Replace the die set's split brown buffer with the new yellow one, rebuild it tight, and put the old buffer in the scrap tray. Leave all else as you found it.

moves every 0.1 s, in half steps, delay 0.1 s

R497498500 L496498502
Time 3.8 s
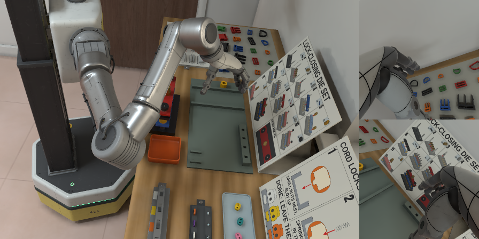C545 R549659444500600500596500529104t509490633i525612635m507613635r489613631e478658379 L580637566500600500404500471104t509510633i525388635m507387635r489387631e494609617

B497498497
B490492488
L495496497 B479484477
B469477466
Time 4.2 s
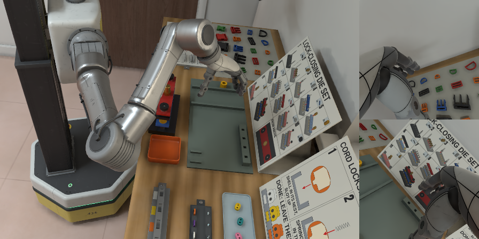C545 R541659432500600499597501524104t509490633i525612635m507613635r489613631e470658372 L577638552500600500403499476104t509510633i525388635m507387635r489387631e494609609

B461472457
B455468450
B450465446
B449464444
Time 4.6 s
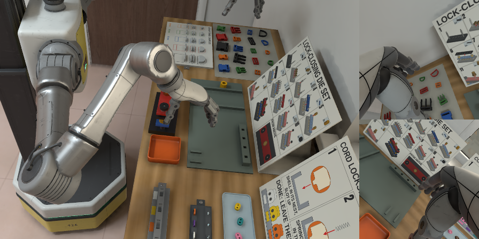C545 R509659393500600500600500509104t509490633i525612635m507613635r489613631e433658347 L564637506500600500400500491104t509510633i525388635m507387635r489387631e491608578

B449464444
B453466448
B458470454
B466475462
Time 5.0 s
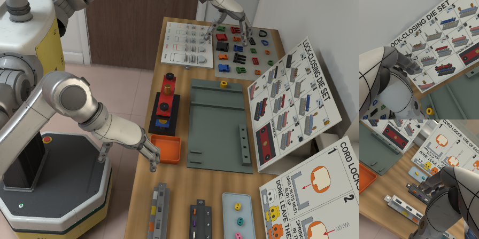C545 R477659364500600500600500496104t509490633i525612635m507613635r489613631e390657327 L546637468500600501400500505104t509510633i525388635m507387635r489387631e483609546

B475482472
B486489484
hold
hold
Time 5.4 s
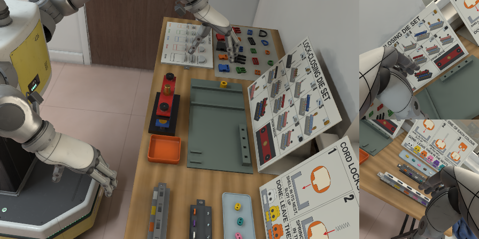C545 R463659354500600500600500490104t509490633i525612635m507613635r489613631e373657321 L539637454500600500401500510104t509510633i525388635m507387635r489387631e479609535

hold
hold
hold
hold
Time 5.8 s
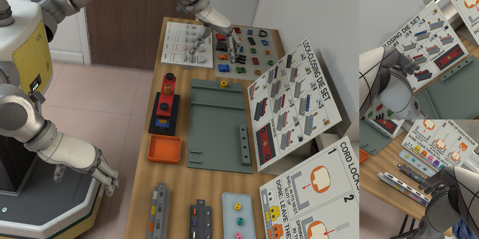C545 R463659354500600500600500490104t509490633i525612635m507613635r489613631e374658321 L538637454500600500401500510104t509510633i525388635m507387635r489387631e479609535

hold
hold
hold
hold
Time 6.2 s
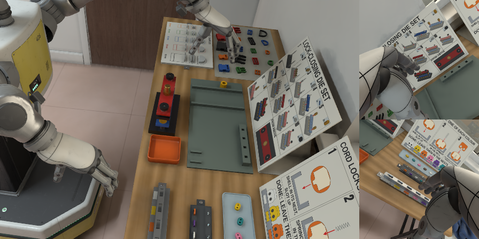C545 R464659354500600500600500490104t509490633i525612635m507613635r489613631e374658321 L539637454500600500401500510104t509510633i525388635m507387635r489387631e479609535

hold
L496500502497500500500
L493502500495502504500
L488502496490502507500
L484502491486502510500e503508510
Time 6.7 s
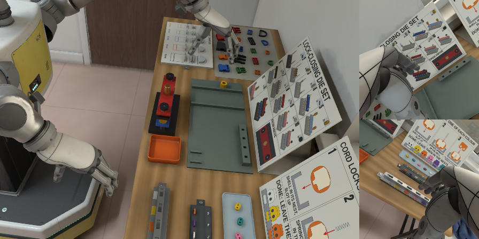C545 R464659354500600500600500490104t509490633i525612635m507613635r489613631e374658321 L537638453496600495401497511104t509510633i525388635m507387635r489387631e480610536

L480504491481502513500e502508514
L473504486476502517500e504512518
L468502482472502519500e506516519
L462498478468504524500e507516522
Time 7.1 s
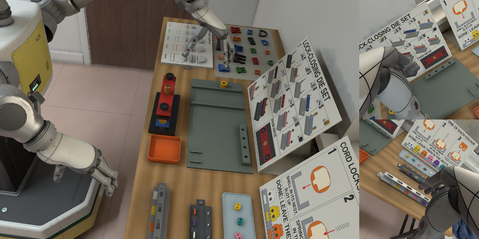C545 R464659354500600500600500490104t509490633i525612635m507613635r489613631e374658321 L531639448484596477402487514104t509510633i525388635m506387635r489387631e480611540

L454494472465502529500e507518522
L449490468462500532500e507520522
L443484467459498537500e505522523
L439478464457496543500e505522523
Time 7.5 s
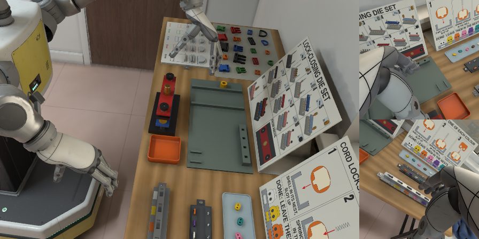C545 R464659354500600500600500490104t509490633i525612635m507613635r489613631e374658321 L520636441464582456407470520104t509510633i525388635m506387635r489387631e481615545

L440470467455494549500e505522523
L445458471453492555500e504524525
L450448477453488560500e506528526
L462440485454484568500e505526528
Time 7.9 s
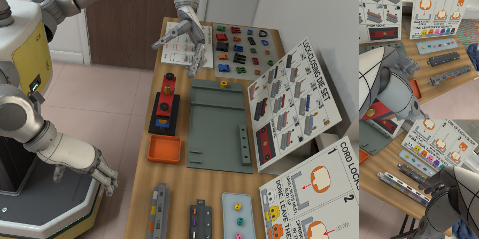C545 R464659354500600500600500490104t509490633i525612635m507613635r489613631e374658321 L506624432442538428425441529104t509510633i525388635m506387635r489387631e482618551

L474434491455482574500e504528530
L493430500456480579500e502530531
L511430508457476587500e502530531
L534436517461474593500e500532534
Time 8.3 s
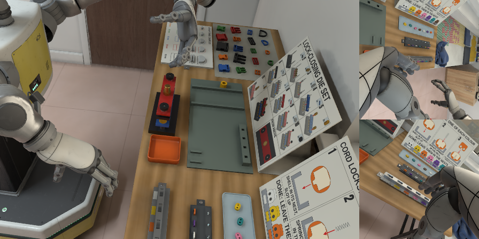C545 R464659354500600500600500490104t509490633i525612635m507613635r489613631e374658321 L506610431446486417458419540104t509510633i525388635m506387635r489387631e482623558

L556446528463472597500e500530532
L576464535467470602500e500530532
L585480536471472607500e500524524
L582492529474478609500e500514514
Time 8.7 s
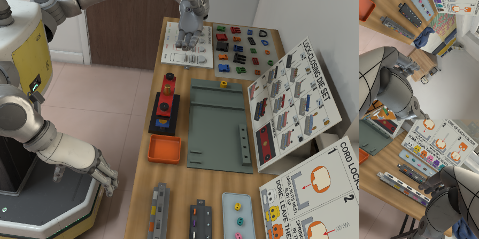C545 R464659354500600500600500490104t509490633i525612635m507613635r489613631e374658321 L526599438501440420519422559104t509510633i525388635m506387635r489387631e481627565

L571498514477486611500e500506503
L555502495480494611500e504496488
L542506483481500609500e503486478
L535516478484502609500e503482475
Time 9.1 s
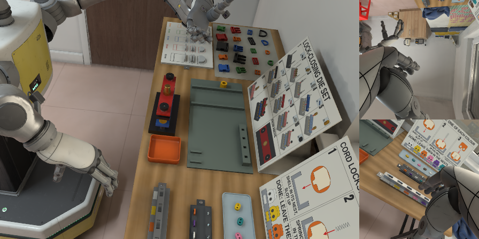C545 R464659354500600500600500490104t509490633i525612635m507613635r489613631e374658321 L540600437550452428566467568104t509510633i525388635m506387635r489387631e481626563

L530528475486504610500e503484475
L525540476487504608500e501480474
L526550481491496606500e500480480
L530550499502484600500e496484492
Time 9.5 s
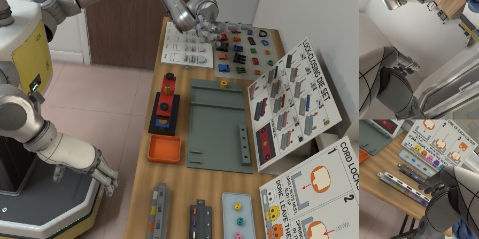C545 R464659354500600500600500490104t509490633i525612635m507613635r489613631e374658321 L547612432572498431567529569104t509510633i525388635m506387635r489387631e481622559

L530544524518476579500e494488505
L524536546528476554500e493494517
L511538560532480545500e494498523
L498550565534482546500e493502524
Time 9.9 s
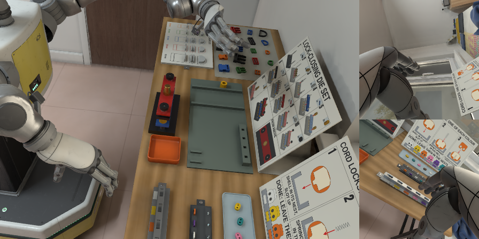C545 R464659354500600500600500490104t509490633i525612635m507613635r489613631e374658321 L552622441575537445542537583104t509510633i525388635m506387635r489387631e479620563

L483560569534486549500e493504524
L466564569533492550500e493506524
L451560568533498550500e492504521
L442556567532502548500e493504520
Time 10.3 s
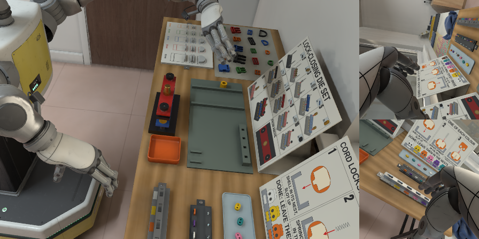C545 R464659354500600500600500490104t509490633i525612635m507613635r489613631e374658321 L544639458555576465524526594104t509510633i525388635m506387635r489387631e477621569

L435546564529504545500e494506518
L430536563529506542500e494506515
L430528561527510539500e494502513
L429520558524512535500e496504512
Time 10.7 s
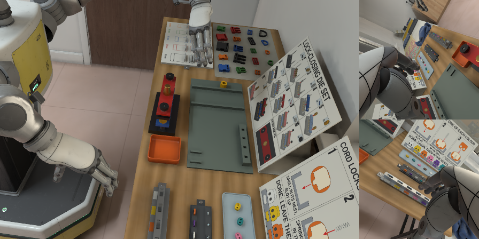C545 R464659354500600500600500490104t509490633i525612635m507613635r489613631e374658321 L530647470532593479523514596104t509510633i525388635m506387635r489387631e475622575

L435514554522512531500e497506510
L440510550519510528500e497504508
L446504545517510524500e498504506
L452500540515512520500
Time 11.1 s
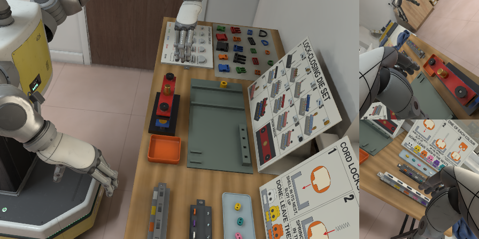C545 R464659354500600500600500490104t509490633i525612635m507613635r489613631e374658321 L515650483510599493529504596104t509510633i525388635m506387635r489387631e473623578

L460500535513510516500
L467498528511508513500
L476496520507506510500
L485498514505504506500
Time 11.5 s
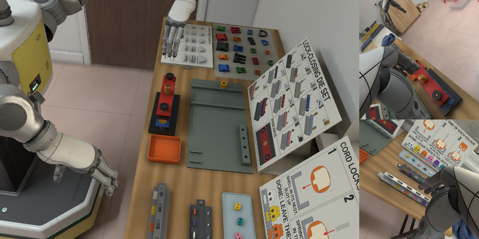C545 R464659354500600500600500490104t509490633i525612635m507613635r489613631e374658321 L509650489501600499534500594104t509510633i525388635m506387635r489387631e472622580

L491498509
hold
hold
hold
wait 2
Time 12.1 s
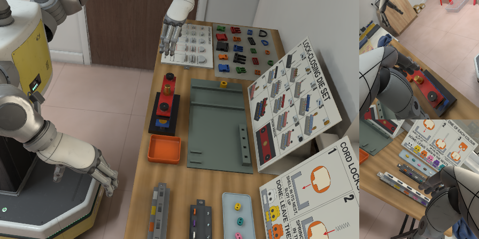C545 R464659354500600500600500490104t509490633i525612635m507613635r489613631e374658321 L508650489500600500535500594104t509510633i525388635m506387635r489387631e472622580

L498498503
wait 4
R501500506
R507502510503498500500e508504499
R514502515506496499500e518510498
R520504519507494497500e526514499
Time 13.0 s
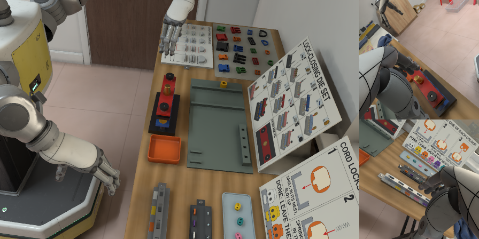C545 R466660356500600503600500492104t509490633i525612635m507613635r489613631e376659321 L508650489500600500535500594104t509510633i525388635m506387635r489387631e472622580

R527506524507494497500e530512499
R531506529510492497500e536510501
R535504537510490497500e543514501
R541506546511488495500e554518504
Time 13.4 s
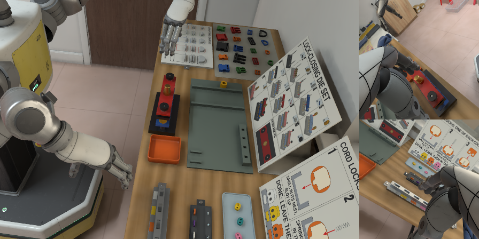C545 R473661362501600508600499498104t509490633i525612635m507613635r489613631e383661321 L508650489500600500535500594104t509510633i525388635m506387635r489387631e472622580

R545504554511486495500e555512505
R546502562510486497500e561506507
R549498572510484497500e573504511
R549496579510482497500e578504514
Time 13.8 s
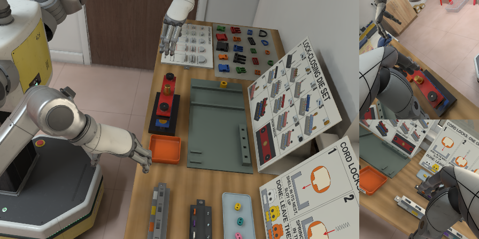C545 R483662375501599515600498509104t509490633i525612635m507613635r489613631e397662322 L508650489500600500535500594104t509510633i525388635m506387635r489387631e472622580

R549492586510480497500e580498518
R545488591505480496500e577482520
R542488596502480497500e577476523
R538486598502480497500e576470527 Le502500497
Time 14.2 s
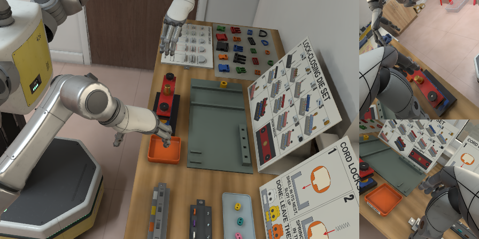C545 R495660397499598519597497525104t509490633i525612635m507613635r489613631e414658327 L508650489500600500535500594104t509510633i525388635m506387635r489387631e472622580

R532486599500482497500e574464531 Le503502495
R528484596497482498500e569454534
R521484591495482497500e560454533
R516484585493484495500e553448535 L496498502
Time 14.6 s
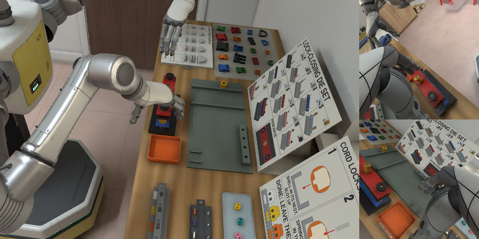C545 R500658414497599515593497537104t509490633i525612635m507613635r489613631e429648334 L508650489500600500535500594104t509510633i525388635m506387635r489387631e472622580

R510486579492486497500e548446536
R507488569491488496500e539446535
R506488561491490496500e533448533
R506490551492492497500e527452531
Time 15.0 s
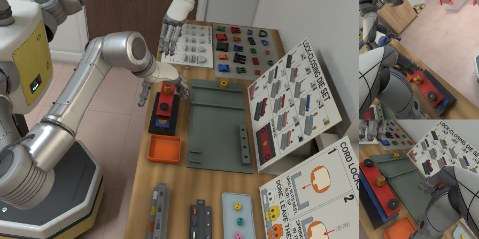C545 R503656429498600507589499545104t509490633i525612635m507613635r489613631e438635342 L508650489500600500535500594104t509510633i525388635m506387635r489387631e472622580

R503490541492494497500e519458526
R501492533492496497500e514464522
R501492526493496495500e512470521
R499494519495498497500e508478516
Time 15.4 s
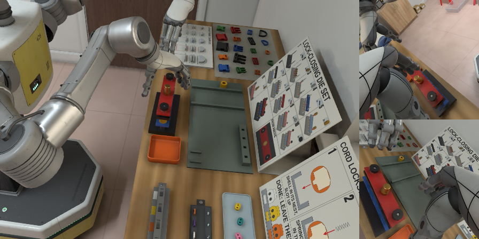C545 R504654436499600501587500549104t509490633i525612635m507613635r489613631e441627347 L508650489500600500535500594104t509510633i525388635m506387635r489387631e472622580

R497496510497498498500e506486512
R498498506
R499498502500500500500
hold
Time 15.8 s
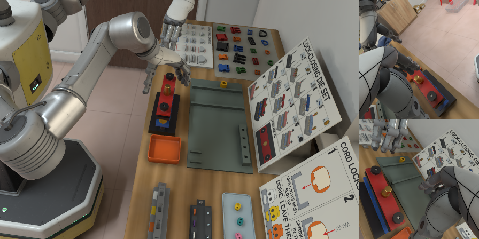C545 R504654438500600500587500549104t509490633i525612635m507613635r489613631e441625348 L508650489500600500535500594104t509510633i525388635m506387635r489387631e472622580

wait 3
R497498500
R494496501
hold
R497498500
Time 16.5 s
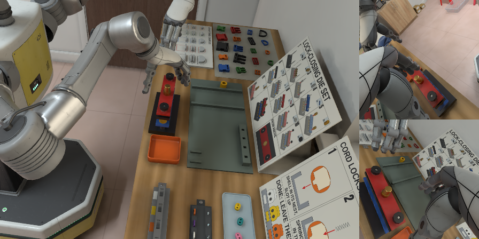C545 R504654438500600500587500549104t509490633i525612635m507613635r489613631e441624348 L508650489500600500535500594104t509510633i525388635m506387635r489387631e472622580

hold
hold
R499502504i500499500r500498500 L498504496t500499500r500502500
R500508507t500511503i500494502m500497501r500494500 L499510492t500489503i500506502m500503501r500506500
R500514507t500501500i500499500m500499500r500499500 L499516487t500498500i500501500m500501500r500501500
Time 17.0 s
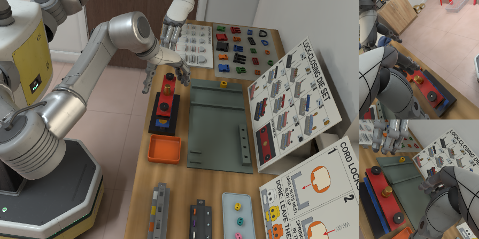C545 R504655438500600500587500549099t509495635i525609636m507611636r489609631e442625348 L508651488500600500535500594098t510504635i525391636m506389636r489391631e472622580

R501518508t500502500i500497500m500496500r500498500 L499520484t500498500i500503500m500504500r500502500
R501518508t500501499i500496499m500493499r500495500 L498524482t500499499i500504499m500507499r500505500
R501518508t501505500i500495499m500495500r500494500 L497524483t501495500i500506499m500505500r500507500
R500520507t501507500i500495498m500495500r500495500 L499524484t501493500m500505500r500505500
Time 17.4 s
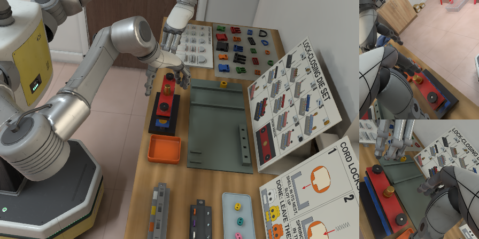C545 R505660440500600500587500549089t510498634i525602636m506605635r489604631e444627349 L508657484500600500535500594088t510501634i525399636m506395635r489396631e474625578

R500520507i500494499m500494500r500494500 L499524487t501496500i500506499m500506500r500506500
R500520507t501506500m500491500 L498524489t501496500i500503500m500509500r500505500
R499520504t501505500i500495500m500490500r500495500 L497524490499502502500t501495500i500504500m500505500r500506500
R499520502t501507500i500494500m500494500r500493500 L497524493t501492500i500505500m500505500r500505500
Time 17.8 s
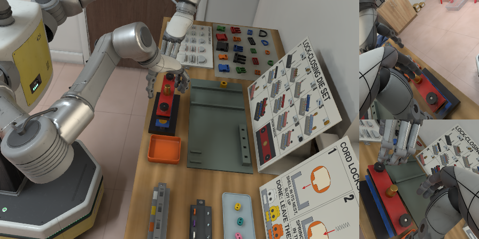C545 R505664441500600500587500549073t511505634i525595635m506594635r489598631e445630349 L508662482499600500535500593075t511495634i524404636m506403635r489403631e476628577

R499522502t501508500i500493500m500495500 L498526496t502491500i500506500m500506500r500506500
R498522503t502510500i500494500m500495500r500493500 L498528499t502490500i500507500m500509500r500508500
R498522503t501509500i500495500m500494500r500494500 L498528499t501491500m500510500r500506500
R499518502t501503500i500495500m500495500r500492500 L498524499t500497500i500505500m500505500r500505500
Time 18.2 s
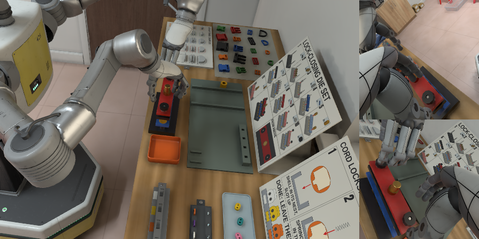C545 R505669442500600500587500549057t513516634i524588635m506589635r489590631e446632349 L508668481499600500536500593056t513484634i524411636m506412635r489411631e476631577

R498516499t500503500i500495500m500495500r500495500 L497520500t500498500i500505500m500505500r500505500
Rt500503500i500495500m500495500r500495500 L497512500t500497500i500505500m500504500r500505500
R497502500t500505500m500498500 Lt500495500m500502500r500504500
Rt501521496i499488498m500494498 L497498500t502479496i500512498m500506499
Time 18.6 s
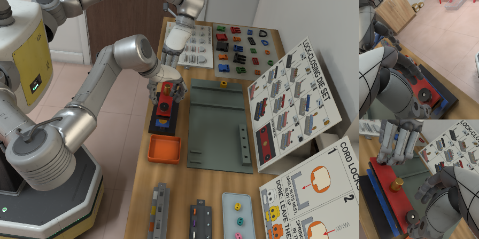C545 R505671441500600500587500549045t514521634i524581635m506583635r489583631e446634349 L508671481499600500536500593045t514479634i524418635m506418635r489417631e477633577

Rt500499500i500499500m500499500 Lt500501500i500501500m500501500
Rt499495501i501503501 Lt499505500i500498500
R498502499 L498502499
R500506497 L501506496e502496494
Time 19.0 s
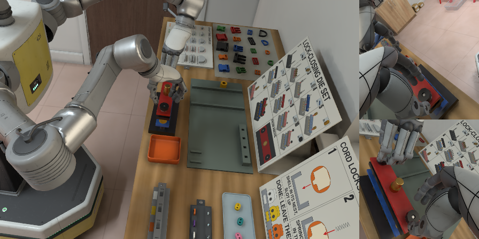C545 R505672441500600500587500549045t514521634i525581636m506582635r489583631e446634348 L508671481499600500535500593044t514479634i525419635m506419635r489417631e477633577

R501508496t500499500 L502510497e505502493
R501508496 L502508497501498498500
R501508498 L502510497
R500508497 L501508496
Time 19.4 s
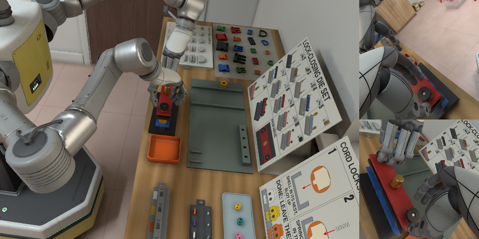C545 R506674440500600500587500549046t514520634i525582636m506582635r489583631e445635348 L509674480500600500535500594045t514480634i525418635m506419635r489417631e477633577

R501508496 L501508496
R501510496 L500508497
R498510499 L498510499
R497510500 L498510499
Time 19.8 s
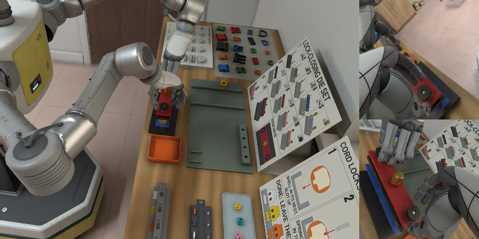C545 R506676440500600500587500549046t513520634i525582636m506582635r489583631e445637347 L510676480500600500535500594045t514480634i525418635m506419635r489417631e478634576

R499508502 L499510502
R499508502 L499510502
R499510502 L497510500
R497510500 L497510500
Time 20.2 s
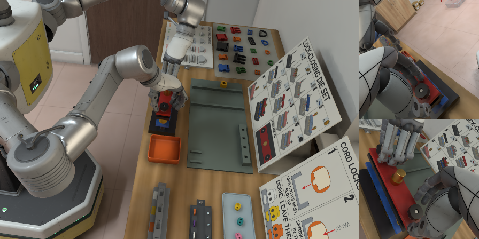C545 R506678440500600500587500549046t513520634i525582636m506582635r489583631e445638347 L510678479500600500535500594045t514480634i525418635m506419635r489417631e478635577

R498510499 L499510502
R497498500 L497498500
Lm500499501
L500498500
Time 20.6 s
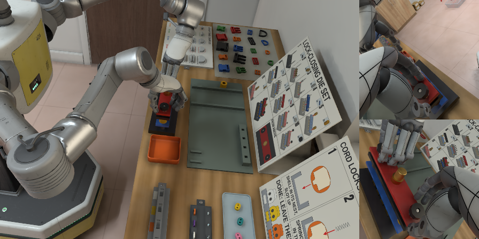C545 R506679440500600500587500549046t513520634i525582636m506582635r489583631e445639347 L510679479500600500535500594045t514480634i524418635m506419635r489417631e478636577

hold
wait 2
R498492499t500502500i500498500m500499500r500499500 L499494502m500501500r500501500
R498488499t501505500i500494500m500496500r500495500 L499490502t500497501i500504501m500505500r500505500
R498490499t501508500i500491500m500492500r500492500 L499490502t501493501i500507501m500508500r500508500
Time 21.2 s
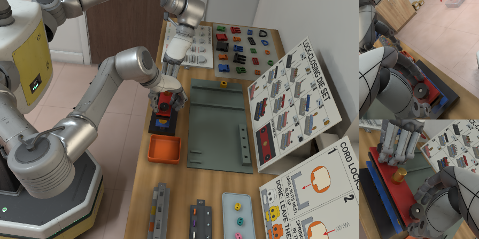C545 R506678440500600500587500549044t514521634i525581636m506581635r489582631e445638347 L510678479500600500535500594045t514480634i524418635m506419636r489418631e478635576

Rt502510500i500490500m500490500r500490500 Lt502490501i500510500m500510500r500510500
R500498500500500497500t502511500m500489500r500490500 Lt502489500i500511500m500511500r500510500
R499498502t501503500i500493500m500495500r500495500 Lt501493500m500506500r500505500
R499498502500500500500t500499500i500494500m500495500r500495500 Lt500499500i500502500m500505500r500505500
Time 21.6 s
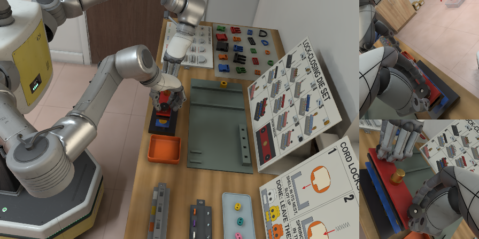C545 R506677439501600500587499549024t515529635i525570636m506569636r489569631e445638347 L510677479500600500535500594023t515469635i525429636m506431636r489431631e478635576

Rt501507498i499495498m500499499r500494500 Lt501492498i500506498m500502499r500506500
Rt502517496i498492497m500497499 Lt502483494i499510496m500504497
Rt502521494i498492496m500497498 Lt502477492i498514495m500506497
Rt502517496i499493498 L497498500t502478492m500506497
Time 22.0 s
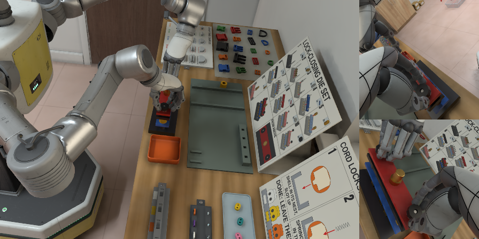C545 R506677439500600500587500549022t515529635i525568635m506567635r489563631e445638347 L510677480500600500535500594020t516467634i525430636m506432635r489436631e478635576

R499498502500492500500t502519495i499491498 L497498500498494499500t502478493i498515496m500507498r500501500
R499498502500458500500t502521494i499489497m500496499 L497498500500460500500t502478493
R499498502500422500500t502523493i498488496 L497498500501422498500t502478493
R500498500500404500500t502525492i498487495m500495498 L499498502501404498500t502478492
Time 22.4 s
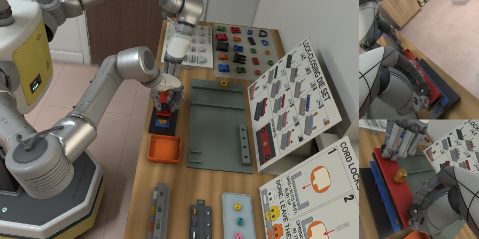C545 R506677439500600499568501573020t515531634i525569636m506567635r489563631e444638346 L510677479500600501506499600020t516468634i525431636m507433635r489437631e474631581

R499498502500402500500t502523492i498486495 L499498502498400499500t502477492e466450527
R499498502500400500500t502522493i499485495 L497498500497400498500t502477492
R499498502502400501500t501521493 L497498500498402496500t502477492
R499498502500400503500t501521493i498484495 L497500500498400499500t502477492
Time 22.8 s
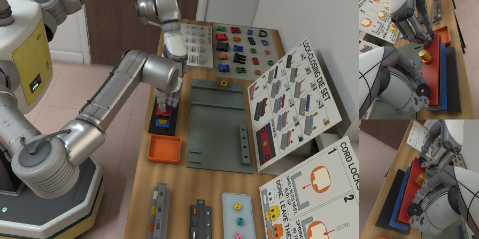C545 R507677439501600500510500599020t516532634i525570636m506567635r489563631e451643351 L510677480500600501444499583020t516468634i525431636m507433635r489437631e469623585

R497498500499400502500t501521493 L498498499498400499500t502478492
R497498500497400500500t501521493 L500498497501400498500t502478492
R497498500497400500500t501521493e559504589 L500498497503400500500t502477493e533470416
R497498498497400500500t501521493e554480590 L500498497503400500500t502477493i499512496m500504498
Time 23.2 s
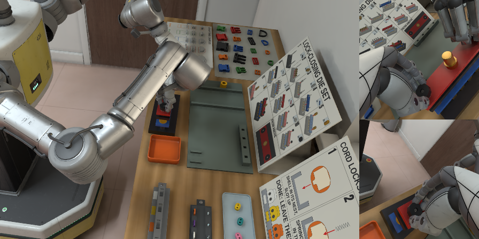C545 R507677440501600501433500574020t516533634i525570636m506567635r489563631e464647367 L510677480499600499401500514020t515469634i525432636m506434635r489437631e474619573

R497498498496408499500t501521493e538454578 L500498497501408498500t502476493
R498498499496442499500t501521493e520458551 L500498497504442498500t502476492
Rt500521493 L500498497504478498500t502476492
R498498496497496500500t500514496i499488496m500497499 Lt502476492
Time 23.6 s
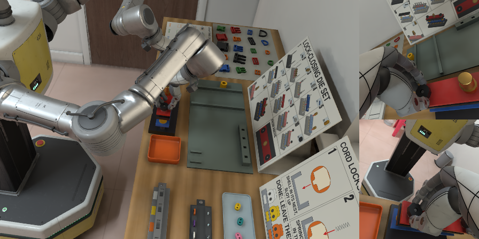C545 R506677440501600501407500538020t516532634i525570636m506567635r489563631e469640377 L510677480501600499405501470020t515469634i526433635m507434635r489437631e477614561

Rt500516495i499486496m500496499 Lt502476492
Rt500519494i499485495 L501498498502500501500t502476492
Rt500521493i498484495m500495498 Lt502476492
Rt500516495i498488496m500496498 Lt502482495i498509497m500503499
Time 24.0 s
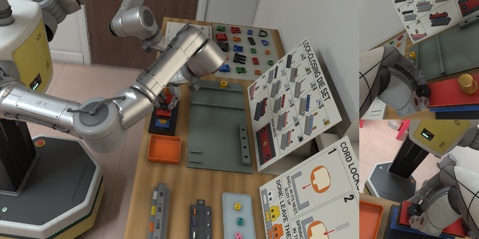C545 R506677440500600500407500537020t516532634i526569636m506567635r489563631e469640378 L510677480501600500405500470020t515469634i526433635m507434635r489437631e477614561

R498498496498506499500t500505499i499496499m500499500 L500498497500504500500t501494499i499503499m500501500
R497498498500518500500t500499500i500501500m500501500 L498498499500516500500t500501500i500499500m500499500
R497498498501552498500r500501500 L498498499502550501500r500499500
R498498496500586497500t500500499i500501500m500501500r500502500e461492431 L498500499502586501500m500499500r500498500e482530578
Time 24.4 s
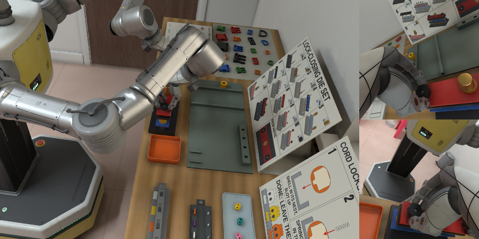C545 R506677440500600500412500547023t515530634i525571636m506568635r489563631e467640374 L510677480500600500402500480023t515471635i525431636m506433635r489437631e476616565

R498498496500604500500t500500499i500501500m500501500r500502500 L496500499500602500500t500500499i500499500m500499500r500498500
R498496499503608500500t500498500i500503500m500502500r500504500e440482418 L496498502500606500500t500502500i500497500m500497500r500496500
R500498500504608498500t499495500i500506499m500506499r500508500 L499500502499606502500t499505500i500493500m500493499r500492500
R498498499502608497500i500504500m500506500r500510500 L499498502497606500500t499504500m500492499r500489500e477520550
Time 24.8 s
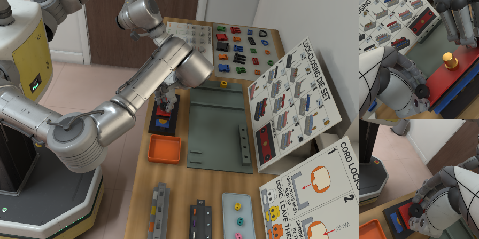C545 R507677440500600498467502594028t515529634i525573636m506571635r489567631e454635357 L510677479500600502414499552028t515473634i525429636m506430635r489434631e471622582

R497496500502604497500r500508500 L500496503497602500500t500501500m500495500
R497496500504600498500 L500496503497598500500e506530509
R497498500504600498500 L500498500498598503500e528558488
R496498502504600498500 L500500500498600503500i499500500
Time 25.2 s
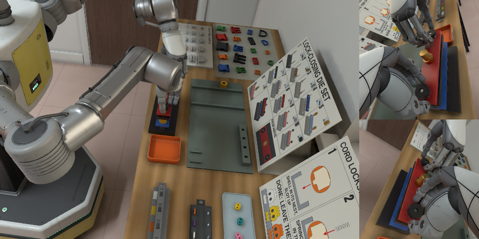C545 R507678439499600498550502586035t514525634i525577636m506576635r489577631e442626348 L510677480501600501482499598036t514475634i525424636m506423635r489424631e471628585

R495496504503602495500 L498498499499604502500
R495496504502604497500 L496498499499606502500
R498496503502606497500 L496498499500606503500e551536411
R498498503501606496500 L497498498500606503500
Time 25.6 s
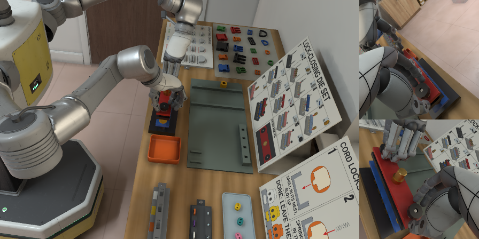C545 R506677439499600500596501527035t514525634i525576636m506576635r489577631e444623351 L510677480501600500555499583035t514475634i524424636m506423635r489424631e481638572

R497496505501606496500 L497498498502608501500e541508391
R497496505500606497500i500498499r500499500 L496498499502606501500t500499500i500502500r500501500
R498496503498578499500t500503500i500494499m500496500r500496500 L496496499503580502500t501495500i500505500m500504500r500504500e520500416
R498496503498540499500t501506501i500491500m500493500r500492500 L496498499503542502500t501492500i500508500m500507500r500508500
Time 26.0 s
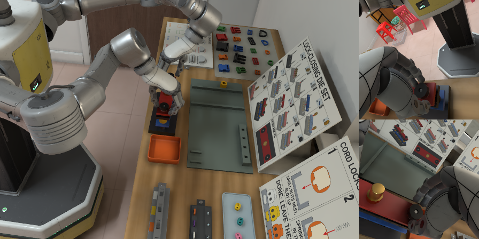C545 R506678439500600500591500458033t514525634i525574635m506576635r489575631e454618365 L510677480501600499596500527032t515473634i524426636m506424635r489425631e487640553

R498496503498514499500t501509501i500491500m500490500r500495500 L496496499502516501500t502490500m500510500r500505500
R498498503498504499500t500498500i499496500m500495500r500495500 Lt501496500i500501499m500505500r500505500
Ri499500500m500495500r500495500 Lt500498499i500503499m500500499r500505500
R499498502t501510498i499495499m500500499r500493500 Lt501489496i499508498m500501498
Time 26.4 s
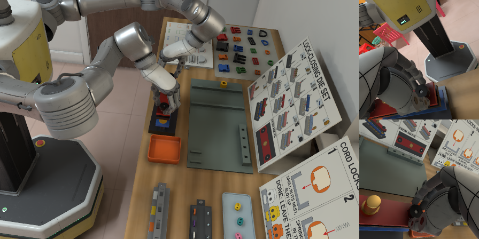C545 R506677440500600500588500452026t514526634i525568636m506567636r489567631e456617368 L510677480500600500598500520024t515470635i525429635m506430636r489433631e487639551

Rt502520495i499491497m500497498 Lt502480494i499513497m500505498
Rt502523494i499489496m500496497 L497498500t502478493i499514496m500506498
R499498502500486500500t502523494i499488496m500494498 L497498500500486500500t501485496i499510497m500504499
R499498502500446500500t502523494i498487496m500494498e472516456 L497498500501446498500t501485496
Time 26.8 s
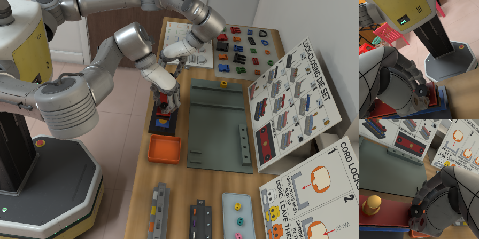C545 R506677440500600499588500453022t515529634i525567635m506568635r489563631e455617367 L510677480500600500598500521021t516468634i526431636m506430635r489435631e487639552

R499498502500410500500t502523493 L497498500501410498500t501485495e478490580
R497498500500394500500t502523493i498488496 L497498500498394499500t502482495i498511497
R500498500502390501500t502522493 L499498502497390500500t502480494i498512497m500504499e458478600
R498500499503390500500t502522494 L498498503496392499500t502479493i498513496
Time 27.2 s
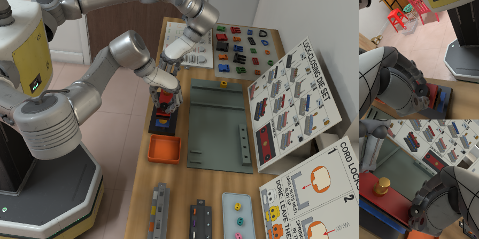C545 R506677440499600498597501526021t515530634i525567636m506567635r489562631e445623352 L510677480500600502556498583021t516468634i525431636m506431635r489435631e481636570

R498500499503392500500t502522494 L499500502497392498500t502479493m500504498
R500498500503396500500t501521494 L499500502497396498500t502480493m500505498
R501498498502400501500t501521493i498486495 L499500502497400498500t502480493e457448543
R501500498502402501500t501521493e537548514 L499500502498402499500t502480494
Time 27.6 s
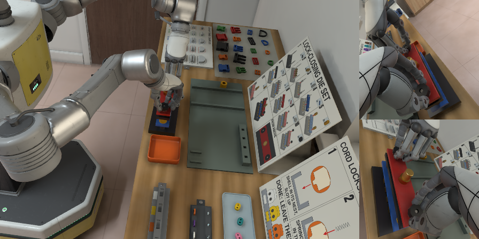C545 R506677440500600499550501586021t515531634i525568636m506567635r489562631e442626348 L510677480500600501482499598021t516467634i526430636m507431635r489435631e471626584

R500500500502400501500t501520494 L499500502498402499500t502480494
R500500500502398501500t501520494 L500500500498398499500t502481494
R502500501499394502500t501520494 L497500500500394497500t502480494
R500500500499392502500t501520494e575528581 L500500500500394497500t502480494
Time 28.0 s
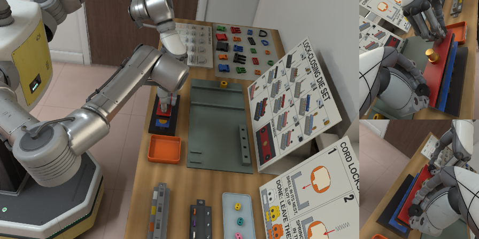C545 R506677440501600500477501597021t515531634i525568636m506568635r489562631e454637356 L509677480499600500419499558021t516467634i526430636m507431635r489435631e469620582

R500500500499390502500t501519494e568514588 L500500500500392497500t502480494
R500500500499390502500t500519494e563504594 L500500500501392498500t502479493m500503499
R499500502497394500500t500517495i499487496m500495498 L500500500503396500500t502482494i498511496
R499498502497430500500t500507498i499494498m500498499 L500498500503430500500t501492498i499504499m500501500
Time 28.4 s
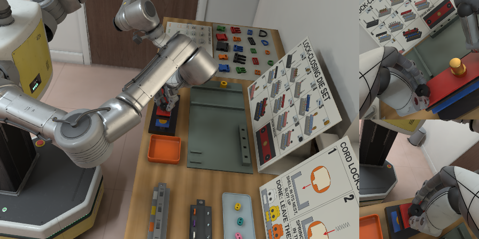C545 R506677440501600501414500551021t515531634i525568636m506568635r489562631e466639373 L509677480500600498402500483021t515469634i525431635m507432635r489435631e476613565

R498498503496480502500t500499500i499500500m500501500 L500496500504480498500t500499500i500499500m500499500
R498498503497536500500i499500500r500501500 L497496500503536500500t500499500r500499500
R498498503498580499500i500501500m500501500r500502500e466488441 L497498500502580501500t500499500i500498500m500499500r500498500e481526572
R497496500501600498500t500500499m500501500r500502500 L498500503502602501500t500500499m500499500r500498500
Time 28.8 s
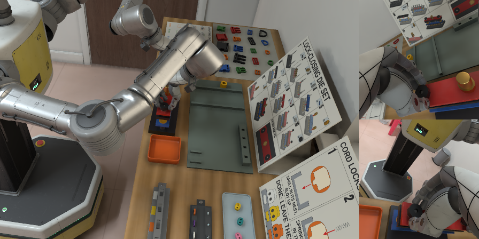C545 R506677440500600499425501566025t515529634i525570636m506569635r489563631e464638370 L510677479500600500400500500025t515471635i525430635m507430635r489434631e474615569

R497496500501606498500t500499500i500502500m500502500r500503500 L496498502500608500500t500501499i500497500m500497500r500497500
R498498499503606500500t499495500i500506500m500506500r500507500e435476422 L499498502500608500500t499505499i500494500m500493500r500493500e473530572
R498498499504606498500i500506499r500510500 L499498502498606499500m500494500r500490500
R497496498504602498500t500498500i500503499m500504500r500510500 L499498502497604500500t500503500m500497500
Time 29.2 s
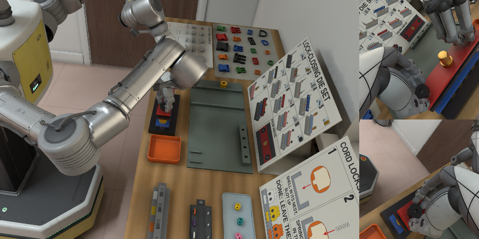C545 R507677440500600498493502600034t514525634i525576636m506575635r489571631e451632354 L509677479500600501430499571035t514475634i525424635m507424635r489427631e469620584

R496498499504598498500 L500498503497600500500
R497498500502596497500e453456474 L502498501497598500500t500499501e523550495
R497498500502596497500 L500498500499598502500
R496498502502598497500 L497498500499600502500
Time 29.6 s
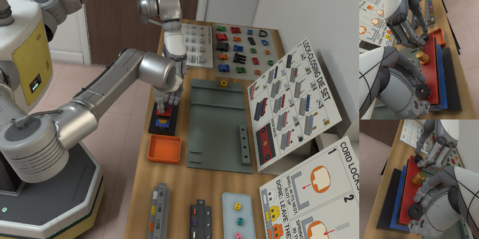C545 R506677440499600499562501579035t514525634i525576635m506576635r489577631e441624348 L510677480501600501495499600035t514475634i525423635m507423635r489423631e472628583

R496498502502602497500 L497498498499602502500
R496496502502604497500 L497498498500606503500
R498496503500604497500e543478550 L497498498500608503500
R499498502500606497500 L497498498500608503500e541514394
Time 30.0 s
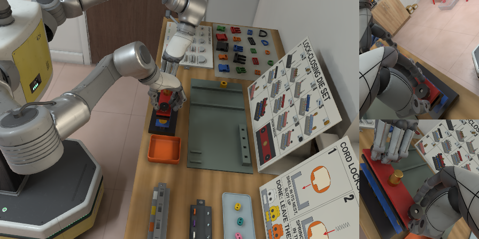C545 R506677440499600500597500523035t514525634i525576635m506576635r489577631e445620353 L510677480501600500559499581035t514475635i525423635m507423635r489423631e482638568

R498498503500606497500 L496498499502608501500e533500391
R496496502498588499500t501503500i500498500m500497500r500497500 L496496499502590501500t501496500i499503500m500502501r500503500
R499496502496550499500t501507500i500495500m500494500r500493500 L497496498502552501500t501492500i499507500m500506501r500507500
R498498503496520499500t501509500i500492500m500491500r500490500 L497498498502522501500t501494500i500510500m500509500r500510500
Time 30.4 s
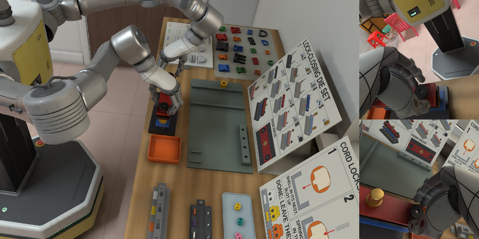C545 R506677440501600501590500457032t515527634i525575635m506574635r489575631e454615367 L510677480501600500597499525031t515472635i525425635m507425635r489425631e487638552

Rt501506500i500491500m500495500r500495500 Lt501495500i500505500m500506500r500505500
Rt500498500i500496500r500495500 Lt500498499i500501499m500501499r500505500
R500498500500500500500t500504499i500500499 Lt501490497i499504498m500502499r500504500
Rt501513496i499496498m500496498 Lt502482495i499509497m500504498
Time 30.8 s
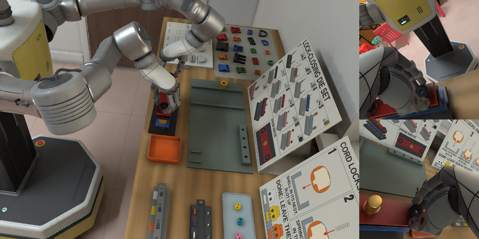C545 R506677440501600500588499452025t515528635i525569636m506570636r489567632e455614368 L510677480500600500598500520024t515470635i525430635m507430636r489433632e487639550

R497498500500480500500t502522494i499492498m500494498 L497498500498480499500t502477493i499513497m500506498
R497498500500438500500t502523493i499491498m500494498e471520448 L497498500498438499500t502478493e488492555
R499498502500404500500t502522493i499490497m500494498r500499500 L497498500500406500500t502478493
R499498502500392500500t502522493 L496498502500394500500t502479493i498512496e465484598
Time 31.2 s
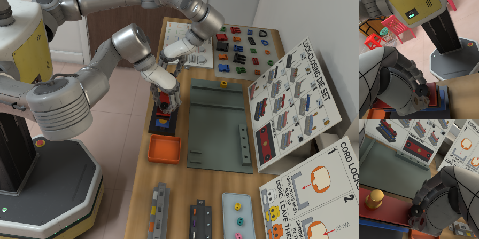C545 R506677440500600499598500481021t515531634i525569635m506569635r489565632e449618359 L510677480501600501587499549021t516468634i526431636m507431635r489436631e485637561

R500498500500390500500t502521494m500493498 L496498502497390500500t502478493
R500498500502390501500t502522493e459520451 L496498502496390499500t502478493e451466590
R500500500503394500500t502522493 L499500502497394498500t502478493
R500498500503398500500t502522493 L499500502497398498500t502478493
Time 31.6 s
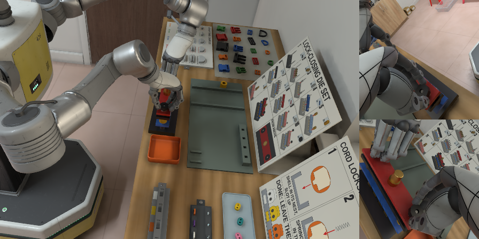C545 R506677440500600498575501566021t515531634i525568635m506568635r489564631e440622348 L510677480500600502515498599021t516468634i526431635m507431635r489436631e475629580

R500500500502402501500t502522493e523544502 L499500502497400498500t502479493
R502500501502402501500t502521493m500494497 L497500500497404498500t502479493
R502500501502402501500t502522493 L497500500498406499500t502479493i497513496
R500500503502400501500t502521493 L497500500498400499500t502479493
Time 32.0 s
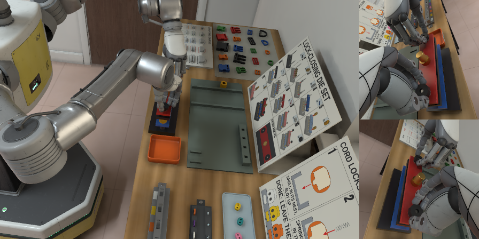C545 R506677440501600499513501599021t515531634i525569635m506568635r489564631e447631350 L510677480500600501446499584021t516467634i525430635m507431635r489436631e468620585

R500498503500394503500t502521494 L498500499498394499500t502479493i498513496
R500498503499392502500t502521494e575532581 L500500500500394497500t502479493e525476441
R499500504499390502500t502521494e572514593 L500500500500392497500t502479493
R499500504499390502500t501520494e562506596 L500500500501390498500t502479493
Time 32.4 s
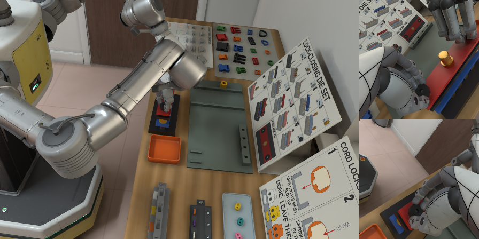C545 R506677440501600500447501585021t515532634i525569635m506568635r489564631e461638365 L509677480499600499405500530021t516468634i525431635m507431635r489436631e472614574

R499500504497396500500t501517495i499491497m500495498 L500500500503396500500t502483495i498510497m500504499
R499498504497436500500t500506498i499497499m500498499 L500498500504436498500t501493498i499504499m500501499
R499498502497486500500t500499500i500501500m500501500 L500500500504486498500t500499500i500499500m500499500
R499500502500540500500r500501500e487494474 L500500500503540500500t500499500r500499500
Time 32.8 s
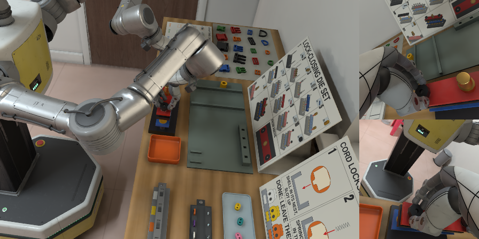C545 R506677440501600500410501543023t515531634i525570635m506570635r489564631e468639376 L510677479500600500404500474023t515470634i525431635m507431635r489436631e475610561

R499500502500582500500t500499500r500502500 L500500500500584500500t500499500i500498500m500498500r500498500
R497498500500602500500i500501500m500501500r500502500e448486421 L497500500500604500500t500500499r500498500e476536593
R497498500501606498500t500498500i500502500m500503500r500503500 L498498503500606500500t500501499i500497500m500497500r500497500
R498496499503606500500t499495500i500506500m500506500r500507500e434474424 L498498503498606499500t499505499i500495500m500495500r500493500
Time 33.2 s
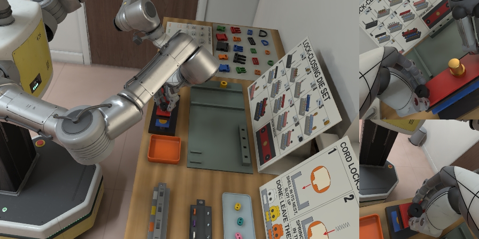C545 R506677440501600498457502590026t515529634i525572635m506571635r489567631e458635361 L509677479500600501409499541027t515472634i525428635m507428635r489433631e471616578

R498498499504604498500t499496500r500509500 L500498503497606500500r500490500
R498498499502600497500i500502500r500508500 L500496503497602500500t500503500
R496498499502596497500e442456461 L502496501497596500500
R496496499504594498500 L500496500497594500500t500499500e525550493
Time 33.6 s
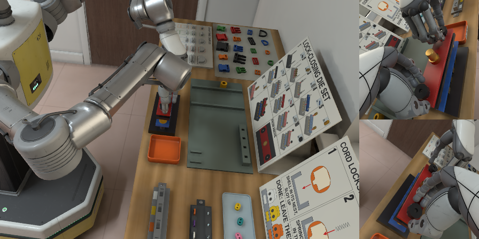C545 R507677440500600498531502595035t514525634i525576635m506576635r489577632e444626350 L510677480500600501462499592035t514476634i525424635m507424635r489424631e468620585

R497496500502594497500 L498498499497594500500
R497498500502596497500 L499498502499598502500
R496498502502600497500 L497498500500604500500
R496498502502604497500 L497498498500606503500
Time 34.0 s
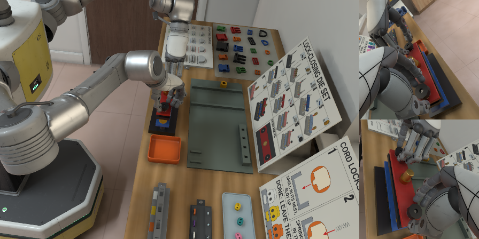C545 R506677440499600499586501551035t514525634i525576635m506576635r489577632e440620349 L510677480502600500533499595034t514475634i525424635m507424635r489423631e477633577

R498498503500606497500 L497498498500608503500e551532401
R499498502500606497500 L498498499502608501500e544516394
R499496502500606497500 L497496500502606501500e535506392
R498496503497588498500t501504500i499498500m500497500r500496500 L497496498502590501500t500498500i500503500m500502500r500504500
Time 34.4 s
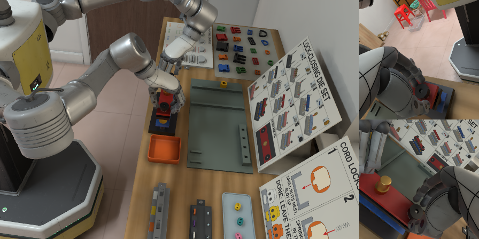C545 R506677440500600501599500484035t514525634i525576635m506576635r489577632e450615361 L510677480501600499586500552034t514475634i525424635m507424635r489423631e486637557

R498496503496550499500t501508500i499494500m500493500r500493500 L497498498502554501500t501495500i500506500m500506500r500507500
R497498500497520500500t502510500i500491500m500491500r500490500 L496498499503522500500t501492500i500509500m500509500r500510500
R497498500t500499500i500496500m500495500r500494500 L496498499t501491501i500505500m500504500r500506500
Rt500499499i500496500m500495500r500495500 Lt500502500i500501500m499500500r500505500
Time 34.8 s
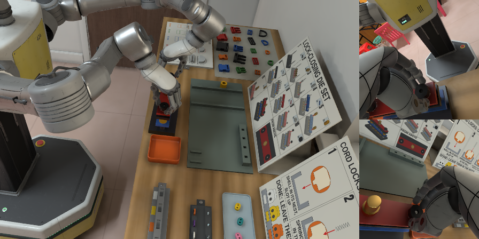C545 R506677440500600500588500452024t515529635i525569635m506569636r489567632e454613368 L510677479501600500598499520023t515470635i525430636m507431635r489433632e487638550

R500500500498500499500t501509498i499497499m500498499r500496500 Lt500494498i499504498m500501499
Rt502519496i499493498m500497498 Lt501486495i498509497m500504498
Rt503526493i499491497m500496498 Lt501483495i498510497m500505498
R499498502500480500500t502524493i499490497m500495498 L497498500500480500500t501488497i499508498m500503499e495492514
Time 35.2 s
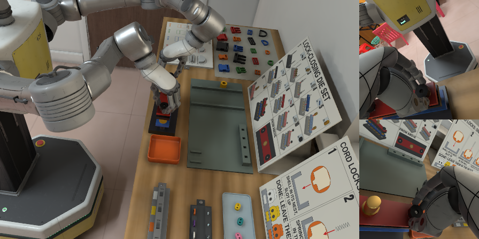C545 R506677440501600500588499452022t515530634i525568635m506568635r489564632e454613368 L510677479501600500598499520022t515469634i525430635m506431634r489435632e487638550

R500498500500438500500t502523493m500494498e469520446 L497498500500438500500t501487497i499509498m500504500r500501500
R500498500500404500500t502523493 L497498500498404499500t501485495i499510497m500504499
R500498500500392500500t502523493 L499498502498392499500t501482495i499511497
R500498500500392500500t502523493e450530435 L499498502497392500500t501480494i499512497m500504499e459478596
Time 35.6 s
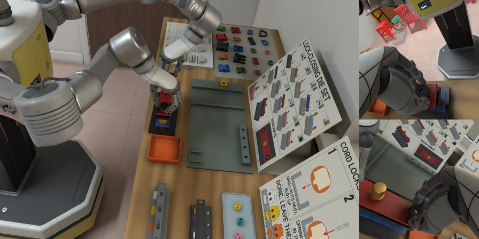C545 R506677440500600499600500501021t515531634i525568635m506568635r489564632e445618355 L510677479501600501576498565021t515469634i525431635m507432635r489436632e482635566

R500498500503394500500t502523493 L499498502496394499500t502479494m500505499
R500498500503396500500t502523493 L498498503497398498500t502479493i498513496m500505498r500501500e449456574
R501500498503402500500t502523493i499489497 L499500502497402498500t501480494
R501500498503406500500t502523493e520540500 L499500502498404499500t501480494e453436535
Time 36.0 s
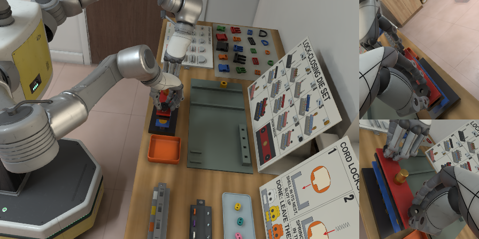C545 R506677440500600499570501571021t515531634i525568635m506568635r489564632e440621348 L510677480500600502509498600020t516468634i526431636m507432635r489437632e472625581

R500500500500406500500t502522493i498488496 L497498500498406499500t501480494
R500500500502408501500t502522493i498488496 L497500500497410498500t501480494
R502500501502406501500t502521493m500493497 L497500500497408498500t502480493
R500500503499400502500t502521493 L497500500498402499500t502480493e507478473
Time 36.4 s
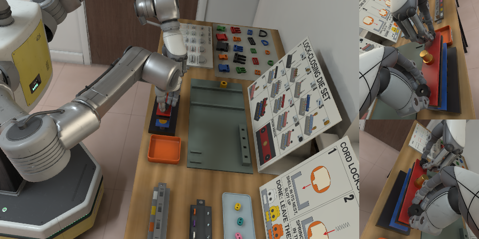C545 R506677440501600500500500600020t515532634i525569635m506568635r489564632e449631352 L510677480499600501436499577020t516468634i526431636m507432635r489437632e466615583

R500500503499396502500t501521493 L498500499500396497500t502480493
R499500502499392502500t501521493 L498500499500392497500t502480494
R499500502499390502500t501521493e566512594 L498500499501392498500t502480494e529466408
R499500502497390500500t501521494 L498498499501392498500t502479494
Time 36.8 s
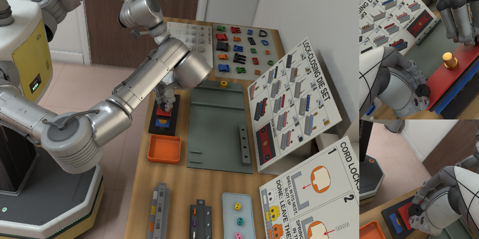C545 R506677440501600501429500570020t516532634i525569635m506568635r489564632e463637368 L510677480499600499400499508020t515469634i526432635m507433634r489437632e471609570

R499498502497418500500t501511497i499493498m500497499e542500576 L498498499504418498500t501489497i499506498m500502499
R499498502t500500499i500499500m500500501 L498498499504464498500t500499500i500499500m500499500
R496498502497520500500t500499500i500501500m500501500r500501500 L498496499503520500500t500500499r500499500
R497498500498568499500 L498498499500568500500i500499500m500499500e490524562
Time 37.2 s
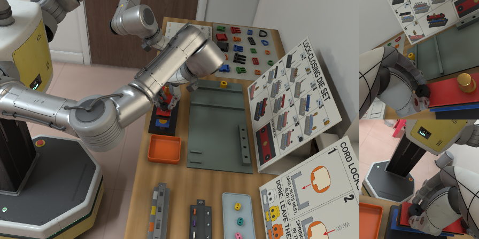C545 R506677440501600500410500543023t515530634i525570636m506569636r489564632e467637375 L510677479500600500403500475023t515470634i526430635m507432635r489437632e472606562

R497498500500596500500t500501500i500501500m500501499r500502500 L498498499500596500500t500500499i500499500m500499500r500498500
R497496500503604500500t500500499i500501500m500501500r500502500e443486418 L496498502500604500500m500499500r500498500
R498498499504606498500t499496500i500505500m500505500r500505500 L499498502498606499500t499504500i500495500m500495500r500495500
R498498499502606497500t499494500i500506500m500506500r500509500e431466429 L499498502497606500500t499505501i500494500m500493500r500492500e478526558
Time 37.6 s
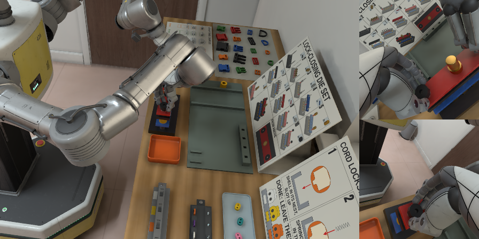C545 R506677440500600499458501591026t515529634i525572636m506571635r489566632e455633359 L509677479500600501410499543026t515472633i526429636m507430635r489435632e468613579

R498496499502604497500t499496500i500504500r500510500 L499498502497604500500i499496500m500495500r500490500
R496496499504598498500t500499500i500501500 L500496503497598500500t500501501r500492500
R496498499504594498500e449454471 L500496500497594500500t500499500e525560503
R497498500502594497500t500501500 L500498497497594500500e546590491
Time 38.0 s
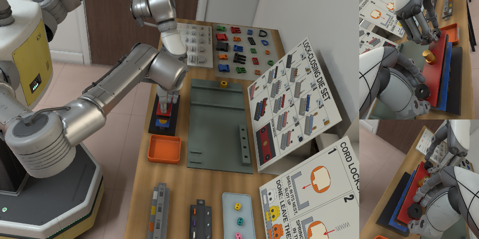C545 R506677439499600499541502591036t514525634i525577636m506576635r489577632e442623349 L510676479501600501472499596035t514476634i525424636m507424635r489423632e468619584

R498496503502594497500 L499500502499596502500
R496496502502596497500 L497498500500598503500
R497498500502600497500 L497498498500600503500
R497498500501602496500 L497498498500602503500
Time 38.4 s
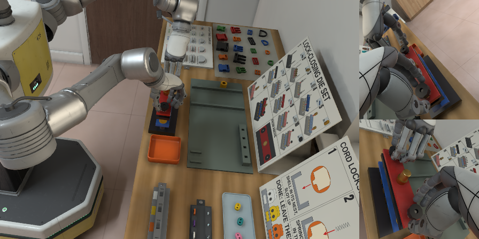C545 R506677440499600499587501550035t514525634i525576636m506576635r489577632e440617350 L510677480501600500534499594035t514475634i525424636m507424635r489423632e478633575

R498498503500604497500 L497498498500604503500e547528399
R498496503500606497500 L496498499502608501500e539506390
R498496503498602499500t500501500i500498500m500499500r500498500e553464587 L496498499503602500500t500499500i500502500r500502500
R498496503498570499500t501505500i500494500m500495500r500494500 L497496498503570500500t501495500i500505500m500504501r500505500
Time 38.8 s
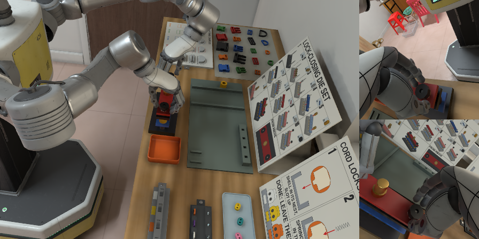C545 R506677440500600501594500466034t514525634i525576636m506576635r489576632e450612364 L510677480501600499594499535034t514475634i525425636m507424635r489423632e486637555

R498496503496532499500t501508500i500491500m500492500r500491500 L498498499503534502500t501492500i500508500m500507500r500509500
R497498500496510499500t502510500i500494500m500490500r500494500 L496498499503512502500t502490500i500506500m500510500r500506500
Rt500499500i500494500m500495500r500494500 Lt501496500i500501500m500505500r500506500
R499498502500500500500t500504499i499496499m500500499r500495500 Lt500499499i500503499m500499500r500505500
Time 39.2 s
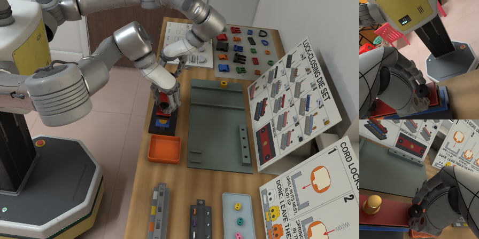C545 R506677440501600500588499453023t515530635i525569636m506569636r489568632e453610369 L510676479500600500598500520023t515470635i525430636m507431636r489431632e487637550

Rt501513496i499492497m500498498 Lt501491497i499506498m500501499
R497498500500496500500t502522494i498490496m500496498 L497500500501496498500t502483495i499511497m500504498
R497498500500460500500t502518495i499491497m500496499 L497498500500460497500t502481494i499511497m500505498e493496534
R499498502500418500500t501516496 L497498500498418499500t501485496i499509498m500503499e479486574
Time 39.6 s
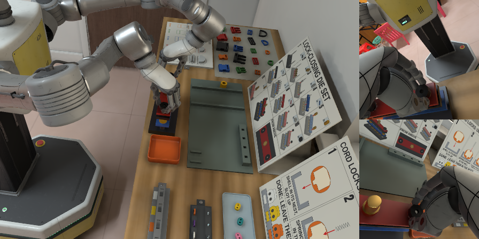C545 R506677440500600500593500464022t515530634i525568635m506568635r489564632e451611366 L510677479501600500595499532021t515469634i525431635m507431635r489436632e486636553

R497498500500396500500t501518495i499490497 L498498503500396500500t501483495i498510497m500503499
R498498499500392500500t502520494i498489496m500496498e449534427 L498498503497392500500t502481495i498511497m499504499
R498498499501392498500t502522493i498487496m500495498 L499498502496394499500t502479493i498512496
R498498499503396500500t502521493 L498498503497396498500t502479493m500504498e450460580
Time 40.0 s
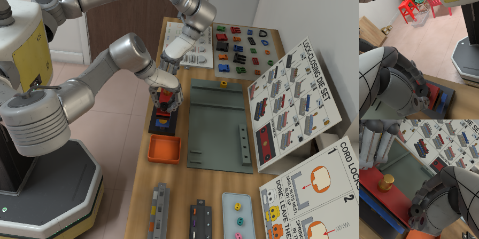C545 R506677440500600498595501531021t515531634i525568635m506568635r489564632e441617351 L510677479500600501553499585021t515468634i525431636m506432635r489436632e478631573

R500498500502400501500t502521493 L499500502498398499500t502479493i498513496
R501498498502404501500t502521494e511528495 L499500502498402499500t502480494e451442544
R502498501502406501500t501520494e530552502 L499498502497406498500t502480494e455432525
R500500500502408501500t501520493 L497498500497408498500t501480494
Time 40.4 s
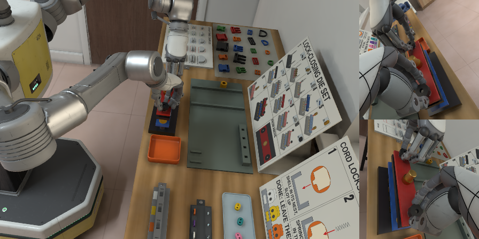C545 R506677440501600499542501591021t515531634i525568636m506568635r489564632e442623349 L510676480500600502473498596021t516468634i525431636m507431635r489436632e468618583

R500500500502406501500t501520493 L497500500497408498500t501480494
R500498503502402501500t501520494 L497500500498404499500t501480494
R500498503499398502500t501520494e571542563 L498500499498400499500t501480494
R499500502499394502500t501520494 L498500499500394497500t501480494
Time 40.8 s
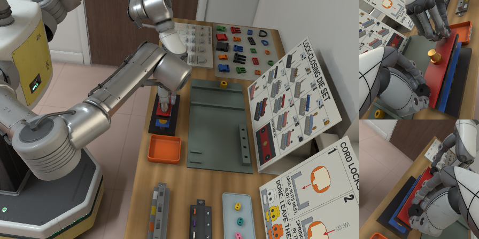C545 R506676440501600500471500596021t515532634i525569636m506569635r489564632e454633357 L510676480499600500416499555021t515468634i525431636m507432634r489436632e467612580

R499500502499392502500t501520494e571522590 L498500499501392498500t501479493e528468416
R499500502499392502500t501520494e562502596 L498500499501392498500t501479493
R499500502497400500500t501515496i499490497m500496499 L498498499502400497500t501484495i499510497m500503499
R499498502496440502500t500505499i500496499m500499500 L500498500504442498500t500495499i500503499m500501500
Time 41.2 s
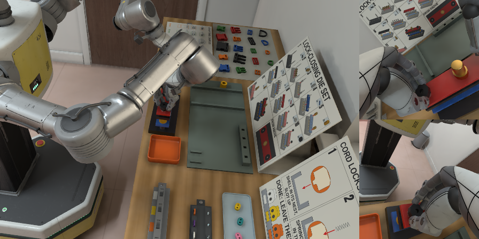C545 R506677440501600501412500548021t515531634i525569636m506569635r489564632e466636374 L509676480500600498402500480021t515469634i525431636m507432634r489436632e472605562

R499498502496490502500t500499500i500501500m500501500 L500500500503492500500t500499500i500499500m500499500
R499500502498544499500r500501500e484492471 L500500500502546501500t500499500r500499500
R499500502498586499500t500499500i499501500r500502500 L500500500502586501500t500500499i500499500m500498500r500498500e486530578
R497498500500604500500m500501500r500502500 L499500502500602500500i500499500r500498500
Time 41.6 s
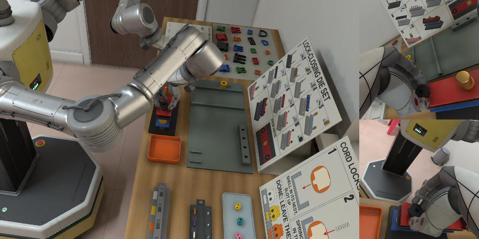C545 R506677440501600499420501561025t515530634i526571636m506570635r489564632e463634370 L510677479500600500400500495024t515471634i525430636m507431634r489435632e471607568

R497496500503606500500t500498500i500502500m500503500r500504500 L498498503500606500500t500501500i500497500m500497500r500496500
R498498499504604498500t499495500i500507500m500506500r500508500e433472425 L498498503498606499500t499504500i500494500m500494500r500493500e476532569
R498498499502602497500i500506499r500510500 L499498502497602500500t499504500m500495500r500490500
R497496498502596497500t500498500i500503499r500508500 L499496502497596500500t500502500m500497501
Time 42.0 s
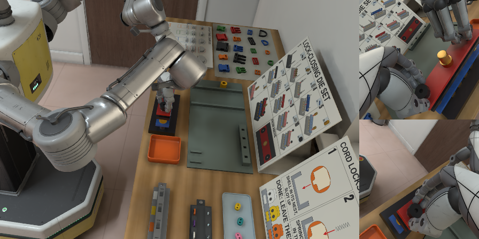C545 R507677440500600498486502599033t515526634i525576636m506575635r489571632e449628354 L510677480500600501426499567032t515474634i525425636m507426635r489429632e466613582

R496498499504590498500 L502496501497590500500e510532510
R497498500504590498500i500499500e451442482 L501498498497590500500e534572500
R497498500502592497500 L500498500499592502500e546586486
R496498502502592497500 L499498502499594502500
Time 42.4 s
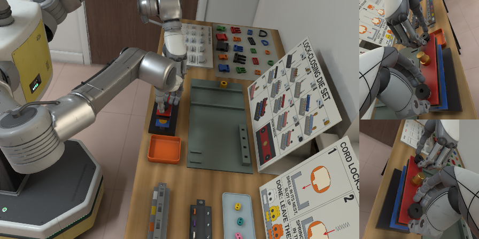C545 R507677439500600499560501580035t514525634i525576635m506576635r489577632e439616350 L510677480501600501493499600035t514475634i525424636m507424635r489423632e471624583

R496498502502594497500 L496498499499598502500
R496498502501598498500 L497498498500600503500
R498498503501604498500 L498498499500604503500e551536408
R499498502500606497500e547470565 L498498499500606503500
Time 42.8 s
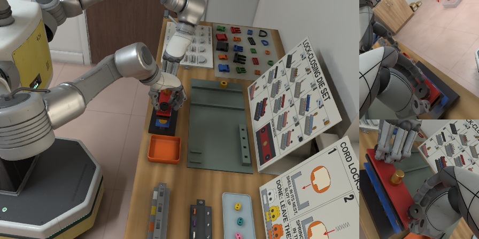C545 R506677440499600500598501519035t514525634i525576635m506576635r489577632e442613354 L510677480501600500562499578035t514475634i525424636m507424635r489423632e481635569

R499496502500606497500 L496496499502608501500e539512390
R498494503497596498500t500502500i500499500m500498500r500497500 L496498499502598501500t500497500i500503500m500502500r500503500e528502399
R496496502497562498500t501506500i500495500m500494500r500494500 L497498498502564501500t501494500i500506500m500506500r500506500
R496498502498528499500t501509500i500492500m500491500r500491500 L497496498502528501500t501491500i500509500m500509500r500509500
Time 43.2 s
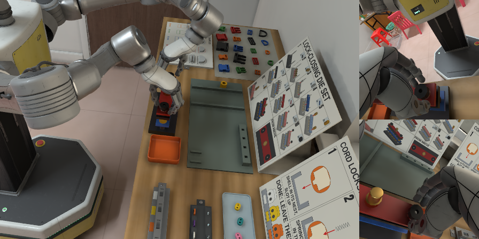C545 R506677440500600501591500459033t515526634i525575635m506575635r489575632e450606369 L510677480500600499596500527032t515473634i525425636m507425636r489425632e487636552

R497498500t501503500i500490500m500495500r500494500 L496498499503510500500t501496500i500506500m500506500r500506500
Rt500498500i500495500m500495500r500494500 Lt500501500i500502500m500501500r500506500
R500498500497500500500t501505498i499499499m500498499r500495500 Lt501492497i499505498m500502498
R499498502t502515496i499496498m500497498 Lt502483495i498509497m500504498
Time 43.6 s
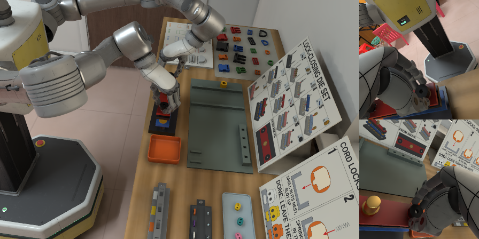C545 R506677440501600500588500452024t515528635i525568636m507568636r489566632e451606370 L510677479500600500598499520024t515470634i525430636m507430636r489434632e487636550

Rt502519495i499494498m500497498 Lt502479494i498512496m500506498
R499498502500490500500t502520495i499493498m500496499 L497498500500490500500t502480494
R500498500500450500500t502520494i499491497m500495498 L497498500498450499500t502479494i499513496m500506498r500501500
R500498500500412500500t502522494i499490497m500494498e461532423 L497498500498412499500t502480494e479492581
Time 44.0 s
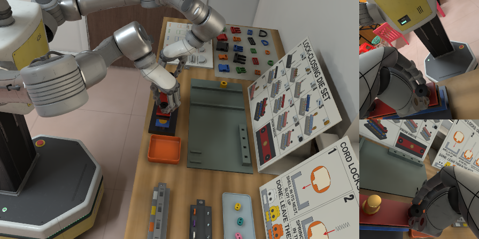C545 R506677440500600499594500467021t515530634i525568635m506568635r489564632e449607367 L510677479501600500594499535021t516468634i525431635m507431635r489435632e486636554

R499498502500394500500t502522493m500495498 L499498502500394500500t502480494
R500498500501392498500t502522493 L499498502497392500500t502479493e460478597
R500498500503396500500t502522493 L499498502496396499500t502479493
R500498500503398500500t502521493i498490497 L498498503496400499500t502479493e451460576
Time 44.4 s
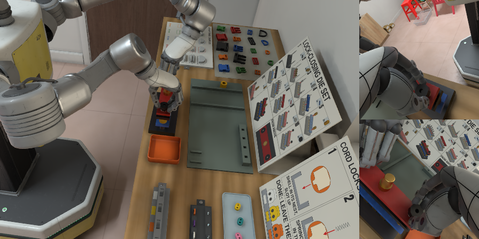C545 R506677440500600498594501534021t515531634i525568635m507568635r489564632e440614352 L510677479500600501550499586021t516468634i526431635m507432635r489436632e478630574

R500498500503404500500t502521494 L499498502498404499500t502479493
R500498500502408501500t502521494e515538493 L499498502498406499500t502480494
R502500501500408500500t501521494e538570498 L499498502497408498500t501480494e455434525
R502500501502408501500t501521493i499489496 L499498502497410498500t501480494
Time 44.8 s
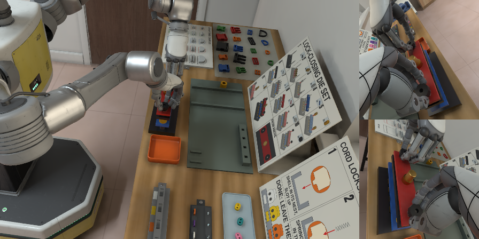C545 R506677440501600498542501591021t515531634i525569635m507568635r489564632e441622349 L510677480500600501473499596020t516468634i526431636m507432635r489436632e468618583

R500500500502408501500t501521493 L497498500498410499500t502480494
R500500503500404503500t501520494 L497500500498406499500t502480493
R499498502499398502500t501520494m500494498 L498500499500400497500t502480493
R499498502499394502500t501520494e573536577 L498498499500394497500t502480493e524474439
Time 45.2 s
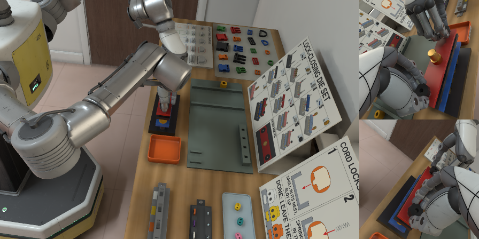C545 R506676440501600500472501596021t516532634i525569635m507568635r489564632e454633357 L510677480499600500417499555021t516468634i526431635m507432635r489436632e467611580

R499500502499392502500t501520494 L498498499500392497500t502479493
R499500502499392502500t501519494e564508597 L500498500501392498500t502479493e528462399
R499500502499400502500t501515496i499491498m500495499 L500498500503400500500t501484496i498509498m500503499
R498498503497440500500t500505499i499497500m500498500 L500496500503440500500t500494499i499503499m500501500
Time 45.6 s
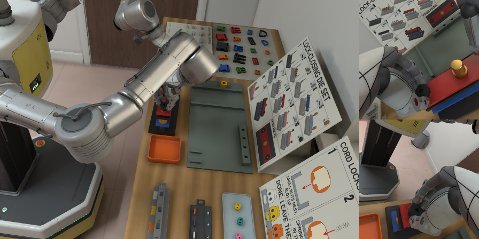C545 R506676440501600501417500555021t516532634i525569635m507569635r489564632e466636374 L510676480500600499401500489021t515469634i526432635m507432635r489436632e471604562

R498498503497490500500t500499500i500501500m500501500 L501496498503492500500t500499500i500499500m500499500
R496498502497544500500r500501500e482492470 L498496499503546500500t500499500r500499500
R497498500500586500500r500502500 L497498500502584501500t500499499i501498500m500498500r500498500e486530578
R497498500500602500500t500500499i500501500m500501500r500502500 L497500500500602500500t500499499r500498500
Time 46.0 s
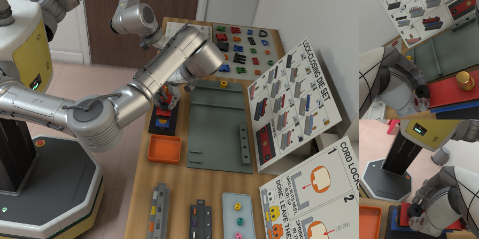C545 R506676440501600499427501568025t515529634i526571635m507570636r489565632e463634370 L510676479500600500400500505025t515471634i526430636m507430635r489435632e470606568

R497498498501606498500t500499500i500503500m500503500r500504500e439480420 L496498502499606502500t500501499i500497500m500497500r500496500
R498498499503604500500t499495500i500506500m500506500r500507500e431470424 L499498504499606502500t499504500i499494500m500494500r500493500
R498496499504602498500t499496500r500509500 L500496503497604500500t499505500r500491500
R498496499502596497500i499502500r500508500e436456452 L500498503497596500500t500503500r500492500
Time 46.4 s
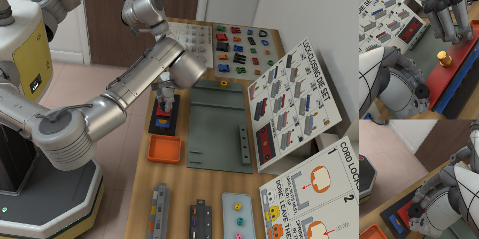C545 R506677440500600498486502599032t515526634i526575635m507575636r489571632e449628354 L510676479500600501426499567032t515474634i525426635m507426635r489429632e466612582

R496498499502592497500 L502496501497590500500t500500501e510532510
R497498500502590497500e450444481 L500496500497590500500t500499500e534572500
R497498500502590497500 L498498499499592502500t500499500e548590488
R496498502502590497500 L497500500499594502500
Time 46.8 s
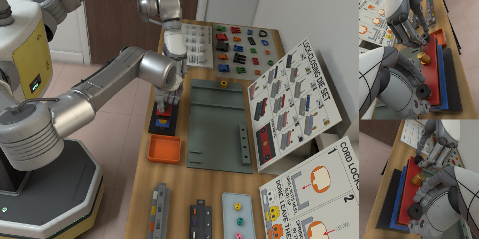C545 R506676440500600498553502585035t514525634i525576635m507576636r489577632e439616350 L510676480501600501484499599035t514475634i525424635m507424635r489423632e471624583

R496498502502592497500 L497498498499596502500
R497498500502596497500 L497496498500598503500e551546428
R497498500502600497500 L497496498500600503500
R498498503500604497500e546472562 L497498498500604503500e546528400
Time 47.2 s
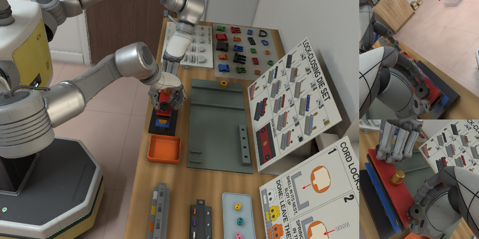C545 R506676440500600501598500522035t514525634i525576635m507576636r489577632e441612354 L510676480502600500560499580035t514475634i525424635m507424635r489423632e481634570

R499498502498606499500 L497498498500608503500e538512392
R499496502498600499500t500501500i500499500m500498500r500497500 L496496499500602503500t500499500i500502500m500502500r500503500e528498395
R497496500497566498500t501505500i500496500m500494499r500494500 L494496498500568503500t501495500i500506500m500505500r500506500
R496496502496530499500t501508500i500492500m500491499r500491500 L495496497502532501500t501492500i500509500m500508500r500509500
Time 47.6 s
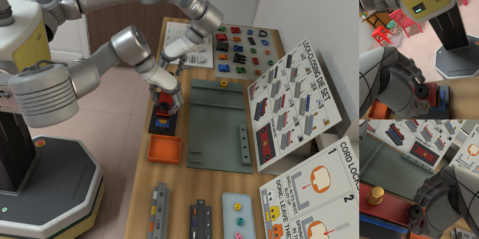C545 R506676440500600501590500456031t515526634i525575635m507574635r489574632e450605369 L510676480501600499597499525031t515473634i525426636m507426635r489426632e486635552

Rt502510500i500490500m500495500r500494500 Lt502490500i500505500m500505500r500506500
Rt500498500i500496500m500496500r500494500 Lt501497500i500501500r500506500
Rt500503499m500499500 Lt500494498i499505498m500502499
Rt501512497i499495498m500497499 Lt501487496i498510497m500504498
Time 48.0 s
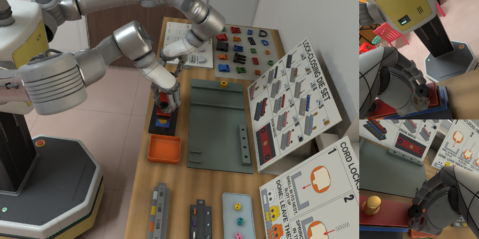C545 R506676440500600500588500453025t515528635i525569636m507569635r489566632e450605371 L510676479501600500598499520024t515469635i525429636m507430636r489434632e487635550

Rt502521494i499491497m499496498 Lt502480493i498513496m499506497
Rt502523493i499490497m499495498 Lt501480494
Rt502523493i499489496m500493497r500499500 Lt502480494i499513496m500506498r500502500
Rt502522494m500494498 L496496499t501480494
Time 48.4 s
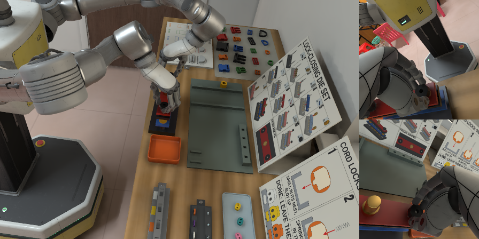C545 R506676440500600500588500453021t515531634i525568635m506568635r489564632e450605371 L510676479501600500598499520021t516468634i525431635m506431635r489436632e487635550

Rt502522494 Lt501480493
Rt502522493 Lt501480493
Rt502522493 Lt501480493
Rt502522493 Lt501480493
R500498500501476498500t502522493m500494498 L497496500500476500500t501480493
R500500500500434500500t502521493e474526440 L497498500500434500500t501480493
R499500502500402500500t502522493 L497498500498402499500t501480494
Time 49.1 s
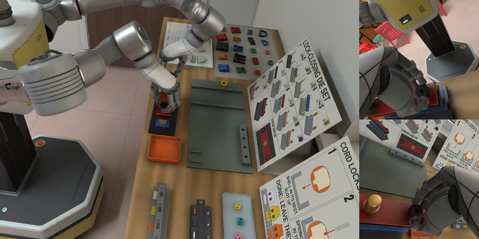C545 R506676440500600499596500474021t515531634i525568635m506568635r489564632e448607365 L510676479501600501591499542021t516468633i526431635m507432635r489437632e485635556

R499500502500392500500t502522493e454540420 L497496500498392499500t501480494e464480599
R500500500503392500500t502522493 L497496500497394500500t501479494
R500500500503398500500t501521493 L497498500496398499500t501479494e454466582
R500500500503402500500t501522493 L499498502496400499500t501478493m500504499
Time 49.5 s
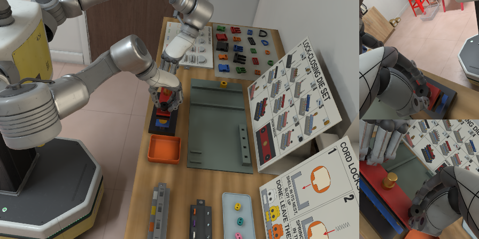C545 R506676440500600499587501550021t515531634i525568635m506568635r489564632e439613351 L510676479500600502535498594021t515469634i526432635m507432635r489437632e477628575

R500500500502406501500t501521493 L499498502497406498500t501478493
R500500500500408500500t501521493e525554493 L499498502498408499500t501479493e454434531
R500500500501410498500t501521494e544580500 L499498502498408499500t501479493
R500500500502410501500t501522493i498489497 L498498499497410498500t501479493
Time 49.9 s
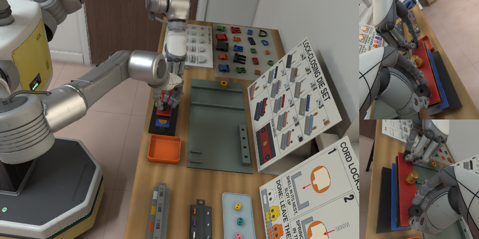C545 R506676440501600498543501590021t515531634i525568635m506568635r489564632e442622349 L510676480500600501474498597021t516468634i526431635m507432635r489437632e467615583

R499500502500406503500t501521494 L497498500497408498500t501479493
R500500503500400503500t501520494 L497498500498402499500t501479493
R499500502500396503500t501521494e573540569 L497498498500398497500t501480493e518474451
R499500502499392502500t501521493 L498498499500394497500t501480493
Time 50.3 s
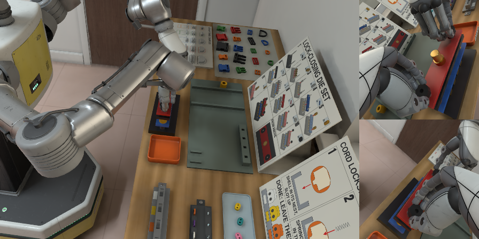C545 R506676440501600500473500596021t515531634i525569635m506568635r489564632e455633359 L510676480499600500417499556021t516468634i526431635m507432635r489437632e466609578

R499500502497392500500t501520493e569518593 L500498497501392498500t501479493e527462406
R499500502497392500500t501520493e561506597 L500498497501392498500t501479493
R499500502499414502500t500511497i499493498m500496499 L498498499502414497500t501488497i499507498m500502499
Rt500501500i500499500m500499500 Lt500499500i500501500m500501500
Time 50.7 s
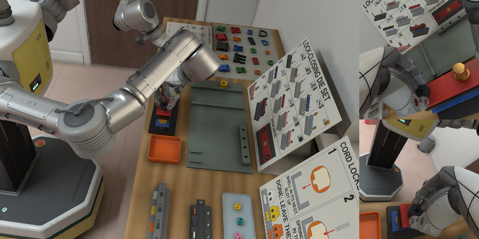C545 R506676440501600501410500544021t515531634i524569635m506568635r489564632e467635376 L509676480500600499403500476021t515469634i526432635m507432635r489437632e471602560

R499500502497514500500t500499500i500501500m500501500r500501500 L498498499503514500500t500501500i500499500m500499500r500499500
R499500502497564500500e474488457 L498498499502564501500i500499500m500499500e493522559
R500500500498594499500t500499500i500501500m500501500r500502500 L499498502502594501500i500499500m500499500r500498500
R498496499501604498500i500501500m500501500r500502500 L496498502500604500500t500500499i500499500m500499500r500498500e481540592
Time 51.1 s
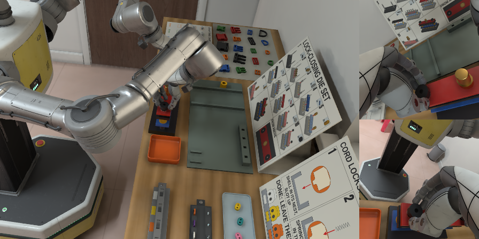C545 R506677440500600499432501573025t515529634i525571636m506570635r489565632e462633368 L510676479500600501401500513025t515471634i526430635m507430635r489436632e469605569

R497496498501606498500t499497500i500504500m500505500r500505500 L497498500498606499500t499504500i500496500m500495500r500495500
R498496499501604498500t499496500i500505500m500506500r500508500e431468429 L499498502497604500500t499505500i500495500m500493500r500492500
R498498499504600498500i500504500r500510500 L500498503497598500500i499496500r500490500
R498498499504594498500i500501500e438458456 L500496503497594500500t500501500m500498500
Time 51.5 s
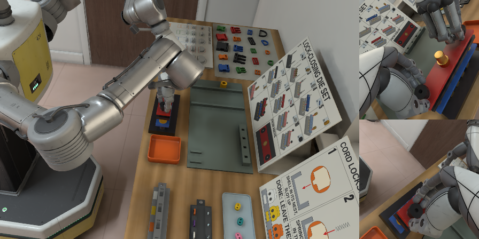C545 R507677440500600498493502600033t515526634i525576636m506575635r489572632e448626353 L509676479500600501431499572034t514475634i526425635m507424635r489429632e465611582

R497498498502590497500 L502498501499590502500e520546507
R497496500502590497500e454438489 L500496500499590502500m500501500e543584499
R496496502502592497500 L497498500499592502500
R496496502502592497500 L497498500499592502500
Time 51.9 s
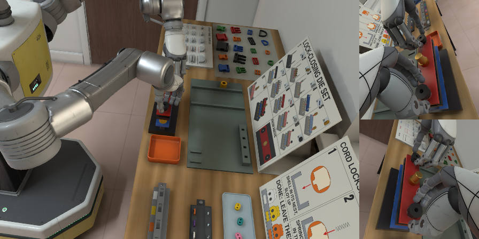C545 R507676440499600499565501576035t514525634i525576636m506576635r489577632e438614350 L510676480501600501501499600035t514475634i525424635m507424635r489424632e471624582

R496498502502594497500 L497498498499594502500
R497498500501598496500 L497498498500598503500
R499498502500602497500e537476551 L498500499502604504500e550536406
R498498503500604497500 L498498499503606502500
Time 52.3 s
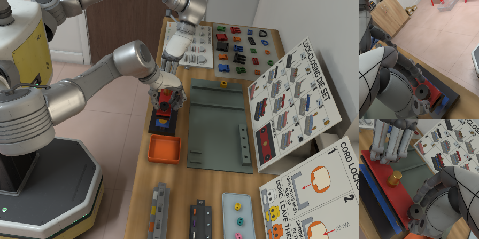C545 R506677440499600500599500513035t514525634i525576636m506576635r489577632e442610356 L510676479501600499567500574035t514475634i525424635m507424635r489424632e481634568

R498496503498606499500 L497498500502606501500e535508392
R499496502498588499500t501504500i500496500m500496500r500496500 L496498499502588501500t500498501i500503500m500503500r500504500
R499496502497550498500t501507500i500493500m500493500r500492500 L496496499502552501500t501495501i500507500m500507500r500508500
R497496500497520498500t502510500 L496498499504522501500t501492500i500510500m500510500r500506500
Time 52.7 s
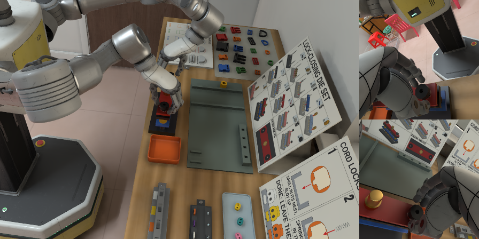C545 R506676440500600501590500457030t515527634i525574636m506574636r489575632e450605370 L510676479501600498597500525032t515474634i525426636m507426635r489426632e486635552

Rt500499500i500494500m500494500r500494500 L497498500t501494500i500506500m500506500r500506500
Rt500502500i500499500m500499500r500494500 Lt500499500i500502500m500502500r500505500
Rt501509498i499496499m500498499 L499500502500500500500t501491498i499505498m500501499r500506500
Rt502519495i499492497m500497498 Lt502483495i499509497m500504498
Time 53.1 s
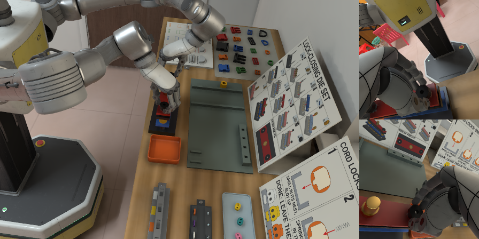C545 R506676440501600500588499452024t515528635i525569636m506568636r489566632e450604371 L510676479500600500598500520024t515471635i525431636m507431636r489434632e487635550

R499498502500480500500t502524492i499489496m500495497e493504485 L497498500500480500500t502478493i498513496m499506497
R499498502499438502500t502522493m500495498 L497498500500438500500t502479493e486492554
R499498502500404500500t502523493i499489497m500494499r500498500 L496498502500404500500t502478493i498514495m500507497r500501500
R500498500500392500500t502523493 L496498502498392499500t502478493m500506498e464478599
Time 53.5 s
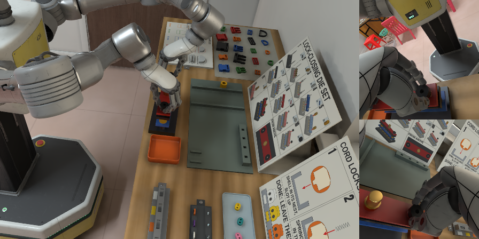C545 R506676440500600499598500481021t515530634i525568635m506568635r489564632e445608361 L510676479501600501588499548021t515469634i525431636m506433635r489437632e484634561

R498498499500394500500t502523493m500494498 L497498500498392499500t502478493
R498498499503396500500t502523493e463524452 L498498503497396500500t502478493i498513496e452464584
R500500500503400500500t502522493i498488496 L498498503496402499500t502478493
R501500498502408501500t502522493 L498498503497408498500t502478493
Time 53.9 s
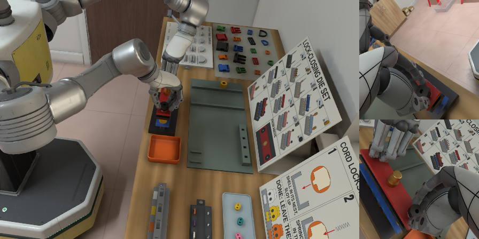C545 R506676440500600499583501556021t515531634i525568636m506567635r489563632e438613351 L510676479500600502528498596020t515469634i525432636m506433635r489438632e474625578

R501500498502412501500t502522493e520548492 L499498502497410498500t502478493e452438532
R500500500502412501500t502522493e541580495 L499500502498410499500t501479493
R500500500502410501500t502522493 L497498500498410499500t501479493i498515495
R500500500500408500500t502521493 L496498502498410499500t501479493
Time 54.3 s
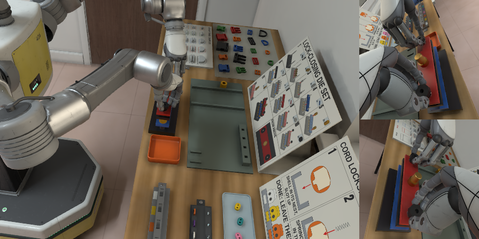C545 R506676440501600499523500597020t515531634i525568635m506568635r489563632e444625350 L510676479500600501454499589020t515469634i525431636m506433635r489438632e465612583

R500500500500404500500t502521494i498487496 L496500502498406499500t501479493
R500500500499400502500t502521494 L497500500500402497500t501479493e513478460
R500500500499396502500t502521494 L497500498500398497500t501479493
R499500502499392502500t502520494e571522590 L497500498500392497500t501479493e524466414
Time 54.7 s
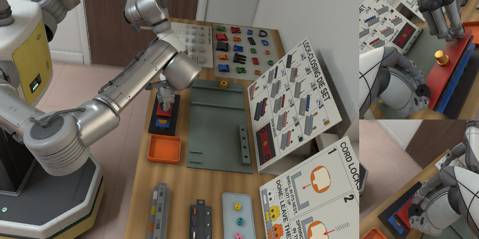C545 R506676440501600500452500588020t515532634i525569636m506568635r489563632e458634361 L510676480500600500407500536020t515468634i525431636m506433635r489438632e467607576

R500500503497392500500t501520493e564502600 L498498499501390498500t501479493
R499500502497402500500t501515496i499490497m500495498 L498498499503402500500t500485496i499510497m500504499
R499498502497444500500t500504499i500497499m500499499 L498498499503446500500t500495499i500503499m500501500
R499498502497496500500t500499500i500501500m500501500 L500500500501498498500t500500499i500499500m500499500
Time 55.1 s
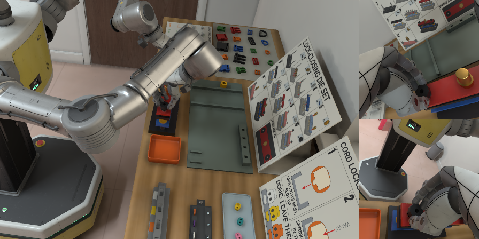C545 R506676440501600501409500541021t515531634i525570636m506568635r489563632e467635376 L510676480500600499404500473021t515470634i525432636m506433635r489438632e470600559

R499500502497550500500r500501500e480494466 L500500500501550498500t500500499r500499500
R499500502500588500500i499501500m500501500r500502500 L500500500502586501500i500499500m500498500r500498500
R498498499500602500500t500499500r500502500e445480419 L497498500500602500500t500499500i500499500r500498500e481538592
R497496498501604498500t500498500i500503500m500503500r500504500 L496498502498606499500t500502500i500496500m500496500r500496500
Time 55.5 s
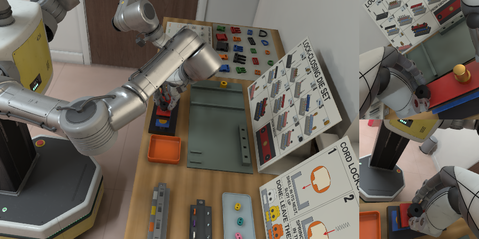C545 R506677440500600499436501576025t515529634i525571636m506570635r489564632e460632365 L510676479499600501401499517025t515472634i525430636m506431635r489437632e468606572

R496496499502604497500t499495500i500506500m500507500r500508500 L498498503498604499500t499505500i500493500m500493500r500492500
R498498499504602498500t499496500m500506500r500511500e432462440 L500498503497600500500i500495500r500490500
R498498499504596498500i500502500m500503500r500509500 L502496501497596500500t500502500r500490500
R497496498502590497500 L502496501497590500500t500499500r500494500e516544512
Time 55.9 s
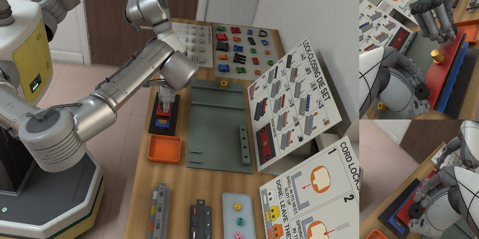C545 R507676440500600498507502600036t514525634i525577636m507576635r489574632e445623352 L510676480500600501440499580036t514476634i525424636m506424635r489427632e465611582

R497498500502590497500e452442485 L500496500497590500500e539580503
R499498502502590497500 L499498502499590502500
R496496502502590497500 L497498500499592502500
R494498501502592497500 L497498498499596502500
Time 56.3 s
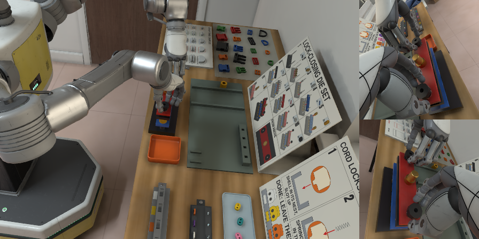C545 R507676440499600499573501568035t514525634i525577636m507576635r489577632e438613351 L510676480501600500512500599035t514475634i525424636m506423635r489423632e473625581

R494498501502596497500e517484527 L497498498500598503500
R499498502501600498500 L498498499500600503500
R499496502500604497500 L498498499502604501500e547530399
R499496502498606499500 L498498499502606501500e538508392
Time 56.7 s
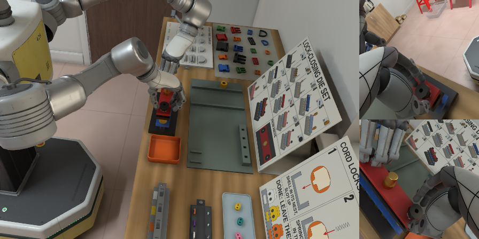C545 R506676440499600501600501510035t514525634i525577636m507576635r489577632e443608359 L510676480501600499570500572035t514475634i525424636m506423635r489423632e483634564

R498496503498596499500t501504500i500496500m500498500r500497500 L496496499502598501500t500499501i499503500m501502500r500503500
R496496502497562498500t501507500i500493500m500494500r500493500 L496496499503564500500t501495501i499506500m501506500r500507500e517502431
R496498502497528498500i500493500m500491500 L496498499504528501500t501492500i500509500m500509500r500509500
Rt500501500i500493500m500495500r500494500 Lt501494500i500506500m500505500
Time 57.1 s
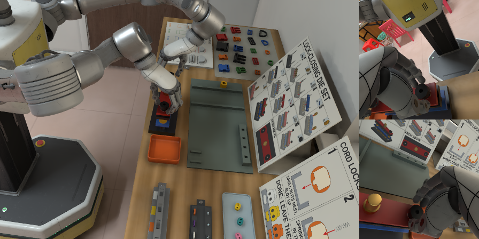C545 R506676440501600501589500454027t515529635i525571636m506572636r489572632e450603371 L510676480501600499598500522028t515472635i525428636m507428635r489428632e486634551

Rt500499500i500494500m500495500r500494500 Lt500498500i500500499m500501500r500505499
Rt501507498i499496498m500499499r500493500 Lt501491498i499505498m500502499r500504500
Rt502516496i499493497m500497498 Lt502483495i499510497m500504498
R497498500499490502500t502523494i498490496m500496498 L497498500498490499500t502478492i499514496m500506497
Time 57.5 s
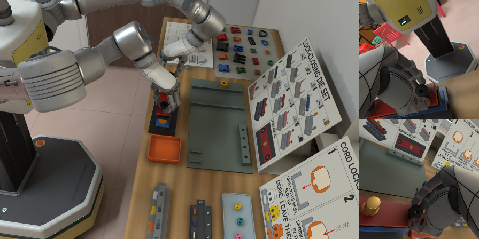C545 R506676440501600500588499452023t515529634i525568636m507568635r489564632e450603371 L510676480500600500598500521023t515469634i525430635m507430636r489435632e487634550

R499496502499452502500t502520495i499490497 L497496500498452499500t502480493
R499496502500412500500t502520494i499489496 L497496500500412500500t502479493i498514496m499507498r499501500
R498494499501394498500t502522493i499488496m500495498 L497494500500394500500t502480493
R498496499500390500500t502522493 L499494502498390499500t502479493
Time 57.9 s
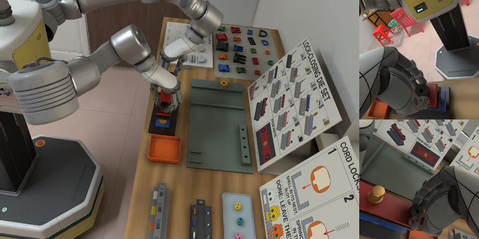C545 R506676440500600499600500495021t515531634i525568635m507568635r489563632e443610358 L510676479500600501580499561021t516468634i526431635m506432635r489436632e483633564

R500496500500390500500t502521493 L499494502498390499500t502479493m500505498
R500494500503392500500t502521493 L499494502497392498500t502479493
R501494498503392500500t502521493 L499494502497392498500t502479493
R501494498503392500500t502521493 L499492502497392498500t502479493
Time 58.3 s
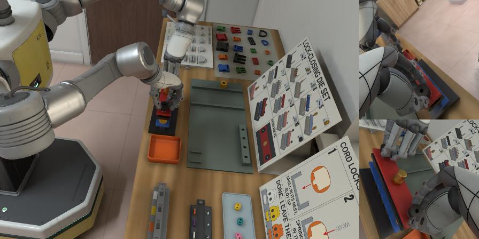C545 R506676440500600498573501569021t515531634i526568636m507568635r489563632e438615350 L510676480500600502511498599020t516468634i526431636m506432635r488436632e472625581

R500496500502390501500t502520494i498487496 L499494502497390498500t501479493
R500496500502390501500t501520494 L497496500497392498500t501480493
R500498503500392503500t501519494m500494498 L497498500497392498500t501480493
R499496502500392503500t501519494 L497498500500392497500t501480493
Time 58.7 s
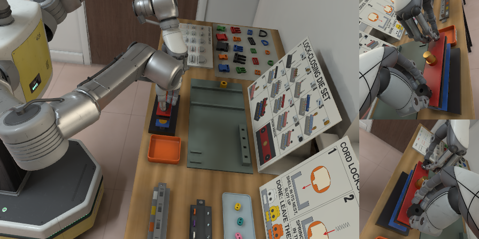C545 R506676440501600499490501600021t516532634i526569636m507569635r489563632e449626355 L510675480499600501428499569020t516467634i526431636m506431635r488436632e467616583

R499496502500390503500t501519494i497486495 L498496499500392497500t501480493
R499496502499390502500t501519494 L498494499500390497500t501480494
R498496503499390502500t501519494 L498496499502390497500t501480494
R496496502498402503500t501519494 L500496500502402497500t501480493
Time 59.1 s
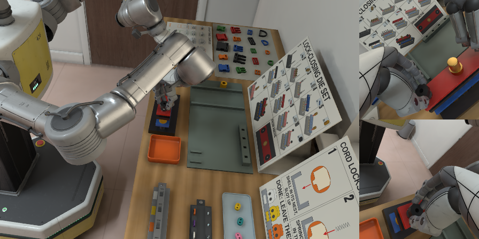C545 R506675440501600501421501561021t516532634i525569636m507569635r489563632e464634371 L510675480499600499400499496020t516468634i525431636m506432635r488436632e473611568

R499498502496440502500t501519494 L498496499502442497500t501479493
R499498502497478500500t501519494 L500496500503480500500t501479494
Rt501519494 L499496502503496500500t501479494
Rt501519494 Lt501479494
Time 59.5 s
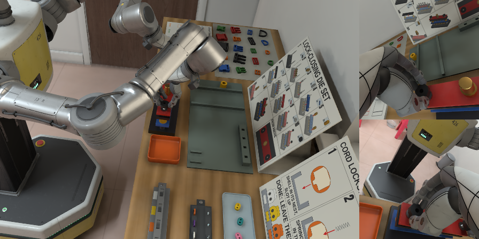C545 R506675440500600500407500538021t516532634i525569636m507569635r489563632e468636378 L510675480500600499405500470020t515468634i525431636m506432635r488436632e475608560

Rt501519494e501492506 L500496500t501479493e498494496
R497494500t501519494 L500494500t501479493
R497490500t501519494m499493497 L499490502t501479493
Rt501519494 Lt501479493
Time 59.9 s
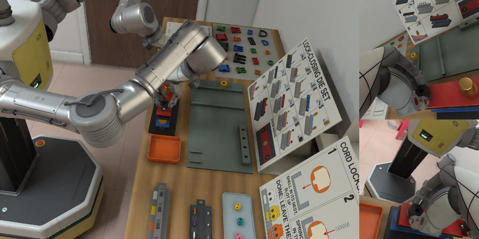C545 R506674440500600500408500538021t516532634i525569636m507569635r489563632e468634378 L510674479500600500405500470020t516468634i525431636m506432635r488436632e474607560

Rt501519494 Lt501479493i498514495
Rt501519494m500494498 Lt501479493
Rt501519494 Lt501479493
R497494500500504500500t501519494 L497494500500502500500t501480494
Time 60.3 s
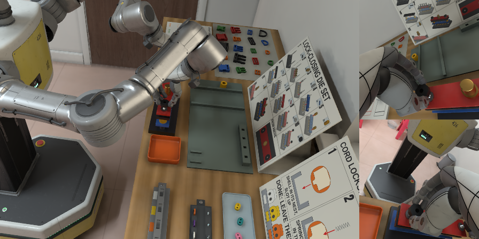C545 R506674440500600500408500538021t516532634i525569635m506569635r489563632e468634378 L510673480500600500405500470020t516468634i526431636m506432635r488436632e474607560

R500478500500516500500t500518494i499486496 L498482499500508500500t501480494m501504499
R504464501500526500500t500518495 L503472500500512500500t500480494
R520470500501532498500t500518495 L517474504500518500500t500480494
R536486501501534498500t500518495 L531482508500522500500t500481494
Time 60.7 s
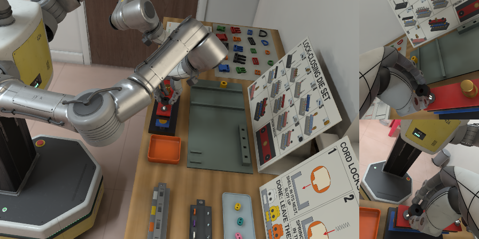C545 R508669440501600500415501553021t515531634i526568636m506568635r489563632e466631377 L512669480500600500402500478021t516468634i526431636m507431635r488436632e473606562

R550498502500534500500t500519494i498487496m500495498 L548496512500524500500t500481494
R556502501500536500500t500519494e509498521 L558502515498526499500t500481494
R556504501500538500500t500519494e509498521 L563506515498526499500t500481494
R556504501500538497500t500519494e511502523 L561504514498526499500t500481494
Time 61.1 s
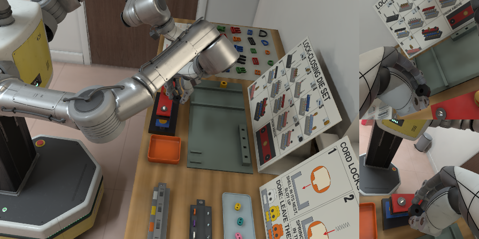C545 R519669440500600500430500572021t515531634i526568636m506568635r489563632e468631380 L522669482500600500400500495021t516468634i526431635m507431635r488436632e473611568

R556504501500538497500t500519494e511506523 L560506516498526499500t500481494
R554506499501538498500t500519494e511504523 L557510513498526499500t500481494
R549512500501538498500t500519494 L551516512498526499500t501481494
R542518500500538497500t500518494 L542524510498528499500t501481494
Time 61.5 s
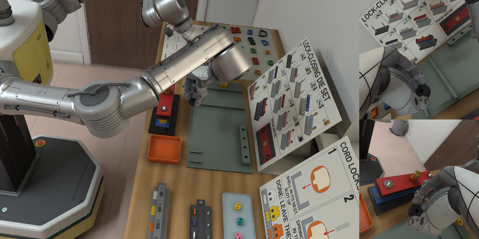C545 R533671440499600500457500590021t515531634i526568636m506568635r489563632e469632384 L536672485499600500402499517021t516468634i526431635m507431635r488436632e474617572

R534524500500538497500t500518494 L533530509500528497500t501481494e506528512
R528530498500538497500t500518494 L524540507500526497500t501481494
R518538498501538498500t500518495 L515548503498526499500t501481494
R513546499501538498500t500518495 L507556500498526499500t501481494
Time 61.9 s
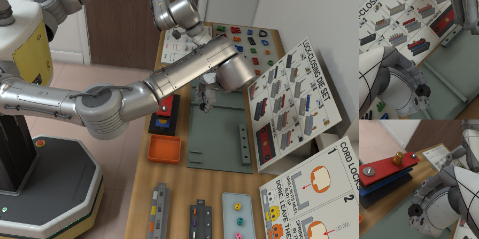C545 R539677440499600500481500598021t515531634i526568636m506568635r489563632e469634380 L542679486500600501406500535021t516468634i526431635m507431635r488436632e475623574

R506552499500538497500t500518495i497487496e487516464 L502560501498526499500t501481494
R500556500500538497500t500519494e483514461 L499562502500526500500t501481494
R496558499501538498500t500519494e484512464 L497554500499522502500t501481494
R496558499501534498500t500518494 L497546498498518499500t501481494
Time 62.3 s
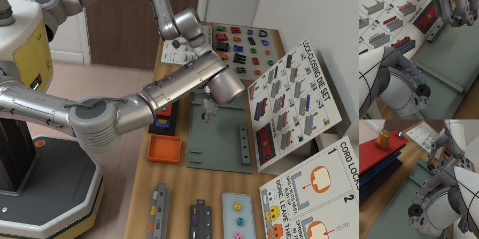C545 R541688440500600499509501600021t515531634i525569636m506568635r489563632e465637372 L543692486500600501415500552021t516468634i526431635m507431635r488436632e477631577

R496550499501526498500t500518494 L497536500498510499500t501481494
R496540499501518498500t500518494 L497528500500504500500t501481494
R496534499t500518495 L497522500t501481494
R497530500501502498500t500518495 L497520500t501481494
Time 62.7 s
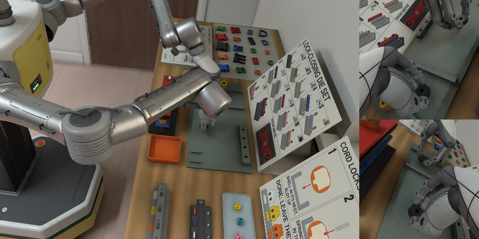C545 R541700440500600500527500596021t515532634i525569636m506568635r489563632e463639368 L543700486500600500419500558021t516468634i526431635m507431635r488436632e477635577

R497518500t499518495 Lt501481494
Rt499518495 Lt501481494
Rt499519495 L497500500t501481494
Rt499519494 Lt501481494
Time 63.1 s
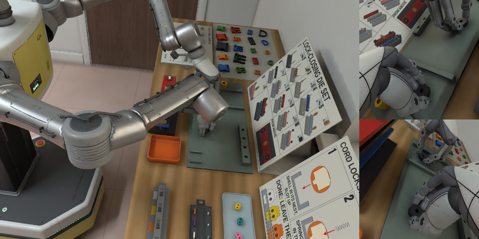C545 R541702440500600500527500596021t515531634i525569636m506568635r489563632e463641368 L543702486500600500419500558021t516468634i526431635m507432635r488436632e478636578

Rt499513496i499491497m500497499 Lt501486496i498510497m500503499
Rt500504499i500497499m500499500 Lt500496499i499503499m500501500
Rt500499500i500501500m500501500 Lt500501500i500499500m500499500
Rr500501500 Lr500499500
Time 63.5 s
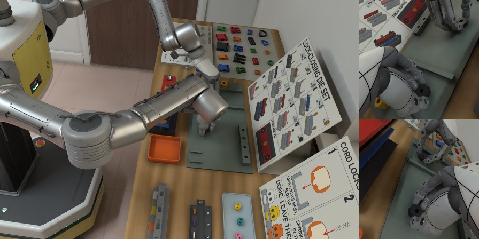C545 R541702440500600500527500596023t515530634i525570636m506569635r489563632e463641368 L543702486500600500419500558023t515469634i526430636m507431635r488436632e478636578

Rt500499500i500501500m500501500r500502500 Li500499500m500499500r500498500
Rm500501500r500502500 Lt500501500m500499500r500498500
Rt500497500i500503500m500504500r500504500 Lt500503500i500497500m500496500r500496500
Rt499493500i499508500m500507500r500509500 Lt499507500i500493500m500493500r500491500
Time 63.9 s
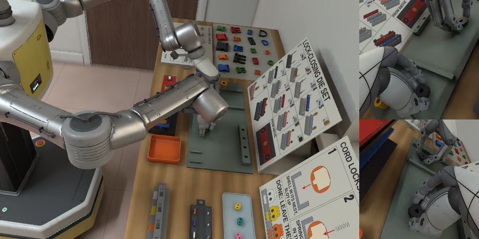C545 R541702440500600500527500596026t515529634i525571636m506570635r489565632e463641368 L543702486500600500419500558025t515470634i526429636m507429635r488434632e478637578

Ri500508500m500507500r500512500 Lt499507500i500493500m500493500r500488500
Rt499497500m500505500r500511500 Lt499504500i499496500r500490500
Ri500501500
hold
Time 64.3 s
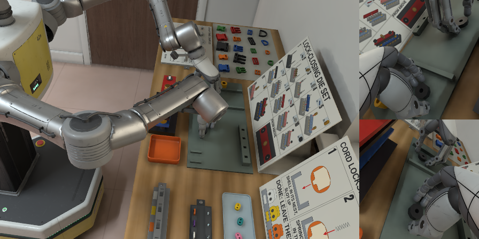C545 R541702440500600500527500596040t514523634i525579636m506578635r489578632e463641368 L543702486500600500419500558039t514477634i525422636m507422635r488422632e478637578

R497494500 L498494499
R497474500 L498486499
R497454500500502500500t500499500i500501500m500501500r500501500 L497476500e499484494
R497442500500512500500e495464504 L499468502e498478496
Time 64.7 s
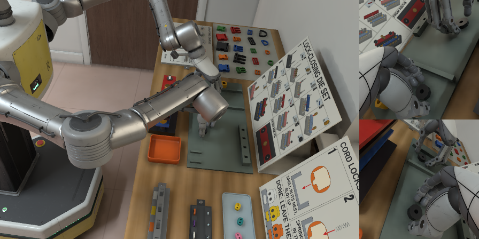C545 R541699440500600500527500596040t514523634i525579636m506579635r489579632e463638368 L543701486500600500419500558040t514477634i525422636m507422635r488421632e477635577

R497440500500522500500 L499462502
R497438500500528500500t500498500i500502500m500502500r500502500 L497458500500502500500
R498436499500534500500 L497456500m499499500
R499434502500536500500t500497500i500503500m500503500r500503499 L498448499500504500500
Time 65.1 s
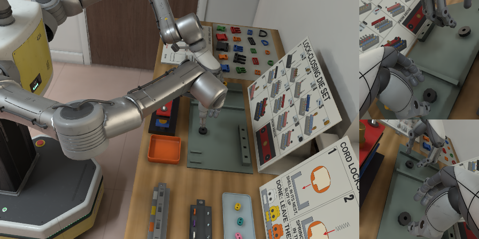C545 R541684440500600500546500589044t514521634i525581636m506581635r489581632e459628366 L543691486500600500419500559040t514477634i525422636m507422635r488421632e476630578

R496436502500536500500t500499500i500501499m500501500r500501499e481442506 L498440499500506500500
R492440504500536500500t500497500i500502500m500503500r500502500e480442508 L497438500500506500500
R488446506498536499500t500499500i500501500m500501500 L494440505500504500500t500501500i500499500r501499500
R483454510498536499500t499497500i500503500m500503500r500503500 L486442512500504500500
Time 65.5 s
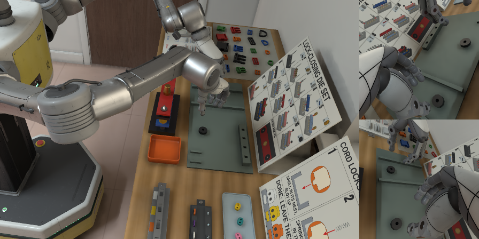C545 R540672441500600500569500573049t513518634i525583636m506584635r489584631e454615367 L543679487500600500421500562040t514477634i525421636m506421635r488421632e474624578

R478462514501536498500t500498500i500501500m500501500r500501500 L478448521500506500500m500499500
R470470518501536498500t499497500i500503500m500503500r500503500 L469460530500506500500e475478524
R462476522500536500500t500499500i500501500m500501500r500501500 L463474538500506500500
R457484526499534502500t499497500i500504500m500503500r500504500 L461486541500506500500
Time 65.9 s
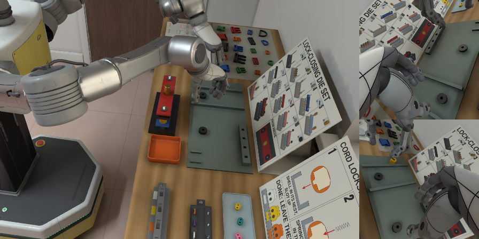C545 R534665444500600500586500551054t513516634i525586636m506586635r489586631e449606368 L537670493500600500424501565042t514478634i525421636m506420635r489420632e468619584

R454494531499536502500t500498500i500502500m500501500r500501500e489464522 L460492543502506501500i500499500
R450500533500536500500t499496500i500504500m500504500r500503500e493466524 L457496543500504503500
R447500533500536500500t500499500i500501500m500502500r500501500 L457498543499504502500
R444502534500536500500t499497500i500503500m500504500r500504500 L457498543500504500500
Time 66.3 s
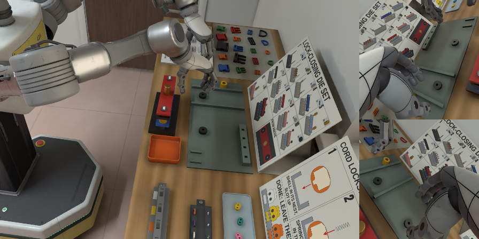C545 R525664450500600500595500530060t512513634i525589636m506589635r489589631e446598372 L529669501500600500426500568042t514478634i525420636m506420635r489420632e460619594

R446504535500536500500t500498500i500501500m500501500r500502500 L458498541502504501500t500501500r500499500
R446504535500536500500t499496500i500503500m500503500r500504500 L462498537500504503500
R448504532500534500500t500498500r500502500 L468498531500504503500
R457502526499526502500t500498500i500503500m500503500r500502500e501474543 L475498524500504500500
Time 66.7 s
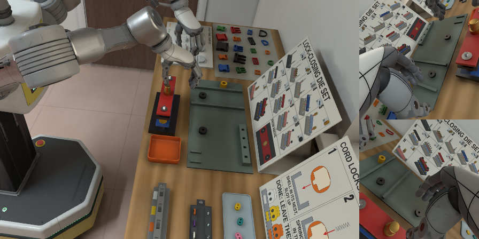C545 R512665459501600500600499500066t512510634i525592636m506592635r489593631e447592380 L520669511500600500429500570043t514479634i525420636m506420635r489419632e452619602

R470500518499518502500 L482498514
R483500507499510502500t500499500 L491498506
L496498499
hold
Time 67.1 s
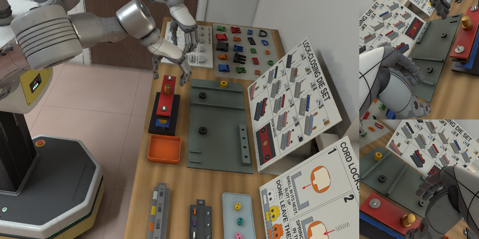C545 R508666461500600499600500491069t512509634i525594636m506594635r489594631e446589384 L518669513500600499429501571043t514479634i525420636m506420635r489419632e449619604

hold
hold
R497502500t500499500
R498518499t500501500m500499500r500499500
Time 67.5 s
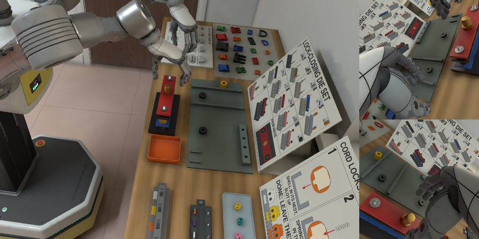C545 R508666461500600499600500491069t512509634i525594636m506594635r489594631e447589385 L518669513500600500429500571043t514479634i525420636m506420635r489419632e449619604

R497540498t500507500i500497500m500498500r500497500
R497556498503500500500t500502500m500497500
R497564498t500501500i500499500m500499500
R497558498t500508499i500495500m500496500e525530503
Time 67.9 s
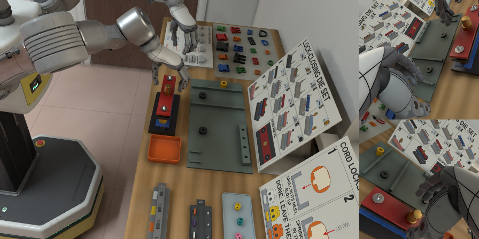C545 R508675461500600500600500491063t512512634i525591636m506592635r489591631e451595384 L518669513500600500429500571043t514479634i525420636m506420635r489419632e449619604

R498544499t500500499i500499500m500499500
R497536498t500508500i500495500m500497500
R497532498t499496500i500501500m501500500
R498518499
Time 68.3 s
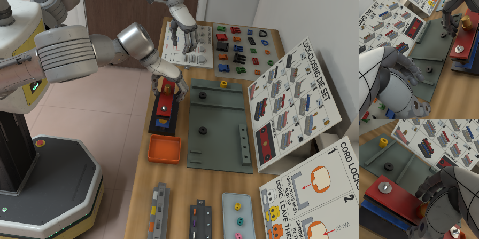C545 R508685461500600500600500491055t513517634i525587636m506589635r489591631e455600385 L518669513500600500429500571043t514479634i525420636m506420635r489419632e449619604

Rm500501500
hold
hold
hold
hold
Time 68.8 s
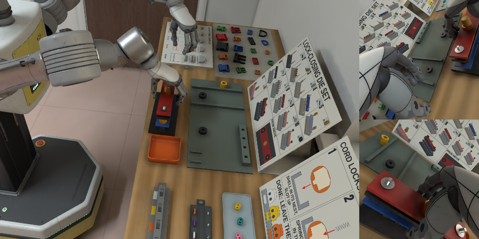C545 R508687461500600500600500491061t512512634i525589636m507590635r489591631e455600385 L518669513500600500429500571043t514479634i525420636m506420635r489419632e449619604

R498498496
hold
R500498497
hold
hold
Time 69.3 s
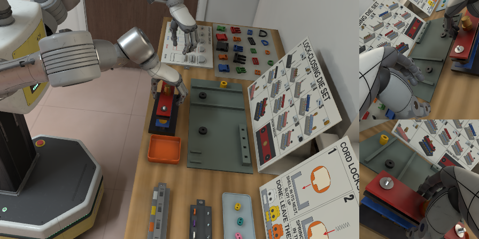C545 R508687461500600500600500491061t512512634i525589636m507590635r489591631e455600384 L518669513500600500429500571043t514479634i525420636m506420635r489419632e449619604

Rt500502500i500499500m500498500r500498500
Rt501506500i500495500m500495500r500495500
Rm500495500
Rt501504500i500495500m500495500r500495500
Rt501504500i500495500m500495500r500495500
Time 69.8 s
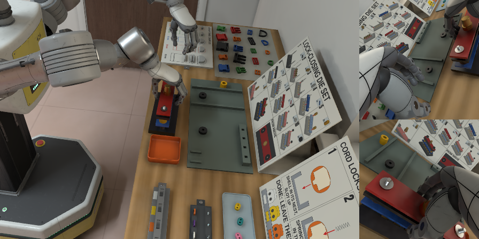C545 R508687461500600500600500491050t513518634i525584636m506584635r489586631e455600384 L518669513500600500429500571043t514479634i525420636m506420635r489419632e449619604

Ri500494500m500495500r500495500
Rt500503500i500494500m500495500r500495500
Rt500499500i500494500m500495500r500495500
Ri500494500m500495500r500495500
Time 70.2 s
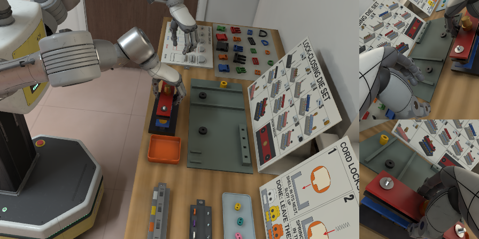C545 R508687461500600500600500491042t513519634i525578636m506578635r489579631e455600384 L518669513500600500429500571043t514479634i525420636m506420635r489419632e449619604

Rt500501500i500498500m500499500r500494500
Rt502525495i499488497m500495498r500494500
Rt505547484i498476492m500489496r500494498
Rt508559471i497466486m499483494r500490497
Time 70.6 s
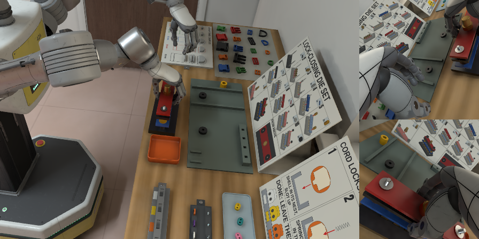C545 R508687461500600500600500491038t514522634i525576636m507576635r489576632e455600384 L518669513500600500429500571043t514479634i525420636m506420635r489419632e449619604

Rt508557471m499483493r500489497
Rt508558470i500463485m499480493r500490497
Rt508558470i505463485r500490497
Rt508558470
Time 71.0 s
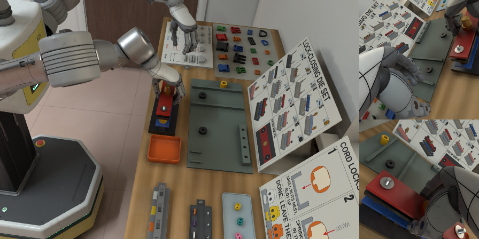C545 R508687461500600500600500492037t514522634i523575636m506576635r489576631e455600384 L518669513500600500429500571043t514479634i525420636m506420635r489419632e449619604

Rt508558470i499464485
R497496498t508558470
R497490498t508558469m500481493
R497486500t508558469i495465485
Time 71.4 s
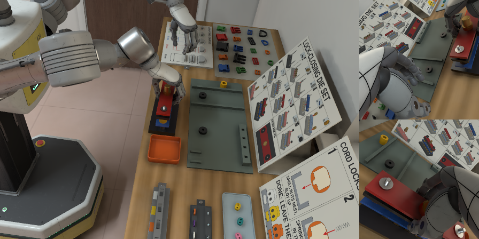C545 R508687461499600500600501491037t514522634i526575636m506576635r489576631e455600384 L518669513500600500429500571043t514479634i525420636m506420635r489419632e449619604

R497482500t508558469
R496480499t508558469
R497480498t508558469
R497482498t508558469
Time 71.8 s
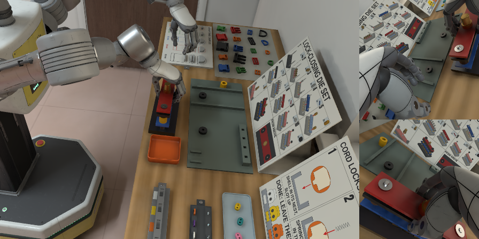C545 R508684461500600500600500491037t514522634i527575636m506576635r489576631e454599384 L518669513500600500429500571043t514479634i525420636m506420635r489419632e449619604

R497482498t508558469
Rt508558469
Rt508558469
R497490500t508558469
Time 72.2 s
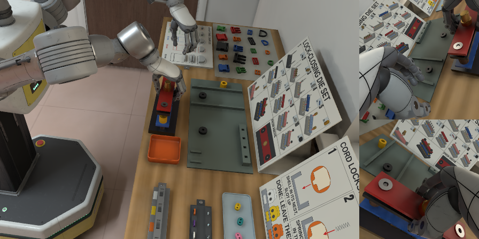C545 R508682461500600500600500491037t514522634i528575636m506576635r489576631e453598384 L518669513500600500429500571043t514479634i525420636m506420635r489419632e449619604

Rt508558469
Rt508558469
Rt508558469
Rt508558469
R497488498501500498500t508558469
R497482498503500500500t508558469
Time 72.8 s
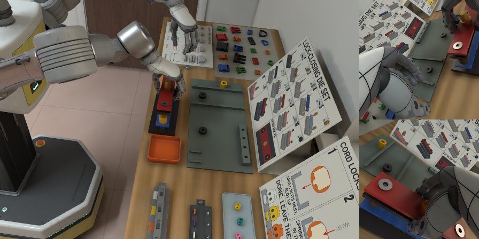C545 R508682461500600500600500491037t514522634i528575636m506576635r489576631e453598384 L518669513500600500429500571043t514479634i525420636m506420635r489419632e449619604

R497478498503500500500t508559469i494465485e493492495
R497478498503498500500t508558469e492492497
R497472498503498500500t508558469e491490496
R497468498t508558469e490488497
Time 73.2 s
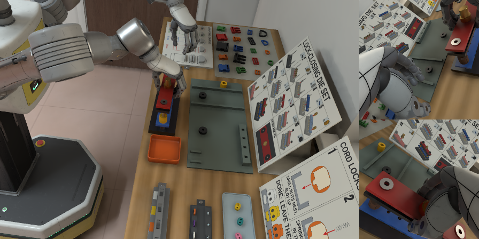C545 R508678461500600502600500491037t514522634i523575636m506576635r489575631e451596383 L518669513500600500429500571043t514479634i525420636m506420635r489419632e449619604

R497456498t508558469e486484500
R497446498t508558469e482480502
R498440489t508558469e475478494
R499440474t507558469e471480482
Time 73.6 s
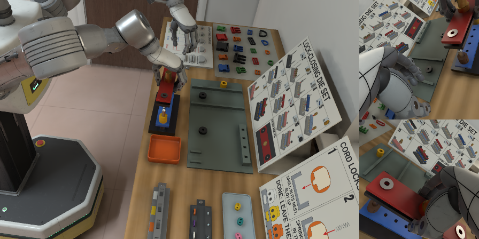C545 R508668460500600503600500491037t514522634i522575636m506576635r489575631e446591381 L518669513500600500429500571043t514479634i525420636m506420635r489419632e449619604

R499456450t507558469e469494461
R500478424t507558469e467508442
R502494408t507558469e464518433 L496498492
R501496405t507558469e463520434 L494498484
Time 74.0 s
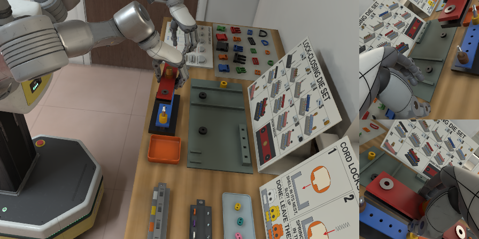C545 R509663446500600503600500491037t514522634i522575636m506576635r489575631e438592370 L518669512500600500429500571043t514479634i525420636m506420635r489419632e450619604

R502494408t507558469e462522436 L492498477
R501494410t507558469e461522441 L491498471
R502496408t507558470i499464485e459524444 L489498463
R502496408t506558470e458524448 L487498456
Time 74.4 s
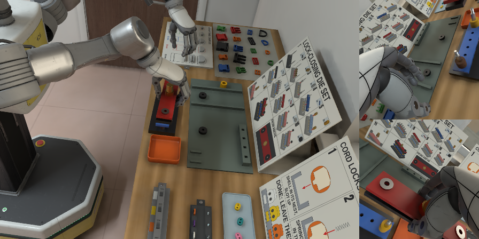C545 R509663426500600503600500492037t514522634i523575636m506576635r489575631e429597355 L516669506500600500429500571043t514479634i525420636m506420635r489419632e453619601

R502496408t506558470e458524453 L486498454
R501494410t506558469e457524457 L485498452
R501494410t506558469e457524460 L485498452
R499494411t506558469i496465485e459524464 L485500452500500500500
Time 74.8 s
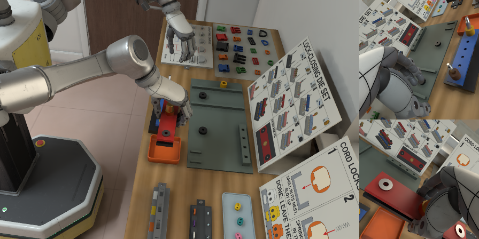C545 R510663406500600503600500492037t514522634i525575636m506576635r489576631e418602345 L514669496500600500429500571043t514479634i525420636m506420635r489419632e458617595

R501494412t506558469e462522468 L486500451
R502494411t506558469e465522473 L486500454
R502494411t506558469e466522476 L487498456
R501496412t506558469e468520480 L487498459
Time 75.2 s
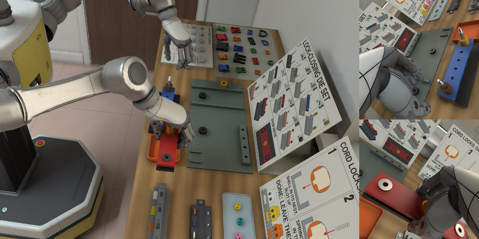C545 R511663388500600503600500492037t514522634i527575636m507576635r489576631e409608338 L512670486500600500429500571043t514479634i525420636m506420635r489419632e464616588

R501494412t506558469e471518482 L490502466
R501494412t506558469e474516484 L492510477
R500494421t506558469e482514487 L494514488
R501492437t506558469e489510492 L495514497
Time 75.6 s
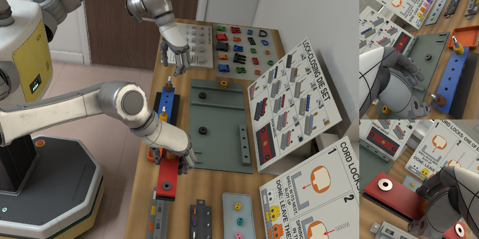C545 R512664368500600503600500492037t514522634i527575636m507576635r489576631e402612334 L510671479500600500429500571043t514479634i525420636m506420635r489419632e467617584

R499492463t506558469e497504498 L496510502
R498494486t506558469 L498504503
Rt506558469
Rt506558469
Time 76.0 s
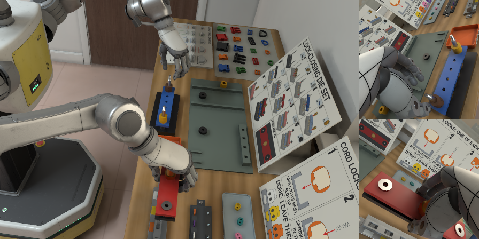C545 R512664361500600503600500491037t514522634i527575636m507576635r489576631e401613333 L510673479500600500429500571043t514479634i525420636m506420635r489419632e467618584

Rt506558469
Rt506558469
R498492506t507558469 L498498503
R497492508t507558469
R497492508t507558469
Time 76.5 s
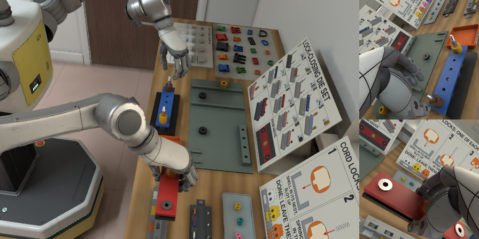C545 R512664362500600503600500491037t514522634i527575636m507576635r489576631e401612333 L510673479500600500429500571043t514479634i525420636m506420635r489419632e467618584

Rt507558469 L498498503
Rt507558469
Rt507558469 L498498503
Rt507558469 L498500503
Rt507558469 L497516505
Rt507558469 L497534505e507516500
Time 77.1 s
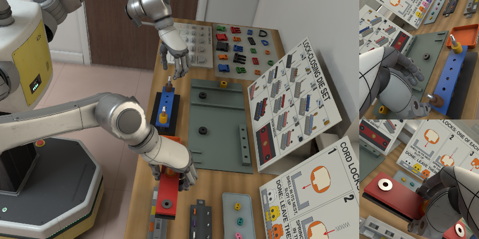C545 R512663362500600503600500491037t514522634i527575636m507576635r489576631e401612333 L510675479500600500429500571043t514479634i525420636m506420635r489419632e468618584

Rt507558469i494465485r500491498 L498550503e511522498
Rt507558469 L498556503e514532500
Rt507558469 L498554503
Rt507558469i492465485m499481492r500490497 L498546503
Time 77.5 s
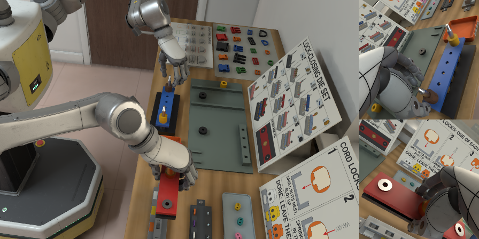C545 R512664362500600503600500491037t514522634i529574636m507576636r489576632e401612333 L510686480500600500429500571043t514479634i525420636m506420635r489419632e470624584

Rt507559469 L498528503
Rt507559469
Rt507558469i493464484
Rt507559469 Lt500498500i500502500m500501500r500502500
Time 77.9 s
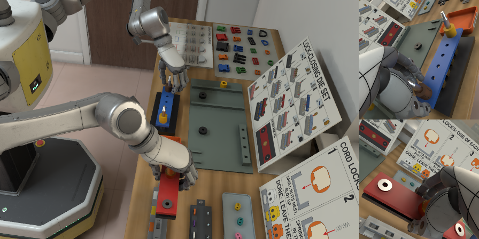C545 R512664362500600503600500491037t514522634i528575636m507576635r490576631e401612333 L510690480500600500429500571043t514479634i525420636m506420635r489419632e471627585

Rt507558469 Lt501495500i500506500m500505500r500506500
Rt507558469 Lt501492500i500509500m500508500r500509500
Rt507558469 Lt502490500i500510500m500510500r500510500
Rt507558469r500491498 Lt502489500i500506500m500511500
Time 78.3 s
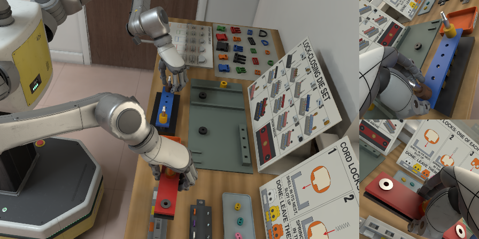C545 R512664362500600503600500491037t514522634i524575636m506576635r489576631e401612333 L510690480500600500429500571030t515473634i525427636m506426635r489427632e471627585

Rt507558469 Lt501497500i500506500m500505500r500506499
Rt507558469 Li500503499m500500499r500505500
Rt507558469 Lt501491497i499507498m500501499r500505500
Rt507558469 Lt502482494i499510496m500504498
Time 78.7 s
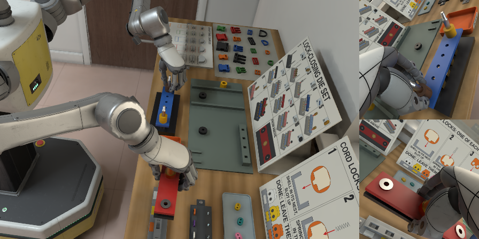C545 R512664362500600503600500491037t514522634i524575636m506576635r489576631e401612333 L510690480500600500429500571021t515469634i525432636m506432635r489435632e471627585

Rt507558469i497464485 Lt501488497i499507498m500502499
Rt507558469 Lt500492497i499506498
Rt507558469 L497498500t500490497i499508498
Rt507558469 Lt501488496i499509497m500502499
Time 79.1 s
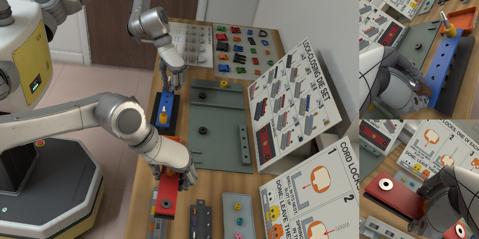C545 R512664362500600503600500491037t514522634i526575636m506576635r489576631e401612333 L510690480500600500429500571019t516467634i525432635m506433634r489437632e471627585

Rt507558469 Lt501487496
Rt507558469 Lt501487496m500503499r500501500
Rt507558469 Lt501487497
Rt507558469 L497488500t501487497
Rt507558469 L497474500t501485496i498510497
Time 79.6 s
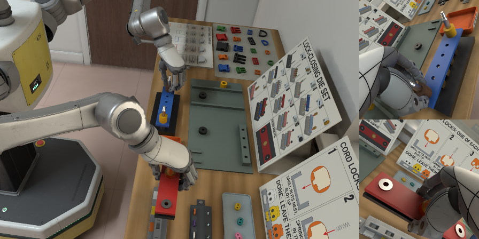C545 R512664362500600503600500491037t514522634i526575636m506576635r489576631e401612333 L510690480500600500429500571018t516467634i525432635m506433634r489438632e471626584

Rt507558469 L497456500t501482495i498511497m500504499
Rt507558469 L496442502t501480494i498512497
Rt507558469 L497432500t501481494i499513496
Rt507558469 L497430500t501481493
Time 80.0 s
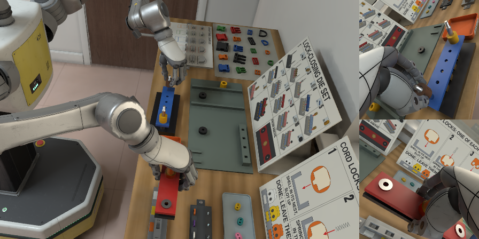C545 R512663362500600503600500491037t514522634i526575636m506576635r489576631e401612333 L510679480500600500429500571017t516466634i525432636m506434635r489438632e468620584

Rt507558469 L499434492500498500500t501482494m500505498e492460484
Rt507558469 L498444479500492500500t501482494i497514495
Rt507558469 L497464446501480498500t501483494
Rt507558469i495464484 L497486414501470498500t501483494
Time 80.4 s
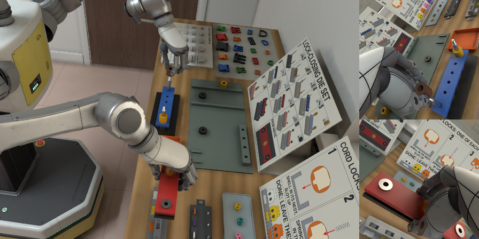C545 R512663362500600503600500491037t514522634i526575636m506576635r489576631e401612333 L510667474500600500424500565017t516465634i525432636m506434635r489438632e469613578

Rt507558469 L495498396500466500500t501482494
Rt507558469 L495500393500464500500t501482494e539480373
Rt507559469 L495500393500462497500t501482494e527478365
Rt507559469 L493498392500462497500t501482494e518482361
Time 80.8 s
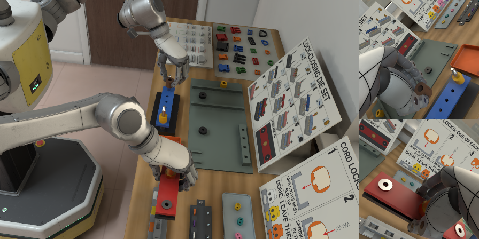C545 R512664362500600503600500491037t514522634i527575636m506576635r489576631e401612333 L509668453499600501411499546017t516466633i525432636m506434634r489438632e477608551

Rt507558469 L493500392500462497500t501482494e510488358
Rt507558469 L495502393500464497500t501482494e500494358
Rt507558469 L496508402500464497500t501482494e493504365
Rt507559469 L495518413500464497500t501482494e489514374
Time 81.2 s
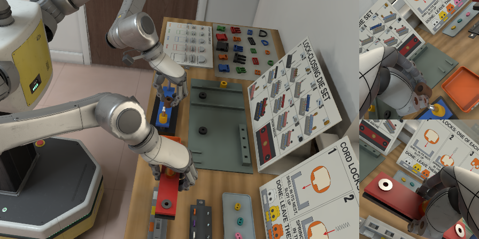C545 R512664362500600503600500491037t514522634i527575636m506576635r489576631e401612333 L508669427499600501401499517017t516466633i525432636m506434634r489438632e477606521

Rt507559469 L495546430500472497500t500482494e494530398
R498492503t507559469 L496570450500486497500t500482494e502544425
Rt507559469 L499572474498494499500t500482494e509544457
Rt507559469 L499560492t500482494
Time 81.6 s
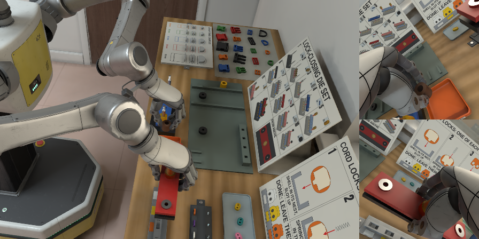C545 R512664362500600503600500491037t514522634i527575636m506576635r489576631e401612333 L508680416499600501400499503017t516466633i525432636m506434634r489438632e476613505

Rt507559469 L497536500t500482494
Rt507559469 Lt500482494
Rt507559469 Lt500483494
Rt507559469 Lt500483494
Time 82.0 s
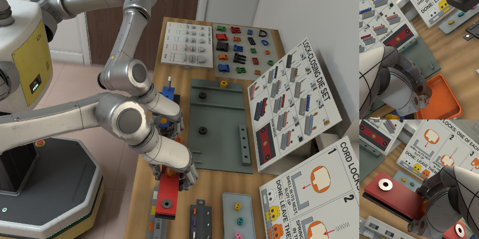C545 R512663362500600503600500491037t514522634i527575636m506576635r489576631e401612333 L508686415500600500400500503017t516466633i525432636m506434634r489438632e477616504

Rt507559469i495463484 Lt500483494
Rt507559469 L498500503t500482494
Rt507558469i496463484 L500518503498502499500t500482494
Rt507558469i499464485m500481492 L502540501500504497500t500483494
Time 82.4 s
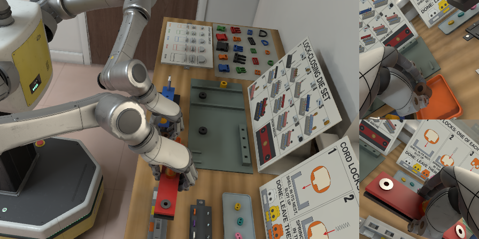C545 R512663362500600503600500491037t514522634i523575636m506576635r489576631e401612333 L508688415500600500400500503017t516466633i525432636m506434634r489438632e478617505

Rt507558469 L500552503t500483494
Rt507559469r500490497 L497554500t500483494
Rt507559469i495464484 L496544502t500483494e507530490
Rt507559469 L498530503t500485496i499512496m500503499e503518492
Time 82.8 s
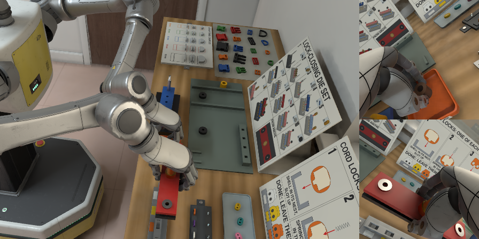C545 R512664362500600503600500491037t514522634i526575636m507576635r490576632e401612333 L509699415501600500400501505017t516466633i525432636m506434634r489438632e480623503

Rt507559469 L498516503t500494499i499505499m500501500
Rt507559469 Lt500501500i499500500m500499500
Rt507559469 Li499499500r500499500
Rt507559469 Li500499500m500499500r500498500
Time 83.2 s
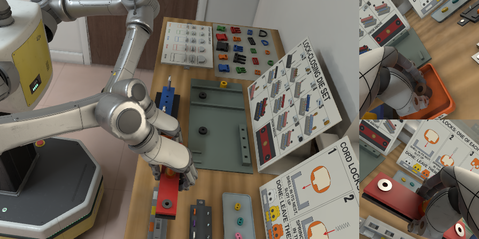C545 R512663362500600503600500491037t514522634i526575636m507576635r490576632e401612333 L508702415501600500400501505020t516468634i525431636m506433635r489438632e480624503

Rt507559469 Lt500500499i500499500m500499500r500498500
Rt507559469 Lt500501500i500498500m500497500r500497500
Rt507559469 Lt499506500i500493499m500493500r500493500
Rt507559469 Lt499507500m500492500r500489500
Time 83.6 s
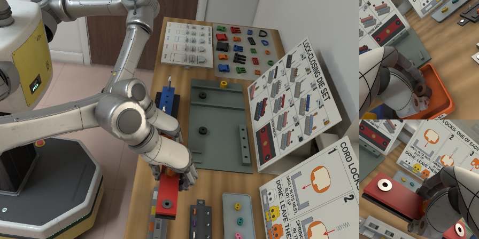C545 R512663362500600503600500491037t514522634i526575636m507576635r490576632e401612333 L509702415501600500400501505025t515470633i525427636m506429635r489433631e480624503

Rt507559469 Lt499505501r500489500
Rt507559469 Lm500497501
Rt507559469
Rt507559469
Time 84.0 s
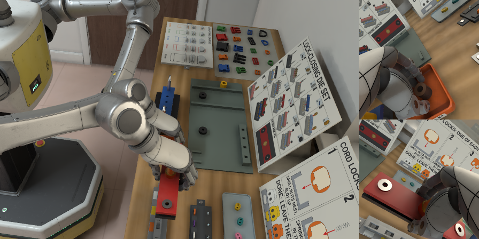C545 R512663362500600503600500491037t514522634i526575636m507576635r490576632e401612333 L509702415501600500400501505036t514475634i525423635m506423635r489422632e480624503

Rt507559468
Rt507559468
Rt507559468 L498496503
Rt507559468 L498482503
Rt507559468 L499462502
Rt507559468 L499444502
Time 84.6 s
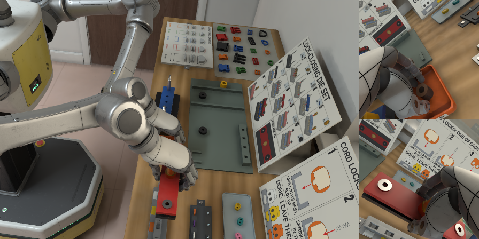C545 R512663362500600503600500491037t514522634i526575636m507576635r490576632e401612333 L509697415501600500400501505036t514475634i525423635m506423636r489422632e480622503

Rt508559468 L498434503t500501500
Rt508559468 L498416503500498500500m500499500e485458504
Rt508559468 L499402504e479450505
Rt508559468 L510404524500496500500e485454521
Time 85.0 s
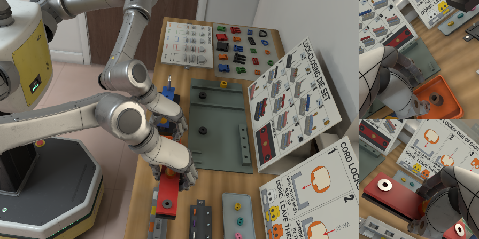C545 R512663362500600503600500491037t514522634i526575636m507576635r490576632e401612333 L509681415501600500400501504037t514476634i525423635m506423636r489422632e477613505

Rt508559468 L527420549i500499501r500499500e495466541
Rt508559468 L544452573500496500500t500501500e507482559
Rt508559468 L552482586e515498569
Rt508559468 L555498591499498502500m500499500e515508575
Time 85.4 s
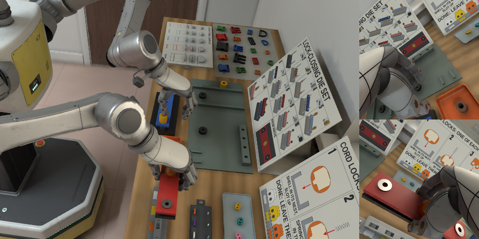C545 R512663362500600503600500491037t514522634i526575636m507576635r490576632e401612333 L519670431501600500400501501038t514477634i525422636m506422636r489421632e477608518

Rt508559468i495464484 L556500594499498502500m501500500
Rt508559468 L556500594500496500500t500501500i500499500m500499500r500499500
Rt508559468 L556500594t500500499i500500499m500500499r499500500
Rt508559469 L554502593502496501500t500501500i500499500m500499500r500499500e504510564
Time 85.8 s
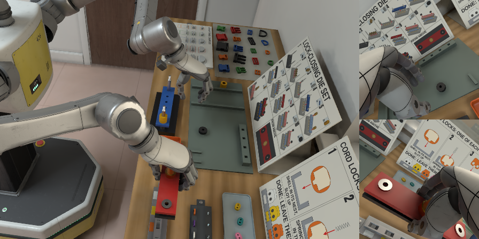C545 R512663362500600503600500491037t514522634i525575636m507576635r489576631e401612333 L530670448500600499400500499039t514477634i525422636m506422635r489421632e480610536

Rt508559469i497464485 L554500593e501510560
Rt508559469 L557500592501498498500t500501500i500499500m500499500e499512560
Rt508559469 L556500594500496497500
Rt508559468i499464485r501491498 L556500594500496500500t500501500i500499500m500499500r500499500
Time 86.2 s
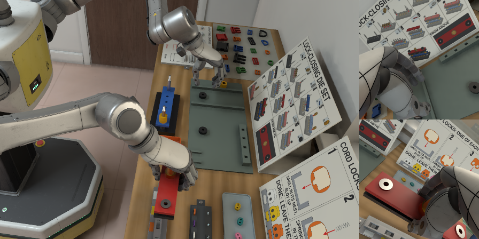C545 R512663362500600503600500491037t514522634i522575636m507576635r489576631e401612333 L545671471500600500400500497041t514478634i525421636m506421635r489420632e479612550

Rt508559468 L556500594i500499500
Rt508559468 L554502593500498500500t500501500m500499500
Rt508559469 L554500593498496499500e495516541
Rt508559469 L555506591t500501500i500499500m500499500r500499500e496516534
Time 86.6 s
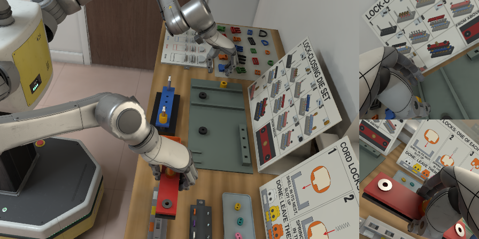C545 R512663362500600503600500491037t514522634i525575636m507576635r490576632e401612333 L556672488499600500400499495043t514479634i525420636m506420635r489419632e478616561

Rt508559469 L553514587501496498500e499522529
Rt508559469 L538546567501496498500t500501500i500499500m500499500e507536522
Rt508559469r499490497 L521576542500496500500e512546514
Rt508559469 L508582520e514544505
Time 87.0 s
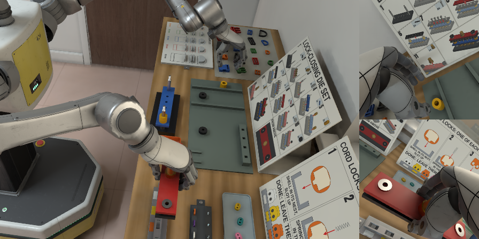C545 R512663362500600503600500491037t514522634i525575636m507576635r490576632e401612333 L565682502499600500400499492045t514480634i525419636m507419635r489419632e478622567

Rt508559469 L501564506500498497500
Rt508559469 L497536500
Rt508559469 L496512502
Rt508559469
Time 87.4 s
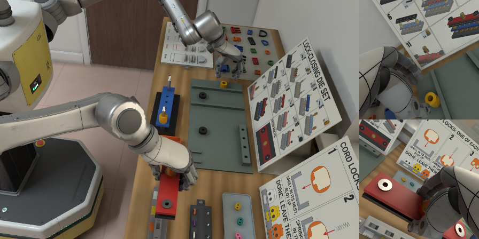C545 R512663362500600503600500491037t514522634i525575636m507576635r490576631e401612333 L565691503500600500400500492045t514480634i525419636m507419635r489418632e480627568

Rt508559469
Rt508559469
Rt508559469 L495508504
Rt508559469 L490522503
Rt508559469 L492530504
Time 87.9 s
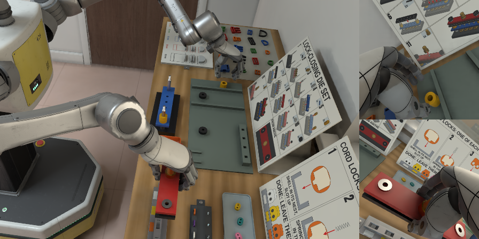C545 R512663362500600503600500491037t514522634i525575636m507576635r490576631e401612333 L565692503500600500400500492045t514480634i525419636m507419635r489418632e480628568

Rt508559469 L496532502
Rt508559469 L497530500
Rt508559469 L497526500
Rt508559469 L496516502
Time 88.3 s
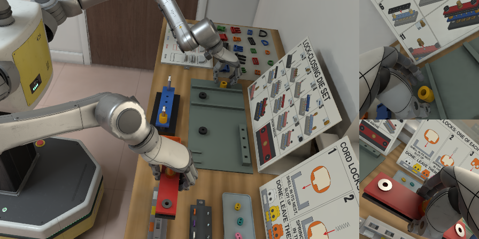C545 R512663362500600503600500491037t514522634i525575636m507576635r490576631e401612333 L564700503500600500400500491045t514480634i525419636m507419635r489418632e481632569

Rt508559468
Rt508559468
Rt508559468 Lt500499500i500502500m500501500r500502500
Rt508559468 Lt501495500i500505500m500505500r500505500
Rt508559468 Lt501492500i500508500m500508500r500508500
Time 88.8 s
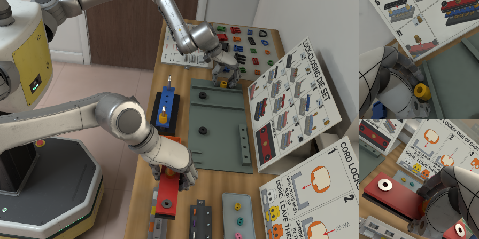C545 R512663362500600503600500491037t514522634i525575636m507576635r490576631e401612333 L564701503500600500400500492041t514478634i525421636m506420635r489421632e481632569

Rt508559468 Lt502490500i500510500m500510500r500510500
Rt508559468 Lt502490500i500511500m500510500r500510500
Rt508559468 Lt501492500i500506500m500505500r500506500
Rt508559468 Lt500501500m500505500r500504500
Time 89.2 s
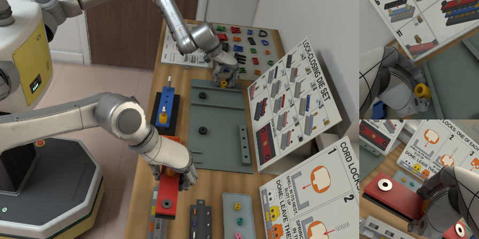C545 R512663362500600503600500491037t514522634i525575636m507576635r490576631e401612333 L564701503500600500400500492021t515468634i525431636m506431635r489432632e481632569

Rt508559468 Lt500496498i499505498m500501499r500505500
Rt508559468 Lt501487496i499509497m500503498
Rt508559468 Lt501483495i499509497
Rt508559468 Lt501486496
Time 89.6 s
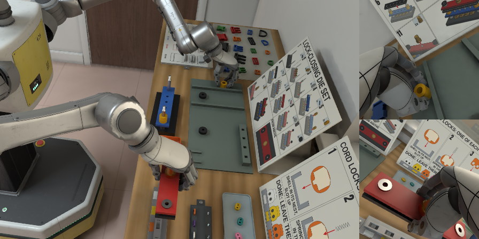C545 R512663362500600503600500491037t514522634i525575636m507576635r490576631e401612333 L564701503500600500400500492018t516467634i525433635m506433635r489437632e481632569

Rt508559468 Lt501487496m500504499r500501500
Rt508559468 Lt501488497i498510497
Rt508559468 Lt501488497
Rt508559468 Lt501487497
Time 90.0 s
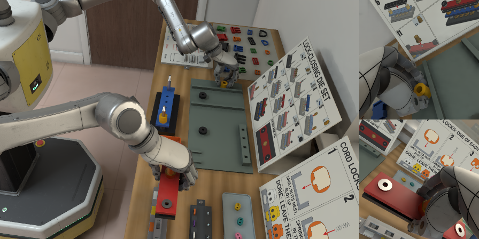C545 R512663362500600503600500491037t514522634i525575636m507576635r490576631e401612333 L564701503500600500400500492018t516467634i525433635m507433635r489438632e481632569

Rt508559468 Lt501487496i499509497m500503499
Rt508559468 L498486503500502500500t501487496
Rt508559468 L498470503500508500500t501487496e497484498
Rt508559468 L499446502500514500500t501487496e492472501
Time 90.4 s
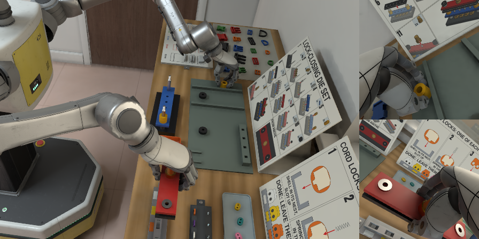C545 R512664362500600503600500491037t514522634i525575636m507576635r490576631e401612333 L564698503500600500400500494018t516467634i525433635m507433635r489438632e480631569

Rt508559468 L497424500500520500500t500487497e488464504
Rt508559468 L496410502500524500500t500487497
Rt508559468 L494402501499526502500t500487496
Rt508559468 L480406493499530502500t501486495i498510497
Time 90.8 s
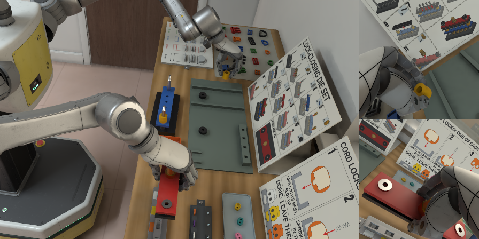C545 R512663362500600503600500491037t514522634i525575636m507576635r490576631e401612333 L564683503500600500400500509018t516467634i525433635m507433635r489438632e476622571

Rt508559468 L460416487500532500500t501484495i498511497m500504499
Rt508559468 L437440478500532500500t501482494i498512496m500505498e476470520
Rt508559468 L419464469500532500500t501482494i498513496e475476524
Rt508559468 L408484464499530502500t501482494e480486525
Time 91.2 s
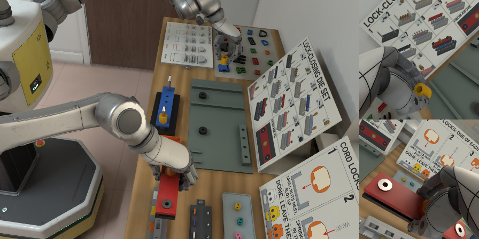C545 R512663362500600503600500491037t514522634i525575636m507576635r490576631e401613333 L554668499500600500405500532017t516466633i525433636m507433635r489438632e471615577

Rt508559468 L405496462499528502500t501482494e484492523
Rt508559468 L405502462499528502500t501482494e484492518
Rt508559468 L405502462499526502500t501482494
Rt508559468 L403500460499526502500t501482494
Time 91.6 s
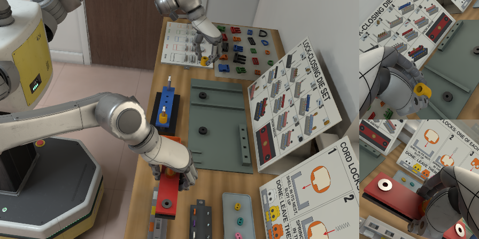C545 R512664362500600503600500491037t514522634i525575636m507576635r490576631e401612333 L534667490501600500414501551017t516466633i525433636m507433635r489438632e467613582

Rt508559468 L405500462500528503500t501482494
Rt508559468 L412502465500526503500t501482494
Rt508559468 L422508469498522503500t501482494
Rt508559468 L445518481498516503500t501482494i498514495
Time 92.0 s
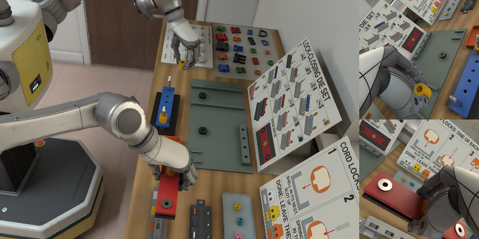C545 R512663362500600503600500491037t514522634i525575636m507576635r490576631e401612333 L515667482501600501426500567017t516466633i525433636m507433635r489438632e465612583

Rt508559468 L471526492t501482494e506506495
Rt508559468 L488522499t500484495i498513496
Rt508559468 Lt500489497i498510497m500503499
Rt508559468 Lt500488497
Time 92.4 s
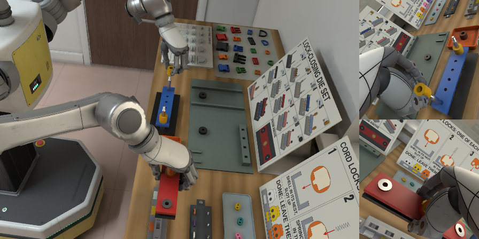C545 R512664362500600503600500491037t514522634i525575636m507576635r490576631e401612333 L510672480500600500429500571017t516466633i525433636m507433635r489438632e465613583

Rt508559468 Lt500488497
Rt508559468 Lt500488496
Rt508559468 L496506502t500487496
Rt508559468 L494516501t500487496
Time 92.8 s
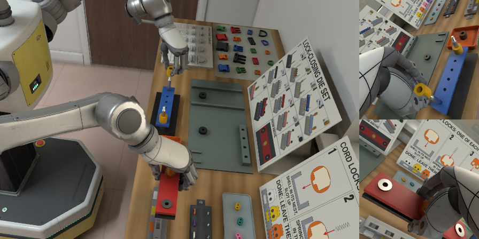C545 R512663362500600503600500491037t514522634i525575636m507576635r490576631e401612333 L510672480499600500429500571018t516467634i525433636m507433635r489438632e466614583

Rt508559468 L496522502t500488497
Rt508559468 L498524503t500488497
Rt508559468 L498526503t500488497
Rt508559468 L496526502t500487496
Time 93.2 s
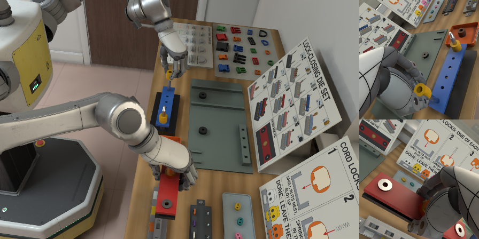C545 R512663362500600503600500491037t514522634i525575636m507576635r490576631e401612333 L510678479499600500429500571018t516467634i525433636m507433635r489438632e467617584

Rt508559468 L496528502t500487496
Rt508559468 L498532503t500487496
Rt508559468 L498536503t500488496
Rt508559468 L498536503t500488497
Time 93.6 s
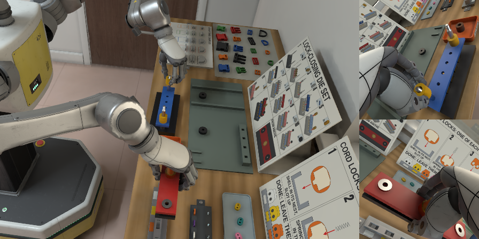C545 R512663362500600503600500491037t514522634i525575636m507576635r490576631e401612333 L510685480499600500429500571018t516467634i525433636m507433635r489438632e469621584

Rt508559468 L498530503t500488497
Rt508559468 L496524502t500488497
Rt508559468 L496514502t500487496
Rt508559468 Lt500487496
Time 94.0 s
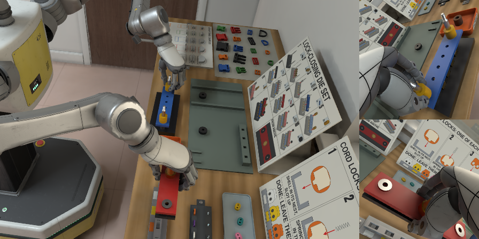C545 R512663362500600503600500491037t514522634i525575636m507576635r490576631e401612333 L509690480499600500429500571018t516467634i525433636m507433635r489438632e470625584

Rt508559468i496465485 Lt500485496i498510497
Rt508559468 Lt500483495i498512496m500504499
Rt508559468 Lt500481493i498513495m500505498
Rt508559468 Lt500483494i498512496m500504498
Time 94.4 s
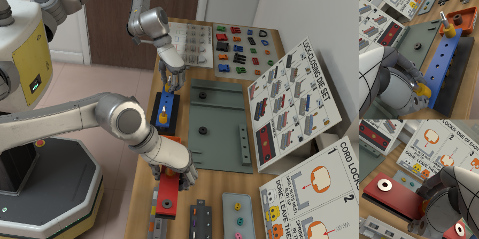C545 R512663362500600503600500491037t514522634i527575636m507576635r490576631e401612333 L509690480500600500429500571017t516466634i525433635m506433635r489438632e470625584

Rt508559468 Lt500492498i499505498m500502499
Rt508559468 Lt500501500i500499500m500499500
Rt508559468 Lr500499500
Rt508559468 Lt500501500i500499500m500499500
Rt508559468 Lm500499500r500498500
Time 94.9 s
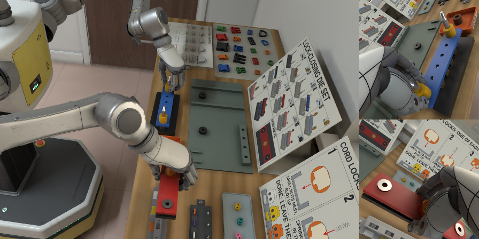C545 R512663362500600503600500491037t514522634i527575636m507576635r490576631e401612333 L509690480499600500429500571021t515469634i525431635m506431635r489437632e470625584

Rt508559468 Lt500502500i500498500m500498500r500497500
Rt508559468 Lt499506500i500493500m500494500r500493500
Rt508559468 L499498502t499509500i499490500m500490500r500488500
Rt509559468 Lr500487500
Rt509559468 Lt499503500i500497500
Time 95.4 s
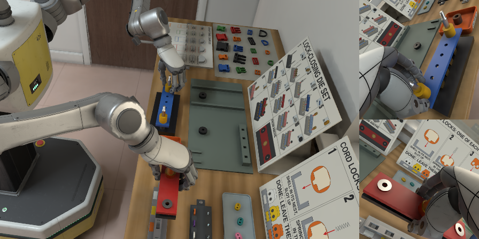C545 R512663362500600503600500491037t514522634i527575636m507576635r490576631e401612333 L510691480499600500429500571036t514476634i525423636m506423635r489427632e471625584

Rt509559468
Rt509559468
Rt509559468 L498484503e497486498
Rt509559468 L498468503
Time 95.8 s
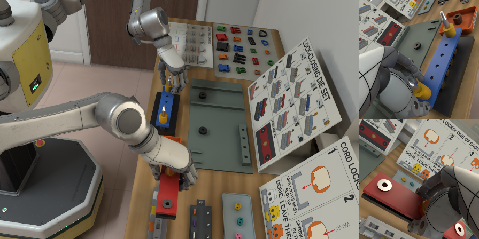C545 R512663362500600503600500491037t514522634i527575636m507576635r490576631e401612333 L510690480499600500429500571040t514477634i525421636m506421635r489421632e470624584

Rt509559468 L497446500
Rt509559468 L498430503
R498492520t509559468 L501418513
R496492547t509559468 L505412528t500501500i500499500r500499500
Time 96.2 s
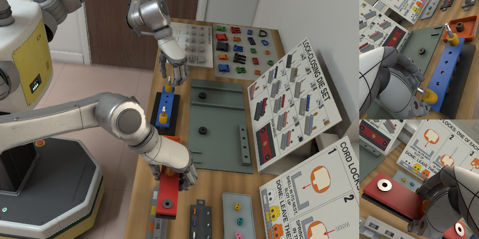C545 R512663363500600503600500491037t514522634i527575636m507576635r490576631e402612334 L510676480500600500429500571040t514477634i525421636m506421635r489421632e466616584

R495492573t509559468i495465485 L511438560e460472533
R495492590t509559468 L518476589m500499500e453496552
R495492600t509559468 L523500605501500498500t500501500i500499500r500499500e453514560
R495492600t509559468i500465486r500491498 L526504609e454518558
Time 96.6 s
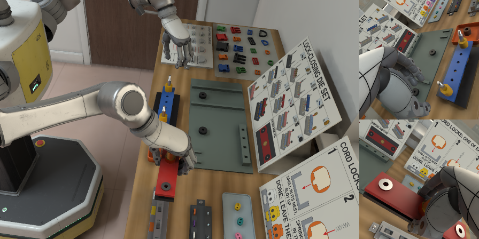C545 R511663381500600503600500491037t514522634i521575635m507576635r489575631e407609337 L514668497500600500429500571042t514478634i525420636m506420635r489420632e456614595

R494492599t509559468 L520502593t500501500e460514545
R494494599t509559468 L513502571
R495494597t509559468e551472539 L507502542
R495494597503500500500t509559468e550470543 L503500517
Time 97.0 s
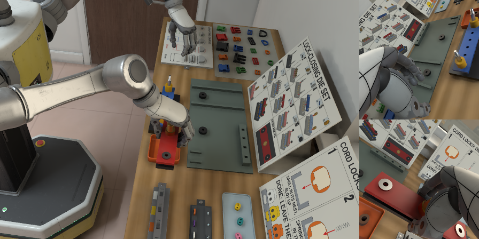C545 R511663402500600503600500491037t514522634i523575636m507576635r489576631e417603344 L518669513500600500429500571043t514479634i525420636m506420635r489419632e448616603

R495492597t509559468e552472547
R493494596t509559468e553474553
R492494597t508559468e553474557
R494494599t508559468e553476560
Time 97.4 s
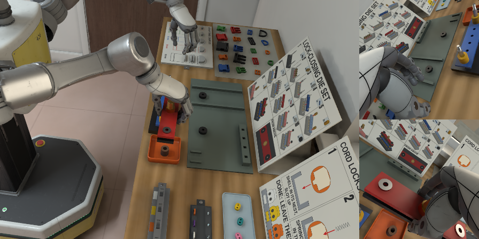C545 R510663424500600504600500491037t514522634i523575636m507576635r489576631e428597354 L518669513500600500429500571043t514479634i525420636m506420635r489419632e448616603

R495492597t508559468e552476564
R495492597t508559468e549476569
R493494596t508559468e547480572
R493494596t508559468e545482574
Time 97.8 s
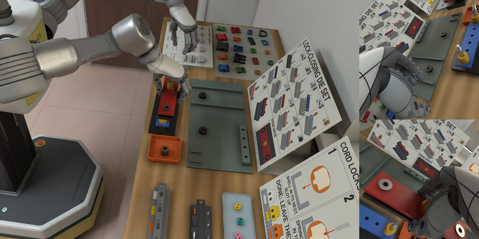C545 R509663442500600504600500491037t514522634i523575636m507576635r489576631e438592369 L518669513500600501429500571043t514479634i525420636m506420635r489419632e448617603

R496498585501500498500t508559468e541486571
R495506573t508559468e536494560
R495518545t508559468e530506541
R496530519t508559468e523514519
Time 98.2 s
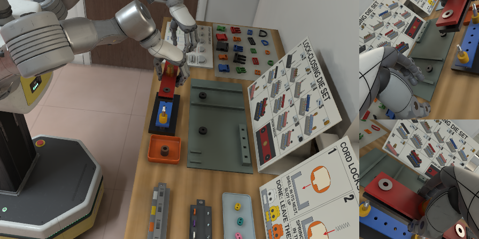C545 R509664460501600504600500491037t514522634i523575636m507576635r489576631e446590382 L518669513500600500429500571043t514479634i525420636m506420635r489419632e448616603

R498536503t508559468e521520505
R497534498t508559468e519522501
R497522498t508559468e514516500
R497506498t508559468e506506502
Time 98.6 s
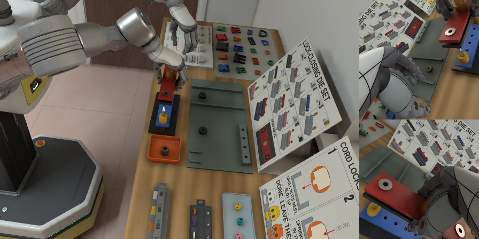C545 R509673461501600504600500491037t514522634i523575636m507576635r489576631e449594382 L518669513500600500429500571043t514479634i525420636m506420635r489419632e448616603

Rt508559468
R497494498t508559468
Rt508559468
Rt508559468
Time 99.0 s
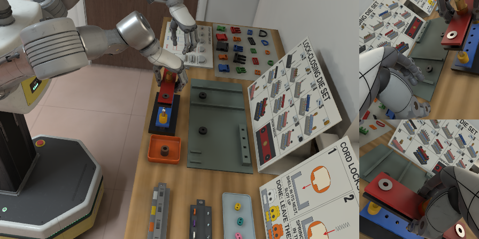C545 R509673461501600504600500491037t514522634i523575636m507576635r489576631e449594382 L518669513500600500429500571043t514479634i525420636m506420635r489419632e448616603

Rt508559468 L497498498
R497496493t508559468 L496496495
Rt507559468
Rt507559468 L498498496
Rt507559468
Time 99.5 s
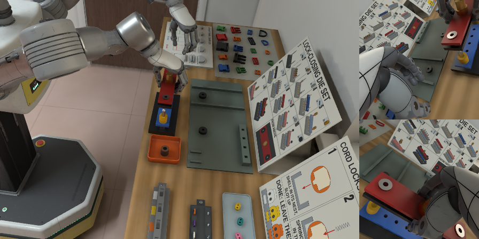C545 R509674461501600504600500491037t514522634i523575636m507576635r489576631e449594382 L518669513500600500429500571043t514479634i525420636m506420635r489419632e449616603

Rt507559468
Rt507559468
R496498499t507559468i498466486
R494502498t507559468
R494504498t507559468
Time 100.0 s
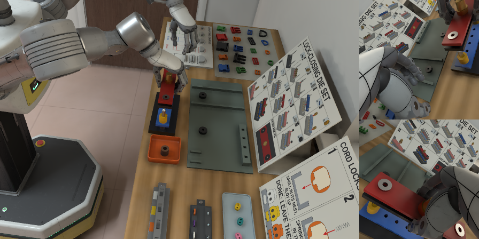C545 R508675461501600504600500491037t514522634i529574636m507576635r490576632e449594382 L518669513500600500429500571043t514479634i525420636m506420635r489419632e449616603

R496504499t507559468
R496506499t507559468
R496506499t507559468
R497504498t508559468
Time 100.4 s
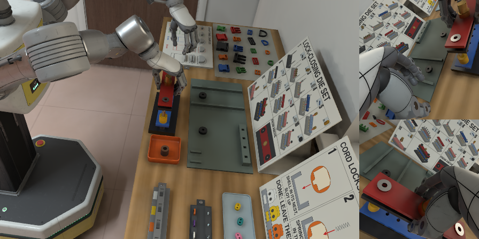C545 R508677461501600504600499491037t514522634i529574636m508576635r490577632e450596382 L518669513500600500429500571043t514479634i525420636m506420635r489419632e449616603

R497506498t508559468
R497508498t508559468i492466486
R497508500t508559468
R497506500t508559468
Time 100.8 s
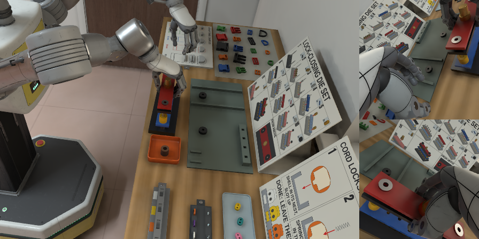C545 R508679461501600504600500491037t514522634i527575636m507576635r489576632e452597382 L518669513500600500429500571043t514479634i525420636m506420635r489419632e449616603

R497504498t508559468
R497504498t508559468
R498506499t508559468
R498506499t508559468
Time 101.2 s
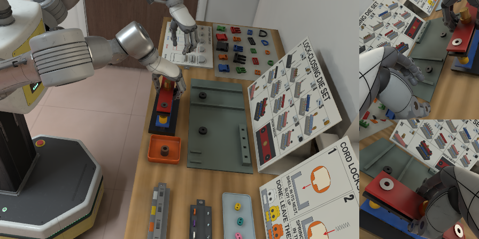C545 R508681461501600504600499491037t514522634i527575636m507576635r489576632e453598382 L518669513500600500429500571043t514479634i525420636m506420635r489419632e449616603

R497508498t508559468
R496508499t508559468
R496506499t508559468e505504503
R498504499t508559468e505504503
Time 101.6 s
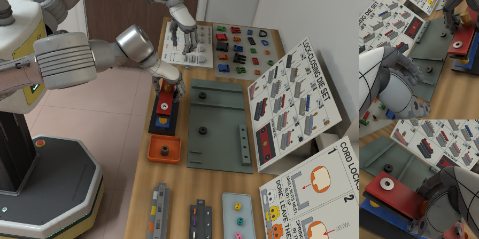C545 R508684461501600504600500491037t514522634i527575636m507576635r489576632e454600382 L518669513500600500429500571043t514479634i525420636m506420635r489419632e449616603

R498506499t508559468e506506502
R497506498t508559468e506508502
R497504498t508559468e504506501
Rt508559468e503504502
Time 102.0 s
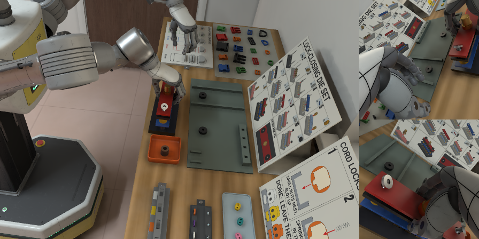C545 R508686461501600504600500491037t514522634i527575636m507576635r489576631e455601382 L518669513500600500429500571043t514479634i525420636m506420635r489419632e449616603

Rt508559468
Rt508559468
Rt508559468i495465485
R496498499t503534490i496481495m499490497r500495499
Rt500499500i502500500m500499500r500499500
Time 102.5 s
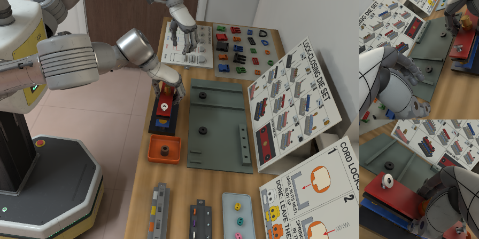C545 R508687461501600504600499491037t514522634i522575636m507576636r489576631e455601382 L518669513500600500429500571043t514479634i525420636m506420635r489419632e449616603

Ri503500500m501500500r500501500
Ri502500500m501500500
Rt500501500i501500500m500501500r500501500
Rt500500499i501500500r500501500
Rt500497499i501504499m500504499r500505500
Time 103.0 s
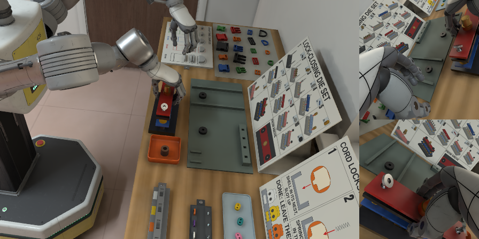C545 R508686461501600504600499491042t513519634i526578636m507578636r489578632e455601382 L518669513500600500429500571043t514479634i525420636m506420635r489419632e449616603

R498500499t499495499i500507499m499508499r500509500
Rt499495500i499510499m499511499r500510500
Rt499495500i498509500m499510500r500509500
Ri499504500m500505500r500505500
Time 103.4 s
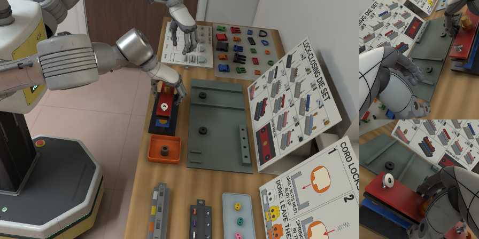C545 R508687461501600504600500491059t513514633i526588635m506590635r489589632e455601382 L518669513500600500429500571043t514479634i525420636m506420635r489419632e449616603

Rt500499500m500501500r500501500
R498492499i500499500m500498500r500498500
R498482499
R498472499m500498500
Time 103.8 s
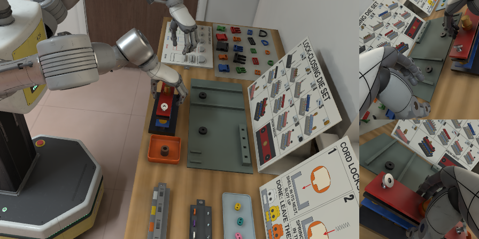C545 R508685461501600504600500491060t512513633i525589635m506590635r489590632e454600382 L518669513500600500429500571043t514479634i525420636m506420635r489419632e449616603

R497468498
R497468498500496500500
R498470499500492500500
R498468499500486500500e484488488
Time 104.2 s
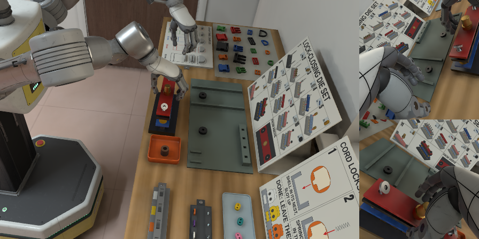C545 R508679461501600504600500494060t512513633i525589635m506589635r489589632e451597381 L518669513500600500429500571043t514479634i525420636m506420635r489419632e449616603

R498462499498480499500e480486486
R497458498498476499500e478488482
R497456498498476499500e480490481
R499458494500476500500e481492482 L496496488
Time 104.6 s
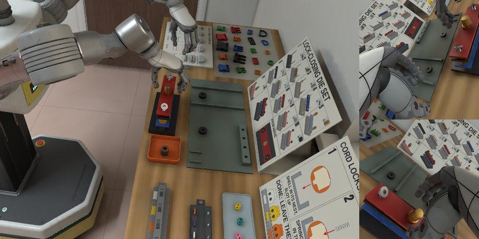C545 R508672461501600503600499508060t512513633i525589635m506589635r489589632e446594377 L518669513500600500429500571043t514479634i525420636m506420635r489419632e449616603

R501464488500476500500 L496496468500496500500
R501474481500476500500r500497500 L493496451500494500500t500499500i500501500r500501500
R503484472498476499500t501511500i499494500m500497500 L493494441500494500500
R503494465498476499500t500502500i500498500m500499500r500499500 L494494439500492500500t500498500i500502500
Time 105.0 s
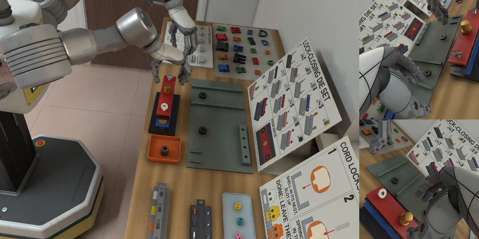C545 R509665458500600502596499527059t513513633i525588635m506589635r489588632e442594371 L517669505500600500427500569042t514478634i525420636m506420635r489420632e454615598

R503500458500476500500t500502500i500497500m500496500r500497500 L494494439500492500500t500492499i499505499m500502500
R504502456499476502500t500501500i500496500m500495500r500495500 L492494438500492500500t500501500i500501500m500499500r500501500e534488456
R504500456497476500500i500496500 L492494438498492499500t500495500i500503500m500502500e532488454
R505502459498478499500t501504500i500496500m500495500r500496500 L494494439500494497500t500502500i500499500r500501500e532488452
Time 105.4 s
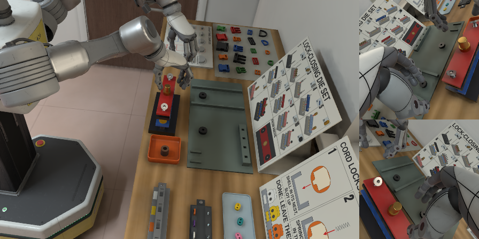C545 R510665449500600501590500544049t513518634i525583635m506583635r489583632e438598363 L516668492499600500423499564038t514475634i525423635m506420635r489421632e461613589

R504504463500480500500t500508499i500495499m500498499 L493496441500494500500t500501500i500499500
R501506471500484500500t502523495i499487497m500494498r500497500 L491496440500492500500i500499500r500501500
R501512481500490500500t500499500i500499500m500498500 L494496439498492499500
R500518490500494500500t499496502i500501501m500498501r500497500 L493502451498494499500r500501500
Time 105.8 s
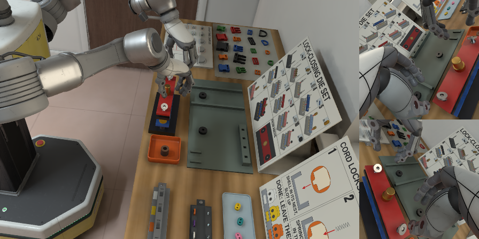C545 R511667442500600501583499556026t516533631i524573633m506578634r489580632e436601358 L515667479500600500420500560037t514476634i525423635m506422635r489422632e467610578

R498520496t499499501i500500501m500500501 L496516470t500494500i500503500m500501500
R497516500t500498501i500501501 L496520488t500500501i500501500
R498508503t500505499i500498500m500498500 L498510496500500500500t500496500i500502500m500501500
Rt499496500i500502500m500499500 Lt500502500i500499500
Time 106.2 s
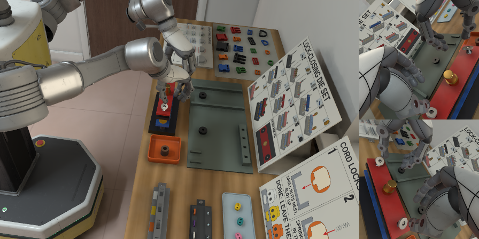C545 R511671441500600501582499557032t515528634i525575635m506577635r489577632e437603357 L515670473500600500418500558034t515474634i525425635m506423635r489422632e470612574

R497498500t499497500 L497498500
hold
hold
hold
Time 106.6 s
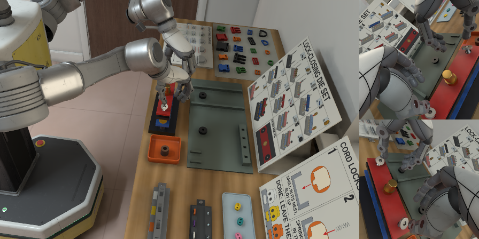C545 R511671441500600501582499557036t514525634i525577635m506576635r489577632e437603357 L514670473500600500418500558035t514475634i525424635m506423635r489422632e470612574

R499498502 L499498504
hold
hold
hold
L499508502
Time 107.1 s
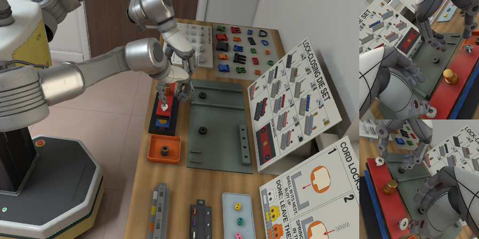C545 R511671441500600501582499557036t514525634i525577635m506576635r489577632e437603357 L515670473500600500418500558035t514475634i525424635m506423635r489422632e470612574

L498516503
L497516508
L499512509
L497506510
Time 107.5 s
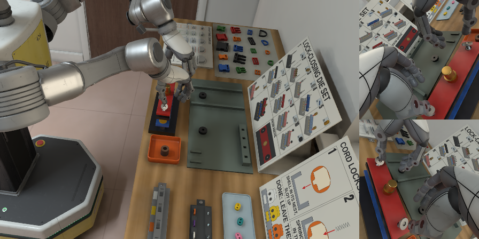C545 R511671441500600501582499557036t514525634i525577635m506576635r489577632e437603357 L515673474500600500418500558035t514475634i525424635m506423635r489422632e471614576

L497500510
L497498510
L497500510
L497502510
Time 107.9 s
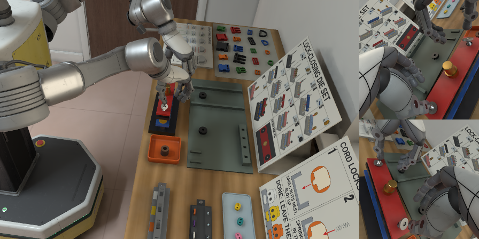C545 R511671441500600501582499557036t514525634i525577635m506576635r489577632e437603357 L515674476500600500418500558035t514475634i525424635m506423635r489422632e470614578

L499502509500498500500e498498503
L500502507
L498500506
L498492503
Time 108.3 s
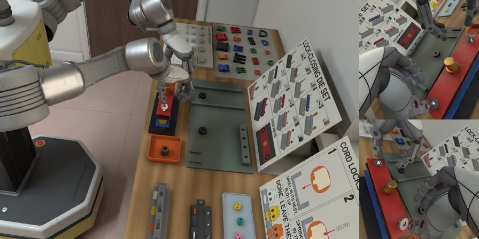C545 R511671441500600501582499557036t514525634i525577635m506576635r489577632e437603357 L515675478500600500418500557035t514475634i525424635m506423635r489422632e469614579

L496480502
L496474502
L499476502
L499484502
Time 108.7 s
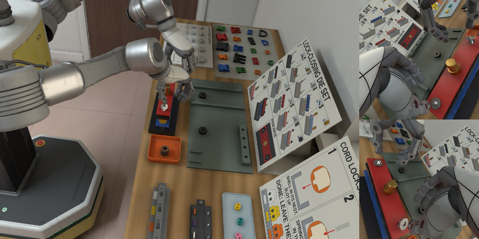C545 R511671441500600501582499557036t514525634i525577635m506576635r489577632e437603357 L514671478500600500418500557035t514475634i525424635m506423635r489422632e468612579

hold
hold
hold
R498508503497500500500e507496510
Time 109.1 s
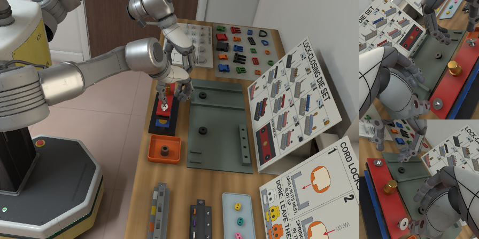C545 R511671441500600501582499557036t514525634i525577635m506576635r489577632e437603357 L515670478500600500418500557035t514475634i525424635m506423635r489422632e468612579

R498516506
R497514510498500499500
R497510510
R499506509
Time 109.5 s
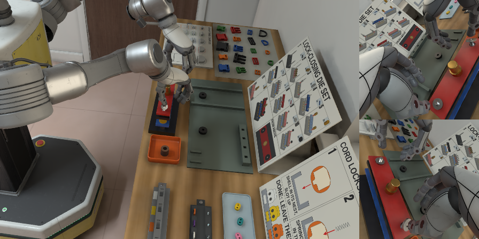C545 R511674443500600499582500557036t514525634i525577635m506576635r489577632e438603359 L515670478500600500418500557035t514475634i525424635m506423635r489422632e468612579

R497502510
R497500510
R497498510
R497500510
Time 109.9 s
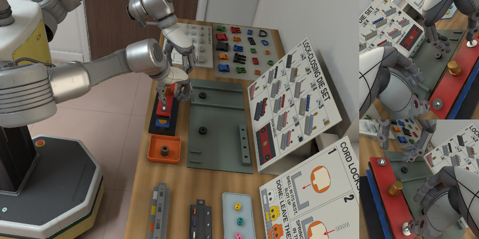C545 R511674445500600500582500557036t514525634i525577635m506576635r489577632e440603360 L515670478500600500418500557035t514475634i525424635m506423635r489422632e468612579

R497502508
R497504505
R498502503
R498490503
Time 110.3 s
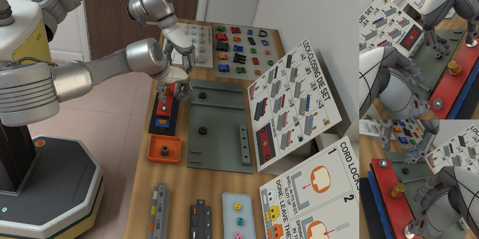C545 R511675446500600500582500557036t514525634i525577635m506576635r489577632e441603360 L515670478500600500418500557035t514475634i525424635m506423635r489422632e468612579

R498480503
R498474503
R499474502
R497484500
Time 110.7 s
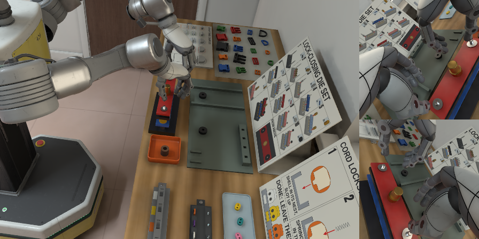C545 R511671447500600500582500557036t514525634i525577635m506576635r489577632e440601361 L514670478500600500418500557035t514475634i525424635m506423635r489422632e468612579

hold
hold
hold
R522498496500492500500m500501500 L518498506
R549496490500482500500i500501500r500501500e522510513 L539496511t500501500i500499500m500499500
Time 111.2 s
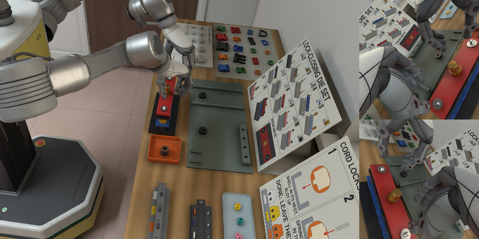C545 R513670446500600500581500559036t514525634i525577635m506577635r489577632e440602361 L516670479500600500418500557035t514475634i525424635m506423635r489422632e468612579

R574496482500474500500 L562496517
R588494479500468500500t500499500m500501500 L577496523t500502500i500498500m500499500r500499500
R587504478500466500500 L583504525500502497500t500501500i500499500e514514488
R574516482500464500500t500498500i500501500m500501500r500501500 L580516522t500501500i500499500m500499500r500498500
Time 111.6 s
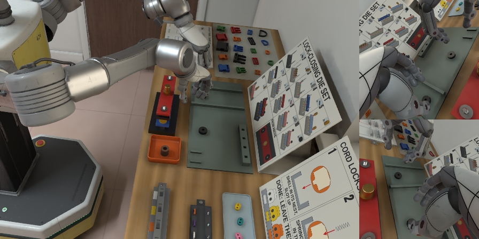C545 R533671442499600500563501578038t514524634i525578635m506578635r489578632e449609365 L534671484500600500419500558038t514476634i525422635m506422635r489422632e470614577

R556534486500464497500 L563540518t500501500
R541554490500464497500i500501500m500501500r500502500 L546564515i500499500m500498500
R523574495500464500500e542572517 L524580507t500501500
R510584497500464500500t500499500i500501500m500501500e536570516 L508582503t500501500i500499500
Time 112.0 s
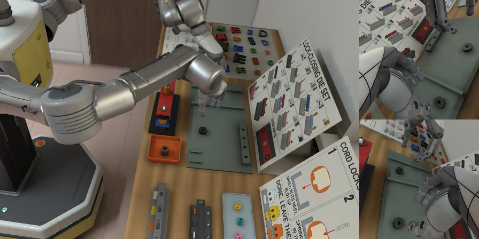C545 R541684440499600500539500592040t514523634i525579635m506579635r489580632e459624368 L543685486500600500419500558041t514477634i525421635m506420635r489420632e474622576

R501574498501472498500e526558511 L499568502
R496556499501480498500e519546508 L496548499
R496528499e513528506 L496524499
R497508500500496500500e507512507
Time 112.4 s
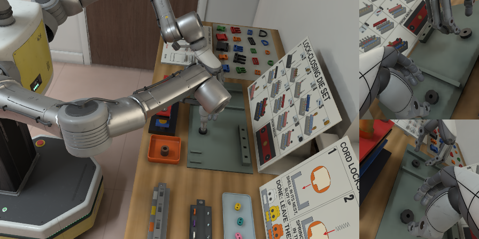C545 R541694440500600500527500596041t514522634i525580635m506579635r489580632e463633369 L543694486500600500419500558041t514478634i525420635m506420635r489420632e476628576

Re505508506
hold
hold
R497512500498500499500 L497514500
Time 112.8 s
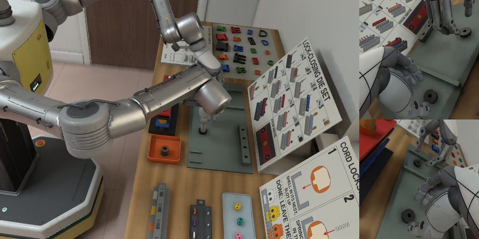C545 R541695440500600500527500596041t514522634i525580635m506579635r489580632e463634369 L543694486500600500418500558041t514478634i525420635m506420635r489420632e476628576

R499528502 L497530500
R499536502 L498536499
R498532499 L498534499
R498518499 L497518500
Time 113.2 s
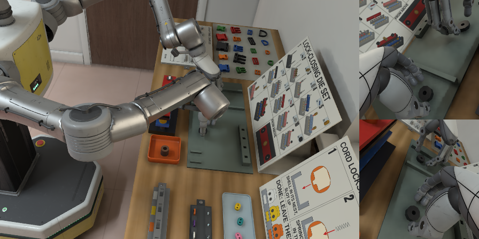C545 R541702440500600500527500596041t514522634i525580635m506579635r489580632e464637369 L543702486500600500418500558041t514478634i525420635m506420635r489420632e477633576

R497504500
L497498500
Rt500501500i500499500m500499500r500497500 Lt500499500i500502500m500501500r500502500
Rt501504500i500495500m500495500r500494500 Lt501495500i500505500m500505500r500506500
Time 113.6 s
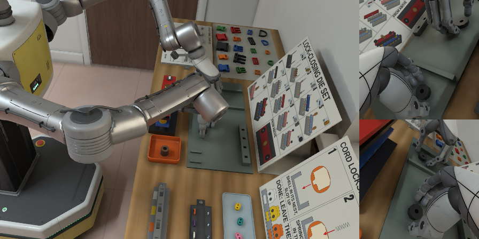C545 R541702440500600500527500596040t514523634i525579635m506579635r489579632e464638369 L543702486500600500418500558040t514477634i525422635m506421635r489422632e477634577

Rt501507500i500492500m500492500r500491500 Lt501492500i500508500m500508500r500509500
Rt501509501i500490500m500490500r500490499 Lt502490500i500510500m500510500r500510500
Rt501509501i500490500m500490500r500494499 Lt502490500m500510500r500506500
Rt501508500i500495500m500495500r500494500 Lt500501500i500502500m500504500r500505500
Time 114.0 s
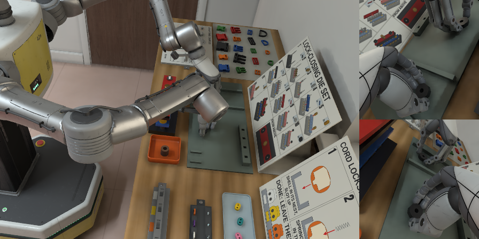C545 R541702440500600500527500596022t515530635i525569636m506568636r489568631e464638369 L543702486500600500418500558022t515469635i525430636m506432636r489432632e477634577

Rt500501500i500499500m501500500r500496500 Lt500500499i500502499m500499500r500504500
Rt501509497i499495498m500499499r500496500 Lt501492498i499506498m500501499r500504500
Rt501516495i499491497m500496498 Lt502483496i499509498m500504499
Rt502520493i498488496m499494497 Lt502482495i499510497m500504498
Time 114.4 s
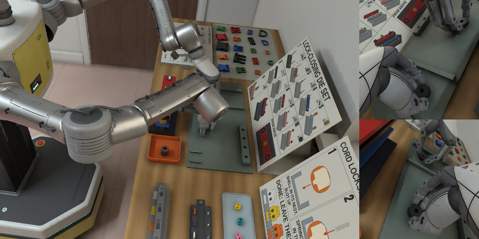C545 R541702440500600500527500596021t515532634i525570636m507568635r489564631e464638369 L543702486500600500418500558021t516468634i525430636m506432635r489436632e477634577

Rt502519494 Lt501484495i499511497
R497496500t502519494i498486496m500493498r500499500 L497496500t501484495i498513496m500505498r500501500
R497484500500492500500t502519494 L497488500500496500500t501484495
R497468500500484500500t501519494 L497476500500492500500t501483495
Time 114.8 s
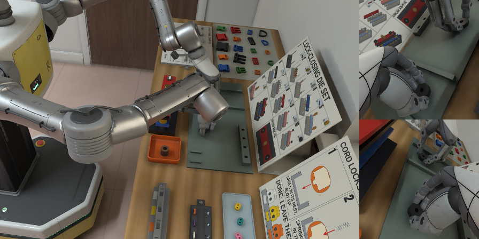C545 R541700440500600500523500597020t516532634i525569636m506568635r489563631e464638370 L543701486500600500417500556020t516467634i525430636m507432635r489437632e477633577

R497456500500474500500t501519494 L497464500500488500500t501483495e500478490
R498446499500468500500t501519494 L498454499500484500500t501482495e497472490
R497440500499466502500t501519494 L500442500500478500500t501482494i498514496m500505498e498468486
R497436500499464502500t501519494 L498436499500476500500t501482494
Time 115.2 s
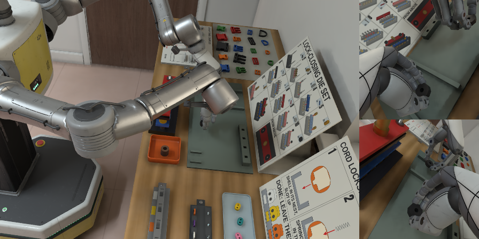C545 R541690440500600500503500600020t516532634i525569636m507568635r489563631e466636374 L543692486500600500411500546020t516467634i525430636m507432635r489437632e476627575

R496436502500462500500t501519494 L497434500500474500500t501482494
R494440501500462500500t501519494e521482559 L496434499502474501500t501482495
R489444502499462502500t501519494 L490436497503474500500t501482495
R483448500499462502500t501519494 L483444496501474498500t501482494
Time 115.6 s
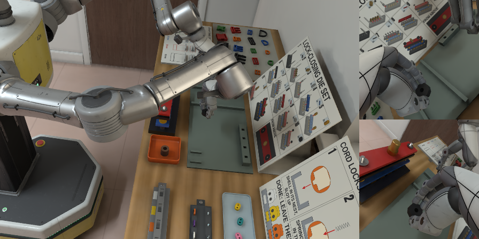C545 R540676440500600500471500596020t516532634i525569636m507568635r489563631e470632384 L542677486500600500403500526020t516468634i525430636m507432635r489437632e475619573

R476456500499464502500t501519494 L476454495500474500500t501482494
R470464501497464500500t501519494 L469462495502474501500t501482494e495468479
R461472499497462500500t501519494 L460470491503474500500t501482494e495468479
R453478501499462502500t501519494 L452478488503474500500t501482495i499514496e495472479
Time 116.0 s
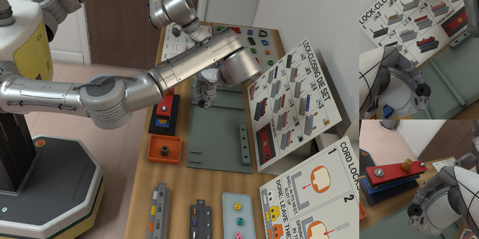C545 R534670440500600500449500586020t516532634i525569636m507568635r489563631e471630389 L536670485500600500400500508020t516467634i525430636m507432635r489437632e473612570

R448486500499462502500t501519494 L445486488502476501500t501482495e497478480
R443492501499462502500t501519494 L438492488500476500500t501482494e498480479
R438496500499462502500t501519494 L433496487500474500500t501482494e499478477
R435498498500464500500t501519494 L432500486502474501500t501482494e501478471
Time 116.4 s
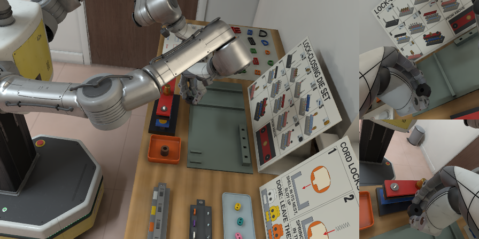C545 R521668440501600499424501565020t516532634i525569636m507568635r489563631e469629385 L522668482501600499401501487020t516467634i526430636m507432635r489437632e471607566

R434498500502464501500t501519494 L434500485500474503500t501482494e500480468
R437498499500462503500t501519494 L440502487500476503500t501482494e500482468
R446502501499466502500t501519494 L454508492502482501500t501482494
R456508500499472502500t501519494 L469514495502490501500t501482494
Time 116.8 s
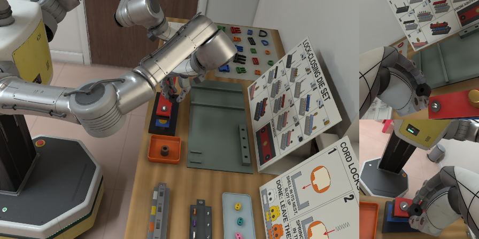C545 R510668440501600500411501546020t516532634i525569636m507568635r489563631e467629380 L512669480501600500404501472020t516467634i526430636m507432635r489437632e471603561

R470520501499482502500t501519494 L483520496t501482494
R483528500t501519494 L491524499t501482494
R492520501t501519494 L496516499t501482494
Rt501519494 Lt501482494
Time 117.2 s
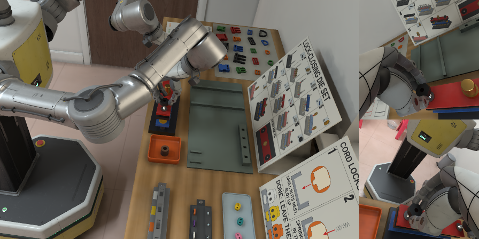C545 R506673440500600500408500539020t516532634i525569636m507568635r489563631e467632378 L510673480500600500404500471020t516467634i526430636m507432635r489437632e472604559

Rt501519494 Lt501482494
Rt501519494 Lt501482494
Rt501519494 Lt501482494
R498502499t501519494 L496502502500498500500t501482494
R497506500t501518494 L493506503t501482495
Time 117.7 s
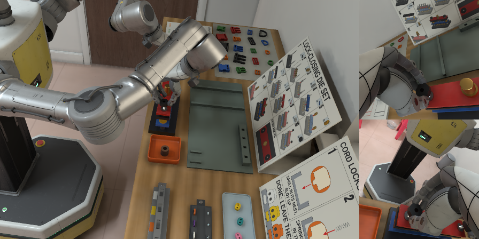C545 R506673440500600500408500539020t516532634i525569636m507568635r489563631e467632378 L510673480500600500404500471020t516467634i526430636m507432635r489437632e472604559

R497508500t501518494 L494508501t501482495
R499508502t501519494 L497508500t501482494
R497508500t501519495 L497508500t501482494
R497508500t501519495 L497508500t502482494
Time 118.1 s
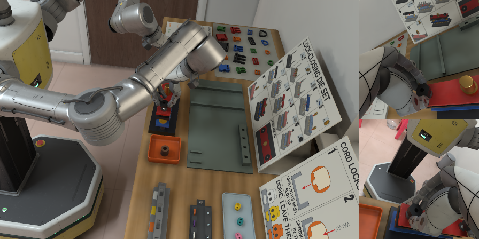C545 R506676440500600500408500539020t515531634i525569636m507567635r489563631e467633378 L509676480500600500405500470020t516467634i526430636m507432635r489437632e473605559

R497504500t501519494e502500504 Lt502482494
Rt501520494i499488496e503496507 L497500500t502482494
Rt501520494 Lt502482494
Rt501521494 Lt502482494
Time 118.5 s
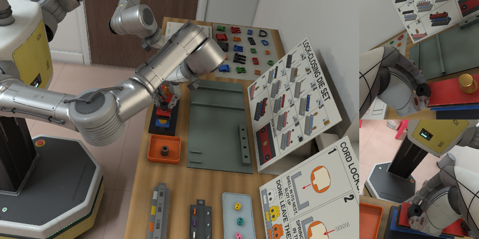C545 R506676440500600499408500539020t515531634i525568635m506566635r489563631e467633378 L509676480500600500405500470020t516467634i526430636m507432635r489437632e473606559

R497500500500502500500t501521494 L498500499500502500500t502482495
R497500498500514500500t501521494 L500500500500514500500t502482495
R497500498500530500500t501520494 L501500498500532500500t502482494
R497500498500560500500t501520494 L501500498499562502500t502482494e491524557
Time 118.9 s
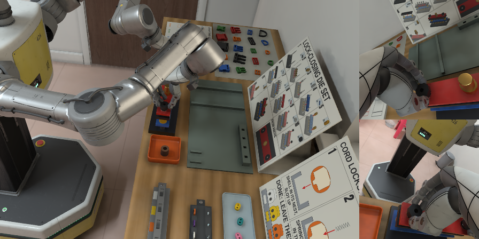C545 R506676440500600499413500548020t515531634i525568635m507566635r489563631e466633375 L509676480500600500402500481020t516468634i526431636m507433635r489437632e473607562

R497500498500590500500t501520494 L500500497499590502500t502481495
R497500498501604498500t501521494e444480421 L498500499500602500500t502480494m500504499
R497500498503604500500t501521494 L498500499500604500500t502481494
R495500497503602500500t501521494e433466432 L497500498497604500500t502481494e478528558
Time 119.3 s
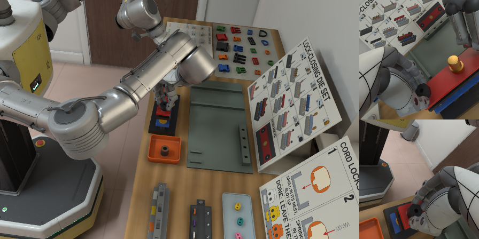C545 R506676440500600498465501594020t515531634i525568635m507566635r489563631e455628360 L510676480500600502413499549020t516468634i526431636m507433635r489437632e469614579

R497500498501602498500t501521494m500496498 L497502498496602502500t502481494
R494500498502598497500t501521493 L496500499497596500500t502481494
R494500498502594497500t501521493e443444477 L496500499497592500500t502481494e519546504
R496500499501590498500t501520494m500495498e453434496 L496500499499590502500t502481494
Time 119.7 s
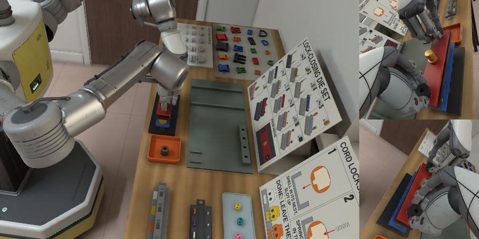C545 R506676440499600499529502596020t515532634i526568635m507567635r489563631e441617351 L510676480501600501460499592020t516468634i526431636m507433635r489437632e468619584

R494500501501588498500t501519494 L496500499499588502500t502481494
R494500501502588497500t501519494 L496500499499590502500t502481494
R494500501501592498500t501519494 L494500501500594503500t502481494
R496500502500598497500t501519494 L494500501502598501500t502481494
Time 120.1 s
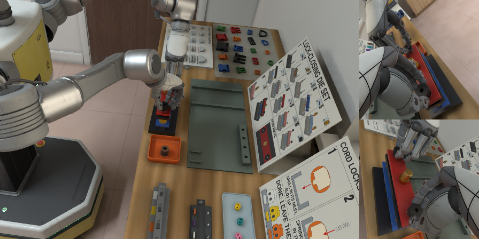C545 R506676439499600500587501550020t515532634i526569635m507567635r489563631e437609353 L510676479501600500535500594020t516468634i526431636m507432635r489437632e477631577

R495500504500602497500t501519494e539476552 L494500501502600501500t502481494e549536410
R497500505500604497500t501519494 L494500501502604501500t502481494
R497498505498604499500t501519494e552462589 L494500501503604502500t502481494e535506392
R498498503498592499500t501514497i498491498m500496499 L496500502504592501500t502486496i498509497m500503499
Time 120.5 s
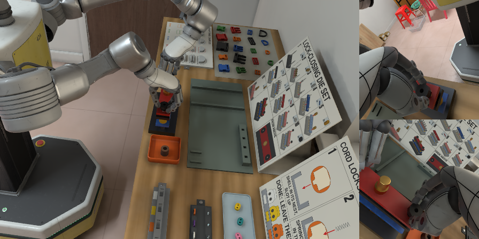C545 R506676439499600501599501485020t515532634i526569635m507567635r489563631e445602366 L510676479500600498585501552020t515469634i525431636m507433635r489437632e485636557

R498498503497552498500t500504499i500497499m500499499 L498498503503550500500t500496499i500502499m500501500
R499498504496502499500t500500499i500501500m500501500 L498498503503502500500t500499500i500499500m500499500
R499500504497450500500t500500499r500501500e483518461 L498498503503450500500t500501500m500499500r500499500e491490537
R498500503500414500500t500500499i500501500m500501500r500502500 L498498503503412500500i500499500m500498500r500498500
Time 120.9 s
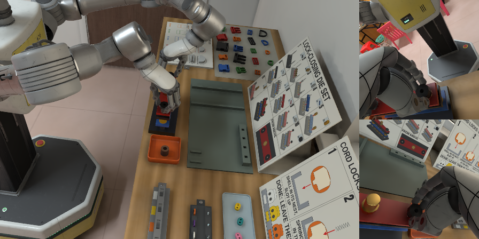C545 R506676440500600499593500463023t515530634i526570636m507568635r489563631e446601368 L510676479500600499595500530023t515471634i525430636m507432635r489437632e486635555

R496498502502398501500t500500501i500501500m500501500r500502500 L498498503503396500500i500498500r500498500
R497498500502394501500t500497501i500503500m500503500r500504500e459536429 L498498503500394500500t500501500i500496500m500497500r500496500e458474593
R497498500503398500500t499495501i500506500m500507500r500508500 L499498504498396499500t499505500i500493500m500493500r500492500
R497496500503402500500t499497500i499505500m500507500r500511500 L499496504498400499500i500495500r500490500
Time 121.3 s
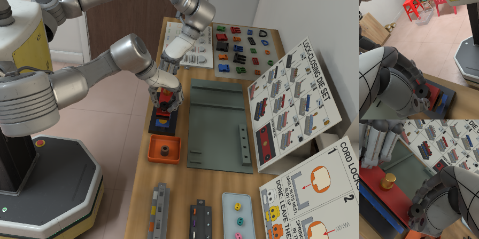C545 R506677440499600499590501544030t515527635i526574636m507573635r489568631e438608354 L510676479500600502541499591031t515473634i525426636m507427635r489432632e478629574

R501498498503408500500m500504500 L498496503497406498500t500502500i500498500m500497500r500491500e452452557
R503498500503414500500e517538490 L499498502497412498500
R500498500502416501500m500499500e540574489 L499498502498412499500e456432520
R497498500502414501500i500499500 L499498502498412499500
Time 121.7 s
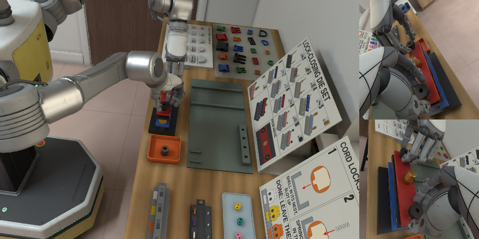C545 R506677440500600499550501586035t514526634i525577636m507577635r489576631e440616351 L510677480499600501483499599035t514475634i525423636m507424635r489423632e468616582

R497498500502410501500 L497496500498412496500
R498496503500406503500 L494496501500406497500
R498498503499402504500 L496498499500402497500
R499498502500398503500e575542571 L498498499500398497500e519476445
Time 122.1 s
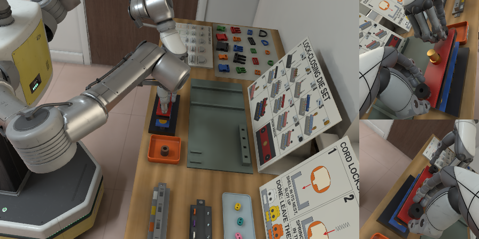C545 R506676440501600499476501597034t514525634i525576636m507576635r489576631e452629357 L509676480499600501419498559035t514475634i525424636m507424635r489423632e466610580

R497498500500394503500 L498496499500394497500
R496498502498394503500e566516594 L498496499500394497500e523460406
R496498502496398502500t500502500i500497500m500499500r500499500e558504595 L498496499501398496500t500497500i499503500m500501500r500502500
R498496503497428500500t501506500i500494500m500495500r500495500 L498494499502428497500t501494500i499506500m500505500r500506500
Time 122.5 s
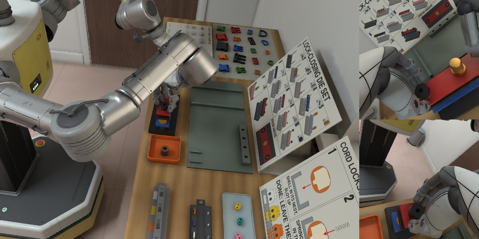C545 R506677439501600501415500552034t514526634i525575636m507576635r489576631e465632373 L510677480499600499401499486034t514475634i525424636m507424635r489423632e470602562

R496498502499466502500i500494500m500492500r500492500 L498494499502466497500t501491500i500506500m500508500r500509500
R496496502499488502500t501505500i500494500r500495500 L498496499501488498500t501495500i500506500m500505500r500506500
Rt500500499i500494500m500495500r500495500 Lt500501500i500506500m500505500r500506500
R499498502497500500500t501507498i500496499m500499499r500495500 Lt500496499i500503499m500501500r500505500
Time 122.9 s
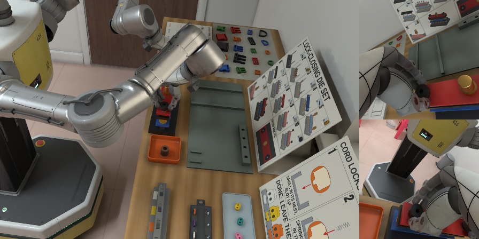C545 R506676440500600501408500538024t515529635i525569636m507569636r489569631e467633377 L510676479500600500405499470024t515471635i525431636m507431636r489432632e470600557

Rt502516496i499493497m500498498 Lt501487497i499506498m500503499
R497498500500506500500t502522494i498490496m500496498 L497498500501506498500t502479494i499509497m500504498
R497498500500540500500t502518495i498491497e482494470 L497498500500540500500t502481494i499509497
R496498502498582499500t501515496i499492498 L500498500500582500500t502480494i499511497m499505498r500501500
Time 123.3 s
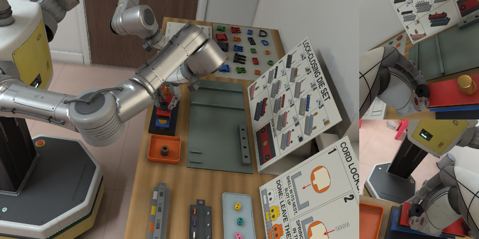C545 R506677440499600500413500549021t515531634i525568635m507570635r489565631e466632375 L510676479500600500402500482021t515469634i525431636m507432635r489436632e470601561

R496498502500604497500t501516495i499491497e448480421 L499498502500604500500t502479494i498512496m499506498
R497498500501608498500t502519494i499490497 L499498502497608500500t502478493e477542591
R497498500503608500500t502520494m499495498 L499498502497608500500t502479494
R498498499503606500500t502520494e432462437 L499498502497606500500t502479494i499513496
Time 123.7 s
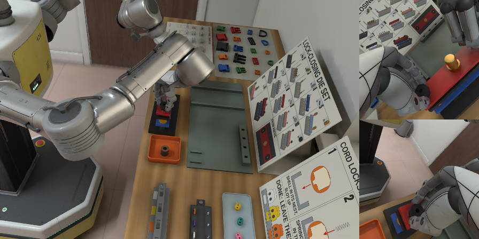C545 R506677440499600498474502596021t515531634i525568635m507570635r489565631e453627358 L509676479500600502418499557021t515468634i524431636m506432635r489437632e466609579

R498498499502598497500t502519494 L499498502497598500500t502479494
R498498499502590497500t502519494 L499498502497590500500t501479494
R500498500502588497500t501519494i498489496e448440487 L500498500497588500500t501480494e531568505
R500498500501588498500t501518494 L500498500499586502500t501480494e548594495
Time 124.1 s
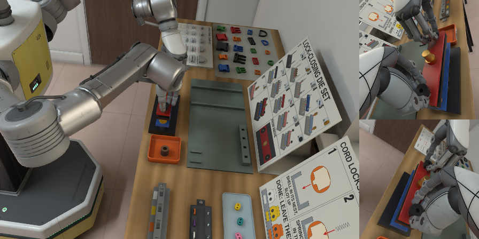C545 R506677440499600499534501594021t516532634i526568636m506570635r489565631e440615352 L510676480501600501466499594020t515468634i525431636m506432635r489437632e467616583

R499496502500588497500t501518494 L499498502498586503500t501479493
R497496500501588496500t501518495 L498498499499590502500t501480494
R497498500502592497500t501519494 L498498499500594503500t501480493
R499498502501598498500t501518495 L496498499502598501500t501480494e551540418
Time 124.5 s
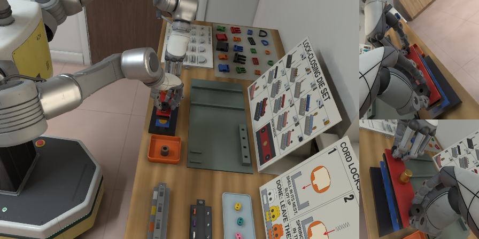C545 R506677440499600499585501553021t516532634i526568635m506570635r489565631e437607354 L510676480501600500531500595020t516467634i525430636m506432635r489437632e477631575

R500496500500602500500t501518495e539472559 L496498499502602501500t501480494
R499496502498606499500t501518494 L497498500502606501500t501480494e544524394
R499496502498608499500t501519494 L497498500502608501500t501480494e534508390
R499496502497580498500t500510498i499495499m500497499 L497498500503582500500t500490497i499507498m500503499
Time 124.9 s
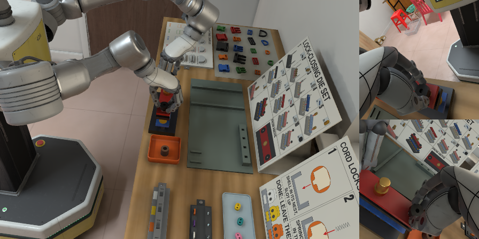C545 R506677440499600501595501469021t515532634i526568635m506570635r489565631e445600369 L510676479500600498593501537020t516468634i525430636m506432635r489437632e486635556

Rt500501500i500501500m500501500 L497498500504534501500t500501500i500501500m500501500
R500496500497482500500t500499500r500501500 L498498503504480501500i500499500m500499500r500499500
R500498500499434502500i500501500m500501500 L498498503503432500500e485490556
R497500500502404501500i500501500m500501500r500502500e462540416 L499498502501404498500t500500499i500499500m500499500r500498500
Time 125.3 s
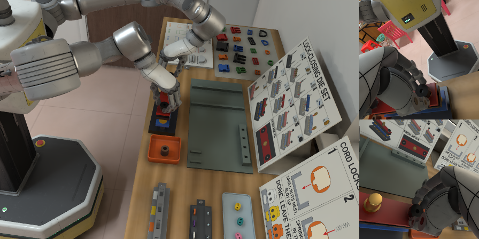C545 R506676440500600499595500468025t515529635i526569635m506571635r489565631e445601368 L510676479500600500593500536024t515470635i525429636m506431636r489436632e485634557

R497500498502394501500t500501499i500502500m500502500r500502500 L499498502501394498500i500499500m500499500r500498500
R498498499502396501500t500497499i500505500m500505500r500505500 L499498502500396500500t499504500i500495500m500496500r500495500e458476590
R500498500502402501500t499495500i500506500r500509500 L498500503497402500500t499506500i499493499m500493499r500490500
R498498499503406500500t499496500i499505500r500509500 L498498503497406498500t499504500i499495499m501495499r500489500e452456564
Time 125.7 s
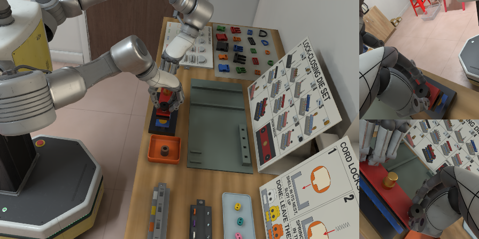C545 R506677440499600498587502549032t515526634i526574635m506575635r489571631e437607354 L510677479500600502535499594033t515474634i525424636m506426636r489430632e477628575

R500496500503412500500t500499500i499502500e502526484 L498496503497410498500i500499500
R500496500503414500500m501500500e526562484 L497496500498414499500i500501500e455438532
R499498502503414502500e546594486 L499498502498414499500e458432514
R498500499503412502500 L498498499498412499500i500501500
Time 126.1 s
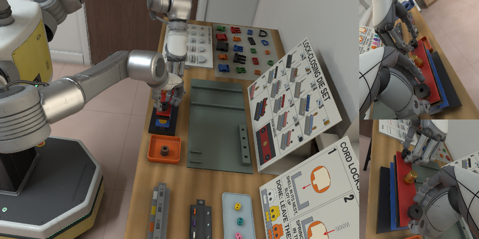C545 R506677440500600498539501592035t514525634i525576635m507576635r489577631e441619350 L510677480499600501470498595036t514475634i525423635m507423635r489423632e467614582

R499498502503410502500 L496496499500412497500
R497496505500406503500 L494498501500408497500
R497498505500402503500 L497498500498404496500
R499498504500398503500 L498498499500398497500
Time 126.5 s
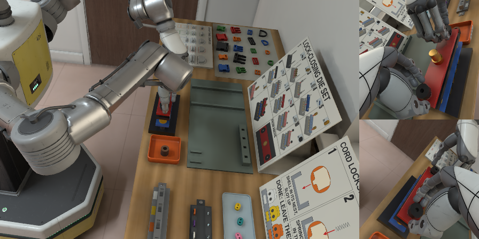C545 R506677440501600499481501598035t514525634i525576635m507576635r489577631e453631358 L510676480499600501422498562035t514475634i525424635m507423635r489423632e465608579

R499498502500396503500e572528585 L497498498500396497500e524466419
R496498502500394503500e565506595 L497498498502394497500
R495496504500402503500t500501500i500498500m500498500r500498500 L497496500502402497500t500498500i500502500m500501500r500503500
R497496505499436502500t501504500i500495500m500495500r500495500 L497496500502438497500t501495500i500506500m500505500r500507500
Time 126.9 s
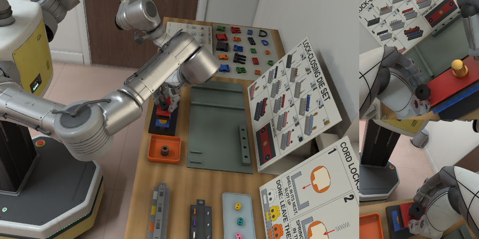C545 R506677439501600500418500557035t514525634i525576635m507576635r489577631e466634374 L510677480499600499400499490035t514475634i525424635m507423635r489423632e469601561

R499500504499472502500t501508500i500492500m500492500r500492500 L498496499501472498500t501492500i500509500m500508500r500509500
R498498503499490502500t502510501i500495500m500495500r500495500 Lt502490500i500505500m500510500
Rt501505501i500499500m499500500r500495500 Lt500502500i500506500m500504500r500505499
Rt500505498i499496499m500499499r500496500 Lt500499499i500502499r500504500
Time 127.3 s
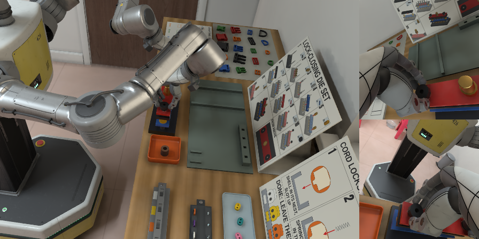C545 R506676440500600500408500538024t515531635i525571636m507571636r489569631e468635378 L510676480500600499405500470023t515471635i525431636m507432635r489433632e470599557

Rt501512495i499492497m500496498 Lt501490497i499506498m500501499r500504500
R496500502500510500500t501517494i499489497m500494498e496498495 L497498500501510498500t502482496i499507498m500503499
R497498500501550498500t501516495e479490463 L497498500500548500500t501488498i499504499m500501500
R497498500501588498500t501518494i499489497m500494498r500498500 L497498500499588502500t501487497i499506498m500502499
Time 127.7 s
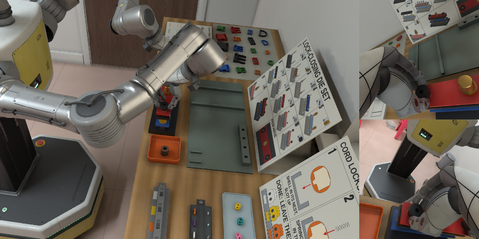C545 R506677440500600499411500545022t515531634i525569635m506569635r489566631e466633374 L510676479500600500403500477022t515470634i525432636m507433635r489436632e470601561

R497498500500606500500t501518495e445484419 L499498502499606502500t501486497i499508498e482542598
R497498500500608500500t501518495i498489497m500495499 L499498502498608499500t501484496i499510497m500504498
R497498500501604498500t501519494e433470428 L499498502498604499500t501483495i499511497
R497498500502600497500t501519494 L499498502497602500500t502480494i498513496m499505498
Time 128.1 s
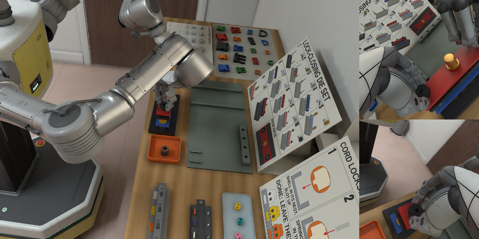C545 R506677440499600498468502595021t515531634i526569635m507569635r489564631e453628358 L510676480500600502414499551021t515469634i525431636m507432635r489437631e465608579

R498498499502596497500t501519494e438456453 L499498502496596502500t502480494
R498498499502590497500t501519494 L500498503497590500500t501481494e514540515
R500498500502588497500t501519494e450440487 L500498500497586500500t501481494m500505498e537578507
R499498502501590498500t501518494 L499498502499588502500t501482494
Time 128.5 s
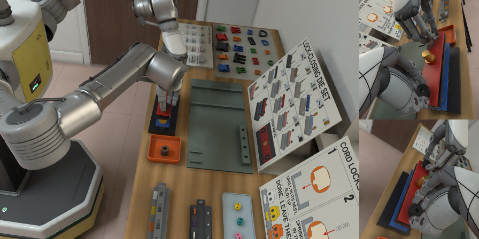C545 R506677440499600499544502590021t516532634i525569635m506569635r489564631e440616351 L510676479501600501475499597020t515468634i525431636m506433635r489437631e468617583

R499498502501590498500t501518494 L499498502499592502500t501481494
R497498500502590497500t501519494 L498498499499594502500t501482494
R499498502500592497500t501519494e514482522 L497498500499594502500t501483495
R498498503500598497500t501518494 L497498500500600503500t500483495
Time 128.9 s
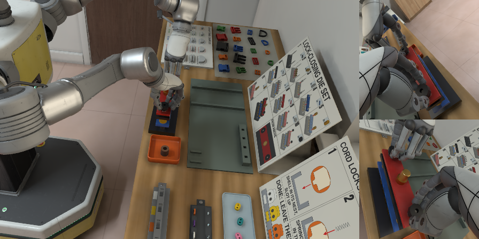C545 R506677440499600500587501550021t516532634i525569635m506569635r489564631e438610353 L510676480501600500534500594020t516468634i525430636m506432635r489437631e477630575

R498498503500606497500t501519494e544470563 L497498500500606503500t500483495e549532400
R500498503500608500500t501518494 L497498500502608501500t500482494e539516393
R500498503498606499500t501517495i498490497 L496498502502606501500t500484495i499513496e531504392
R499498502497572500500t500508498i499496499m500498499 L499498502502572501500t500493498i500506498m500502499
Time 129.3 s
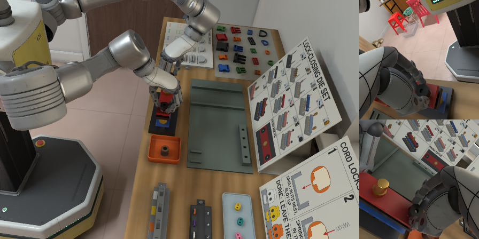C545 R506677440500600501594500465021t515531634i525568635m506568635r489564631e447602368 L510676479500600499594500534021t515468634i525431636m506432635r489437631e486634554

R498498503497524500500t500501500i500501500m500501500 L499498502503524500500t500499500i500499500m500499500
R498498503497470500500t500501500r500501500 L497498500503470500500t500501500r500499500
R498500503499424502500t500500499i500501500m500501500e474530437 L497498500503426500500i499499500m500499500e484490564
R499500502499400502500i500501500m500501500r500502500 L498498503501402498500t500501500r500498500
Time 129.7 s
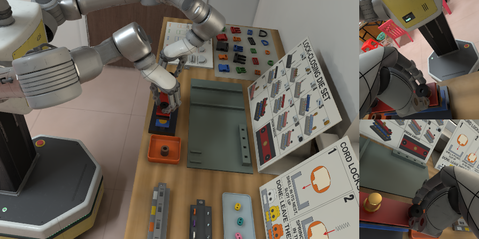C545 R506677440499600500598501480024t515529634i525570635m506570635r489565631e446604365 L510677479500600501588500548025t515470634i525429636m506430635r489436631e485633557

R498500499500394500500t500499500i500503500m500502500r500503500 L498498503498394499500t500501500i500498500m500498500r500497500e462476595
R498500496502398501500t499496500i500506500m500506500r500506500 L499498502497396500500t499504500i500494500m500495500r500493500
R500498497503402500500t499495501r500509500e471518462 L499498502497400500500i500494499m500494500r500490500
R498496499503404500500t500497500r500509500 L498498503498404499500i500497499m500496500r500491500
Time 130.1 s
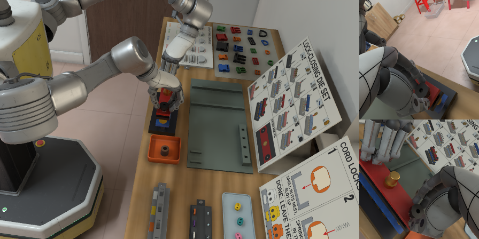C545 R506677440499600498589502545032t515526634i525574635m506574635r489569631e438610353 L510677479500600502539499592031t515473634i525424636m506426635r489430631e476626576

R500496500502410501500t500500501e505526489 L496496502497410498500e453444545
R500498500503416502500t500501500e531564488 L497498500497414498500i500501500e453430525
R499498502503414502500e547582496 L497498500498414499500
R497498500503412502500 L496498499498412499500i500501500
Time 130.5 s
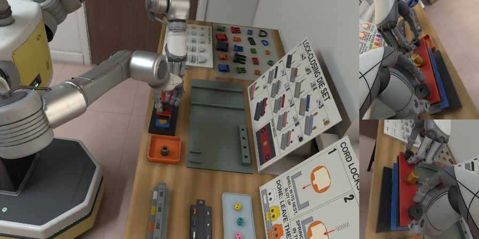C545 R506677440501600499535501594035t514525634i525576635m506576635r489577631e442620350 L510677480499600502466498594035t514474634i525423635m506424635r489423632e466612582

R496498502500408503500 L496498499498410496500
R498498503500404503500 L496498499498408496500
R498498503500402503500e571540563 L497498500500404497500
R498498503500398503500 L497498500498398499500
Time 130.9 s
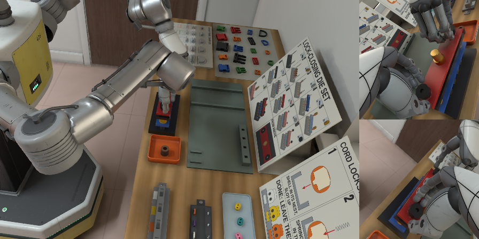C545 R506677440501600499466501594035t514525634i525576635m506576635r489577631e454631359 L510677480499600500413499550035t514475634i525424635m506424635r489423632e465606577

R498498503500394503500e569524589 L497498498501394498500e523464413
R497498505499392504500e561508597 L497498498501394498500
R495496504498412503500t500503500i500497500m500497500r500497500 L497496498502412497500t501497500i500503500m501503500r500504500
R495496504499448502500t501506500i500493500m500493500r500494500 L496496499504448498500t501493500i500506500m501506500r500507500
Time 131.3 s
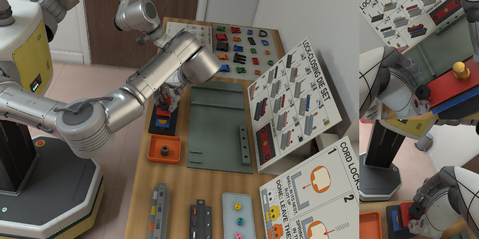C545 R506677440500600500415500552035t514525634i525576635m506576635r489577631e466633375 L510677479499600499401499485035t514474634i525424635m506424635r489423632e469599559

R496498502499478502500t501509500i500490500m500490500r500491500 L497496500503480500500t501491500i500509500m500509500r500510500
Rt501504500i500495500m500495500r500495500 L497498500t500499500i500499500m500499500r500504500
Rt500501499i499498499m500499499r500495500 Lt500494498i500500499m500498499
Rt501509497i499495498m500498498r500496500 Lt501487496i499504498m500500499
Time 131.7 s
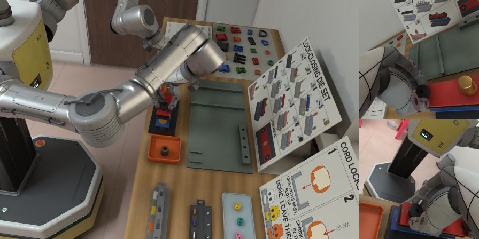C545 R506677440500600500408500538024t515530634i525570636m506570636r489568631e467634378 L510676480500600500405500470027t515471634i525428635m507428635r489432632e469598556

Rt501517495i499491497m500496498 Lt502480494i499509498m500504499
Rt502519495i499489497m500494498 Lt501481494
R499498502500514500500t501519495 L502498501500512500500t502480494i499508498m500504499r500502500
R499498502500554500500t501519495i498489497m500494498r500499500e478490462 L502498501500552500500t502481494e495518553
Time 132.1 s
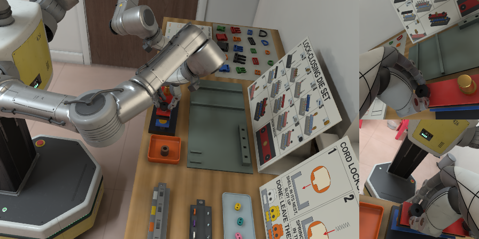C545 R506677440500600500408500539021t515532634i526569635m506569635r489565631e467634377 L510677479500600500404500471022t515469634i524431635m507431634r489431632e469598557

R496498502501590498500t501518495 L502498501500590500500t502481495
R496498502501606498500t501518494 L499498502497606500500t502480494e482544600
R499498502501608498500t501519494 L499498502497608500500t502480494i500508498
R499498502501604498500t501519494e434466431 L499498502497606500500t501481494
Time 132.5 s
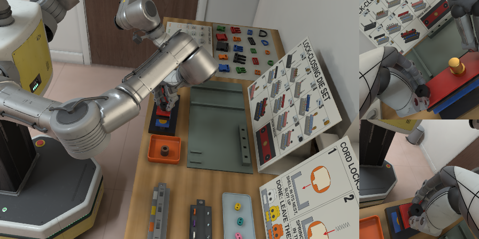C545 R506677440500600498452501587021t515532634i525569635m506568635r489564631e456629361 L510677479499600501406499535021t515469634i524431635m507432634r489433632e466605576

R497498500503598500500t501519494 L502498501497600500500t501481494
R497498500504592498500t501519494 L502498501497592500500t501482494i499509497
R500498500502586497500t501519494e446450472 L502498501497586500500t501482494e515540513
R500498500500584497500t501519494e453436491 L500498500497584500500t501482495e537576507
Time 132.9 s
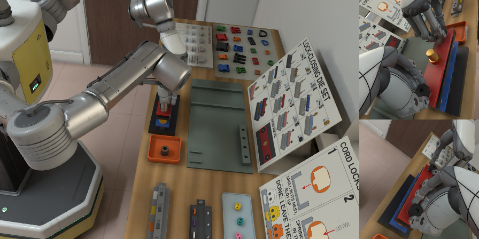C545 R506677440499600499529501596021t515532634i525569635m506568635r489564631e443619352 L510677480500600501460499591021t516468634i525430635m507431634r489433632e465611582

R499498502500584497500t501519494 L500498500497586500500t501482495
R499498502501586498500t501519494 L500498500499588502500t501483495i499510497
R499498502501590498500t501519494e495472511 L500498497499592502500t501484495i498512497
R499498502501592498500t501519494 L497498498499594502500t501484495
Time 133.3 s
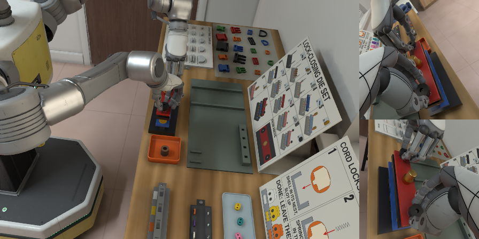C545 R506677440499600499581502559021t515531634i525569635m506568635r489564631e437609352 L510676480501600500524499597021t516467634i525430635m507431634r489433632e474626578

R499498502500596497500t501519494 L497498498500598503500t501484495
R499498502500604497500t501519494e540472561 L498498499502606501500t501484495e551538401
R499498502498608499500t501519494 L497498500502608501500t501484495e542520393
R499496502498608499500t501518495m500496499 L497498500502608501500t500485496i499511497e532504390
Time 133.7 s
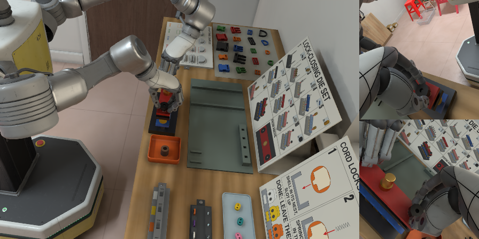C545 R506677440499600501600501497021t515531634i525569635m506568635r489564631e444603363 L510676480501600499578500562021t516467634i524429635m507431634r489433632e484633560

R499496502496578499500t500509498i499495499m500498500 L497498500502578501500t500493498i500505498m500502499
R499496502496530499500t500500499i500501500m500500499 L497498500502530501500t500500499i501500500m500501500
R500496503497476500500t500499500m500501500r500501500 L497500500503476500500t500501500i500499500m500499500r500499500
R499498502499428502500i500501500 L497500500501428498500
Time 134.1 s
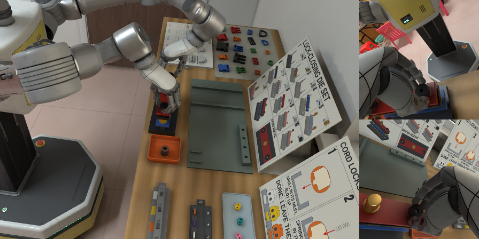C545 R506677440500600500593500463024t515529634i525569635m506570635r489564631e447601370 L510677479500600500595500531024t515469634i525428635m507430635r489433632e486633553

R497498500499404502500i500501500m500501500r500502500e462540419 L496498502501402498500i499499500m500499500r500498500e472482588
R497498498500396500500t500500499i500502500m500502500r500502500 L498498503500396500500t500500499i499498500m500498500r500498500
R498498496500396500500t499496500i500506500m500505500r500506500e462532439 L499496502497396500500t500503500i500496500m500496500r500496500e455468588
R500500497502400501500m500505500r500509500 L499498502496398499500i500496500
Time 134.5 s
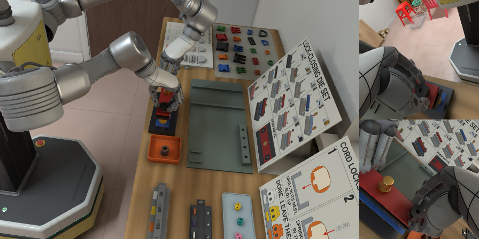C545 R506677440499600498593501536028t515528634i525572636m506573635r489568631e439608355 L510677479500600502549499587028t515470633i524426635m507427635r489430632e478628572

R500498500502406501500t500497500r500509500 L498498503497404498500t499503500i500499500m500498500r500496500
R501498498503410500500 L496498502498410499500t500502500r500495500e453442542
R501498498502414501500e528558488 L497496500498414499500t500502500m500499500
R498498499502416501500m501500500e547584492 L497496500497416498500i501500500e455426508
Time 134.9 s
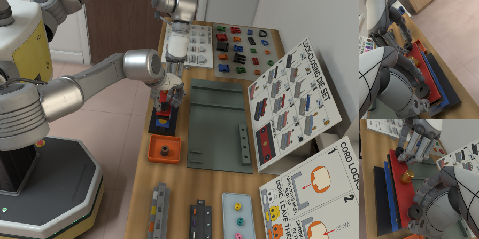C545 R506677440501600498550501586035t514525634i525576636m506576635r489576631e439614351 L510677480499600502482498598033t515474634i524424635m507425635r489424632e468615581

R497500500502414504500 L497498500497416498500
R496498502502412504500 L496496499498414499500
R497498505500408503500 L496498499500408497500
R498498503500402503500e570544560 L496498499500404497500
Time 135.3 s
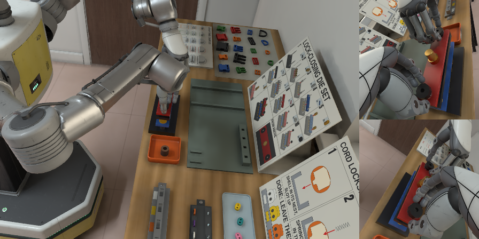C545 R506677440501600499488501599035t514525634i525576636m507576635r489576631e450628355 L510677480499600501426498567034t515474634i525424635m507424635r489424632e463605579

R496498502500398503500 L496498499500398497500
R496498502499394504500e571528587 L497498498500396497500
R496498502498392503500e565510598 L497498498501394498500
R497496505498404503500t500501501i500497500m500497500r500498500 L497496500502406497500t500499500i500502500m500501500r500503500
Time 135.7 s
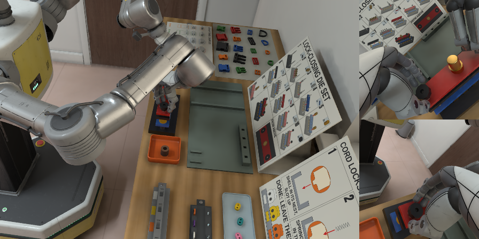C545 R507677439501600500422501562035t514525634i525576636m507576635r489577631e463632371 L510677480499600499400499497034t515474634i525424635m507424635r489424632e467599564

R495496504498440503500t501505501i500493500m500494500r500494500 L496496499502442497500t501495501i500506500m500505501r500507500
R495498504499474502500t501508500m500491500r500491500 L497498498503474500500t501492501i500509500m500508501
R496498502t501506500i499497500m500495500r500495500 L497498500t500499500i500505500m500510500r499506500
Rt501505500i499500500m500501500r500495500 Lt500502500i500505500m500505500r499505500e501496491
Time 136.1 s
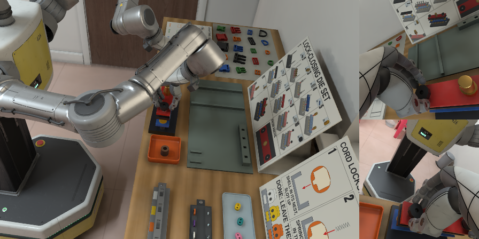C545 R506677440500600500408500538024t515530635i525571636m507570636r489569631e467634378 L510676479500600500405500469024t515472635i525431636m507432636r489431632e468596555

Rt500506499i499495499m500498499r500495500 Lt501495499i499502500m500500499r500505500
Rt501513496i499490497m499495498 Lt502485497i499505499m500500499r500504500
Rt501517494i499487496m499492497 Lt503477494i499508497m500504498
Rt501513496i499490497m500494498 Lt503476493i499510496m500505498
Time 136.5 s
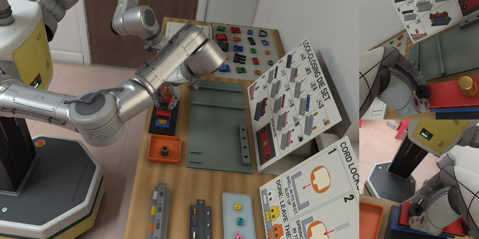C545 R506677440500600500408500539022t515531634i525570636m506570636r489564631e467634378 L510677480500600500405500470022t515471635i525433636m507432635r489436632e468596555

R497498500t501513496m500495498 Lt502477493
Rt500512497 L500498500t502478493
R497498500t500513497i499492498 Lt502478493
Rt500513497m500496499 Lt502478494i498511497
Rt500513496 Lt502478494
Rt500513496 Lt502478493
R497498500500532500500t500513496e488494479 L500498500500532500500t502478493
R497498500500576500500t500513497 L500498500500576500500t502478493
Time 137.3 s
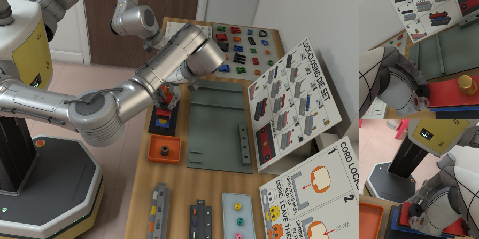C545 R506677440500600500409500541022t515531634i526569635m506569635r489564631e466633376 L510677479499600501404500473021t515470634i525432636m507433635r488437632e468596558

R497498500500600500500t500515496i498491497e450482422 L500498500498602499500t502478493e487544601
R497498500501608498500t500517495i498490497m500496498 L500500500497608500500t502478493
R497498500501606498500t501519494i498489497m500495498e434472424 L499500502497606500500t502478493
R498498499503602500500t501520494 L499498502497602500500t502479494
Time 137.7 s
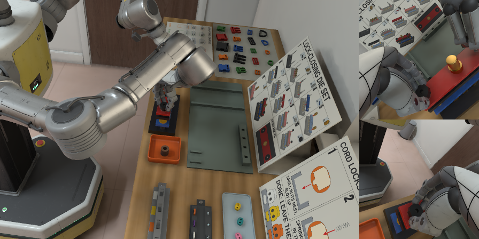C545 R506677440500600498469502595021t515531634i525569635m506568635r489564631e454627359 L510677479499600501415499553021t515469634i525432636m507433635r488437632e465604577

R497498500504596498500t500519494e436458449 L499498502497596500500t501479494
R497498500502588497500t500519494 L502500501497588500500t501480494i498512496
R497498500502582497500t500519494 L502498501497582500500t501480494e526558511
R497498500501582498500t500519494e456438496 L500500500499582502500t501480494e547600509
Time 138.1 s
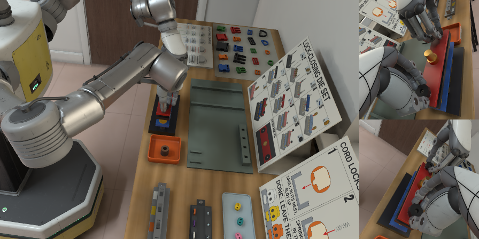C545 R506677440499600499535501594021t515532634i526569636m506568635r489564631e441617351 L510677479500600501466499594021t515469634i525432636m507433635r488437632e465611582

R499498502501584498500t500518494 L499500502499586502500t501480494e553604494
R498498503500588497500t500518494 L499498502499588502500t501480494
R496498502500590497500t500519494 L500498500499592502500t501481494i499514495m499506498
R496498502500594497500t500519494 L500498500499596502500t501481494
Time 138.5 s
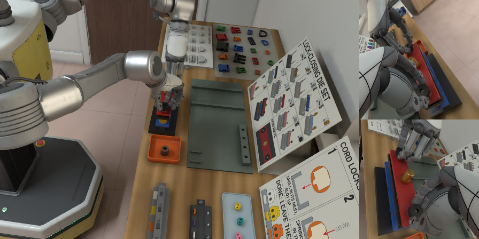C545 R506677440499600499585502553021t515532634i526569636m506568635r489564631e437608353 L510677479500600500530500595020t515468634i525431636m506432635r488437632e476629577

R498498503500600497500t500518494 L499498502499600502500t500481494m500506498e550542416
R498498503500606497500t500518494 L497498500502606501500t500482494
R498498503500606497500t499518494e549462586 L497498500502608501500t500482495e539510390
R499496502498598499500t499514496i498492497m500496498 L499498502502600501500t500486496i498511497m500505498
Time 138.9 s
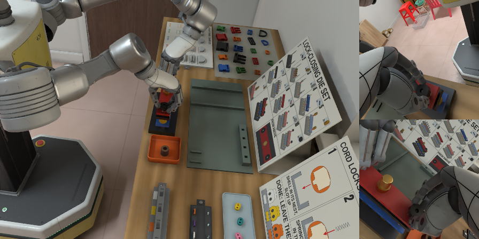C545 R506677440500600501598501479021t515532634i526569636m506568635r489564631e444602366 L510677479500600499588500547020t516468634i526431636m506432635r488437632e485635558

R499496502496558499500t500505499i499497499m500499500 L499498502503560500500t500495499i499503499m500502499
R498498503496510499500t500499500i500501500m500501500 L499498502503510500500t500500499i500499500m500499500e503498482
R499498502497456500500r500501500 L497498500503454500500t500501500r500499500
R499498502499416502500i500501500m500501500r500502500e466534427 L497498500501416498500t500501500i501500500m500499500r500498500e478486575
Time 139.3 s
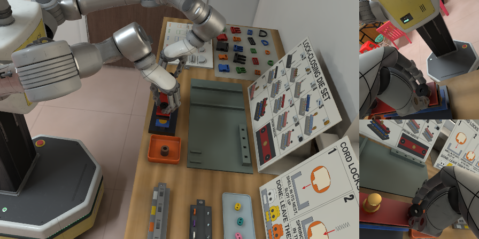C545 R506677440500600500595500468024t515529634i525570636m506570635r489564631e446601369 L510677479500600500593500537024t515470634i526429636m506430635r488436632e486634554

R497498500500398500500t500500499i500501500m500501500r500502500 L498498503500398500500i500499500r500498500
R497498498503394500500t500498500i500503500m500503500r500504500e457538425 L498498503498394499500t500502500i500497500m500497500r500496500e460474594
R498498499503398500500t499495500i500506500m500506500r500507500 L499498502498398499500t499505500i499494500m500494500r500492500
R498498499503406500500t499496501r500510500 L499498502496404499500r500490500e453458570
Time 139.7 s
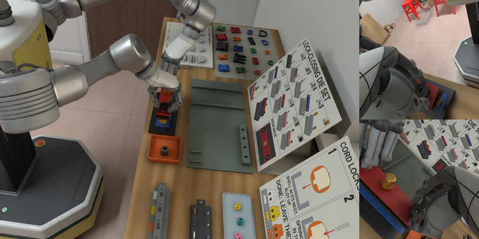C545 R506677440499600499591501542030t515527634i525574636m506573635r489569631e438607354 L510677479500600502542498591030t515472634i526425636m506427635r488431632e478628573

R500498497502410501500 L498498503496408499500i499498500m500497500r500492500
R501498498502414501500e516542487 L498496503497414498500t500501500
R500498503502414501500e539584483 L497496500498414499500e456432520
R499500502502414501500e552598493 L498498499498414499500
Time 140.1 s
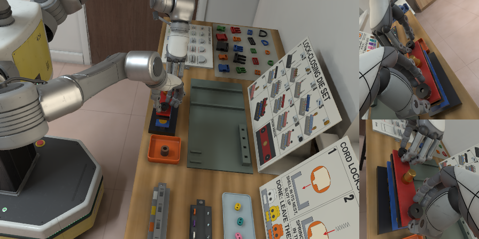C545 R506677440500600498553501585036t514525634i525577636m506577635r489576631e440616351 L510677480499600501486499599036t514475634i525423636m506424635r488423632e468615582

R498498499503412502500 L496498499500412497500
R497496500500408503500 L493498500498410496500
R495498504500404503500 L494498501498408496500
R497500505500400503500e572536568 L497498500498402499500
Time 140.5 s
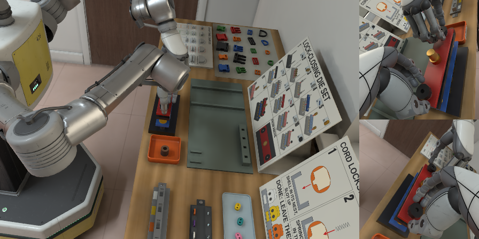C545 R506677439501600499489501599036t514525634i525577636m506577635r489576631e452630356 L510677480499600501427499569036t514475634i525423636m506424635r488423632e465607579

R499500502500398503500 L498498499498396499500
R497498500499394502500e568520590 L497498498500394497500e525464410
R496498502499394502500t500502500i499499500e560508595 L497496498502396497500t500499500i500502500m500501500r500501500
R498496503498418503500t501506500i499495500m501496500r500496500 L497496498504420498500t501496500i500505500m500504500r500505500
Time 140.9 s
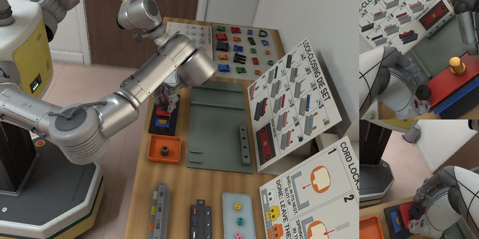C545 R506677440501600501423500564036t514525634i525577636m506577635r489576631e465634372 L510677480499600499400499499036t514475634i525423636m506424635r488423632e469600563

R498498503496456502500t501509500i500492500m501493500r500493500 L496498499503456500500t501492500i500507500m500507500r500508500
R496500502497484500500t501506500i500494500m500490500r500490500 L497498500501484498500t502490500i500507500m500506500
R496498502t500499500i500494500m500495500r500495500 L497498500501496498500t500501500i500507500m500505500r500506500
Rt500503499i500498499m500500499r500495500 Lm500505500r500504500
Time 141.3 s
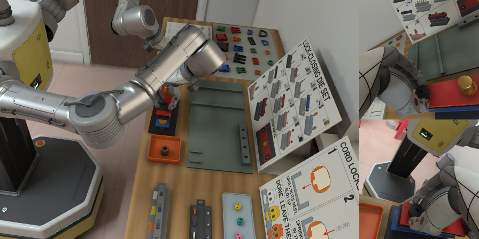C545 R506677440500600500408500538024t515530635i525570636m507569636r489568631e467634377 L510677479500600500405500470024t515471635i525431636m506431635r488431632e470598556

Rt501512497i499495499m500499499 Lt501491498i500504498m500501499r500505500
Rt502520494i499492497m500496498 Lt502482496i499506497m500502498
R497498500500526500500t502516496 L497498500500528500500t502481495i499506497
R497498500498570499500t501516495e470490449 L498498499500572500500t502482495i499508498m500502499e492528570
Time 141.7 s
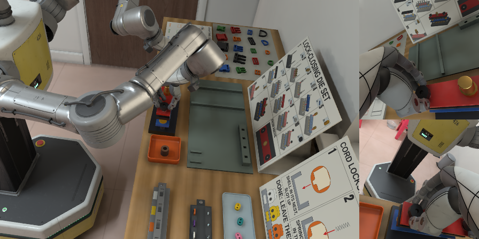C545 R506677440500600500409500541022t515531634i525569635m507570635r489564631e467634376 L510677479500600500404500472022t515471634i525433635m506433635r488436632e469599558

R497498500498600499500t502518495i499491497m500495498 L500498500500600500500t502481495i499509497m500503499
R497498500501608498500t502520494i498490497e440478415 L499498502497608500500t502479494i499511497m500504499e482544598
R497498500503606500500t502521494i498490497m499494498 L499498502497606500500t502479494
R497496500503604500500t502521494e433466432 L499498502497602500500t502479494
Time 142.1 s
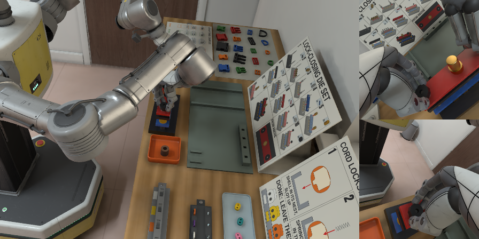C545 R506677440500600498467502594021t515531634i525569635m507569635r489564631e455629359 L510677479499600501414499551021t515469634i525432636m507432635r488437632e466606577

R497496500504598498500t502521494 L500498500497598500500t502480494i498512496
R497498500502590497500t502520494m500495498 L502498501497590500500t502480494
R499498502502586497500t502520494i498489497e449448478 L502498501497586500500t502480494e525558513
R499498502501588498500t501520494e453434494 L502498501497586500500t502480494e544588504
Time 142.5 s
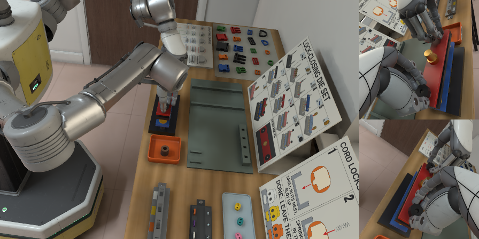C545 R506677440499600498527502596021t516532634i525569635m506569635r489564631e442619351 L510677479500600502458499591021t515469634i525432636m507433635r488437632e466613582

R499498502501588498500t501520494 L500498503497590500500t502480494
R499498502502590497500t501520493 L500498500499592502500t502480494i498513496
R497498500502592497500t501520493 L500498500500594503500t501482494m500505498
R499498502501594498500t501520493 L500498500500596503500t501482494e551548428
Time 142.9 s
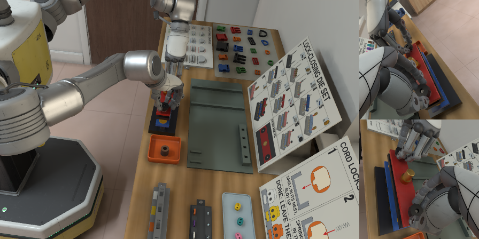C545 R506677440499600499581501559021t516532634i525569636m506570635r489564631e437611352 L510677480501600500524499597021t516468634i525431636m507432635r488437632e476628576

R499498502498600499500t501519494 L498498499499600502500t501482494i498515495
R499498502498606499500t501520494e547466572 L498498499500606500500t501482495e546530398
R499498502498608499500t501519494 L499498502502608501500t501482495e537510389
R499496502498596499500t500514496i499492498m500496499 L497498500502598501500t501487497i498511497m500504499
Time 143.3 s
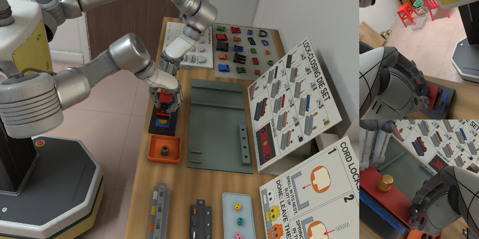C545 R506677440499600501599501487021t516532634i525569636m506569635r489564631e445604365 L510677479500600499584500554020t516468634i526431636m507432635r488437632e485634558

R500498500497554500500t500504499i500498499m500499500 L497498500503554500500t500496499i499503499m500501499
R502498501497504500500t500500499i500501500m500501500 L497498500503504500500t500500499i500499500m500499500e501494488
R500498500497450500500t500501500r500501500 L497500500503450500500r500499500e489490539
R500500500499412502500t500501500i500502500m500502500r500502500 L499500502501412498500t500500499i500499500m500499500r500498500
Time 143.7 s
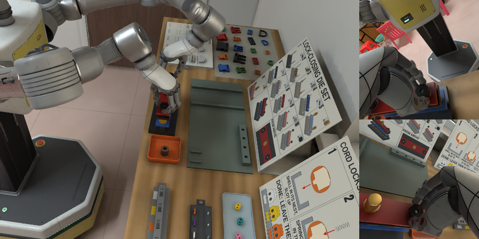C545 R506677440500600500593500463025t515529634i525569635m506570635r489564631e447603367 L510677479500600500595500531024t515470634i525429636m507431635r488437632e485633555

R497500500499398502500t500501500i500502500r500502500e456540420 L498498503500398500500t500501500i500499500m500499500r500498500e468478593
R497500498500396500500t500499499i500504500m500504500r500504500 L498498503498396499500t500502500i500497500m500497500r500496500
R498498496503398500500t499496499i500506500m500505500r500508500 L499496502498398499500t499505500i500493499m500494499r500492500
R500498497504402501500i500504500r500510500e476516468 L499498502497402500500t499504500i499495499r500490500e451458568
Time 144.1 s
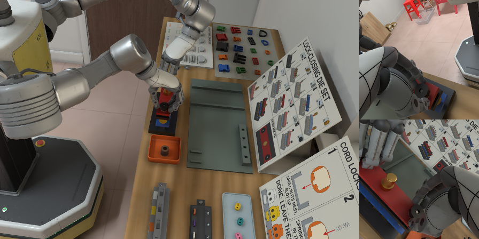C545 R506677440500600498590501544031t515527634i525574635m506574635r489570631e438610353 L510677479500600502540498591031t515472634i526425636m507426635r488431632e477627574

R501498498502406501500t500498500 L497498500496406499500i499498499m500497500r500492500
R502496501502412501500m501500500e515538489 L496496502497412498500i500501500
R500496503502416501500e539576491 L496496502500416497500m500501501e454428516
R498498499503416502500 L497498500500416497500
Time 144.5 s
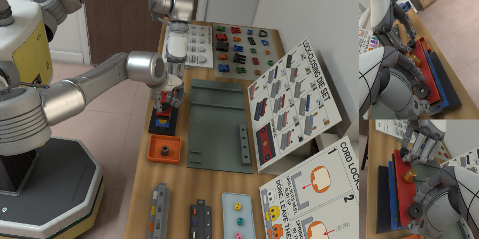C545 R506677440500600498544502590035t514525634i525576635m507576635r489577631e441618350 L510677480499600502475498597035t514475634i525424635m507423635r488423632e467613581

R497498500503412502500 L496498499497414498500
R498496503503408502500 L496498499497412498500
R497498505500406503500 L496498499500408497500
R498498503500402503500e572538568 L497498500500402497500e517476448
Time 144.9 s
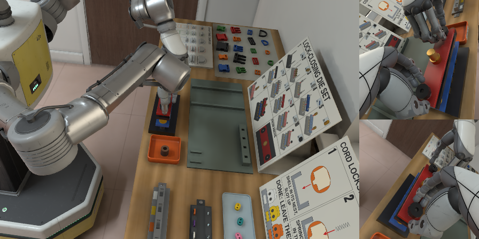C545 R506677439501600499487501599035t514525634i525576635m507576635r489577631e452630356 L510677480499600501426499567035t514475634i525424635m507424636r488423632e464606579

R498498503500396503500 L497496498500396497500
R498496503500392503500e567518592 L497496498501394498500
R496498502500394503500i500499500r500499500e559504596 L497498498501396498500t500501500m500501499r500502500
R495496504499422502500t500503500i500496500m500496500r500496500 L497496500502424497500t500497500i500504500m500505499r500505500
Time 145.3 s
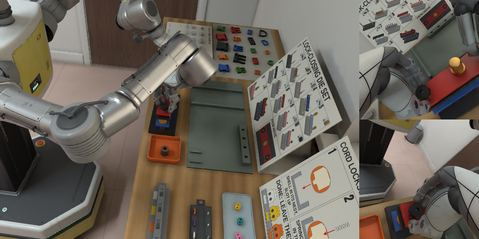C545 R507677439501600500416500555035t514525634i525576635m507576635r489577631e465633373 L510677479499600499401499487035t514475634i525424635m507424635r488424632e468599562

R497496505499458502500t501507501i500492500m500493500r500492500 L496496499504460498500t501494501i500507500m500508500r500506500
R497496505499484502500t501509501i500495500m500490500 L496498499503486500500t501491500i500510500m500509500r500506500
Rt501506500i500499500m500495500r500495500 Lt501494500i500505500m500504500r500506500
Rt500501499i500497499m500500499r500494500 L500498500t500499500i499500500m500501500r500505500
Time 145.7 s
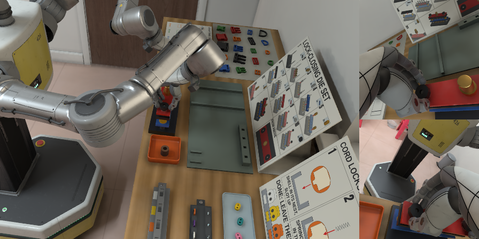C545 R506677440500600500407500538023t515531635i525571636m507569636r489569631e467634378 L510677479500600500405500470023t515471635i526431636m507432636r488432632e469597556

Rt501509497i499493498m499498498 Lt501491498i499504499m500502499r500505500
Rt501516495i499489497m499495498 Lt502483495i499508497m500504498
R497498500500532500500t502520494i498487496m500494498 L499498502500532500500t502478493i499510496m499506497e498508530
R497498500500576500500t501515496i499490497m500496499 L499498502500576500500t502480494
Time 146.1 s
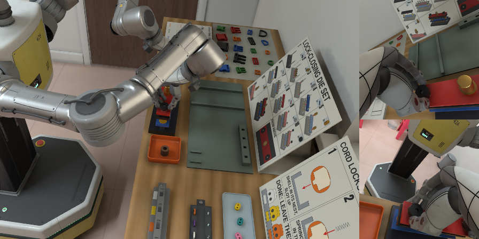C545 R506677440500600499409500540021t516532634i525570635m506568635r489564631e467633376 L510677479500600500404500473021t515470634i525432635m507432635r488436632e468597558

R497498500501602498500t501514496m500497499e451486421 L499498502498600499500t502479493i499510497m500506498r500501500e486542598
R498498499501608498500t501517495i498489497 L499498502497608500500t502479494
R498498499501606498500t501519494m500496499e434472424 L499498502497606500500t502480494
R497498500503602500500t501519494i498488497 L499498502497604500500t501480494i498512497
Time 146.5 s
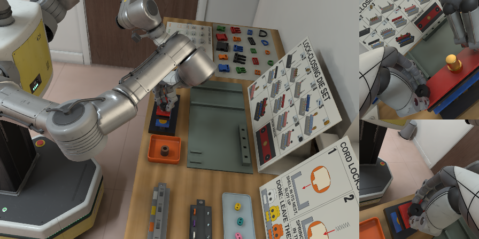C545 R506677440500600498469502595020t516532634i525570635m506568635r489564631e454628359 L510677479499600501415499552021t515469634i526432635m507433635r488437632e465605577

R497498500504596498500t501519494e435460446 L499498502497598500500t501480494
R497498500502590497500t501519494 L500498500497588500500t501481494
R497498500501586498500t501519494e449446478 L500498500497584500500t501481494e529560511
R499498502501586498500t501519494i498488496e455438495 L500500500497586500500t501481494e550604509
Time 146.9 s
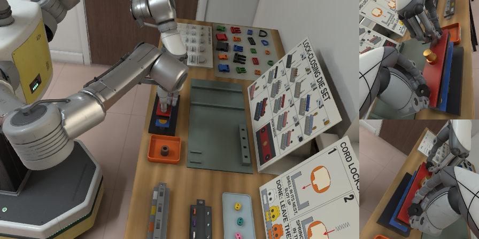C545 R506677439499600499536502593020t516532634i525570636m506568635r489564631e442618351 L510677479500600501467499594021t515469634i525432636m507433635r488437632e466612582

R499498502501586498500t501519494 L499500502499588502500t501480494e555608492
R496498502501586496500t501519494 L499498502499588502500t501480494
R498498503501590496500t501519494 L500498500499592502500t501481494
R498498503500594497500t501519494 L497498500499596502500t501481494e549542427
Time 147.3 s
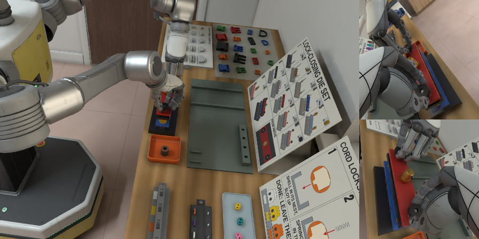C545 R506677439499600499581501559020t516532634i525569635m506568635r489564631e437609353 L510677479501600500523500597020t516468634i525431636m507432635r488437632e476630577

R498498503501600498500t501519494 L497500500500602503500t501481495
R499498504500606497500t501520494m500497499e546470570 L497498500502606501500t501481495
R500498503498608499500t501520494 L499498502502608501500t501481494e537510389
R499496504497596498500t500514496i499493498m500498499 L499498502502596501500t500487496i499509497m500505498
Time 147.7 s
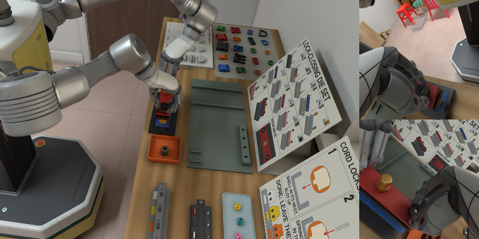C545 R506677439499600501599501487020t515531634i525569635m506567635r489564631e445603365 L510677479500600499584500554021t515468634i525431636m507432635r488437632e485635558

R500498503496554499500t500504499i500498500m500499500 L499498502502554501500t500496499i500503499m500502499
R500498503497502500500t500500499i500501500m500501500 L499500502503504500500t500501500i500499500m500499500
R500498503499450502500t500501500r500501500e485518460 L499500502503450500500r500499500e489490539
R498500503500412500500t500501500i500501500m500502500r500502500 L499500502501412498500t500501500r500498500
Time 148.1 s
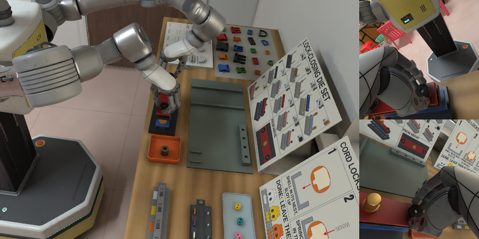C545 R506677440499600500593501463024t515529634i525570635m506568635r489564631e446602368 L510677479500600500595500531024t515470634i526429636m507431635r488437632e486634555

R496500502500398500500t500501500i500502500r500502500e459540419 L498498503500396500500t500501500i500499500m500499500r500498500e467480594
R497500498500396500500t500498500i500504500m500503500r500504500 L498498503498396499500t500503500i500497500m500498500r500496500
R500498497500398500500t499495500i500505500m500507500r500508500 L499498502498398499500t499506499i499493499m500494499r500492500
R500498497503402500500i500504500r500510500e478514469 L499498502498400499500t499504500m500494499r500490500e449458572
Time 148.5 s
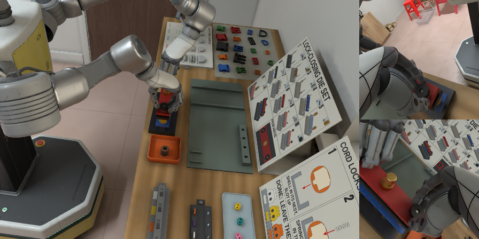C545 R506678440499600498590502544030t515527634i525574635m506573635r489569631e438609354 L510677479500600502540498591031t515473634i525426636m507427635r488432632e478629574

R498496499503408500500t500498500m500503500 L498498503497406498500i499498500m500496500r500491500
R500496500503412500500e515540489 L496496502497412498500m500499500e453442538
R502498501502414501500t500501500e540578489 L497498500497414498500t500499500m500501500e456430518
R498500499500412503500 L498498499497414498500
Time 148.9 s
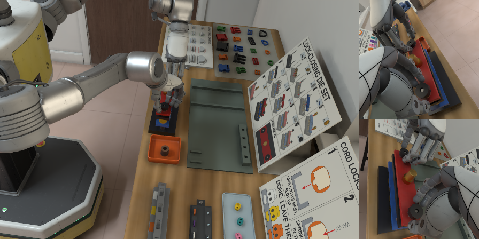C545 R506677440501600499550501586035t514525634i525576635m506576635r489577631e440617351 L510677480500600502482498598036t514475634i524423636m507423635r488423632e467615582

R497498500502410504500 L496498499497412498500
R498496503503408502500 L494498501498408499500
R498498503502404501500 L494498501498406499500
R496500502500400503500e572540568 L497498498500400497500e519478450
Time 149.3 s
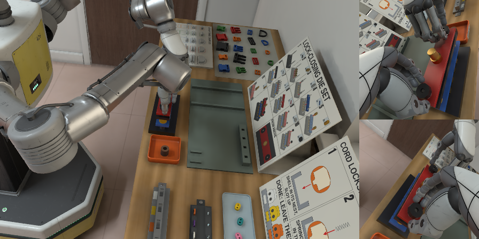C545 R506677440501600500477501597034t514525634i525576635m506576635r489577631e452629357 L510677480499600501419498559035t514475634i524423636m507424635r488423632e465608579

R496500502498396503500 L497498498500396497500
R496498502499392502500e567518592 L497498498500394497500e524462407
R496498502499394502500t500502500i500499500m500499500r500499500e557508592 L497498498501398498500t500499500i500502500r500502500
R498496503499424502500t501505500i500496500m500496500r500495500 L496496499504426498500t501496500i500505500m500504500r500506500
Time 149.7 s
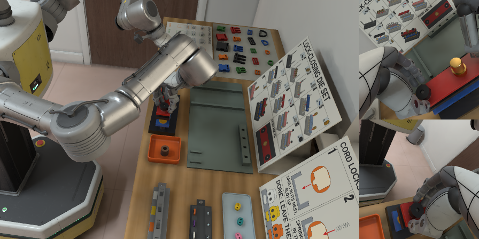C545 R506677439501600500421501561034t514525634i525576635m506576635r489577631e465633373 L510677480499600499400499495035t514475634i524424636m507424635r488423632e469601562

R498498503498464503500t501508500i500492500m500492500r500492500 L496496499504464498500t501492500i500508500m500507500r500509500
R496498502499488502500t501505500m500490500r500495500 L497498500501488498500t502490500m500510500r500506499
R496498502t501504500i499500500m500495500r500494500 Lt500501500i500506500m500505500r500506499
Rt500506498i499497499m500500499r500495500 Li500502499m500504500
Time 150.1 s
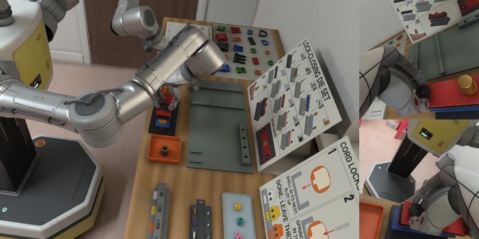C545 R506677440500600500408500539023t515530635i525570636m506569636r489570631e467634377 L510677480500600500405500470023t515471635i524431636m507432635r488432631e470599557

Rt501514496i499493498m500499498 Lt501491497i500505498m500500499r500505500
R497498500500502500500t501516495i499491497m500497498 L498500499500502500500t502481496i499507498m500501499
R497498500498536499500t501515495i499490497e490492480 L497498498500536500500t503474492i499511496m500503498
R497498500498578499500t501517495i499489497m500495498 L498498499500578500500t503474492i499512496m500504498
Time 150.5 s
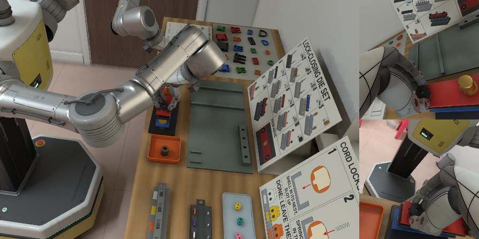C545 R506678440500600500409500542021t516532634i525570635m506569635r489565631e466633375 L510677479500600500404500474022t515470634i524432635m507433635r488437631e470600559

R497496500500602500500t501519494i499488497e450484422 L499498502499602502500t503475492e485542600
R497496500503608500500t502521493i499487496m500495498 L500498500497608500500t502476492m499505498
R497496500503606500500t502522492i498487496e434470424 L499498502497608500500t502476493i498513496e478536575
R497496500503602500500t502522493m500495499r500499500 L499498502497602500500t502476493
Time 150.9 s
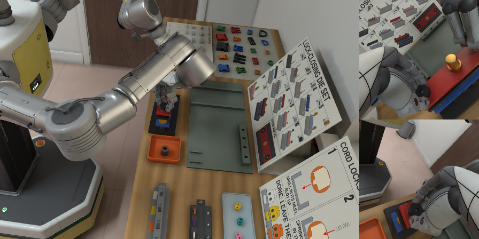C545 R506678440499600498471501596020t516532634i526569635m506568634r489565631e454628359 L510677480499600502416498554020t515469634i525432635m506433634r488437631e466608578

R497496500502596497500t502522493 L499498502496596499500t502477493m500504499
R497496500502590497500t502522493e441450465 L500498500497588500500t502477492i498514495
R497498500502586497500t502522493 L500498500497584500500t502478492i498515495e522540501
R499498502501586498500t502522492e457434499 L500500500497586500500t502478493
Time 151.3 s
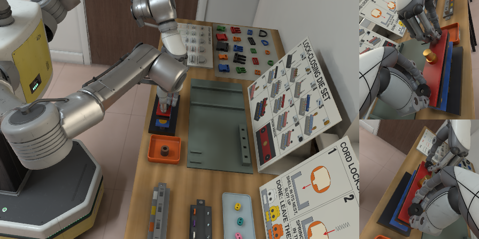C545 R506678439499600499538501593020t516533634i525570635m506568635r489564631e441617351 L510677480500600501468499595020t516468634i525431636m506433635r488437631e466613582

R499498502501586498500t502522493m500495498 L499498502499588502500t502478493m500505498
R498496503500586497500t502522492 L499498502499590502500t502478493
R498496503500590497500t502522492 L498498499499592502500t502479493
R498498503500596497500t502522492 L497498500499596502500t502479493e553548429
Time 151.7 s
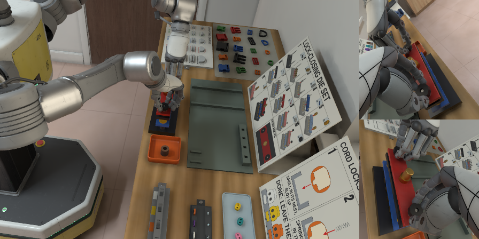C545 R506678439499600499587502550020t516532634i525569635m506568635r489564631e437608353 L510677479501600500534500594020t516468634i525430636m506433635r488437631e476626576

R499498502500600497500t502523492 L497498500502602501500t501479493
R500496503500606497500t502523492e545468571 L497498500502608501500t501479493e549532397
R500496503500608497500t502523492 L499498502502608501500t501479493i497517494
R500496503497594498500t501515496i499492498m500497499 L499498502502594501500t501486496i498511497m500504499
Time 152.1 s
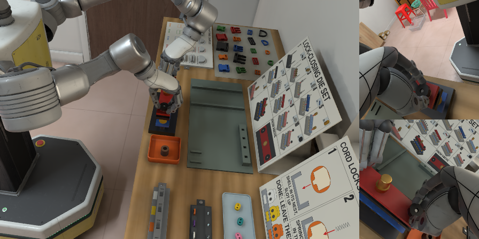C545 R506678439499600501599501485020t515532634i525569635m506568635r489564631e445602366 L510677479500600499585500552020t516467634i525430636m506433635r488437631e485633557

Rt500504499i500498500m500499500 L497500500502550501500t500497499i500503499m500501499
R500496503497498500500t500501500i500501500m500501500 L497500500503498500500t500501500i501500500m500499500e500496493
R500498503499446502500t500501500i500502500r500501500e481516457 L497500500503446500500i501500500r500499500e487486542
R500498503499410502500t500501500i500502500m500502500r500502500 L499500502501412498500t500501500i500499500m500499500r500498500
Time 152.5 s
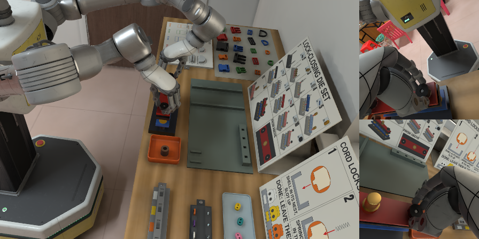C545 R506677440500600500596500472024t515529635i525570635m506569635r489564631e446601368 L510677479500600500592500540023t515470634i526429636m506431635r488437631e485633555

R497498500500396500500t500501499i500502500m500502500r500502500 L498500503500396500500i500499500m500499500r500498500e466480593
R497498498500396500500t500498499i500504500m500504500r500504500 L498498503498394499500t500503500i500496500m500496500r500496500
R498498496500400500500t499496499i500505500m500506500r500508500e468524452 L497496500498400499500t499505500i500494500m500493500r500491500e454464582
R500498497503406500500r500510500 L497498500496406499500t499504500i499495499r500489500
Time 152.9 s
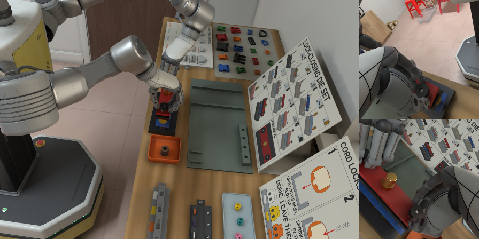C545 R506677440499600498589501545031t515527634i525574635m506574635r489569631e438608354 L510677479500600502539498592031t515473634i526425636m506426635r488432631e477626574

R501498498504410501500t500498500 L499498502496410499500i499499499m501497500e451448551
R500498500502414501500e520552485 L498498503498412499500
R499498502502416501500e543590484 L497496500498414499500i500501500
R498500499502414501500e552596495 L496496499497414498500
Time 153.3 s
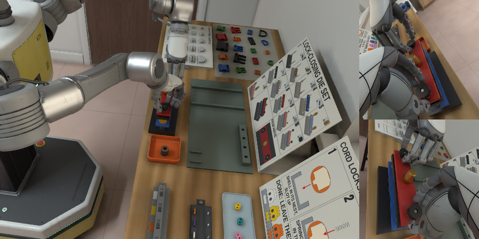C545 R506677440500600498544501590035t514525634i525576635m506576635r489577631e440618350 L510677480499600502474498597035t514475634i525424635m507423635r488424631e467612581

R497500500502412501500 L496498499497416498500
R496498502500408503500 L494498501497412498500
R498496503500406503500 L494498501500406497500e506480470
R498498503500400503500 L496498499500400497500
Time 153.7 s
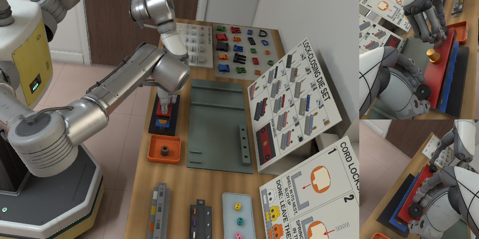C545 R506677439501600499487501599035t514525634i525576635m506576635r489577631e452630356 L510677480499600501426499567035t514475634i525424635m507423635r488424631e464605578

R496498502500396503500e571530583 L498498496500398497500e522470425
R496500502499394504500e565518591 L497498498501396498500
R498498503499394502500i500499500r500499500e559506596 L497498498501394498500t500499500
R498498503499420502500t500503500i500496500m500496500r500495500 L496498499501422498500t501496500i500503500m500504500r500504500
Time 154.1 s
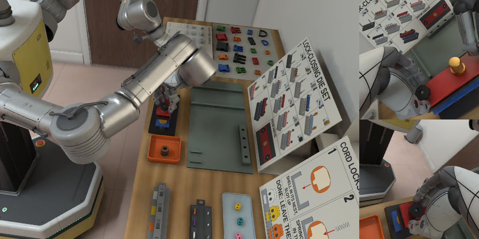C545 R507678440501600500417501555035t514525634i525576635m506576635r489576631e465634373 L510677479499600499401499487035t514475634i525424635m507423635r488424631e467597561

R496496502499458502500t501507500i500492500m500493500r500492500 L496498499503460500500t501493500i500507500m500507500r500507500
R496498502499484502500t501509501i500495500m500490500r500495500 L497496500503486500500t502490500i500510500m500510500r500510500
Rt501509501m500495500r500494500 Lt500498499i500499500m500499500r500503500
Rt500499500i499497500m500500499r500495500 Lt501491497i499500499m500498499
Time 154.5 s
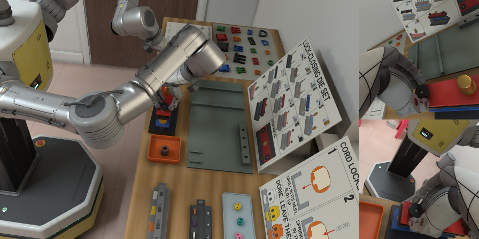C545 R506677440500600500408500538023t515531635i526571636m506569636r489569632e468635378 L510677479500600500405500470024t515471635i525430636m507431635r488432631e468596555

Rt500508497i499492498m500498499r500495500 Lt501483494i499505497m500500498
Rt501516494i498488496m500495498 Lt502478493i499509497m499504498
Rt502521493i498486496m500493498 L500498500t502480494
R497498500500524500500t501514496i499491497m500496499 L502498501498522499500t502479494i499509498m500504500r500502500
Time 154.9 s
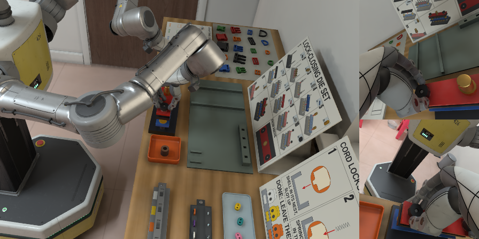C545 R506677440500600500408500538021t516532634i525569635m506569635r489564632e468635378 L510677479500600500405500470022t515469633i524431634m506431633r488431631e468596554

R497498500500566500500t501513496e473490451 L502498501498566499500t502479494m500503500e496524568
R497498500500594500500t501516495i499490497m500496498 L500498500500596500500t502479494m500502500
R497498500501604498500t501519494i498489497m500495498e442480417 L500498500499606502500t502478493
R498498499501606498500t502521493i498488496 L502498501497606500500t501479493
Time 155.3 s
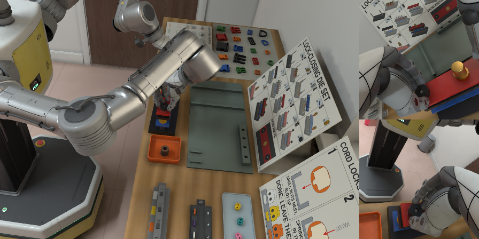C545 R506678440500600499438501578021t515531634i526568635m507568635r489564632e459631364 L509677479500600501402499520021t515468634i524431635m506431634r488432631e466602571

R498498499503604500500t502521493e432466430 L502498504497604500500t501479493m501504498e481530565
R497498500503600500500t501521493 L504498508497598500500t501480494
R497496500501594498500t501520493 L508498506496592499500t501480494e503532527
R497498500502584497500t501520493 L508498503496584499500t501481494m500506498e527566521
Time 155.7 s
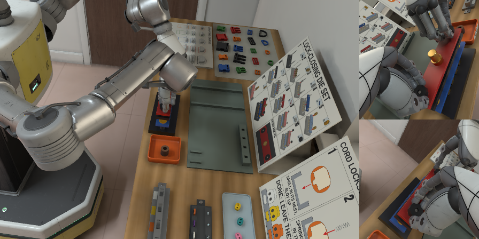C545 R506677440499600498509502600021t516532634i526569635m507569635r489564632e445623352 L509677479499600502442498581021t516467633i524431634m506429634r488433631e464607581

R499498502502554497500t501520494m499494498 L505498503497556500500t501482494e527560514
Rt501520494 L502498501497524500500t500483494i500505498m500510496
R499496502501504498500t501520493 Lt500484495m500511496
Rt501520493m500495498 Lt500484495i500503499
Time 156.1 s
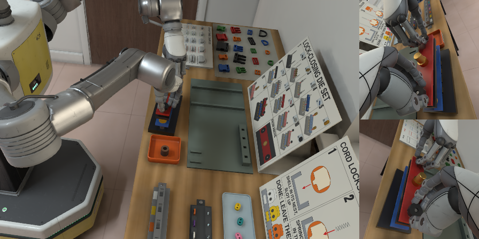C545 R506677440500600499539501592020t516532634i526569635m506568635r489564632e441618350 L509677479500600500471500596017t516465633i524436633m506427635r488433631e467615583

R499498502500506500500t501520493 L503498500500504500500t500484495
R500498500500536500500t501520493 L504498501501534498500t499484495i499502500
R500498500500564500500t501520493 L504498501500564500500t499484495
R499496502501550498500t501520494 L501498498497554500500t499484495
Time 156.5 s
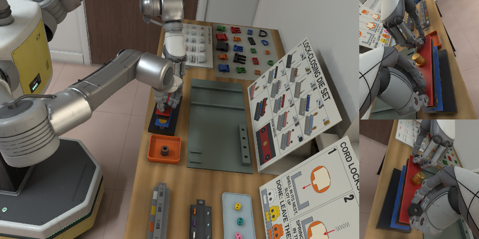C545 R506677440499600499554501584020t516532633i526569635m506569635r489564632e439615350 L510677480500600501487499599016t516464633i524436633m506428635r488433631e470619582

R499496502501522498500t501520494 Lt499485494
Rt501521493 Lt499486495i500502499m500509497
Rt502521493 L502496497500502500500t499486495
Rt502521493 Lt498486495
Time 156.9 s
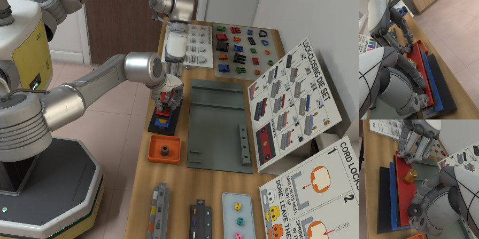C545 R506677440499600500567500574021t515531634i526568635m506568635r489564632e438614350 L509677480500600500504500600015t516464633i523439632m506428635r488433631e471621581

Rt501521493 Lt498486496
Rt501521493 L498498499500500500500t498486496
Rt501521493 Lt498486496
Rt501521493 Lt498484495i500503500m500512496r500501500
Rt501521493 Lt498484495r500503500
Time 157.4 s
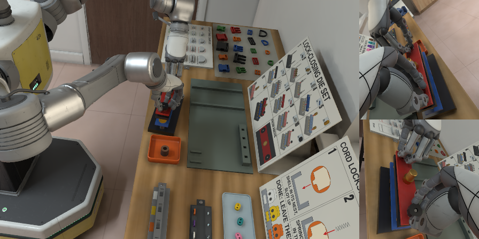C545 R506677440500600500567500574021t515531634i526568635m506568635r489564632e438614350 L509677480499600500504500600013t516464633i523441632m506429635r488433631e471621581

Rt501521493 Lt498484495
Rt501521493 L497498500500500500500t498484495m500513496r500504499
Rt501521493 Lt498484494
Rt501521493 Lt498484494i500501499m500514495
Rt501521493 Lt498484495r501504499
Rt501521493 Lt497485495i500501500
Rt501521493 Lt497485495
Rt501521493 Lt497485495i500501500
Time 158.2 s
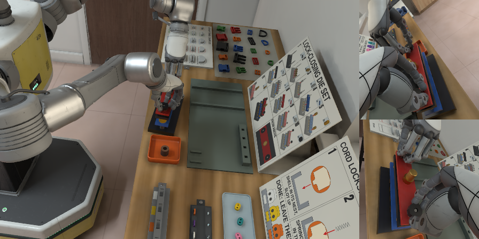C545 R506677440500600500567500574021t515532634i526569635m506568635r489564632e438614350 L509677480499600500504500600010t516462633i523444632m507430635r488434632e471621581

Rt501521493 Lt497485495
Rt501521493 Lt498489497m499509497r500503499
Rt501521493 Lt499497499m500503499r500501500
Rt501521493 Lt500500499i500499500m500499500r500499500
Rt501521493 Lt500500499
Rt501521493 Lt500501500i500498501r500499500
Rt501521493 Li500498500m500500499r500499500
Rt501521493 Lt499503500i500496500m500497499r500496500
Rt501521493 Lt498509501i501489502m500493500r501491499
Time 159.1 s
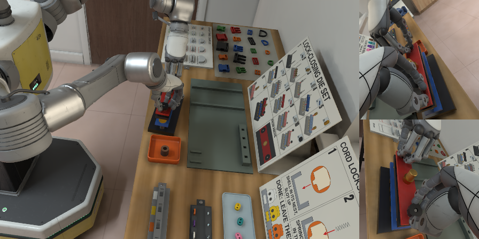C545 R506677440499600500567500574021t515532634i526569635m506568635r489564632e438614350 L509677480499600500503500600014t516464633i523441632m507427635r488431632e471621581

Rt501521493 Lt497515501i501484503m500491501r501488499
Rt501521493 Lt498513501i501486503m499495501r500492500
Rt501521493 Lt499505500i501491501m499499500
Rt501521493 Lm500502500
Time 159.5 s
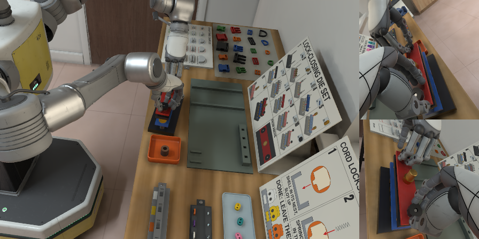C545 R506677440499600500567500574021t515531634i526569635m506568635r489564632e438614350 L509677480499600500504500600041t514479634i525424635m506420636r488420631e471621581

Rt501521493 Li500498500r500501500
Rt501521493 L507498500t500499500m500501500
Rt501521493 L516496499500502497500
Rt501521493i497488496 L517496497
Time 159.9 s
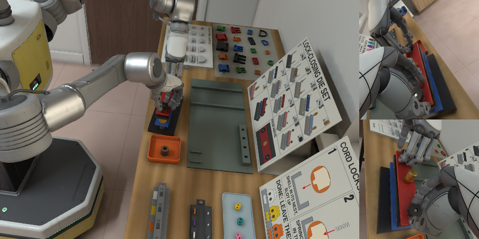C545 R506677440499600500567500574021t515531634i526568635m506568635r489564632e438614350 L511677479500600500504500600040t514477634i525422635m507421636r488421631e472622580

Rt501521493 L513498499500500500500
Rt501521493
Rt501521493
Rt501521493 Lm500501500
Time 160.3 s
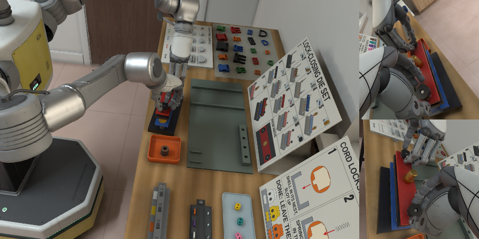C545 R506677440499600500567500574021t515531634i526569635m506568635r489564632e438614350 L513677479500600500504500600040t514477634i525422635m506421635r488421631e472622579

Rt501521493 Lt501497500i500503500m500504500r500504500
Rt501521493 Lt501493500i500506500m500508500r500507500
Rt501521493 Lt502490500i500509500m500510500r500510500
Rt501521493 Lt502489500i500510500m500506499
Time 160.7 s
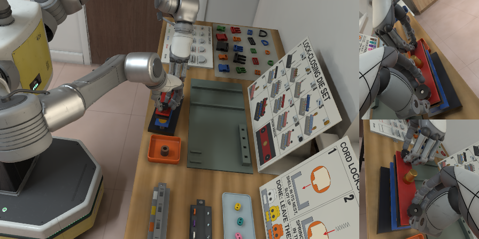C545 R506677440499600500567500574021t515531634i526569635m506568635r489564632e438614350 L513677479500600500504500600027t515472634i525428635m506429636r488428631e472622579

Rt501521493 Lt500502500i500504500m500505500r500505500
Rt501521493 Lt500496498m500502499r500505500
Rt501521493 Lt501487496i499505498m500504498
Rt501521493 Lt502477494i499509497m500505498
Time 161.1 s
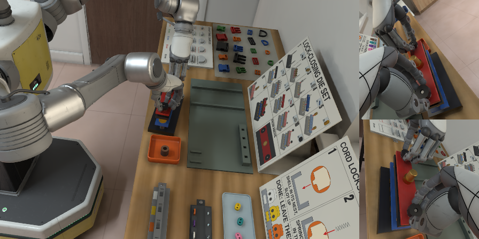C545 R506677440499600500567500574021t515531634i526569635m506568635r489564632e438614350 L513677479500600500504500600024t515471634i525431635m507432635r488435631e472622579

Rt501521493 Lt502476493i499511496m500506498
Rt501521493 Lt502477493m500507497r500501500
Rt501521493 L498498499t502478493i498511496m500508497
Rt501521493 Lt502478493
Rt501521493 Lt502478493
R500498500498524499500t501521493 L498498499500524500500t502478493
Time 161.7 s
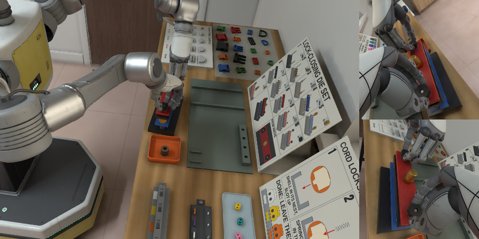C545 R506677440499600500567500574021t515531634i526569635m506568635r489564632e438614350 L513677480500600500504500600022t515469634i525431635m507432635r488437631e472622579

R500498500498560499500t501521493 L498498499500558500500t502478493
R500498500501570498500t501521493 L498498499500568500500t502478493e536536452
R500496500501542498500t501521493 L497498498500542500500t502479493i499512496
Rt501522493m500497499 Lt501480493i499513496m500505498
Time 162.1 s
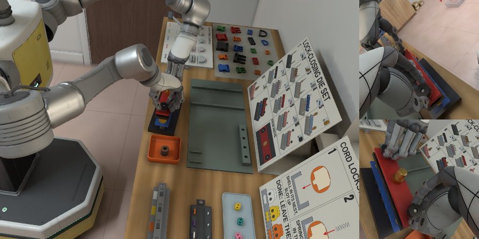C545 R506677440500600500590500544021t515531634i526568635m506567634r489564632e439613352 L514677479500600500540500591019t516468634i524431635m507434635r488437631e478628573

Rt501522493 L494496501t501479493
Rt501522493 Lt501479493
R499498502500516500500t501522493 Lt501479493
R499498502500550500500t501522493 Lt501479493
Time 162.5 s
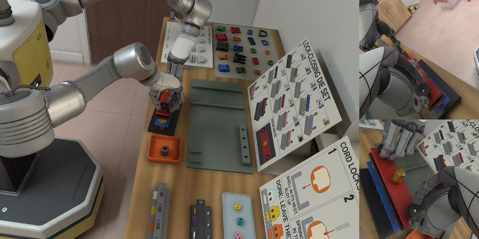C545 R506677440500600500592500540021t515531634i526568635m506567635r489564632e439613352 L514677479500600500540500591020t516468634i524431635m507434635r488437631e478628573

R499498502498562499500t501522493 Lt501479493
R500496503498540499500t501522493 L494498501499502502500t501479493
Rt501523493 Lt501479493
R501498498t501523493i498490497 Lt501479493
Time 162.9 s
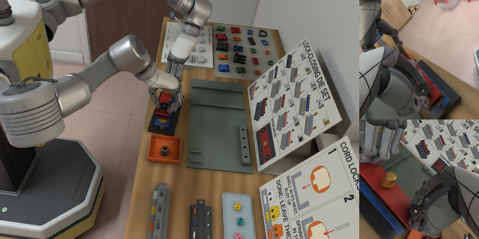C545 R506677440500600500599500512021t515530634i526567635m506567635r489564632e443611356 L514677479500600500541501591020t516468634i524431635m507434635r488437631e478628573

Rt501523492 Lt501479493
R501498498500516500500t501523492 Lt501479493
R501498498500550500500t501523492e525480540 Lt501479494m500504499
R500498500498562499500t501523493 Lt501479494
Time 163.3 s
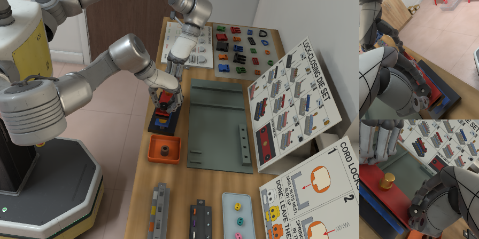C545 R506677440500600501599500490021t515530634i526567635m506567635r489564632e445609360 L514677479500600500540501591020t516468634i524430635m507434635r488437631e478628573

R501498498497540500500t501523493 Lt500479493
Rt501523493 Lt500480493i499514496
Rt501523492 Lt500480493m500504498
R500498500t501524492 Lt500479493i499513496
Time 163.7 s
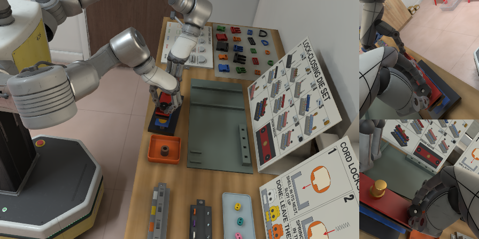C545 R506677440500600500598500479020t515530634i525567635m506566634r489564632e447607364 L514677479500600500541501591020t516468634i524431635m506434635r488437631e478628573

R497498500500500500500t501524492 L497498500500500500500t500479493
Rt501524492 Lt500479493
Rt501523492 L497498500t500479494
Rt501523492 Lt500479494
R497498500500500500500t501523492 L497498500500500500500t500480494
Rt501522493 Lt500480493
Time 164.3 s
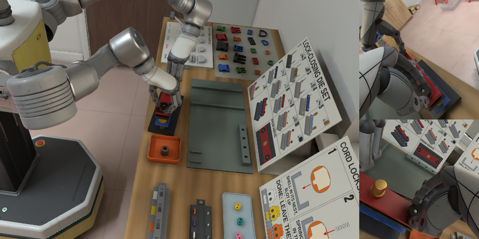C545 R506677440500600500598500479020t515531633i526568635m506567634r489564632e447607363 L514677479500600499540501592019t516468634i525431635m506434635r488437631e478628573

Rt501522493i498489496 Lt500480493
Rt501522493 Lt500480493
Rt500518494i498491497m500498499 Lt500484495i499511497m500503499
Rt500507498i499496499m500499499 Lt500494499i500504499m500501500
Rt500499500i500500501m500501500 Lt500501500i500499500m500499500
Ri500501500r500501500 Lr500499500
Rm500501500r500502500 Li500499500m500499500r500498500
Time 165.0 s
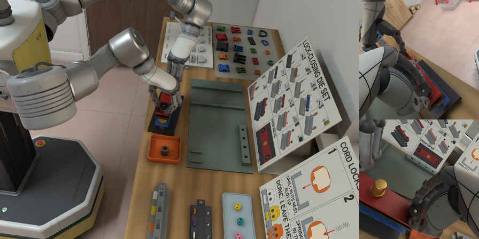C545 R506677440500600500598500479024t515529634i526570636m506568634r489564632e447607363 L514677479500600499540501592023t515470634i525429635m506433635r488436631e478628573

Rt500500499i500501500m500501500r500502500 Lt500500499m500499500r500498500
Rt500498500i500503500m500503500r500503500 Lt500502500i500498500m500497500r500497500
Rt499494500i500507500m500507500r500508500 Lt499506500i500494500m500491500r500492500
Rm500508501r500511500 Lt499507500i500494500m500491500r500488500
Rt499497501r500510500 Lt499504500r500490500
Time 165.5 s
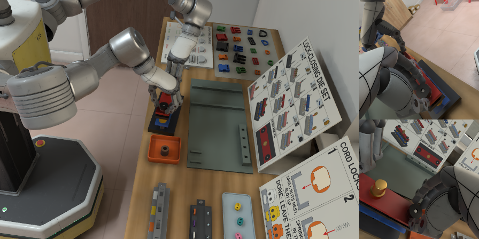C545 R506677440500600500598500479033t514525633i526575635m506573634r489571632e447607363 L514677479500600499540501592032t515474634i525424635m506426635r488429631e478628573

Ri499501500 Li500499500
hold
R500496500i500501500m500501500 L497496500t500501500i500499500m500499500r500499500
R500482500t500498500i500503500m500503500r500502500 L497480500501502498500t500502500i500497500m500497500r500497500
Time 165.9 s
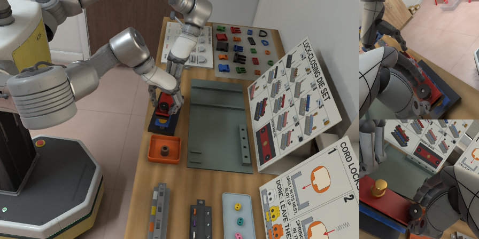C545 R506677440500600500598500479038t514524634i525577635m506577635r489579632e447607363 L514677479500600499540501592038t514477634i525422635m506422635r488422631e478628573

R500462500498502499500t500500499i500501500m500501500r499500500 L496462502t500501500i500499500m500498500r500498500
R498450496t500497500i500503500m500503500r500503500 L495450504500502500500t499504500i500496500m500496500r500496500
R496446492t500499500i500501500m500501500r500501500 L496446509t500502500i500499500m500499500r500499500
R496440485t499496500i500504500m500504500r500504500 L500442514t499505500i500496500m500496500r500496500e492474497
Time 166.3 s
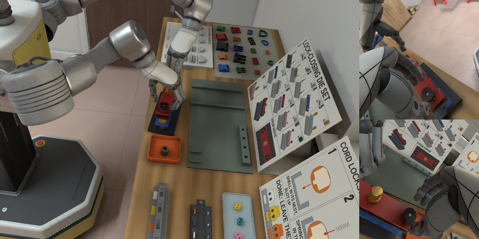C545 R506669439500600500598500478042t514522634i525580635m506580635r489581632e444603363 L513669480500600500541500591044t514479634i525419636m506419635r488418631e477625572

R494436481t500499500i500501500m500501500r500501500 L500438520t500501500i500499500m500499500r500499500
R492434477t499496500i500503500m500504500r500504500 L499436522t499504500i500496500m500496500r500496500
R492438477t500499500i500501500m500501500r500501500e470478491 L499440522t500501500i500499500m500499500r500499500
R494450484t499496500i500504500m500504500r500504500 L502450518t499504500i500496500m500496500r500496500
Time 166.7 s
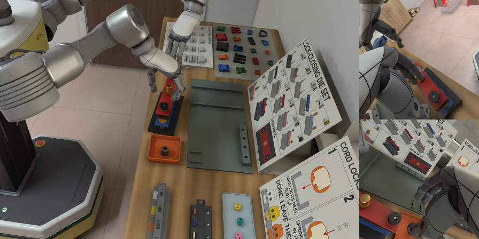C545 R505656435500600500598500478048t513519634i525583636m506584635r489584632e437598360 L514656484500600500541500591051t513483634i525416636m506416635r488415631e474619573

R495462489t499494500i500506500m500506500r500506500 L501462513t499506500i500494500m500494500r500494500
R497480493t498491500i500509500m500509500r500509500 L500480507t499508500i500491500m500492500r500491500
Rt499492500i500507500m500507500r500507500 Lt499506500i500494500m500494500
hold
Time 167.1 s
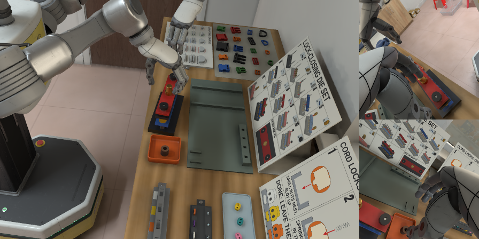C545 R505650433500600500598500478066t512510634i525592636m506592635r489593632e434597360 L514650487500600500541500591067t512490634i525407636m507408635r488406631e474618573

R497498500 L497498500
hold
hold
hold
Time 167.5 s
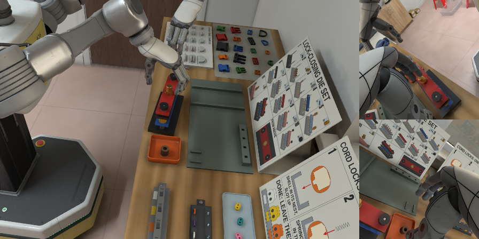C545 R505649433500600499598500478069t512508634i525593636m506594635r489594632e434597360 L514650487500600500541500591069t512491634i525407636m507407635r488405631e474618573

L497498500
hold
hold
hold
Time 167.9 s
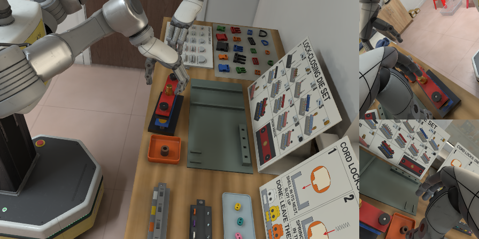C545 R505650433500600499598500478069t512508634i525593636m506594635r489594632e434597360 L514649487500600500541500591069t512491634i525407636m507407635r488405631e474618573

done
